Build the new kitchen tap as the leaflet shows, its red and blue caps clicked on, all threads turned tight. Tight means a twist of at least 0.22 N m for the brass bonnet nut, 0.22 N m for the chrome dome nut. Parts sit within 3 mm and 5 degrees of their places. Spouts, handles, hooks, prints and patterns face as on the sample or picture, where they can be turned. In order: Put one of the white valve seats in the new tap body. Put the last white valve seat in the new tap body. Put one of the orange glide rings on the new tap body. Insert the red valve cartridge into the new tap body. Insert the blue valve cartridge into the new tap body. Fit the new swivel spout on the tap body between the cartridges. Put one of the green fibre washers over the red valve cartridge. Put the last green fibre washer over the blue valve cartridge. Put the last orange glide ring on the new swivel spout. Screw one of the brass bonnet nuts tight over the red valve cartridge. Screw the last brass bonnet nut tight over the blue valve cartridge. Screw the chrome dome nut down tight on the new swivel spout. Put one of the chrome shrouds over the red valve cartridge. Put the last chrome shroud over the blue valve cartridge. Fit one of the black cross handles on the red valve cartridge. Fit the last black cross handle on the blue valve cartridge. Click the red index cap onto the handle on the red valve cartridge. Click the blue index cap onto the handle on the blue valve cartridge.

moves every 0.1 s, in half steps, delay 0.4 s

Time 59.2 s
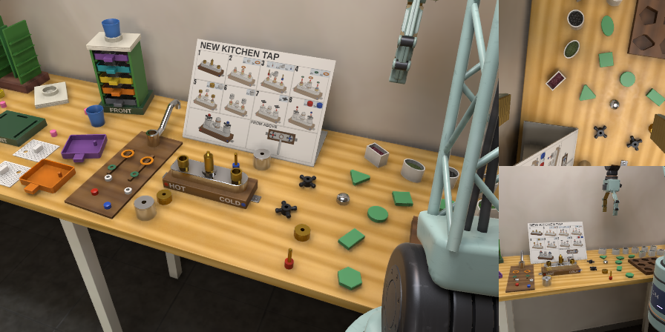C539 R585607481500600500465500406176e567455385

hold
B495500500
B484500500
B468500500
B455500500
B448500500
B448501500
B454501500
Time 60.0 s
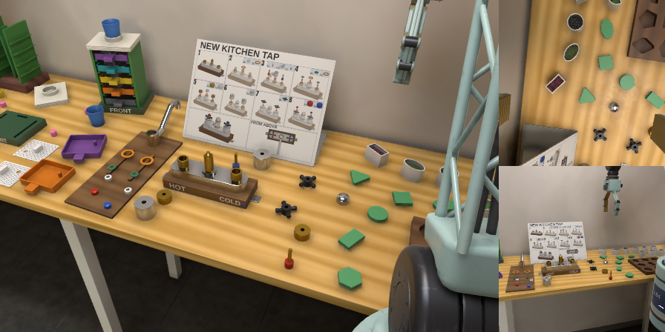C539 R588607480501600500465500406176e569455385

B465500500
B481500500
hold
hold
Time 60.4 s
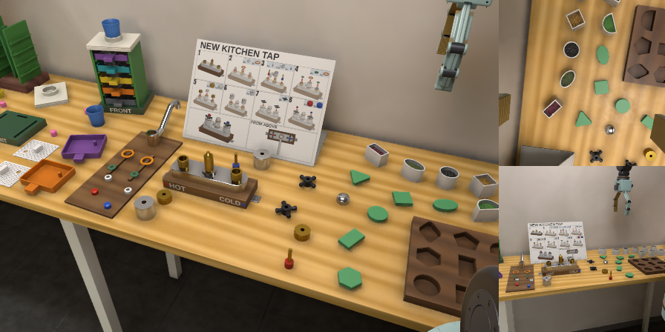C539 R608607472500600500465500406176e588455377

hold
hold
hold
hold
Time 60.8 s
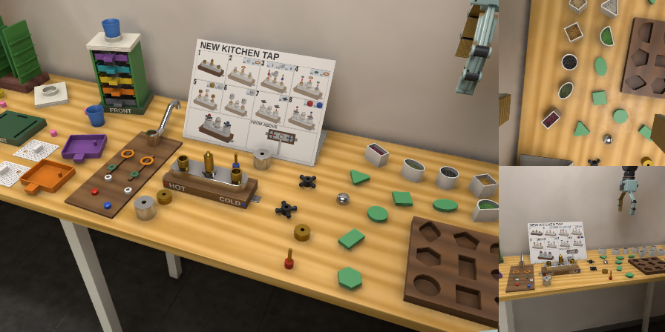C539 R615607469499600500465500406176e598455374

R485502502500506500460
R464506501500510500460
R437512501500512500460
R417518503500512500460
R402522505500512500460
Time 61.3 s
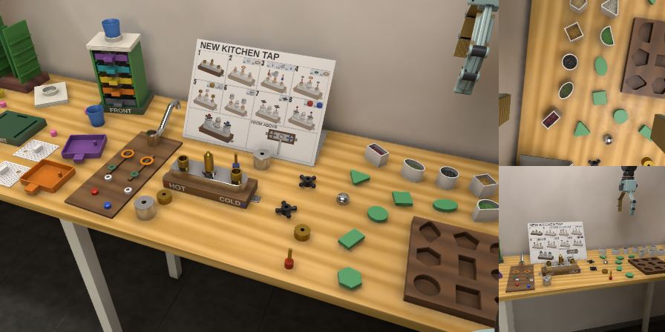C539 R615607470500600500465500406176e597455374

R394526504500512500460
R392528504499512502460
R392528504501512504460
R392528504501512504460
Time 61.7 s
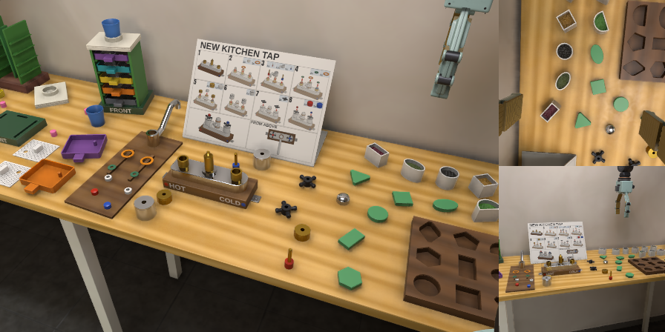C539 R603609470500600500458500409146e592455375

R392526502501512504460
R391528506501512504460
R393530506501514504470
R392528504501514504500
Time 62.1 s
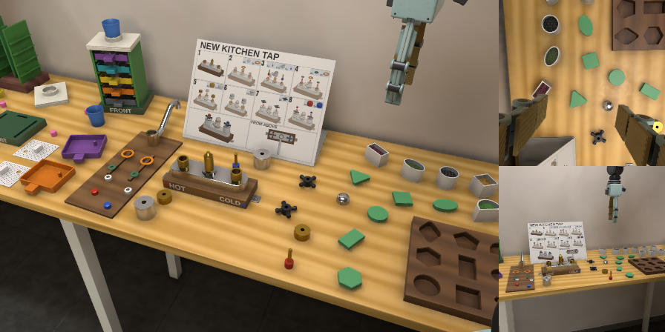C539 R581615471502600500449501414088e583457379

R392528504501512504500
R394530504501512504500
R393530506501512504500
R392530504501512504500
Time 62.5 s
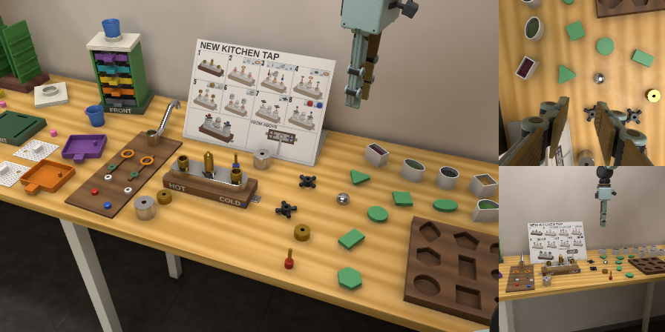C539 R558621472502600500441501419030e572460384

R391530506501512504500
R391530506501512504500
R393530506501512504500
R394532504501514504500
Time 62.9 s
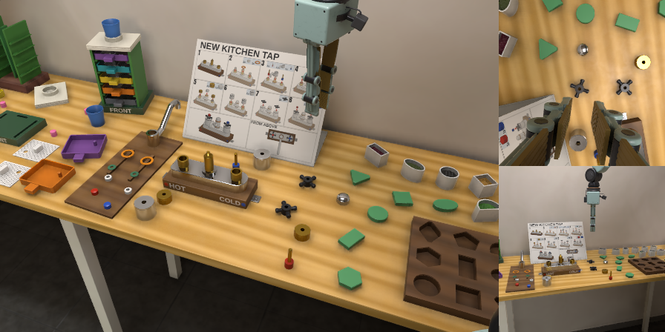C539 R535627473502600500434501425029e560464389

R394532504501514504500
R391532506503512505500
R391532506503512503500
R393532506501512503500
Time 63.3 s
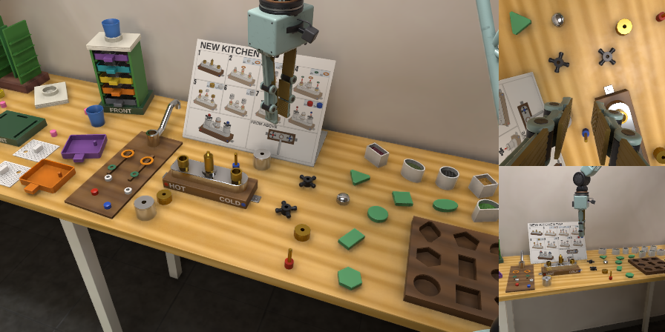C539 R512633473502600499427501431029e547470394

R393532506501512504500
R393534506501512504500
R394534504503512505500
R393534506503512505500
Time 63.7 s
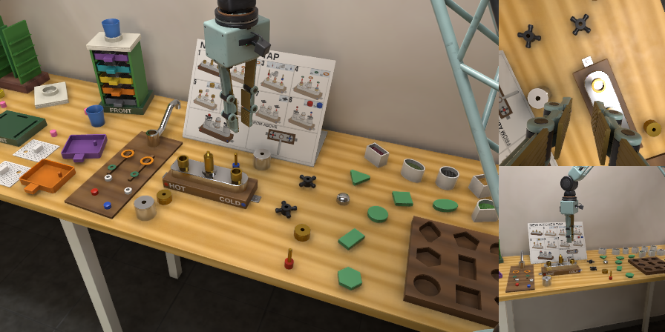C539 R490640474502600500421501439029e533478398

R393534506503512505500
R393536506501512504500
R393538506501514504500
R395538507501514504500
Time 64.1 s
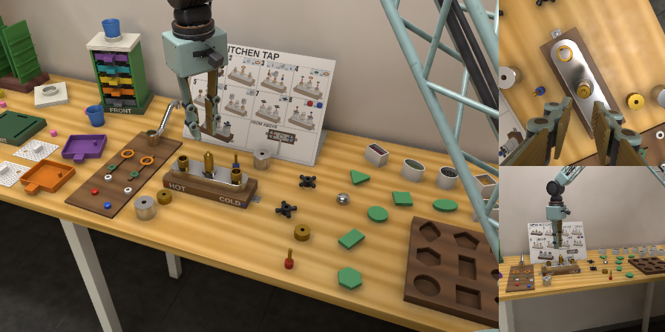C539 R467647475502600499416501446029e519487401

R398538506503512503500
R400538506503512503500
R406536506503512505500
R419534506503512505500
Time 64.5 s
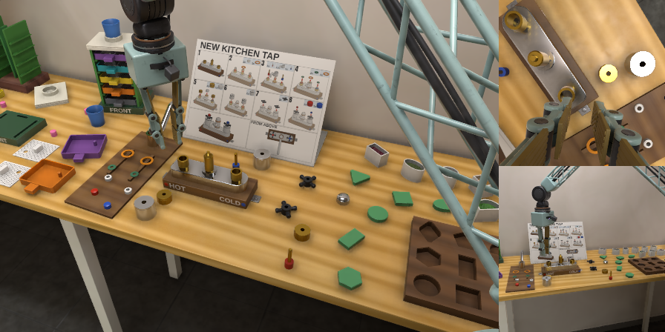C539 R445654476502600499411501455029e505499404

R429532505503512505500
R438528504501512504500
R448526507501512504500
R456524505501514503500
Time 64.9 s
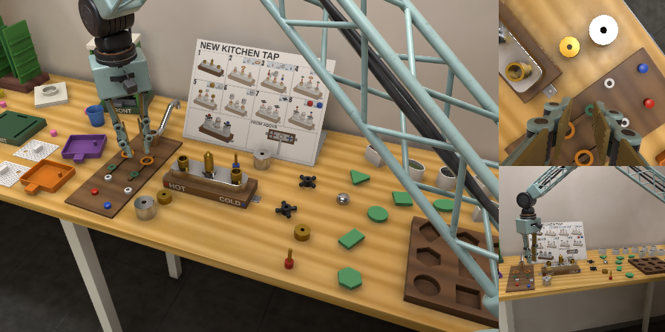C539 R424662477502600499407502463029e491513406

R463522503501514503500
R472522502501512503500
R480516502503512503500
R485514502501512503500
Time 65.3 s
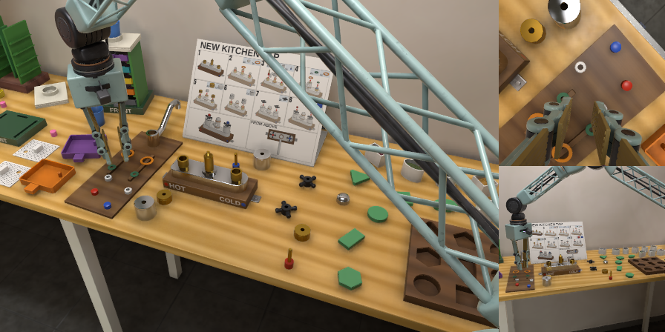C539 R411668477501600499404501472029e483524407

R491512501501512503500
R495510503501512503500
R498506499499512502500
R500504500500508500500
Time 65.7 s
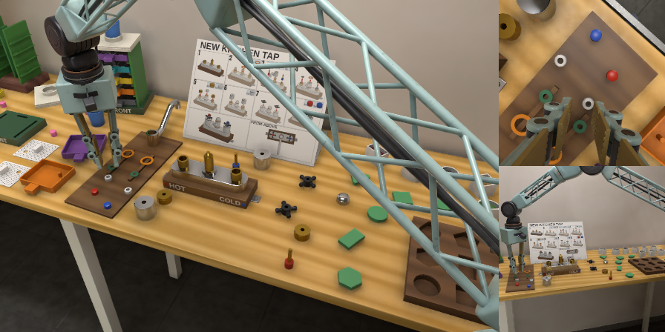C539 R404672478501600500402501482029e479530408

hold
hold
R499510497
R497522497
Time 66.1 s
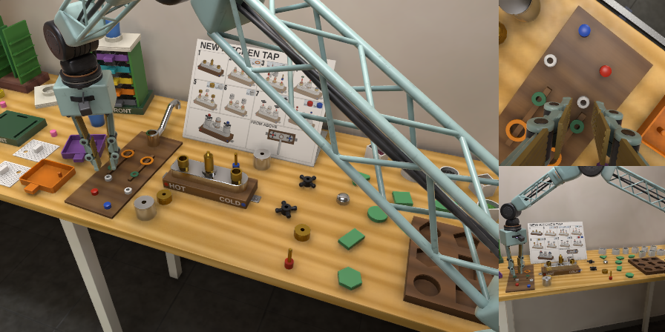C539 R403674478500600500400500490029e478532408

R497532497
R497536497
R499530497
R499522497
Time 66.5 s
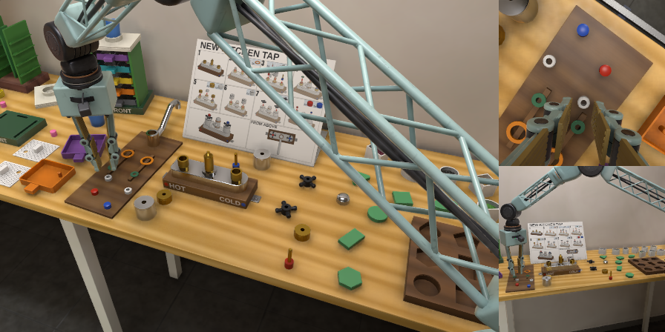C539 R403675478500600500400500492029e478532408

R500510500
hold
hold
R500500500500500500486
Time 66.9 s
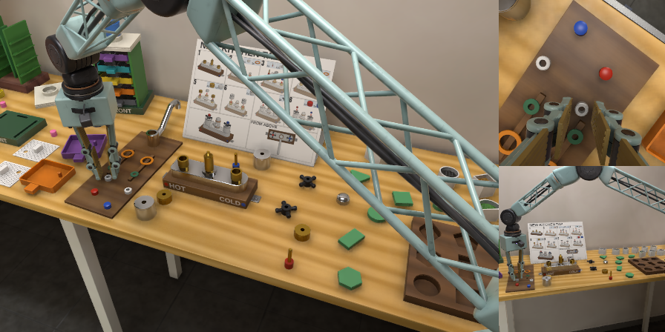C539 R402682477501600500400501492029e476536409

R500500500
hold
hold
hold
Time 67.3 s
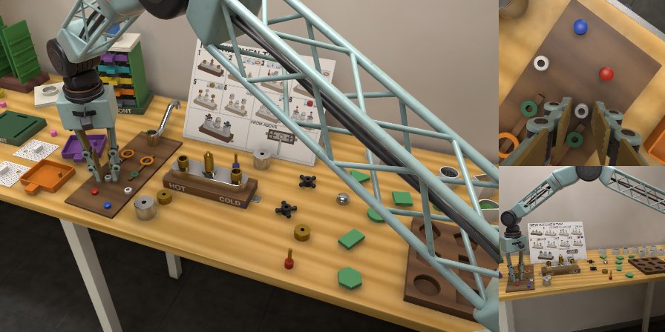C539 R402683477500600500400500492029e476537409

hold
R504484501500502500500
R511466499500504500500
R535446501499508502500
R563438501500512500500
R585436502498512499500
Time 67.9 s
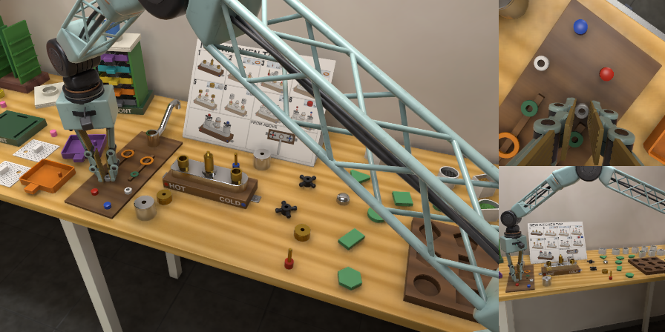C539 R402683477500600500400500492018e476537409

R594440500498512499500
R598446501497512497500
R598452501497512497500
R590460501497512495500
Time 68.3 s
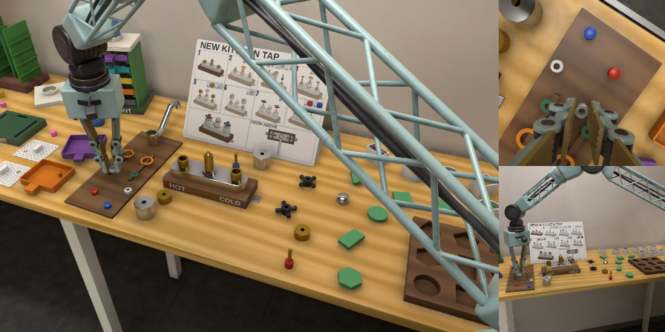C539 R409674477499600501400499497018e482526407

R582468500497514495500
R571476501497514495500
R563482501497512497500
R552488502499512497500
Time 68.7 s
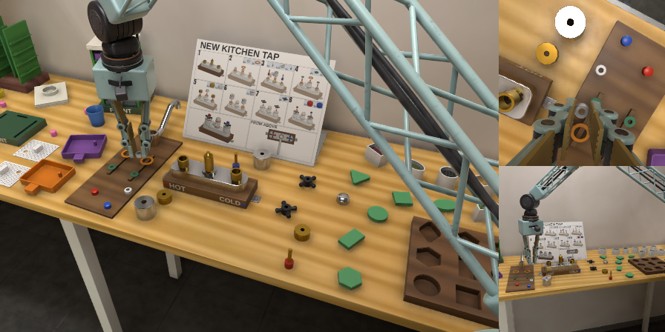C539 R429662477498600501400498506018e496509406

R546492502499512497500
R535498501499512497500
R530504499499512497500
R521506500501512498500
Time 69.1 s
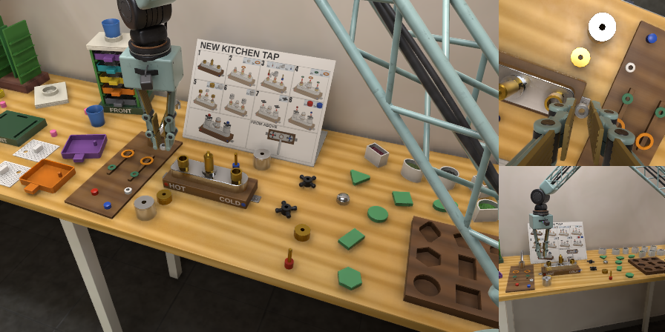C539 R445657477499600500401498516018e505500405

R513510500501512498500
R506510500500512500500
R502508501500512500500
R500502500500508500500
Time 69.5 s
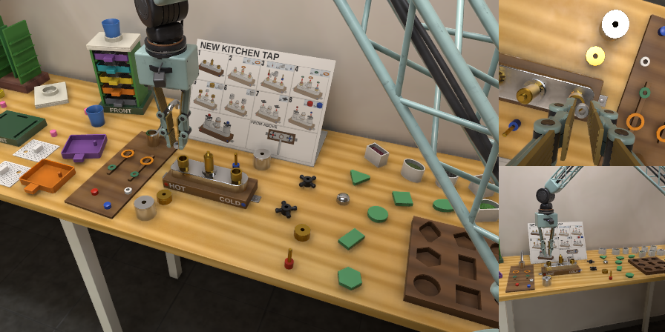C539 R453656477499600500403499525018e510497405

hold
R500500500
hold
R500504500
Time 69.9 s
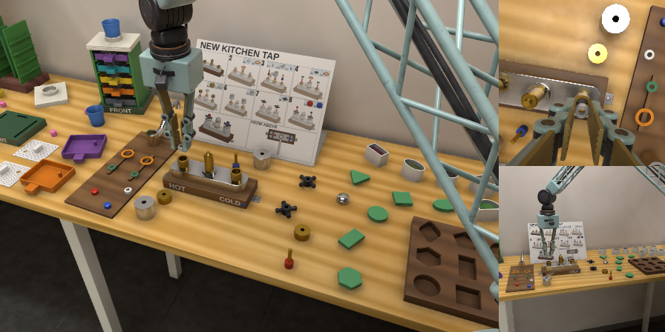C539 R455658478499600500406499533018e510497406

R500512500
R499524502
R499534502
R500534500
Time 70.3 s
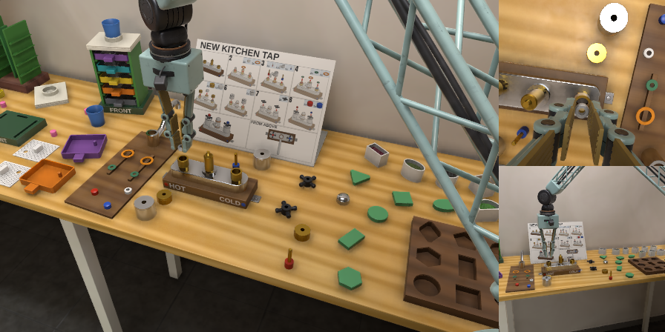C539 R455658478500600500406499534018e510497406

R500528500
R500518500
R500518500
R500520500
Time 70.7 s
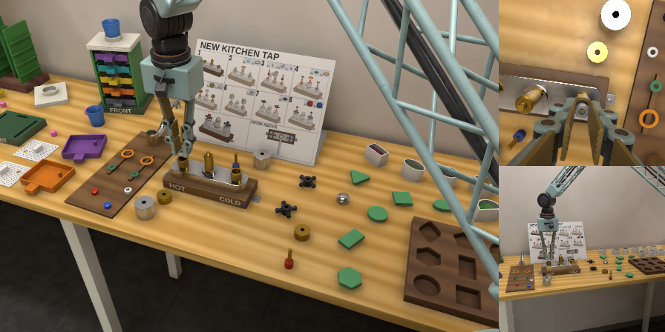C539 R455663478500600500406500534018e509500408

R500520500
hold
hold
R500510500
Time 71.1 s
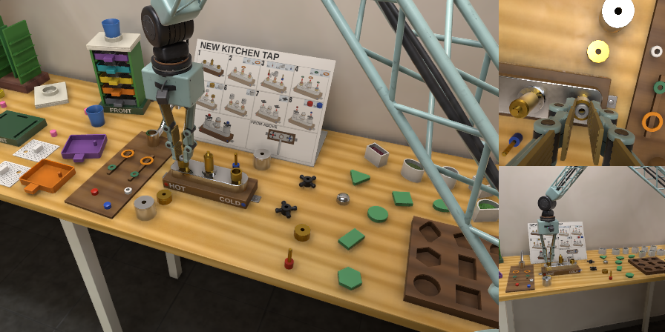C539 R455667478499600500406499534018e508502409

R500504500500500500511
hold
hold
hold
hold
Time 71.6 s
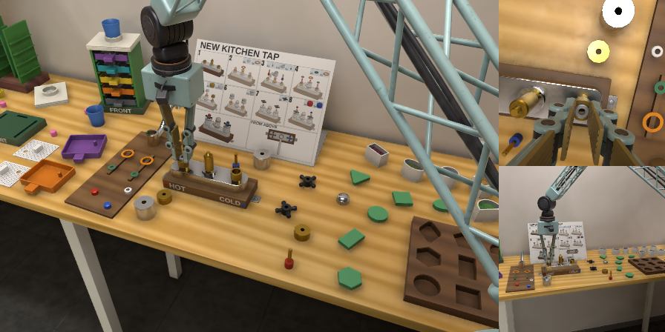C539 R455667478500600500406500534018e507502409

hold
R492492498
R482482492
R457478482
R434486475
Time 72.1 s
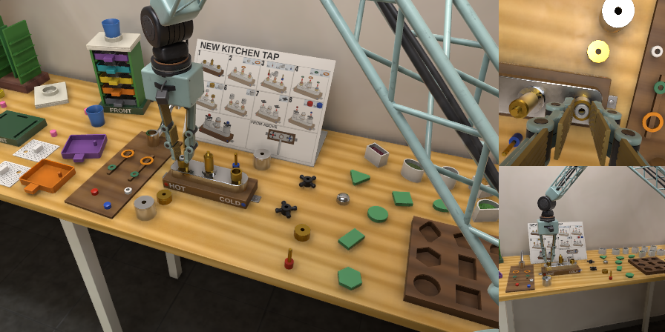C539 R455667478500600500406500534028e507502409

R416502467
R408514465
R408526465
R414536467
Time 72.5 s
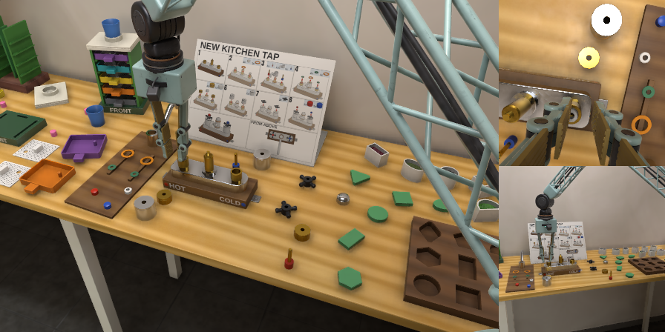C539 R449663475500600500406499534029e506501407

R429544473
R445546481
R466542487
R479536493
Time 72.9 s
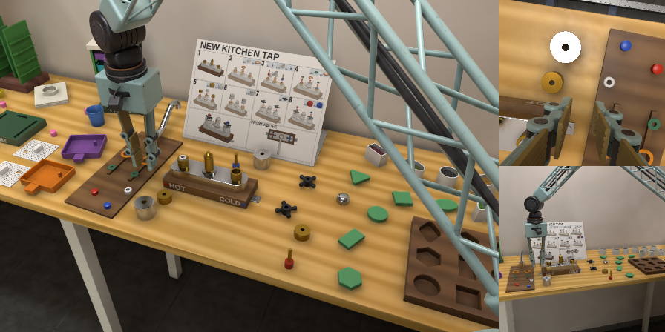C539 R430667468501600500406501535029e494507403

R492526498
R498518499
hold
hold
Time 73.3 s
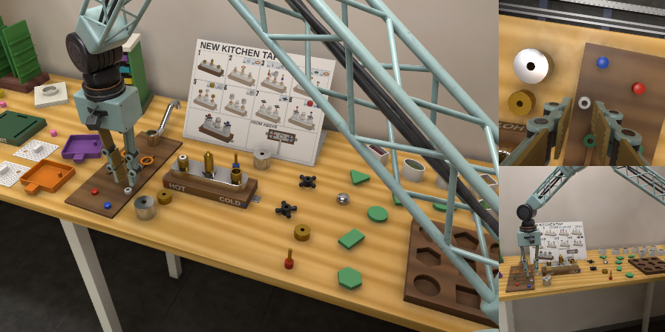C539 R419676464501600500406501534029e485515402

hold
hold
hold
hold
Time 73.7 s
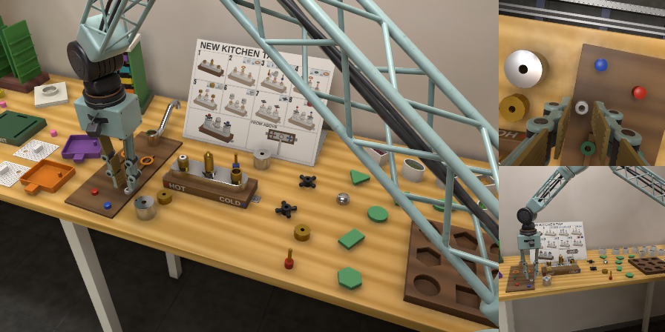C539 R418679464500600500406500534029e484518403

R499500502
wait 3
R500510500
R500518500
R500522500
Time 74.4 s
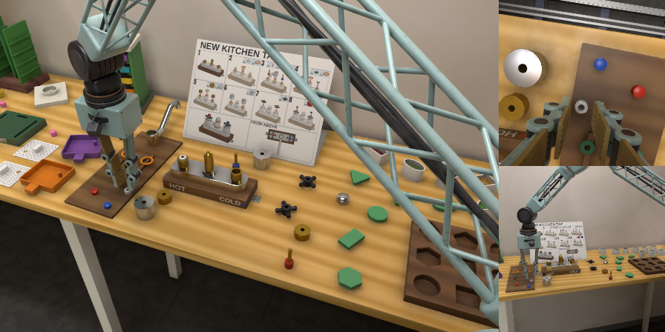C539 R418679464500600500406500534029e484518403

R500518500
R500512500
hold
hold
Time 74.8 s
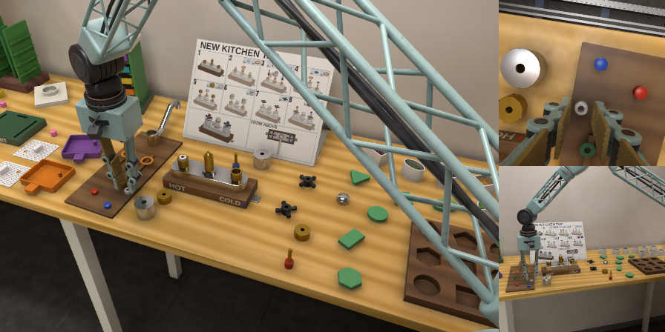C539 R418681464500600500406500534029e484519403

R500500500500500500486
R500500500
hold
hold
hold
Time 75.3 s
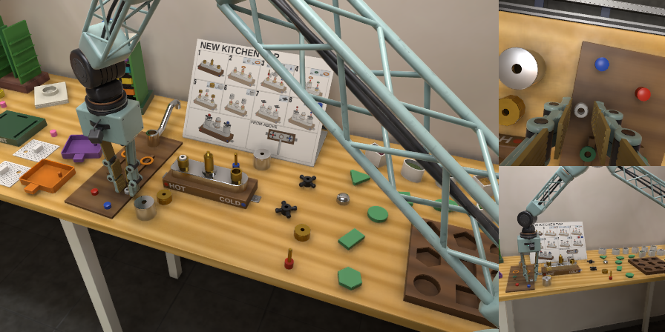C539 R418683464500600500406500534029e483520404

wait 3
R500484500
R504466499
R521444500
R540434500
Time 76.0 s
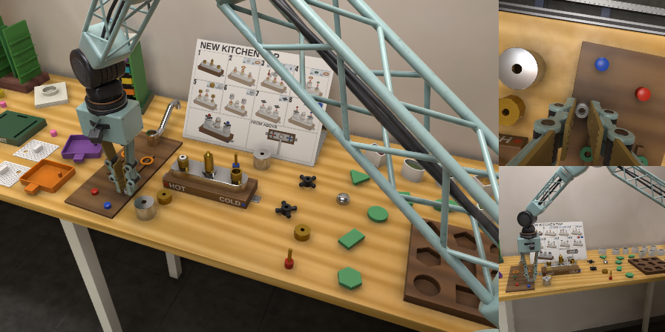C539 R418683464500600500406500534018e483520404

R563428501
R577432501
R588440500
R594446500
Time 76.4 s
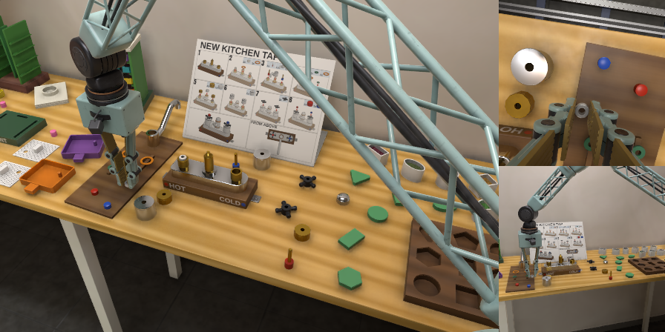C539 R421675464500600501406499534018e485516402

R597452499
R601458500
R601464500
R602470501
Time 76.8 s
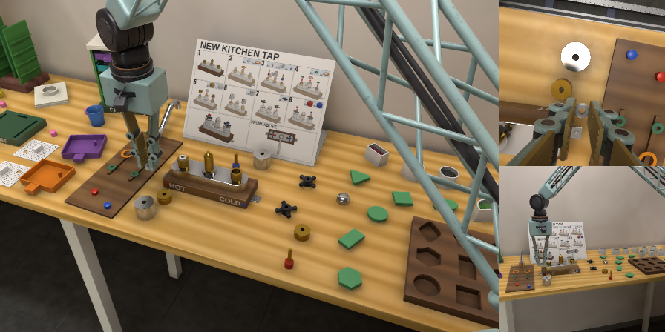C539 R438662464499600501406498534018e498501400

R598478501
R590484499
R580492500
R573498502
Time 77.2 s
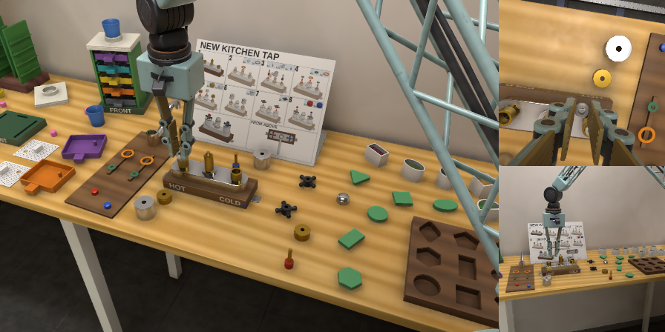C539 R459653464498600501406498534018e512488397

R563506501
R554512500
R540518500
R531522501
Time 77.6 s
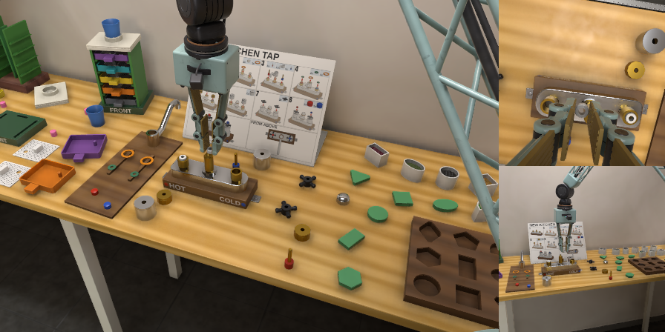C539 R477650464498600501406498534018e524481396

R521522500
R513520500
R507518498
R504514499
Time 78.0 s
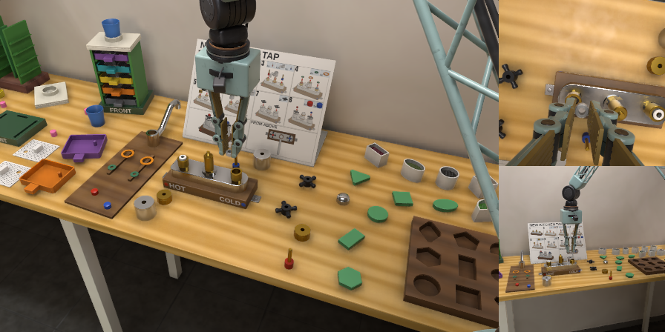C539 R487653464499600500406499534018e529479398

R502510501
R500506500
R500504500
hold
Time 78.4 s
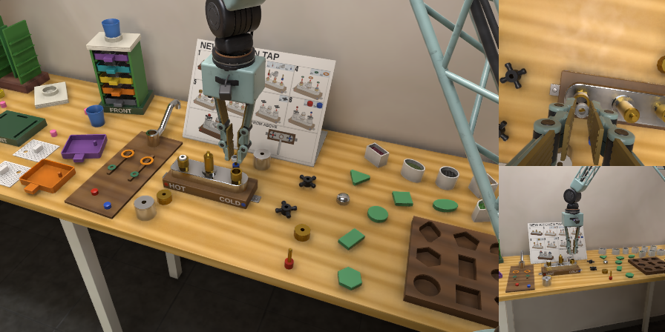C539 R490657464500600500406500534018e529481400

hold
R500512500
R500526500
R499534502
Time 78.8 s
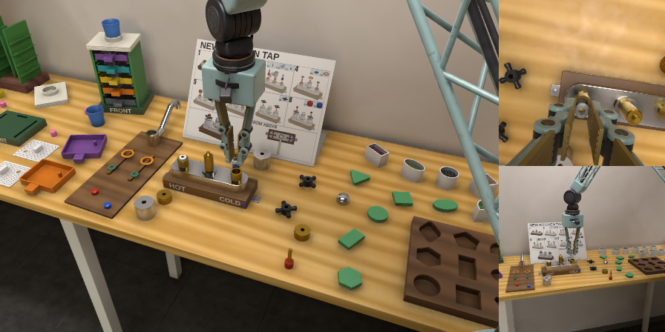C539 R490658464500600500406500534018e529482401

R499532502
R500526500
R500520500
R500516500
R500520500
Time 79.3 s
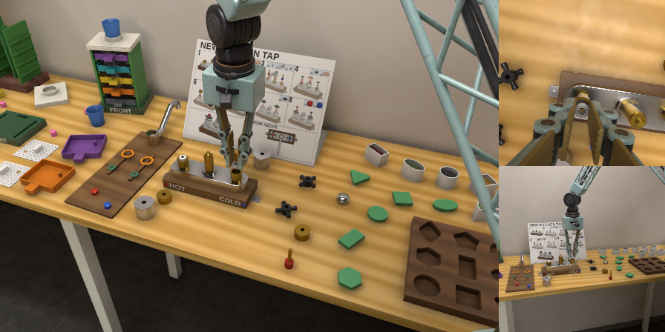C539 R490663465500600500406500534018e527484403

R500520500
hold
hold
R500510500
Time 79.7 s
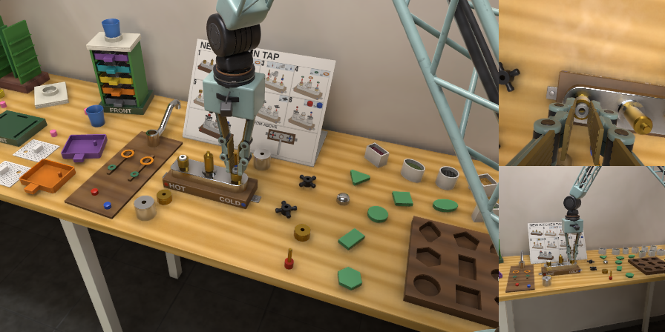C539 R490667465500600500406500534018e526487405

R500504500500500500511
hold
R500502500
hold
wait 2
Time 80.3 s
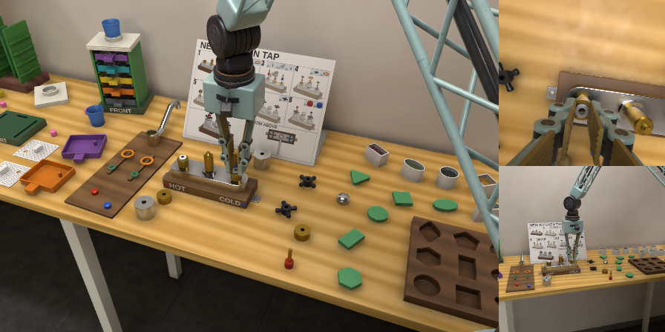C539 R490667465500600500406500534018e526487405

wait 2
R500486500500502500500
R495466503
R481440509
R461428517
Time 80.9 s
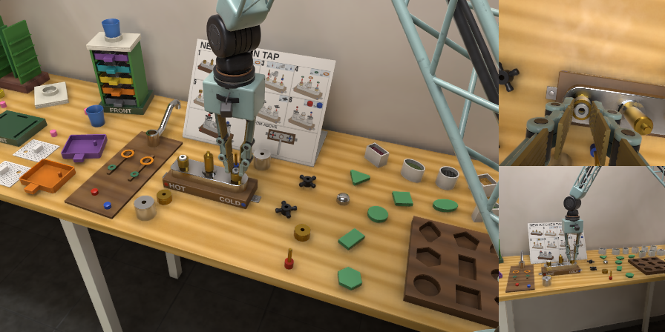C539 R490667465500600500406500534028e526487405

R436438530498502499500
R414458540498502499518
R399486548
R395506547
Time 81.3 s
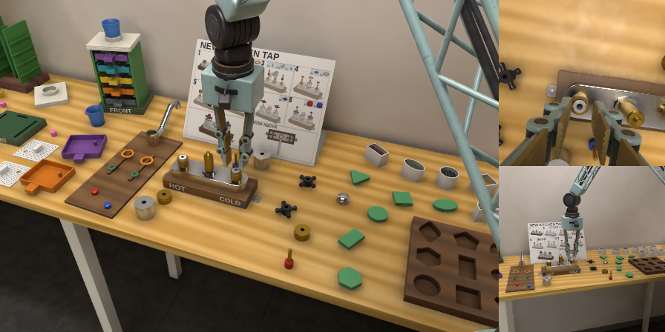C539 R489660466500600501406499535029e528483402

R397522549501502503500
R399534548
R402542547503502503500
R402550545
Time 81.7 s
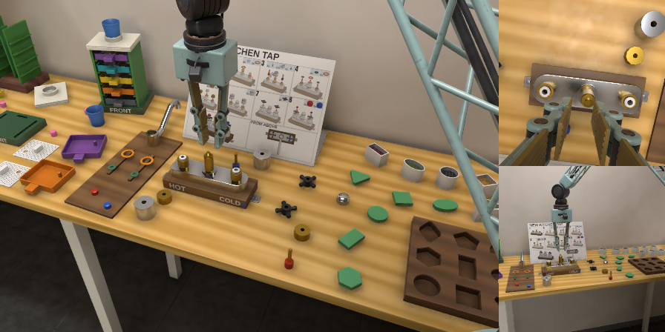C539 R472650473501600499407501536030e521486402

R405556543
R412562541503502503500
R422564536
R432564531
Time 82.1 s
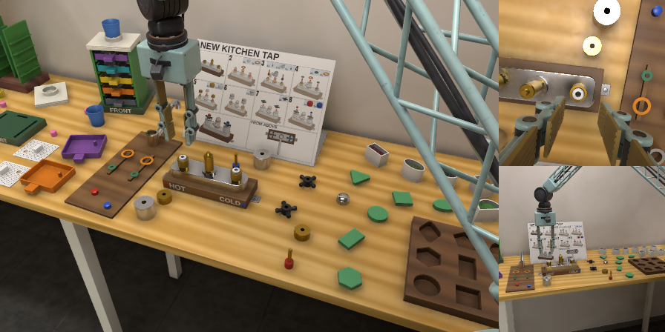C539 R451656483501600499407502537047e508501409

R453556523505502506500
R471548514
R486532506
R492522504
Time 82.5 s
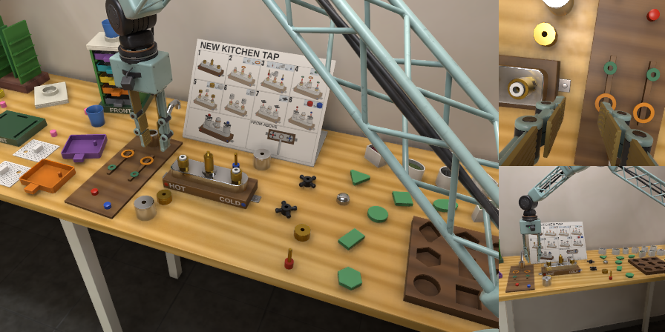C539 R433668491502600498408503538047e495520416

R497510501
R500504500
hold
hold
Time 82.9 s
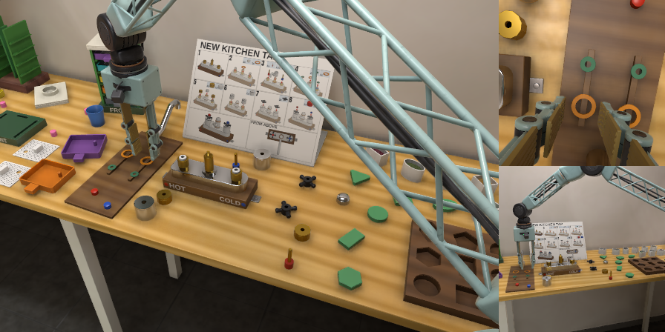C539 R426677495501600499408501539047e490531419

R500508500
R500516500
R500522500
R500518500
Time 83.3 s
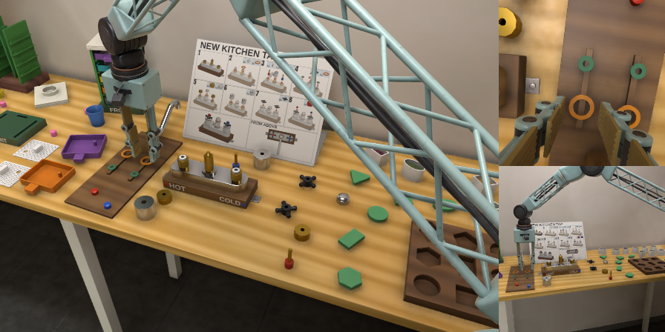C539 R425679495500600500408500539047e490531419

R500510500
hold
hold
R500500500500502500485
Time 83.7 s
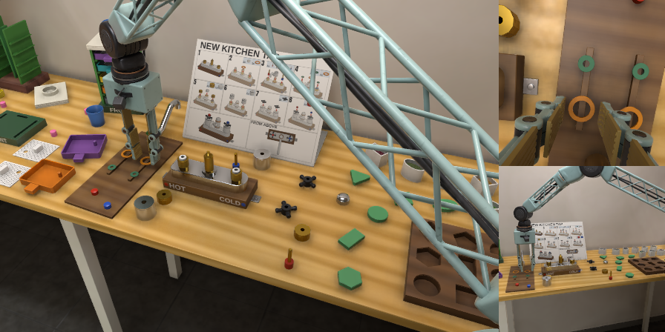C539 R425681495500600500408500539047e490532420

hold
hold
hold
hold
hold
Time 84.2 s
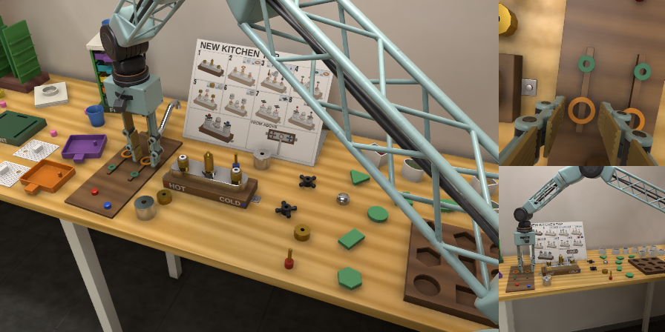C539 R425683495500600500408500540047e490533420

hold
hold
hold
hold
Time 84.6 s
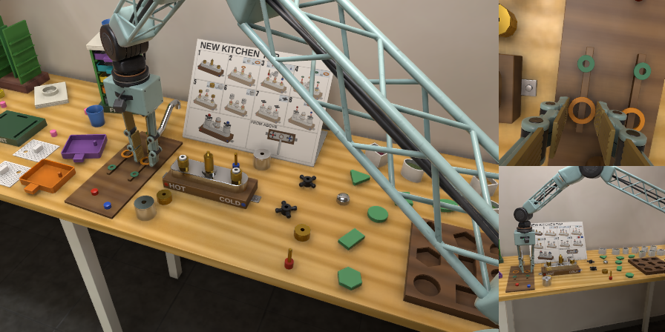C539 R425683495500600500408500540037e490533420

R503484499500502500500
R508466496500508500500
R529444486500516500500
R550434476498520499500
R570430465498522499500
R580430460497524497500
R587434458497524497500
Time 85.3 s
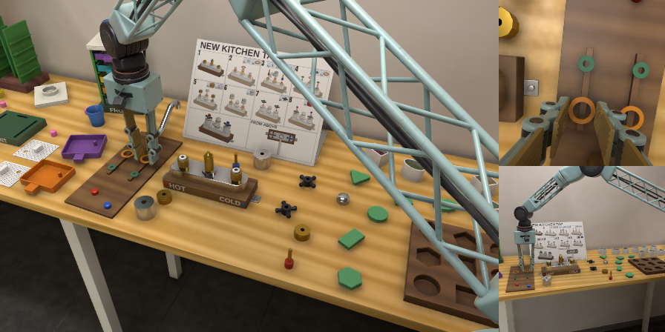C539 R426680495500600500409499542036e491530419

R587438456495522496500
R590446455495522496500
R592452455495524496500
R589462457497524497500
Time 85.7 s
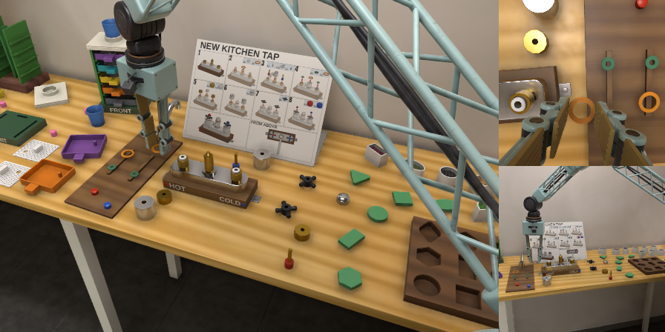C539 R439666488498600502417498556036e500511413

R580476460497524495500
R562496469495524494500
R542512480495524496500
R522520490497522497500
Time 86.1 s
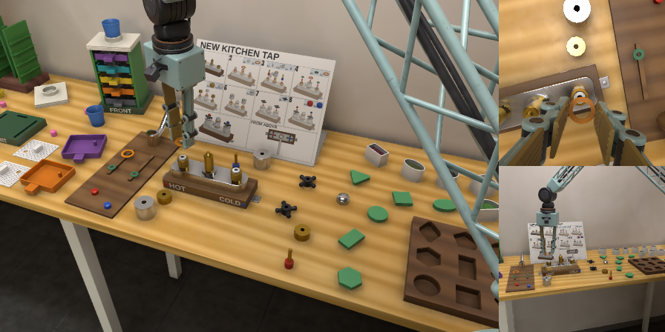C539 R458654479498600501428498570036e513494405

R509518497499522497500
R502510501
hold
R500500500500500500500
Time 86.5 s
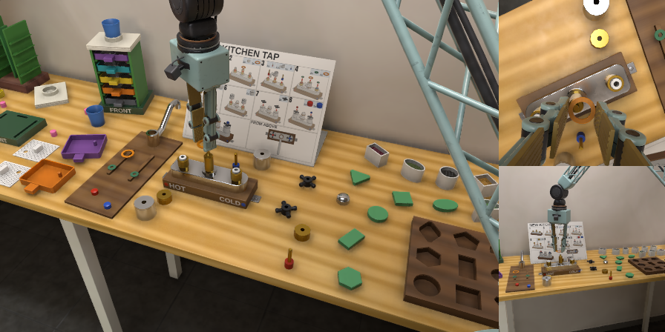C539 R471652472499600501442499581036e521486401

hold
R500502500
R500512500
R500522500
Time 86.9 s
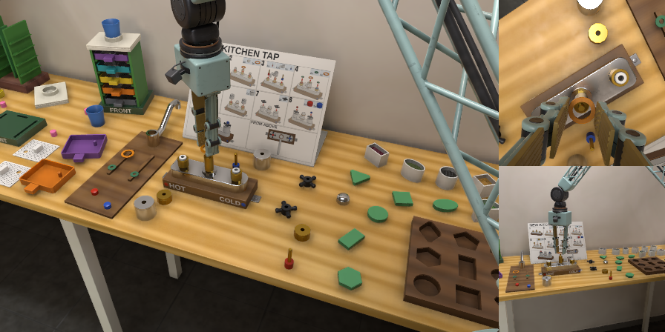C539 R472654471500600500450500587036e520487402

R500526500
R500522500
R500522500
R500526500
R500536500
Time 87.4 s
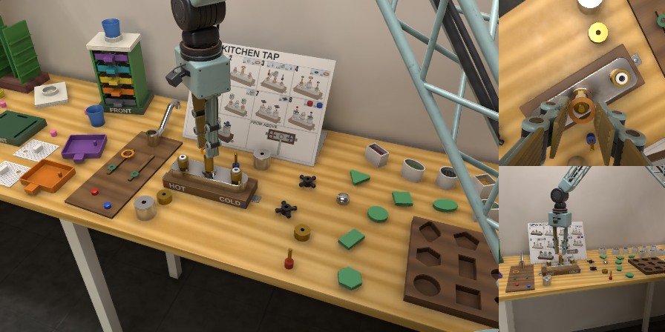C539 R472657471500600500450500587036e520488403

R500544500
R500540500
R500528500
R500514500
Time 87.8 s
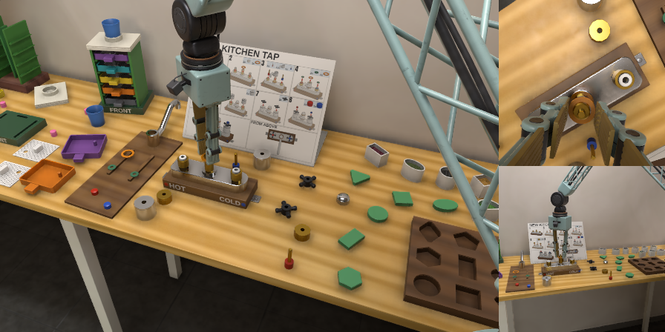C539 R472662471500600500450500587036e518491405

hold
hold
R500500500500500500511
hold
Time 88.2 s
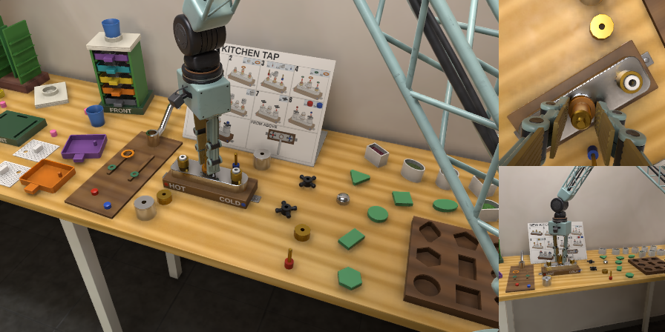C539 R472669471500600500450500587036e516495408

hold
hold
hold
hold
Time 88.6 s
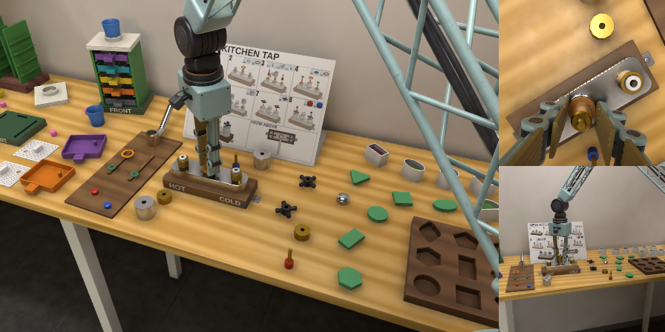C539 R472670471500600500450500587043e516495409

R500486500
R500466500
R500442500
R503432499
R507436490
R515450478
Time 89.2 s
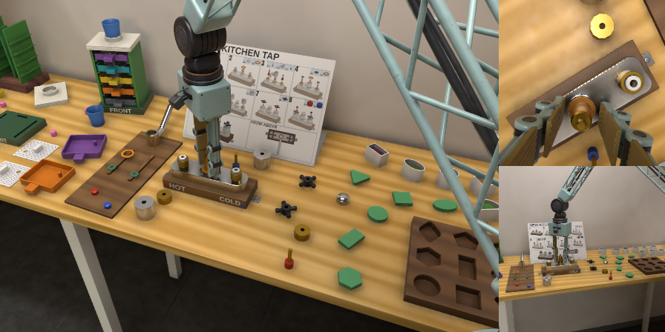C539 R472669471500600500450500587048e516495408

R533466454
R551480432
R562492417
R562502415498500499476
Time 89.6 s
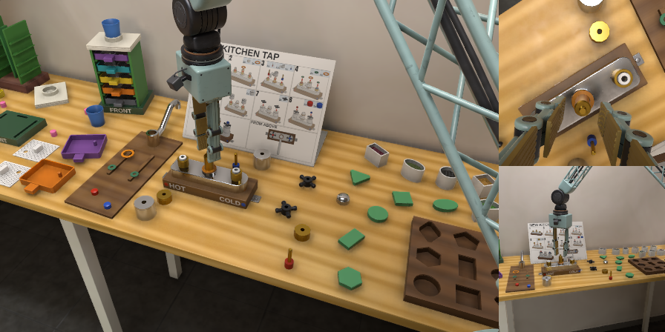C539 R473656471500600500450499587048e520487402

R563508413
R563512413
R564516411
R565518413
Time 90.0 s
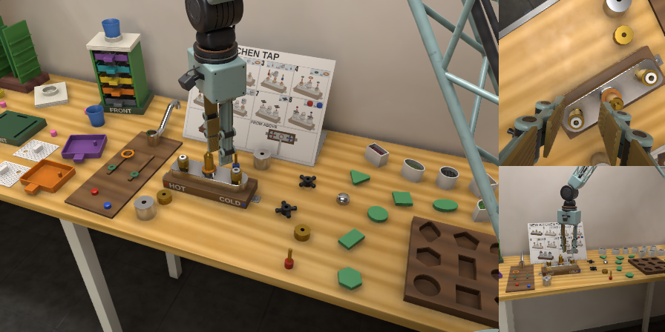C539 R482651458499600501450499587048e527477393

R565522413
R562524415
R560530416
R559532418
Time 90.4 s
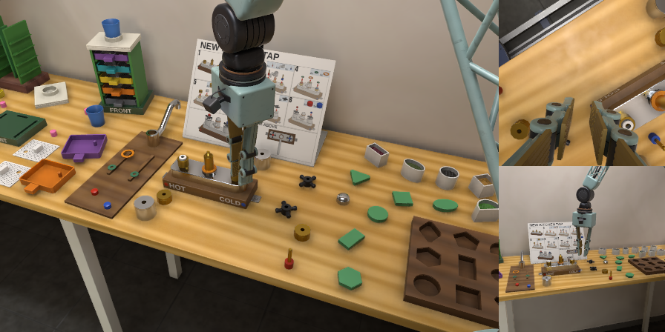C539 R496654439498600502450498587024e533470385

R554532427
R545532437
R533530454
R522528469
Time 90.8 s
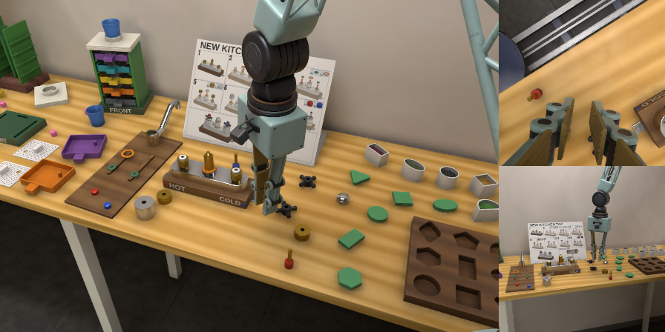C539 R509659421498600501450498587024e536466381

R512520483
R505516491
hold
hold
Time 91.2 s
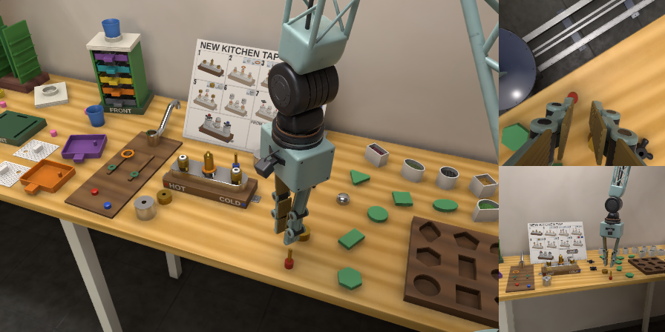C539 R519666408499600501450498587024e536467382

hold
R500500500
R500504500
R500516500
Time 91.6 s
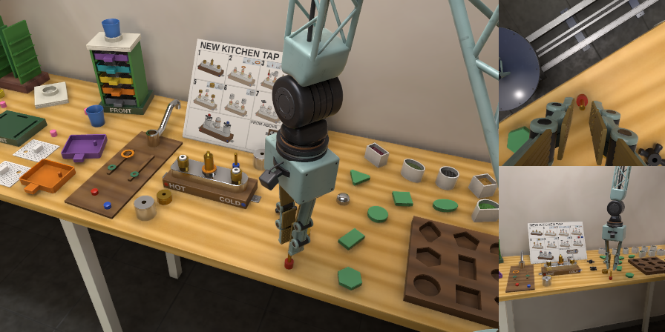C539 R521669405499600500450500587024e534469385

R501530503
R501546503
R500552500
R498544499
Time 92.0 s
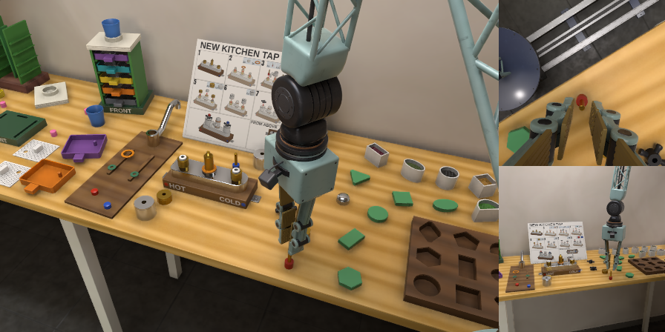C539 R521669405500600500450500587024e534469385

R500532500
R503516499
hold
R500500500500500500500
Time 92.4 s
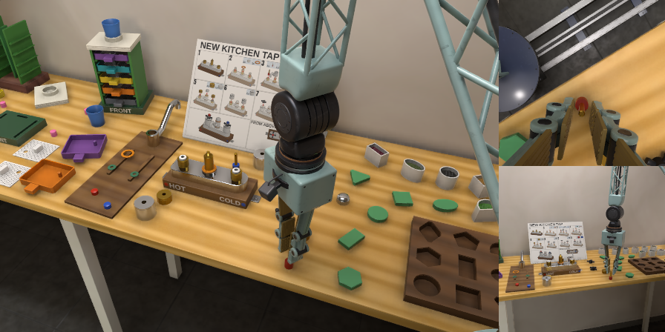C539 R521678406500600500450500587024e529476393

R500500500500500500476
hold
hold
hold
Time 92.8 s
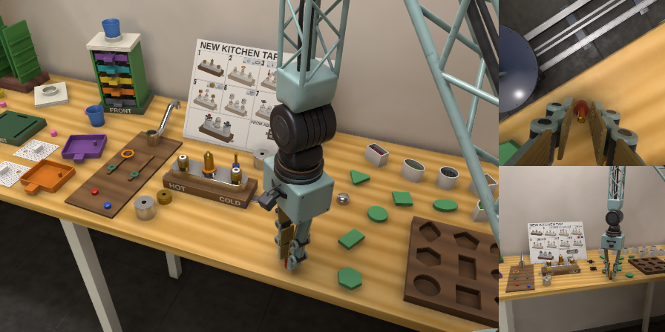C539 R521682406500600500450500587024e526480397

hold
hold
hold
hold
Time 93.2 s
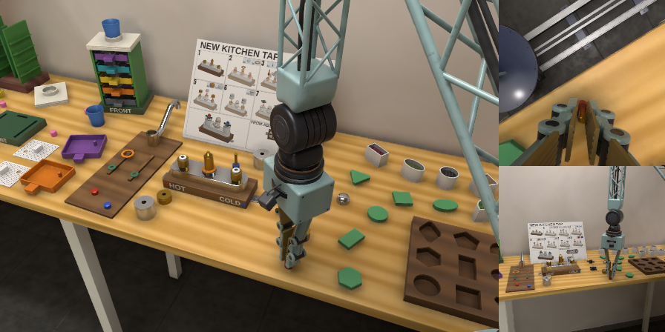C539 R521682406500600500450500587007e526480397

R497488501
R494474506500502500500
R480462523
R462458542500502500500
R446456559
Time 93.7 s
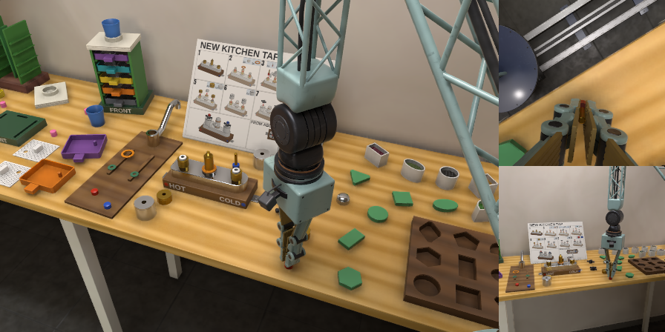C539 R521682406500600500450500587006e526480397

R437456568500502500500
R433458573
R430462577501502503500
R430464577
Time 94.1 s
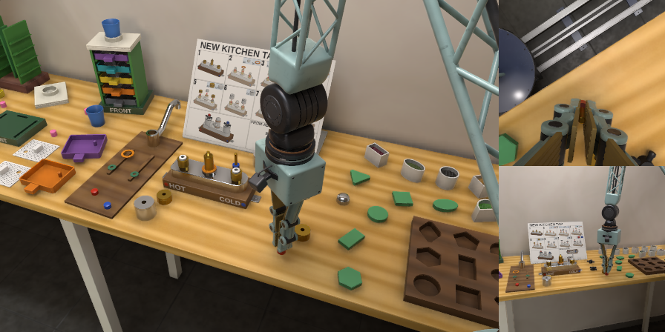C539 R515674412500600500451501587006e529475391

R430468577503502503500
R430470577
R429470578503502503500
R429472580503504503500
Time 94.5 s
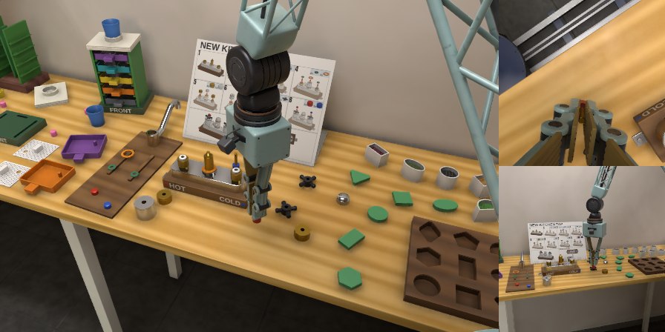C539 R501665427501600498452502588006e529473388

R429474578
R429478578
R429480580503502503500
R427482580
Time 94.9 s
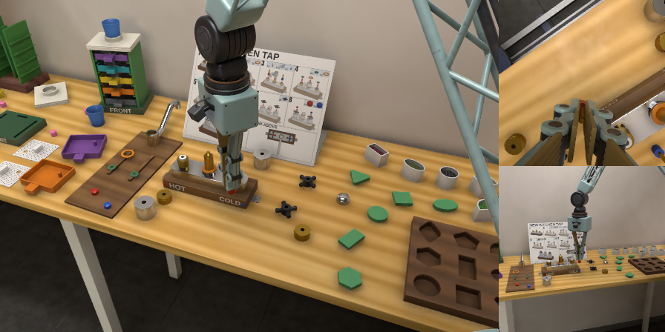C539 R486658444501600499454502589006e525476390

R427486578503502503500
R434496571
R443504562503502503500
R458512548
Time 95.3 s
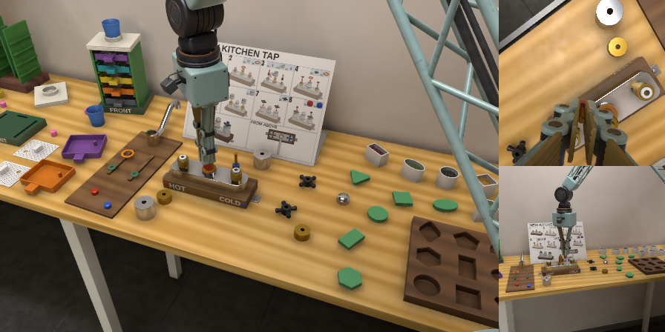C539 R471653460501600498455502589006e520482396

R471518533503502503500
R484518518
R494518506504502501500
hold
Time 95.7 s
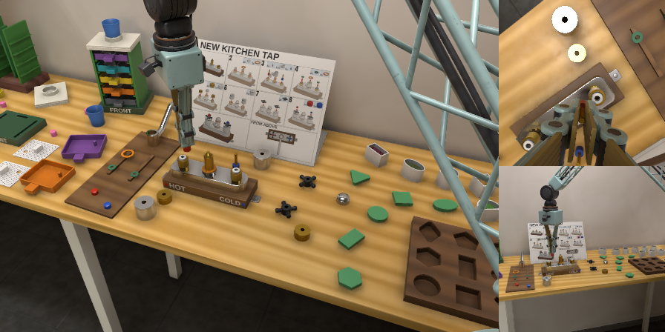C539 R458652475501600498457502590006e513492403

hold
hold
hold
R500514500
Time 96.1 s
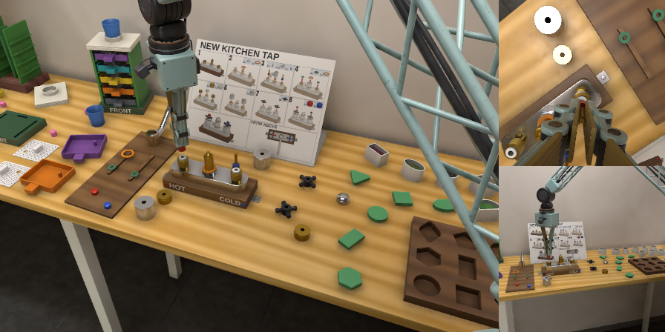C539 R455656478500600499458501591006e510497406

R500526500
R500534500
R501528498
R501524498
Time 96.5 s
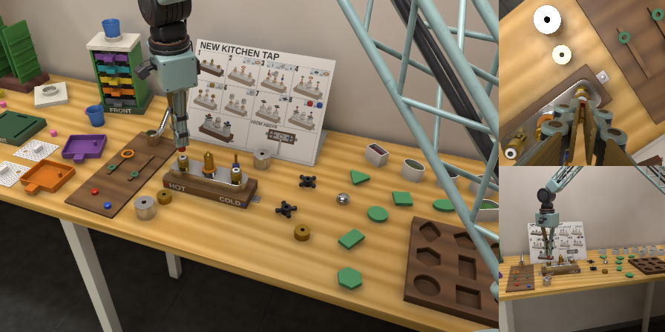C539 R455656478500600500458500591006e510496406

R500522500
R500528500
R500530500
R500532500
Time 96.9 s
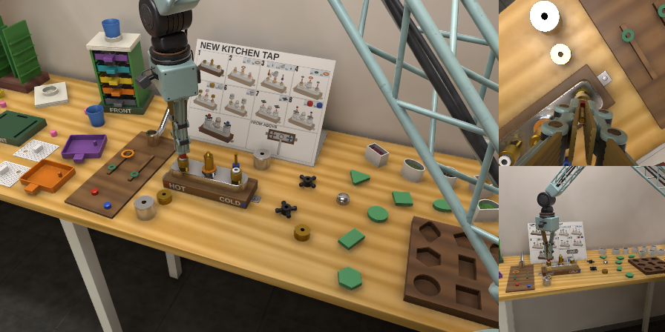C539 R455662478500600500458500591006e509499408

R500534500
R500528500
hold
hold
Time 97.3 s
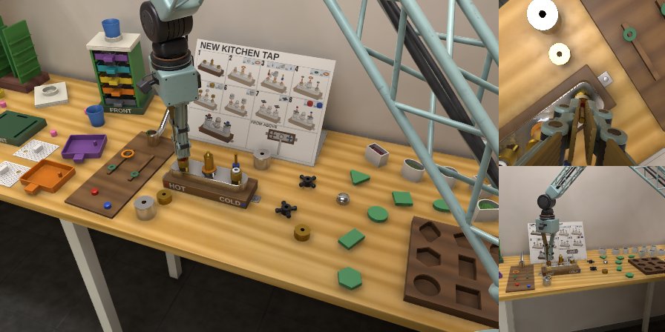C539 R455665478500600500458500591006e508501409

R500516500
R500506500500500500517
R500504500
R500502500
hold
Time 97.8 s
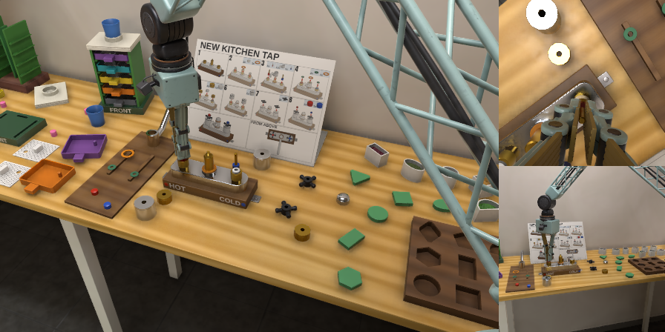C539 R455665478500600500458500591006e508501409

hold
hold
R500486500
R500468500
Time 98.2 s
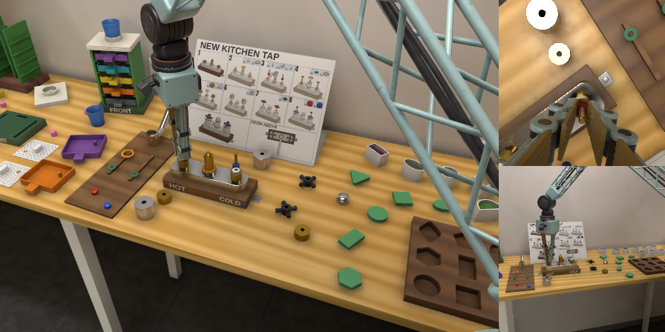C539 R455665478500600500458500591022e508501409

R500450500
R504448501500502500500
R517462507498508499500
R537480516498514499500
R562502524498516499500
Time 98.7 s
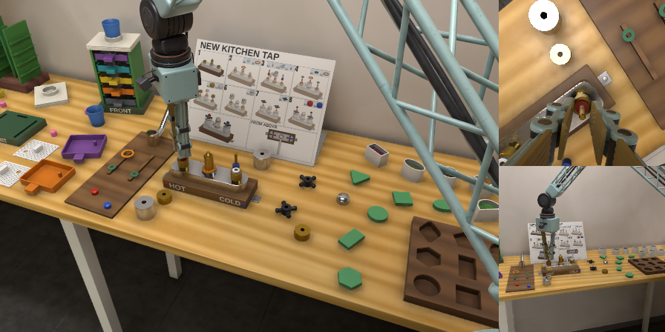C539 R455661478500600500458500591023e509499408

R583514530500516500500
R594524536500516500500
R596532536500516500500
R582540532501514498500
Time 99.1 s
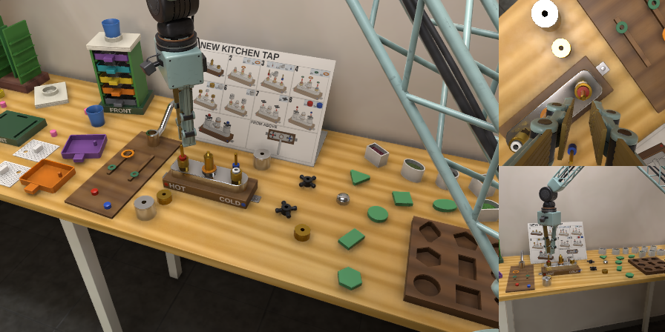C539 R460654480500600500464500593023e513495406

R569542526501514498500
R549538517501516498500
R532532512501516498500
R513524504501514498500
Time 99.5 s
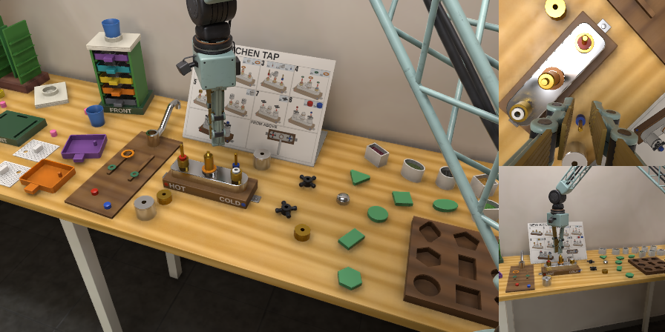C539 R479660487499600500475500597023e523495412

R506518502501514498500
R502510501501510498500
hold
hold
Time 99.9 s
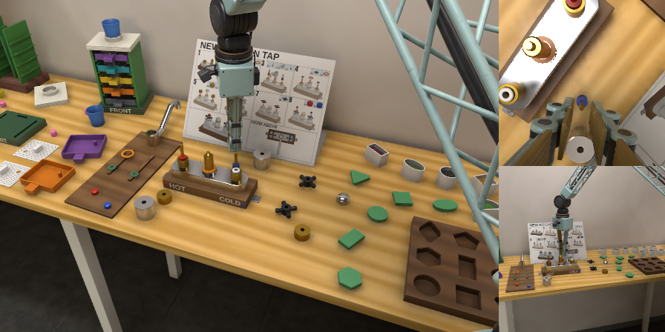C539 R489668491499600499486501599023e528498418

hold
R500516500
R500532500
R500548500
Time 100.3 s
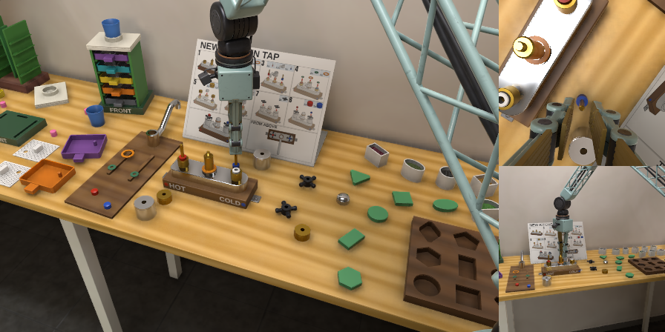C539 R489669491500600499492501600023e527499419

R500550500
R500546500
R500534500502500501500
R500516500
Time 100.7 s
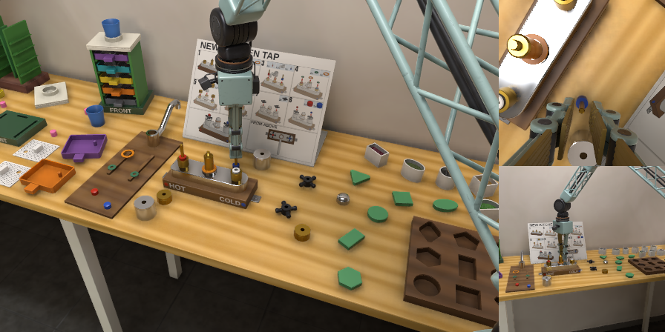C539 R489674491500600499492501600023e526501421

hold
hold
R501498498500500500476
hold
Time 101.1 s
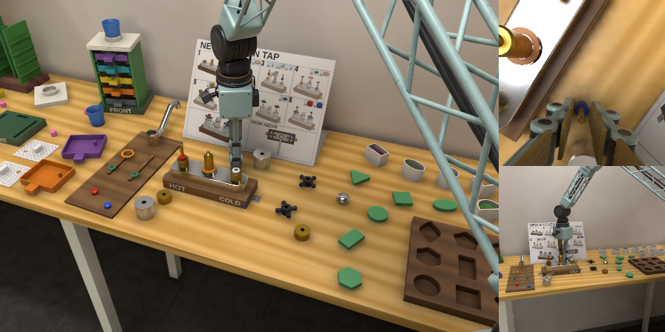C539 R489682491500600499492501600023e524507424

R500500500
hold
hold
hold
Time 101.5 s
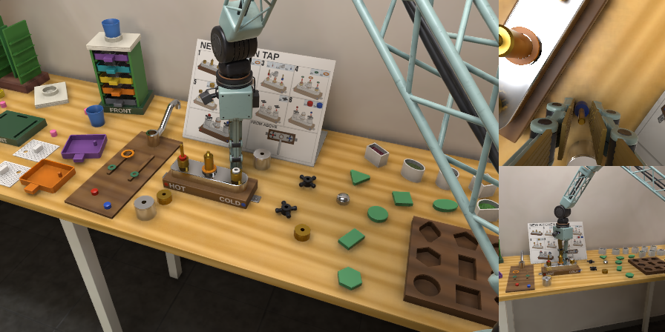C539 R489682491500600500492500600020e524507425

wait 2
R500486500500504500500
R500468494500508500500
R501442477500514500500
R501428458500518500500
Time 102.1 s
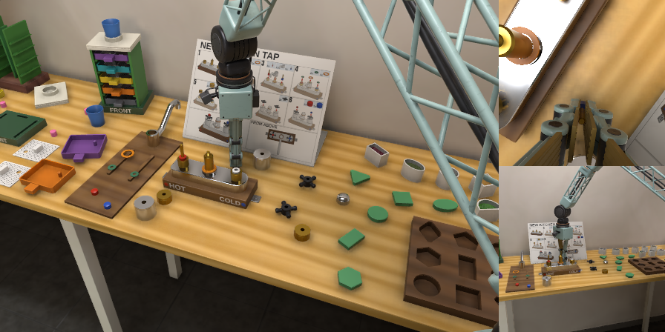C539 R489682491500600500492500600006e524507424

R503420438498520499500
R504422428499522497500
R504434426497522497500
R503446432496522499500
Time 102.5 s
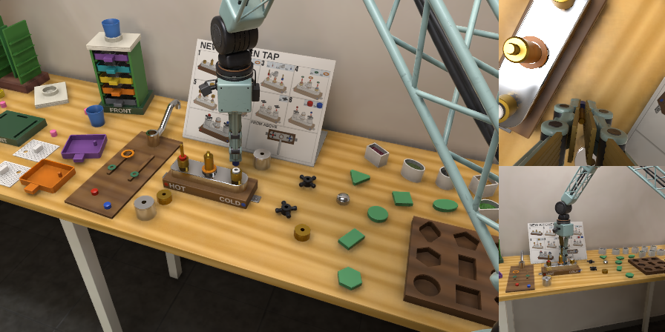C539 R489674488499600500499500600006e526502421

R501466444494522498500
R502480454494522498500
R502496473496522499500
R502504486496520499500
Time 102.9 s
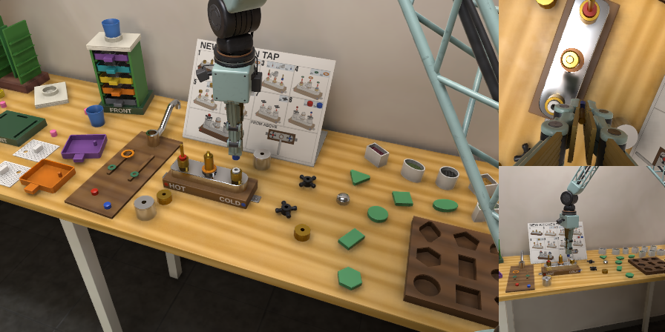C539 R490659473499600502515498599006e529486406

R499508496497512501500
hold
R500500500
R500498500500500500500
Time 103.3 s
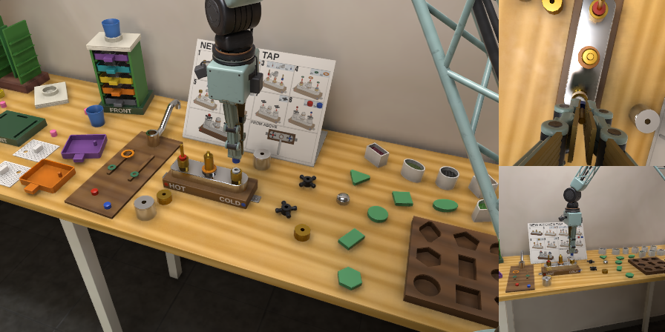C539 R490655465500600501531499595006e530480399

hold
R500502500
R500514500
R500526500
R500530500
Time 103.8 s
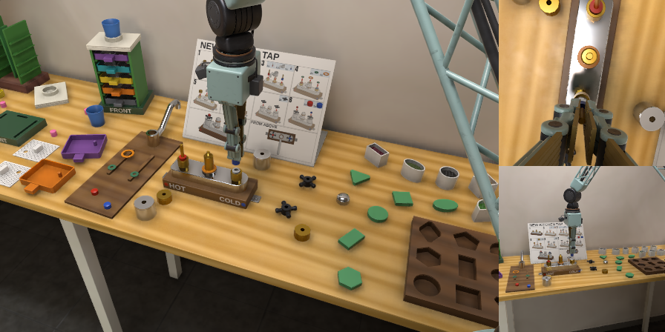C539 R490656465500600500534500594006e530481400

R500528500
R500522500
R500522500
R500526500
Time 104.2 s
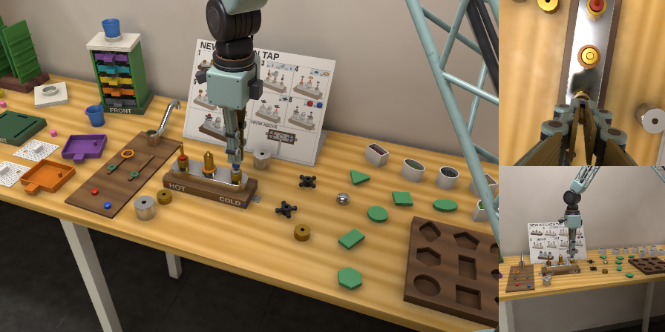C539 R490660465500600499534501594006e529482401

R500530500
R500532500
R500532500
R500528500
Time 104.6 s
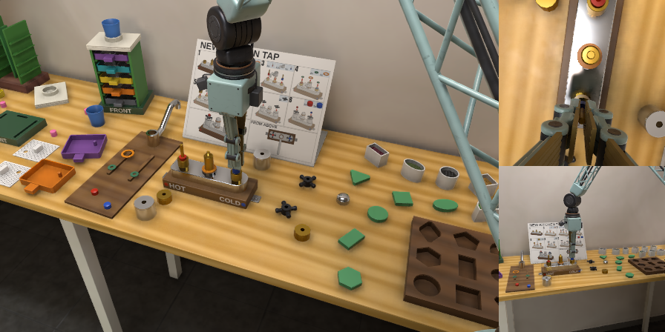C539 R490663465500600500534500594006e528485404

hold
hold
R500516500
R500506500500500500517
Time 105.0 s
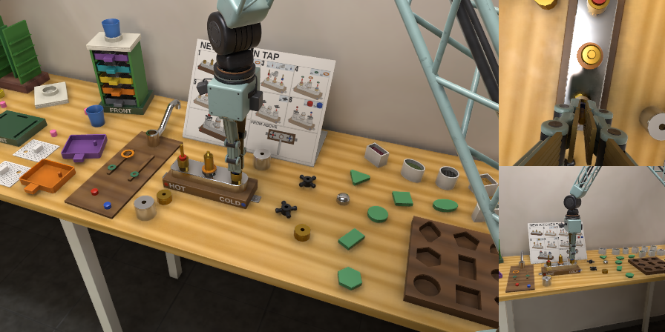C539 R490665465500600500534500594006e527486405

R500504500
hold
R500502500
hold
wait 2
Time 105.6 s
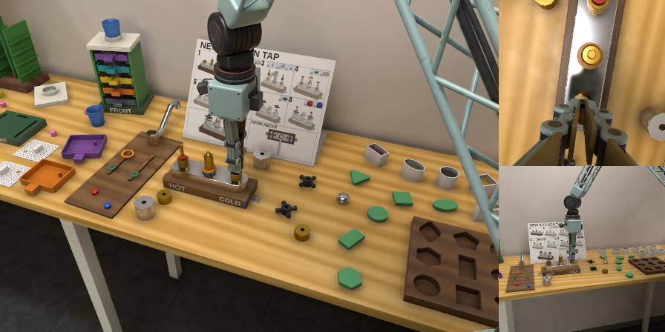C539 R490666465499600500534500594011e527486405

hold
R500486500
R499468502
R499446502
R496440505
R480444517498502499500
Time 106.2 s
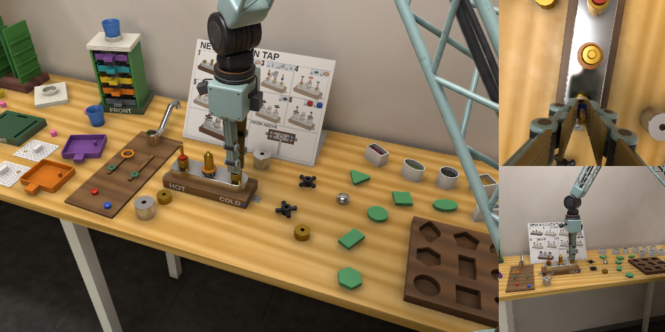C539 R490666465499600500534500594021e527486405

R458458533
R435474553499502497500
R423486566501502498521
R415496572
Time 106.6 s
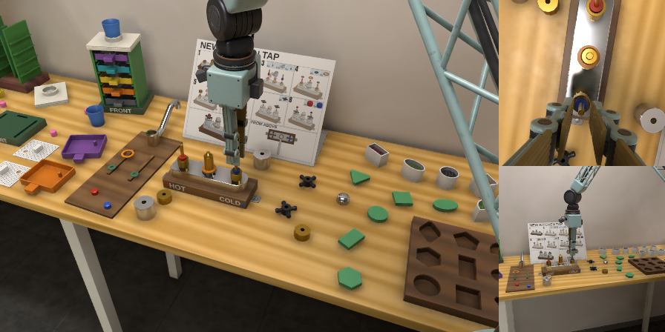C539 R490656465499600500534500594023e530481400

R415504572
R415508572
R415512572503502503500
R415518572
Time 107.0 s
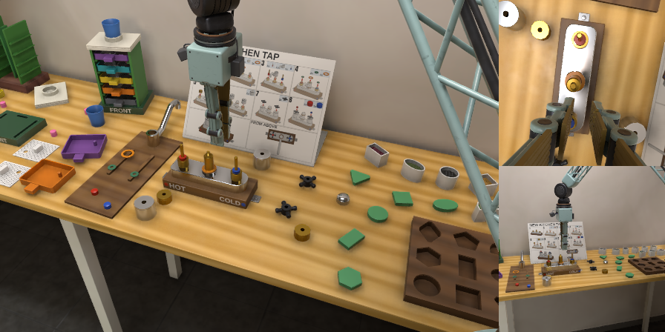C539 R478649475501600499536500593025e525485402

R415522572503502503500
R415528572
R415534570
R418540567
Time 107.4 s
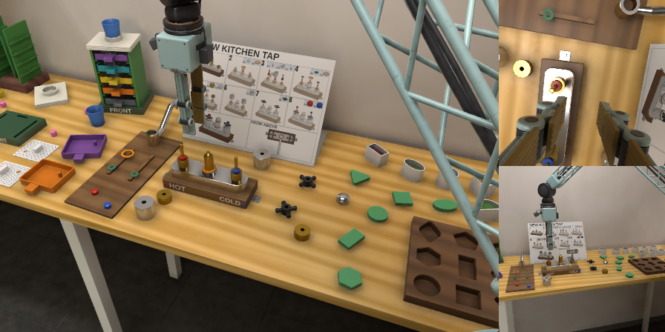C539 R460650490501600499536501593044e515498411

R423546566505502504500
R433552559
R445556548
R461552530503502505500
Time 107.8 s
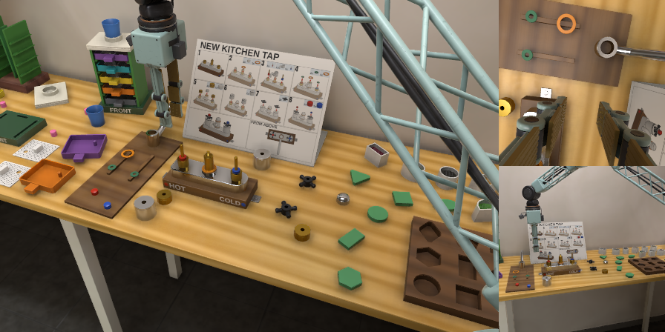C539 R443654505502600498537501593044e504517420

R476544518
R489532509
R494520505
R497512501504502501500
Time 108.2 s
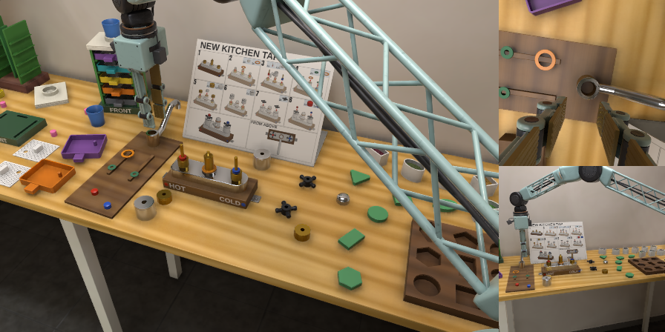C539 R429664516502600498538501592044e495540428

hold
hold
hold
R500512500
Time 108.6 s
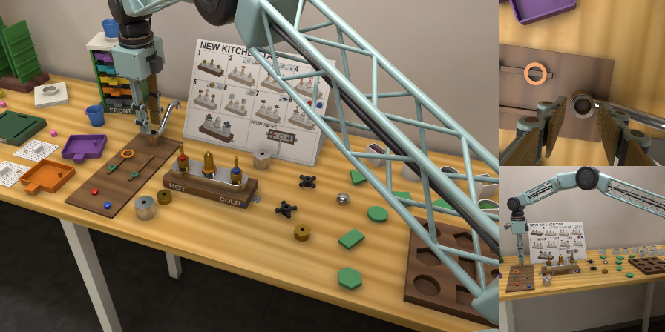C539 R426671519500600499539501592044e493548431

R502522501500498500500
R502528501
R500522500
R498512499
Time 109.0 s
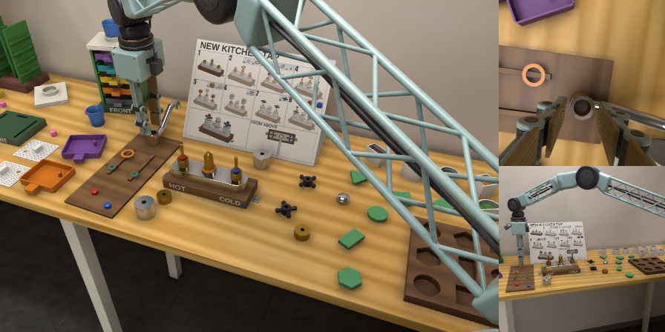C539 R426671519500600500540500592044e493547430

hold
hold
R500498500500500500460
R500500500500500500460
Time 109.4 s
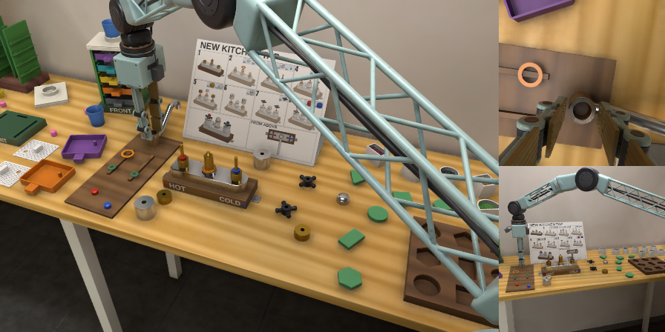C539 R426676519500600500539500592044e492549431

R500500500500500500460
R500500500500500500460
hold
hold
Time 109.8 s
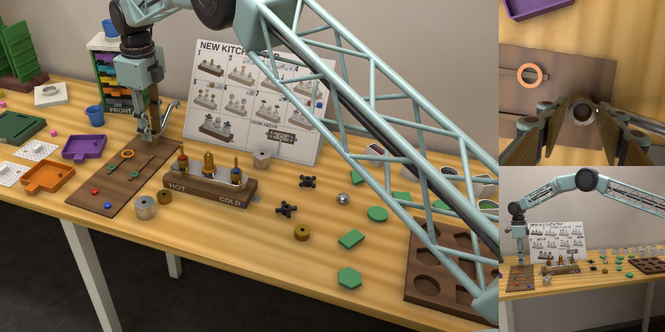C539 R426677519500600500539500592044e492550431

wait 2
R501498498507500498500
R499496497512500495500
R499494496510500495500
hold
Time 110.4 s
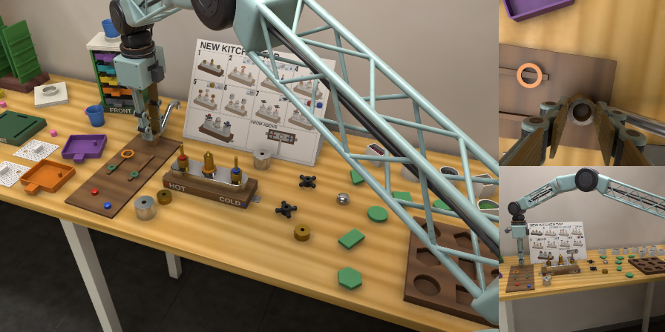C539 R426677519500600500539500592037e492550431

hold
R499498502
R499496502502500501500
R500486500
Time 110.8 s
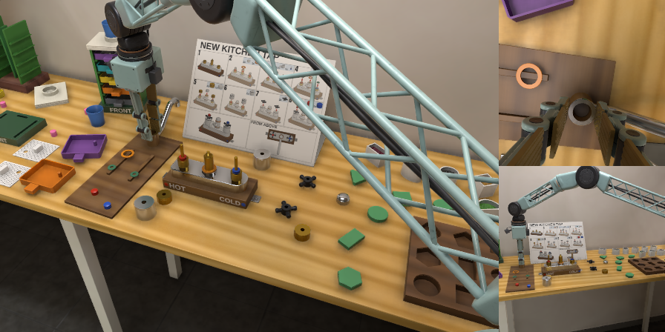C539 R426676518502600505539494592037e491546428

R501472498
R500460500
R500456500
R500460500501490498500
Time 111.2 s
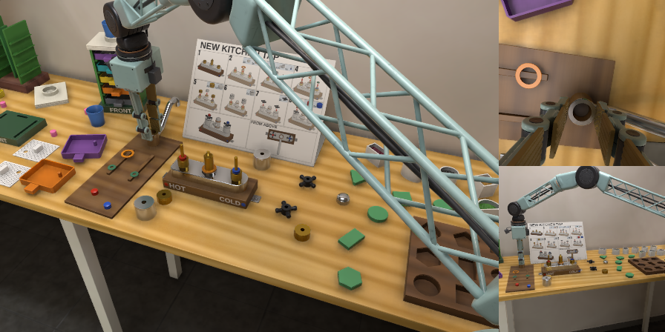C539 R426676518502600505539494592037e491546428

R503464499501480498500
R506468495500470500500
R509470490500466500500
R515474486500464500500
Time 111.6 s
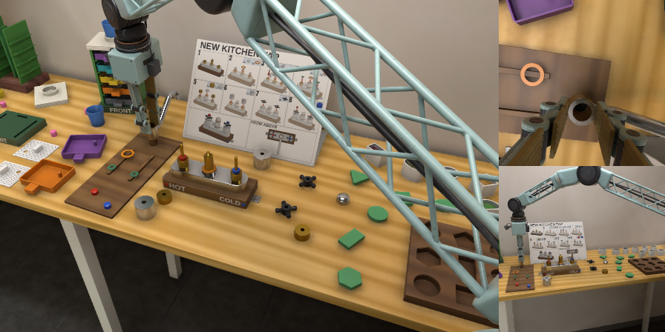C539 R426669518502600506539494592037e492541427

R518474483501464498500
R521474479501462498500
R522476476499462497500
R525476474499464497500
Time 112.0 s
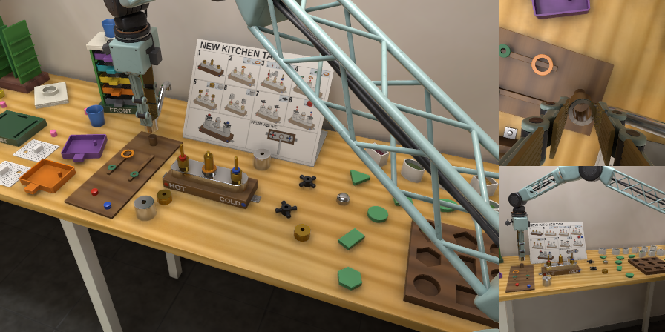C539 R427662517501600506520494598037e494535425

R527478475498464499500
R527480475500464500500
R525480474500464500500
R525480472499462497500
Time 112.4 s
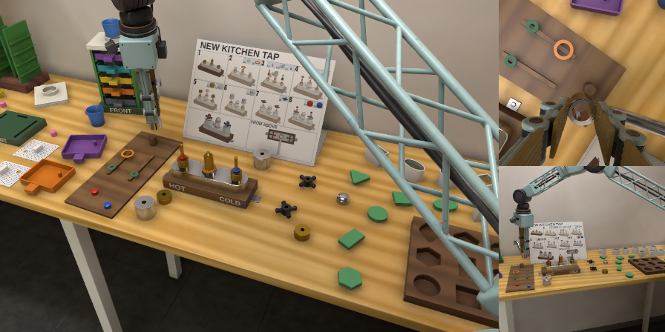C539 R431657513499600507491493599037e498526422

R525482472499462497500
R527484475498462499500
R527484475498464499500
R527484473498464499500
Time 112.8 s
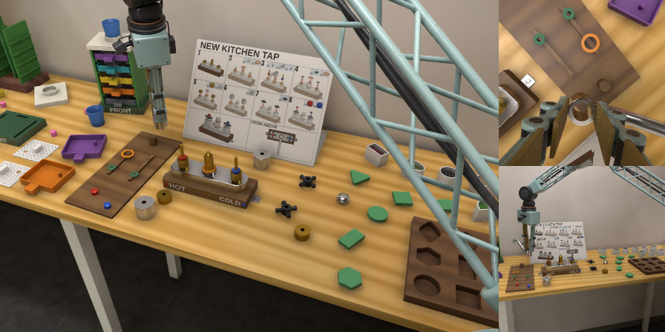C539 R436653508497600507465493593037e503516418

R527486473500464500500
R527486473501462498500
R527486473501462498500
R527486473498464499500
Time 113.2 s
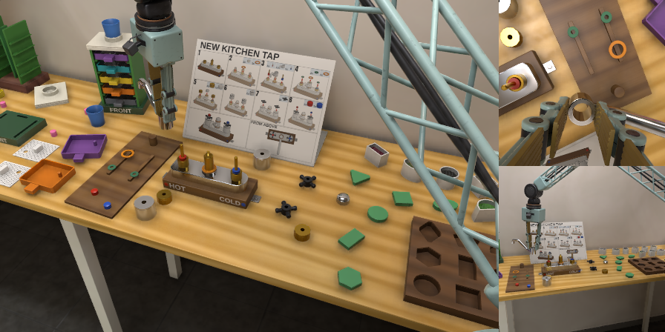C539 R442650502496600505440493580037e507508415

R527486473498464499500
R528486471498462499500
R528490471498462499500
R527490473500464500500
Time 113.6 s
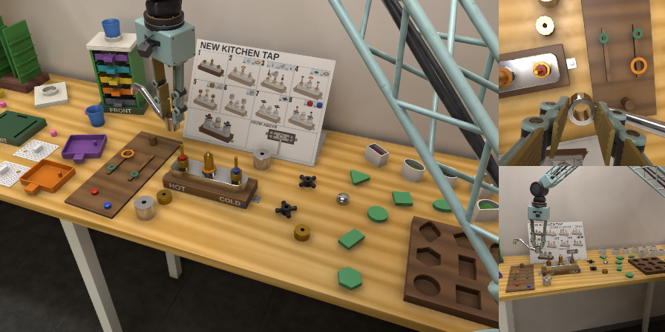C539 R448647496495600505420493560037e511501411

R527490473500464500500
R528490471498462499500
R530490472498462499500
R530492472498464499500
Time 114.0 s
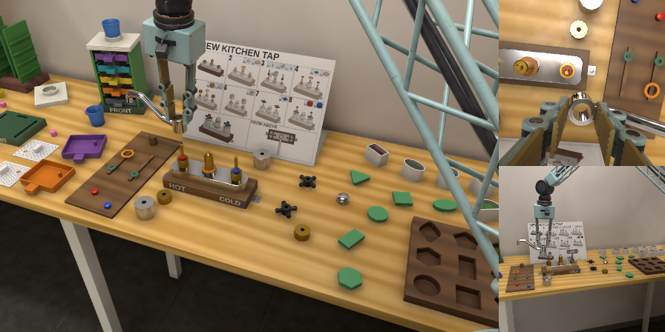C539 R454645490494600503407493535037e515495408

R527494473498464499500
R527494475498464499500
R524496476498464499500
R522498477500462500500
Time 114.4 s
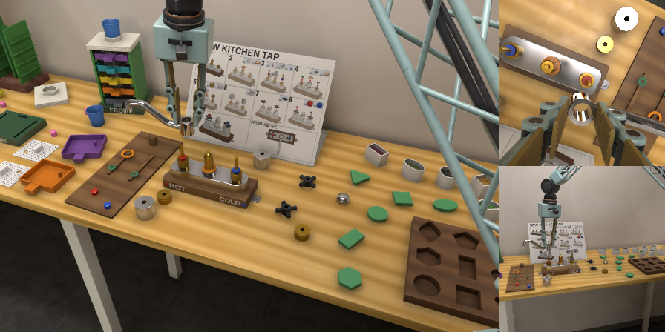C539 R460643484493600501401493508037e519490405

R521498479500462500500
R519498481500462500500
R516500482498464499500
R514502483498464499500
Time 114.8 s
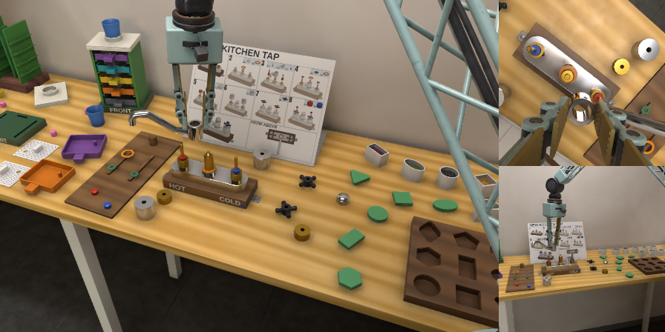C539 R465642479493600499402493480037e523486402

R512504487498464499500
R511504491500462500500
R509506492500462500500
R506506494497464501500
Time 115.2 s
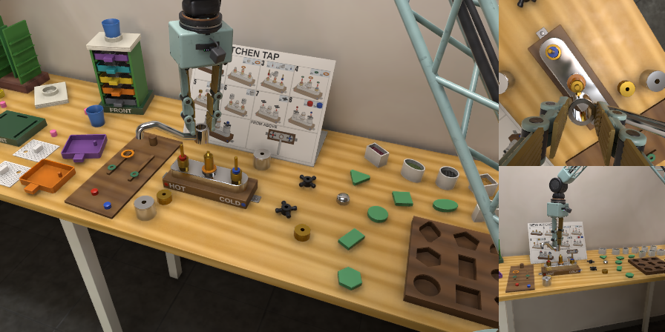C539 R469642475494600498412494454037e525483400

R506504495497464501500
R503504497499462502500
R501504498500462500500
R501504498500464500500
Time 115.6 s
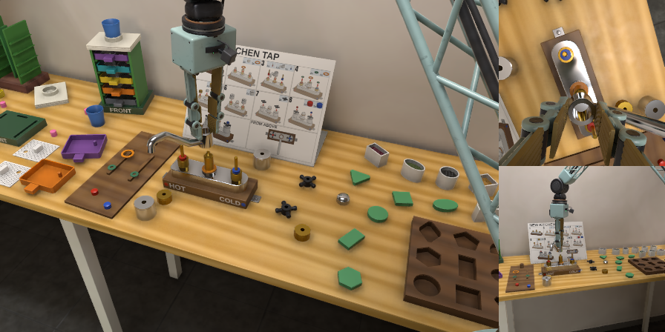C539 R472644472496600496428494431037e525483400

R500504500500466500500
R500500500499478502500
R500498500
hold
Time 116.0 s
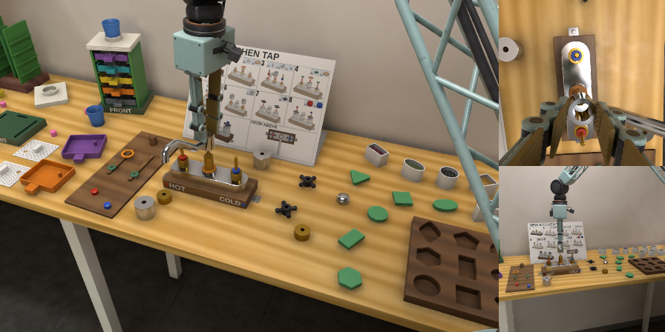C539 R472645472497600495450494414037e525484401

hold
R500512500498500499500
R502526501
R500530500
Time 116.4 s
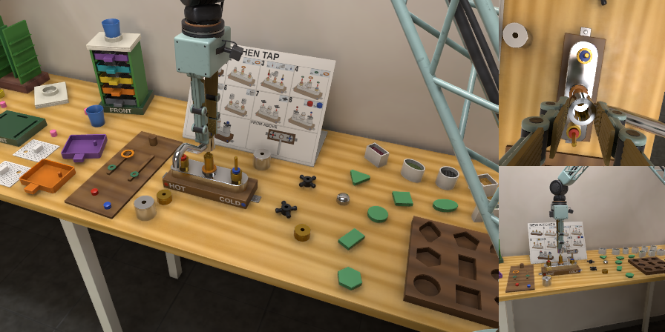C539 R472645472497600494465494406037e524484401

R500522500
R501520498
R500526500
R501532498
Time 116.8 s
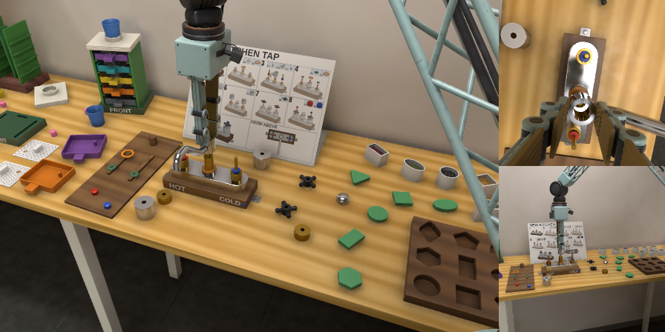C539 R473648472498600494465493407037e523486403

R500542500
R500548500
R501544498
R501536498
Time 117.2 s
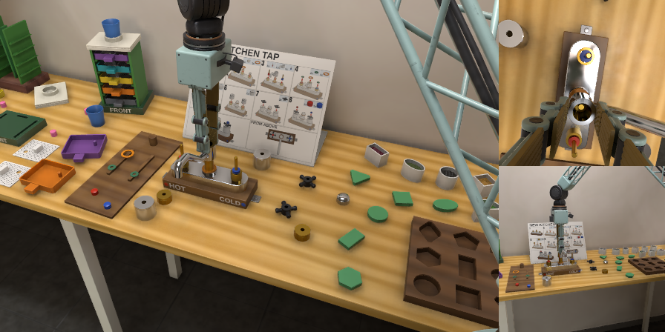C539 R472653472497600494465493407037e522488405

R501532498
R500524500
hold
hold
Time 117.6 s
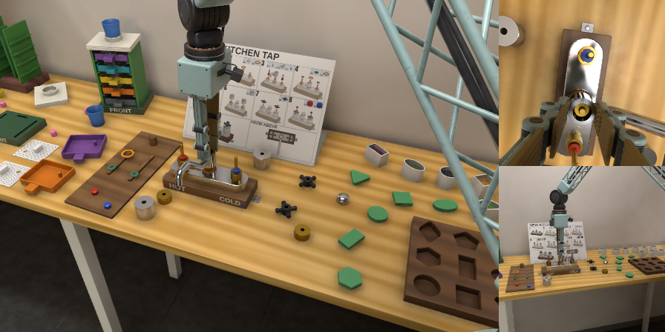C539 R472659472497600493465493407037e520491407

R500508500
R500504500500498500510
R500502500500498500508
hold
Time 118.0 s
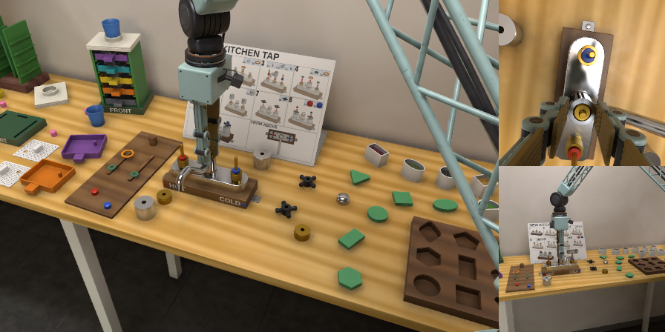C539 R472662472497600494465493407037e520493408

hold
hold
hold
R500482500
R498464499500498500500
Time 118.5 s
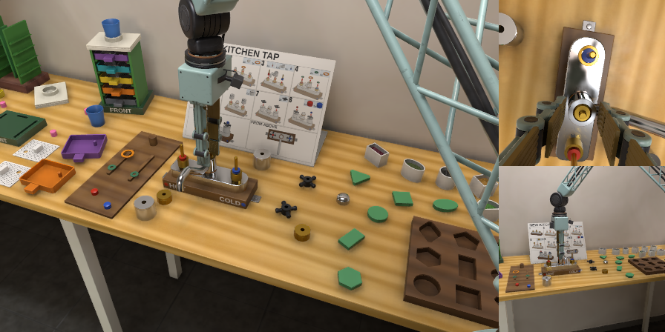C539 R473662472497600494466493406045e520493408

R491448501500488500500
R475448505501474498500
R446460512501464498500
R419476517503462499500
R405500523503462499500
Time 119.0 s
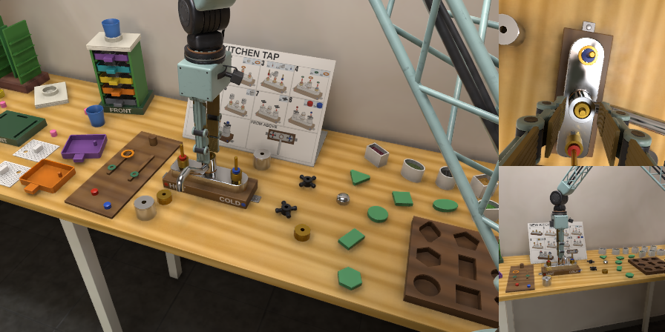C539 R472658472497600494466493406045e521491407

R400512523502462501488
R399524523502462501500
R400530523503462503500
R401536521503460503500
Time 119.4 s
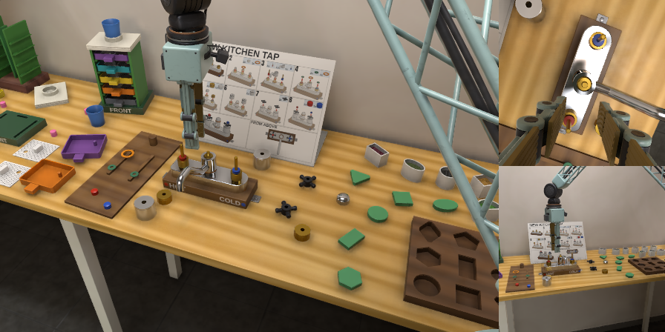C539 R462650474499600495489494401045e516491404

R403538522503460503500
R403544522503462505500
R405548521505462506500
R409552522505462506500
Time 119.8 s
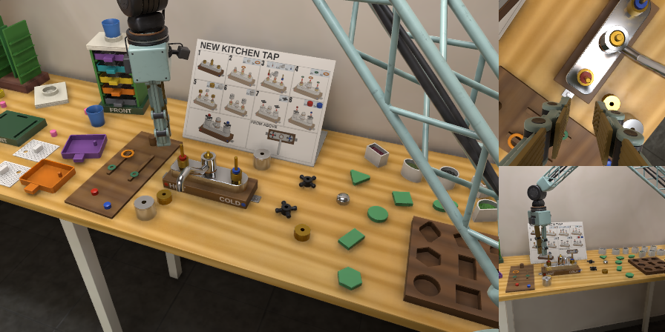C539 R441653478502600495517495402033e503503407

R412556519505462506500
R428558517505462506500
R441556513505460506500
R460546508505460506500
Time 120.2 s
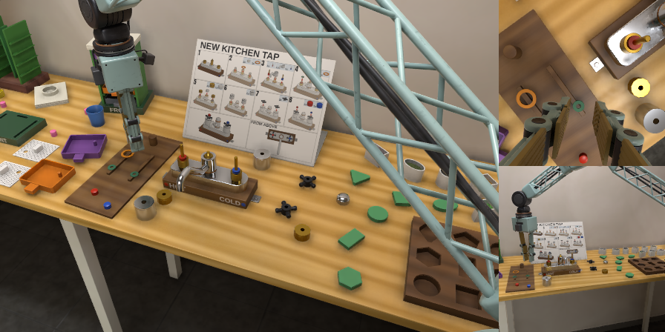C539 R422661483503600496544495410033e490520411

R475540507503462505500
R488528505503462505500
R495518503503464505500
R498508499503478505500
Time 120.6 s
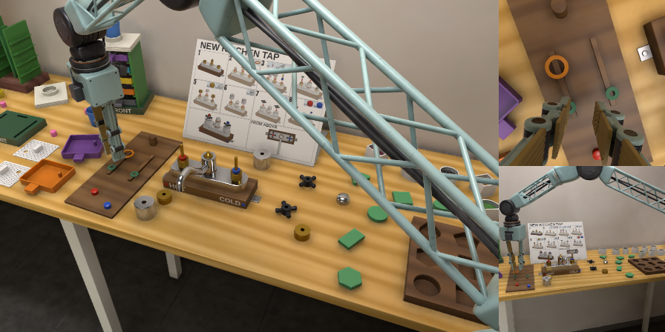C539 R406672486503600498568497427033e479537413

hold
hold
hold
R502510501
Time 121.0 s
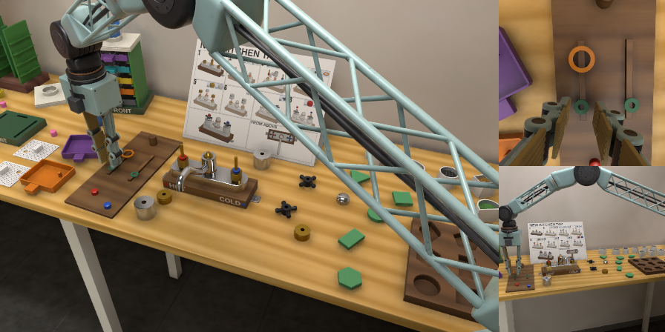C539 R402678487501600499586499448033e477542414

R501518503
R501522503
R500518500
R501512498
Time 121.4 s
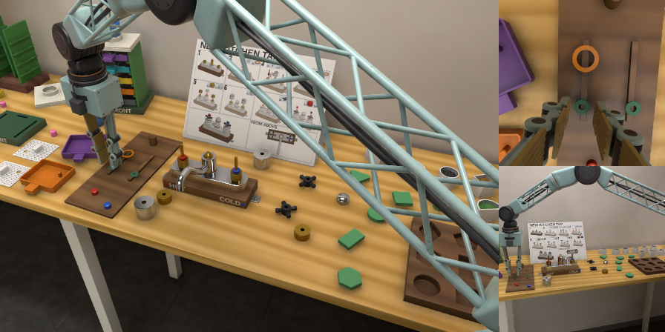C539 R402679487500600500587500451033e478541413

hold
R500500500
R500498500500500500485
hold
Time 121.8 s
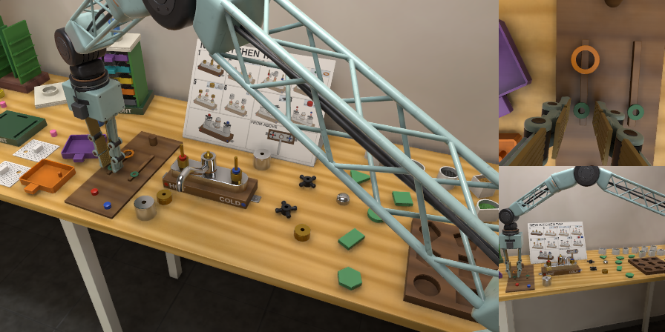C539 R402682487500600500587500451033e477543414

hold
hold
hold
hold
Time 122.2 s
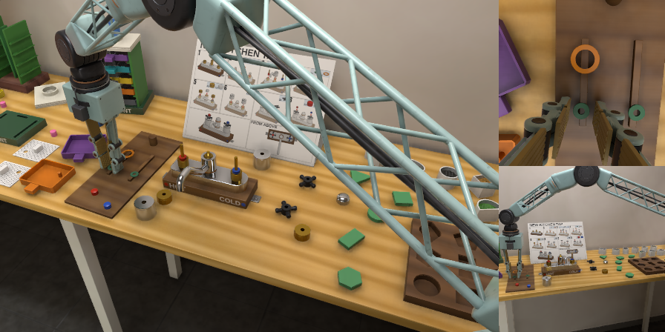C539 R402683487500600500587500451033e477543414

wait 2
R502484501
R509466499500498500500
R532444493
R555434490500498500500
R578426487498498499500
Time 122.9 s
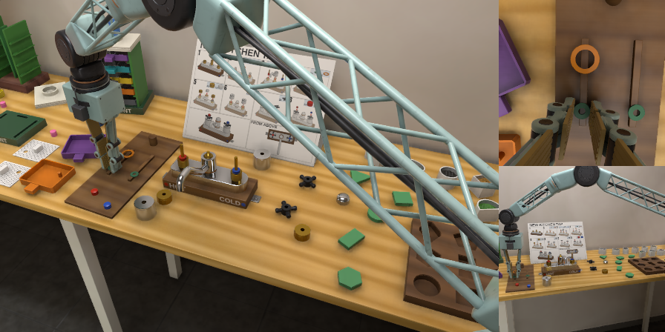C539 R402683487500600500587500451021e477543414

R588428486
R593434483497496497500
R596436482
R600442483
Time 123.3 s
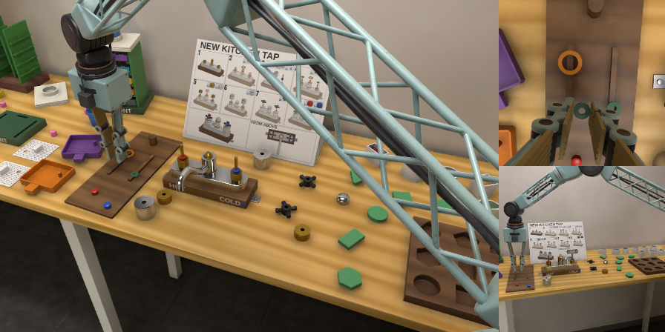C539 R411671486499600501588502452021e482531412

R602448484495498494500
R597462484495496494500
R587474483
R569494488497498495500
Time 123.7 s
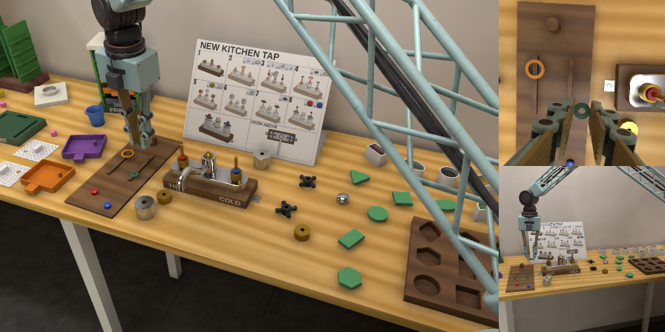C539 R430657482498600502589503454021e496510408

R549510492
R526522496497496495500
R509518499499496497500
R500510500
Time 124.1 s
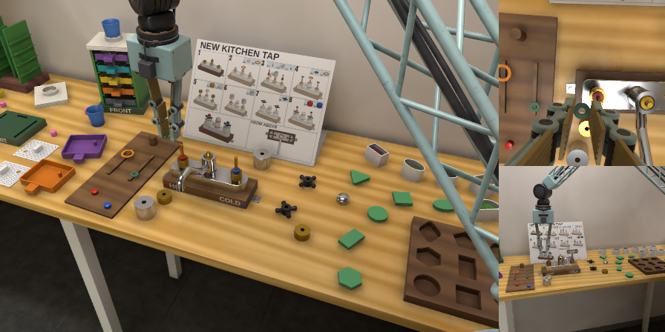C539 R450650479498600501590502455021e509496404

hold
hold
hold
R500508500
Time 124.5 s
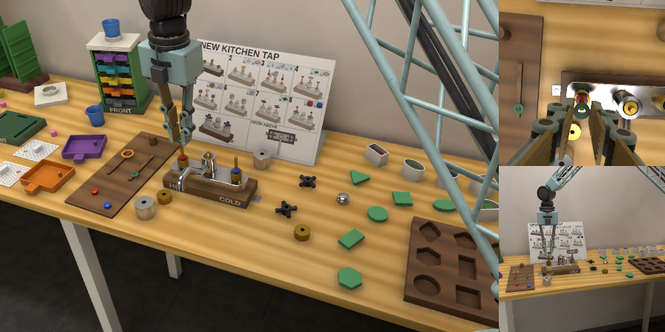C539 R455653478500600500591500457021e511495405

R500516500
R500522500
R500522500
R500530500
R500540500
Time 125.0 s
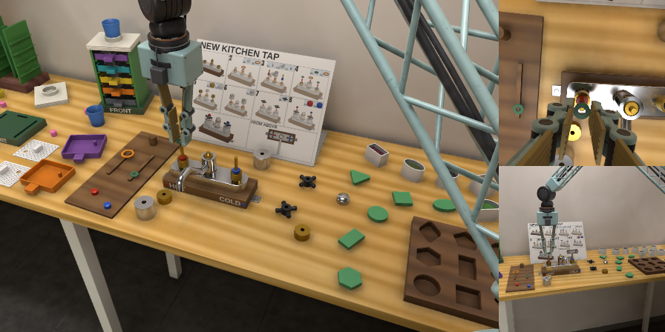C539 R455654478500600500590500457021e511496405

R500540500
R500530500
R501514498
hold
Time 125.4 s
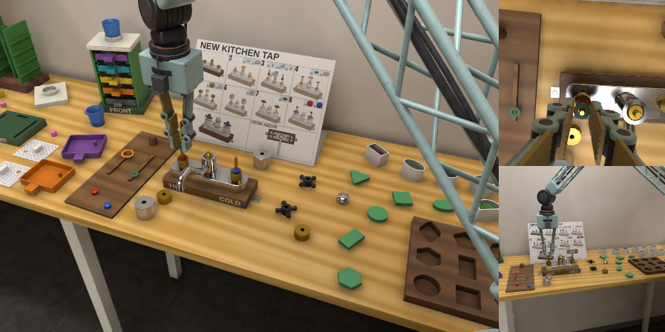C539 R455659478500600500590500457021e509498407

R500500500
hold
R499500502500500500511
hold
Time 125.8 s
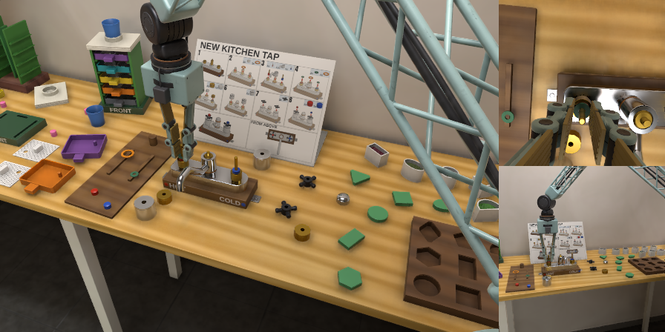C539 R455666478500600500590500457022e508501409

hold
hold
hold
hold
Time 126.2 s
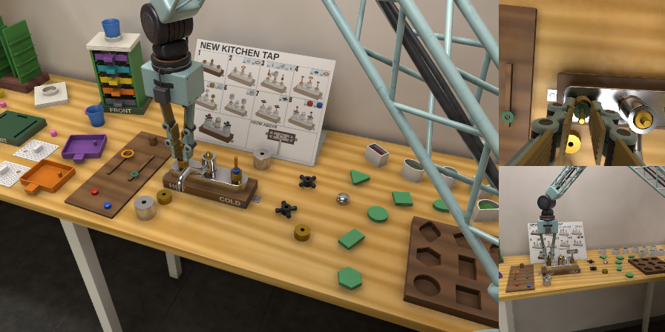C539 R455666478500600500590500457021e508501409

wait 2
R500482500
R500462500
R498438499
R492432500
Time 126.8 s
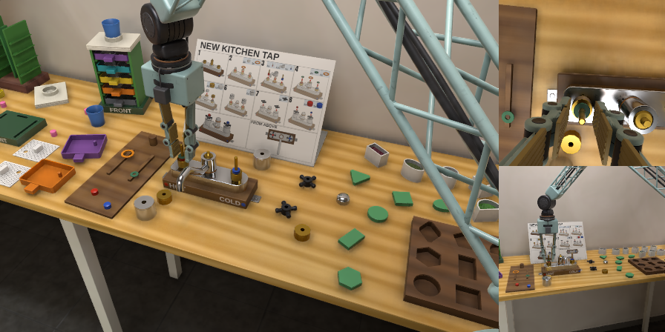C539 R455666478500600500590500457033e508501409

R466448502
R438474504498498499500
R412512506
R402538505
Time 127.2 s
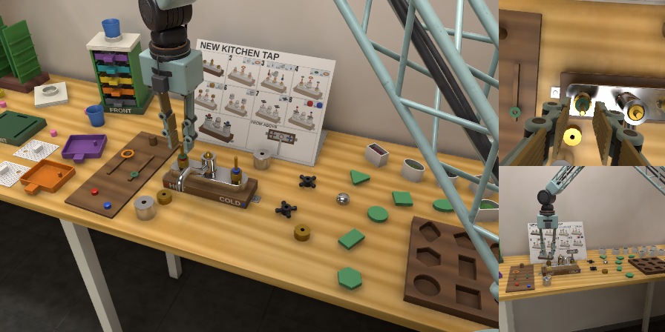C539 R454656478499600500590501457033e510497406

R402560505502498501500
R408574505
R425582504501498503500
R443582501
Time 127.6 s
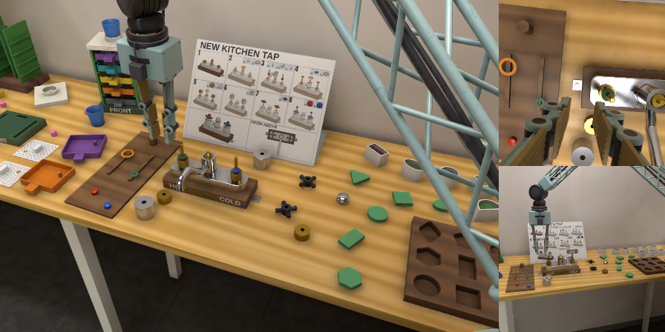C539 R441653479500600499591500458033e505499405

R466572502
R483556501
R494538500503498505500
R496524499
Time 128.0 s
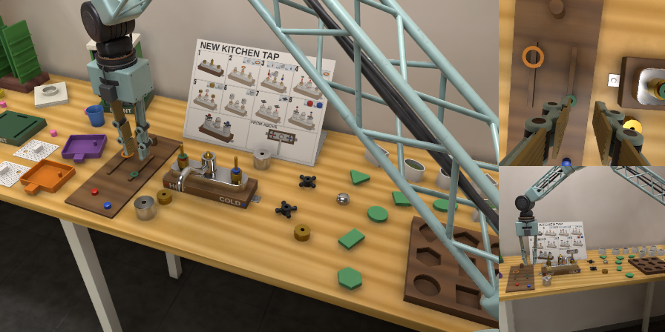C539 R423667480502600499591498459033e491516408

R500512500
hold
hold
hold
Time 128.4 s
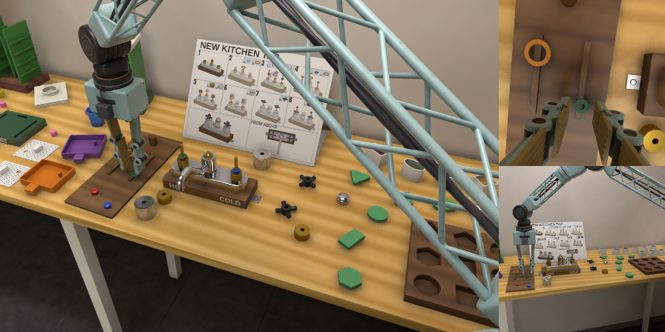C539 R420678480500600499592500460033e486525411

R500508500
R500518500
R500522500
R500518500
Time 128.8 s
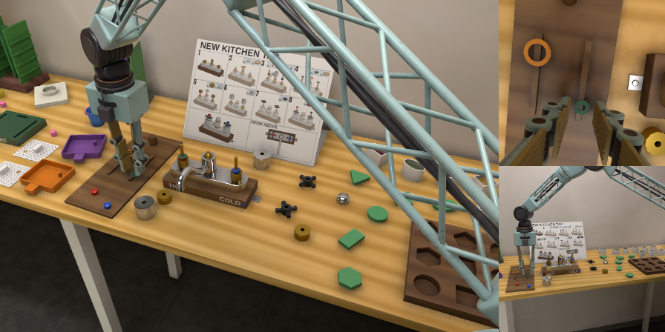C539 R420679480499600500592500460033e486525411

hold
hold
R500500500
R500500500500500500485
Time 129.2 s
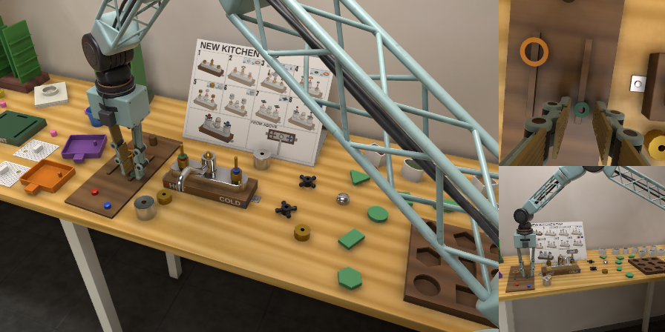C539 R420682480500600500592500460033e486526412

hold
hold
hold
hold
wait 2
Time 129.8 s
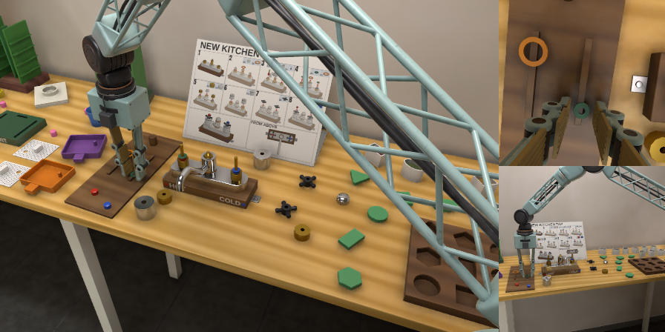C539 R420683480499600500592500460033e485527412

hold
hold
hold
R500484500
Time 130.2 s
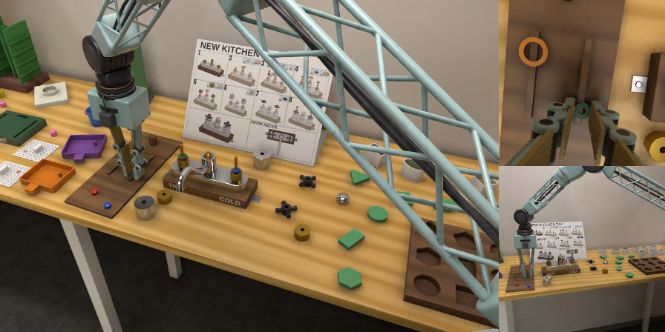C539 R420683480499600500592500460021e485527412

R502462501
R513432498
R526416496
R547410490
R567416486499502497500
R586428481497502497500
R595438479
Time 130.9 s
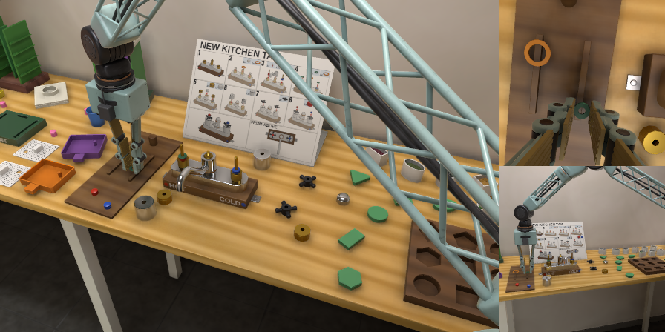C539 R421676480499600500592501460021e488522410

R601452479
R608464477
R610474476497502495500
R613480475
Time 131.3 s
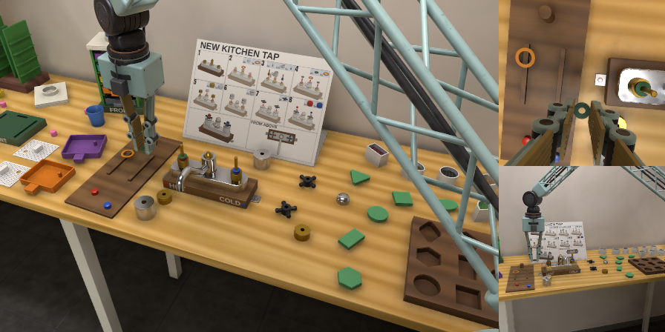C539 R434658477498600501591502460021e499504405

R612490476
R612498476
R603506478497502497500
R593512479
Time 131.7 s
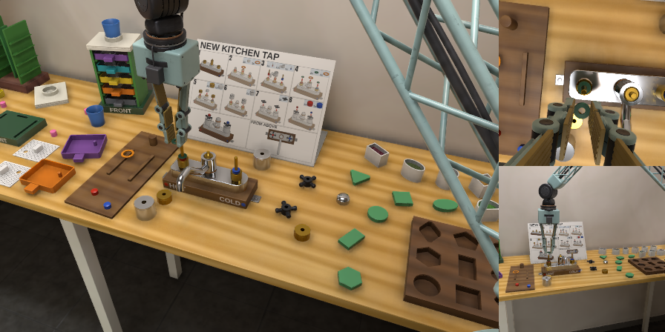C539 R456649472498600501591502459021e513489400

R570520484
R549524490
R526522496499502496500
R513516498
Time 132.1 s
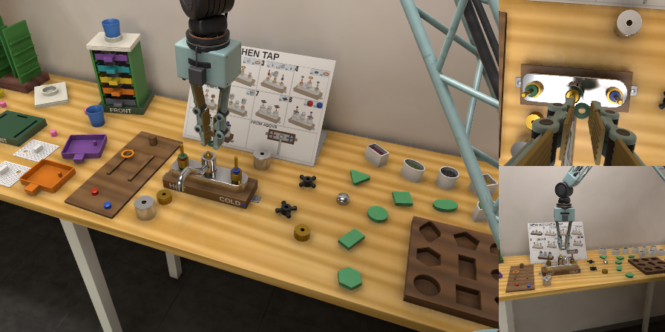C539 R478648467498600501591502458021e526480397

R504508499
hold
hold
hold
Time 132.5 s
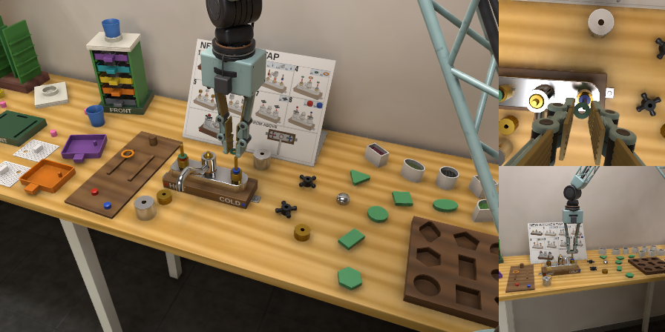C539 R490652465499600500591501458021e531479398

R499508497
R499516497
R500522500
R500524500
R500532500
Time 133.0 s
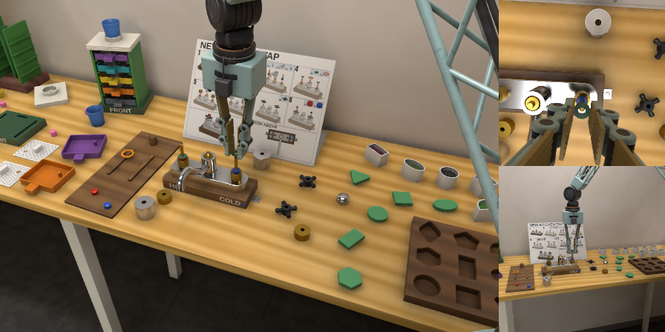C539 R490653465500600500590500457021e530479399

R500540500
R500538500
R500530500
R500514500
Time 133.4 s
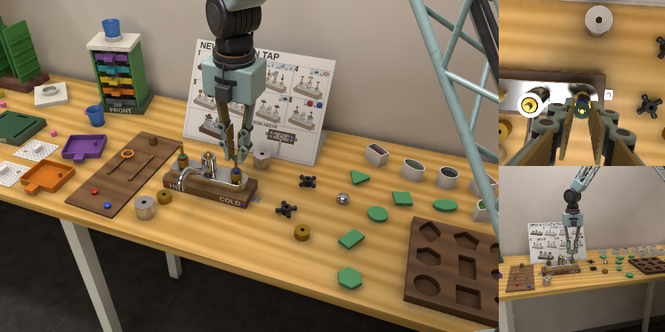C539 R490657464500600500590500457021e529482401

hold
hold
R500500500
R500500500500500500512
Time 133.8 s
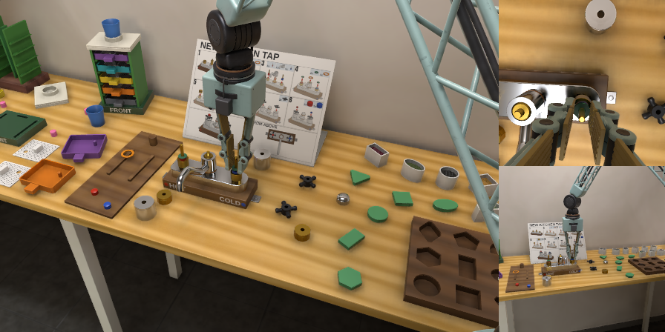C539 R490665464500600500590500457021e527486404

hold
hold
hold
hold
hold
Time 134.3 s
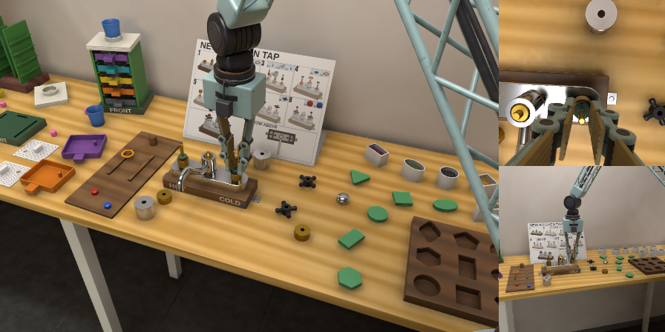C539 R490666464500600500590500457020e527486405

R500484500
R500466500
R500450500
R496448501
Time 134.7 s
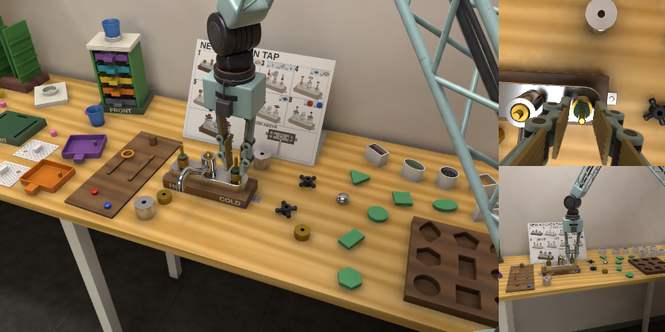C539 R490666464500600500590500457033e527486405

R480454510
R458464520
R431476533498498499500
R412482541
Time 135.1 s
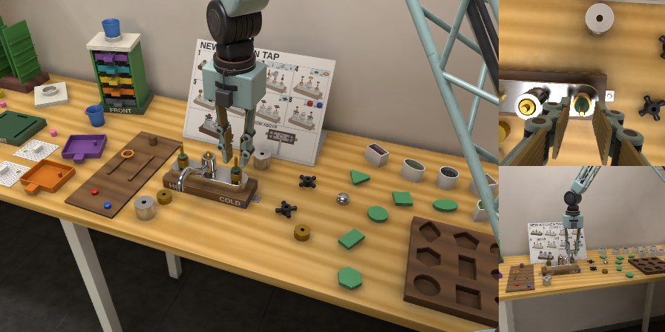C539 R490658464499600500590501457033e529482401

R403488547
R401494549500500500515
R399500548
R399506548503498503500
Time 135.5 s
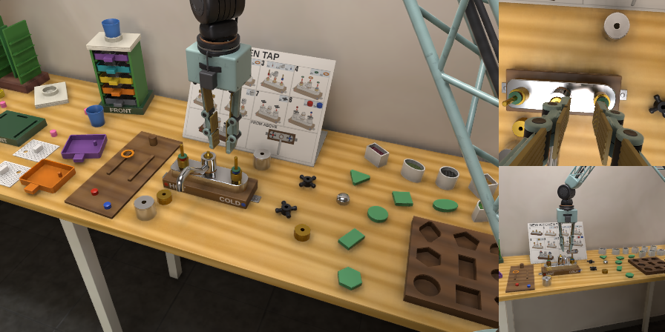C539 R479650469500600500591500458033e527482399

R399510548
R399514548
R399520548
R401528549
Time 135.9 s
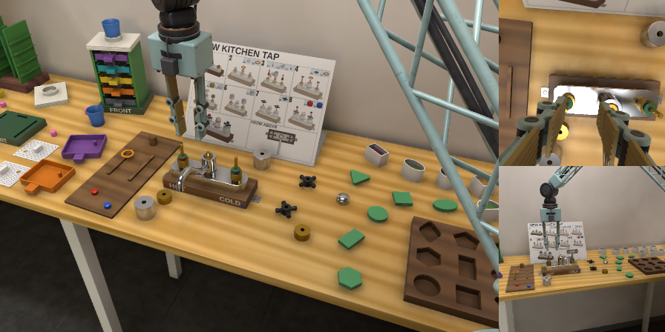C539 R459649480501600498591498458048e515492404

R403534547
R406544546503498503500
R411556543
R418566539
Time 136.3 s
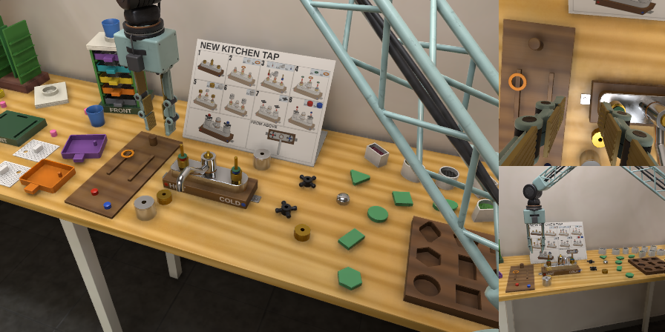C539 R438652489501600499591498459048e503506410

R435574532
R455574524
R472566514
R485552508503498505500
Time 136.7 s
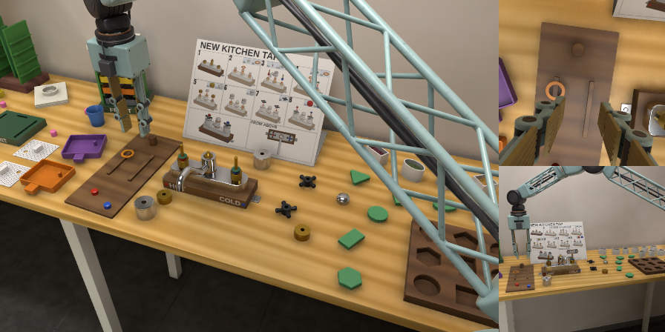C539 R419661498502600498591497460048e490528417

R494534505
R499522502
R500510500
hold
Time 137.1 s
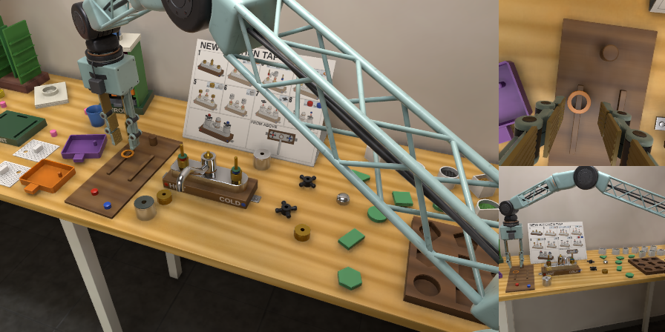C539 R410675503502600499592498460048e483546422

hold
R500508500
R502518501
R502522501
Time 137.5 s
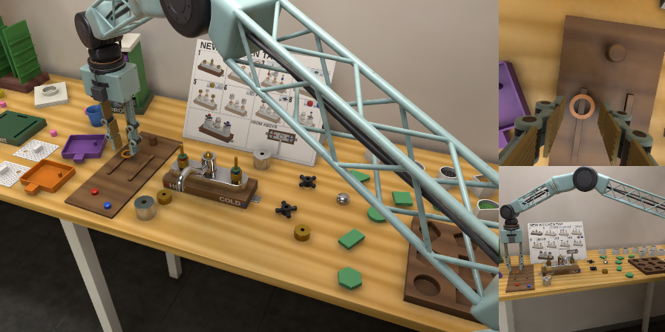C539 R410679503500600499592500460048e482549422

R499518502
hold
R500504500
R501500498500500500485
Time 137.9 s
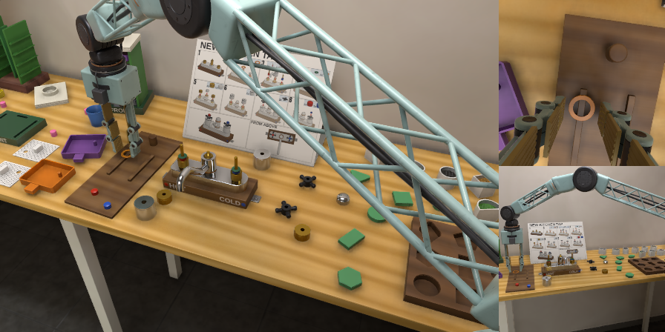C539 R410681503500600500592500460048e482549423

R500500500
hold
hold
hold
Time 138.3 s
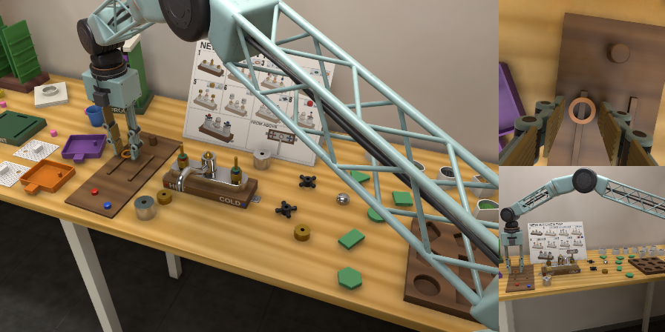C539 R410683503500600500592500460048e482551423

hold
hold
hold
hold
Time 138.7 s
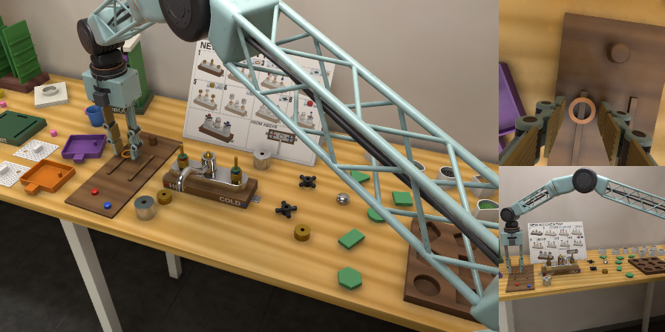C539 R410683503500600500592500460041e482551423

hold
R503484499
R505464497
R520440490500498500500
R538428480500498500500
R558422470
R572424464
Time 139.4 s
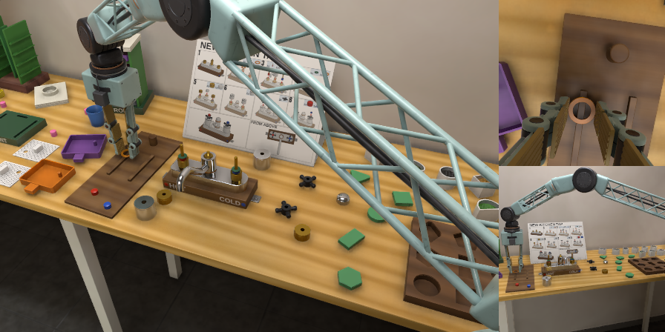C539 R410681503500600500592500460036e482550423

R582434461497498497500
R585440457
R587448456
R592454453497498497500
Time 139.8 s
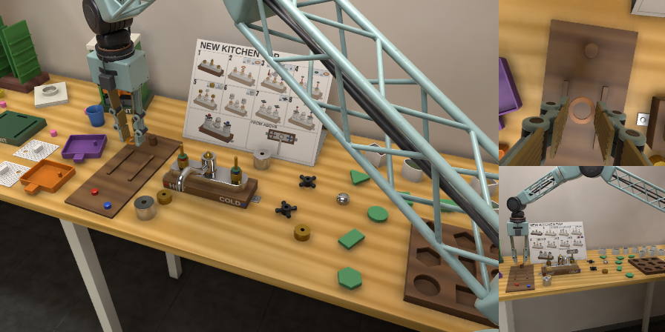C539 R419666498498600501592502461036e488532418

R595460452
R595464452
R595474452495498494500
R597484453
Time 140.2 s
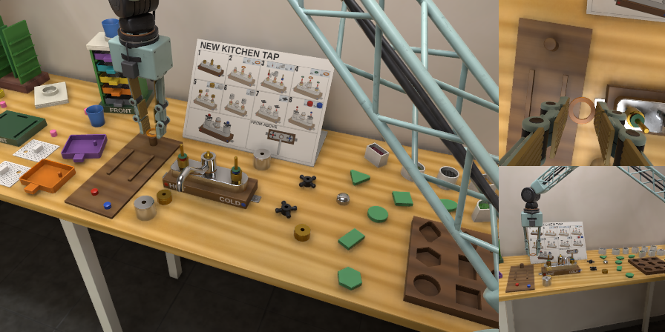C539 R437654489498600502593502462036e500510411

R590498455
R577512461497498497500
R552528474
R530534484
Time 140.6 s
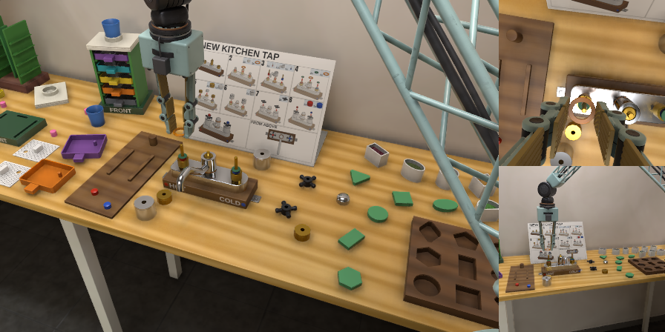C539 R457648479498600501593502464036e513492404

R513530493497498495500
R504522499
hold
R500504500
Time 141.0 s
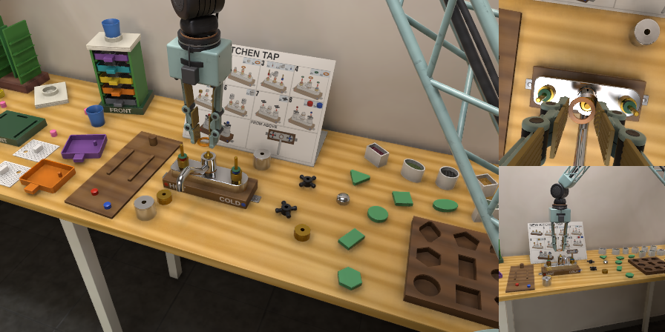C539 R471651472498600501594502465036e522485400

hold
hold
R500514500
R500524500
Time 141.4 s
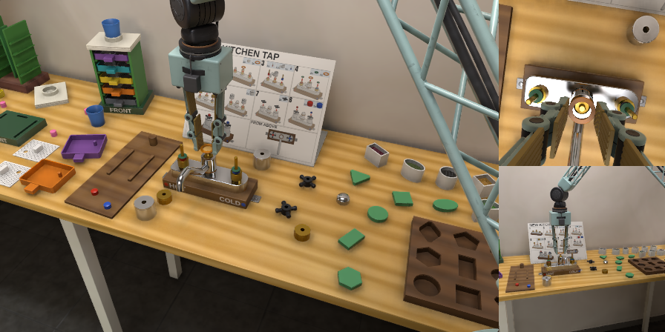C539 R472654471500600500594500466036e520487402

R500528500
R500518500
R500508500
hold
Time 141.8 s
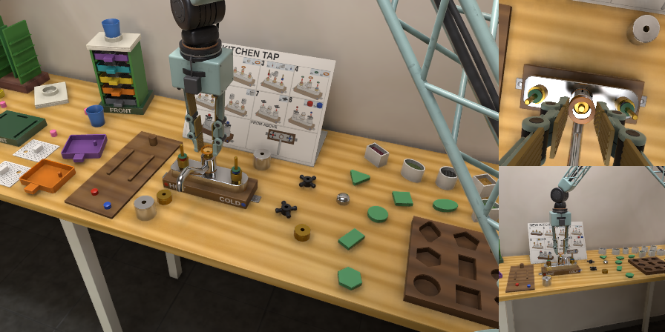C539 R472656471500600500594500466036e520488402

hold
R500500500500500500511
hold
hold
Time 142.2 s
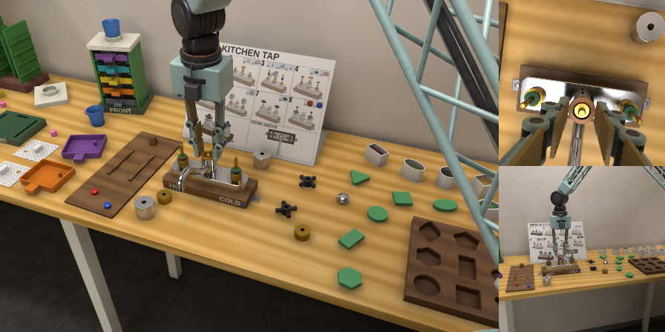C539 R472659471500600500594500466036e519490404

hold
hold
R500500500
hold
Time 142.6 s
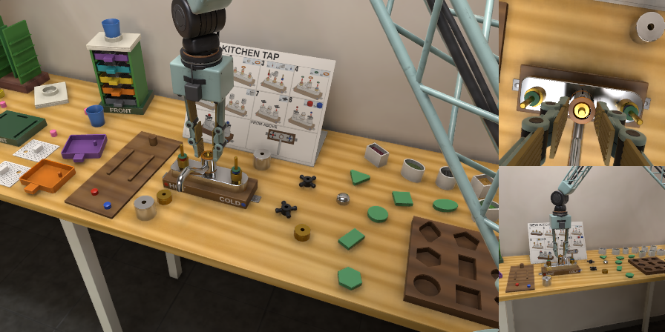C539 R472659471500600500594500465042e519490404

hold
R500486500
R496468499
R483450493
R465446485
R438462472
R417484464
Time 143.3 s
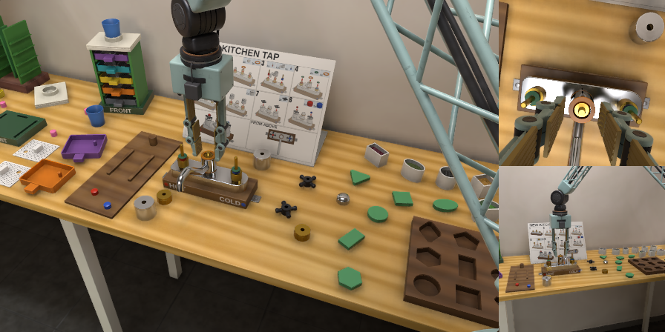C539 R472658471500600500594500465048e519489404

R411520464
R418548466
R436574471
R450588478
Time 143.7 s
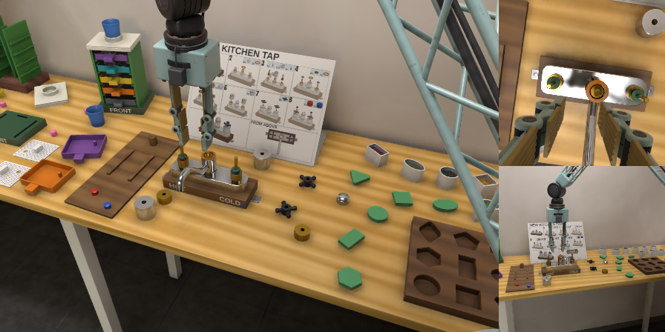C539 R463648467500600500594500465048e518485398

R469590486
R480580492
R491564495
R498548499
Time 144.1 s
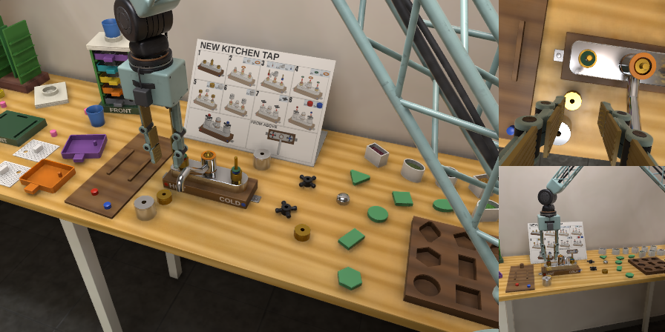C539 R447659460501600500594499465048e506492397

R500532500
R501520498
R500510500
hold
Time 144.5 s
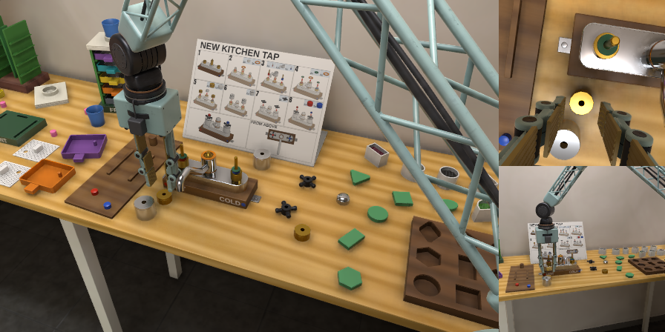C539 R443675459501600500594499466048e497502401

hold
hold
R502516501500506500500
R502532501500510500500
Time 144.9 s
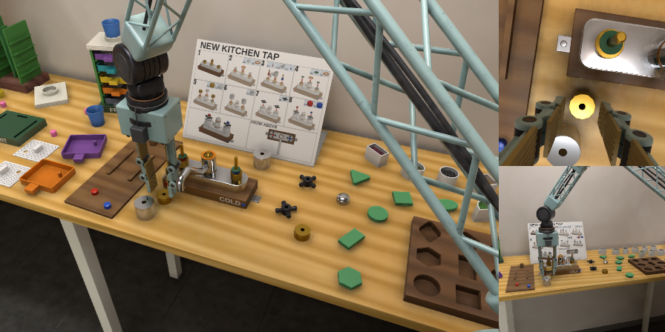C539 R443678459500600500594500465048e496505402

R499538502500508500500
R500530500
R500518500
hold
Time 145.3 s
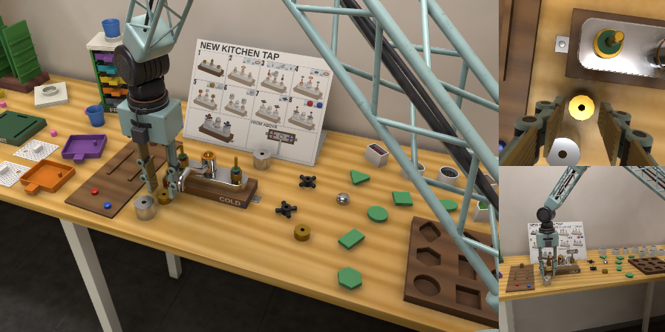C539 R443680459500600500593500463048e496505403

hold
R500498500500500500460
R500500500500500500460
R500500500500500500460
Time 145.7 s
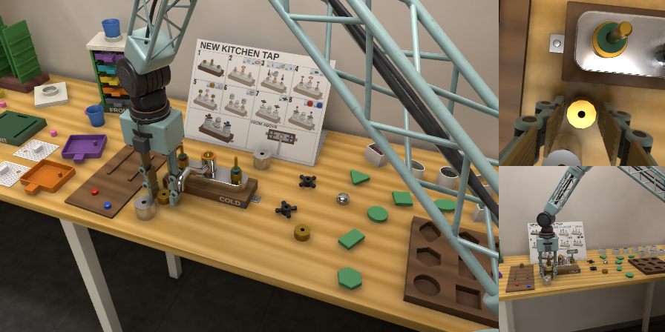C539 R443686459500600500592500461048e494509405

R500500500500500500460
hold
hold
hold
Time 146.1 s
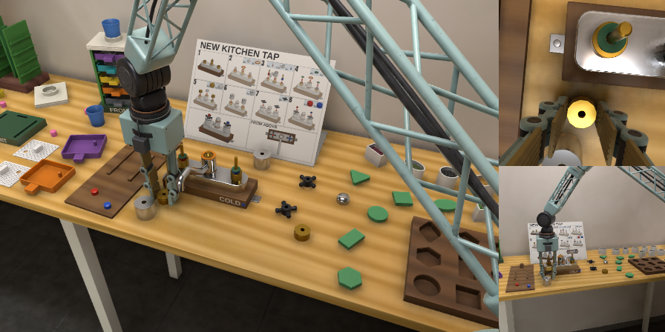C539 R443686459500600500592500461037e494509405

hold
R500484500500498500500
R502466501500494500500
R503438503500490500500
R505418510500486500500
R510402520498484499500
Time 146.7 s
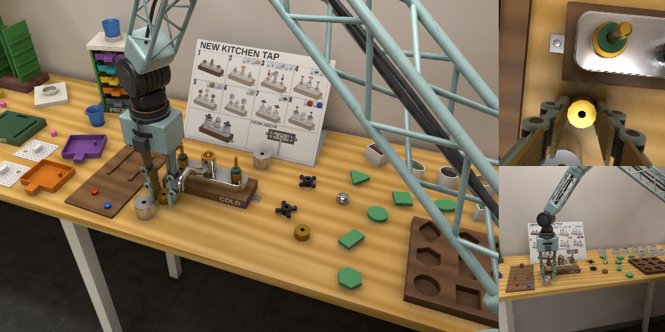C539 R443686459500600500592500461036e494509405

R518400529498482499500
R523404539498482499500
R527410546498484499500
R531426554499484497500
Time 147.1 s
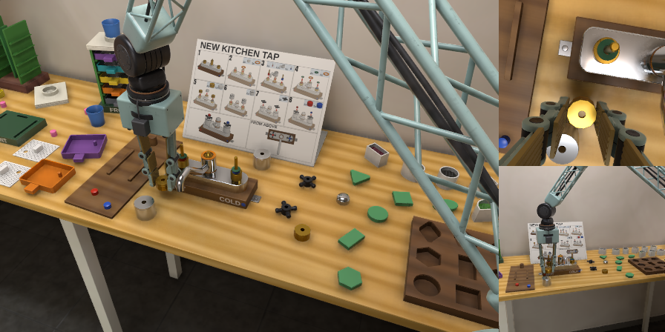C539 R444671460500600501595501469036e498502401

R531448554501482498500
R525476546501482498500
R518498535502484501500
R510512520502484501500
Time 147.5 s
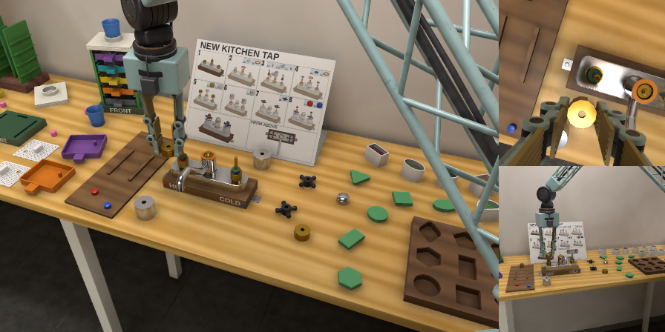C539 R449651469499600500598501481036e508493399

R506512508503484499500
R502506501503490499500
hold
hold
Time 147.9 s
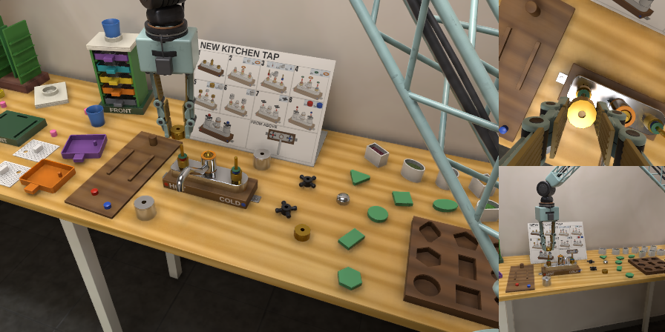C539 R454647477499600499600500494036e512492402

hold
R500518500
R500534500
R497546501
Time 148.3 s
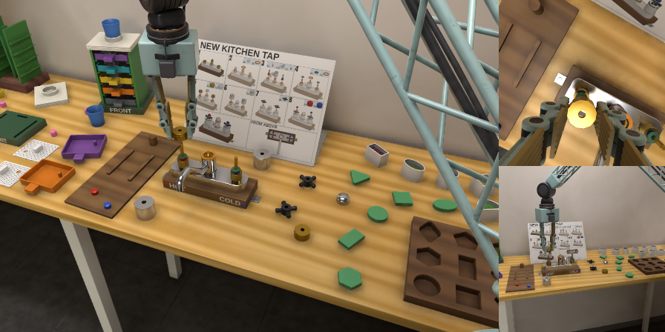C539 R455649478500600500600500500036e512493403

R500544500
R500536500
R500526500
R501528498
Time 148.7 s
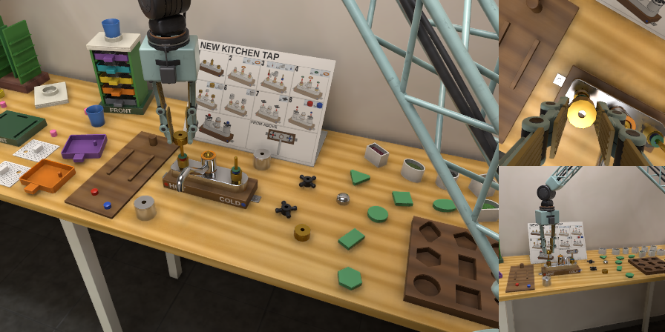C539 R455653478500600500600500500036e511495404

R501538498
R500534500
R500520500
hold
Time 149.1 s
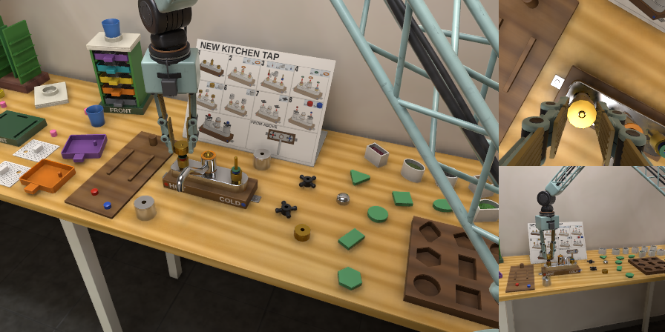C539 R455660478500600500600500500036e509499407

hold
R500504500500508500500
R500504500500520500500
R500504500500544500500
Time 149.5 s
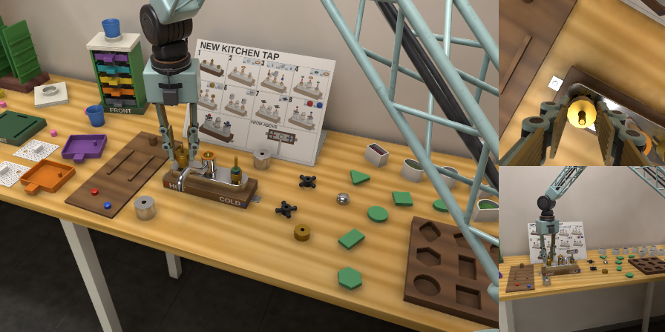C539 R455666478500600500600500500036e508502409

R500504500500568500500
R500504500500580500500
R500504500500584500500
R500504500500584500500
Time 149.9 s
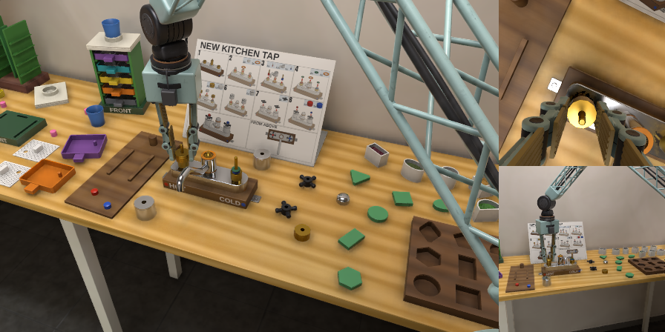C539 R455666478500600500599500489036e508502409

R500504500500582500500
R500504500500582500500
R500504500500584500500
R500504500500584500500
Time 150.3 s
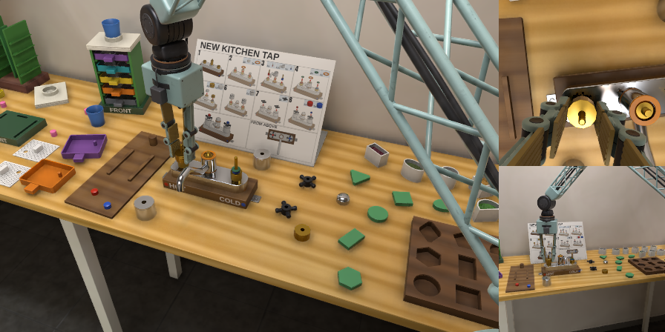C539 R455666478500600500577500437036e508502409

R500504500500582500500
R500504500500582500500
R500504500500582500500
R500504500500584500500
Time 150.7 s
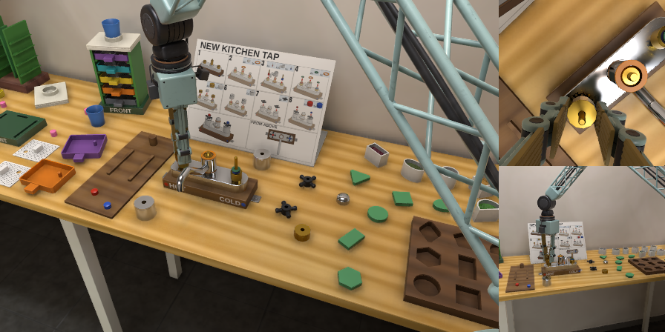C539 R455666478500600500528500404036e508502409

R500504500500584500500
R500504500500584500500
R500504500500582500500
R500504500500582500500
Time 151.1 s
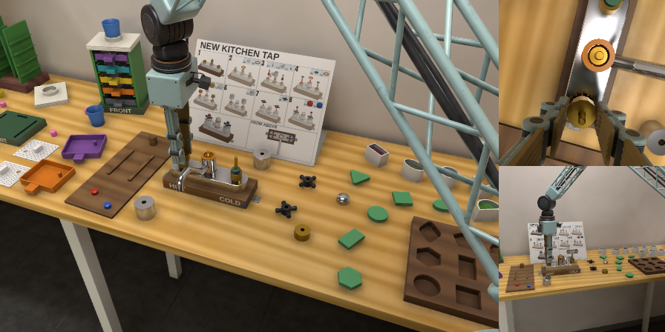C539 R455666478500600500469500405036e508502409

R500504500500584500500
R500504500500584500500
R500504500498582499500
R500504500498582499500
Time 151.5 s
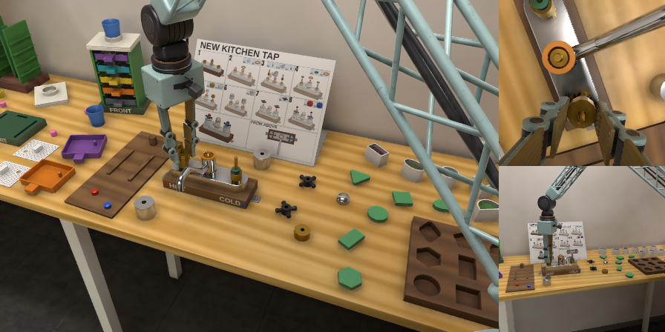C539 R455666478500600500420500440036e508502409

R500504500500584500500
R501504498500584500500
R500504500500582500500
R500504500500582500500
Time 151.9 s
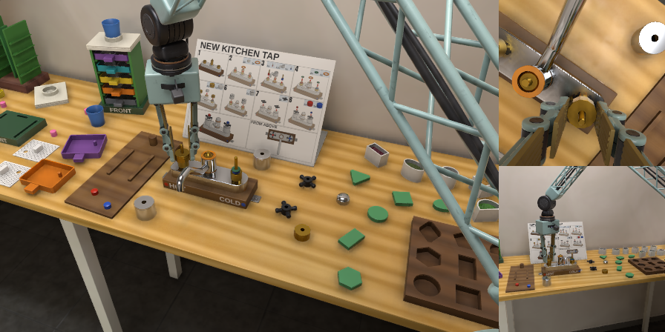C539 R455666478500600500400500496036e508502409

R500504500500584500500
R500504500500584500500
R500502500500582500500
R500502500500582500500
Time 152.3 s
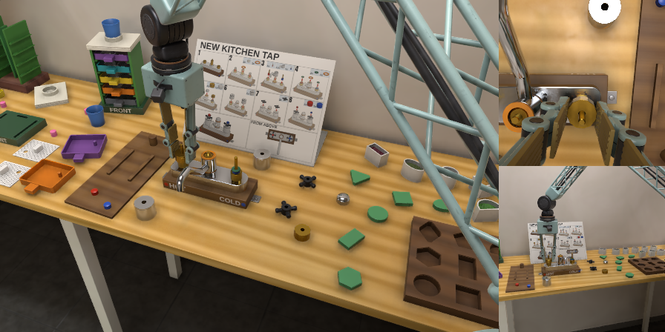C539 R455666478500600500416500554036e508502409

R500502500500584500500
R500502500500584500500
R500502500500582500500
R500502500500582500500
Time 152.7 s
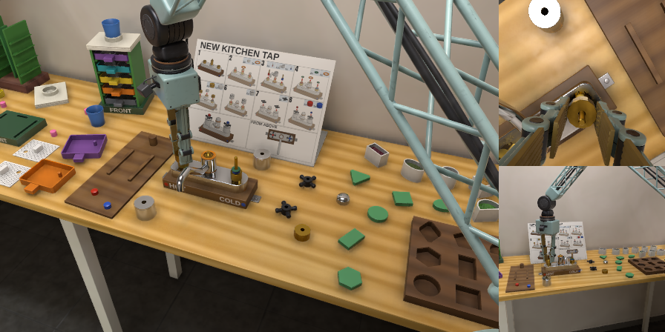C539 R455666478500600500461500592036e508502409

R500502500500582500500
R500502500500580500510
R500502500500560500508
R500502500500534500500
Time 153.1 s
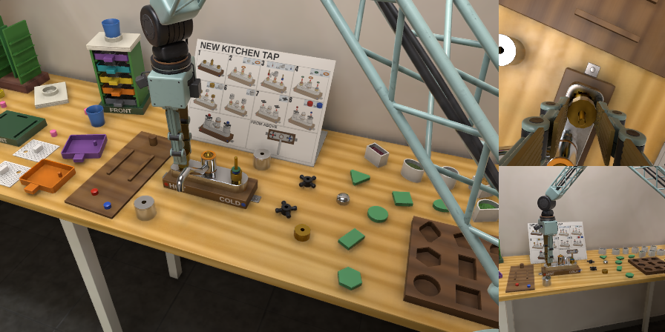C539 R455666478500600500521500598036e508502409

R500500500500514500500
R500500500
hold
hold
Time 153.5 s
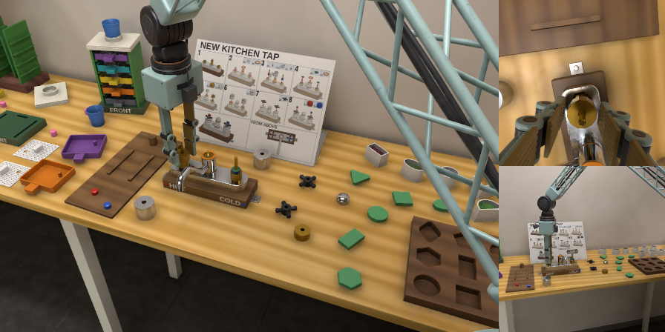C539 R455667478500600500565500576046e507502409

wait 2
R500500500500492500500
R500500500500480500500
R500500500500456500500
R500500500500432500500
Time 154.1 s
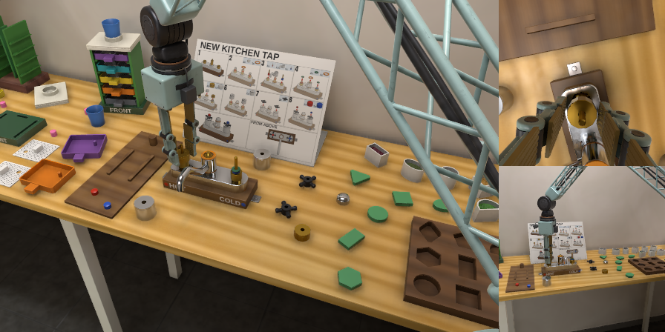C539 R455667478500600500567500574045e507502409

R500500500500420500500
R500500500500416500500
R500500500500416500500
R500500500500418500500
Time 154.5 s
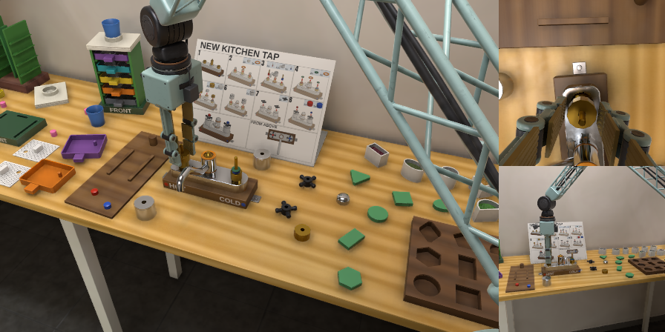C539 R455667478500600500548500587045e507502409

R500500500500418500500
R500500500500418500500
R500500500500418500500
R500500500500418500500
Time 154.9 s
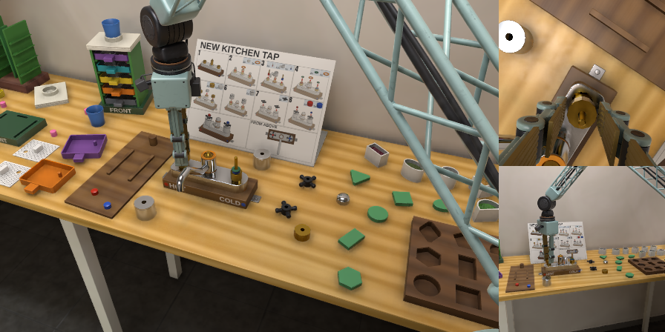C539 R455667478500600500489500599045e507502409

R500500500498416499500
R500500500498416499500
R500500500500418500500
R500500500500418500500
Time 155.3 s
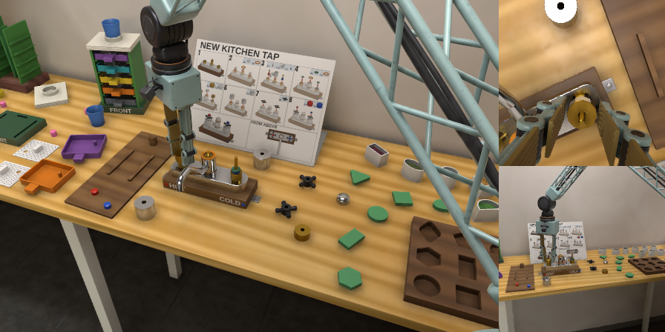C539 R455667478500600500434500575045e507502409

R500500500500418500500
R500500500500418500500
R500500500500418500500
R500500500500418500500
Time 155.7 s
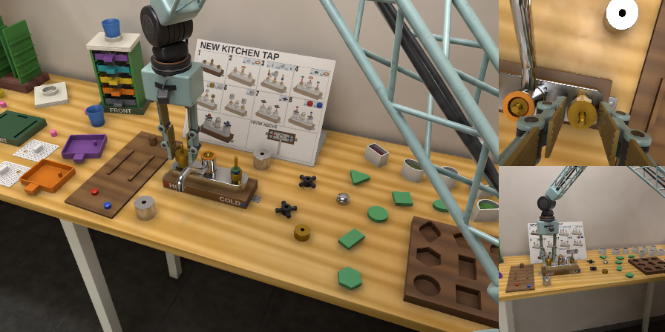C539 R455667478500600500403500523045e507502409

R500500500500418500500
R500500500499418502500
R500500500499418502500
R500502500500416500500
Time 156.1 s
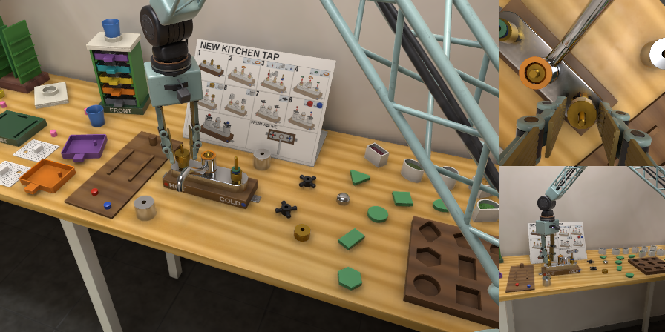C539 R455667478500600500407500463045e507502409

R500500500500416500500
R500498500500418500500
R500500500500418500500
R498500499502418501500
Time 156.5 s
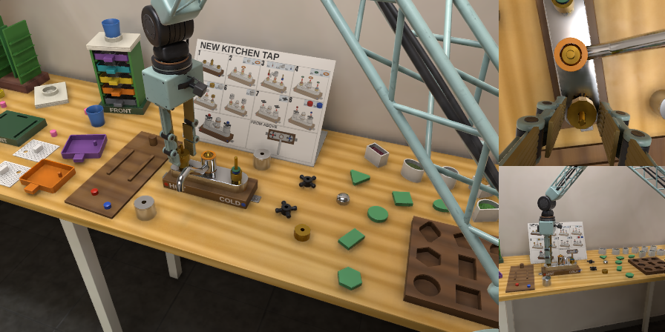C539 R455667478500600500445499417045e508502409

R500500500502418501500
R502500501500418500500
R500500500500418500500
R500500500500418500500
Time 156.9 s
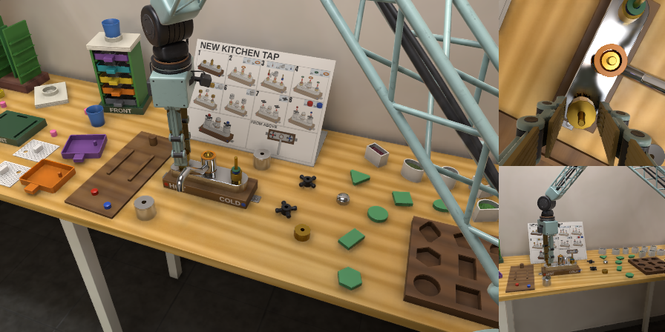C539 R455667478500600500504500400045e508502409

R500500500500418500500
R500500500500416500500
R500500500500418500500
R500500500500418500500
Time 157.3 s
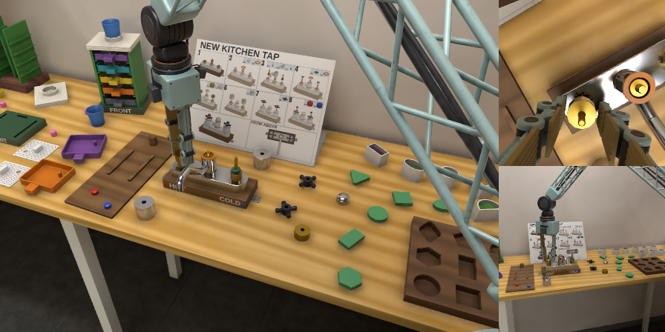C539 R455667478500600500560500420045e508502409

R500500500500418500500
R500500500500418500500
R500500500500418500500
R500500500500424500460
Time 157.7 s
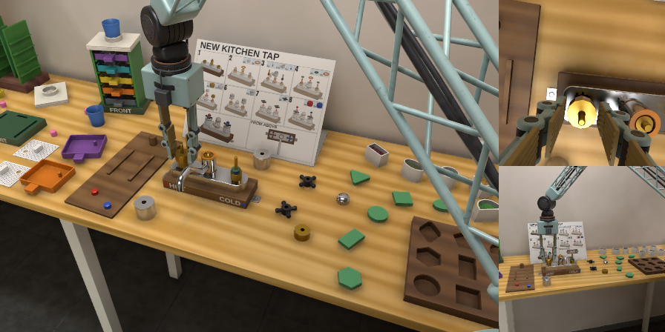C539 R455667478500600500595500469045e508502409

R500500500500448500460
R500500500500476500460
R500500500500500500460
R500500500500522500500
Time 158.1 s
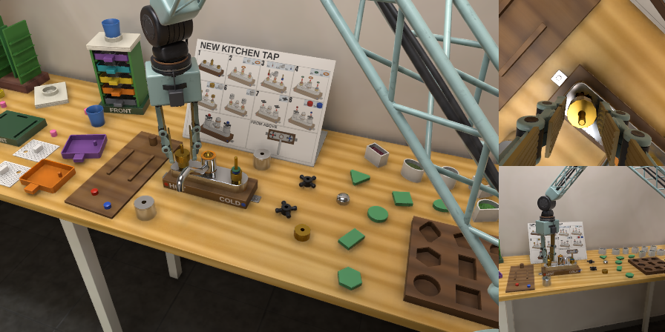C539 R455667478500600500596500529045e507502409

R500500500500550500500
R500500500500572500500
R500500500500582500500
R500500500500584500500
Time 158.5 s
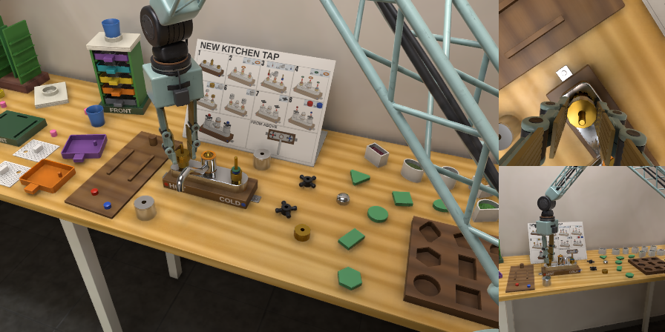C539 R455667478500600500591500542037e507502409

R500500500500584500500
R500500500500582500500
R500500500500582500500
R500500500500582500500
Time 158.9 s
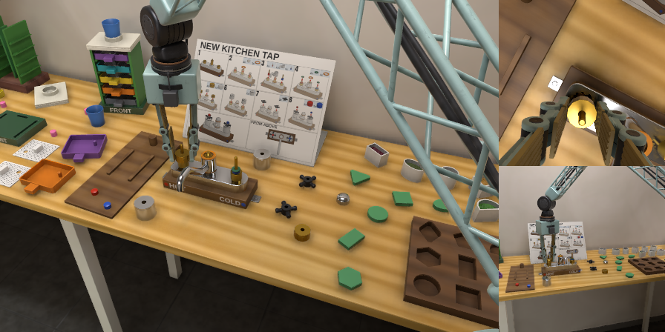C539 R455667478500600500600500491037e507502409

R500500500500582500500
R502500501500582500500
R502500501500584500500
R502500501500584500500
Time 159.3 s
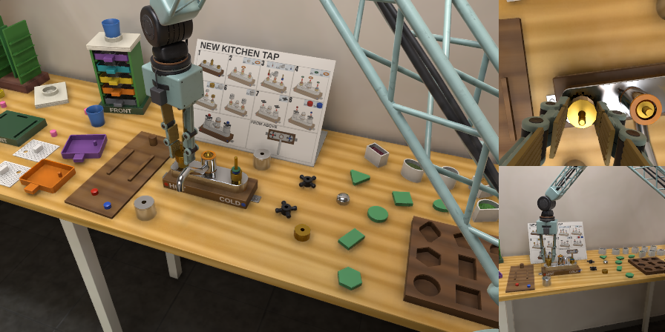C539 R454667478500600500576500435037e507502409

R500500500500582500500
R500500500500582500500
R501498498500582500500
R503498499500582500500
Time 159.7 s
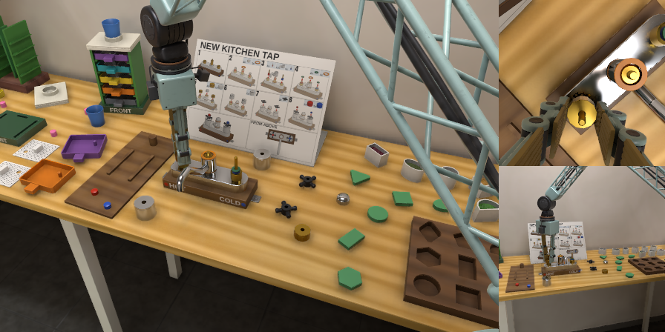C539 R454667478500600500525500403037e507502409

R503498499500584500500
R503498499500584500500
R501498498500582500500
R501498498498582499500
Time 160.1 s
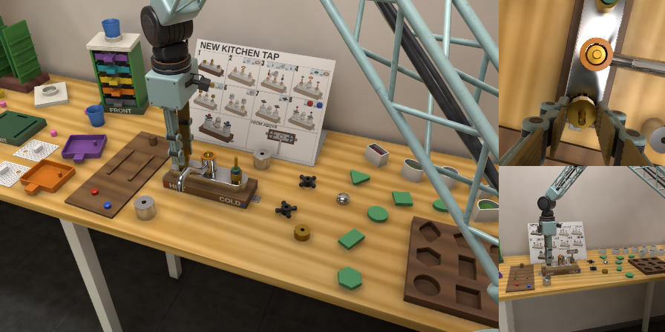C539 R454667478500600500465500406037e508502409

R501498498498582499500
R501498498500582500500
R501498498500584500500
R501498498500584500500
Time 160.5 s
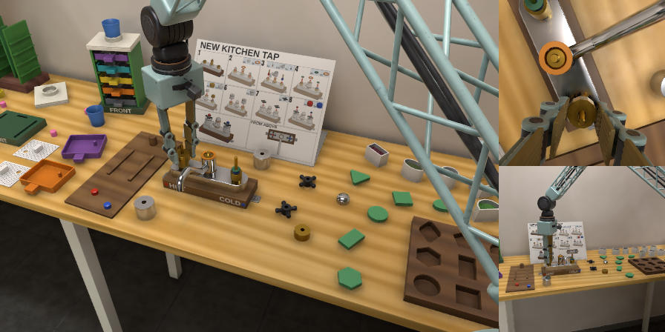C539 R454667478500600500417500444037e508502409

R501498498500582500500
R501498498500582500500
R501498498500582500500
R501498498500584500500
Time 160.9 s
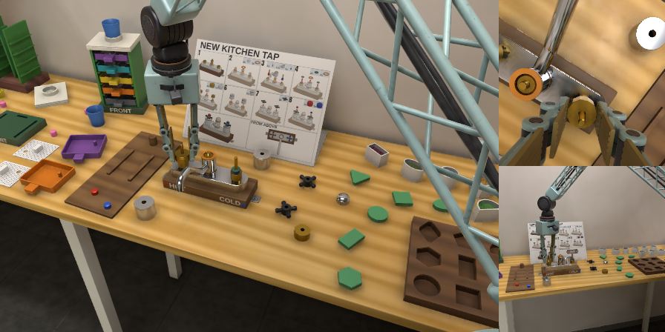C539 R455667478500600500400500502037e508502409

R499498497500584500500
R499498497500582500500
R499498497500582500500
R500498500500582500500
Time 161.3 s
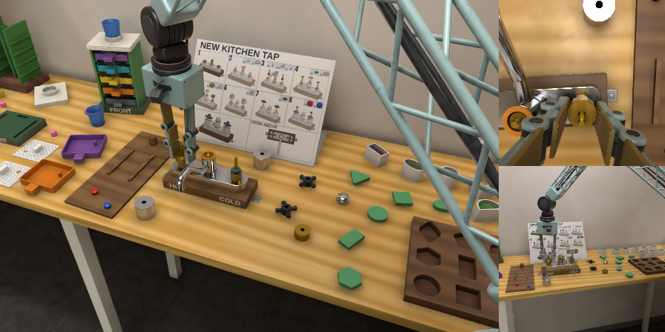C539 R455667478500600500419500559037e507502409

R498498499500582500500
R498498499500584500500
R498498499500584500500
R498498499500582500500
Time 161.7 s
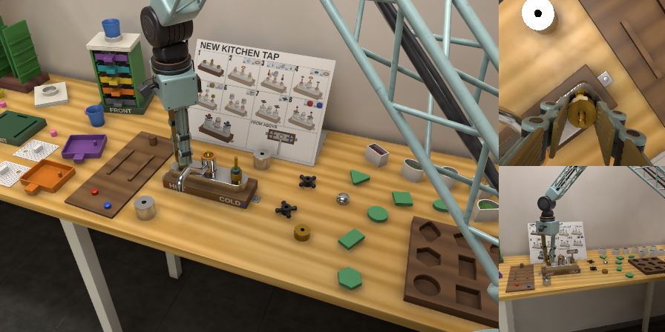C539 R455667478500600500468500595037e507502409

R498498499500582500500
R498498499500572500510
R500498500500546500508
R500498500500522500500
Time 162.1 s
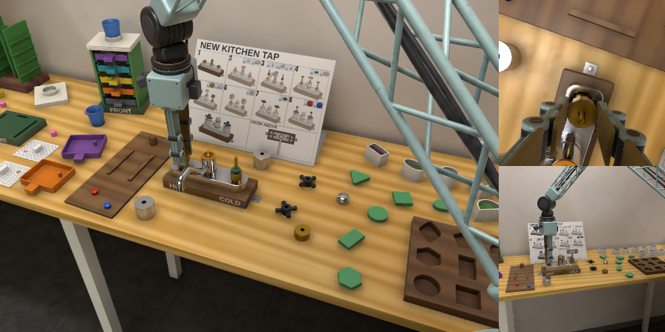C539 R455667478500600500528500596037e507502409

hold
hold
R500500500500500500500
hold
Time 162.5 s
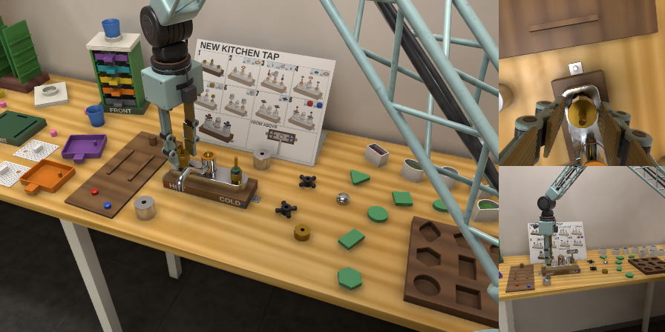C539 R455667478500600500566500575045e507502409

hold
R500500500500492500500
R500502500500480500500
R500502500500454500500
R500502500500430500500
R500500500500420500500
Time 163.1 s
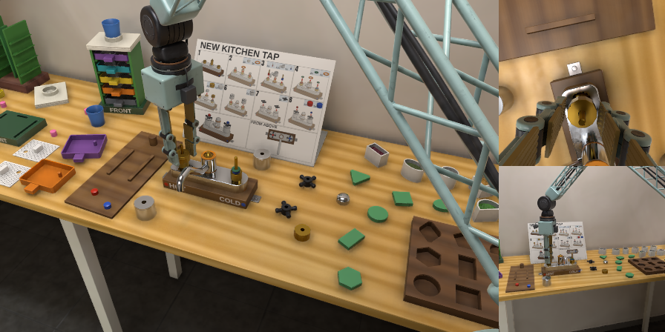C539 R455667478500600500567500574045e507502409

R500500500500418500500
R500500500500418500500
R500500500500418500500
R500500500500416500500
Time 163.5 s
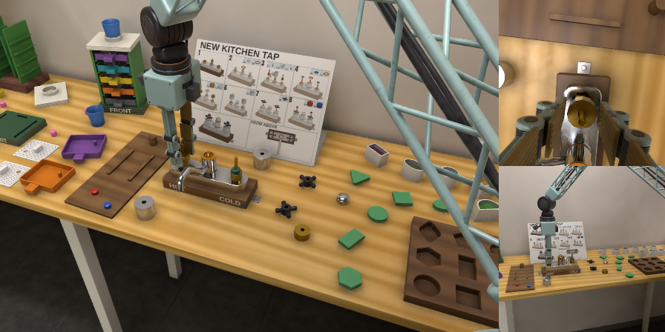C539 R455667478500600500534500594045e507502409

R500500500500416500500
R500500500500418500500
R500500500500418500500
R500500500500418500500
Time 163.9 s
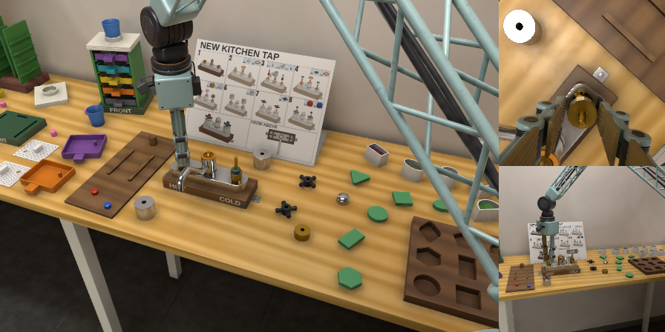C539 R455667478500600500474500597045e507502409

R500500500500418500500
R500500500500418500500
R500500500500418500500
R500500500500418500500
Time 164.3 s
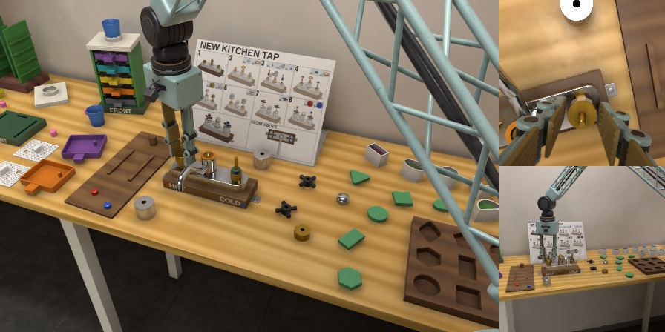C539 R455667478500600500423500564045e507502409

R500500500500416500500
R500500500500416500500
R500500500500418500500
R500500500500418500500
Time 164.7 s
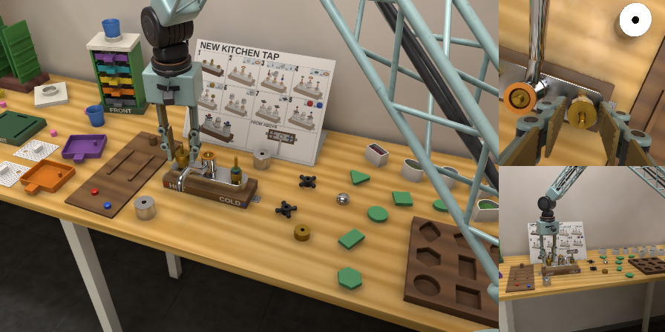C539 R455667478500600500400500509045e507502409

R500500500500418500500
R500500500500418500500
R500500500500418500500
R500500500500418500500
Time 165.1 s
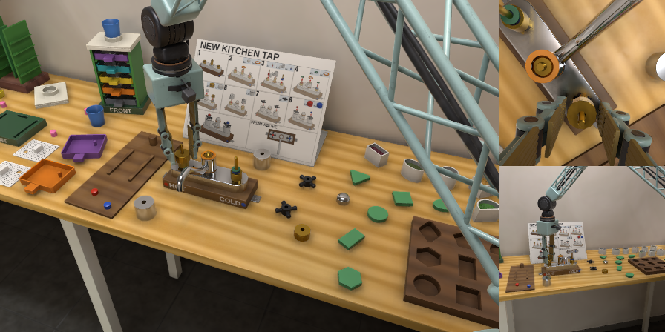C539 R455667478500600500414500449045e508502409

R500500500500418500500
R500500500500416500500
R500500500500416500500
R500500500500418500500
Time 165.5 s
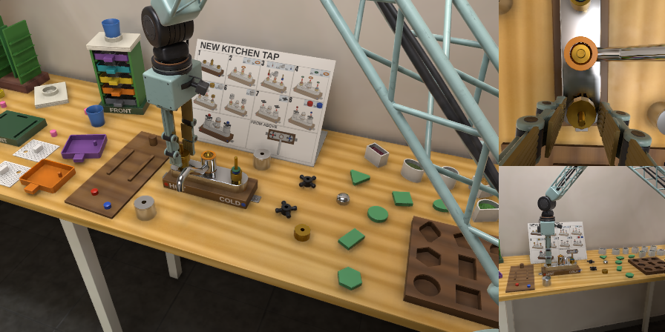C539 R455667478500600500458500409045e508502409

R500500500502418501500
R500500500502418501500
R500500500500418500500
R500500500500418500500
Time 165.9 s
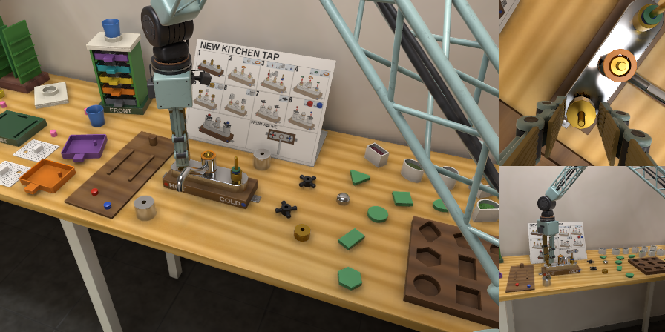C539 R455667478500600499519499402045e508502410

R500500500500418500500
R500498500500418500500
R499500502500418500500
R500500500500418500500
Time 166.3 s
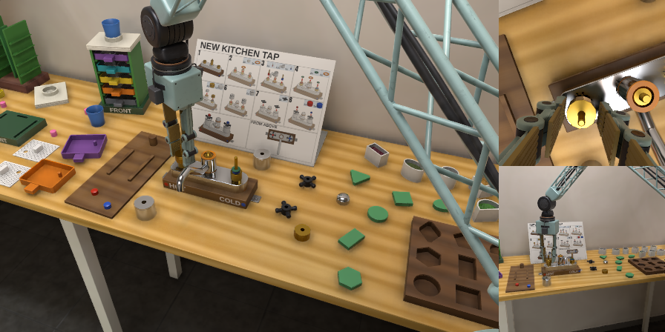C539 R455667478500600500572500430045e507502409

R500500500500416500500
R500500500500416500500
R500500500500426500460
R500500500500450500460
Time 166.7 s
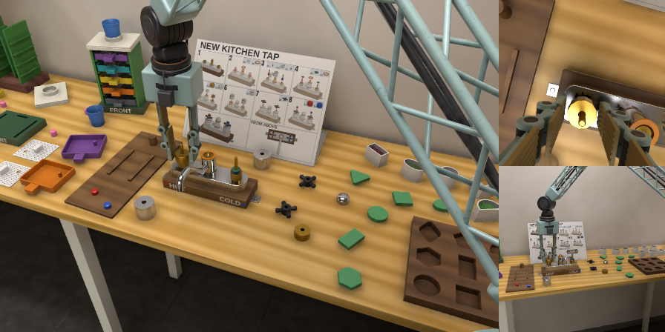C539 R455667478500600500599500484045e507502409

R500500500500476500460
R500500500500498500460
R500500500500522500490
R500500500500552500490
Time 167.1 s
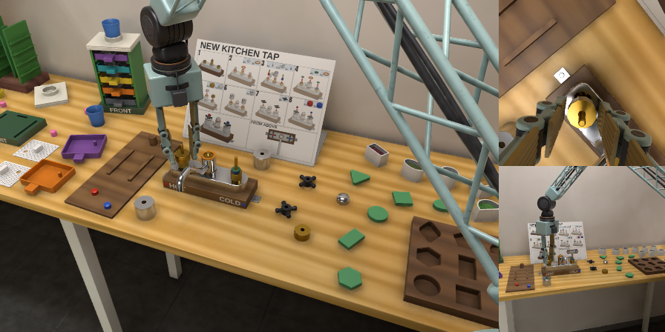C539 R455667478500600500592500539045e507502409

R500500500500574500490
R500500500500582500500
R500500500500582500500
R500500500500582500500
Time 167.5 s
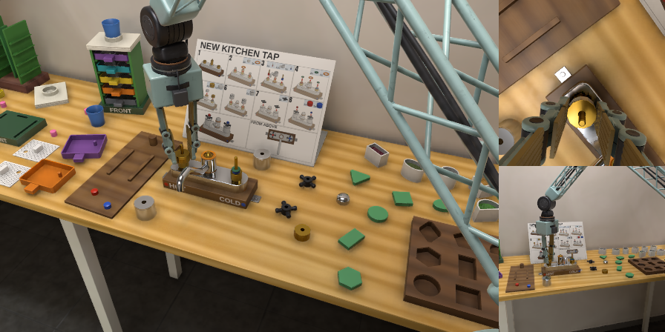C539 R455667478500600500594500535036e507502409

R500500500500582500500
R500500500500584500500
R500500500500584500500
R500500500500582500500
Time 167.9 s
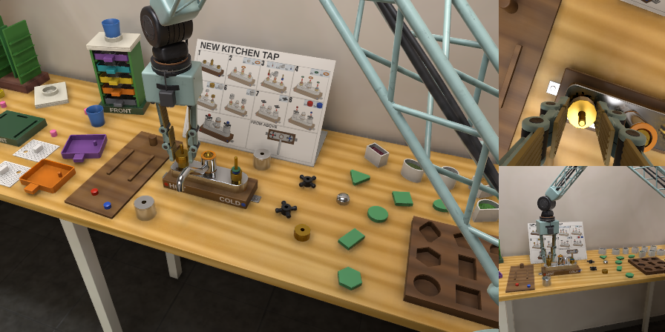C539 R455667478500600500597500476036e507502409

R500500500500582500500
R500500500500582500500
R500500500500582500500
R500500500500584500500
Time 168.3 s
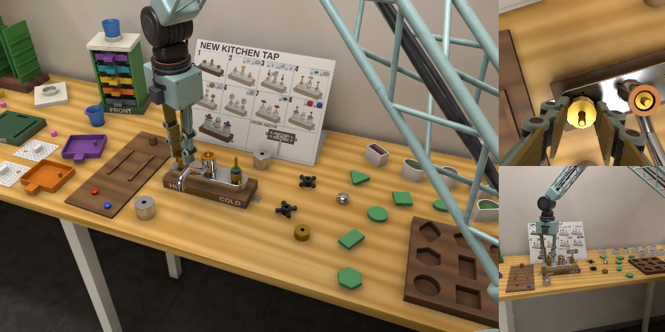C539 R455667478500600500565500424036e507502409

R500500500500584500500
R500500500500582500500
R500500500500582500500
R500500500500582500500
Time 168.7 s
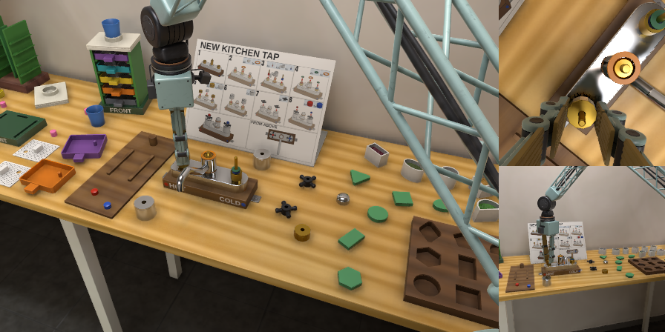C539 R455667478500600500510500401036e507502409

R500500500500582500500
R500500500500584500500
R500500500500584500500
R500500500500582500500
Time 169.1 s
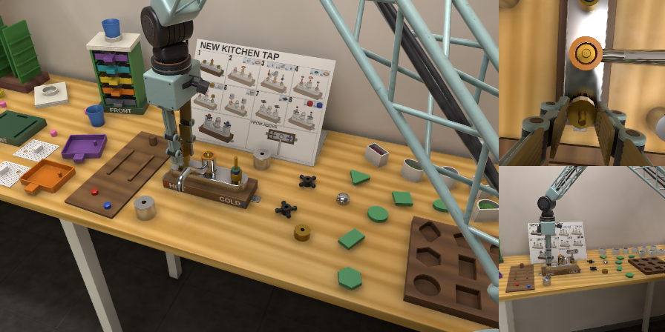C539 R455667478500600500451500413036e507502409

R500500500500582500500
R501500498500582500500
R500500500500584500500
R500500500500584500500
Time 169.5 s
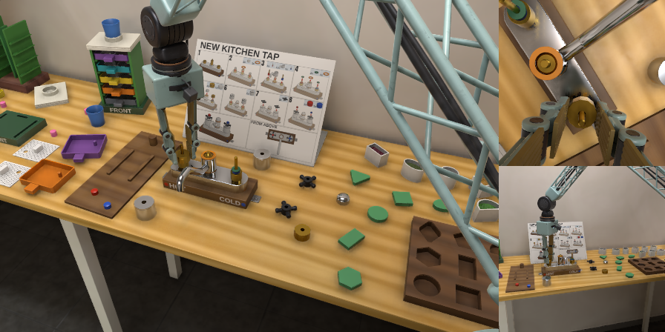C539 R455667478500600500410500457036e507502409

R500500500500582500500
R500498500500582500500
R500498500500582500500
R500498500500582500500
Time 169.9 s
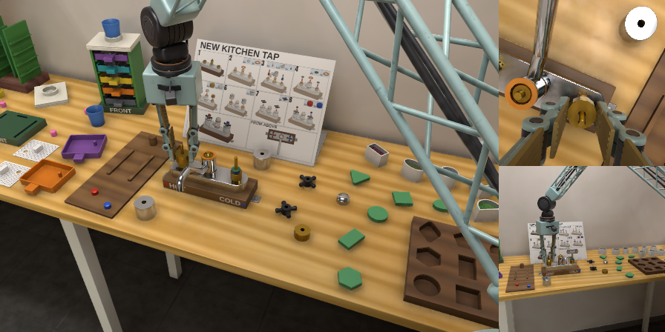C539 R455667478500600500401500517036e507502409

R500498500500582500500
R500498500500584500500
R500498500500584500500
R500498500500582500500
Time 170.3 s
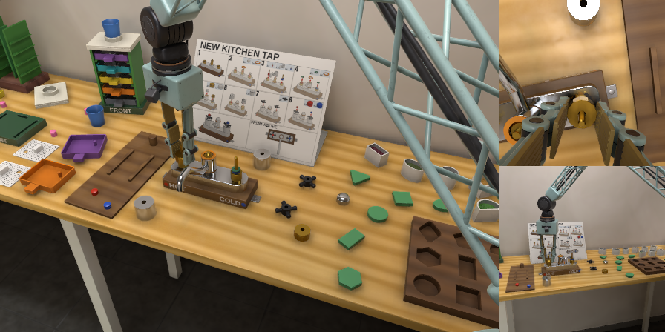C539 R455667478500600500429500570036e507502409

R500498500500582500500
R500498500500584500500
R500498500500584500500
R500498500500582500500
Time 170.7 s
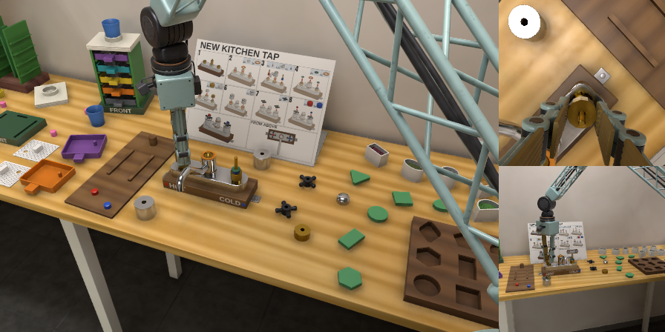C539 R455667478500600500483500598036e507502409

R500498500500570500510
R500498500500546500508
R500498500500522500500
R500500500500508500500
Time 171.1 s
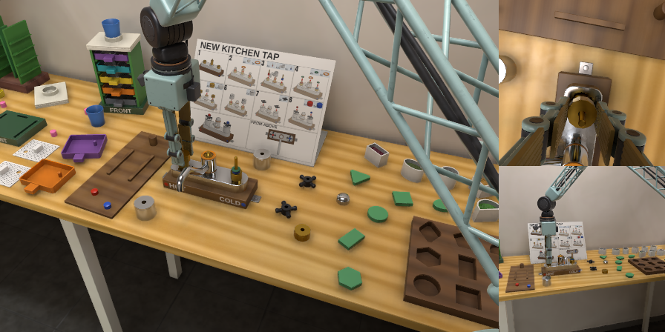C539 R455667478500600500543500591036e507502409

hold
hold
hold
hold
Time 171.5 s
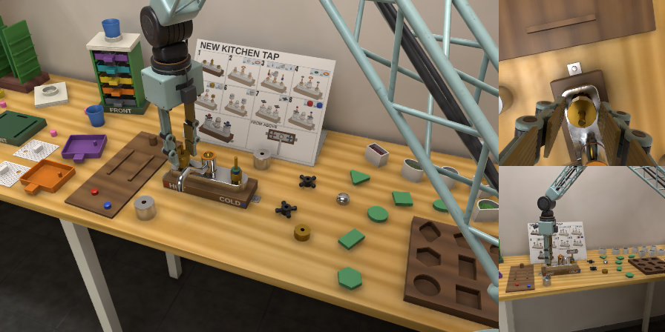C539 R455667478500600500567500574045e507502409

hold
R500502500500492500500
R500502500500480500500
R500502500500454500500
R500500500499432502500
R500500500499420502500
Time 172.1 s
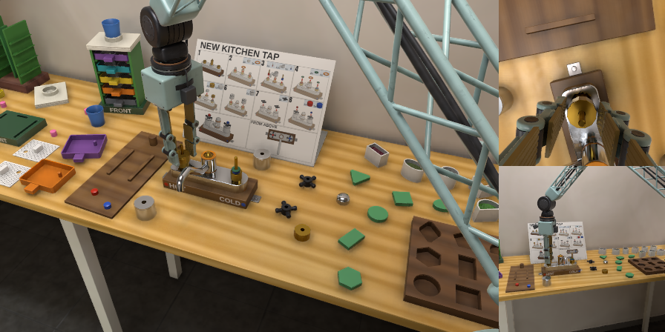C539 R455667478500600500567500574045e507502409

R500500500500416500500
R501500498500416500500
R500500500500418500500
R500500500500418500500
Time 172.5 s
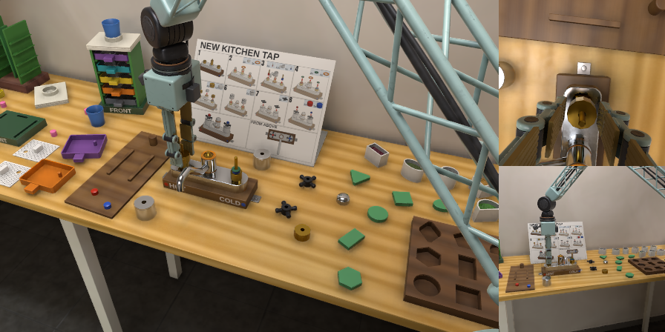C539 R455667478500600500535500594045e507502409

R500500500500418500500
R500500500500416500500
R500500500500416500500
R500500500500418500500
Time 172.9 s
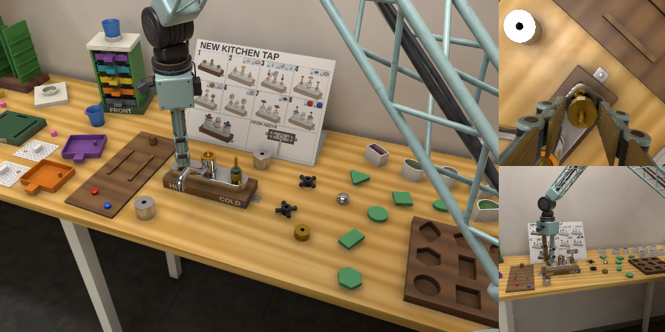C539 R455667478500600500474500597045e507502410

R500500500500418500500
R500500500500418500500
R500500500500418500500
R500500500500418500500
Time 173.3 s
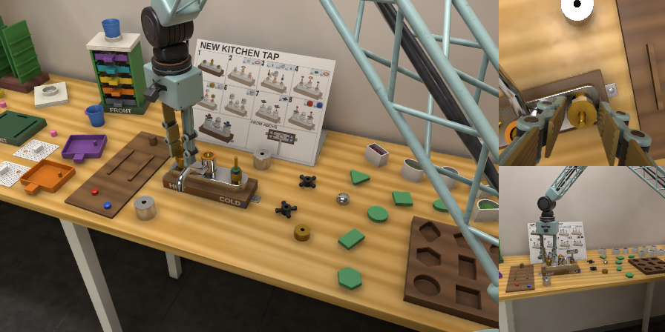C539 R455667478500600500423500564045e507502410

R500500500500418500500
R500500500500418500500
R500500500500418500500
R500500500500416500500
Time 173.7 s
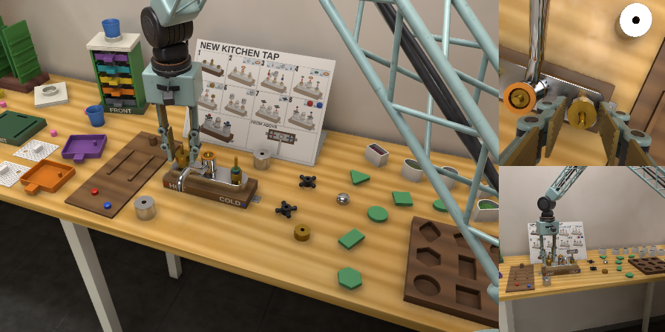C539 R455667478500600500400500508045e507502410

R500500500500416500500
R500500500500418500500
R500500500500418500500
R500500500500418500500
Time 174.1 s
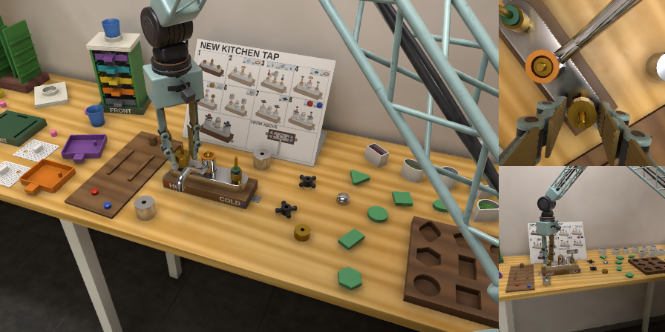C539 R455667478500600500414500450045e507502410

R500500500499418502500
R500500500499418502500
R500500500500418500500
R500500500500418500500
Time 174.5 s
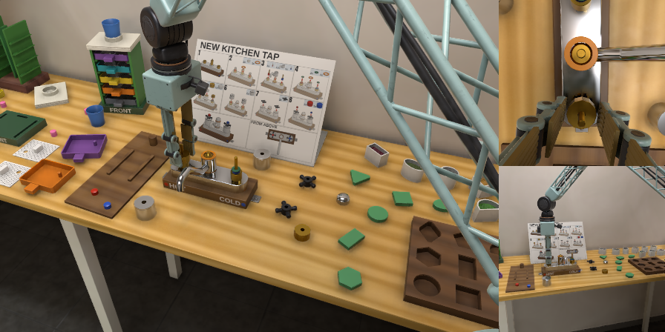C539 R455667478500600500459500409045e507502409

R500500500500418500500
R500500500500418500500
R500500500502416501500
R500500500502416501500
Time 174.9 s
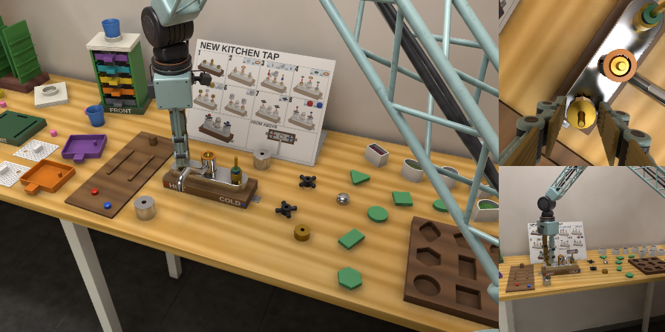C539 R455667478500600500518500402045e507502410

R500500500500418500500
R500500500500418500500
R500500500500418500500
R500500500500418500500
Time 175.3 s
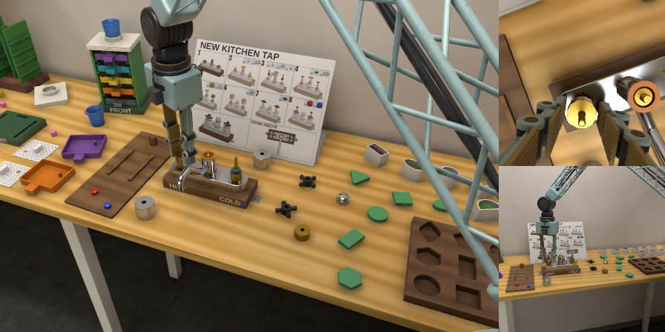C539 R455667478500600500572500431045e507502409

R500500500500418500500
R500500500500418500500
R500498500500426500460
R500500500500448500460
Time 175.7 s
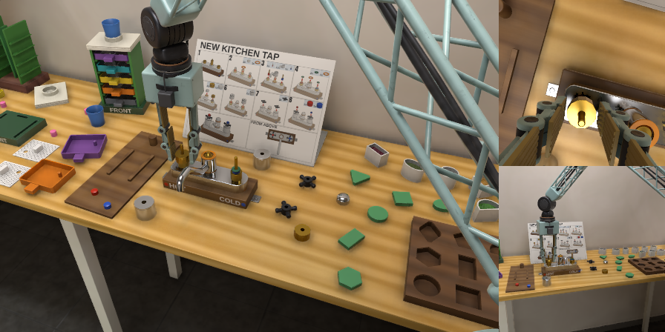C539 R455667478500600500599500484045e507502409

R500502500500474500460
R500500500500500500500
R500500500500522500490
R500500500500550500490
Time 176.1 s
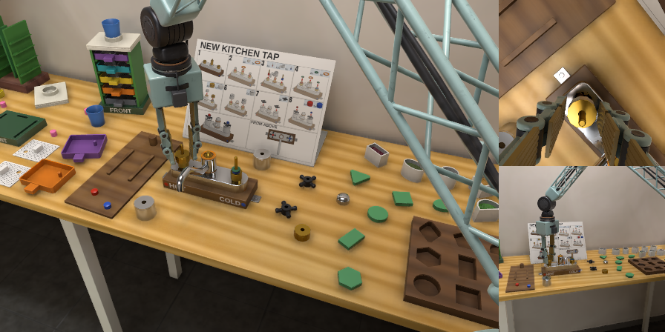C539 R455667478500600500592500539045e507502409

R500500500500572500490
R500500500500582500500
R500500500500584500500
R500500500500584500500
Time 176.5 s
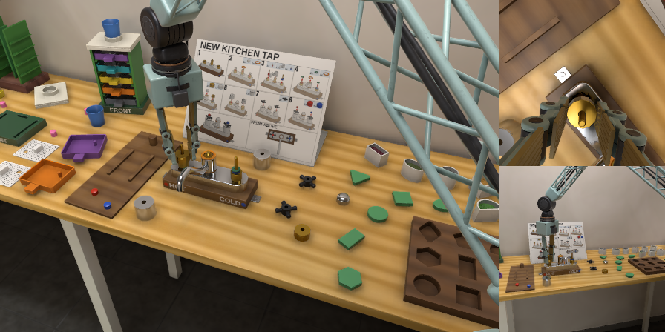C539 R455667478500600500594500535037e507502409

R500500500500582500500
R500500500500582500500
R500500500500582500500
R500500500500582500500
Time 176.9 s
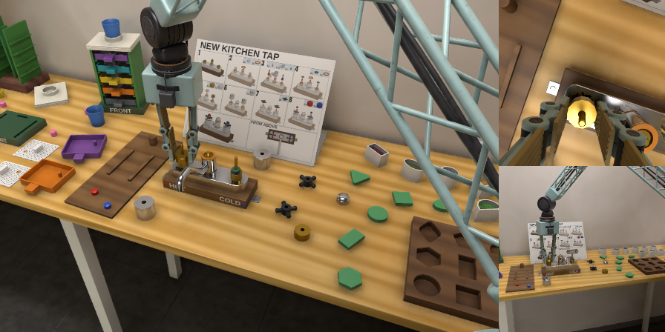C539 R455667478500600500597500475037e507502409

R500500500500582500500
R500500500500584500500
R502500501500584500500
R502498501500582500500
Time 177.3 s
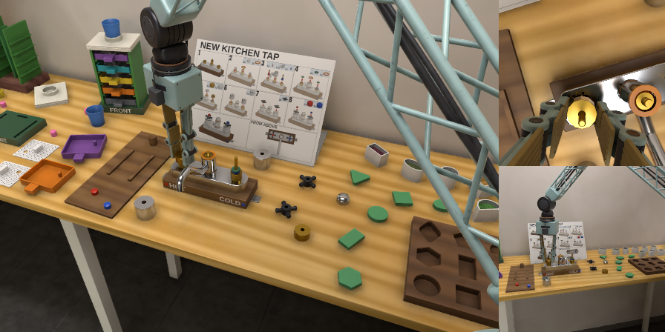C539 R454667478500600500566500424037e507502409

R500498500500582500500
R501498498500582500500
R501498498500584500500
R501498498500584500500
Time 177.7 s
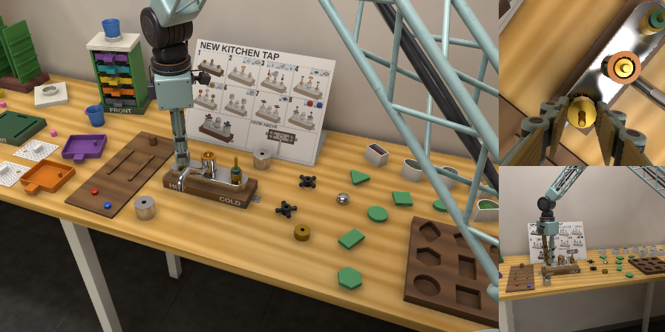C539 R454667478500600500510500400037e507502409

R501498498500582500500
R501498498500582500500
R501498498500582500500
R501498498500582500500
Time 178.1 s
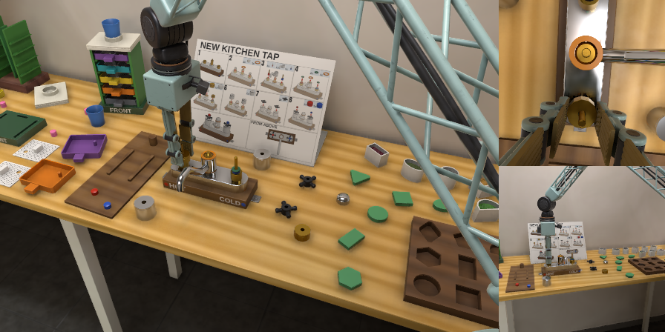C539 R454667478500600500451500413037e507502410

R501498498500582500500
R501498498498584499500
R501498498498584499500
R501498498500582500500
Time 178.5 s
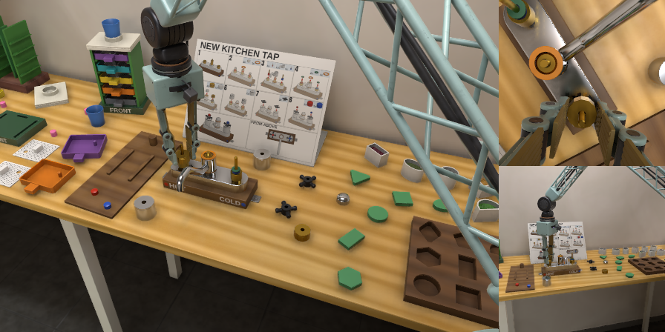C539 R455668478500600500410500457037e507502409

R501498498500582500500
R501498498500582500500
R500498500497582501500
R500498500500582500500
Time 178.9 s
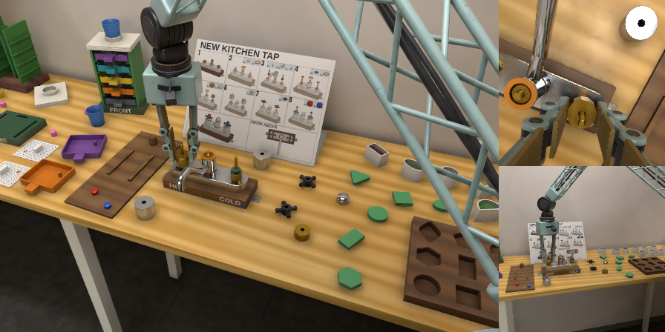C539 R455668478500600500401500517037e507502410

R500498500500584500500
R501498498500584500500
R500498500500582500500
R500498500500582500500
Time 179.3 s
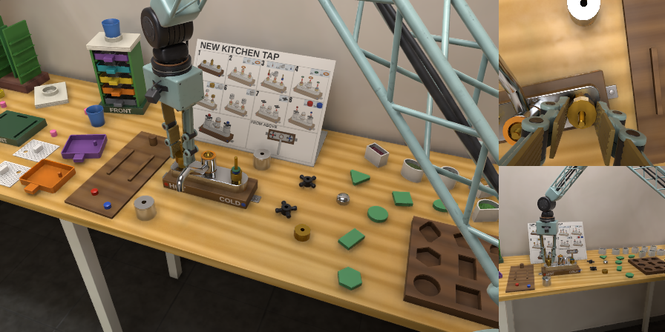C539 R455668478500600500429500570037e507502410

R500498500500582500500
R500498500500584500500
R500498500500584500500
R500498500500582500500
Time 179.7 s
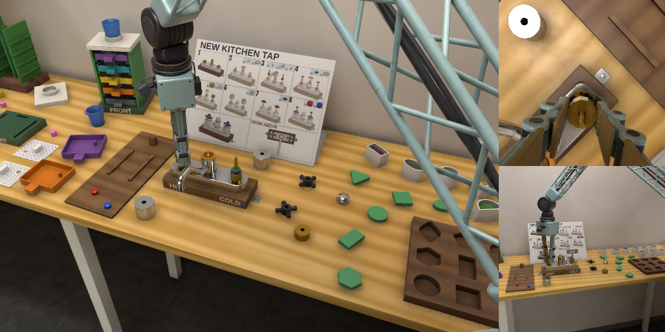C539 R455668478500600500482500598037e507502410

R500498500500570500510
R500498500500546500508
R500498500500522500500
R500498500500508500500
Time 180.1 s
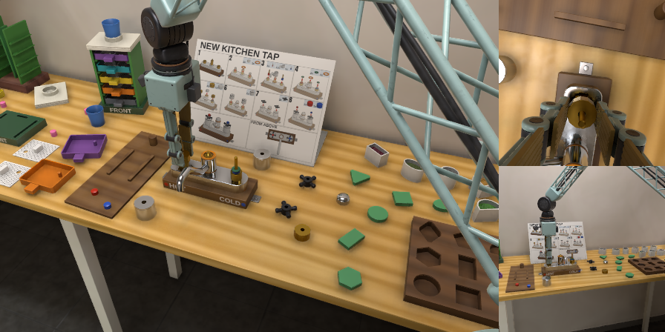C539 R455668478500600500543500590036e507502410

hold
hold
hold
hold
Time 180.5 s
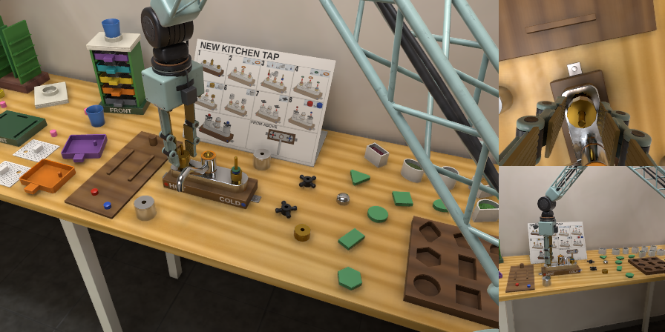C539 R455667478500600500567500574045e507502409

R500500500500492500500
R500502500500480500500
R500502500500454500500
R500500500500432500500
R500500500500420500500
R500500500500416500500
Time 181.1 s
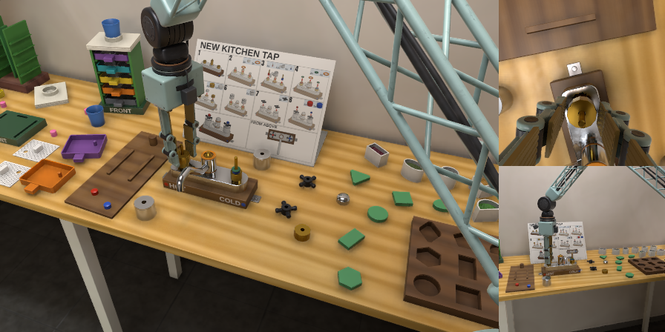C539 R455667478500600500566500575045e507502409

R500500500500416500500
R500500500500418500500
R500500500500418500500
R500500500500418500500
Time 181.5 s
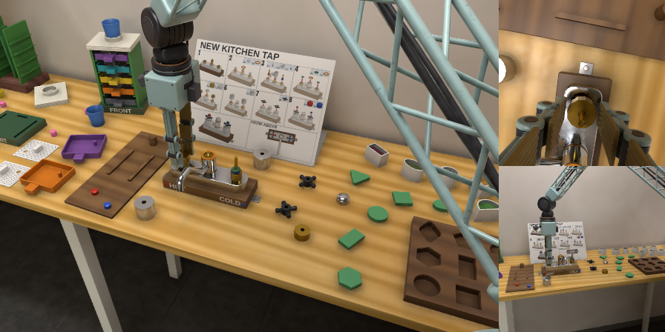C539 R455667478500600500528500596045e507502410

R500500500500418500500
R500500500500418500500
R500500500500416500500
R500500500500416500500
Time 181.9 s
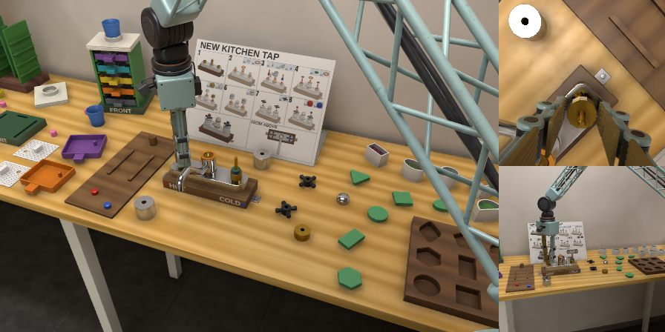C539 R455668478500600500467500594045e507502410

R500500500500418500500
R500500500500418500500
R500500500500418500500
R500500500500418500500
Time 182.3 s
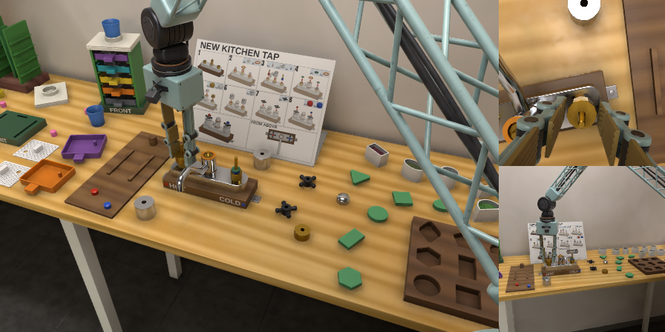C539 R455668478500600500418500558045e507502410

R500500500500418500500
R500500500500418500500
R500500500500418500500
R500500500500418500500
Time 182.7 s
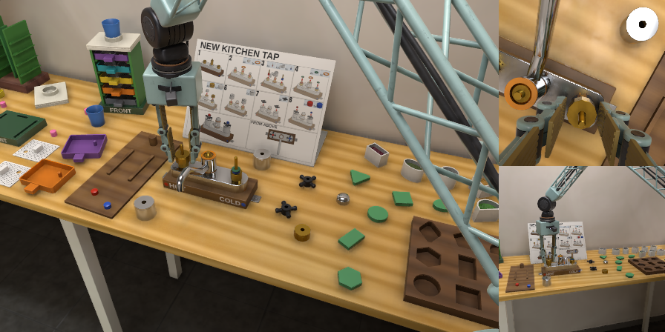C539 R455667478500600500400500501045e507502410

R500500500500416500500
R500500500500416500500
R500500500500418500500
R500500500500418500500
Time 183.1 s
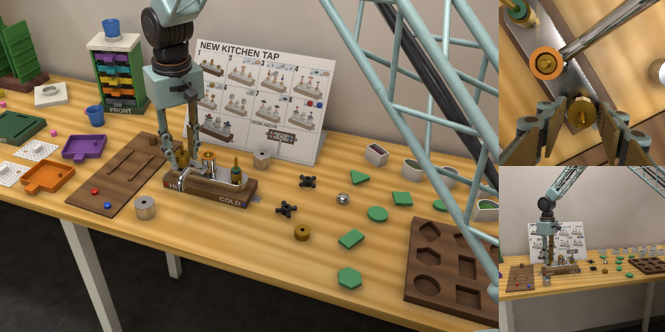C539 R455668478500600500418500443045e507502410

R500500500500418500500
R500500500500418500500
R500500500500418500500
R500500500500416500500
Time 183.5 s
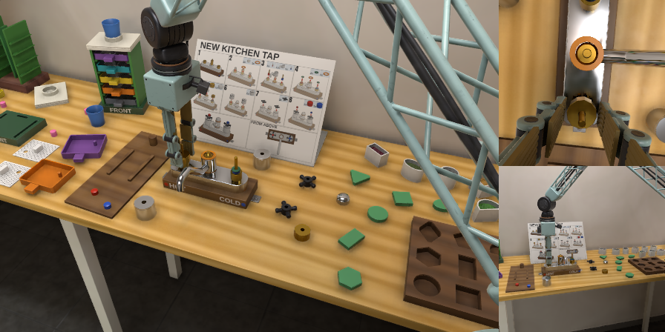C539 R455668478500600500466500406045e507502410

R500500500500418500500
R500500500500418500500
R500500500499418502500
R500500500499418502500
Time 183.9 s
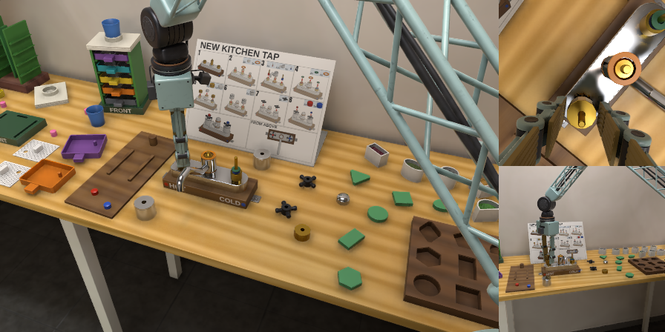C539 R455667478500600500526500403045e507502410

R500500500500418500500
R500500500502416501500
R500500500500416500500
R502500501500418500500
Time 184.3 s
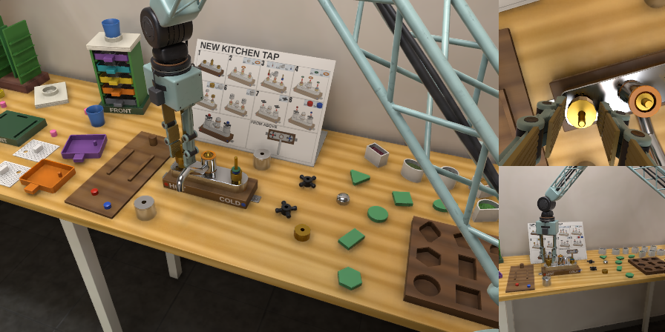C539 R455668478500600500577500436045e507502410

R500500500500418500500
R500500500500426500460
R500500500500450500460
R500500500500476500460
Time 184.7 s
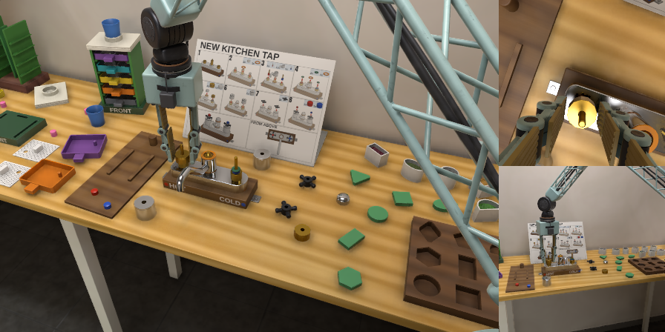C539 R455668478500600500600500492045e507502410

R500500500500498500490
R500500500500520500490
R500500500500550500490
R500500500500574500500
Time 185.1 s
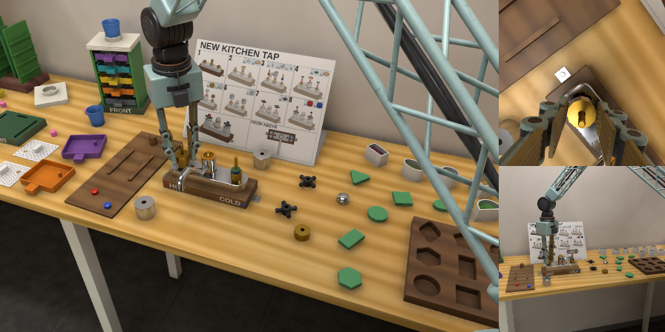C539 R455667478500600500591500542038e507502410

R500500500500582500500
R500500500500582500500
R500500500500582500500
R500500500500582500500
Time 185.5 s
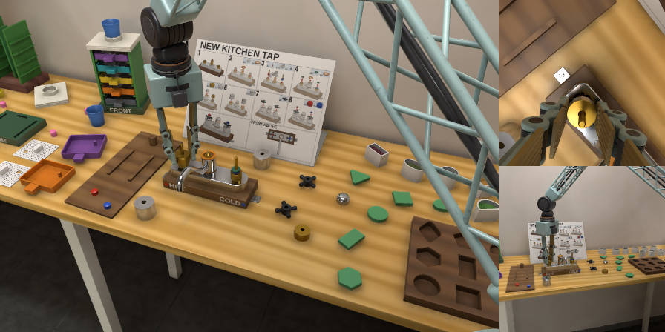C539 R455667478500600500596500529037e507502410

R500500500500582500500
R500500500500582500500
R500500500500582500500
R500500500500580500500
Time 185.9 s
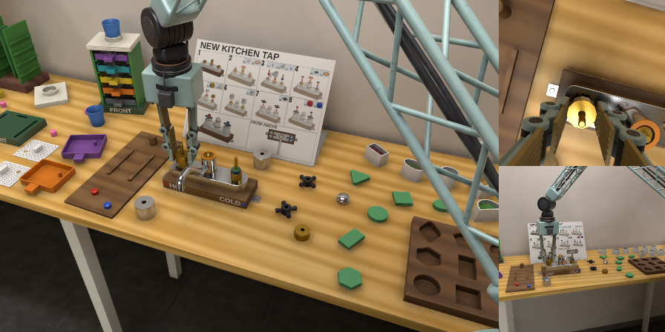C539 R455668478500600500595500469037e507502410

R500500500500582500500
R500500500500582500500
R500500500500582500500
R500500500500582500500
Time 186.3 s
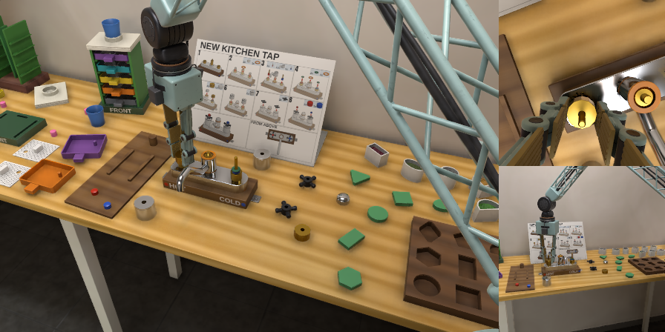C539 R455668478500600500560500420037e507502410

R500500500500582500500
R500500500500582500500
R500500500500582500500
R500500500500584500500
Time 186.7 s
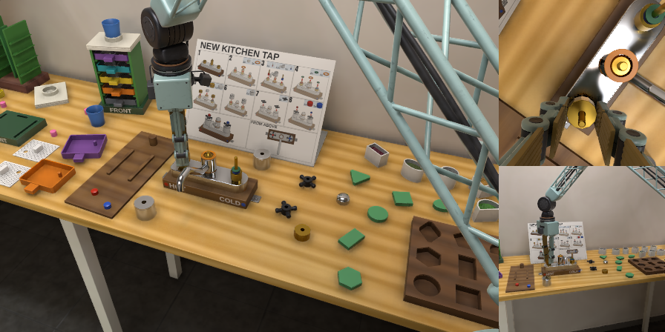C539 R455668478500600500504500400037e507502410

R500500500498586499500
R500500500500578500500
R500500500500556500500
R501500498500530500500
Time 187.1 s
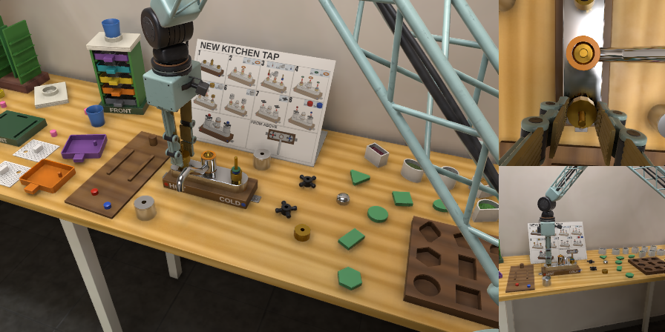C539 R455668478500600500448500415038e507502409

hold
hold
R500500500500528500500
R500500500500550500500
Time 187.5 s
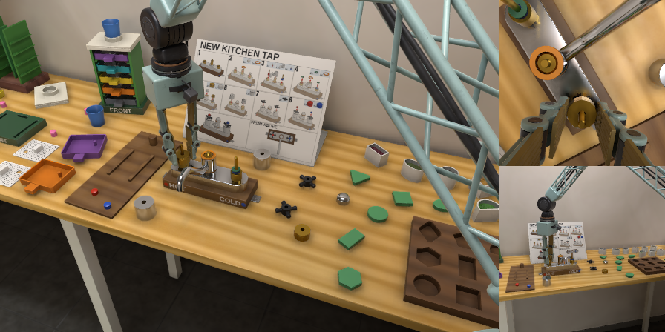C539 R455668478500600500412500452037e507502410

R500500500500542500500
hold
R500500500499508502500
hold
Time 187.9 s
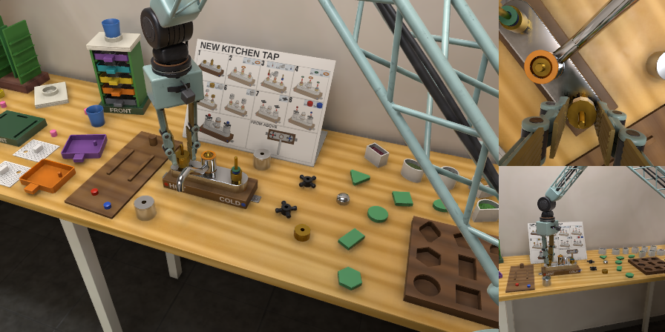C539 R455668478500600500408500462037e507502410

hold
R500498500500504500510
hold
hold
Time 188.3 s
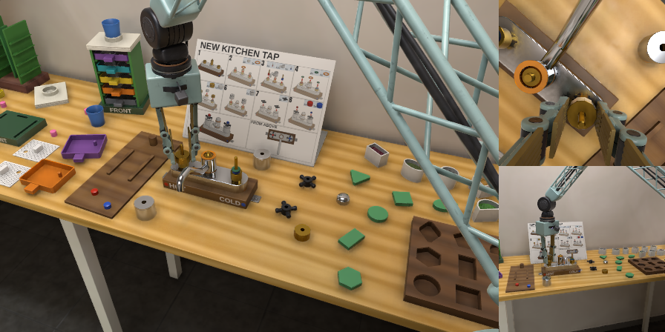C539 R455668478500600500402500478037e507502410

hold
hold
hold
hold
hold
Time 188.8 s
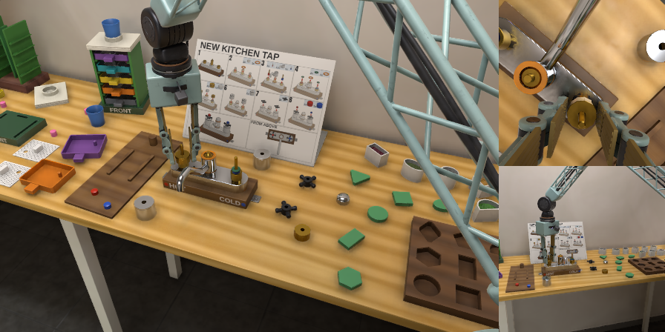C539 R455667478500600500402500479048e507502410

R500484500
R500466500
R500440500500498500500
R503428499500494500500
R518430489500482500500
R537444476498470499500
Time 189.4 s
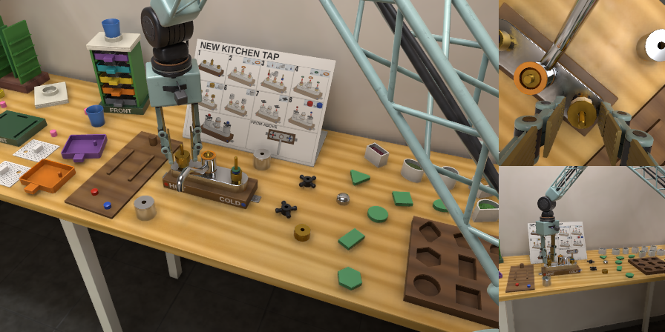C539 R455667478500600500402500480048e508502409

R561464458498464499500
R579480447498462499500
R590492440498462499500
R592502441499464497500
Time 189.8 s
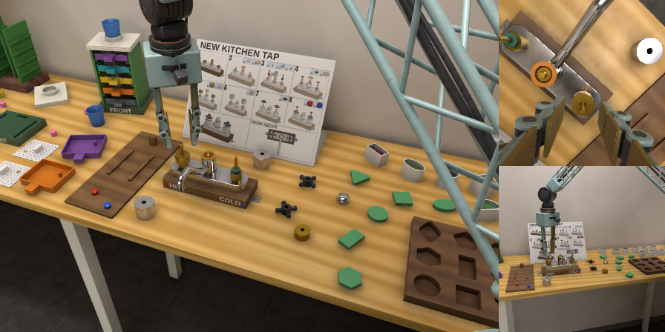C539 R456653477499600501403500474048e512494404

R590512440499464497500
R588518440499462497500
R589522442497462497500
R589524442497464495500
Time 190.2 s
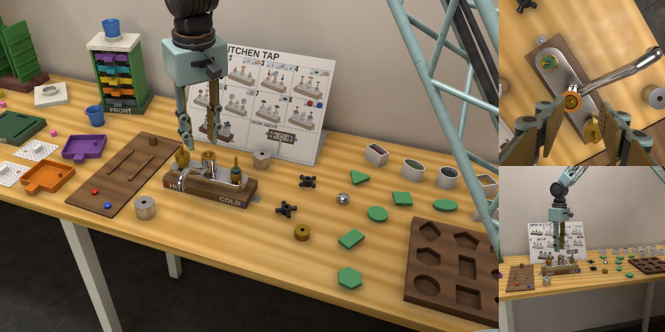C539 R471648467498600501414499449048e522482397

R588528441497464495500
R586532441497462497500
R585538443497462497500
R584542445499464497500
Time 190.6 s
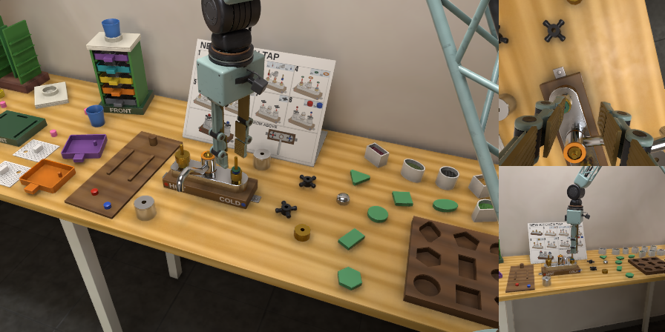C539 R490651454498600501431499427048e532474391

R579548447499464497500
R577552449499464496500
R566556458499462496500
R551554464497462497500
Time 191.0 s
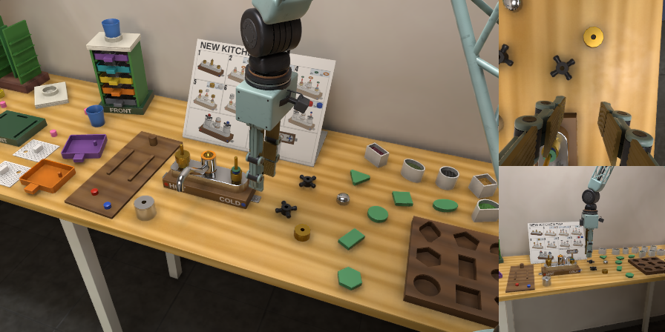C539 R509658442498600501454500411048e539471390

R534548477497464497500
R521540488499464497500
R509528492501464498500
R503518497501466498500
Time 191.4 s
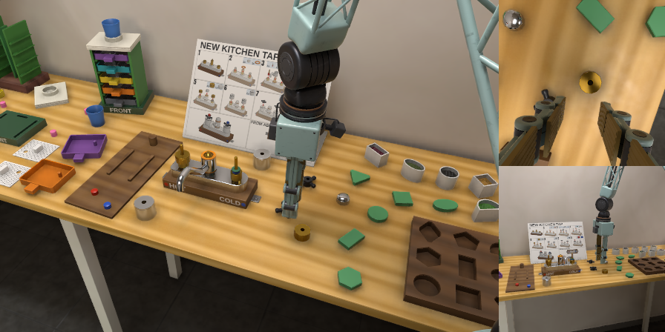C539 R525669431499600501480501402048e543473395

R500510500501478498500
hold
hold
hold
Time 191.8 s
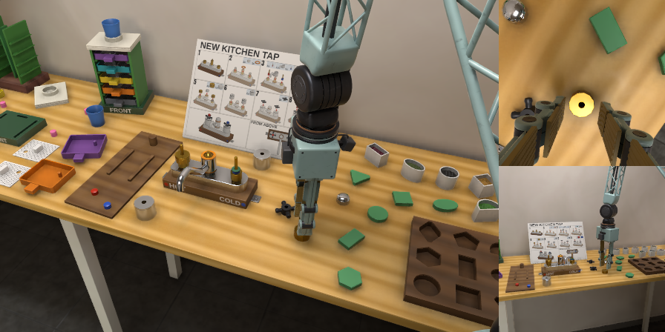C539 R530677428499600500507500400048e542478402

R500516500500492500500
R502532501500486500500
R501538503500488500500
R502532501
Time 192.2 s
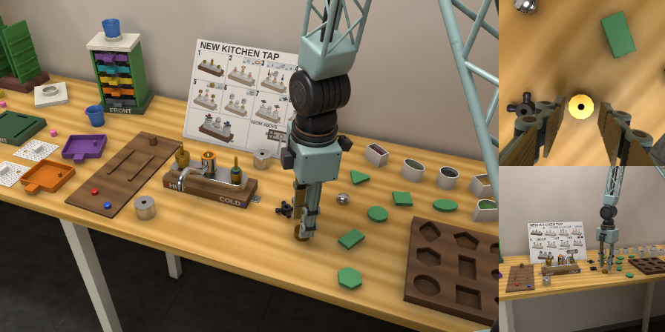C539 R530678428500600500517500401048e541479403

R500516500500500500500
R500506500
hold
R500500500500500500460
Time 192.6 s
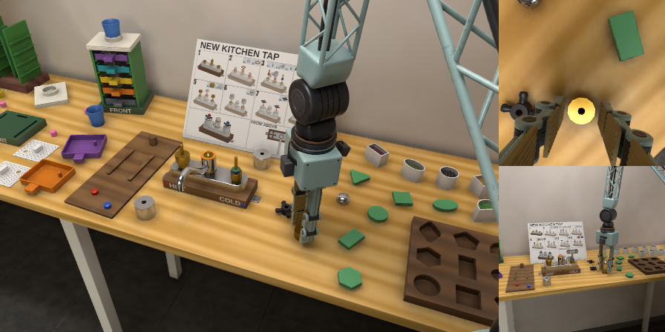C539 R530684428500600500524500403048e539483408

R500500500500500500460
R500500500500500500460
R500500500500500500463
hold
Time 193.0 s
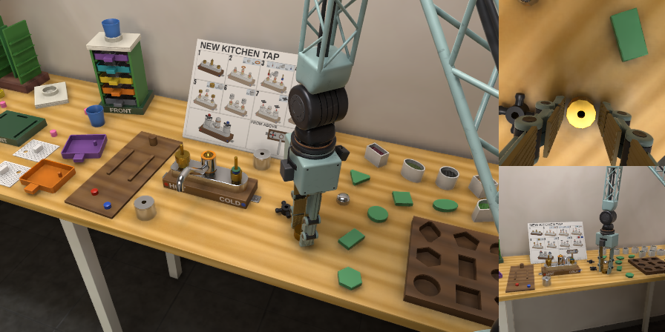C539 R530686428500600500524500403048e538485410

hold
hold
hold
R497486501500496500500
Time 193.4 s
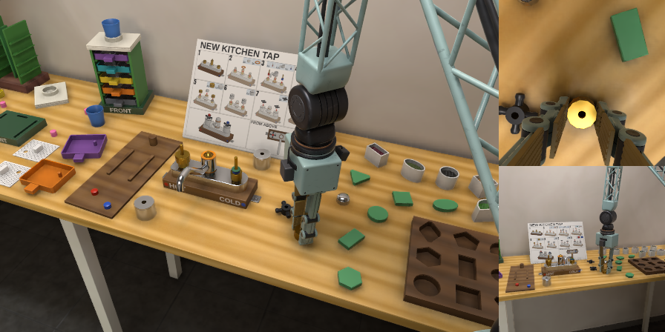C539 R530686428500600500524500403036e538485410

R494470505500490500500
R483450515500480500500
R468440530500470500500
R453434542498466499500
R444434552500466500500
R440436557499466502500
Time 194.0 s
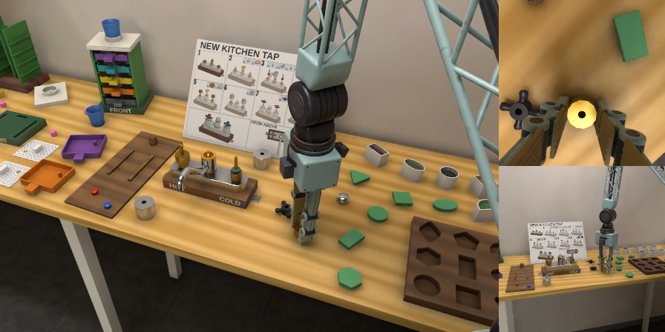C539 R530683428500600500527500404036e539483407

R438438558501464503500
R438442558501466503500
R433446559501466503500
R433448561501466503500
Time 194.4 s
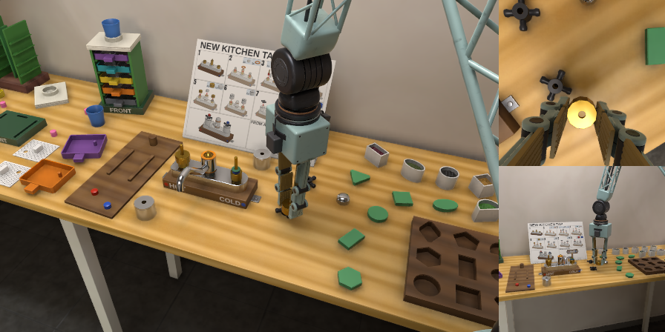C539 R521670436501600499548499413036e540475398

R435452561501466503500
R440460557501466503500
R447472548503466503500
R459486537503466503500
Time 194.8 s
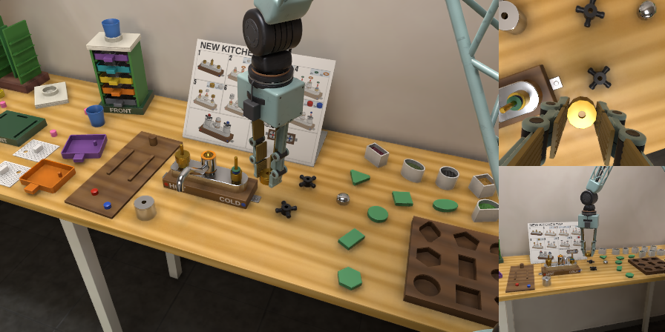C539 R507657449501600499569499428036e538473394

R470498528503466503500
R482506517501466503500
R492510506501468503500
R497506501501480503500
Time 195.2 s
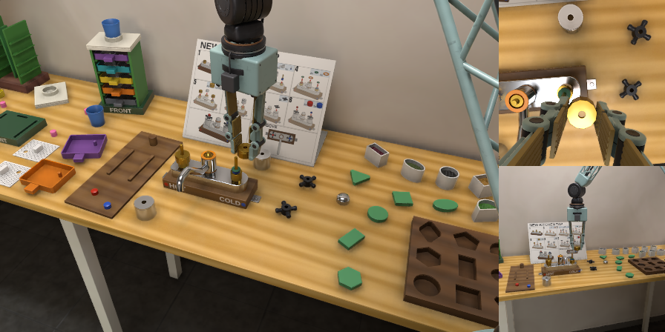C539 R495648460501600499585498448036e534475394

R500502500
hold
hold
R500516500
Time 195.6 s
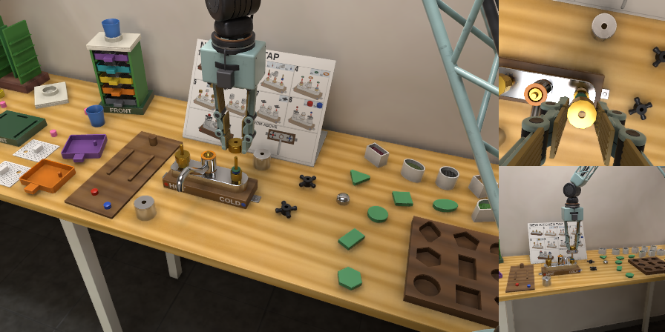C539 R490649465500600499596500471036e532477396

R500532500
R500546500
R500544500
R500534500
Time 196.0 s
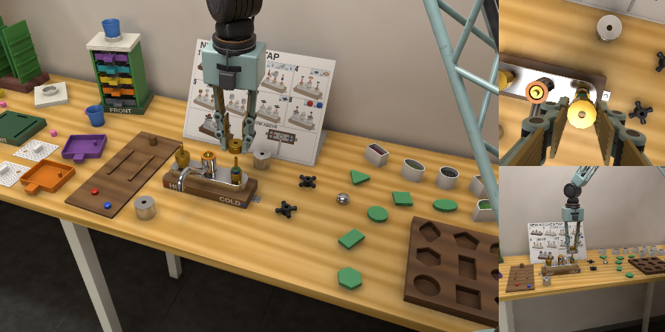C539 R490649465499600500596501473036e532477396

R500526500
R501528498
R500538500
R500534500
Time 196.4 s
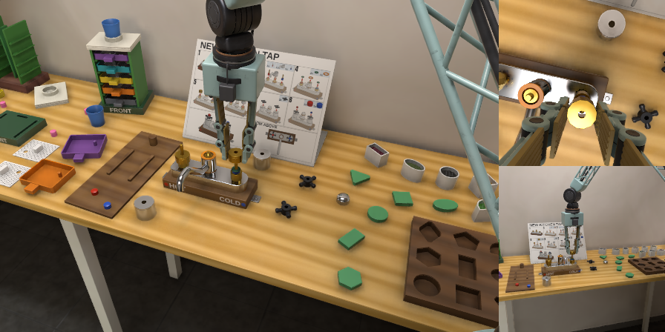C539 R490657465500600499596500473036e529482401

R500520500
R500506500
hold
hold
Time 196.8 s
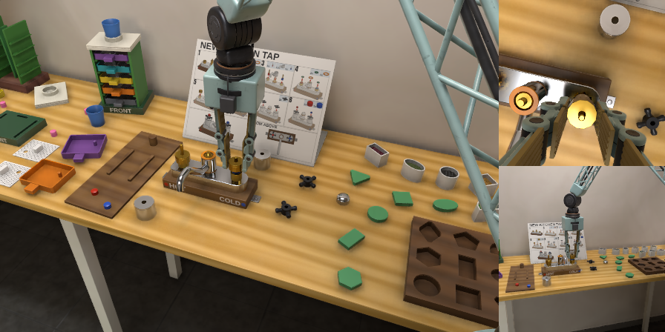C539 R490664464500600500596500473036e527485404

R500504500500508500500
R500504500500520500500
R500504500500544500500
R500504500500568500500
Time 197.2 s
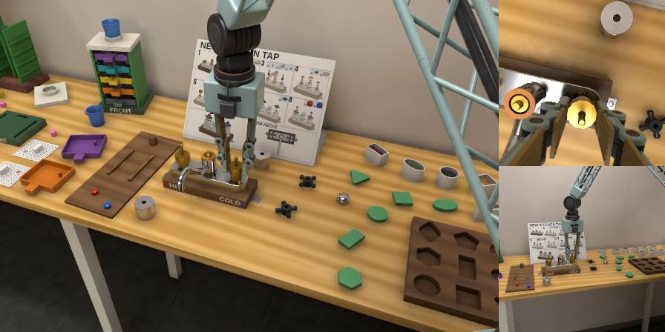C539 R490666465500600500596500473036e526486405

R500504500500582500500
R500504500500584500500
R500504500500584500500
R500504500500584500500
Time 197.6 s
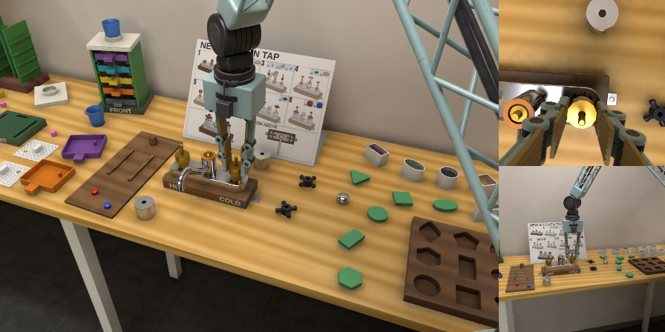C539 R490666465500600500588500452036e526486405

R500504500500584500500
R500504500500582500500
R500504500500582500500
R500504500500584500500
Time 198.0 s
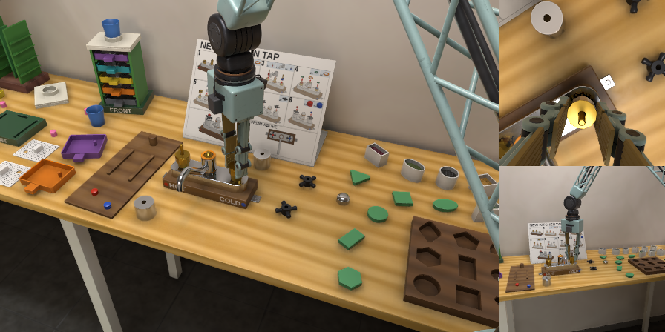C539 R490666465499600500544500410036e527486405

R500504500498584499500
R500504500498584499500
R500504500500584500500
R500504500500584500500
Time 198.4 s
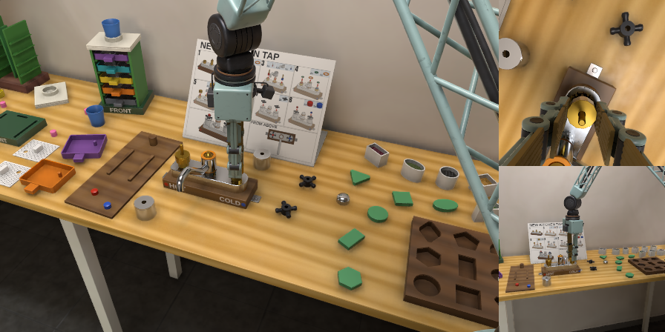C539 R490666465499600500486500401036e527486405

R500504500498584499500
R500504500500584500500
R500504500500584500500
R500504500500582500500
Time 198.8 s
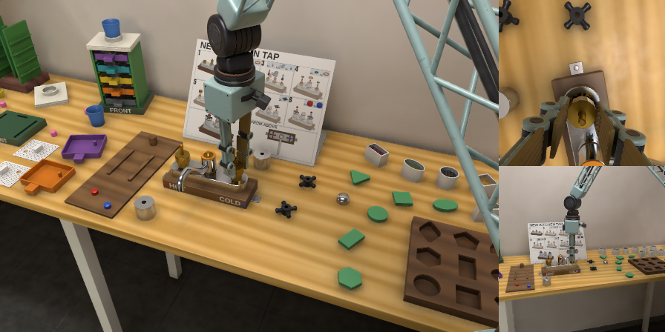C539 R490666465500600500431500427036e526486405

R500504500500582500500
R500504500500584500500
R500504500500584500500
R500504500500584500500
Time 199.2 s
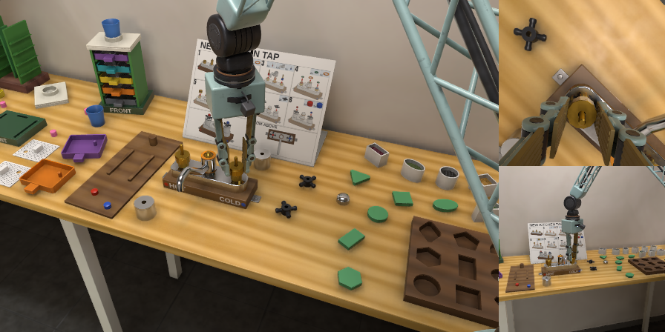C539 R490666465500600500402500480036e526486405

R500504500500584500500
R500504500499584502500
R500504500499584502500
R500504500500584500500
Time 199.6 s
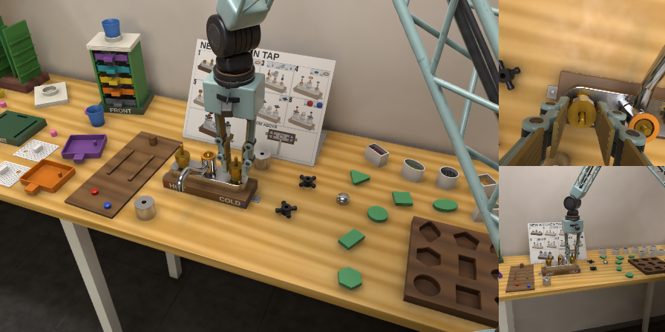C539 R490666465500600500408500539036e526486405

R500502500500584500500
R500502500500584500500
R500502500500582500500
R500502500500582500500
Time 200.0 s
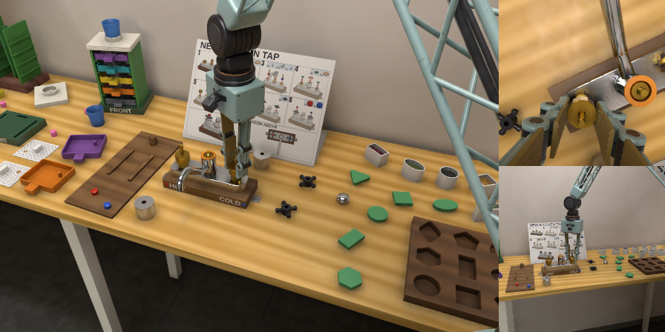C539 R490666465500600500448500585036e526486405

R500502500500584500500
R500502500500584500500
R500502500500584500500
R500502500500576500510
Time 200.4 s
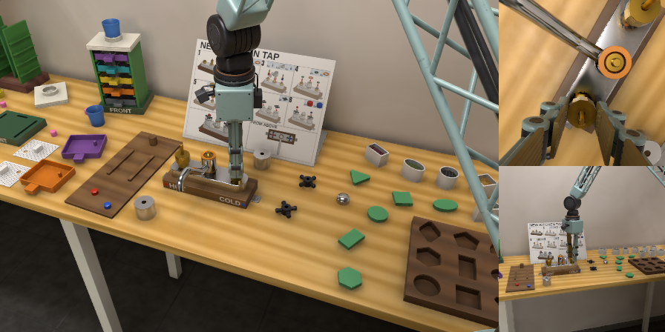C539 R490667465500600500505500600036e526486405

R500502500500552500508
R500502500500528500500
hold
hold
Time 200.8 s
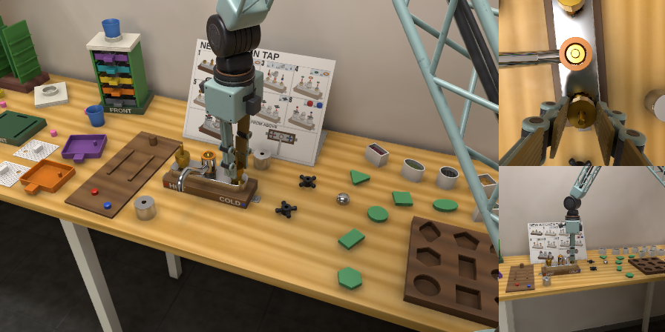C539 R490667465500600500561500579036e526487405

R500500500500500500500
hold
hold
R500500500500492500500
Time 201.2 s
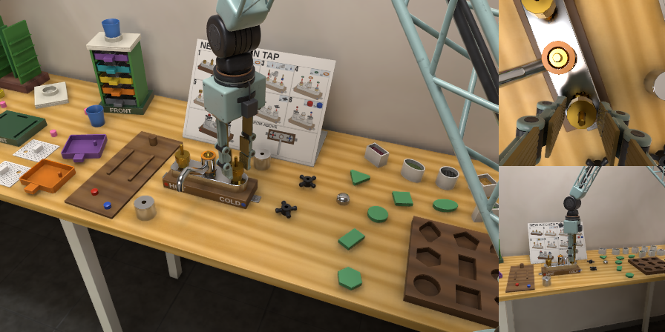C539 R490667465500600500575500566045e526487405

R500498500500480500500
R500498500500456500500
R500498500500432500500
R500500500500418500500
R500500500500416500500
R500500500500418500500
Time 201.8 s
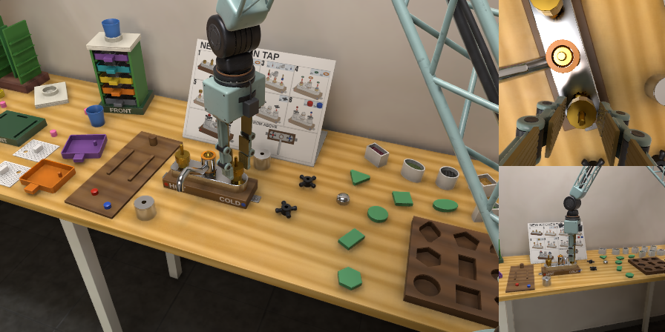C539 R490667465500600500568500573045e526487405

R500500500500418500500
R500500500500418500500
R500500500500418500500
R500500500500418500500
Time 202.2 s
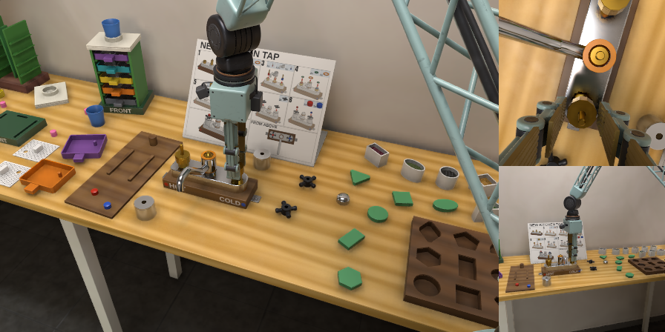C539 R490667465500600500516500599045e526486405

R500500500500416500500
R500500500500416500500
R500500500500418500500
R500500500500418500500
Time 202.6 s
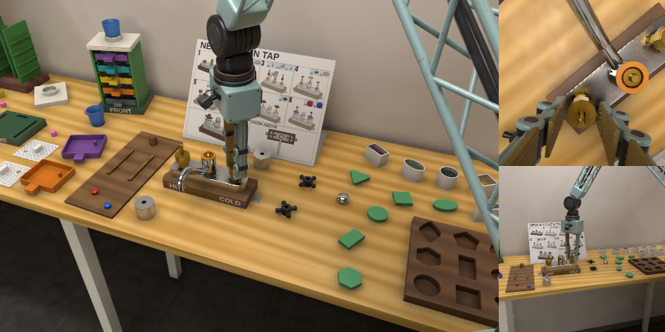C539 R490667465500600500456500590045e526486405

R500500500500418500500
R500500500500418500500
R500500500500418500500
R500500500500418500500
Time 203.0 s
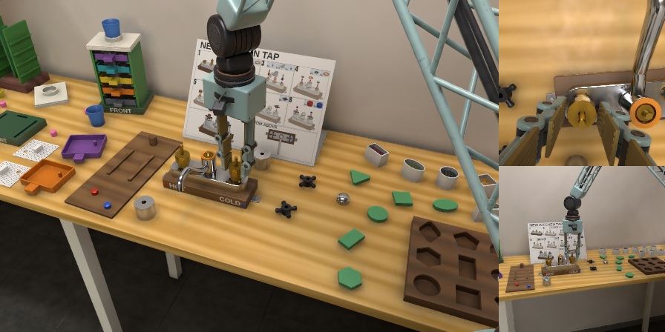C539 R490667465500600500412500548045e526486405

R500500500500418500500
R500500500500418500500
R500500500500416500500
R500500500500416500500
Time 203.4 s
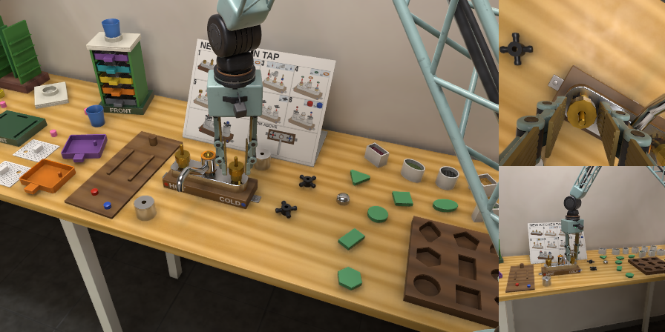C539 R490667465500600500401500489045e526486405

R500500500500418500500
R500500500500418500500
R500500500500418500500
R500500500500418500500
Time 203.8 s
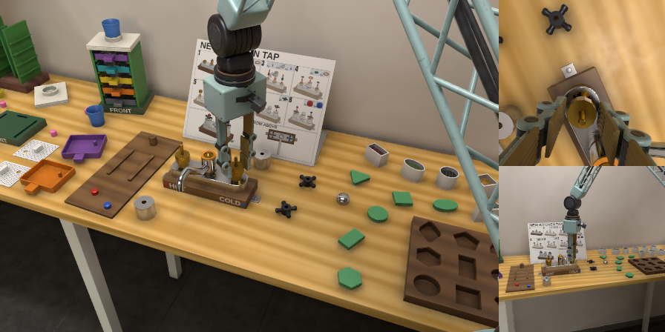C539 R490667465499600500425500433045e527486405

R500500500500418500500
R500500500500418500500
R500500500502418501500
R500500500502416501500
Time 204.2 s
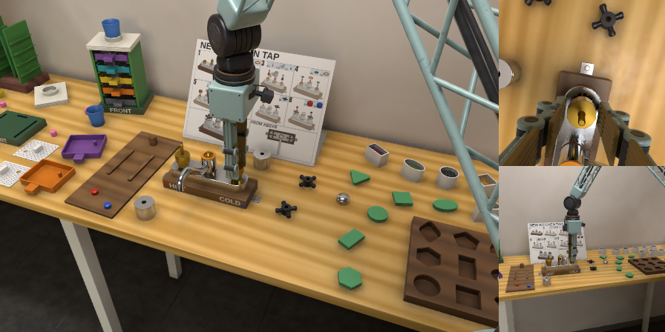C539 R490666464500600500477499403045e526487405

R500500500500418500500
R500500500500418500500
R500500500500418500500
R500500500500418500500
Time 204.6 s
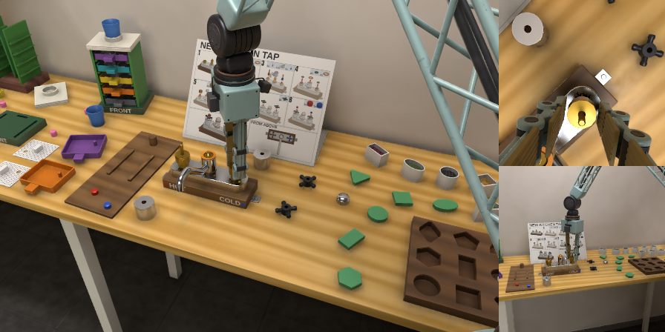C539 R490667464500600500537500407045e526487405

R500500500500418500500
R500500500500416500500
R500500500500416500500
R500500500500418500500
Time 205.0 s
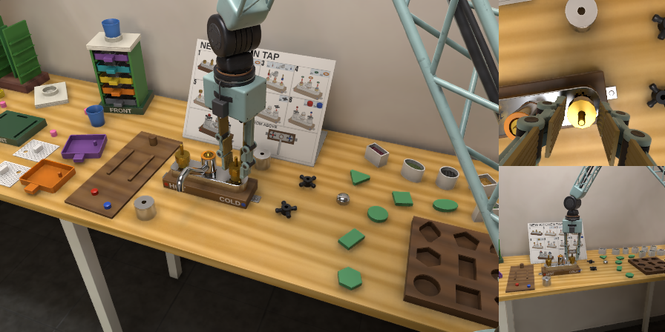C539 R490666464500600500584500445045e526486405

R500500500500426500460
R500500500500450500460
R499500502500476500460
R500502500500500500490
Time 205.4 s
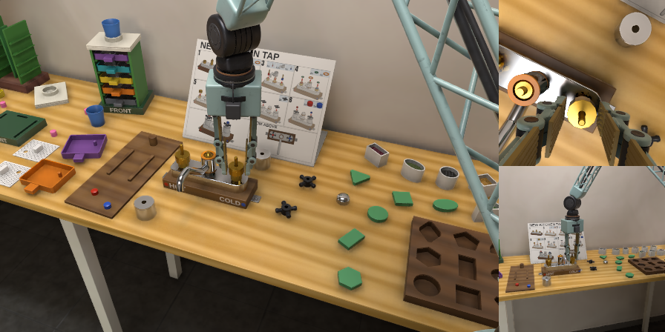C539 R490667465500600500600500504045e526487405

R500502500500522500490
R500502500500550500490
R500502500500574500500
R499502502500582500500
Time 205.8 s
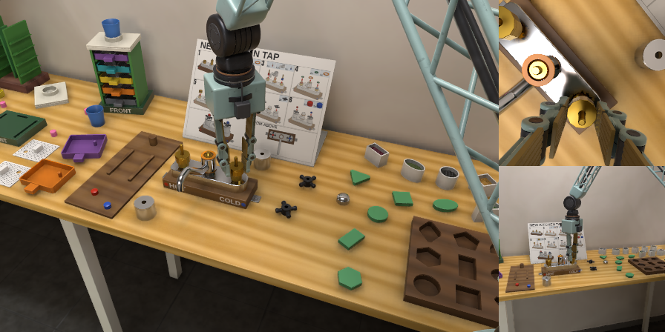C539 R490666464500600500594500535037e526486405

R500502500500584500500
R500502500500584500500
R500500500500584500500
R500500500500582500500
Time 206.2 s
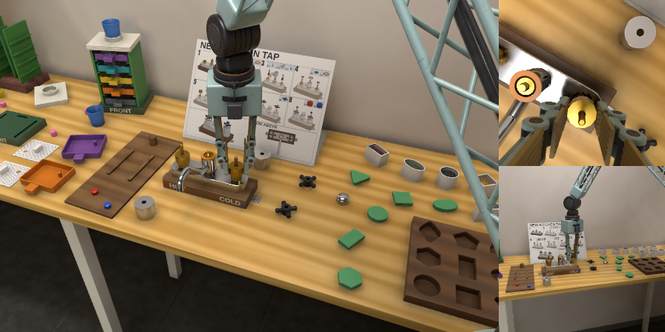C539 R490666464500600500600500495037e526487405

R500500500500582500500
R500500500500582500500
R500500500500584500500
R500500500500584500500
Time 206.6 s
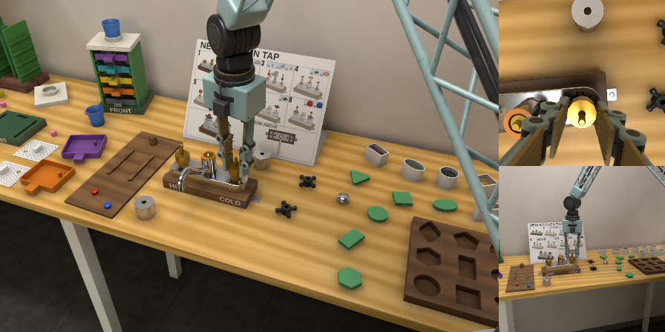C539 R490666464500600500579500438037e526486405

R500500500500582500500
R500500500500582500500
R500500500500582500500
R500500500500582500500
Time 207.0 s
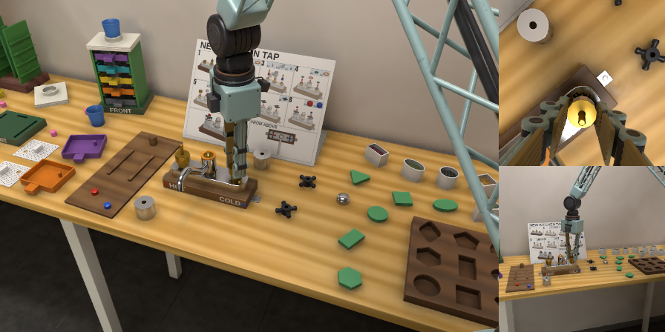C539 R490667465500600500529500404037e526486405

R500500500500582500500
R500500500500584500500
R500500500500584500500
R500500500500582500500
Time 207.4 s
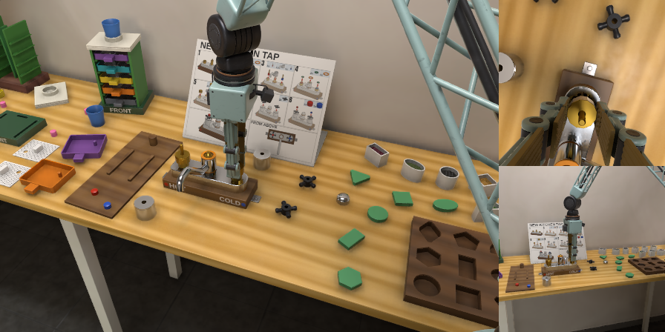C539 R490667465500600500469500405037e526486405

R500500500500582500500
R500500500500582500500
R500500500500584500500
R500500500498584499500
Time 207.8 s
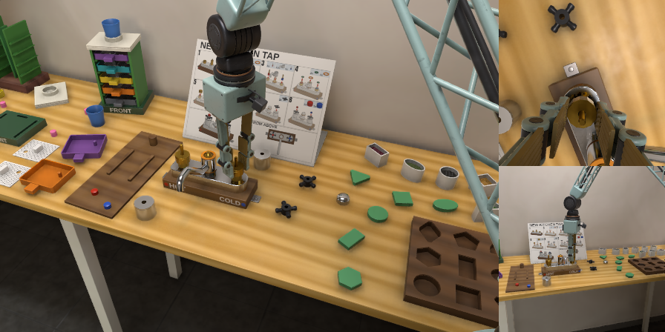C539 R490667465500600500420500441037e526486405

R500500500500582500500
R500500500500582500500
R500500500500582500500
R500500500500582500500
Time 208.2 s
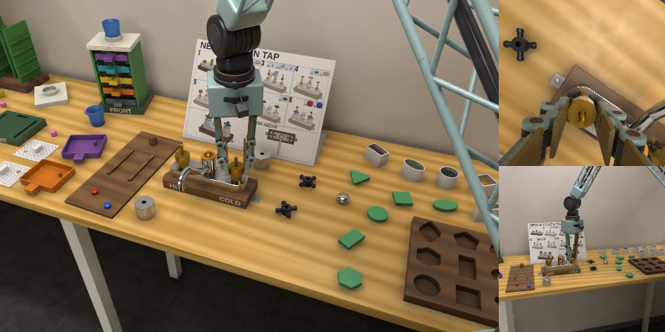C539 R490667465500600500400500498037e526486405

R498500499500582500500
R500500500500584500500
R500500500500584500500
R500500500500582500500
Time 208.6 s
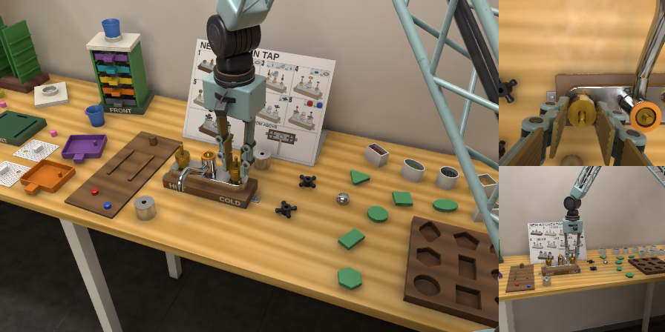C539 R490667465500600500417500555037e526486405

R498500499500582500500
R498498499500582500500
R498498499499582502500
R500498500500584500500
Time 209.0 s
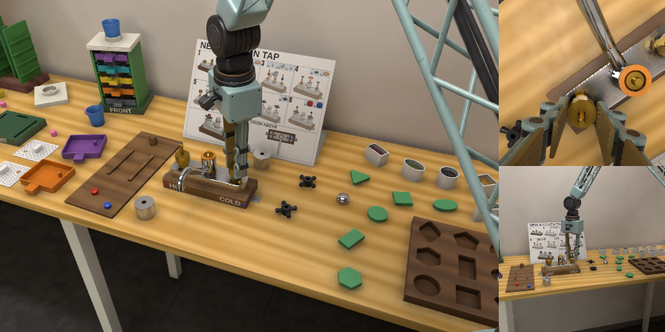C539 R490667465500600500464500593037e526487405

R500498500500584500500
R498498499500582500500
R498498499500570500510
R500498500499546502508
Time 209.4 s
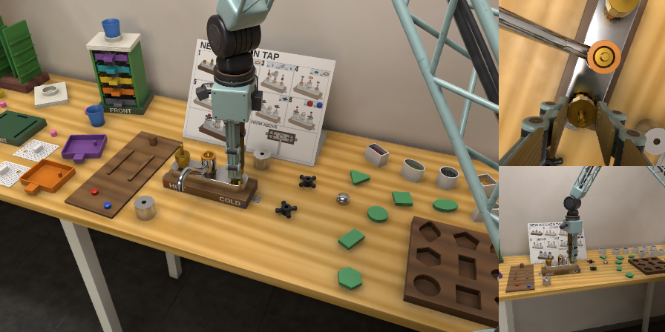C539 R490667465500600500524500597037e526487405

R500498500500522500500
R500498500500508500500
hold
hold
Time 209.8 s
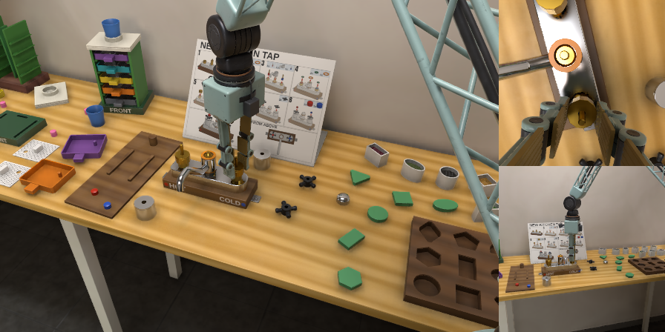C539 R490667464500600500571500570037e526487405

hold
hold
hold
R500502500500492500500
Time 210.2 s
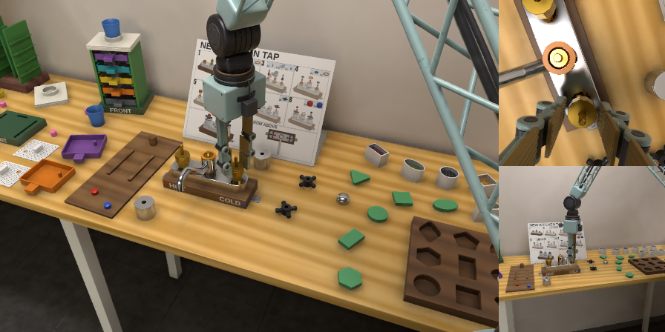C539 R490666465500600500575500566045e526486405

R500504500500480500500
R500502500500456500500
R500500500500432500500
R500500500500418500500
R500500500500416500500
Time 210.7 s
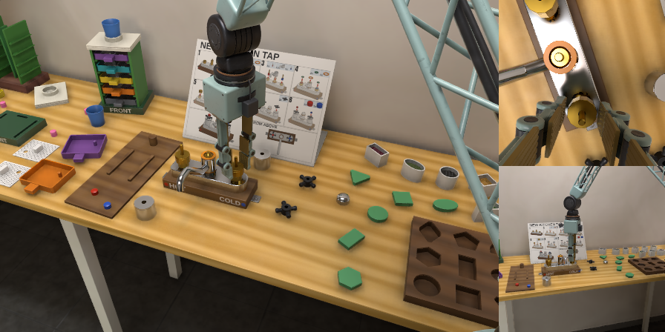C539 R490667464500600500573500569045e526487405

R500500500500418500500
R500500500500418500500
R500500500500418500500
R500500500500418500500
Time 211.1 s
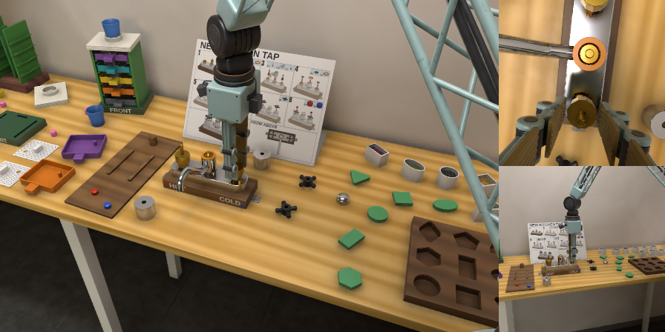C539 R490667465500600500530500595045e526487405

R500500500500418500500
R500500500500416500500
R500500500500416500500
R500500500500418500500
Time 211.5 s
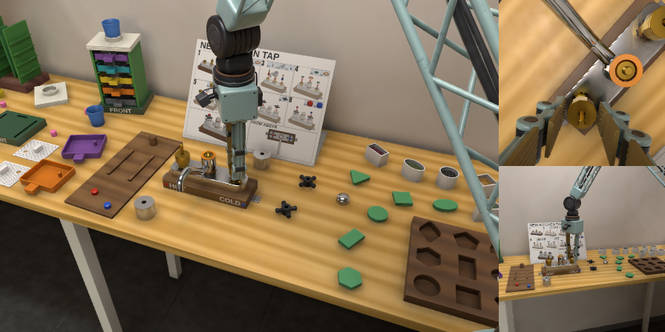C539 R490667465500600500470500596045e526487405

R500500500500418500500
R500500500500418500500
R500500500500418500500
R500500500500418500500
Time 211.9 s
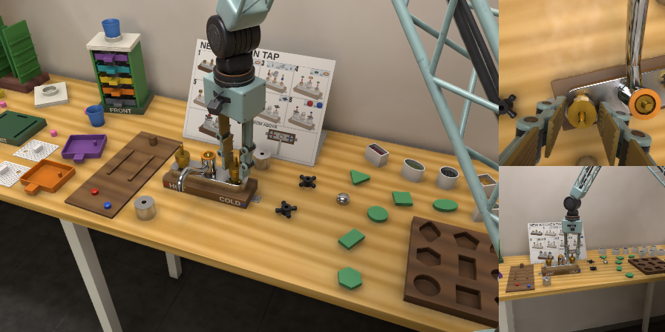C539 R490667465500600500420500561045e526487405

R500500500500418500500
R500500500500418500500
R500500500500418500500
R500500500500416500500
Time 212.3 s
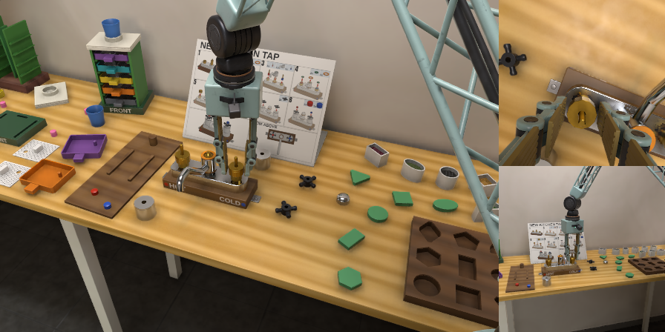C539 R490667465500600500400500504045e526487405

R500500500500418500500
R500500500500418500500
R500500500500418500500
R500500500500416500500
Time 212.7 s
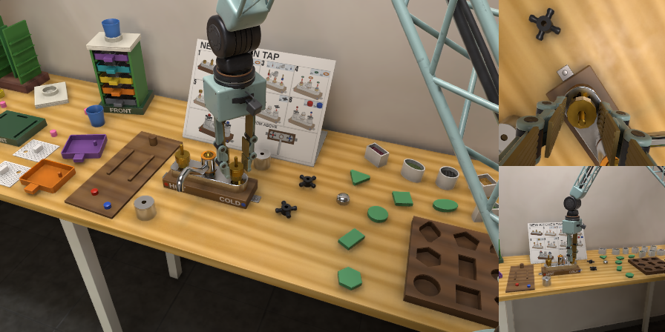C539 R490667465500600500416500446045e526487405

R500500500500418500500
R500500500500418500500
R500500500500418500500
R500500500500418500500
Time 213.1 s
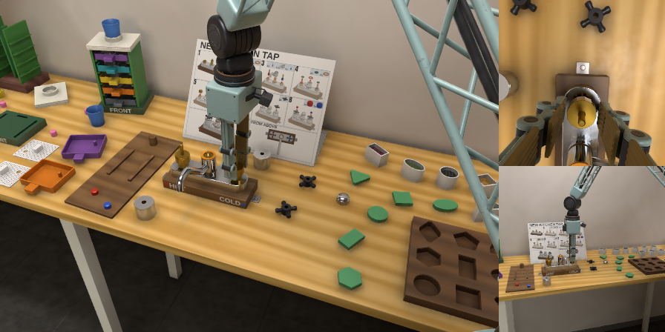C539 R490667464500600500462500407045e526487405

R500500500500418500500
R500500500500416500500
R500500500500416500500
R500500500500418500500
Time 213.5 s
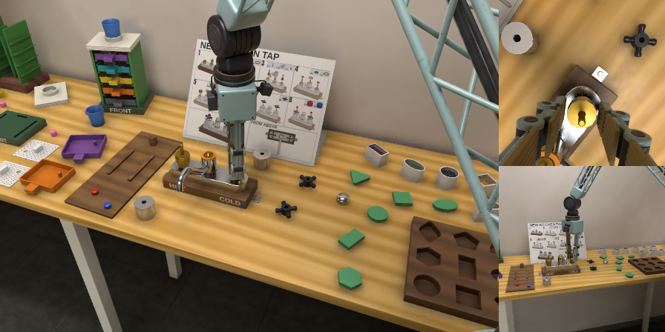C539 R490667465500600500522500403045e526487405

R500500500500418500500
R500500500500418500500
R500500500500418500500
R500500500500418500500
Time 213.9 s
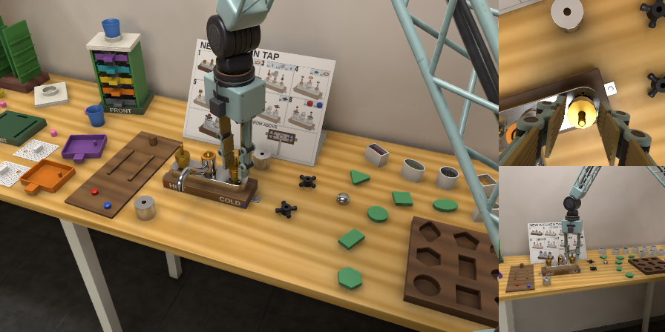C539 R490667464500600500575500433045e526487405

R500500500499418502500
R500500500499424502460
R500500500500448500460
R500500500500476500460
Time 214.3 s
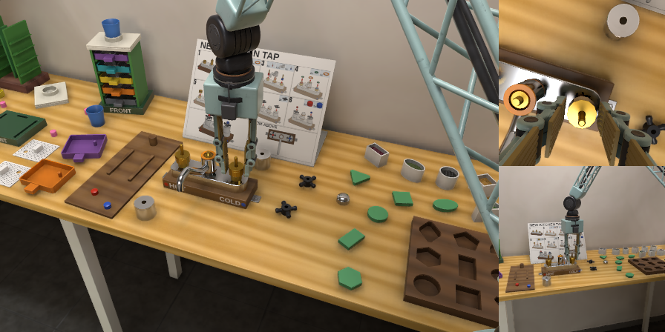C539 R490667464500600500599500488045e526487405

R500500500500500500490
R500500500500522500490
R500500500500550500490
R500500500500574500500
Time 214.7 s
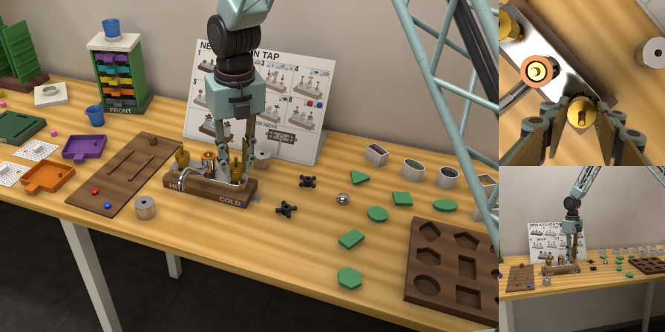C539 R490667464500600500594500534037e526487405

R500500500500582500500
R500500500500582500500
R500500500500582500500
R500500500500584500500
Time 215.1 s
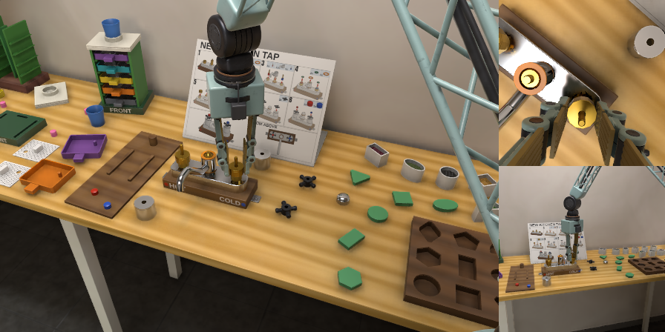C539 R490667464500600500599500510036e526487405

R500500500500584500500
R500500500500582500500
R500500500500582500500
R500500500500582500500
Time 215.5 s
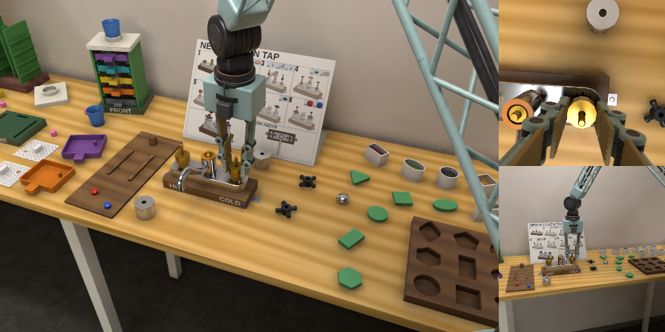C539 R490667464500600500587500451036e526487405

R500500500498582499500
R500500500498584499500
R500500500500584500500
R500500500498582499500
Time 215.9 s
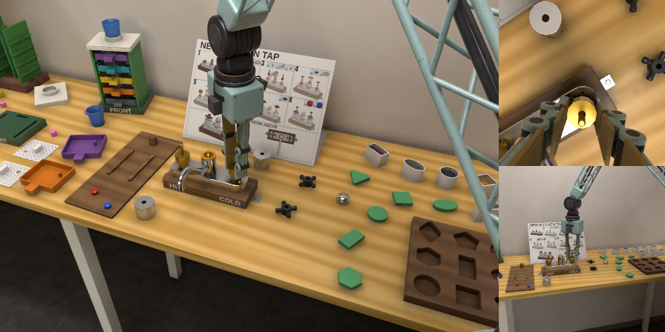C539 R490667464499600500543500410036e526487405

R500500500498582499500
R500500500500582500500
R500500500500584500500
R500500500498584499500
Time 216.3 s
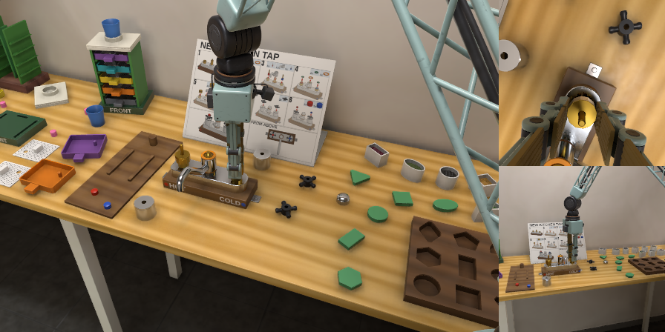C539 R490667465500600500483500401036e526487405

R500500500500582500500
R500500500500582500500
R500500500500582500500
R500498500500582500500
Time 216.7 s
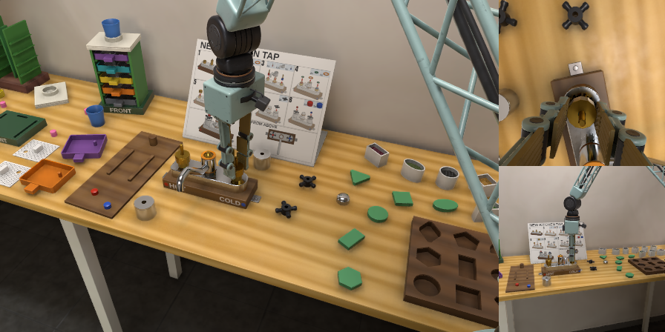C539 R490667465500600500430500429036e526487405

R500498500500584500500
R500498500500584500500
R500498500500582500500
R500498500500582500500
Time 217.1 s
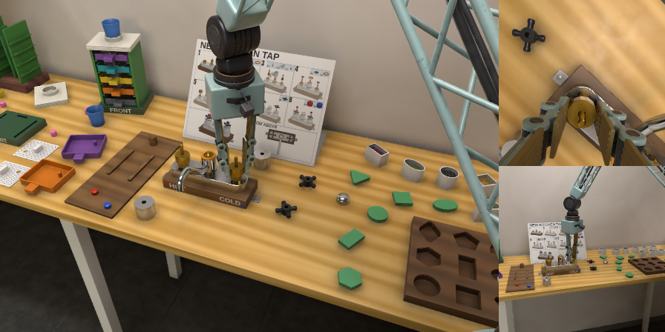C539 R490667465500600500402500482036e526487405

R500498500500582500500
R500498500500584500500
R500498500500584500500
R500498500500582500500
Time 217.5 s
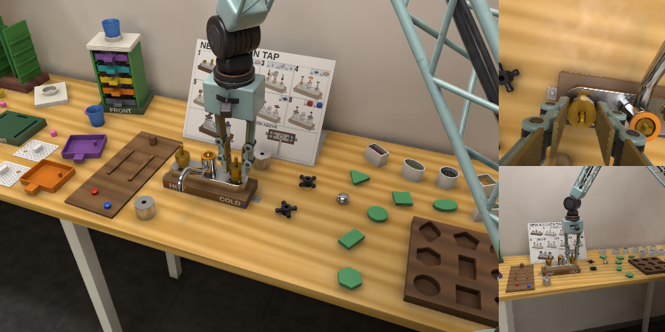C539 R490667465500600500409500542036e526487405

R500498500500582500500
R500498500500582500500
R500498500500584500500
R500498500500584500500
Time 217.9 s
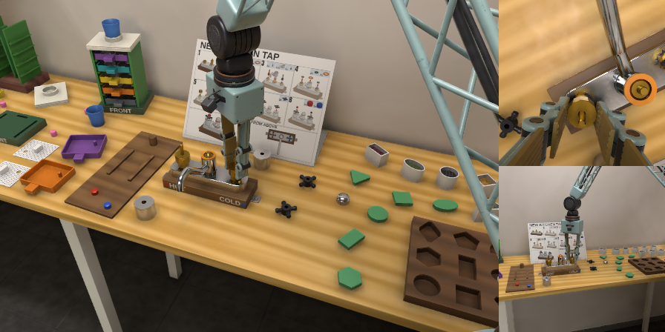C539 R490667465500600500450500587036e526487405

R500498500500582500500
R500498500500582500500
R500498500500582500500
R500498500500570500510
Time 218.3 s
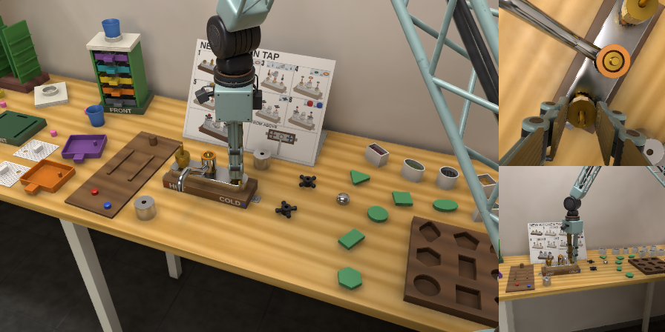C539 R490667465500600500509500600036e526487405

R500498500500546500508
R500498500500524500500
hold
hold
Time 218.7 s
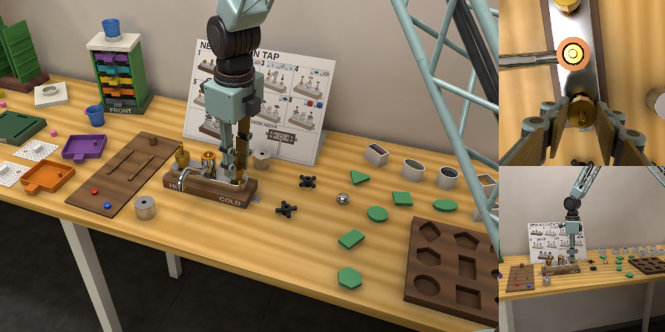C539 R490667464500600500564500577036e526487405

hold
hold
R500502500500492500500
R500502500500480500500
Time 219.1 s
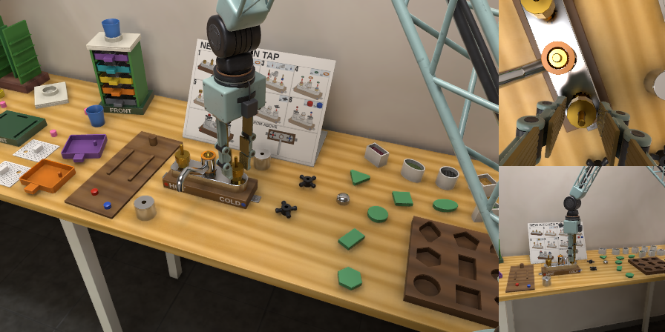C539 R490667465500600500575500566045e526487405

R500502500500454500500
R500500500500432500500
R500500500500420500500
R500500500500416500500
R500500500500416500500
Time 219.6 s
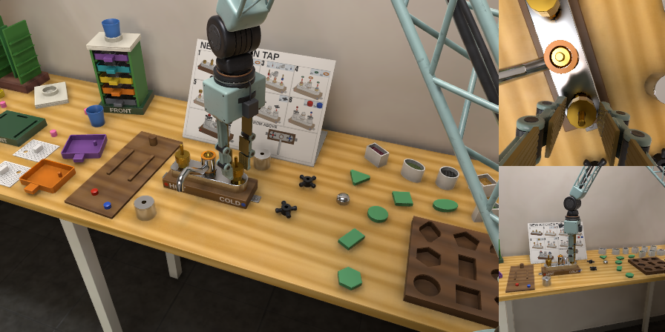C539 R490667465500600500571500571045e526487405

R500500500500418500500
R500500500500418500500
R500500500500418500500
R500500500500418500500
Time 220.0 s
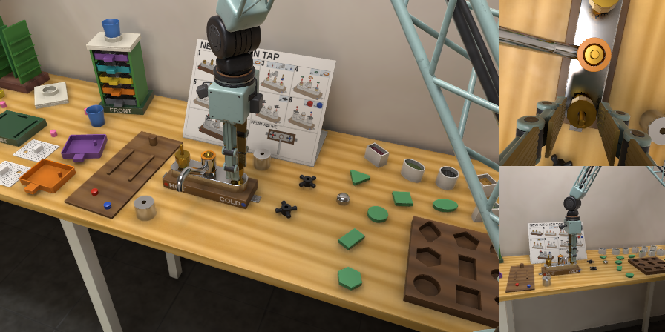C539 R490667465500600500523500597045e526487406

R500500500500418500500
R500500500500416500500
R500500500500416500500
R500500500500418500500
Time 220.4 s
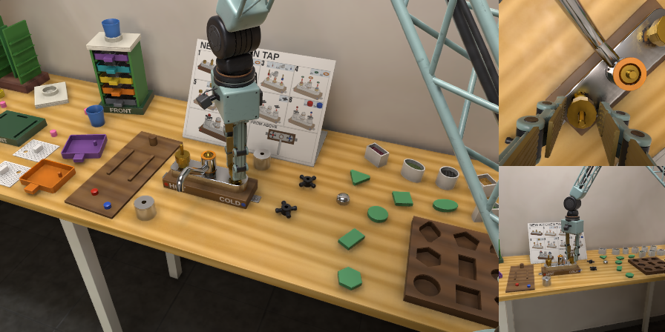C539 R490667465500600500463500593045e526487405

R500500500500418500500
R500500500500418500500
R500500500500418500500
R500500500500418500500
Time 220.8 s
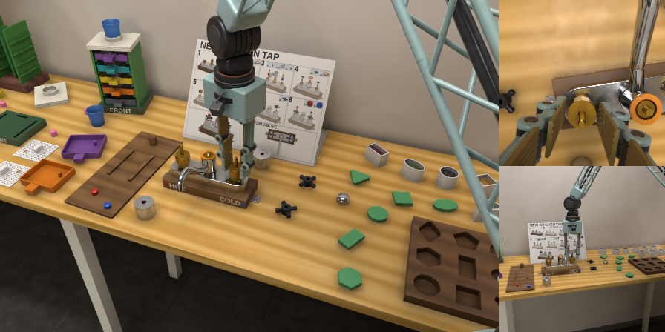C539 R490667465500600500416500554045e526487405

R500500500500418500500
R500500500500416500500
R500500500500416500500
R500500500500418500500
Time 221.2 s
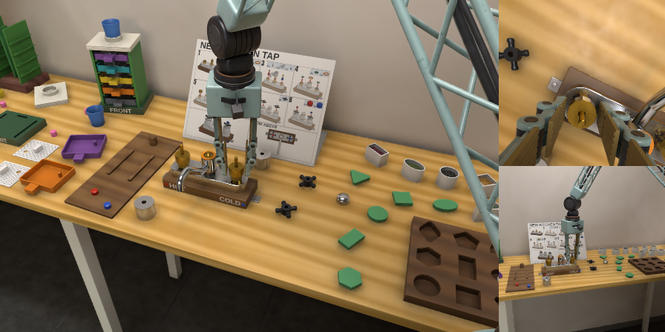C539 R490667465500600500400500497045e526487405

R500500500500418500500
R500500500500418500500
R500500500500418500500
R500500500500418500500
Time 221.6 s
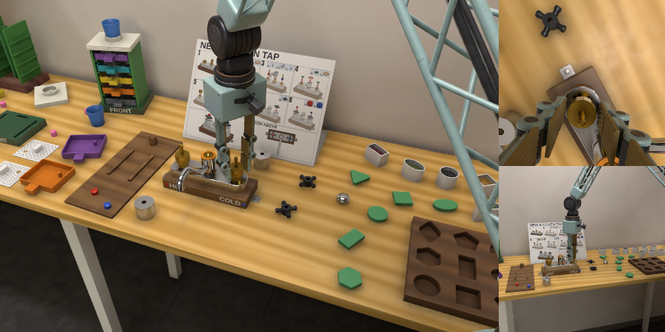C539 R490667465500600500421500439045e526487406

R500500500500418500500
R500500500500418500500
R500500500500418500500
R500500500500416500500
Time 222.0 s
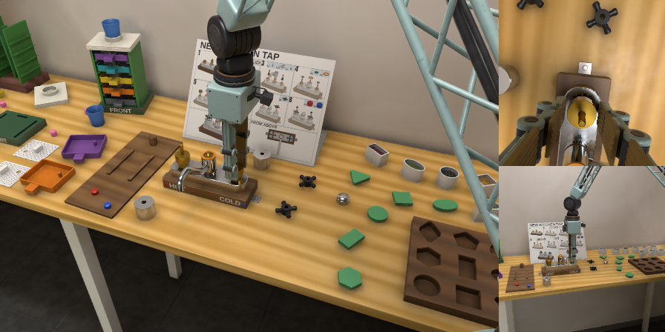C539 R490667465500600500469500405045e526487406

R500500500500418500500
R500500500500418500500
R500500500502418501500
R500500500502418501500
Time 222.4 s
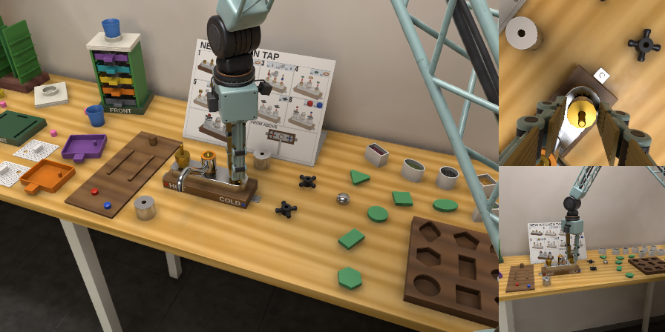C539 R490667465500600500530500405045e526487406

R500500500500418500500
R500500500500416500500
R500500500500418500500
R500500500500418500500
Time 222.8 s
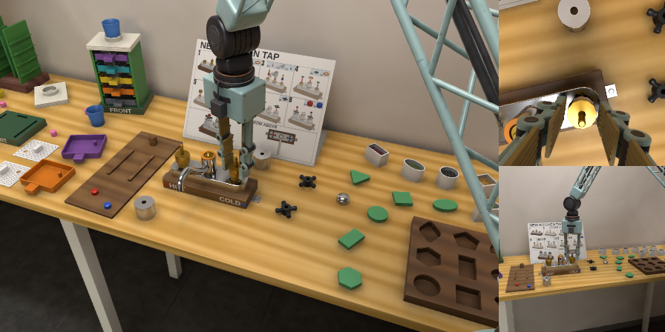C539 R490667465500600500579500439045e526487406

R500500500500426500460
R500500500500448500460
R500500500500476500460
R500500500500500500490
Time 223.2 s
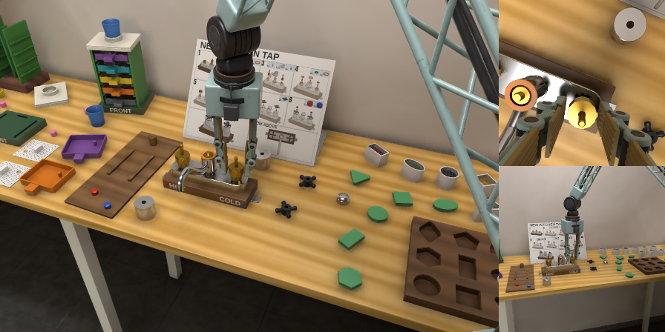C539 R490667464500600500600500496045e526487405

R500500500500522500490
R500500500500550500490
R500500500500572500500
R500500500500582500500
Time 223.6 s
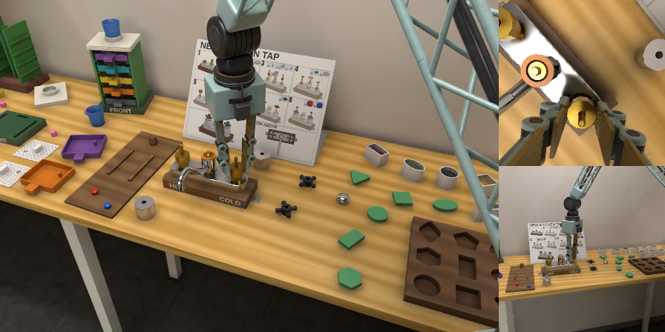C539 R490667465500600500594500534037e526487405

R500500500500584500500
R500500500500582500500
R500500500500582500500
R500500500500582500500
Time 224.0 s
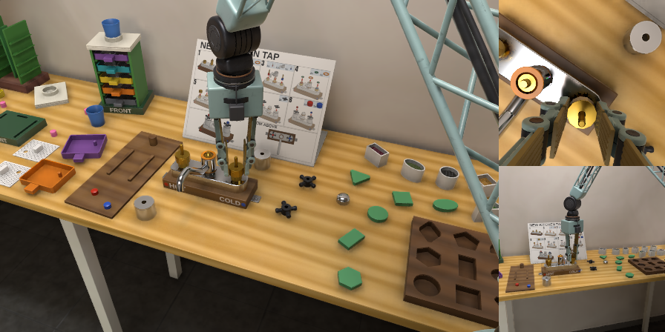C539 R490667465500600500600500503036e526487405

R500500500500584500500
R500500500500582500500
R500500500500582500500
R500500500500582500500
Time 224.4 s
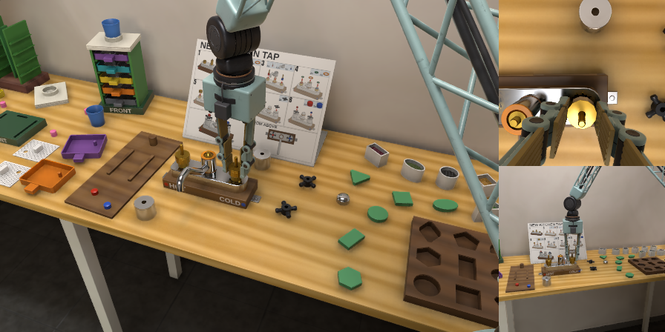C539 R490667465500600500583500445036e526487405

R500500500500584500500
R500500500500584500500
R500500500500582500500
R500500500500582500500
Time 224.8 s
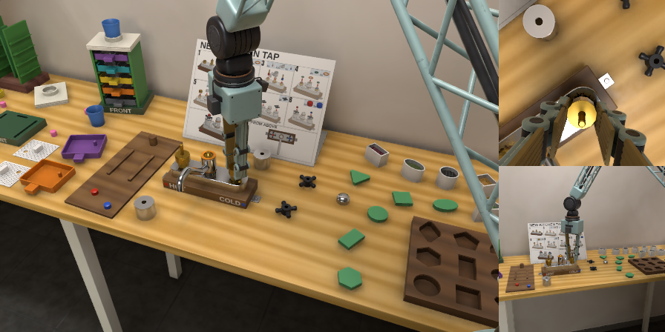C539 R490667465500600500536500407036e526487406

R500500500500584500500
R500500500500582500500
R500500500500582500500
R500498500500582500500
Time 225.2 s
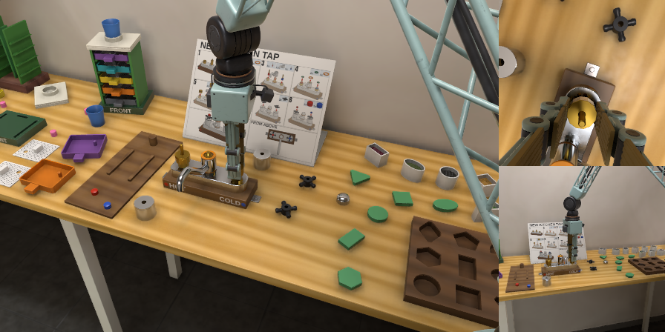C539 R490667465500600500476500403036e526487406

R500498500500584500500
R500498500500582500500
R500498500500582500500
R500498500500582500500
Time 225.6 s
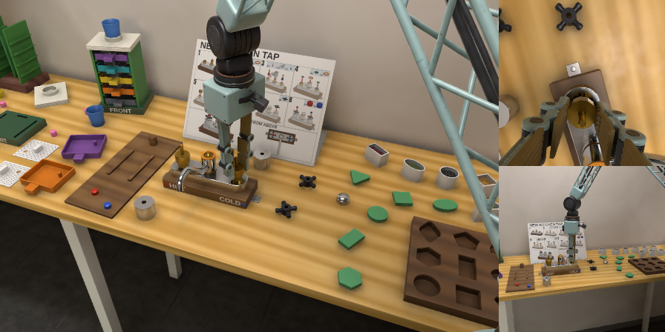C539 R490667465500600500425500434036e526487406

R500498500500584500500
R500498500500584500500
R500498500500582500500
R500498500500582500500
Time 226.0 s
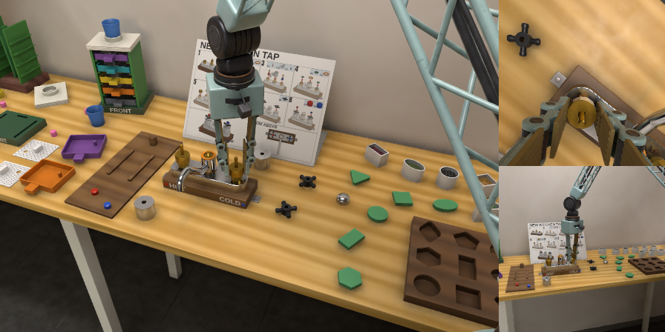C539 R490667465500600500401500490036e526487406

R500498500500582500500
R500498500500582500500
R500498500500584500500
R500498500500584500500
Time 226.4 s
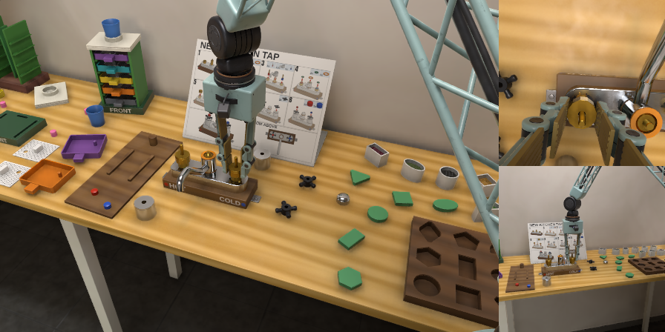C539 R490667465500600500413500549036e526487406

R500498500500582500500
R500498500500582500500
R500498500500582500500
R500498500500584500500
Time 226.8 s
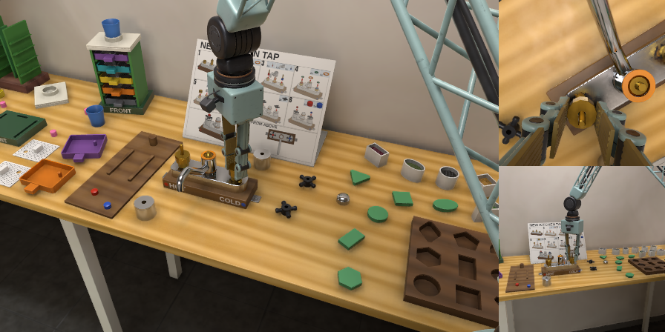C539 R490668465500600500457500590036e526487406

R500498500500582500500
R500498500500582500500
R500498500500572500510
R500498500500546500508
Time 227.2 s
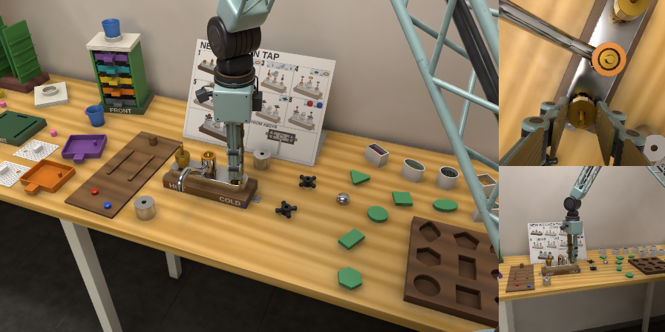C539 R490668465500600500516500599036e526487406

R500498500500522500500
hold
hold
R500500500500500500500
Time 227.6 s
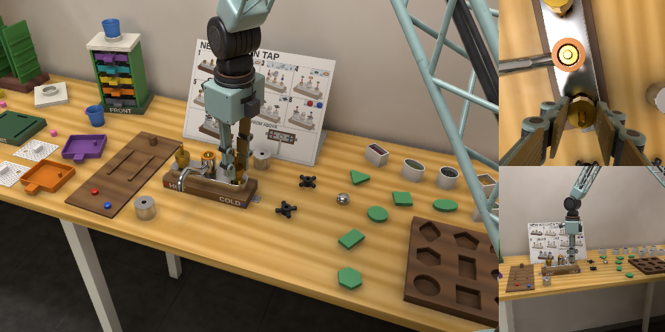C539 R490668465500600500568500573037e526487406

hold
hold
R500500500500492500500
R500502500500480500500
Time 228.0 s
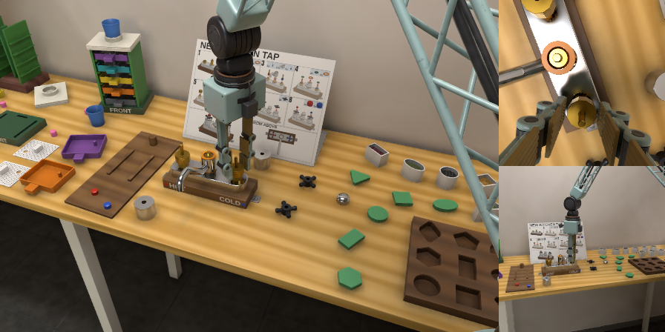C539 R490667465500600500575500566045e526487405

R500502500500454500500
R500502500500432500500
R500500500500420500500
R500500500500418500500
R500500500500416500500
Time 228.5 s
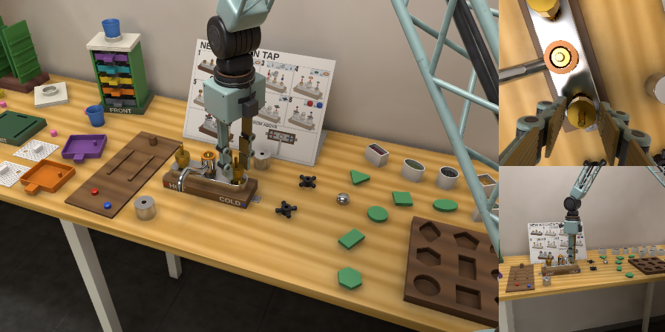C539 R490667465500600500571500571045e526487406

R500500500500416500500
R500500500500418500500
R500500500500418500500
R500500500500418500500
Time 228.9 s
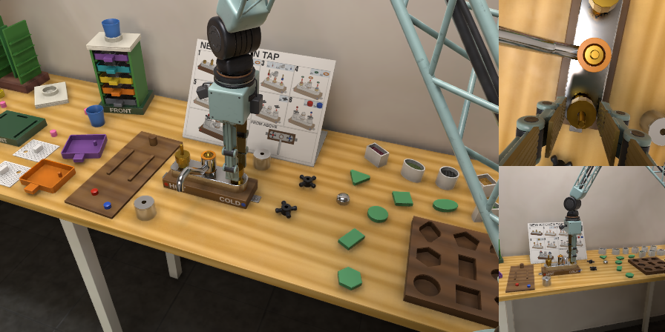C539 R490668465500600500523500597045e526487406

R500500500500418500500
R500500500500418500500
R500500500500418500500
R500500500500416500500
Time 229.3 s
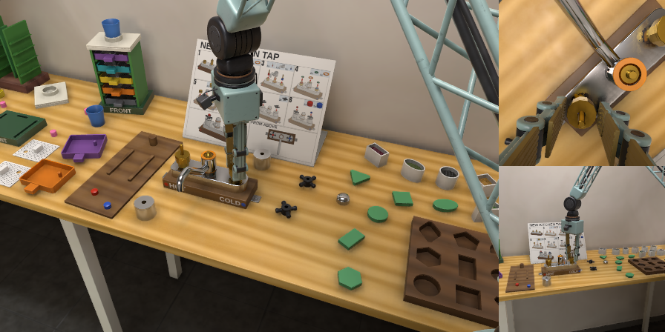C539 R490668465500600500463500593045e526487406

R500500500500416500500
R500500500500418500500
R500500500500418500500
R500500500500418500500
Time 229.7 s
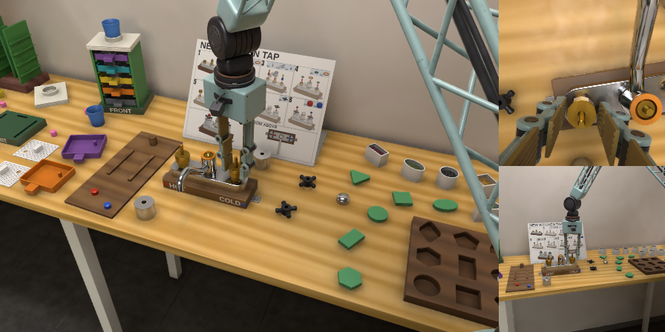C539 R490668465500600500416500555045e526487406

R500500500500418500500
R500500500500418500500
R500500500500418500500
R500500500500418500500
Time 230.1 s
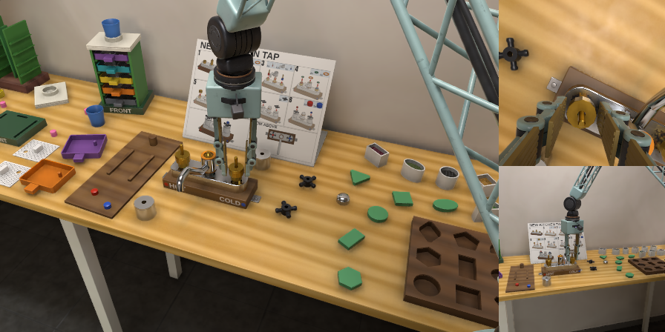C539 R490668465500600500400500496045e526487406

R500500500500418500500
R500500500500418500500
R500500500500416500500
R500500500500416500500
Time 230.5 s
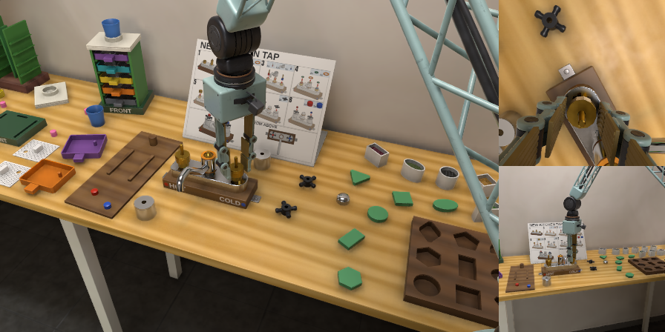C539 R490668465500600500420500440045e526487406

R500500500500418500500
R500500500500418500500
R500500500500418500500
R500500500499418502500
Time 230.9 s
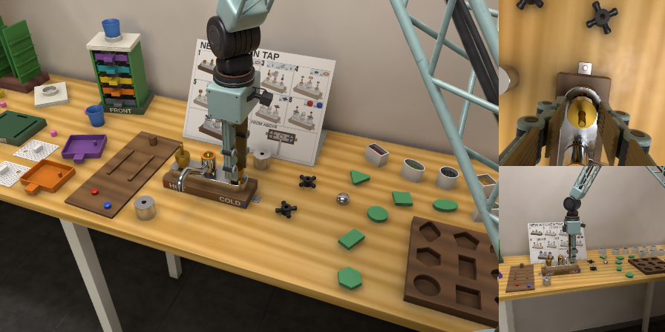C539 R490668465500600500470500405045e526487406

R500500500499418502500
R500500500502418501500
R500500500502418501500
R500500500500416500500
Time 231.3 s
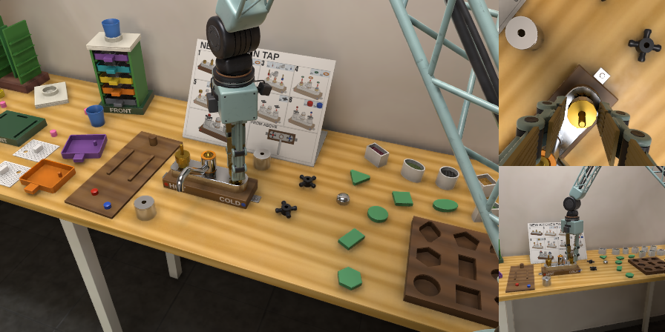C539 R490668465500600500530500405045e526487406

R502500501500416500500
R500500500500418500500
R500498500500418500500
R500500500500418500500
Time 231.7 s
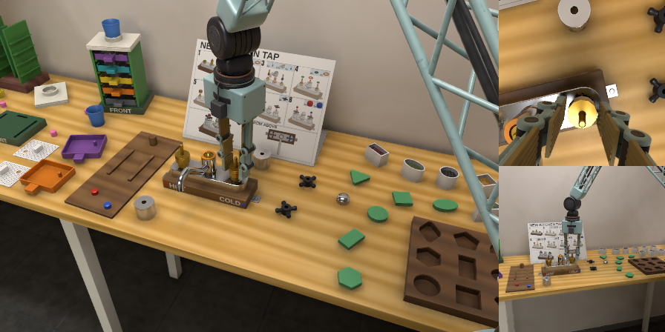C539 R490668464500600500579500439045e526487406

R500500500500426500460
R500500500500448500460
R500500500500476500460
R500500500500500500460
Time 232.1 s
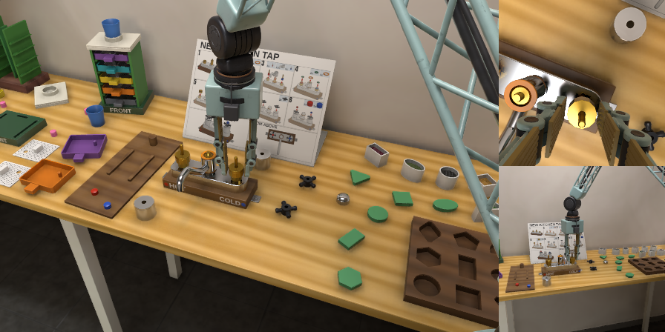C539 R490667465500600500600500496045e526487406

R500500500500522500490
R500500500500550500490
R500500500500572500490
R500500500500582500500
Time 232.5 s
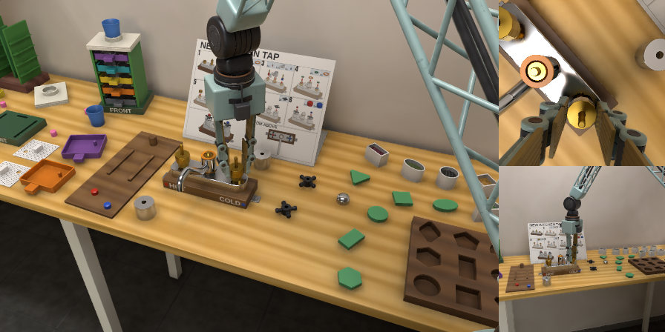C539 R490667465500600500594500535037e526487406

R500500500500584500500
R500500500500582500500
R500500500500582500500
R500500500500582500500
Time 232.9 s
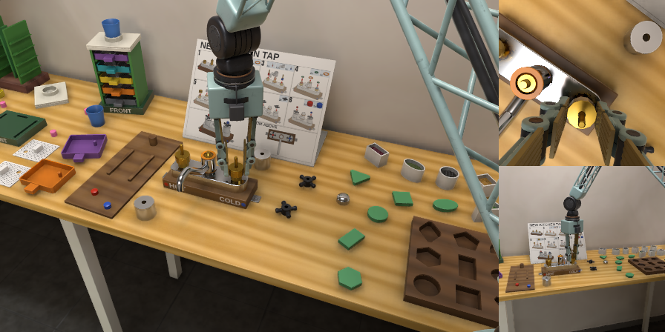C539 R490668465500600500600500503037e526487406

R498500499500582500500
R498500499500584500500
R498500499500584500500
R500500500500582500500
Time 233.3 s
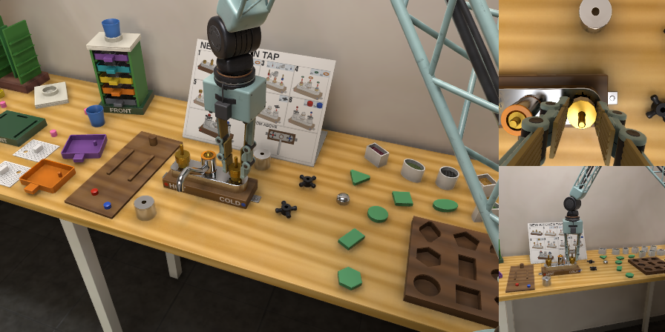C539 R490668465500600500583500445037e526487406

R500500500500582500500
R498500499500582500500
R498500499500582500500
R498500499500582500500
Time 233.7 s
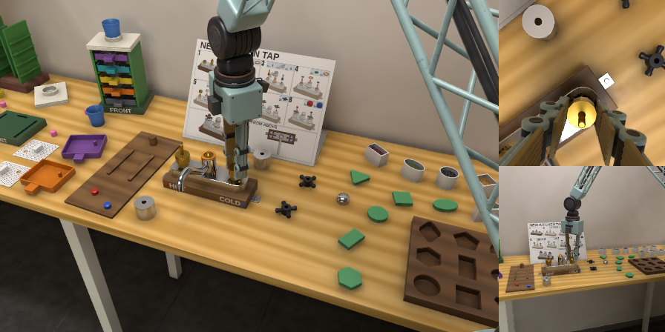C539 R490668465500600500536500407037e526487406

R500500500500584500500
R500500500500584500500
R500500500500584500500
R498498499500584500500
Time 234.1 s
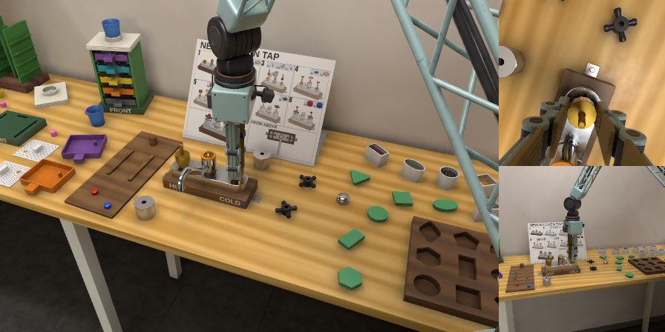C539 R490668465500600500477500403037e526487406

R500498500498586499500
R500498500498576499500
R500500500500550500500
R500500500502526501500
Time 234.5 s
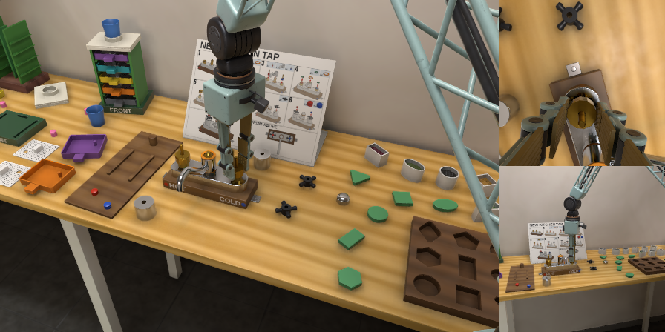C539 R490668464500600500425500433037e526487406

hold
hold
R500500500498528499500
R500500500498550499500
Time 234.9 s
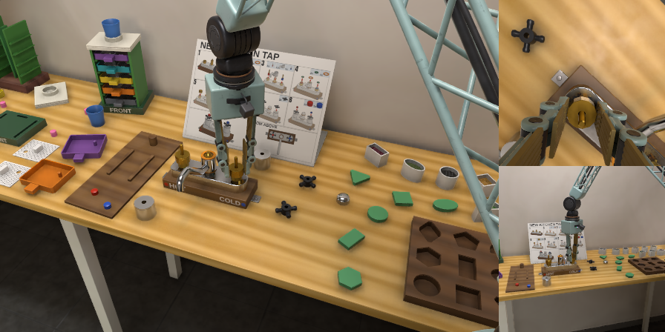C539 R490668465500600500403500478037e526487406

R499500502500544500500
R500500500
hold
hold
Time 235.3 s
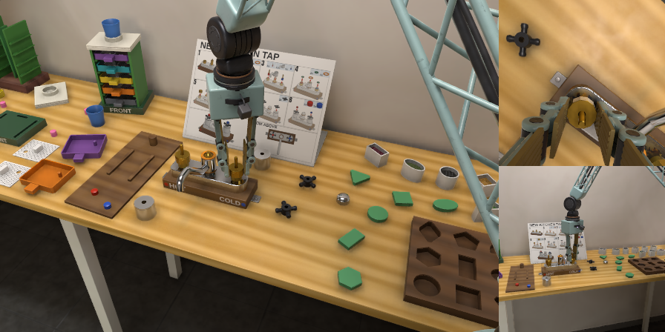C539 R490668464500600500401500487037e526487406

R500500500500502500510
hold
hold
hold
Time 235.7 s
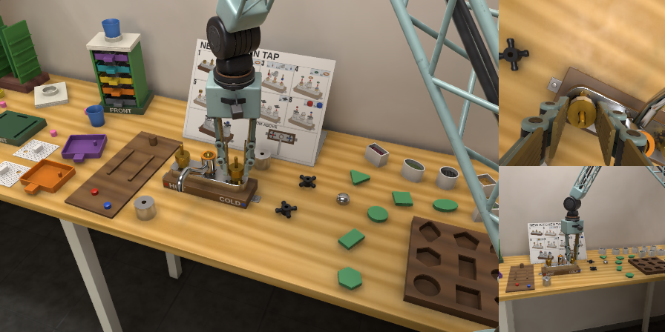C539 R490668465500600500400500505037e526487406

hold
hold
hold
hold
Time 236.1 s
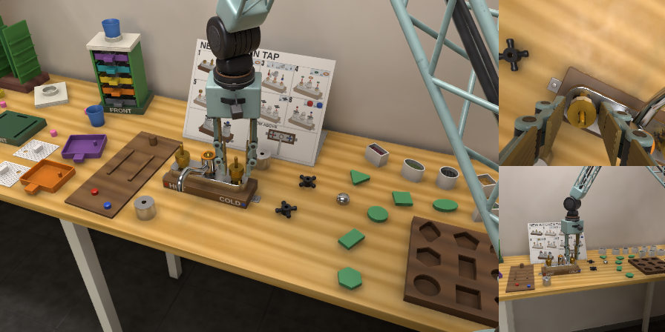C539 R490668465500600500400500505048e526487406

R500484500
R500464500
R500442500
R502432501500498500500
R520440498498484499500
R541458496498470499500
R573482496498462499500
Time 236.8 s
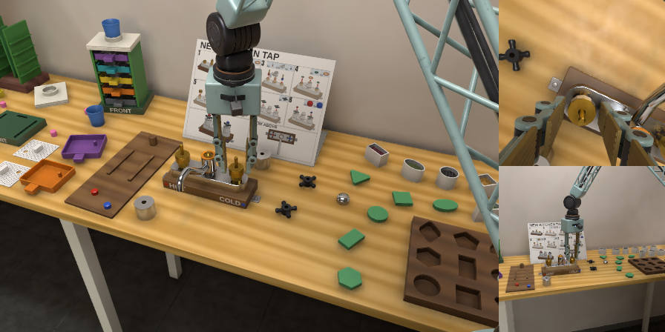C539 R490664464500600500400500506048e527485404

R595498492500462500495
R606512489500462500500
R609518488498462499500
R608526490499462497500
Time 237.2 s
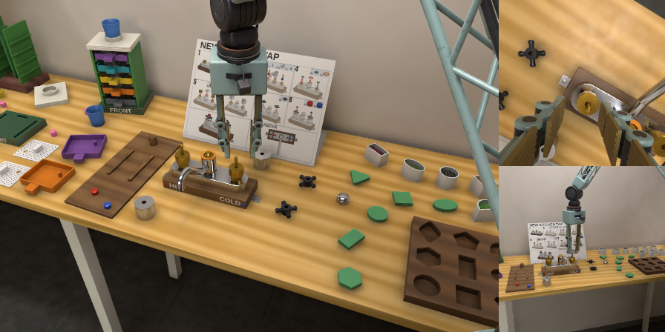C539 R494652464500600500400500494048e533478398

R606532489499462496500
R602538488499462496500
R602542488499462496500
R602546490501464498500
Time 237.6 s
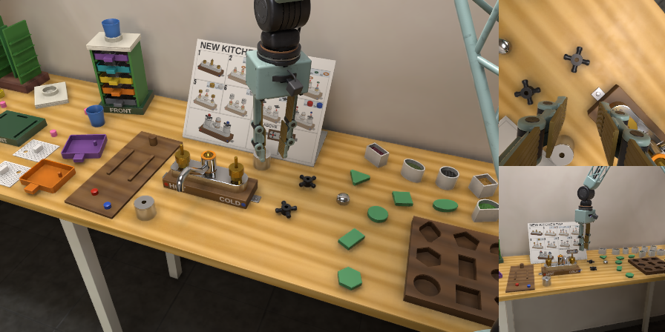C539 R515653462498600500406499466043e545474398

R595550490501464498500
R585552491499462496500
R569552494499462496500
R548546494501462496500
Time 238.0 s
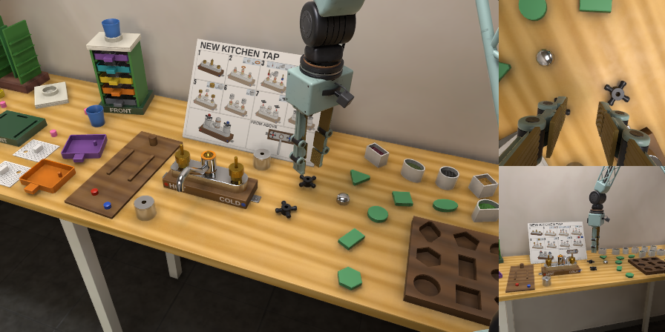C539 R537661460498600500419499441043e556474403

R530538497501462496500
R513528498501462496500
R506520500501466496500
R503508499501478498500
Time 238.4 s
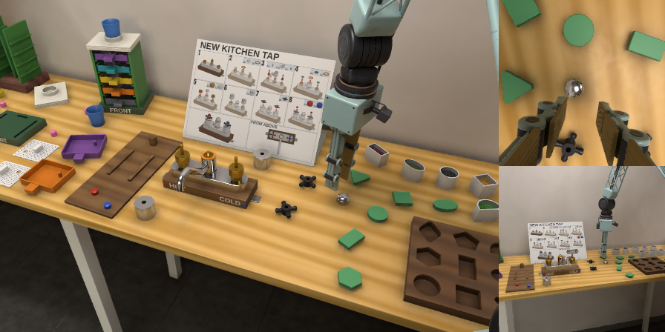C539 R555672458498600499438498421043e566479412

hold
hold
hold
R500518500500484500500
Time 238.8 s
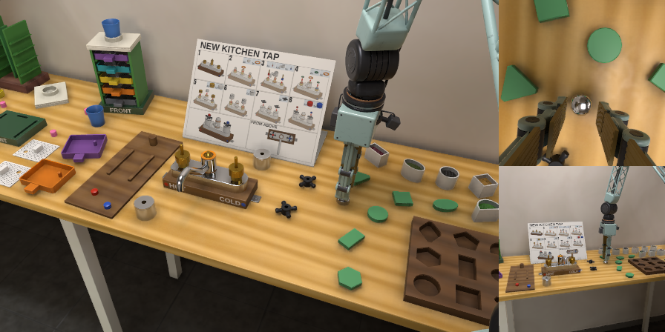C539 R560678458499600500462500408043e567483417

R499534502500472500500
R499540502500478500500
R500530500
R501518498
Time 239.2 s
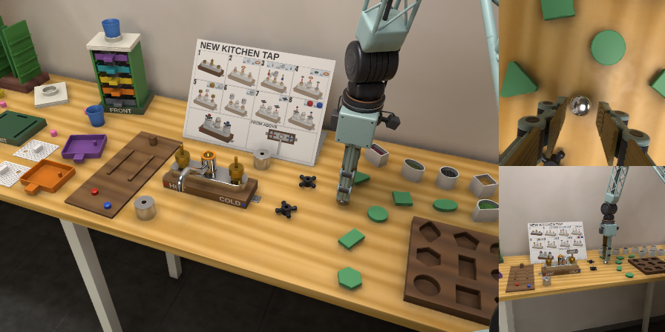C539 R560678458500600500465500406043e567483417

hold
hold
R500498500500500500460
R499500502500500500460
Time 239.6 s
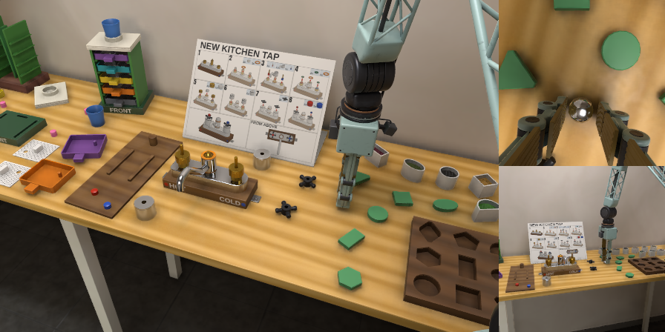C539 R560685458500600500479499402043e566489422

R500500500500500500460
R500500500500500500460
R500500500500500500467
hold
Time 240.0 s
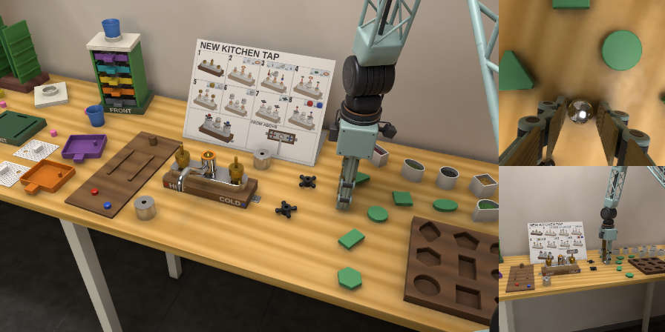C539 R560686458500600500479500402043e566489423

hold
hold
R498486499
R491470501500502500500
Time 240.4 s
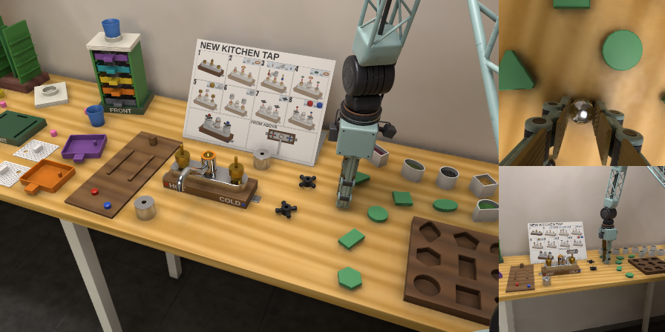C539 R560686458500600500479500402032e566489423

R467454504
R443448509500504500500
R421442513
R407442515500504500500
R401446515
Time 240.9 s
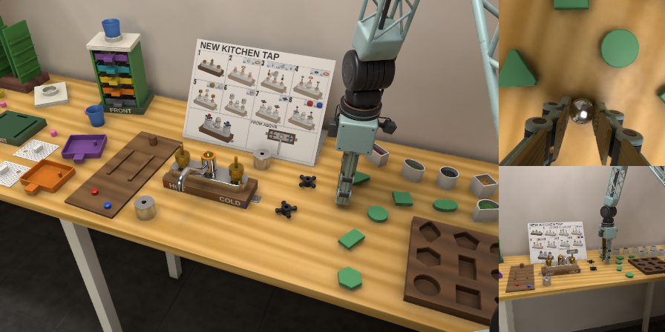C539 R558682458500600500478500403032e566487420

R399448514499504502500
R398450516
R398452516499504504500
R397456516
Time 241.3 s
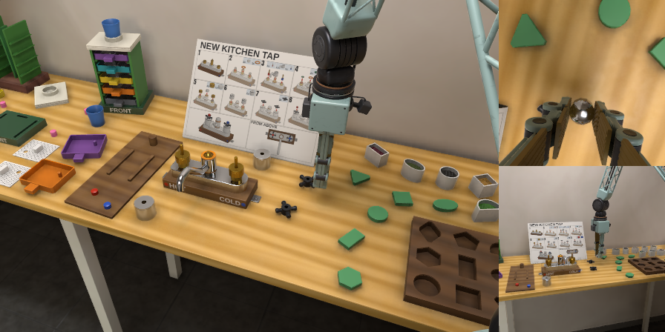C539 R541670461501600500475501403032e557480411

R397458516501504504500
R396460518501504504500
R396462518501504504500
R394466517
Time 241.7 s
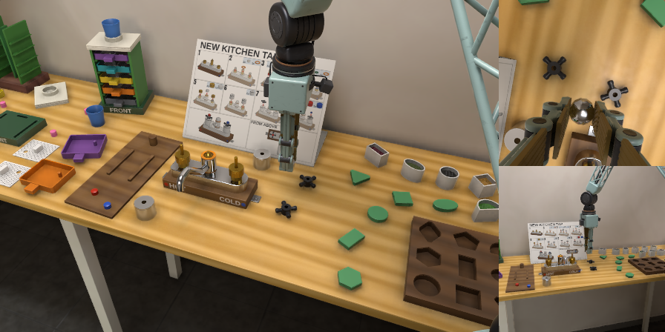C539 R520659464502600500472500404032e546477404

R393470515499504502500
R399478514
R411488516501504504500
R431502512
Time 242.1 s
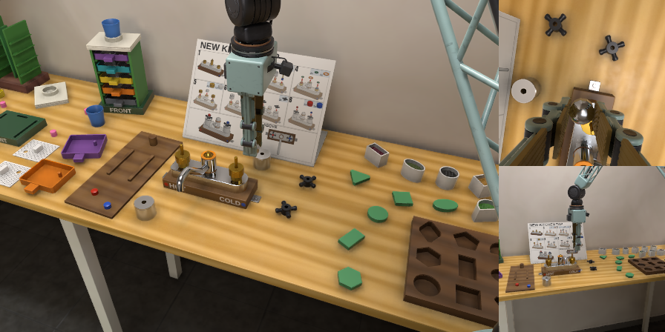C539 R498651468501600500470500405032e536478399

R451512508501504504500
R474516504
R491516501501504503500
R499510502
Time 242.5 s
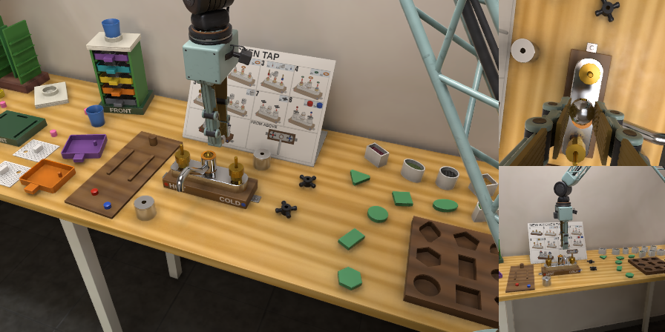C539 R477647471501600499467500405032e526482399

hold
hold
hold
R501512498
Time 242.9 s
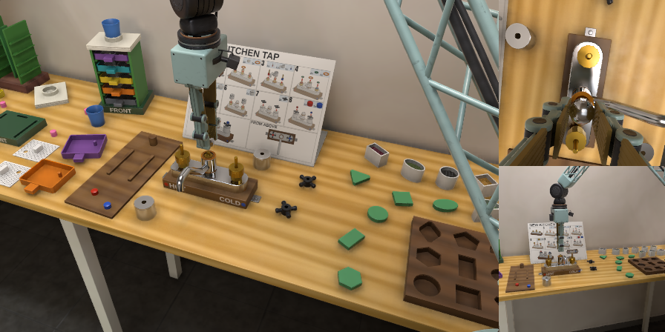C539 R472650471500600500465500406032e521485400

R501524498
R500528500
R500522500
R500518500
R500516500
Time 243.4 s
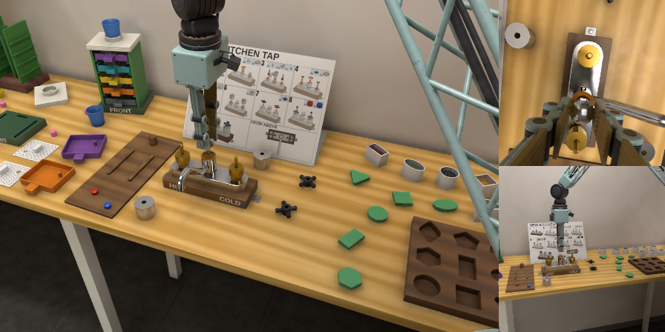C539 R472651471500600500465500406032e521485401

R500510500
hold
hold
R500504500500508500500
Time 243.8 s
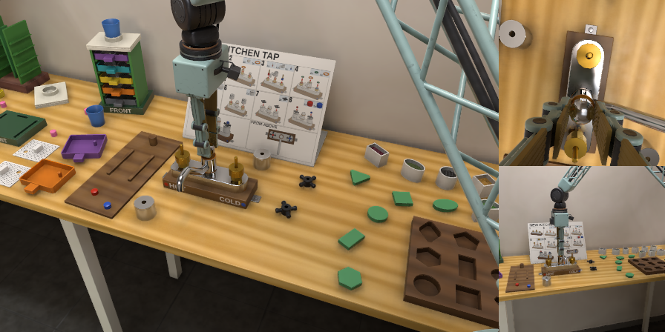C539 R472656471500600500465500406032e520488403

R502504501500520500500
R502504501500544500500
R502504501500568500500
R500504500500582500500
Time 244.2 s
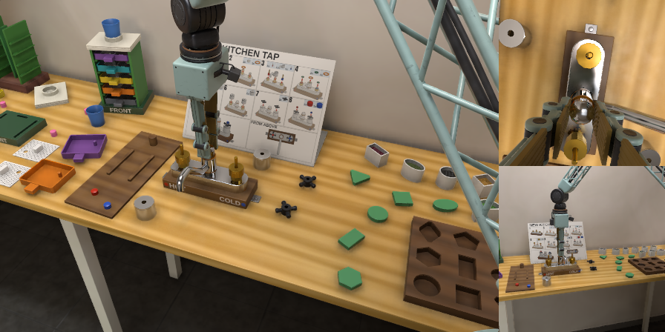C539 R472657471500600500465500406031e520488403

R500504500500584500500
R500504500500584500500
R502504501500584500500
R502504501500584500500
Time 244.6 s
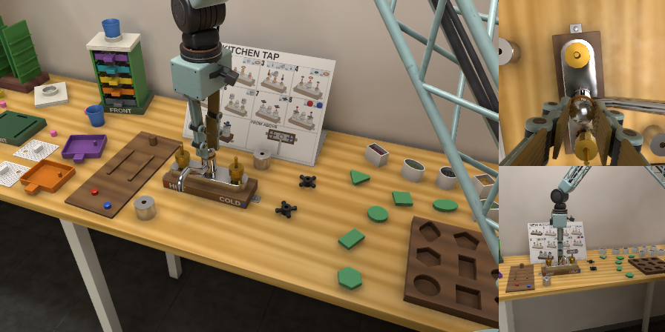C539 R472657471500600500439500421031e520488403

R500504500500584500500
R500504500500584500500
R500504500500582500500
R500504500500582500500
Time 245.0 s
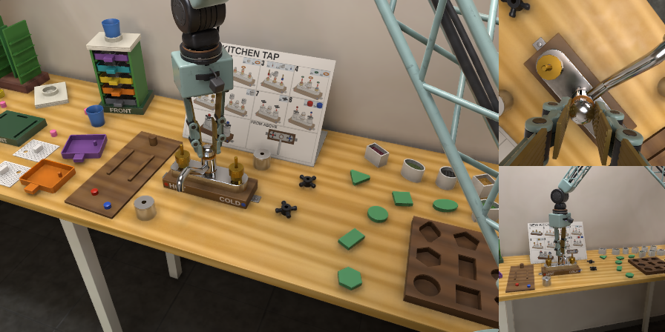C539 R472657471500600500404500471031e520488403

R500504500500584500500
R500502500500584500500
R500502500500584500500
R500502500500584500500
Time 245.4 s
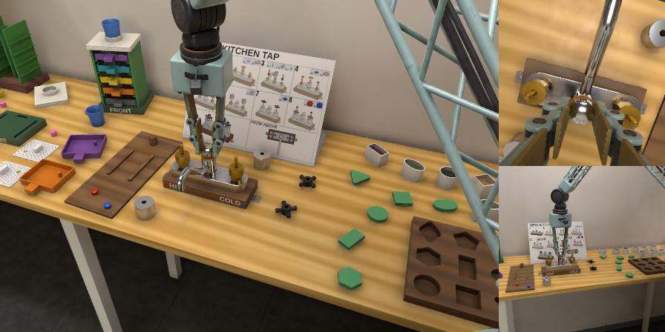C539 R472657471500600500405500531031e520488403

R499502502500584500500
R499502502500584500500
R499502502500582500500
R499502502500582500500
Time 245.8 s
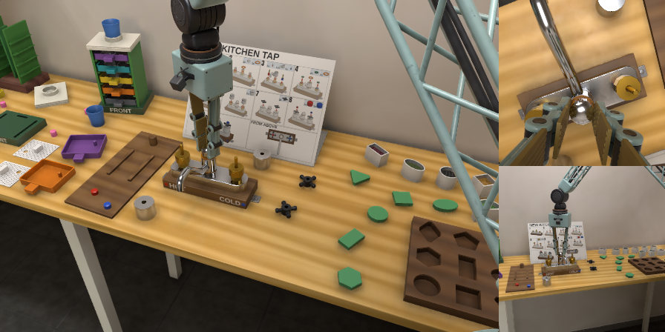C539 R472657471500600500440500580031e520488403

R499502502500584500500
R499502502500584500500
R499502502500582500500
R499502502500568500510
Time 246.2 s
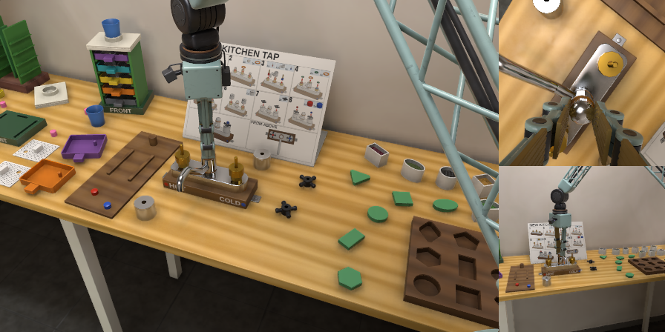C539 R472657471500600500497500600031e520488403

R499502502500544500509
R499502502500522500500
hold
hold
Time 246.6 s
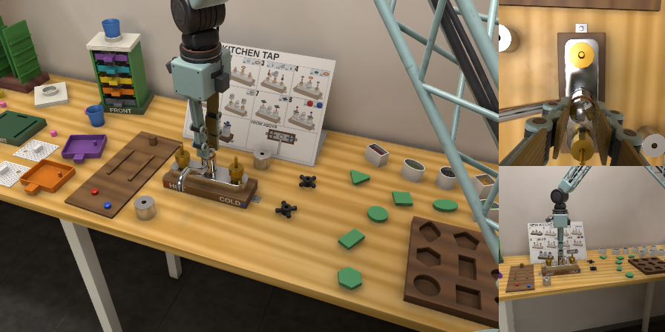C539 R472657471500600500555500584031e520488403

hold
hold
hold
R500498500500492500500
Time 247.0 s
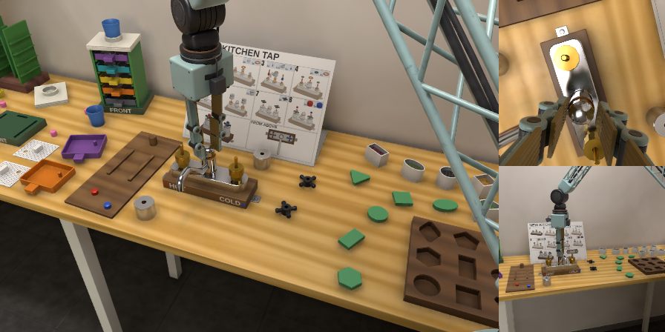C539 R472657471500600500571500570041e520489403

R500498500500480500500
R500498500500456500500
R500500500500432500500
R500500500500420500500
R500500500500416500500
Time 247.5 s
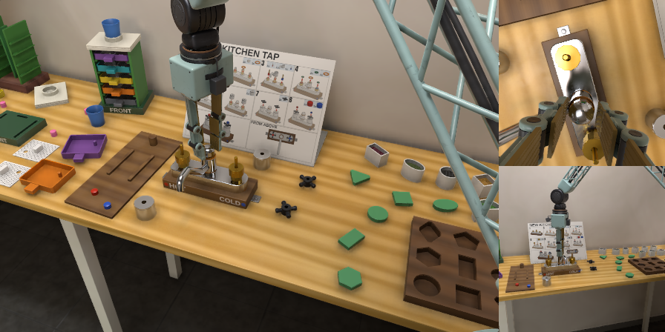C539 R472657471500600500568500573041e520489403

R500500500500416500500
R500500500500418500500
R500500500500418500500
R500500500500418500500
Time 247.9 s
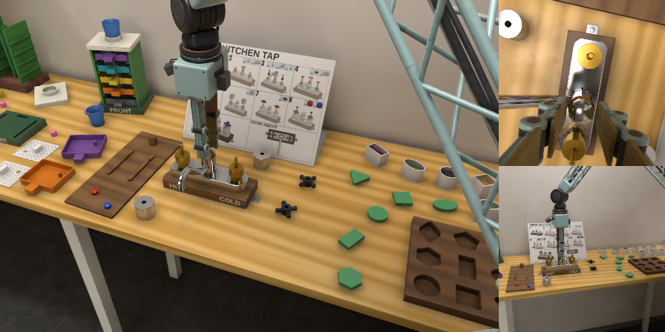C539 R472657471500600500525500597041e520488403

R500500500500418500500
R500500500500418500500
R500500500500416500500
R500500500500416500500
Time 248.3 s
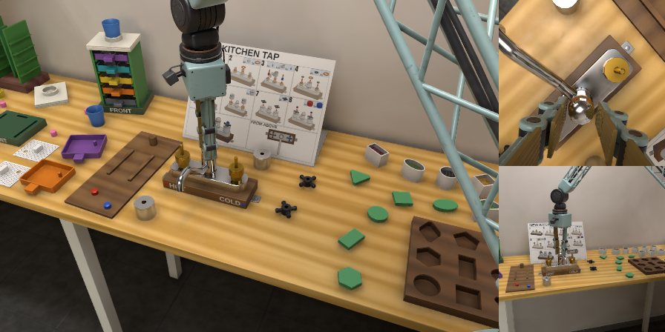C539 R472657471500600500465500594041e520488403

R500500500500418500500
R500500500500418500500
R500500500500418500500
R500500500500418500500
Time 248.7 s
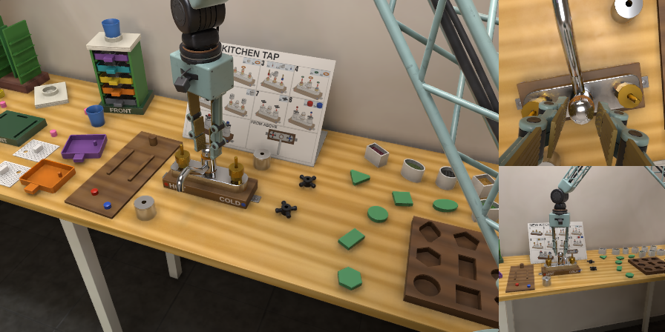C539 R472657471500600500417500556041e520488403

R500500500500418500500
R500500500500418500500
R500500500500418500500
R500500500500416500500
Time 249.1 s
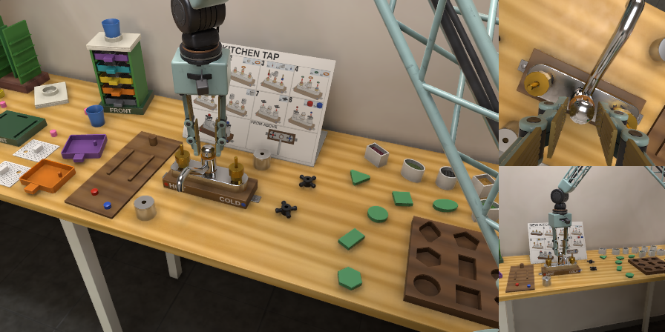C539 R472657471500600500400500498041e520488403

R500500500500416500500
R502500501500418500500
R502500501500418500500
R500500500500418500500
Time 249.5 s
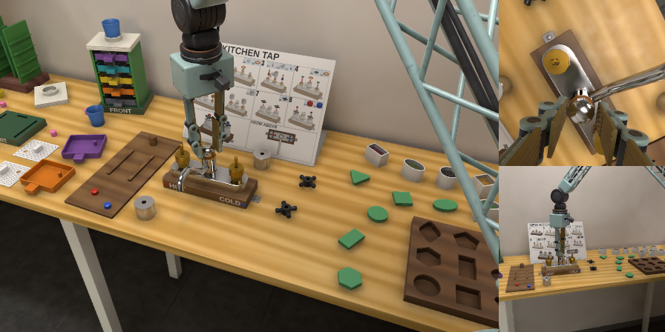C539 R472657471500600500419500441041e520488403

R498500499500418500500
R500500500500418500500
R500500500500418500500
R500500500500418500500
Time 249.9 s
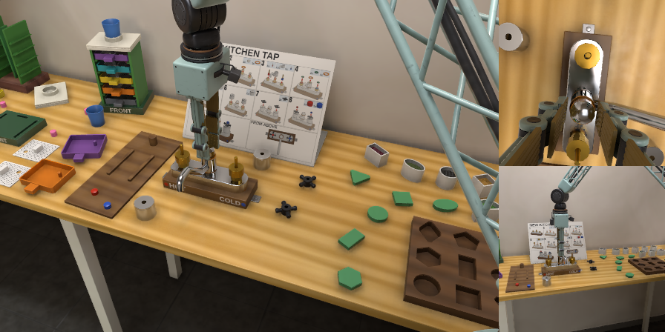C539 R473657471500600500468500405041e520488403

R500500500500416500500
R500500500500416500500
R500500500500418500500
R500500500500418500500
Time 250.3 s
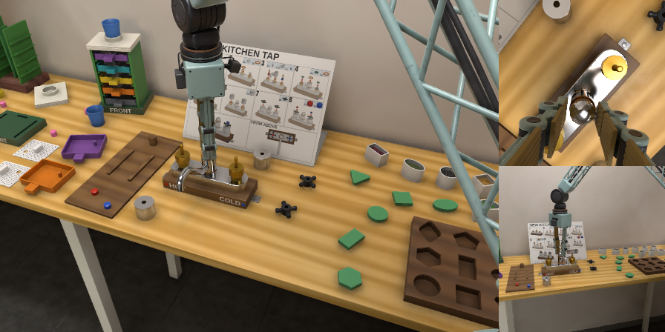C539 R472657471500600500528500404041e520488403

R500500500500418500500
R500500500500418500500
R500500500499418502500
R500500500499418502500
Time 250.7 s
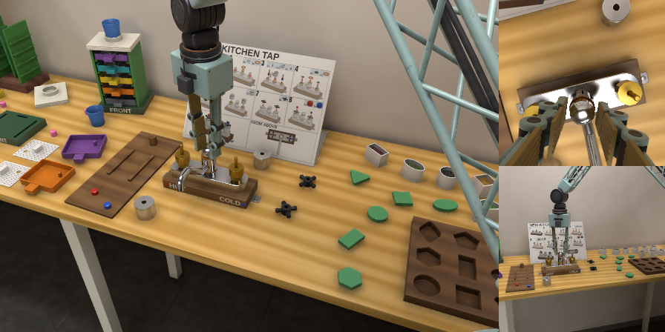C539 R472657471500600500578500438041e520488403

R502500501502418501500
R500500500502424501460
R500500500500448500500
R500500500500476500500
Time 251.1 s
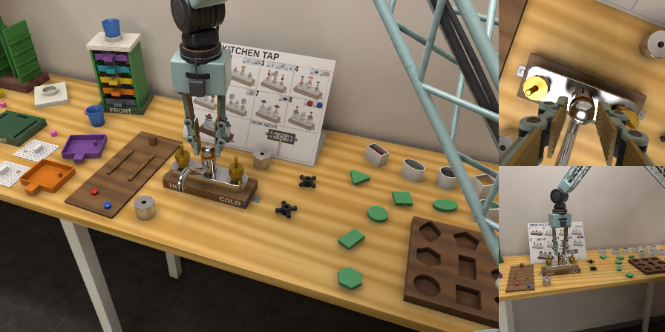C539 R472657471500600499600500494041e520489403

R500500500500500500500
R500500500500522500500
R500500500500550500500
R500500500500574500500
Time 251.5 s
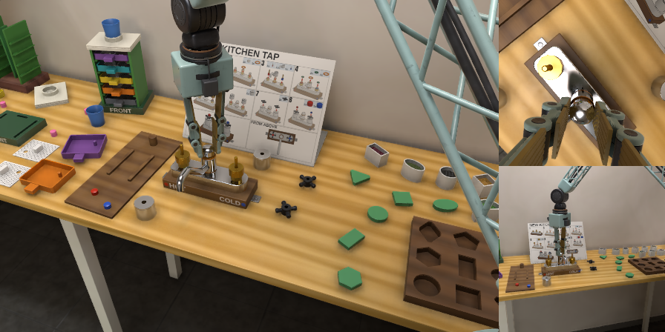C539 R472657471500600500592500539033e520488403

R500500500500582500500
R500500500500582500500
R500500500500582500500
R500500500500584500500
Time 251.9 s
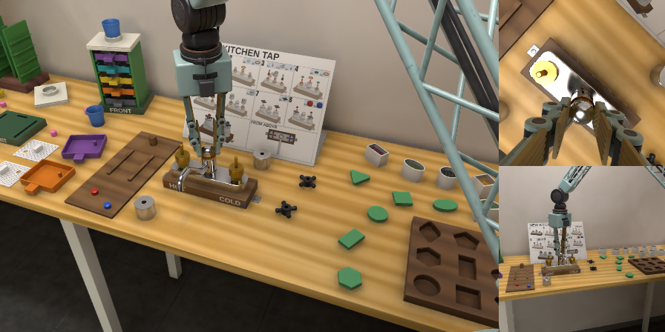C539 R472657471500600500599500516032e520488403

R500500500500584500500
R500500500498582499500
R500500500500582500500
R500500500500582500500
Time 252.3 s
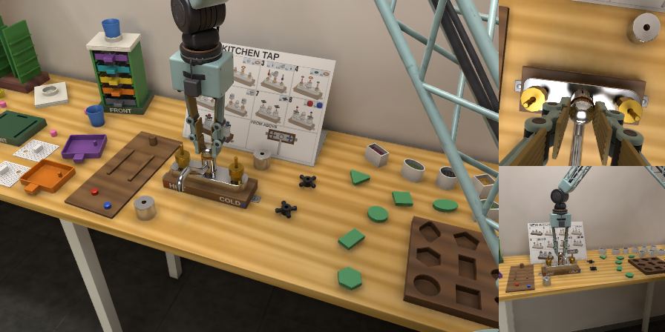C539 R472657471500600500590500456032e520488403

R500500500498582499500
R500500500500582500500
R499500502500584500500
R499500502499584502500
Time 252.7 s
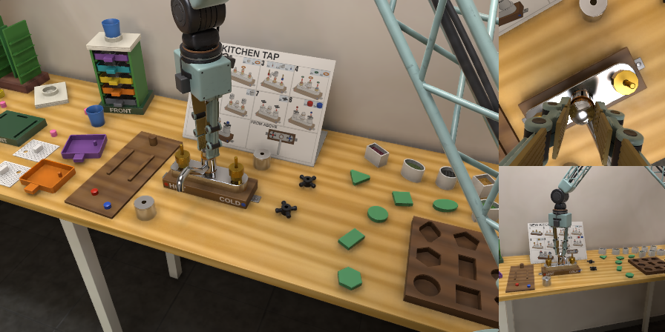C539 R473657471500600500548500413032e520488403

R499500502500582500500
R499500502500582500500
R499500502500582500500
R499500502499584502500
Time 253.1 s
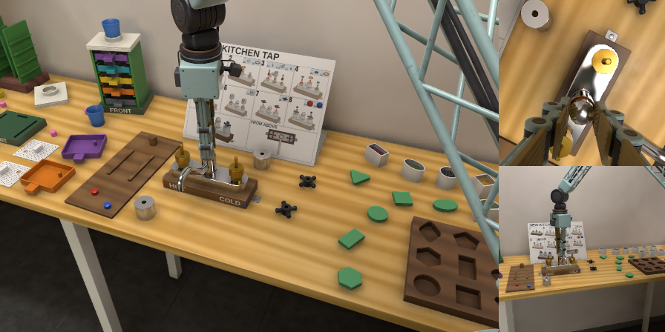C539 R473657471500600500489500401032e520488403

R499500502500584500500
R499500502500582500500
R499498502500582500500
R499498502500582500500
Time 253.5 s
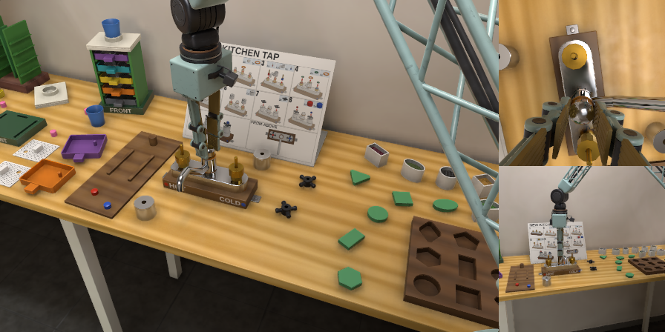C539 R472657471500600500434500425032e520488403

R499498502502582501500
R501498503500584500500
R501498503500584500500
R501498503500582500500
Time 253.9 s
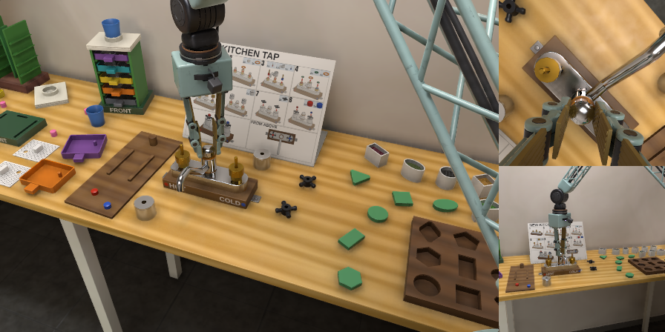C539 R472657471500600500403500476032e520488403

R501498503502582501500
R501498503500582500500
R501498503501582498500
R501498503501584498500
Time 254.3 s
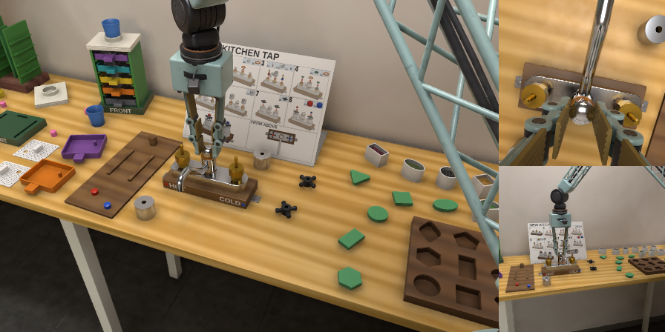C539 R472657471500600499407500537032e520488403

R501498503500584500500
R501498503500582500500
R501498503500582500500
R502498501501582498500
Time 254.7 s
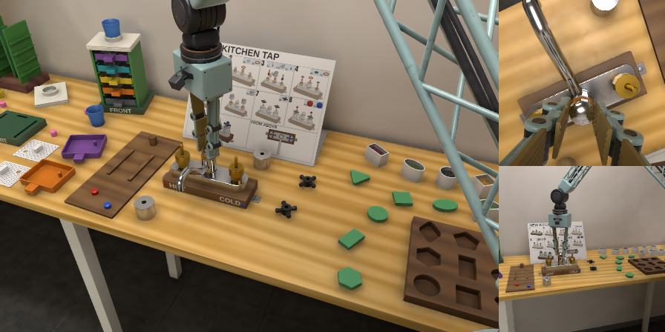C539 R472657471500600500445500583032e520488403

R502498501500582500500
R502498501500582500500
R502498501500584500500
R502498501500572500510
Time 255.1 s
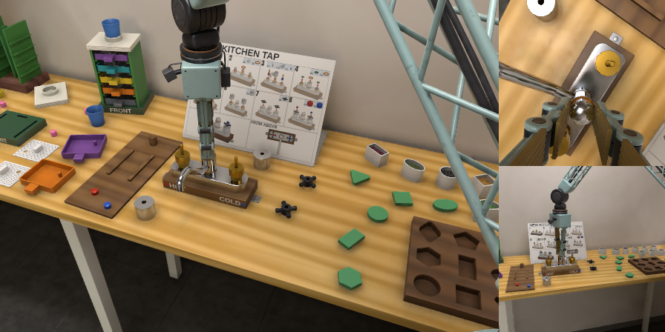C539 R472657471499600500503500600032e520488403

R502498501500546500508
R502498501498522499500
hold
hold
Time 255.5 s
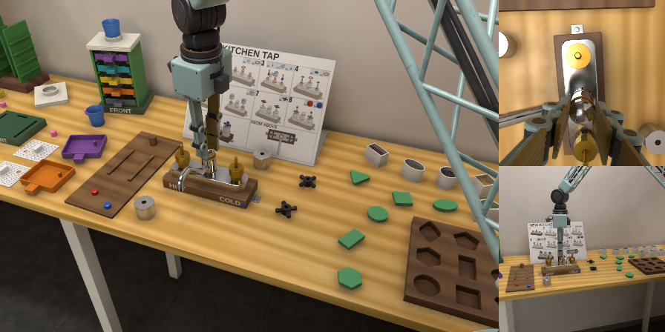C539 R472657471499600500560500580032e520488403

hold
hold
hold
hold
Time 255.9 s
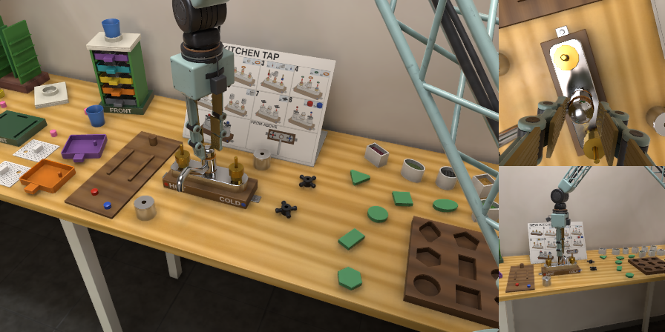C539 R473657471500600499571501570041e520488403

R500500500500494500500
R500502500500482500500
R500502500502454501500
R500502500502430501500
R500500500500420500500
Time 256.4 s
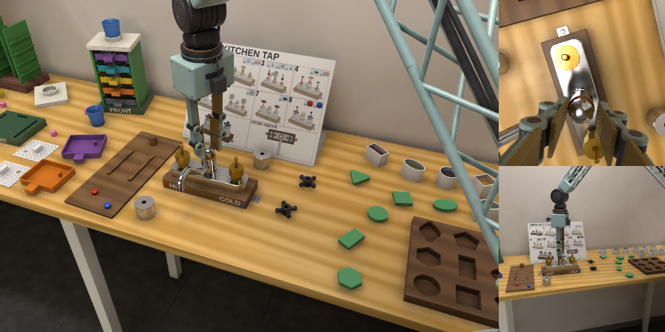C539 R473657471500600499571501571041e520488403

R499500502500418500500
R500500500500416500500
R501498498500416500500
R500500500500418500500
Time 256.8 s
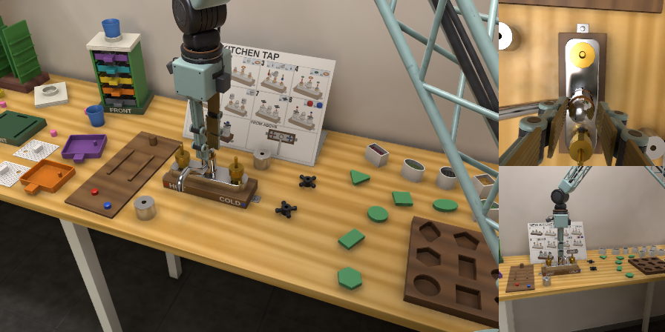C539 R473657471499600500539500592040e520488403

R499500502500418500500
R500500500500418500500
R500500500500418500500
R500500500500418500500
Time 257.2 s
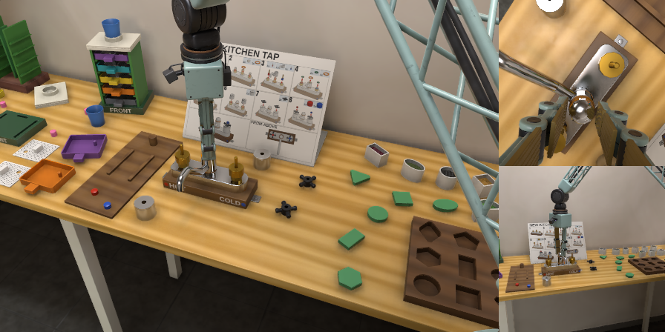C539 R473657471500600500479500598041e520488403

R500500500500418500500
R500500500500418500500
R500500500500416500500
R500500500500416500500
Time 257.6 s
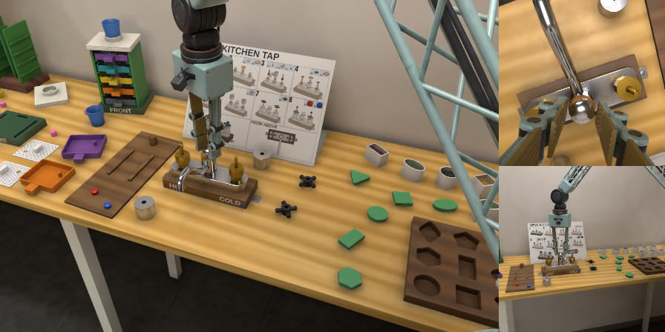C539 R473657471500600500427500568041e520488403

R500500500500418500500
R500500500500418500500
R500500500500418500500
R500500500500418500500
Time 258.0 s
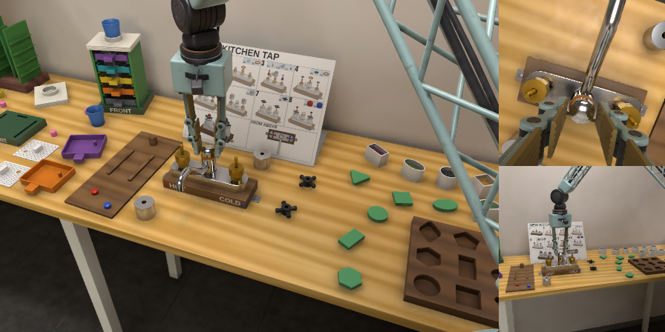C539 R473657472500600500401500513040e520489403

R500500500500418500500
R500500500500418500500
R500500500500418500500
R500500500500418500500
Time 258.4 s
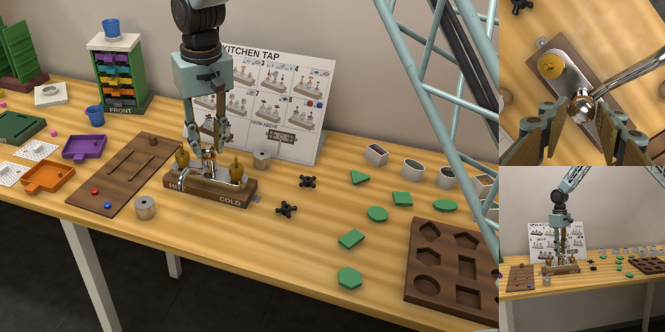C539 R473657471500600500411500454040e520489403

R500500500499416502500
R500500500499416502500
R500500500500418500500
R500500500500418500500
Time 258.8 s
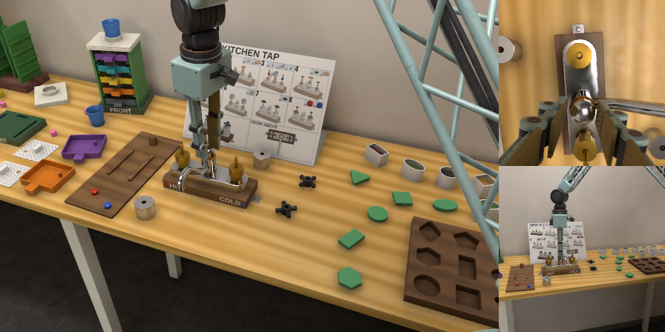C539 R473657471500600500453500412040e520489403

R500500500500418500500
R500500500500418500500
R498500499502418501500
R500500500502418501500
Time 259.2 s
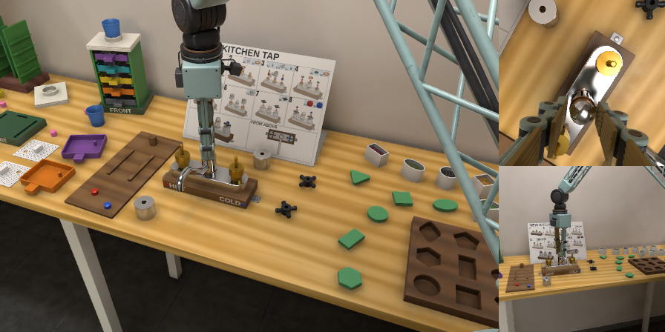C539 R472657471500600500513500401041e520489403

R503500499500416500500
R500500500500416500500
R500500500500418500500
R500500500500418500500
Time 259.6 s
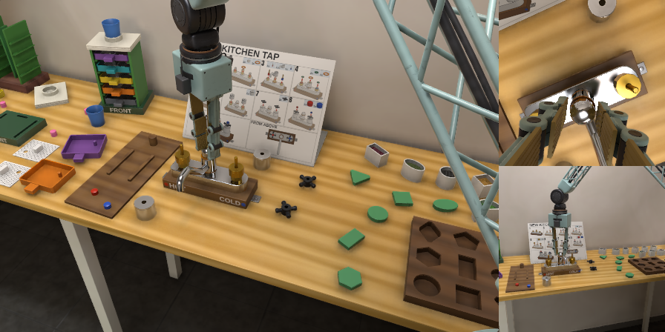C539 R472657471500600500568500426041e520489403

R500500500500418500500
R500500500500418500500
R500500500500426500460
R500500500500450500500
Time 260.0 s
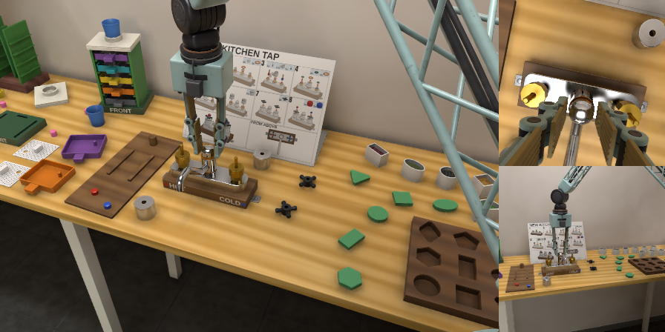C539 R473657471500600500598500479040e520488403

R500500500500476500500
R500500500500498500500
R500500500500520500500
R500500500500552500500
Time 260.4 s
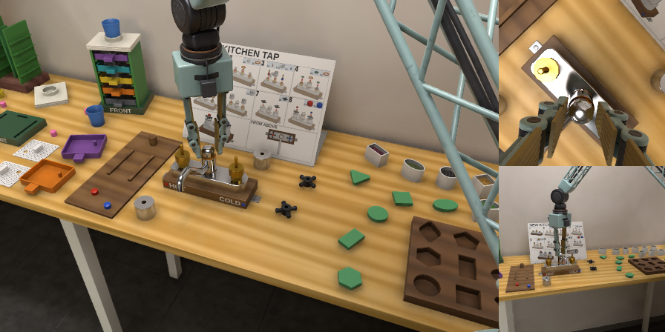C539 R473657471500600500594500535040e520488403

R500500500500574500500
R500500500500582500500
R500500500500582500500
R500500500500582500500
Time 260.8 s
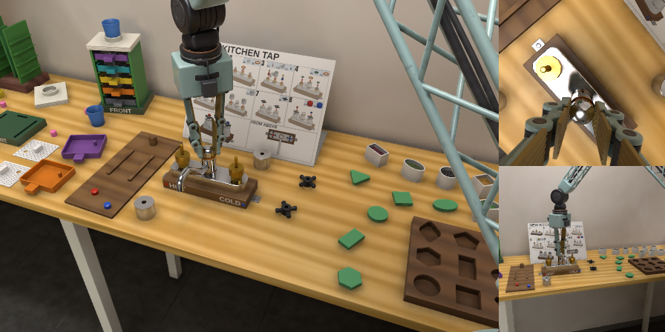C539 R472657471500600500595500530031e520488403

R500498500500584500500
R500498500500584500500
R500498500500582500500
R500498500500582500500
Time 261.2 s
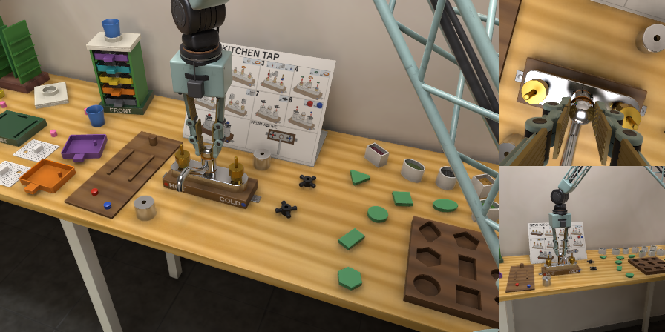C539 R472657471500600500596500471031e520488403

R500498500500582500500
R500498500500584500500
R499498502500584500500
R499498502500582500500
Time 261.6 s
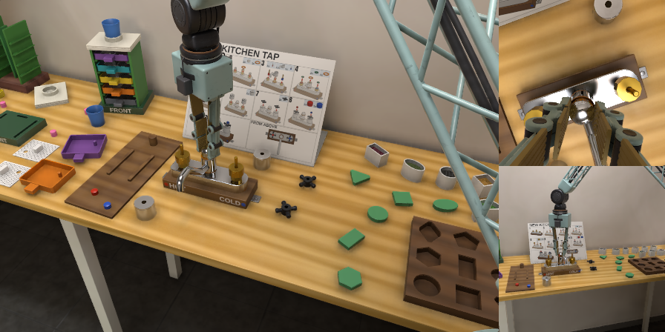C539 R472657471500600500561500421031e520488403

R499498502500582500500
R499498502500582500500
R499498502500582500500
R499498502500582500500
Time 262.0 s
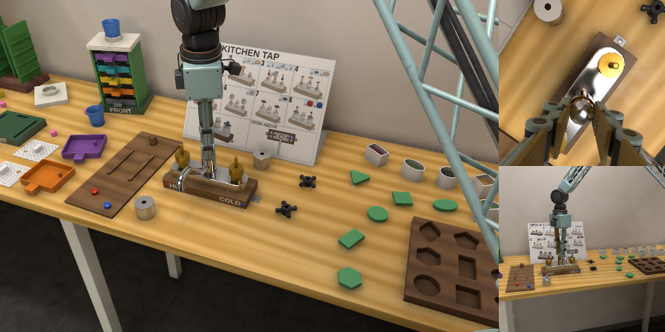C539 R472657471500600500504500400031e520489403

R499498502500584500500
R499498502500584500500
R499498502500582500500
R499498502500582500500
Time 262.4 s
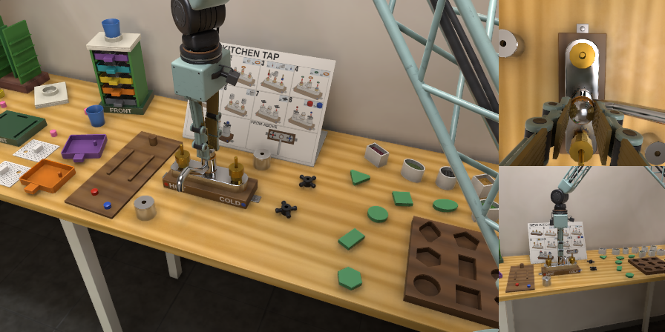C539 R472657471500600500447500415031e520489403

R499498502500582500500
R499498502500584500500
R499498502500584500500
R501498503500582500500
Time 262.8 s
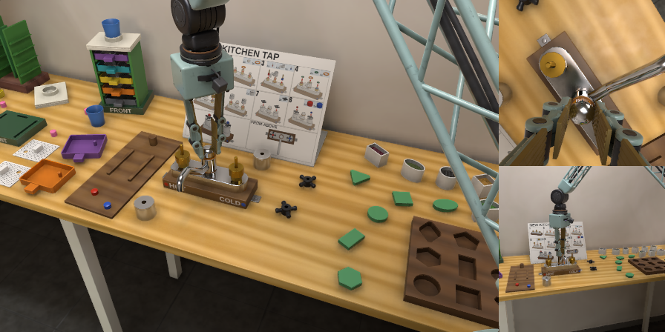C539 R472657471500600500408500462031e519489403

R501498503500582500500
R501498503500582500500
R499498502500584500500
R499498502500584500500
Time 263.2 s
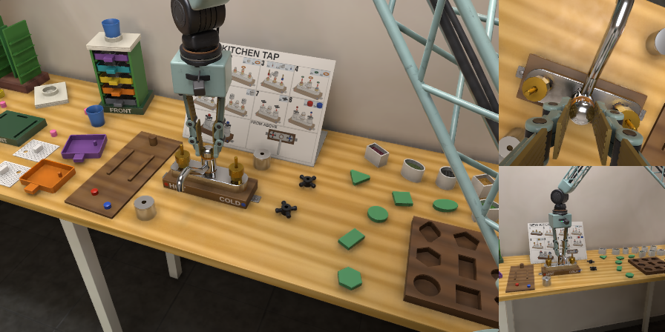C539 R472657471500600500403500522031e519489403

R501498503500582500500
R501498503500582500500
R501498503500582500500
R501498503500582500500
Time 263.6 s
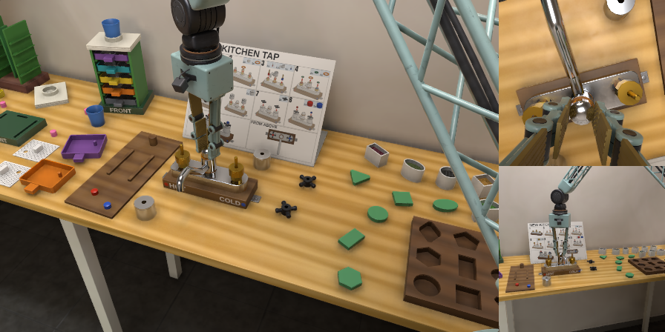C539 R472657471500600500433500574031e519489403

R502496501500582500500
R502496501500584500500
R502496501500584500500
R502496501500582500500
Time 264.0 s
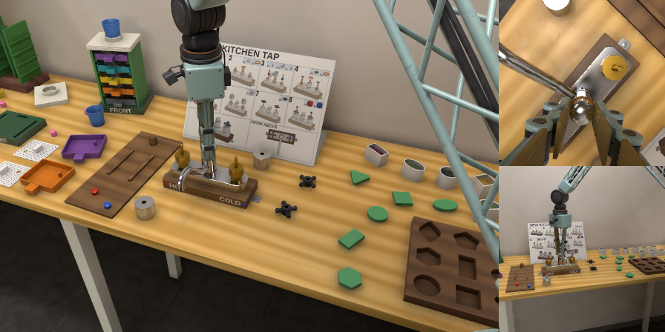C539 R472658471500600500488500599031e519489403

R502496501500570500510
R502496501500546500509
R502496501500524500500
hold
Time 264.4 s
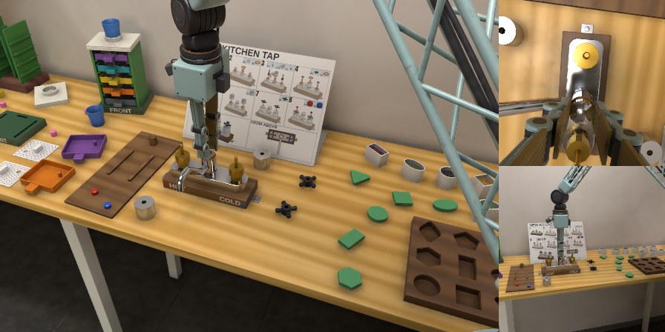C539 R472658471500600500547500588031e519488403

hold
hold
hold
hold
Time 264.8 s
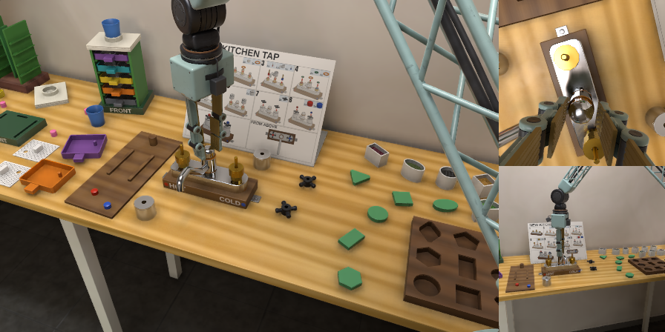C539 R473657471500600500572500570040e520488403

R500502500500492500500
R500504500500480500500
R500502500500454500500
R500500500500432500500
R500498500500420500500
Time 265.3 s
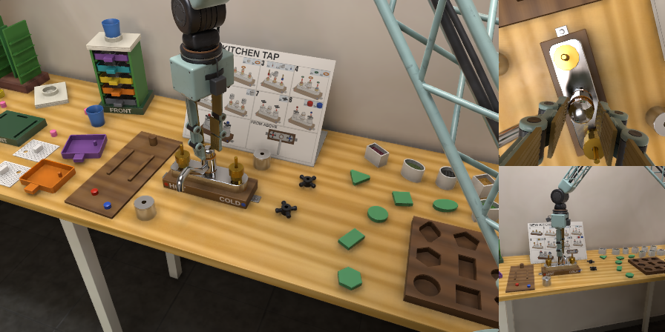C539 R473657471500600500571500571041e520488403

R500500500500416500500
R500500500500416500500
R500500500500418500500
R500500500500418500500
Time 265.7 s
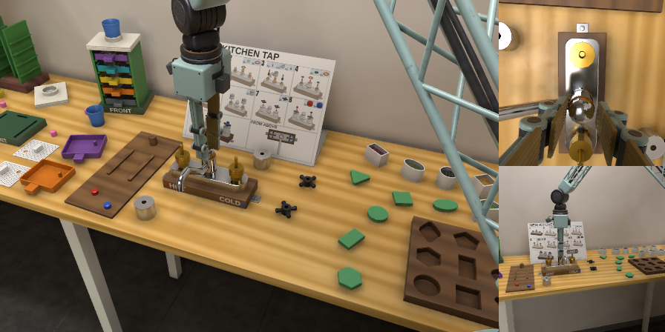C539 R473657471500600500540500592040e520488403

R500500500500418500500
R500500500500418500500
R499500502500418500500
R500500500500418500500
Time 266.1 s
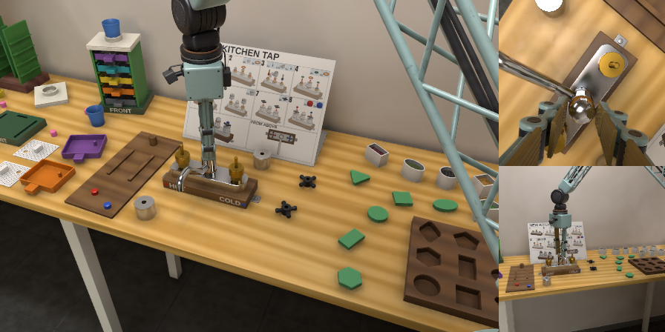C539 R473657471500600500479500598040e520488403

R500500500500418500500
R500500500500416500500
R500500500500416500500
R500500500500418500500
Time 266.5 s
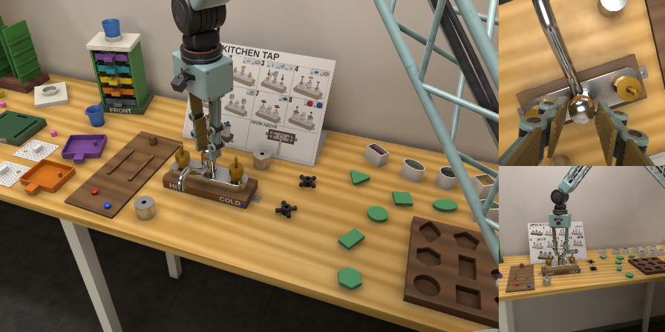C539 R472657471500600500427500568040e520488403

R500500500500418500500
R500500500500418500500
R500500500500418500500
R500500500500418500500
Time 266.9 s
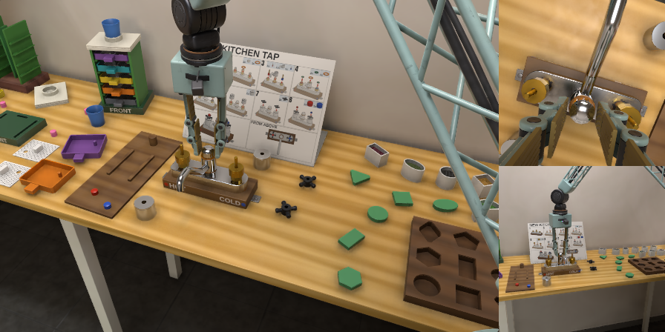C539 R473657471500600500401500513040e520489403

R500500500500418500500
R500500500500418500500
R500500500500418500500
R500500500500418500500
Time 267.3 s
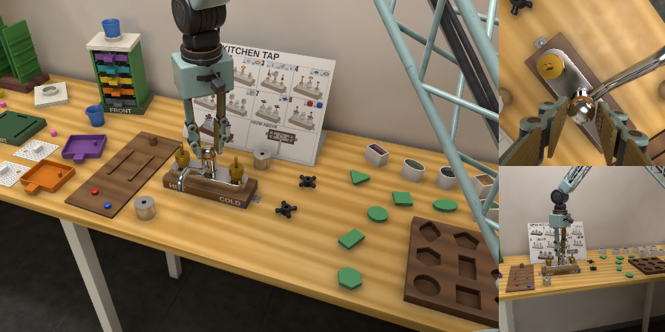C539 R472657471500600500411500454040e520489403

R500500500500416500500
R500500500500416500500
R500500500500418500500
R500500500500418500500
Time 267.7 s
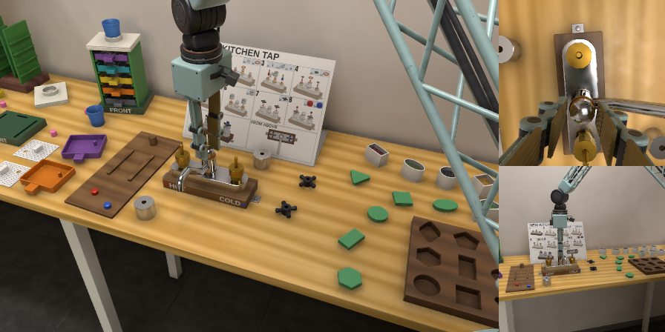C539 R472657471500600500453500411040e520489403

R500500500500418500500
R500500500500418500500
R500500500500418500500
R500500500500418500500
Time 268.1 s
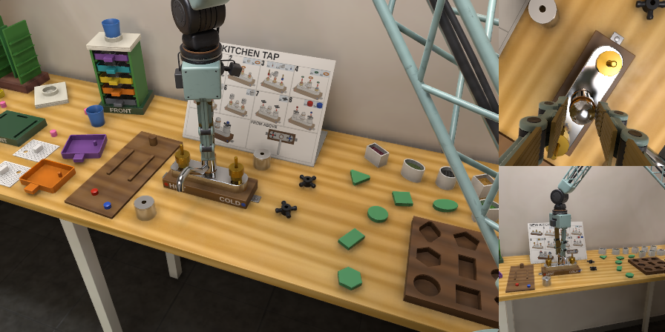C539 R472657471500600500513500401040e520489404

R500500500499418502500
R500500500499416502500
R500500500500416500500
R500500500502418501500
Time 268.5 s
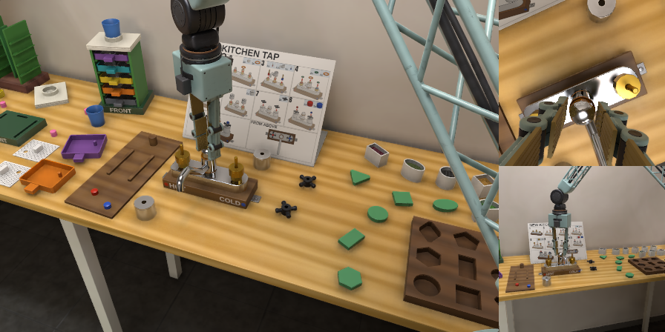C539 R472657471500600500568500426040e519489404

R500500500500418500500
R502500501500418500500
R500500500500426500460
R500500500500450500500
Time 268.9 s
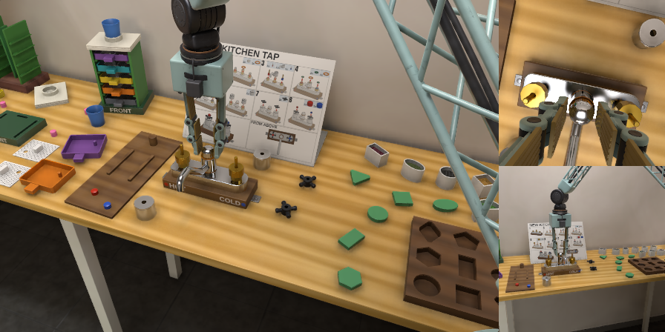C539 R472657471500600500598500479040e520489404

R500498500500476500500
R500500500500498500500
R500500500500520500500
R500500500500552500500
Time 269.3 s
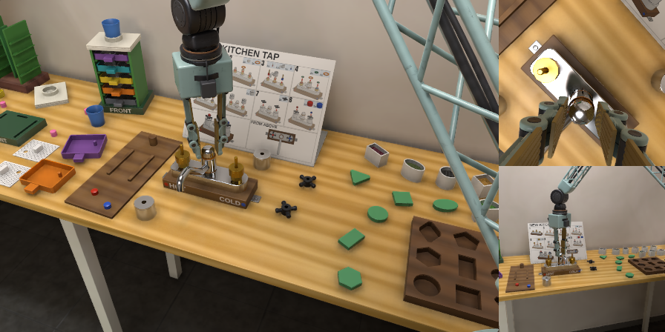C539 R473658471500600500594500535036e519489404

R500500500500574500500
R500500500500582500500
R500500500500582500500
R500500500500584500500
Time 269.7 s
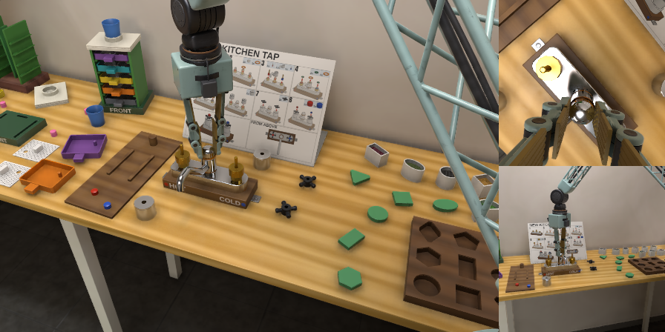C539 R472658471500600500595500530032e519489403

R500500500500584500500
R500500500500582500500
R500500500500582500500
R500500500500582500500
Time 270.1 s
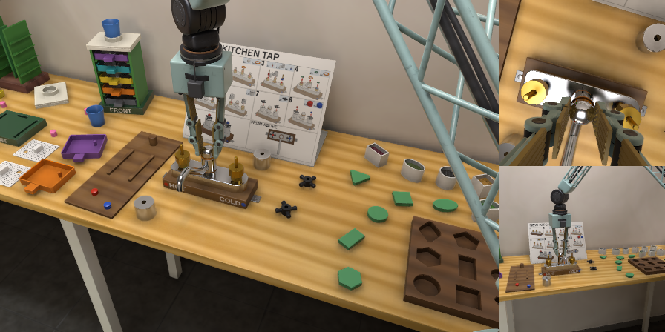C539 R472658471500600500596500471032e519489404

R500500500500582500500
R500500500500582500500
R500498500500584500500
R499498502500584500500
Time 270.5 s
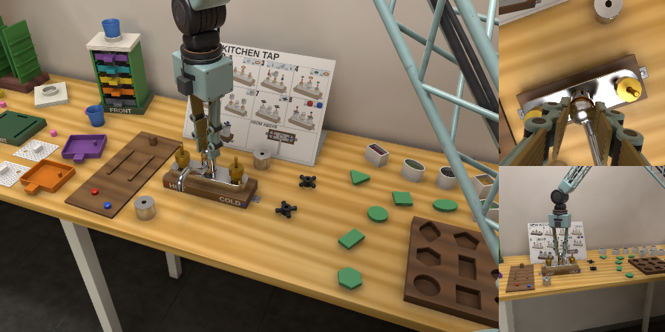C539 R472658471500600500561500421032e520489403

R499498502500582500500
R499498502500582500500
R499498502500582500500
R499498502500582500500
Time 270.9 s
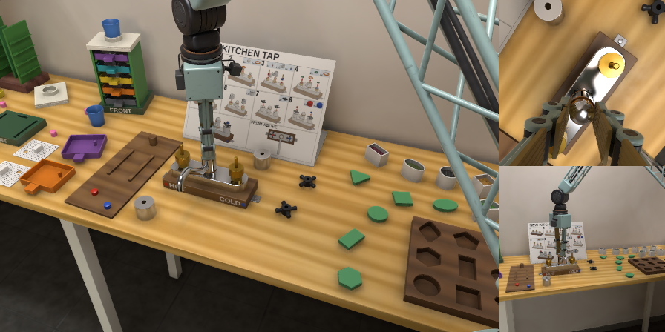C539 R473658471500600500504500400032e520489403

R499498502498584499500
R499498502498584499500
R499498502500582500500
R499498502502582501500
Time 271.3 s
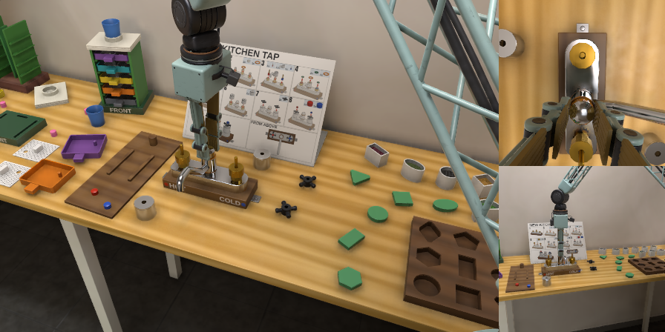C539 R472658471500600500447500415032e520488403

R499498502502584501500
R499498502500584500500
R501498503500582500500
R501498503500582500500
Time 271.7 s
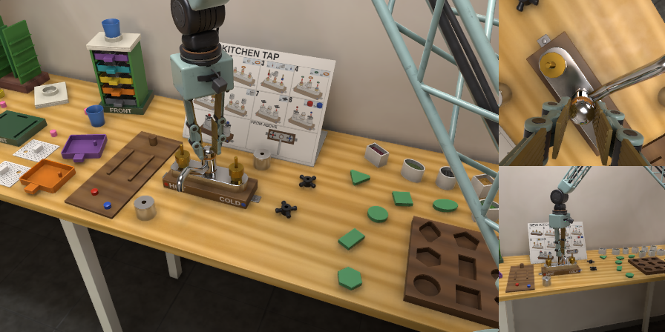C539 R472658471500600500408500462032e519489404

R501498503500582500500
R499498502500582500500
R501498503500582500500
R501498503500584500500
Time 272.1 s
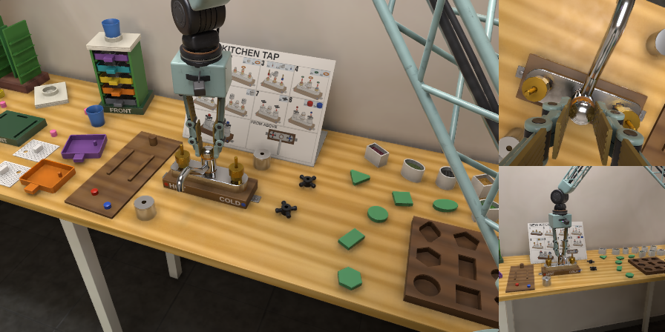C539 R472658471500600500402500522032e519489403

R501498503500584500500
R501498503500582500500
R501498503500582500500
R501498503500584500500
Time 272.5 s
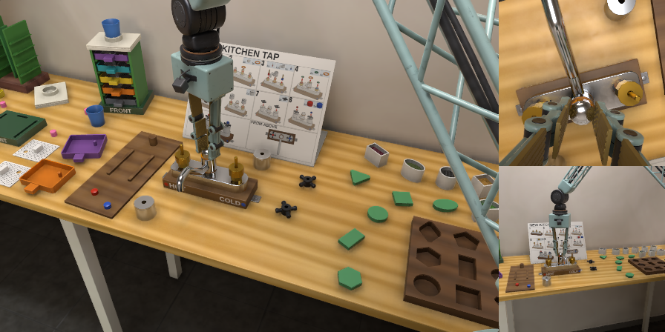C539 R472658471500600500433500574032e520489403

R501498503500584500500
R502498501500582500500
R502498501500582500500
R502498501498582499500
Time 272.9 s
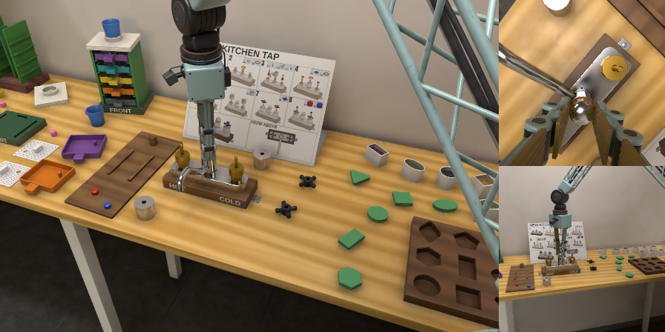C539 R472658471500600500488500599032e520489403

R502498501498570499510
R502498501500546500508
R502498501500524500500
hold
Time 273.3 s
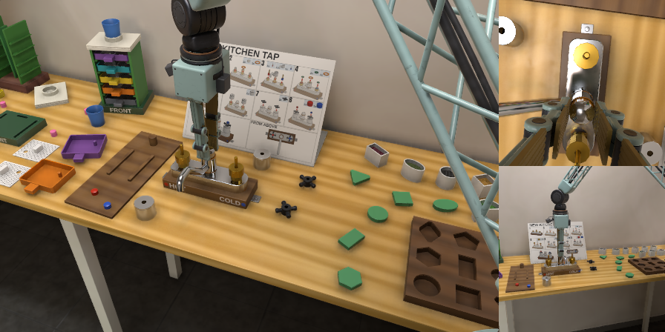C539 R472658471500600500547500588032e519489403

hold
hold
hold
hold
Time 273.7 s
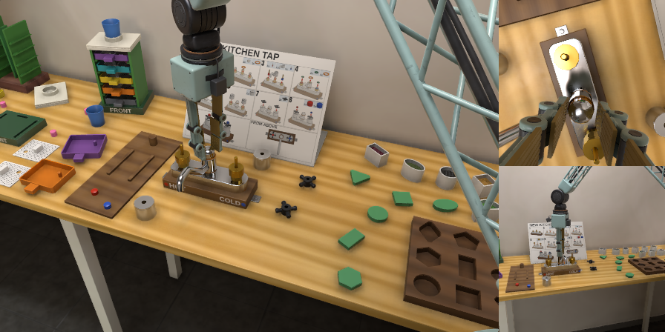C539 R473657471500600500572500570041e520488403

hold
R498500499500492500500
R498502499500480500500
R500502500500454500500
R502500501500432500500
R500500500500420500500
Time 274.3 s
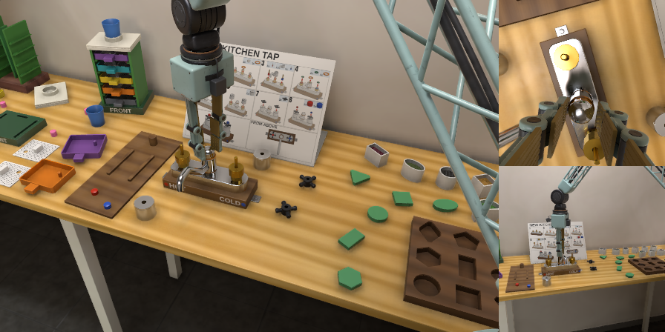C539 R473658471500600500571500570041e520489403

R500500500500418500500
R500500500500416500500
R500500500500416500500
R500500500500418500500
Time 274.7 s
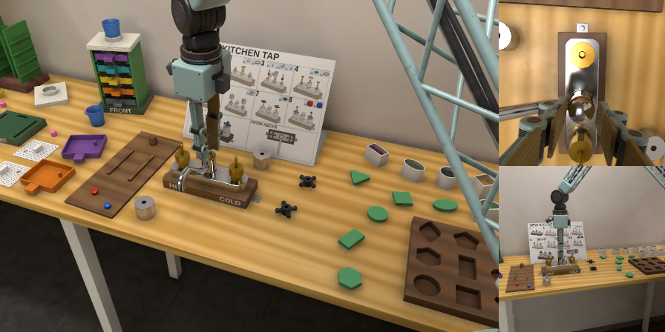C539 R473658471500600500540500592041e519489403

R500500500500418500500
R500500500500418500500
R500500500500416500500
R499500502500418500500
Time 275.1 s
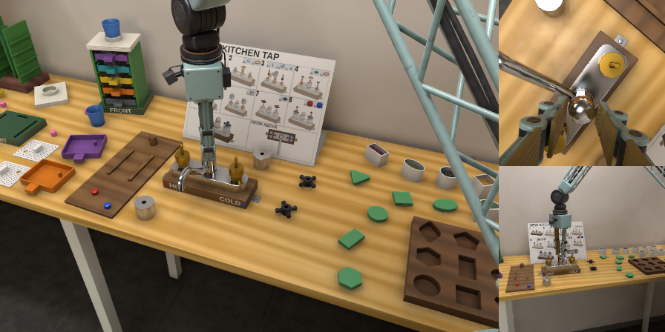C539 R472658471500600500479500598041e519489403

R500500500500418500500
R500500500500418500500
R500500500500418500500
R500500500500418500500
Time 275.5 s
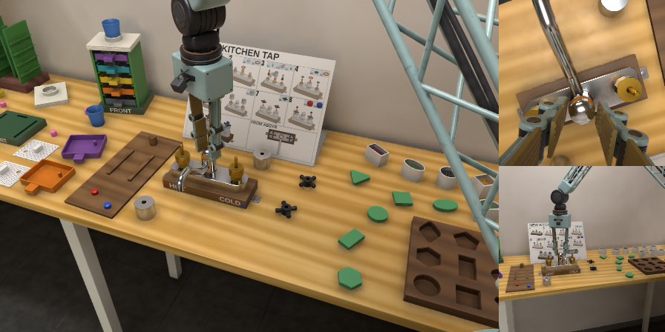C539 R472658471500600500427500568041e519489403

R500500500500416500500
R500500500500418500500
R500500500500418500500
R500500500500418500500
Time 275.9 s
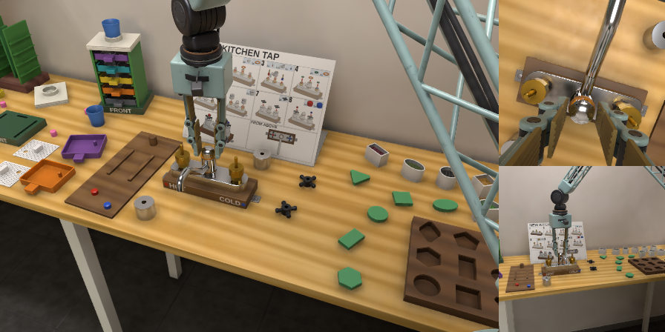C539 R472658471500600500401500514041e519489403

R500500500500416500500
R500500500500418500500
R500500500500418500500
R500500500500418500500
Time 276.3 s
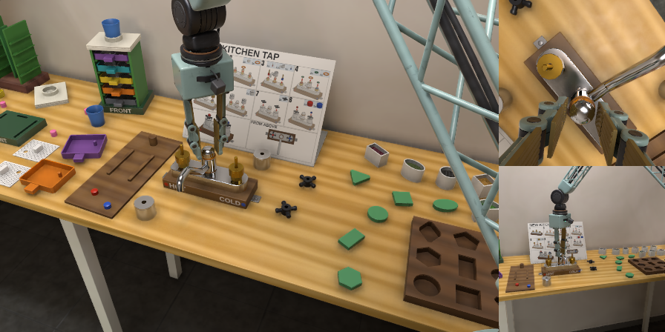C539 R472658471500600500411500454041e519489404

R500500500500418500500
R500500500500418500500
R500500500500418500500
R500500500500416500500
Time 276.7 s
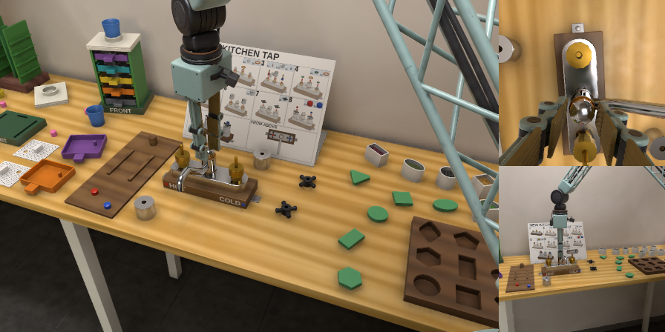C539 R472658471500600500454500411041e519489404

R500500500500416500500
R500500500500418500500
R500500500500418500500
R500500500500418500500
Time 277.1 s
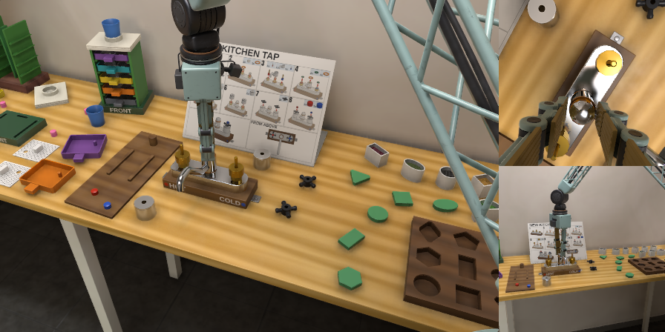C539 R472658471500600500513500401041e519489404

R500500500500418500500
R500500500500418500500
R500500500499418502500
R500500500499418502500
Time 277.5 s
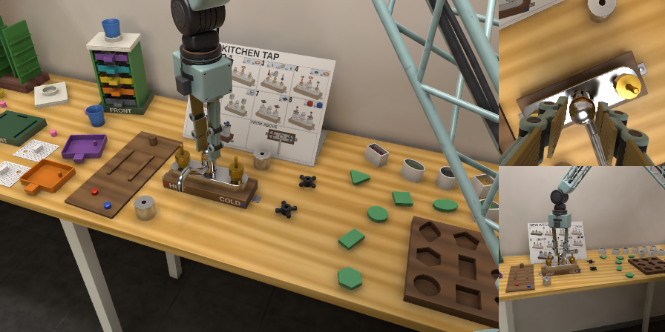C539 R472658471500600500568500427041e519489404

R502500501500418500500
R500500500500416500500
R500500500500424500460
R500500500500450500500
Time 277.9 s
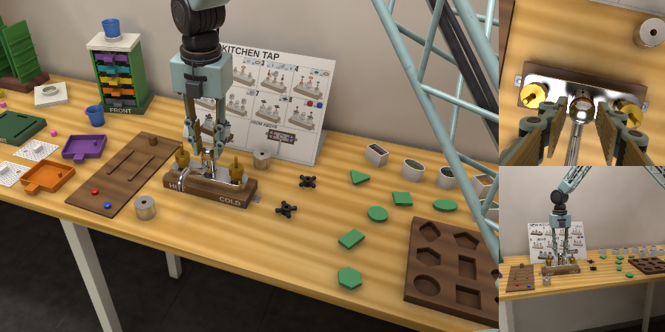C539 R472658471500600500598500479041e519489404

R500500500500476500500
R500500500500498500500
R500500500500522500500
R500500500500550500500
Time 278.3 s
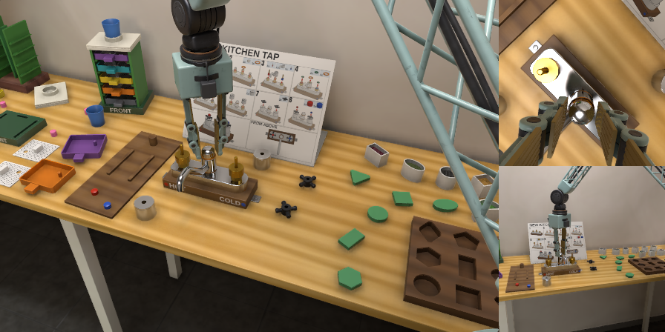C539 R473658471500600500594500535040e519489404

R500500500500572500500
R500500500500582500500
R500500500500582500500
R500500500500582500500
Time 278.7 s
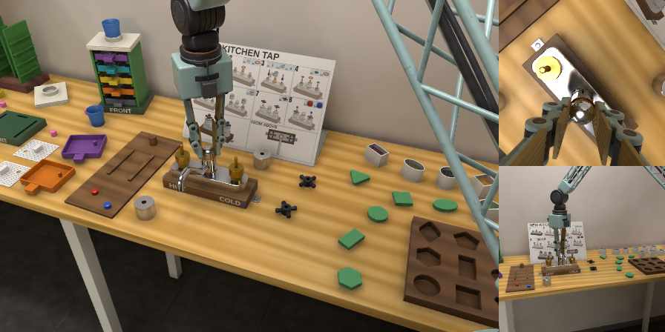C539 R472658471500600500595500530032e519489404

R500498500500582500500
R500498500500582500500
R500498500500582500500
R500498500500582500500
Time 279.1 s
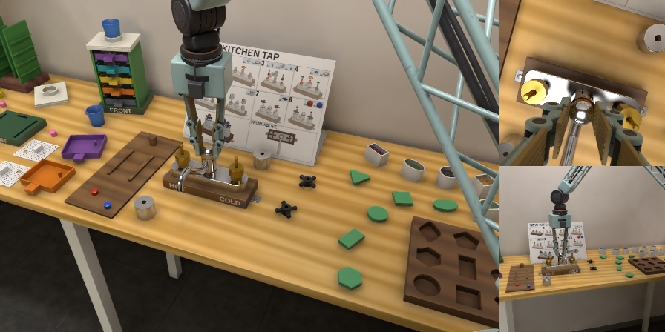C539 R472658471500600500596500472032e519489404

R500498500500582500500
R500498500500582500500
R500498500500582500500
R499498502500580500500
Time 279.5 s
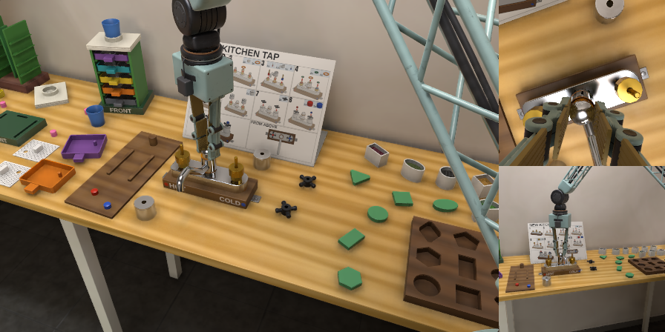C539 R473658471500600500562500422032e520489404

R499498502500580500500
R499498502500582500500
R499498502498582499500
R499498502498582499500
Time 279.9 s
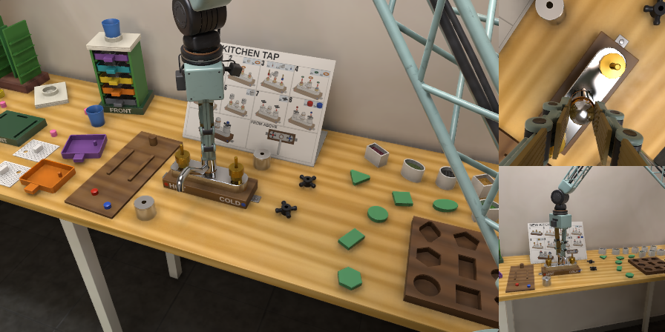C539 R473658471499600500507500400032e520489404

R499498502500582500500
R499498502500582500500
R499498502500582500500
R499498502500582500500
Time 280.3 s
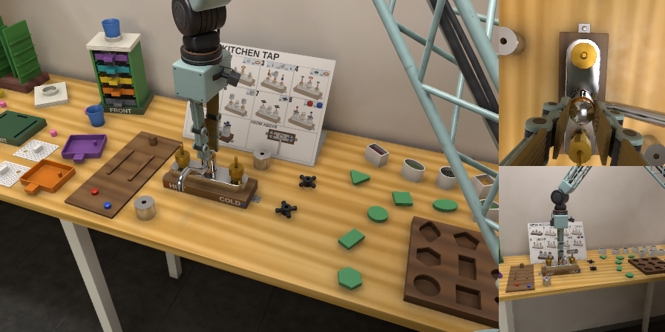C539 R472658471500600500449500414032e520489404

R499498502500582500500
R499498502500582500500
R499498502500582500500
R501498503500582500500
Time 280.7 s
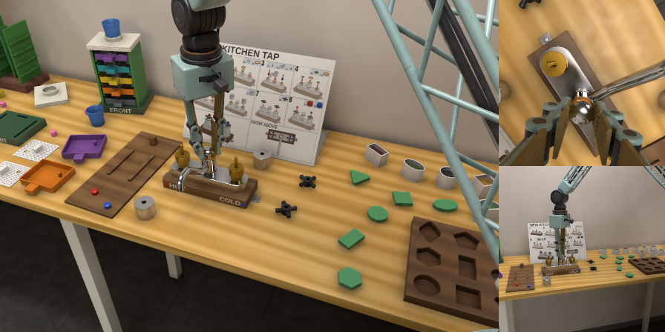C539 R472658471500600499409500459032e519489404

R501498503500582500500
R501498503500582500500
R499498502501582498500
R499498502501584498500
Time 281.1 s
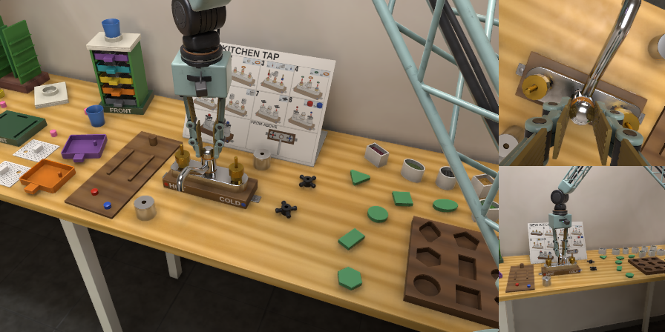C539 R472658471500600500402500518031e519489404

R500498500500586500500
R500498500499586502500
R500498500500584500500
R498498499500564500500
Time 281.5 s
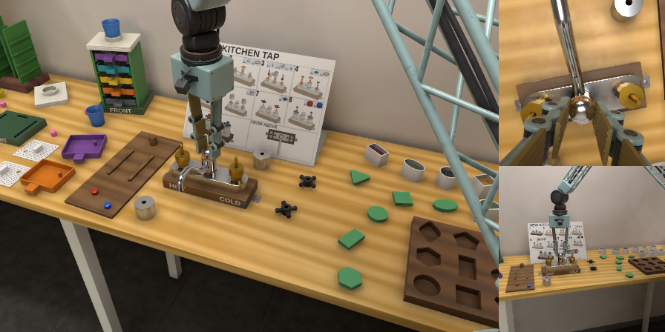C539 R473658471500600500427500569033e519489404

R497498501500540500500
R499498502500520500500
R499498502502510501500
hold
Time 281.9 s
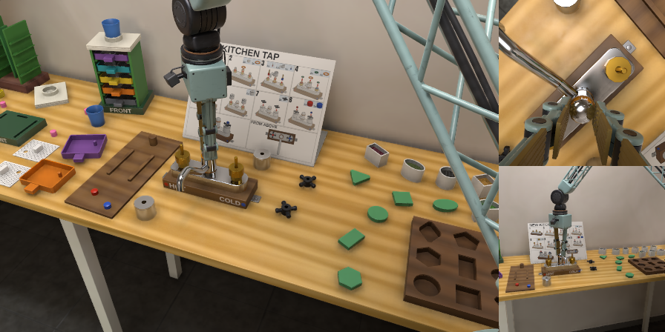C539 R473658471500600500478500597032e520489404

hold
R499498502500530500500
R499498502500554500500
R499498502500542500500
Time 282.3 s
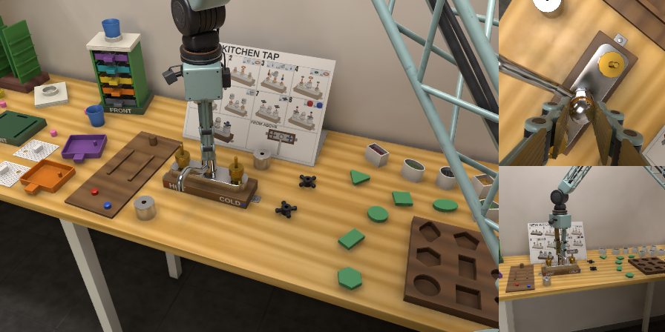C539 R472658471500600500489500599032e519489404

hold
R500500500502504501500
hold
hold
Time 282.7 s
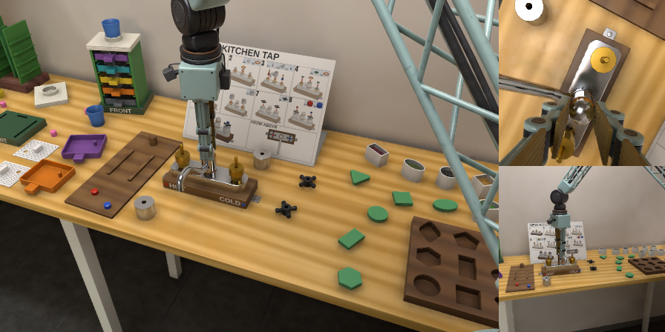C539 R472658471500600499512501599033e519489404

R502500501500500500510
hold
hold
hold
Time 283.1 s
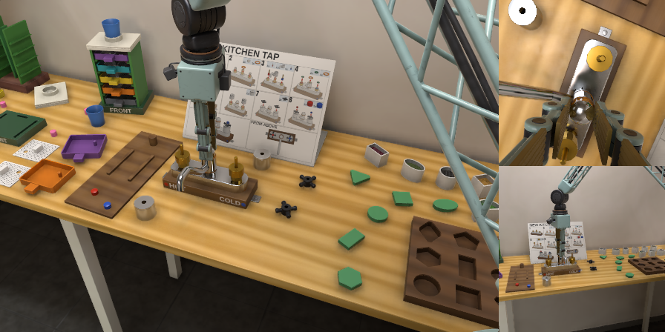C539 R472658471500600500515500599032e519489404

hold
hold
R500484500
R498466499
R490444493500498500500
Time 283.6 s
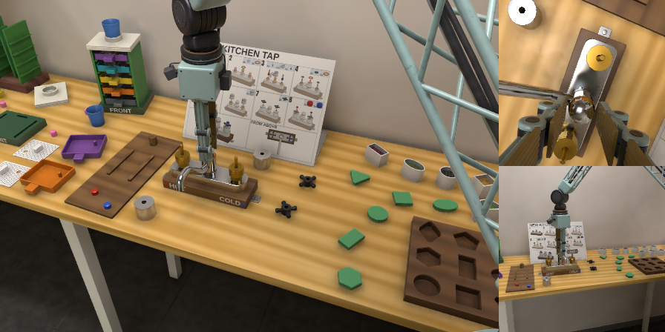C539 R473658471500600500515500599042e520489404

R476438484
R451448470500496500500
R430468455500494500515
R414494446499494497500
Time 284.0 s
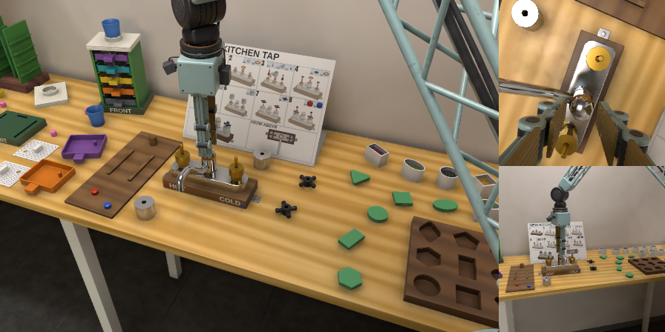C539 R472653471500600500515500599043e521487402

R411512443498496499500
R413534443500496500500
R420550448499494502500
R427564452499494502500
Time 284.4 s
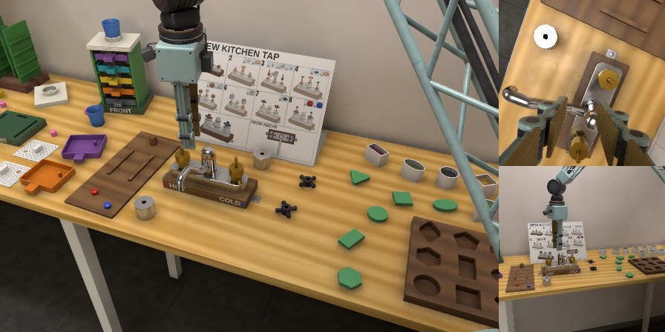C539 R461644464500600500511500599043e519482394

R437572459499496502500
R453576469499496504500
R469574480499494504500
R484562491499494504500
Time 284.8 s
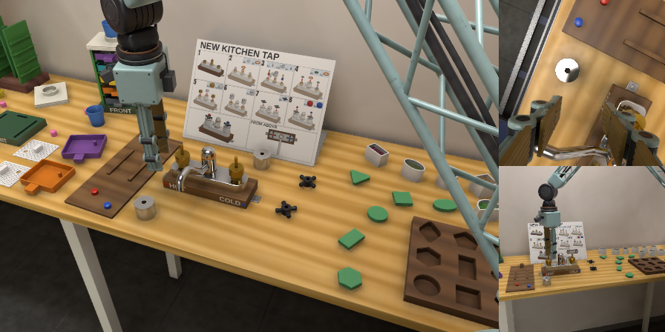C539 R443651453501600500508500600058e506487390

R491548495
R497530497501496503500
R501520498501496503500
R500508500499496502500
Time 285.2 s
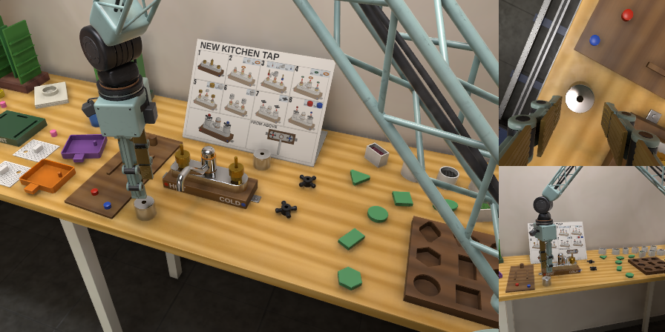C539 R434667447501600500504500600058e495496391

hold
R500500500
hold
hold
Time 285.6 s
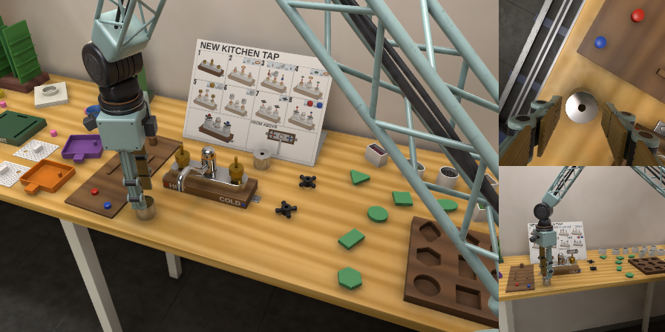C539 R433673446500600500501500600058e492500393

hold
R499514502
R499530502
R499536502
R502530501
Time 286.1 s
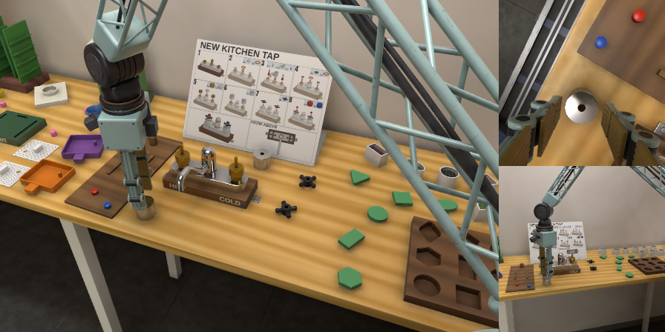C539 R433673446500600500501500600058e492500393

R502516501
R500506500
hold
R500498500500500500484
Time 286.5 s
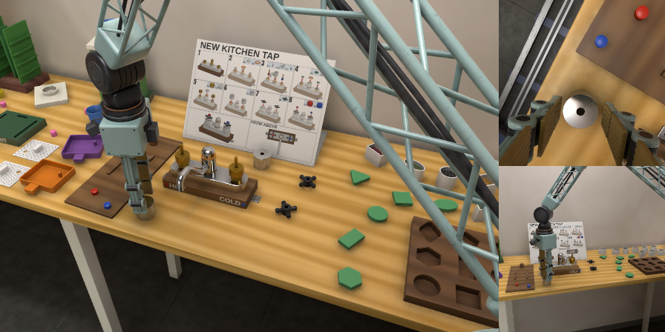C539 R433678446500600499501501600058e490503395

R500500500
hold
hold
hold
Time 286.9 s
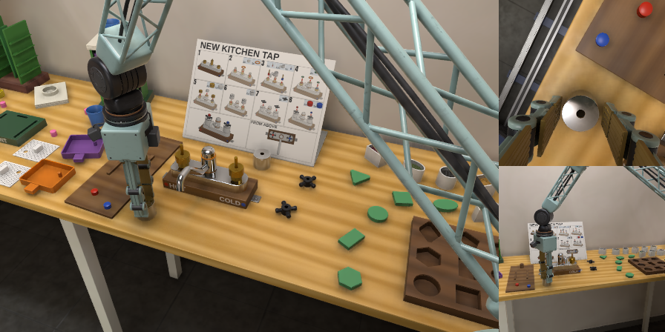C539 R433680446500600500501500600058e490505396

R500500500500500500493
R500500500500500500504
hold
hold
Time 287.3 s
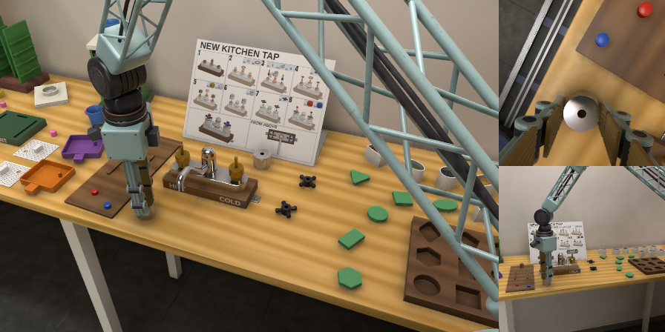C539 R434680446500600499501501600047e490505396

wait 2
R500486500
R501468503500498500500
R508446513500496500500
R517432526500494500500
R527422540500494500500
R534420551498494499500
R536424558499494497500
R542430561499494497500
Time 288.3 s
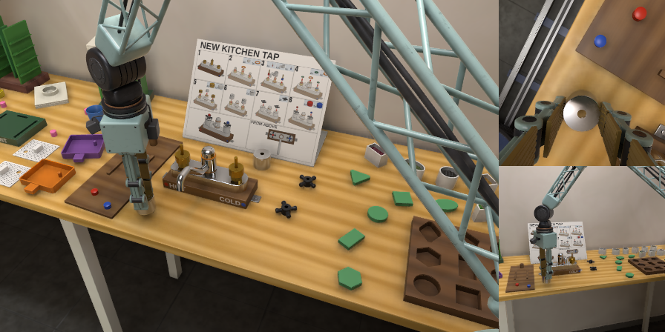C539 R434674447500600500499500600047e492501394

R543432564501494498500
R544438566503494499500
R540450561503494499500
R536466553501494498500
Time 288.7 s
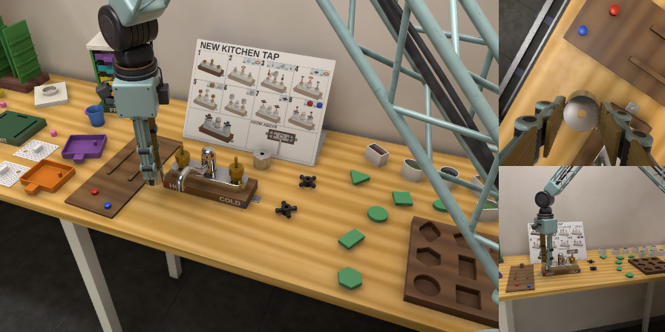C539 R441657457499600499495501600047e502493395

R530482545501494498500
R521496534503494499500
R513506519503494499500
R506510508503494499500
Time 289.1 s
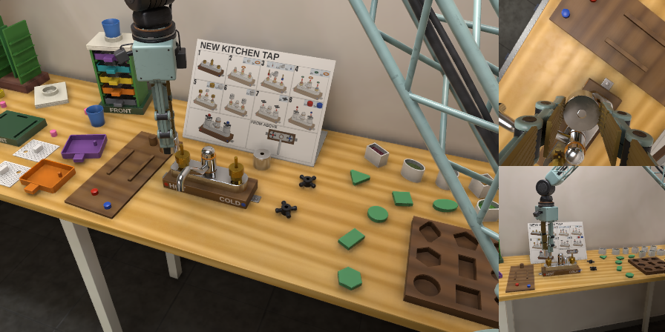C539 R450644470499600499490501599047e511489398

hold
R498504499500498500500
hold
hold
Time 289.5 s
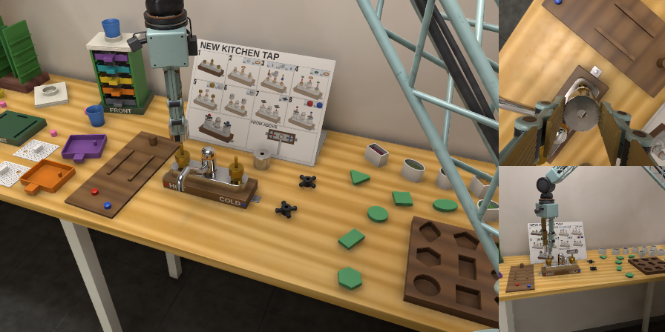C539 R455642478500600499485501599047e514490401

R501516498
R501534498
R500550500
R500552500
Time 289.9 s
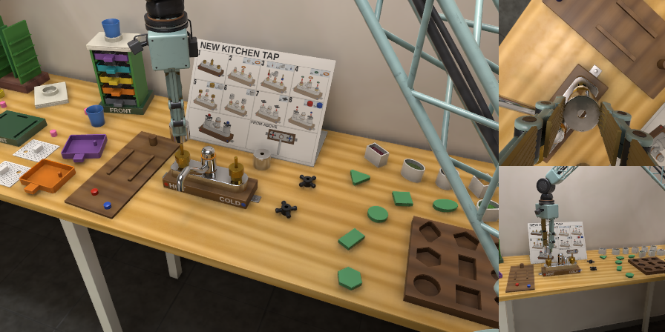C539 R455643478500600500483500599047e513491402

R500544500
R500532500
R500520500
R500518500
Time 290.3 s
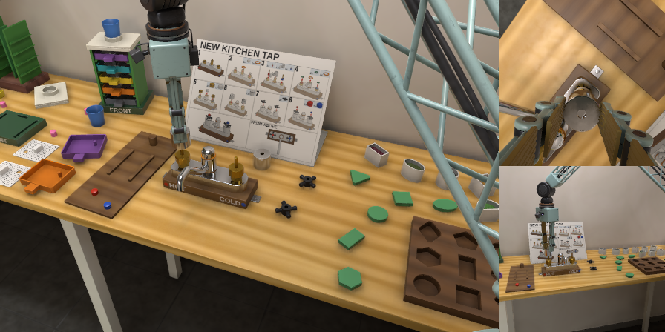C539 R455650478500600499483501599047e512494404

R500524500
R500532500
R500534500
R500530500
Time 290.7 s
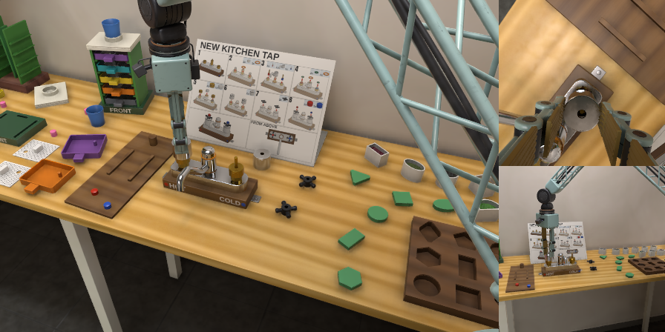C539 R455657478500600500483500599047e510497406

R500516500
hold
hold
R500502500500500500510
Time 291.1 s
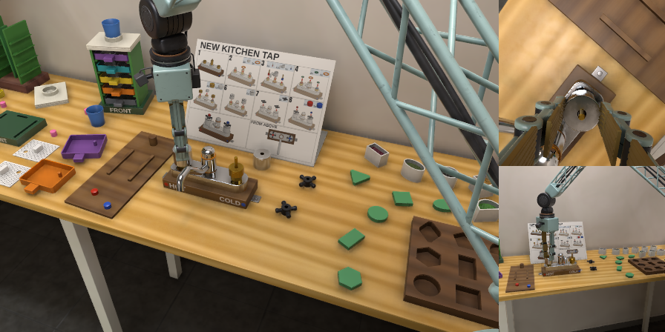C539 R455663478500600499483501599047e508500408

hold
hold
hold
hold
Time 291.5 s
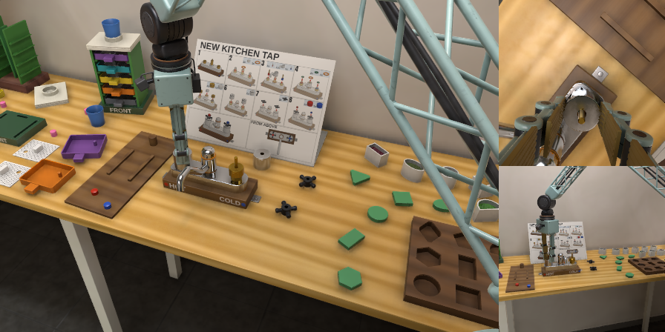C539 R455665478500600500483500599047e508501409

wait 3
R500484500
R500464500
R502444501
R506436502
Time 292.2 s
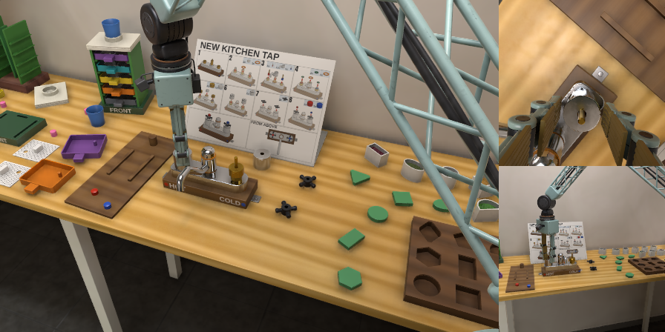C539 R455666478500600500483500599058e508501409

R529440509500496500500
R555448517500494500500
R580468525498494499500
R595484532498496499500
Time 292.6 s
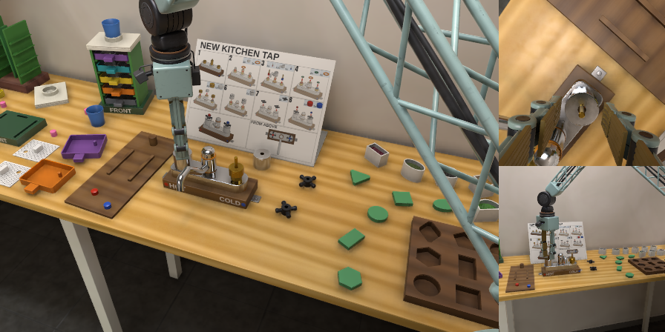C539 R455659478500600500483500599058e510498407

R602500534498494499500
R604510535
R601522534501494498500
R597534531501494498500
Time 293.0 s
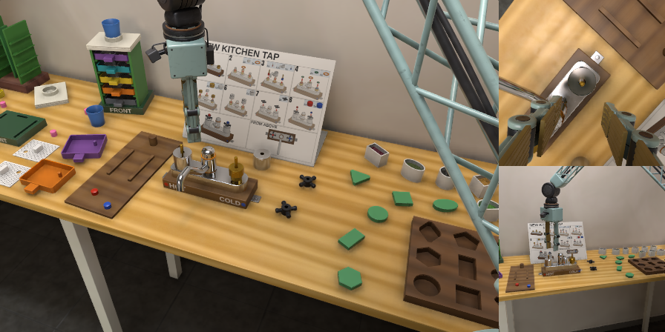C539 R465648481499600500480499598058e518490405

R591548531501494496500
R584560526501494496500
R564568522501494498500
R546568514501496498500
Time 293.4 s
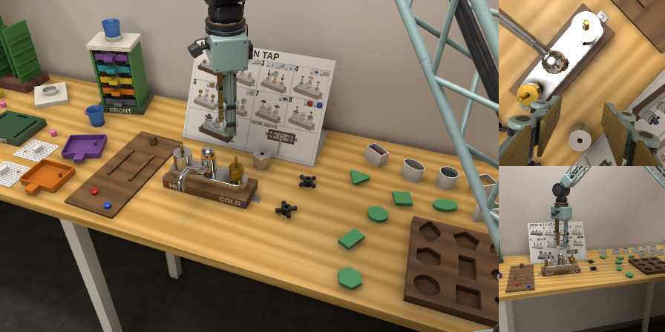C539 R487650488498600500476500597058e530488410

R527560508501496496500
R511546504503494497500
R504530501503494499500
R500520500503494499500
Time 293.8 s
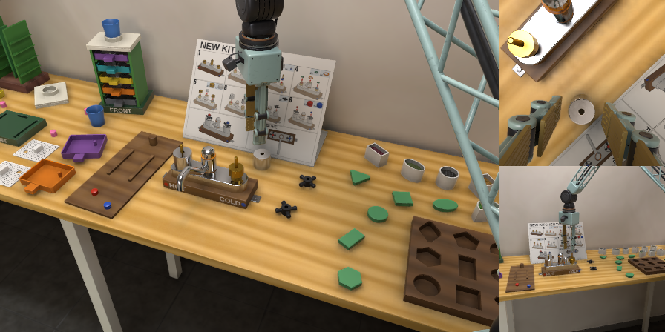C539 R504662494499600499472500596058e538493418

hold
hold
R500498500500500500500
R500500500
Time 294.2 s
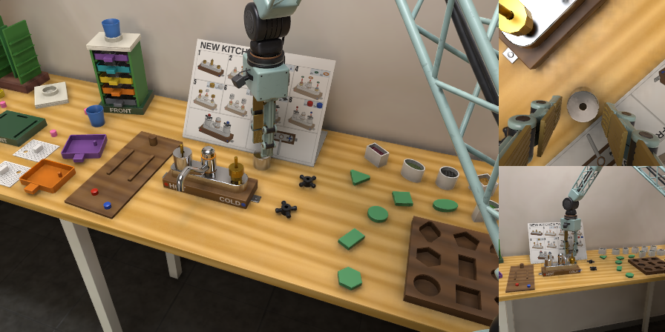C539 R508672495499600500468500595058e538499424

hold
R500504500
R499516502
R499528502
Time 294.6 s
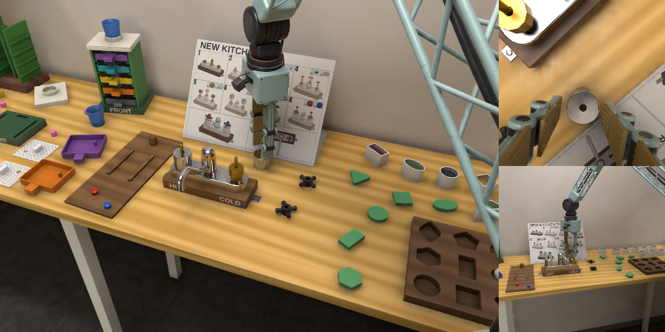C539 R508673495500600500466500594058e537499424

R499534502
R500528500
R500516500
hold
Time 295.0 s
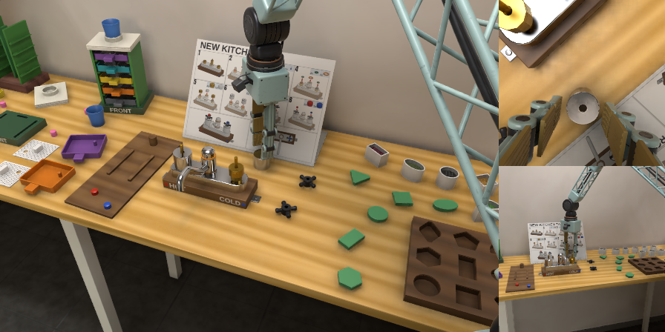C539 R508674495500600500466500594058e537500425

hold
R500500500500500500484
hold
hold
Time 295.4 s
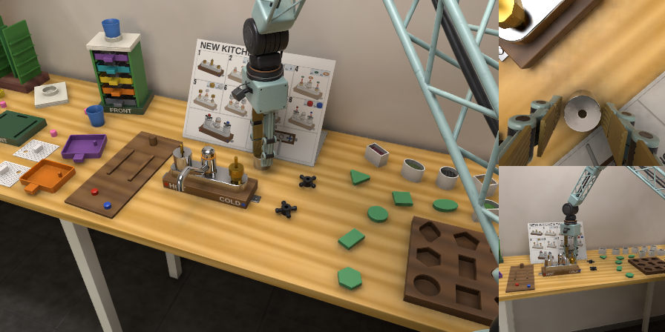C539 R508680495500600500467500594058e536504427

hold
hold
hold
R500500500500500500493
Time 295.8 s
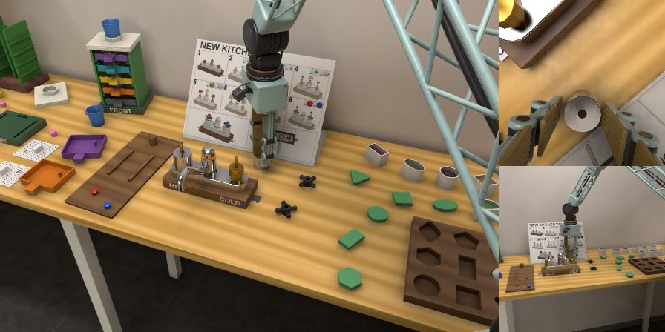C539 R508680495500600500467500594054e536504427

R500500500500500500504
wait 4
R500486500
R499468497
R495444490500498500500
R489428482
R483416467498496499500
R476414455498496499500
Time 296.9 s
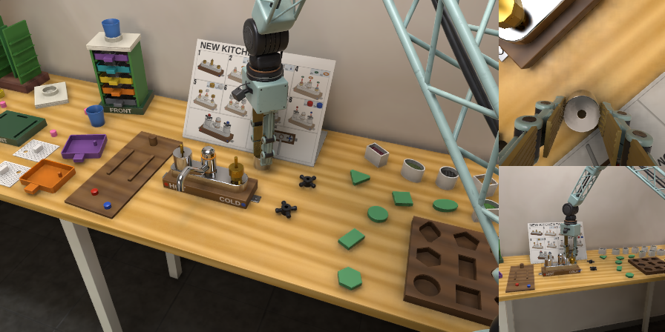C539 R508680496500600500466500594047e536503427

R469420446
R464424441498498499500
R462432434496496499500
R463440432496496499500
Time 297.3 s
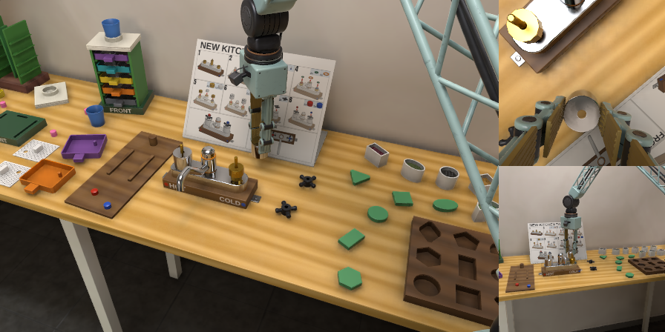C539 R506665492500600501465499594047e537493418

R463454436496496501500
R466468441496496501500
R475486454
R481500467497496501500
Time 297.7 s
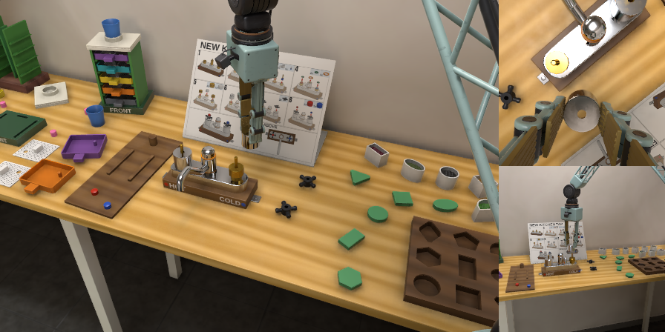C539 R499649479500600501463499593047e536481404

R489512482
R496512492498498499500
R498508499498498499500
hold
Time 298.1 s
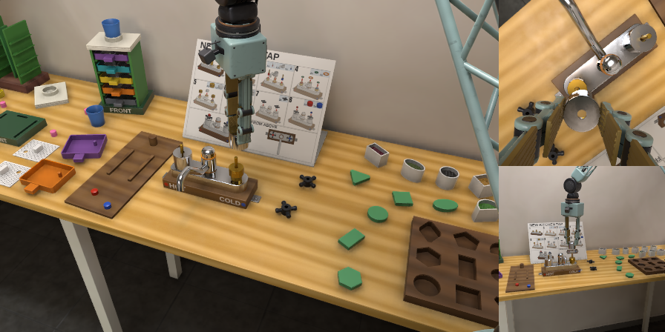C539 R492642467500600501461499592047e535474394

hold
hold
R501516498
R501534498
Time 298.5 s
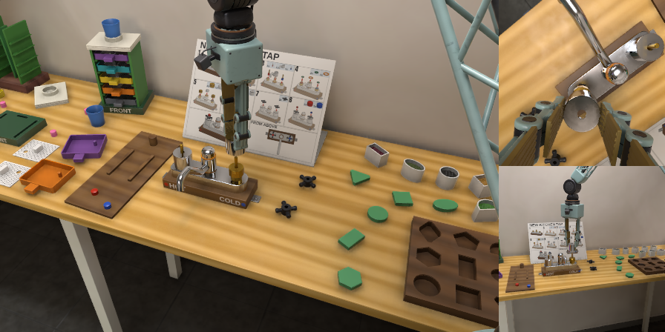C539 R490644465500600500459500591047e533475394

R500550500
R500552500
R500544500
R500532500
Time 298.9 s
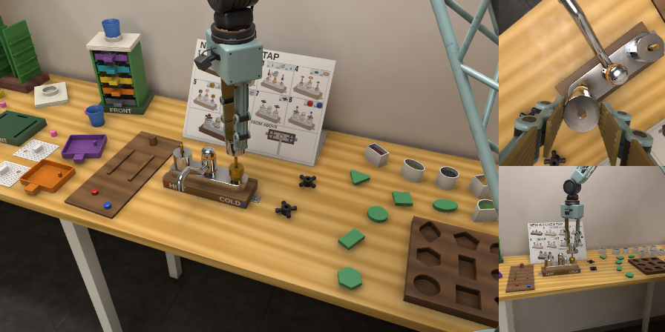C539 R490645465500600500459500591047e533476395

R501522498
R500520500
R500524500
R500530500
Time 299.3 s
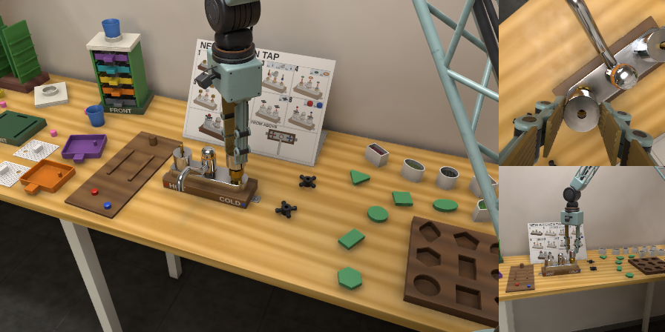C539 R490655465500600499459501591047e530481400

R500534500
R500528500
R500516500
hold
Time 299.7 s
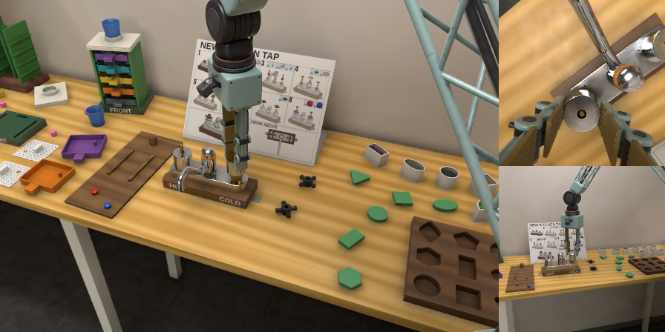C539 R490660464500600499459501591047e528483402

hold
R499500502500500500510
hold
hold
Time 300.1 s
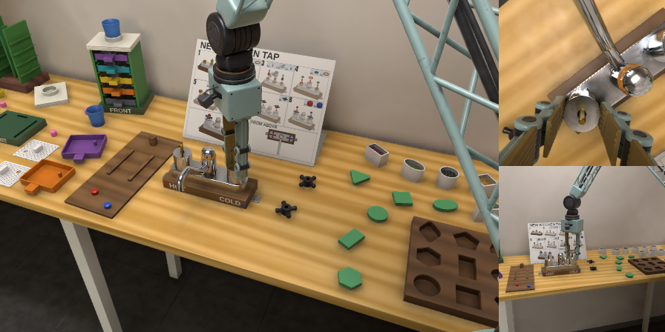C539 R490666464500600500459500591048e527486405

hold
hold
hold
R500484500
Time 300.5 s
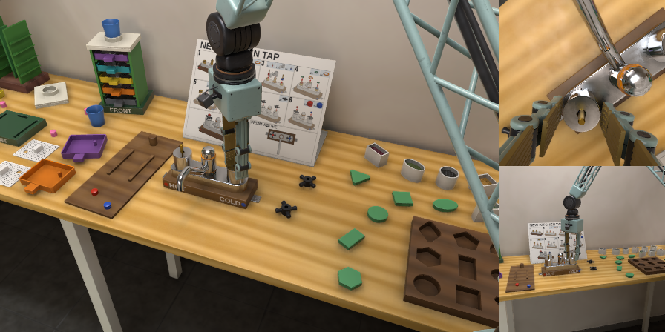C539 R490666465500600500459500591058e526486405

R500466500
R500446500
R504444499
R522458505500496500500
R546480508500494500500
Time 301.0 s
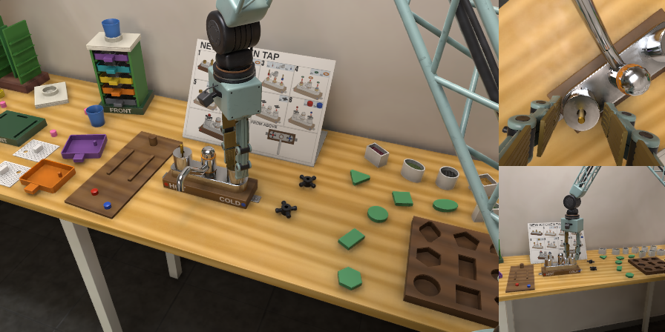C539 R490664465500600500459500591058e527486404

R572508516498492499500
R591524518498492499507
R603536520500492500500
R605542520500492500500
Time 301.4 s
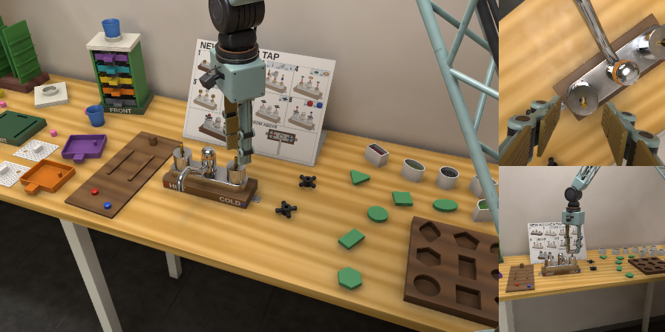C539 R493654465500600500457499590058e531480399

R600548521501492498500
R596556522501492496500
R585556516501492496500
R574554513501494498500
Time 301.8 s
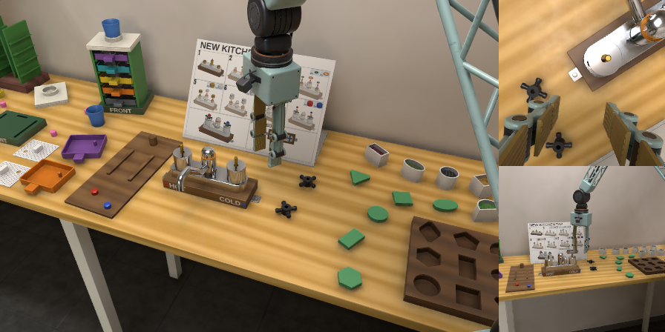C539 R512659469499600500452500588065e541479404

R553548510501494498500
R536538507501492496500
R518528503501492496500
R506518502503492497500
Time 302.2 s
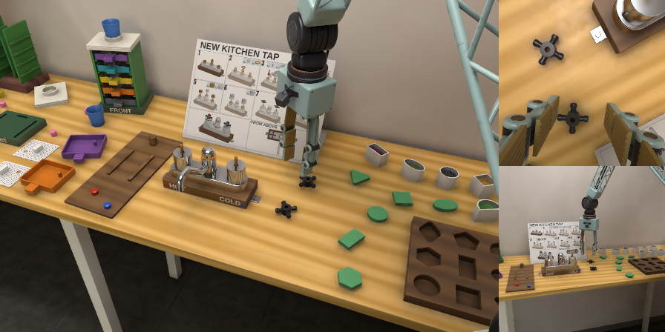C539 R532670473499600499446500584065e550484414

R500508500
R499502497
R500500500500500500500
hold
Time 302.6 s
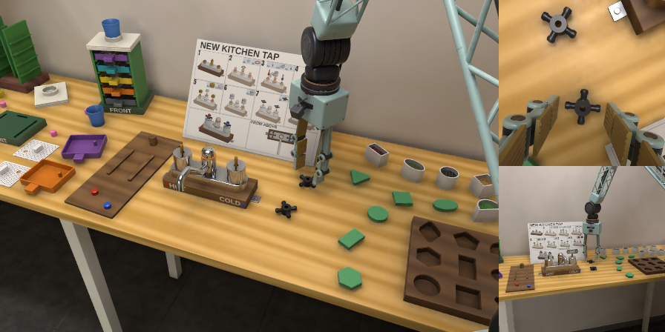C539 R538678474499600499442500582065e554489420

hold
R500516500
R501532503
R501538503
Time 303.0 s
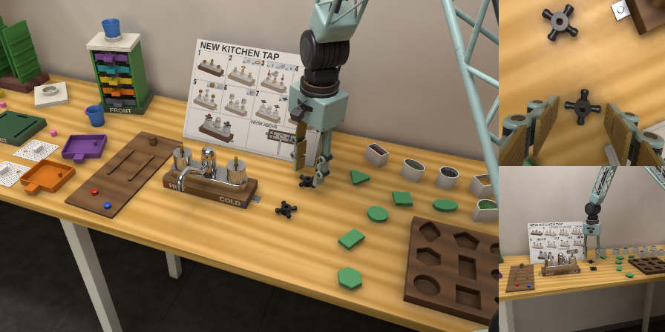C539 R538679474500600500441500581065e554490421

R499530502
R498516499
hold
hold
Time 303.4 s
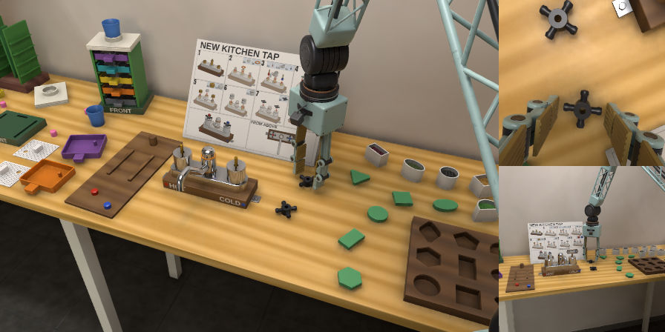C539 R538683475500600500441500581065e553492423

R500500500500500500460
R502500501500500500460
R500500500500500500460
R500500500500500500460
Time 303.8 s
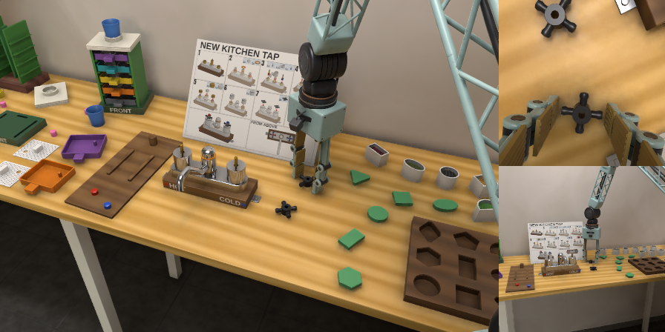C539 R538686475500600500441500581065e552495425

R500500500500500500490
R500500500500500500490
R500500500500500500490
hold
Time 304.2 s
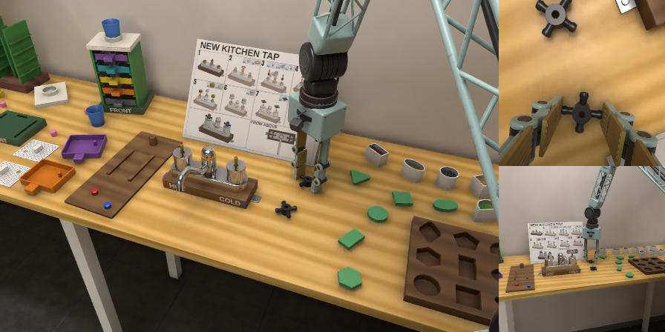C539 R538686475500600500441500581054e552495425

hold
hold
hold
R500482500500504500500
R496462499500508500500
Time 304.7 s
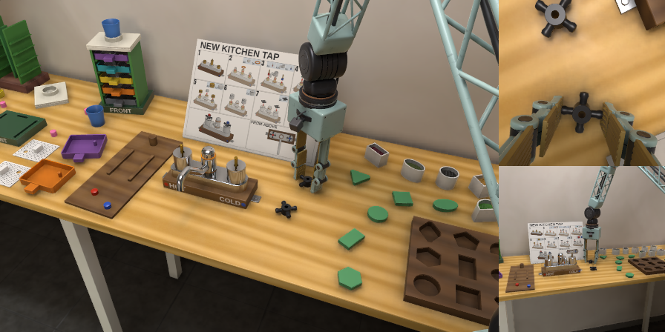C539 R538686475500600500441500581054e552495425

R482438498500516500500
R461424503500522500500
R440418504498526499500
R424422503498526499500
R410432505498526499500
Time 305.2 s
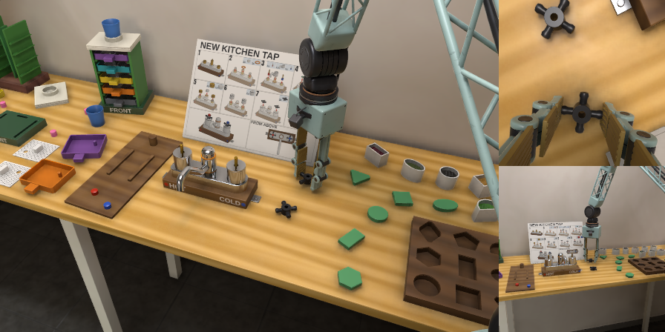C539 R538682475500600500443500582054e553493423

R403440503500526500500
R400448506499526502500
R396452505499526502500
R393456506499526504500
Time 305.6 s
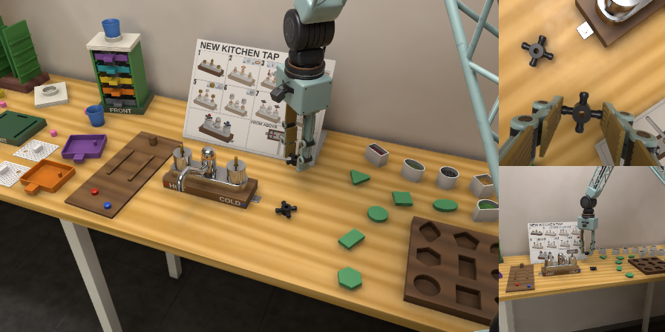C539 R527666475500600500459500591054e549484412

R392462504499524504500
R391468506501524503500
R389472505501526503500
R387478505501526503500
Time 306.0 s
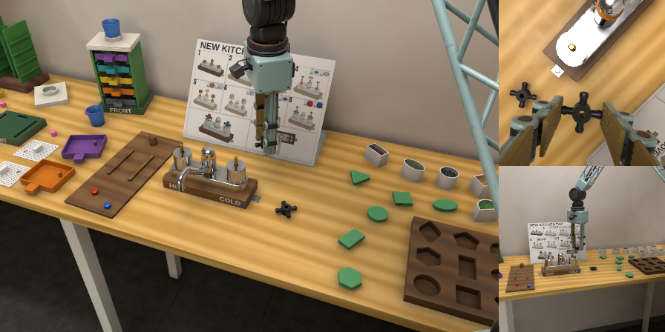C539 R506654476501600500477500597054e539481405

R389484505501526504500
R398496506501526504500
R408502505501524504500
R430514503501524504500
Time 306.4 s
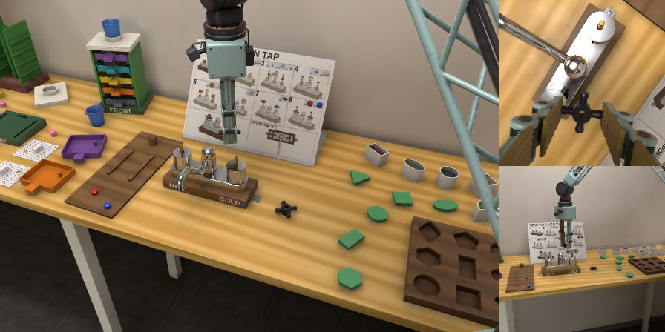C539 R483646477501600500496500600054e528483402

R453522502501526503500
R477522501501526503500
R491518501501524503500
R500510500501514503500
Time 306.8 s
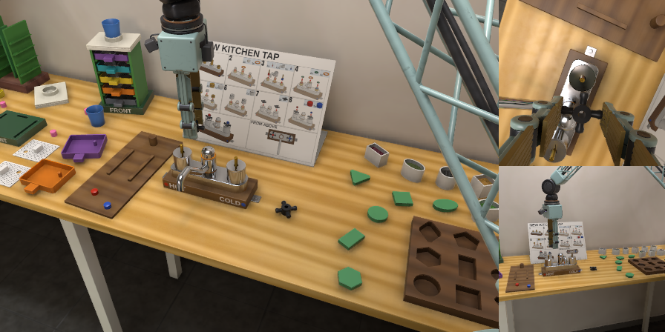C539 R461644478501600499515500599054e516489402

hold
hold
hold
R499514502
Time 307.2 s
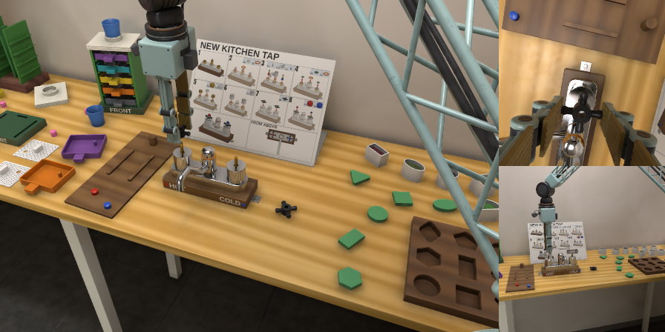C539 R455648478501600500533500594054e512493403

R498526499
R498530499
R501524498
R502522501
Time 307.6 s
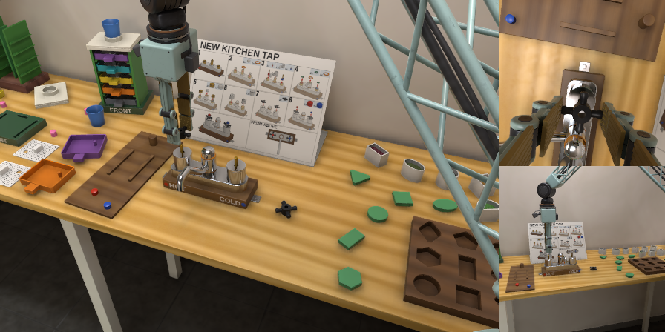C539 R455649478500600500535500594054e512493403

R500526500
R500528500
R500532500
R500536500
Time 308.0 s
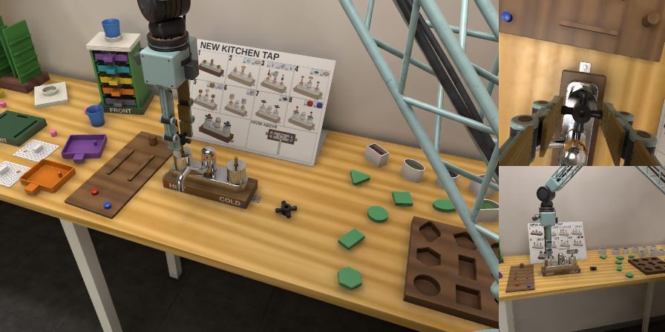C539 R455654478500600500535500594054e511496405

R500536500
R502528501
hold
hold
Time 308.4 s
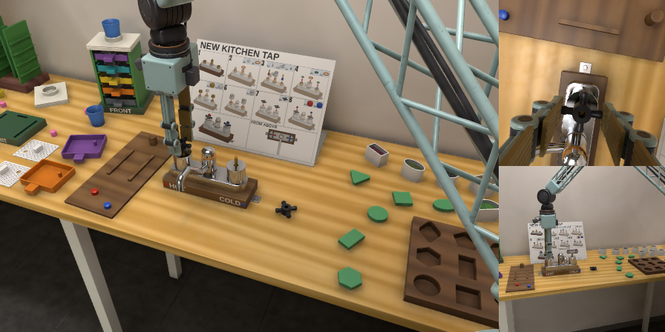C539 R455658478500600500535500594054e510498406

R500508500
R500502500500502500511
hold
R501502503500500500500
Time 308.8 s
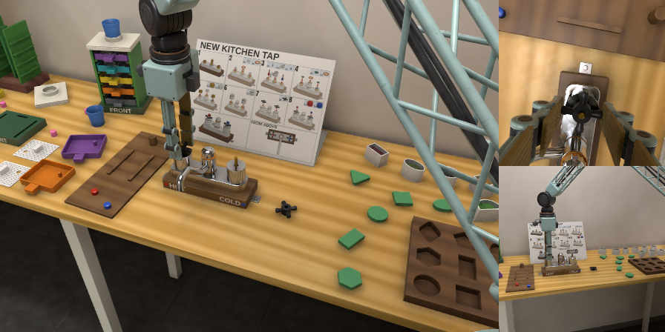C539 R455661478500600500535500594054e509499408

hold
R500498500
hold
hold
hold
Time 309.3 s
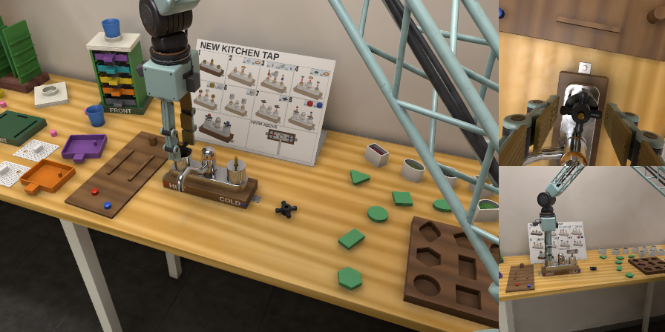C539 R455661478500600500536500593065e509499408

R500484500
R503468499
R510454495500502500500
R522452490500504500500
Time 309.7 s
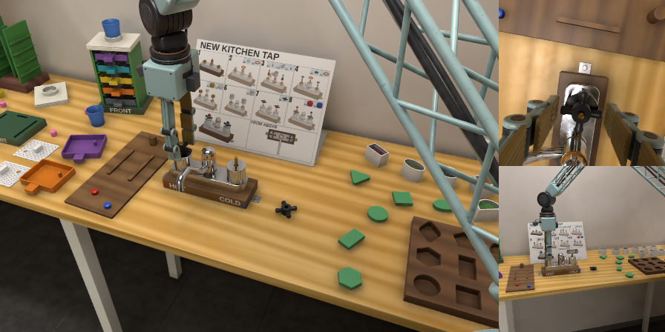C539 R455661478500600500535500593065e509499407

R551458478500506500500
R576470465498506499500
R593486456498506499500
R598498455498508499492
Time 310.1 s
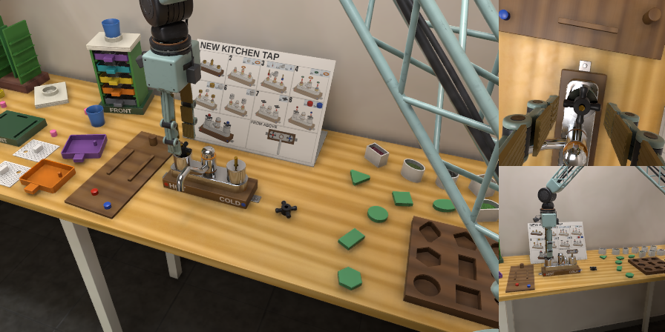C539 R456654478500600500536500593065e511496405

R600508454498508499500
R600514456497506497500
R598520455497506497500
R597526457497506497500
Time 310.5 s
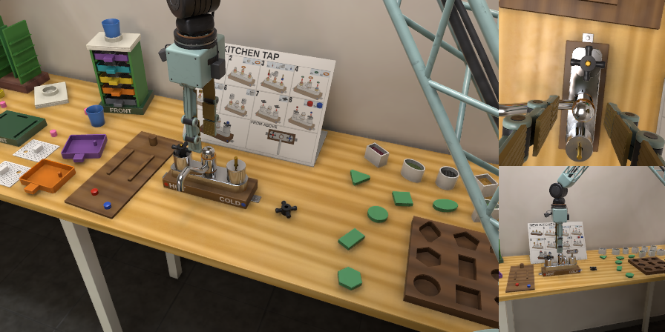C539 R472649470499600501541500591065e521485399

R595534457497506497500
R591542457497506495500
R586552460499508496500
R581560462499508497500
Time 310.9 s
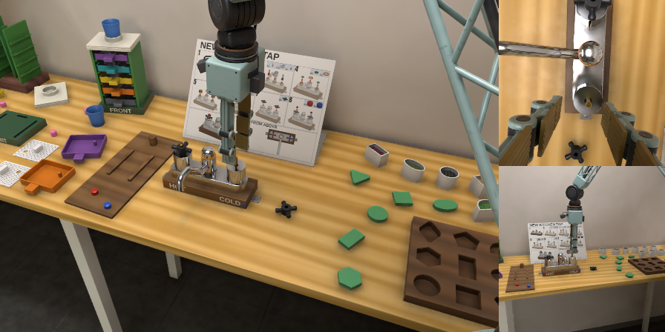C539 R493652460498600501545500589057e532477396

R566566470499506497500
R549564478499506497500
R529556486499506496500
R515546492499506497500
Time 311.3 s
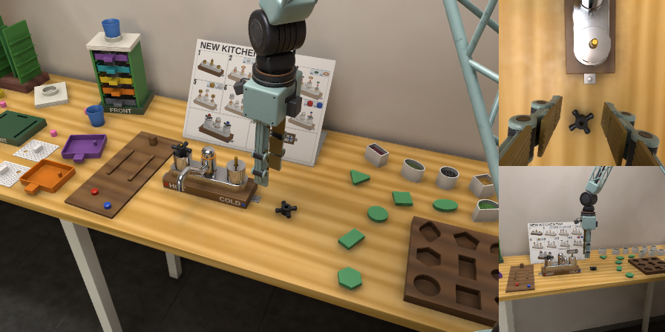C539 R512662452498600501550500587057e539475397

R503532497499506497500
R503520499501506498500
R500508500501504498500
hold
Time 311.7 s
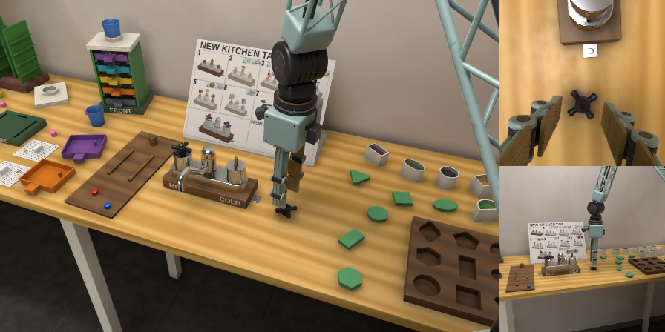C539 R521675448499600500554500584057e541480405

hold
hold
R500516500
R501532503
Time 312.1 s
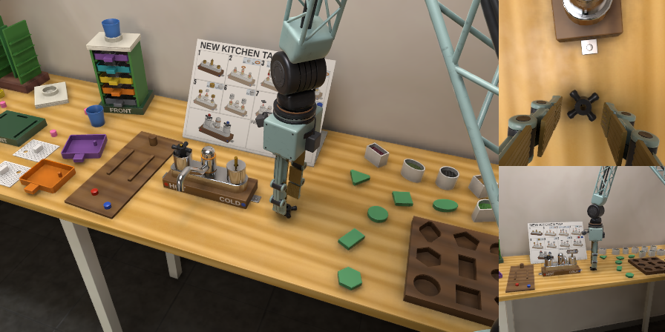C539 R522678447500600500557500582057e539484409

R501538503
R499528502
R500516500
hold
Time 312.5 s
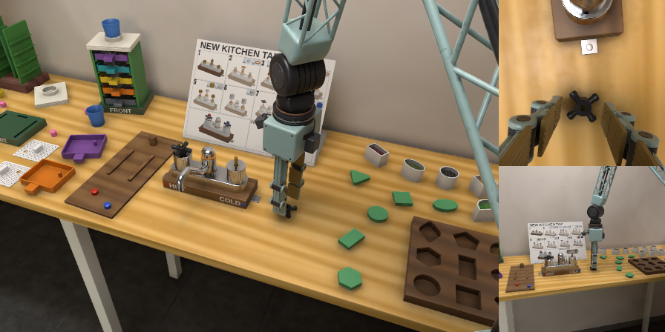C539 R522681447500600500557500582057e539484410

hold
R500498500500500500460
R500500500500500500460
R500500500500500500460
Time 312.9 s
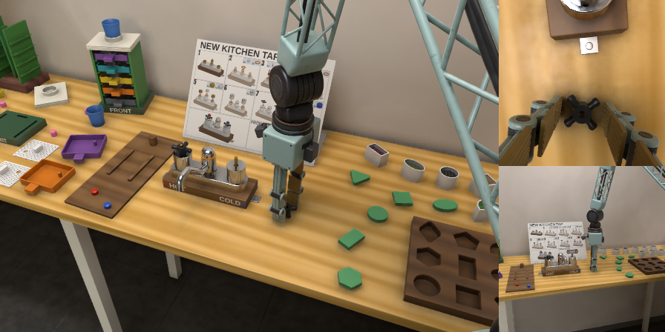C539 R522686448500600500557500582057e537489414

R500500500500500500460
R500500500500500500460
R500500500500500500490
R500500500500500500490
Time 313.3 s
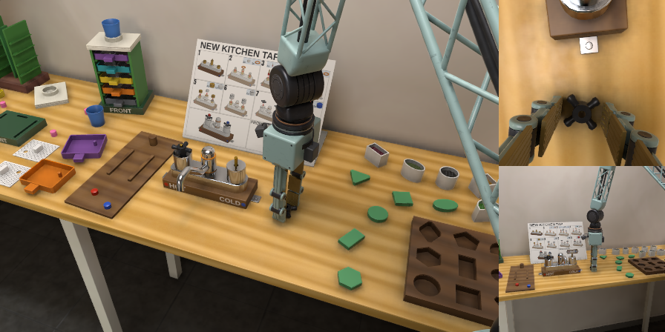C539 R522686448500600500557500582051e537489414

R500500500500500500490
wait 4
R498486499500494500500
R497466501500488500500
R490442505500478500500
R480428510500468500500
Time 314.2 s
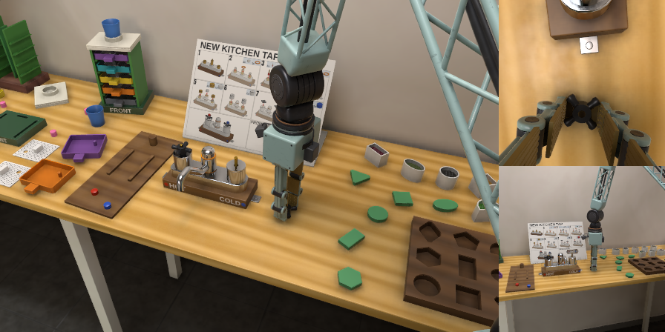C539 R522686448500600500557500582043e537489414

R467418519498462499500
R455416524498462499500
R444420531498462499500
R437426533500462500500
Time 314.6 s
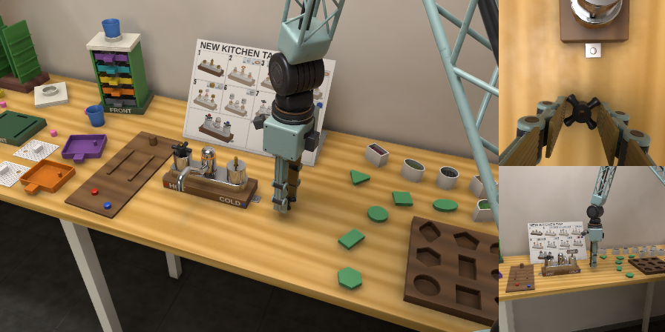C539 R520677449500600501546500589043e539484409

R434434536499464502500
R431440539499462502500
R434454538499462502500
R439468533501462503500
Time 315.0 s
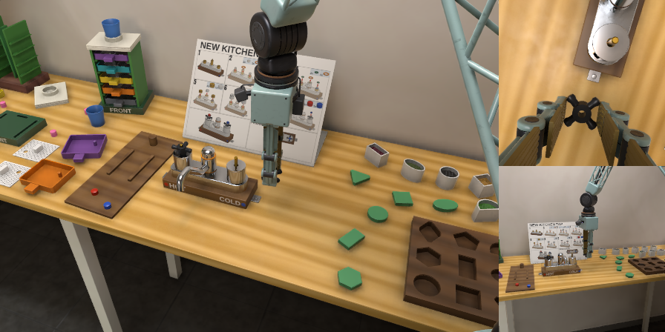C539 R510660454501600500520500598043e539476399

R452488525501462503500
R465502518501462503500
R481512513501464503500
R492512504501466503500
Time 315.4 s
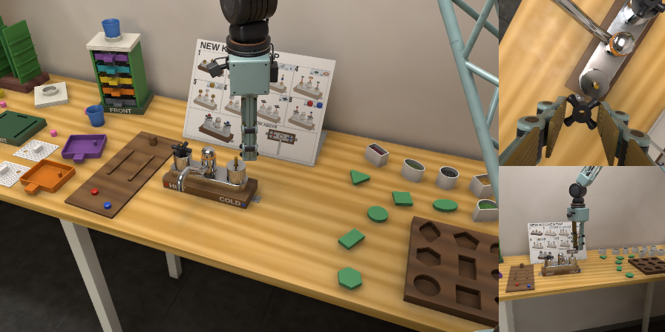C539 R497648461501600499492501600043e536474394

R497506501501478503500
R500502500
hold
hold
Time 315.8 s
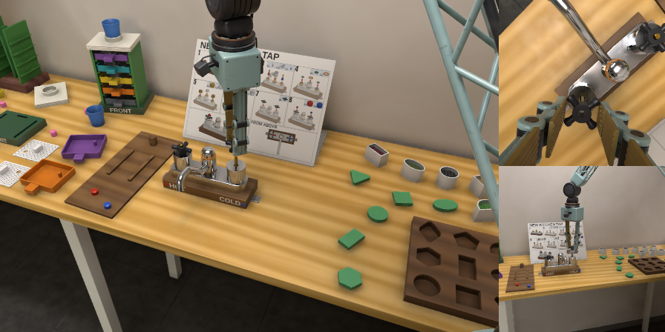C539 R490648465500600499465501594043e532477396

R500514500
R500528500
R500532500
R500524500
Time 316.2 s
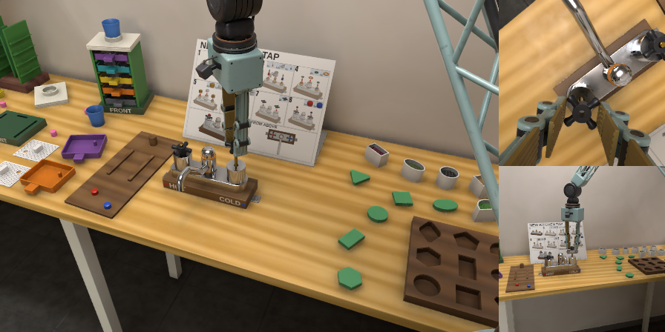C539 R490649465499600500459500591043e532477396

R500520500
R500526500
R500528500
R500532500
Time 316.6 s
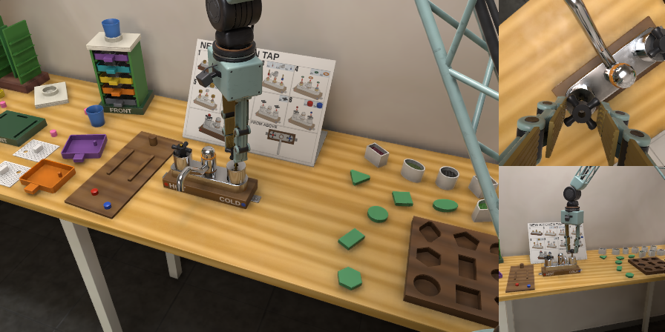C539 R490654465500600500459500591043e531480399

R500534500
R500532500
R500524500
hold
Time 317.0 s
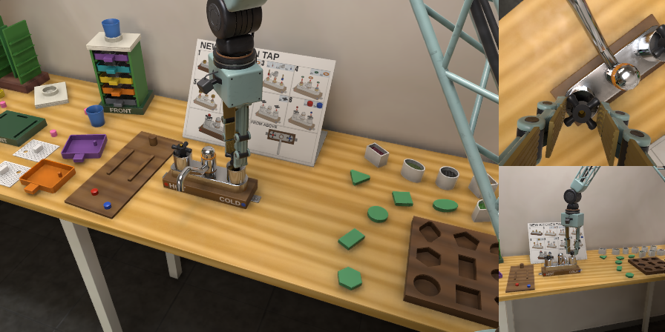C539 R490658465499600500459500591043e529481401

hold
R500508500
R500504500500500500513
R500502500
hold
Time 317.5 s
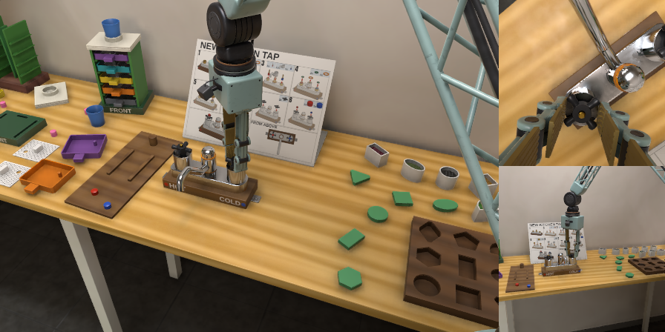C539 R490661465500600500459500591044e528483402

hold
hold
hold
R500482500
R497462501
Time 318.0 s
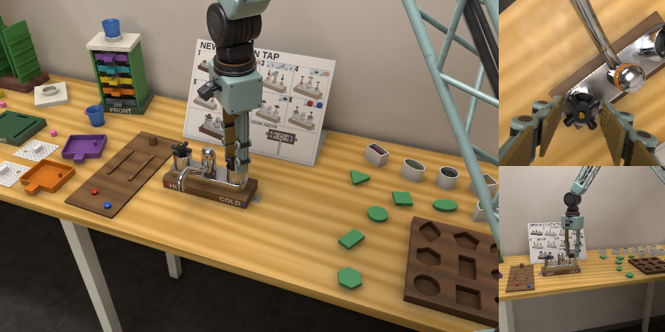C539 R490661465500600500459500591057e528483402

R487440500
R471432499
R440440498
R410456499
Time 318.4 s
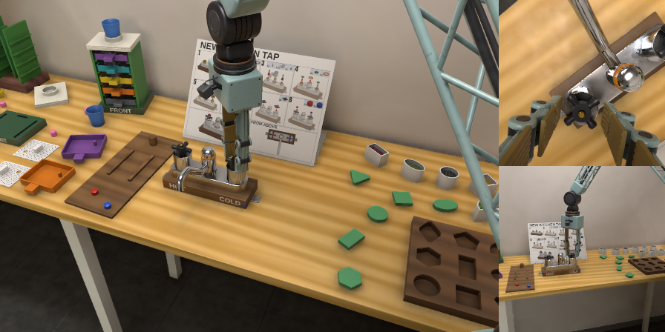C539 R490659465500600500459500591057e528483402

R389482499
R383500499498500499471
R383512499
R383520499
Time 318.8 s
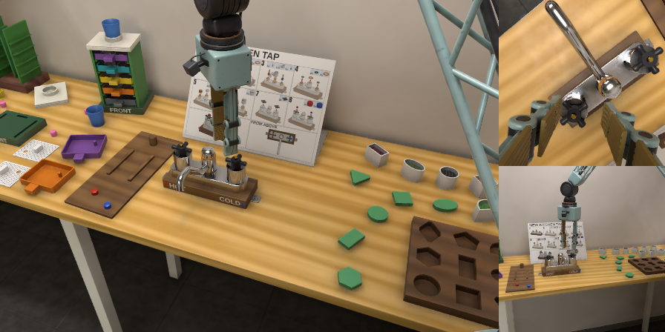C539 R481646464499600500459499591057e529478395

R385526498
R385530498
R387538498
R389540499
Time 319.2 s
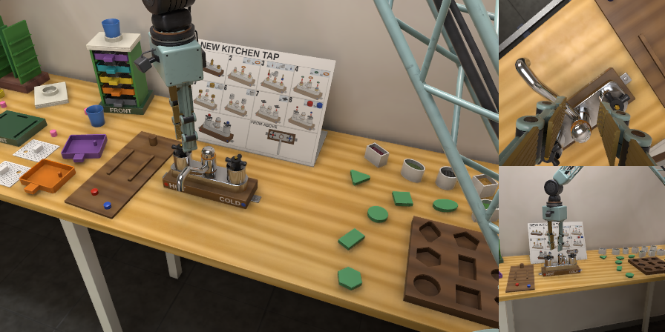C539 R457645464501600499459501591038e516484395

R391546499
R392550498
R394558498
R400562498
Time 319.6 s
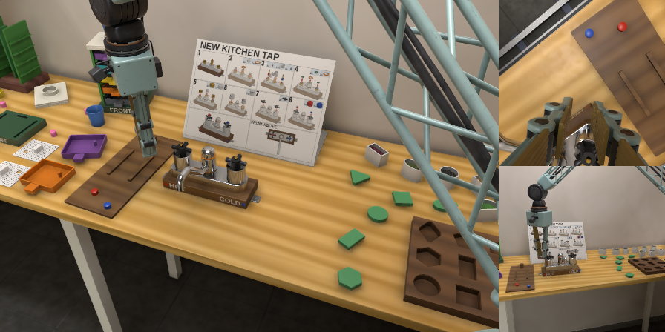C539 R434651464502600499459502591028e501495396

R412566500
R427566500
R449560501
R469550499
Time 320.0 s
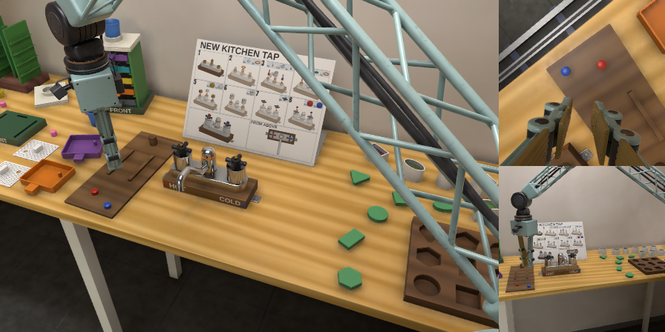C539 R412662463502600499459502591028e486511398

R485534500
R496524501
hold
hold
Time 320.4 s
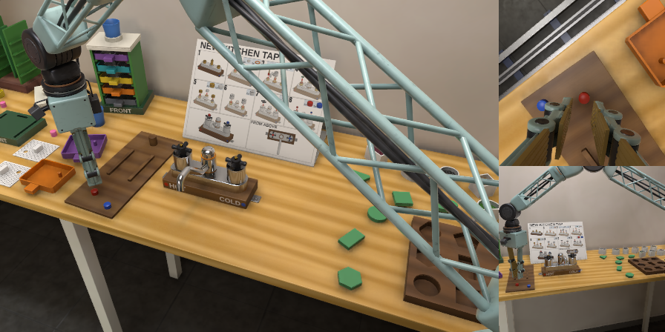C539 R398674463502600499459502591028e475527400

hold
hold
R500514500
R500526500
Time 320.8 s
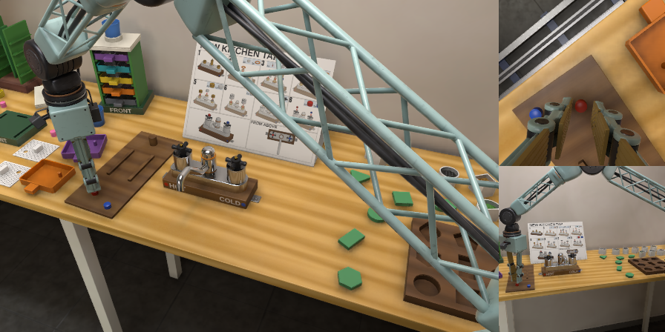C539 R397678463500600499459501591028e473530401

R498530499
R498524499
R500512500
hold
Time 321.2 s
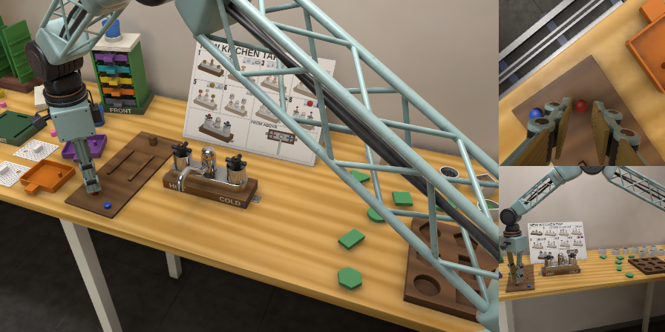C539 R397680463500600499459500591028e473530401

hold
R500500500500498500472
hold
R500500500500500500500
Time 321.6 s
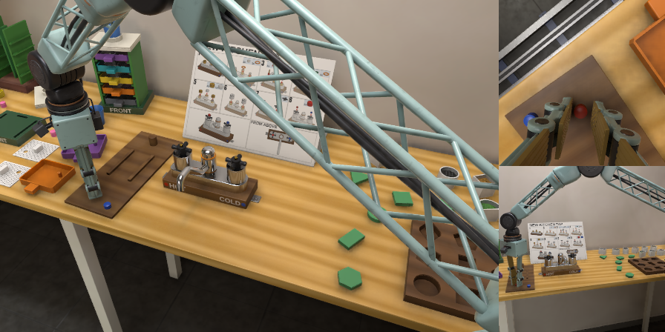C539 R397684463500600500459500591028e472533402

hold
hold
hold
hold
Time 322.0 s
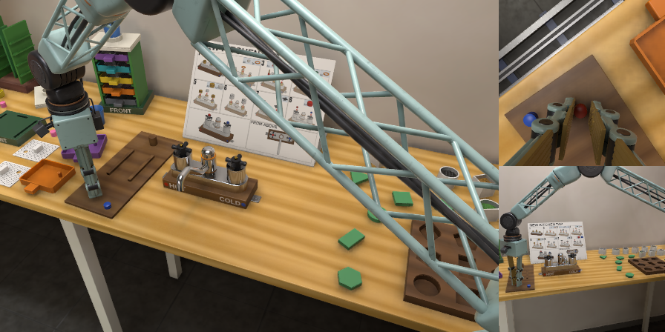C539 R397684463500600500458500591017e472533402

hold
R502486501
R508470500
R527452506
R548444513
R570438518
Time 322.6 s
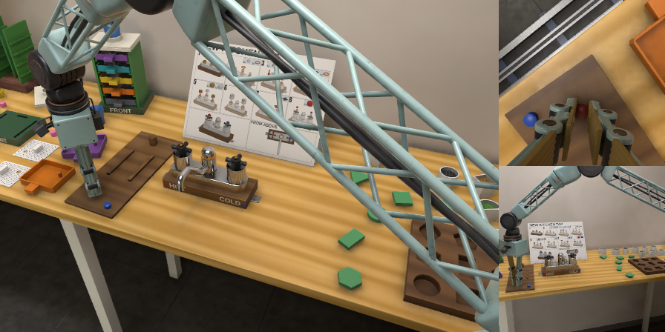C539 R397684463500600500459500591016e472533402

R582438519
R588440521
R590444522
R591446522
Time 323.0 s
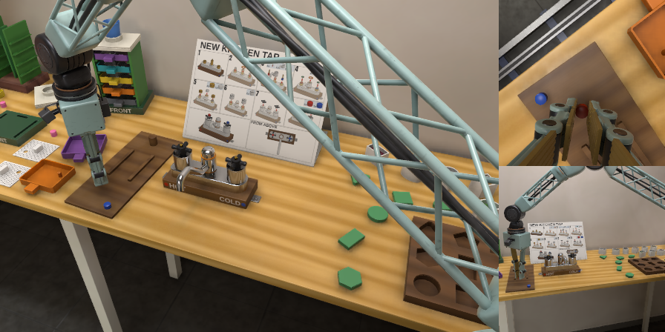C539 R404674465499600500459499591016e477524401

R593450525
R595454526
R595458526
R588466521
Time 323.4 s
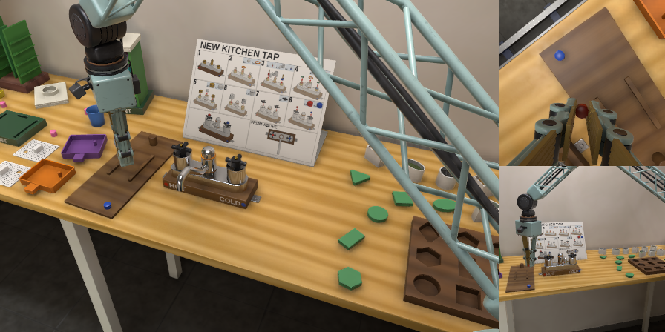C539 R423661469498600500459499591016e490509402

R576476520
R558490516
R544500512
R525508508
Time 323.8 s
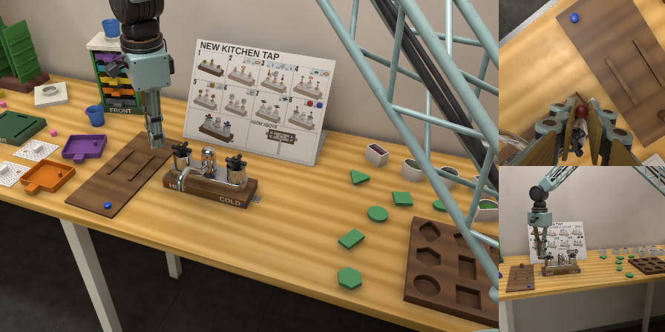C539 R442652475498600500459499591016e504498402

R511510504
R504508501
hold
hold
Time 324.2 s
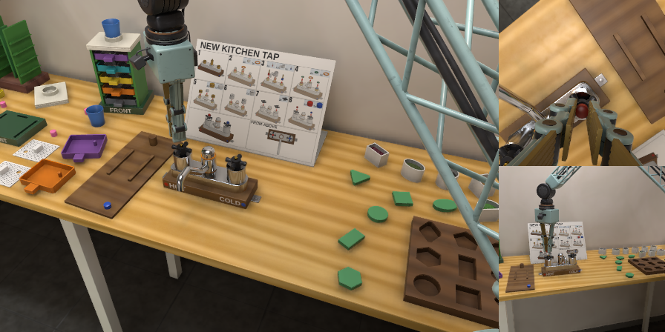C539 R454650477499600499459500591016e512494403

hold
R498512499
R500524500
R500528500
R500520500
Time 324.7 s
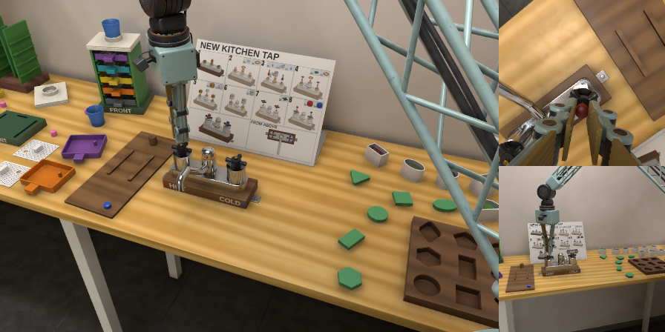C539 R455651478500600500459500591016e512494404

hold
R500504500
hold
hold
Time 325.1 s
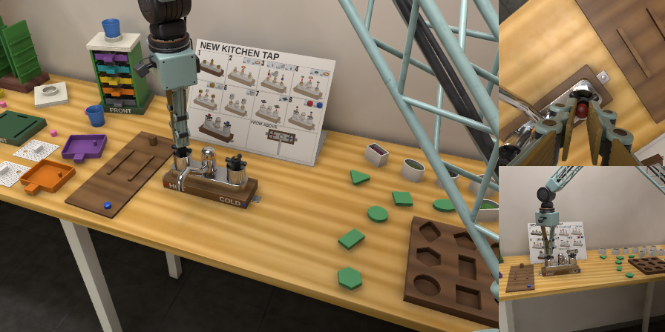C539 R455655478500600499459500591016e511496405

R500504500500500500510
R501504498500500500508
hold
hold
hold
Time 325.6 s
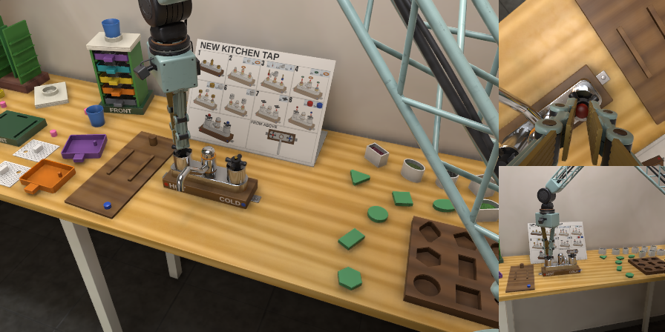C539 R455656478500600500459500591016e510496406

hold
hold
hold
R499486502
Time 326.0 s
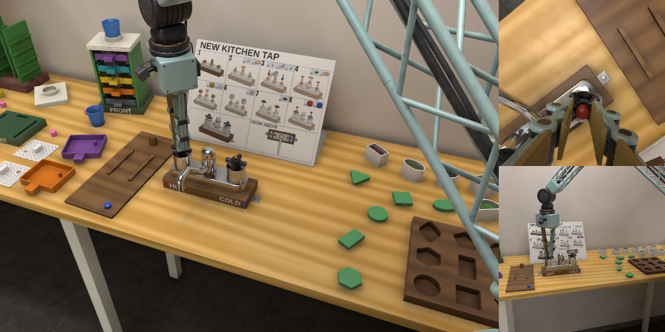C539 R455657478500600500459500591024e510497406

R499474502500500500476
R500478500
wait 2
R500500500
hold
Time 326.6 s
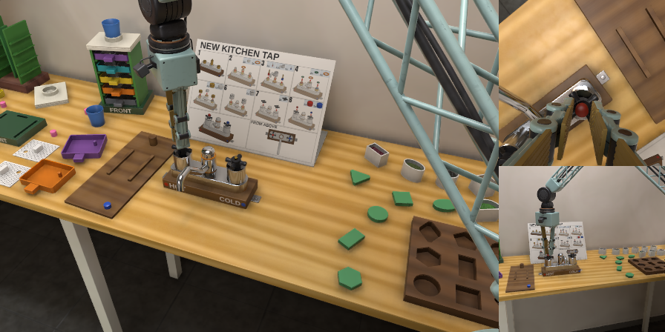C539 R455654478500600500459500591024e511495405

R500502500
R500508500
R500514500
R500518500
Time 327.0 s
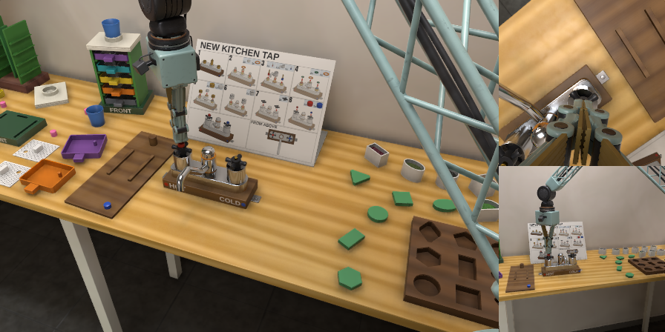C539 R455653478500600500459500591000e511495405

R500520500
R500526500
R500532500
R500534500
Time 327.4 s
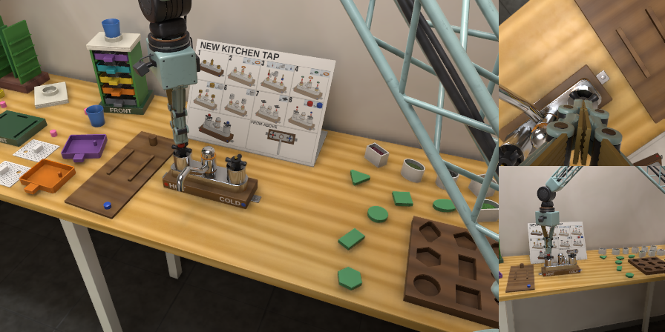C539 R455654478500600500459500591000e511496405

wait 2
R500518500500500500522
R497502497
R486486491
R468474482
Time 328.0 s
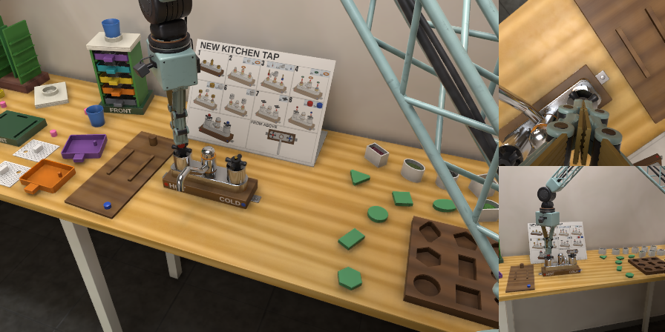C539 R455654478500600500459500591000e511496405

R443482468
R424500455
R412522447
R412532445
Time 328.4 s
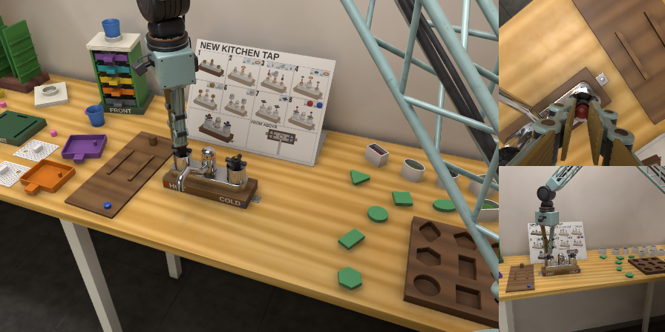C539 R453653477499600500459500591025e511495404

R414540448
R415546450
R419554451
R422558455
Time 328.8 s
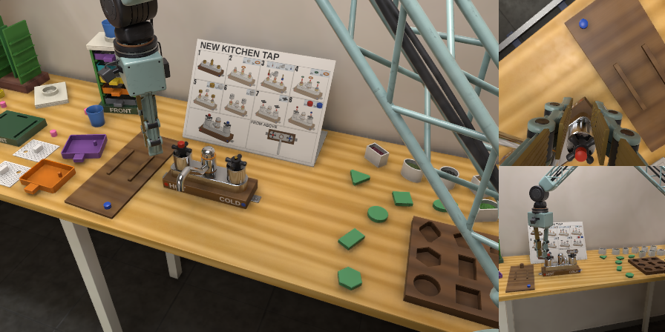C539 R437654467500600500459500591028e502496399

R435560461
R449558469
R465550478
R479540487
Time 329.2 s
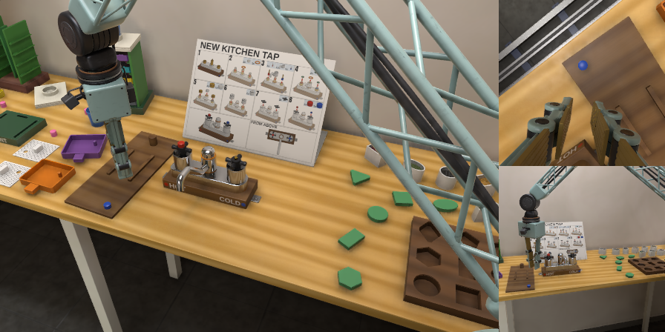C539 R419664457501600500459500591028e489505395

R491528495
R498518499
R500510500
hold
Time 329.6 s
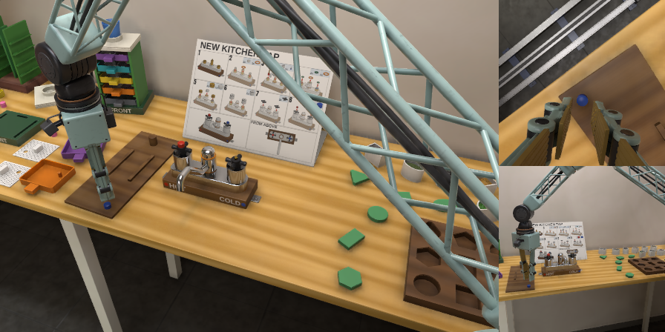C539 R409675450501600500459500591028e479514394

hold
hold
hold
R500512500
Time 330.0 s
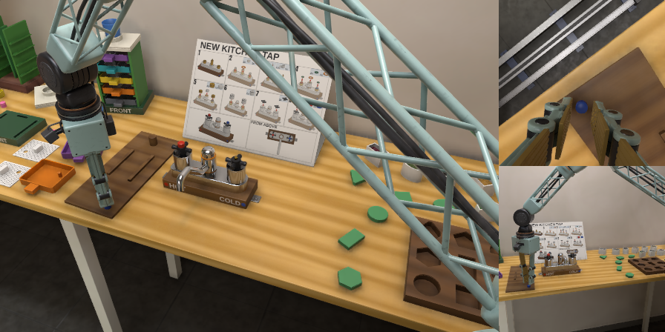C539 R408679450500600500459500591028e478516395

R499524502
R499530502
R500522500
R500512500
hold
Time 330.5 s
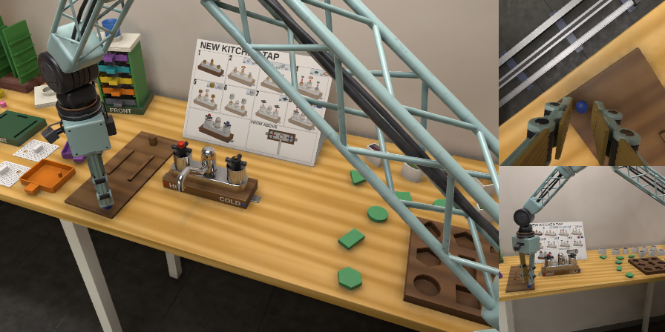C539 R409679450499600500459500591028e478516395

hold
R500500500500500500472
hold
hold
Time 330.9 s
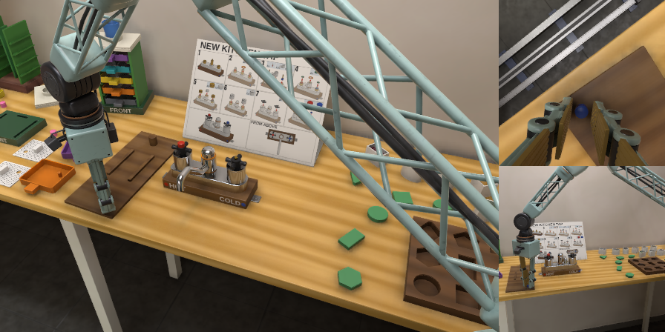C539 R408684450500600500459500591028e476519396

hold
hold
hold
hold
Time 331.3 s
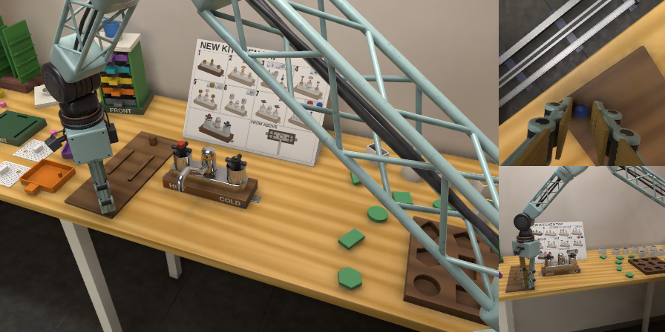C539 R408684450500600500459500591023e476520396

hold
R502484501
R506464500
R524440503
R544428507
R567424513
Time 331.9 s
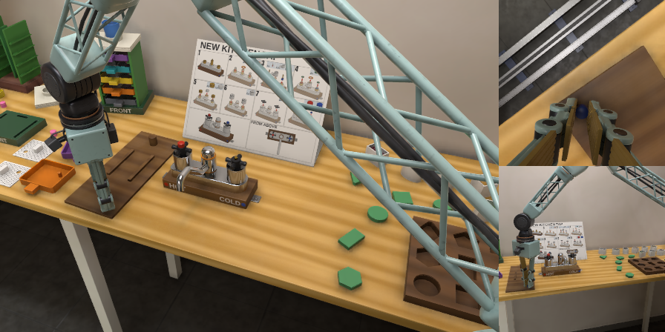C539 R408684450500600500459500591016e476520396

R581428515
R589438515
R596442515
R600448517
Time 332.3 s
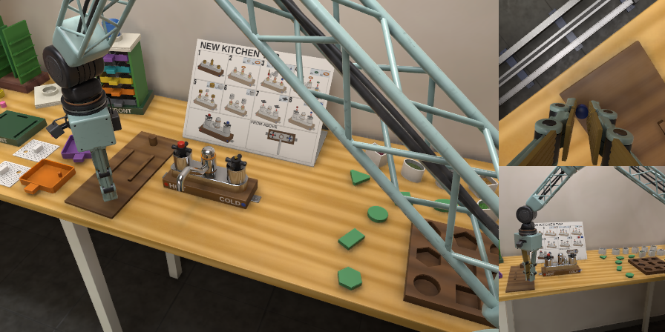C539 R413673451499600501459499591016e482511394

R602452517
R603456518
R605460518
R607464519
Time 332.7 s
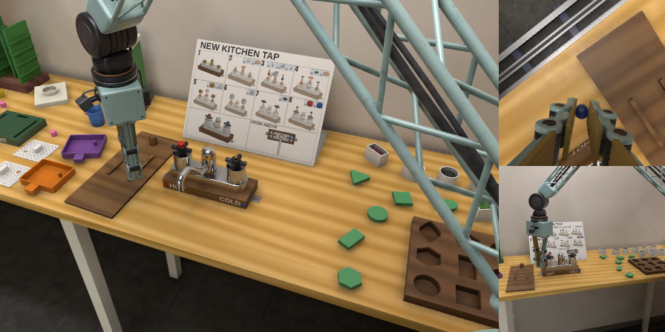C539 R431660454498600501459498591016e497496393

R607470519
R609478520
R607484519
R602498517
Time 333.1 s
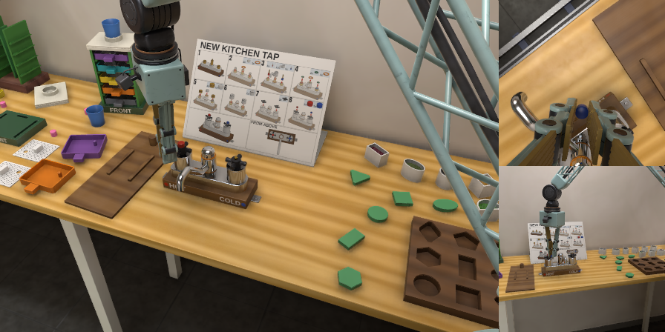C539 R453650458498600500459499591016e512485392

R588510515
R561526513
R537532508
R516528503
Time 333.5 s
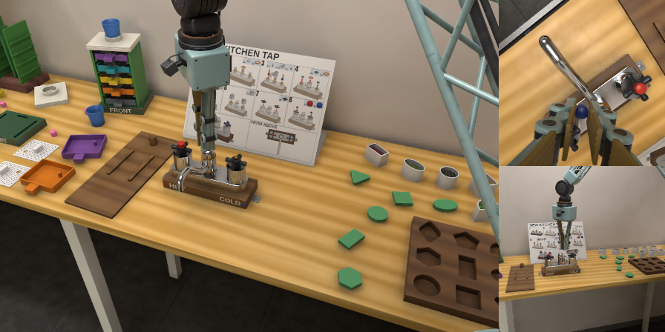C539 R475645462498600500459499591016e526477393

R506520500
R503510499
hold
hold
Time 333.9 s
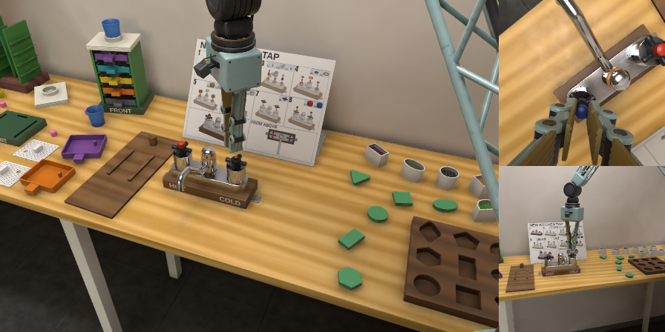C539 R489649464498600500459500591016e532477396

hold
R499512502
R499524502
R499526502
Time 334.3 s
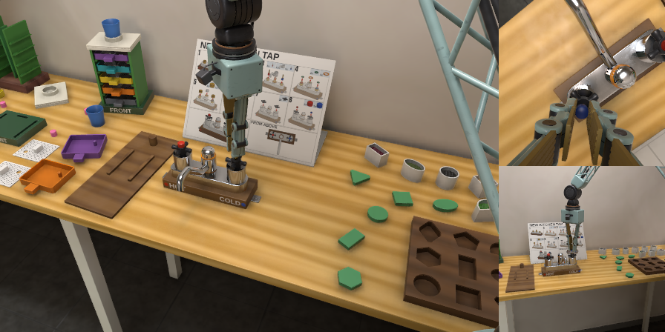C539 R490651464500600500459500591016e531478397

R500518500
R500510500
hold
hold
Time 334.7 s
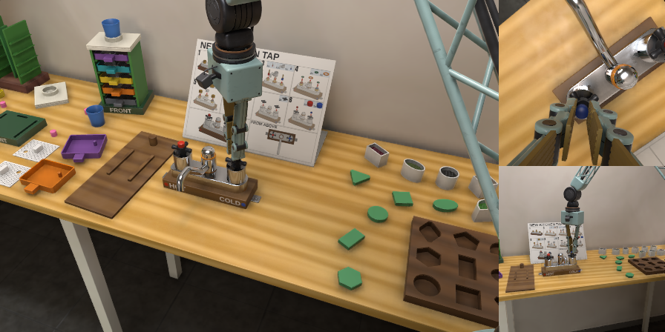C539 R490655464500600500459500591016e530480399

hold
R500504500500500500510
R500504500500500500507
hold
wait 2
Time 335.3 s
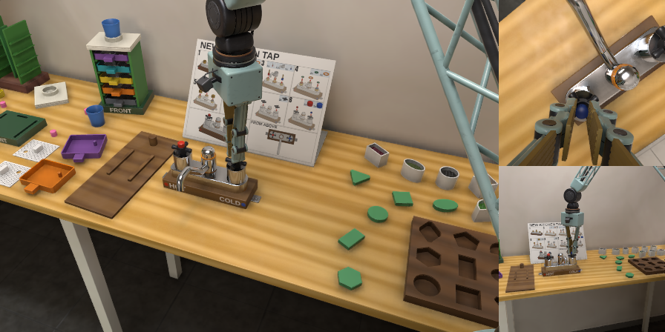C539 R490656464500600500459500591016e530481400

hold
hold
R500486500
R500474500500500500476
R502476501
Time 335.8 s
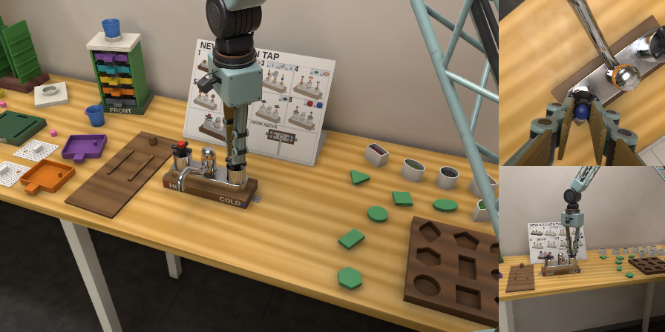C539 R490656464500600500459500591023e529481400

hold
hold
hold
hold
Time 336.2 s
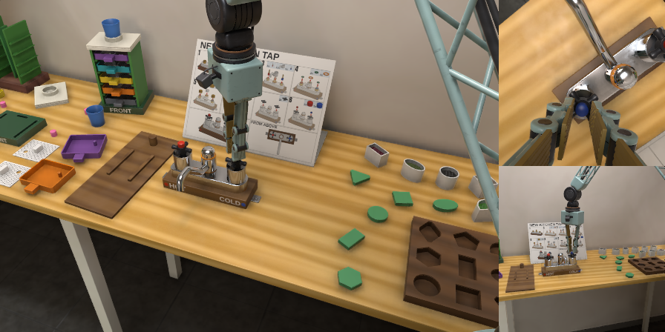C539 R490653464500600500459500591023e530480399

R500502500
R498508499
R500514500
R500518500
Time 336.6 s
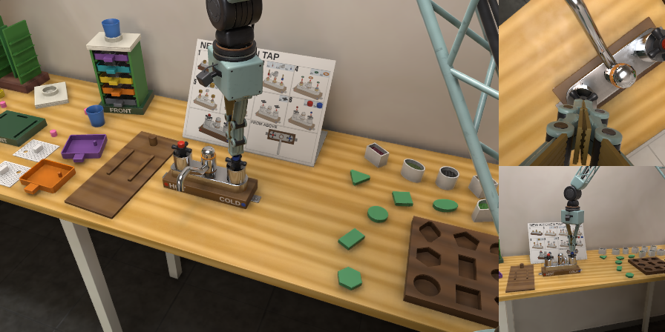C539 R490653465500600500459500591000e531479398

R501520498
R500528500
R501532498
R501532498
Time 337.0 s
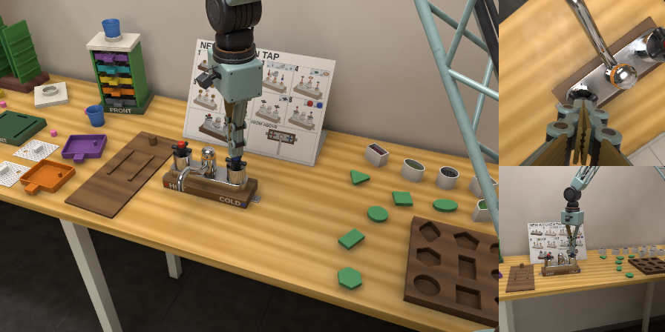C539 R490654464500600500459500591000e530480399

hold
hold
R501520498498500499540
R501504498498500499540
R501476498498500499540
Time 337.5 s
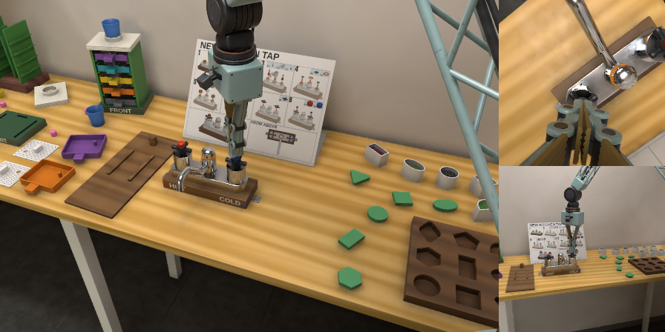C539 R490654465499600501459499591000e530480399

R499444496500500500540
R496418486500500500540
R493412477500500500527
R490424478
R491436481
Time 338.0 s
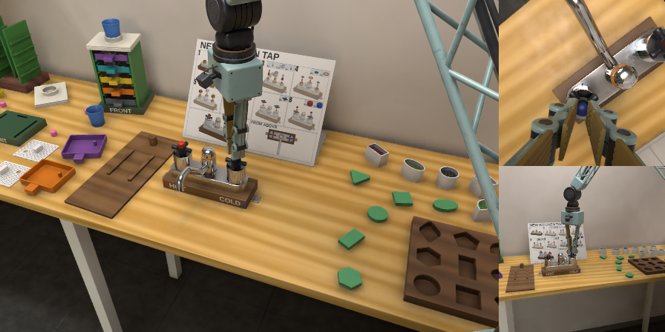C539 R490653464500600500459500591028e531479398

R493452487
R496464492
R499476497
R500486500
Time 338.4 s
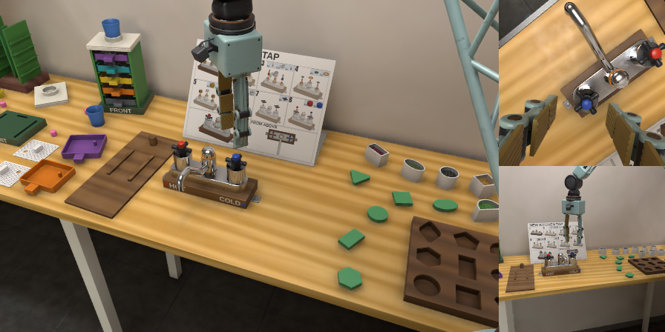C539 R489636461499600500459499591070e535470388

R500494500
hold
R500500500
hold
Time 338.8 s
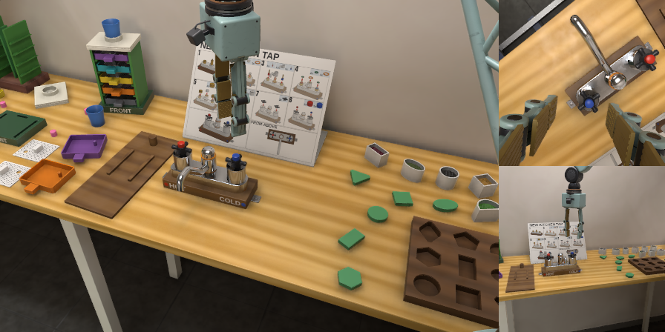C539 R488627459500600500459500591070e537467383

hold
hold
hold
hold
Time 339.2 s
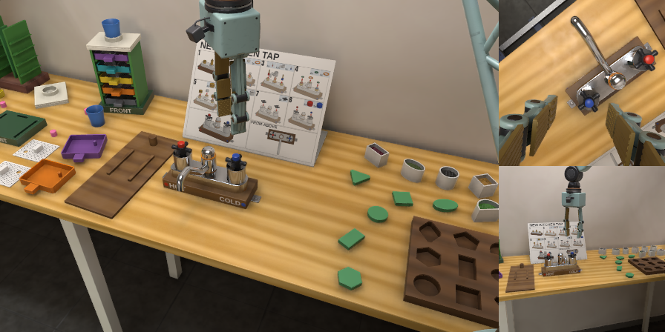C539 R488627459500600500459500591070e538467382

hold
hold
hold
hold
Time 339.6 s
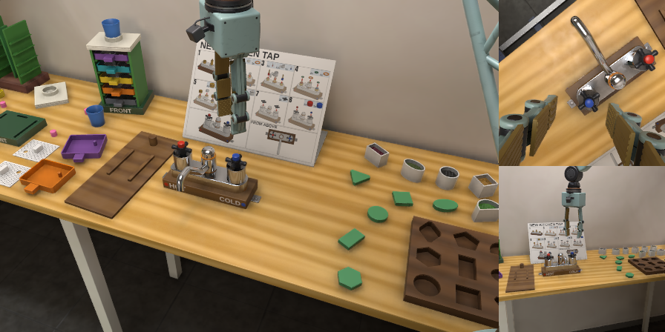C539 R488627459500600500459500591070e538467382

hold
hold
hold
hold
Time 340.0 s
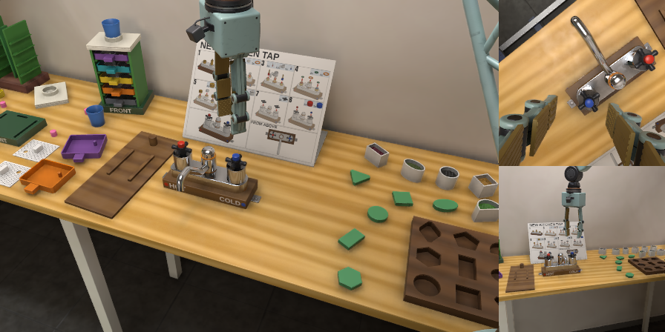C539 R488627459500600500459500591070e538467382

done
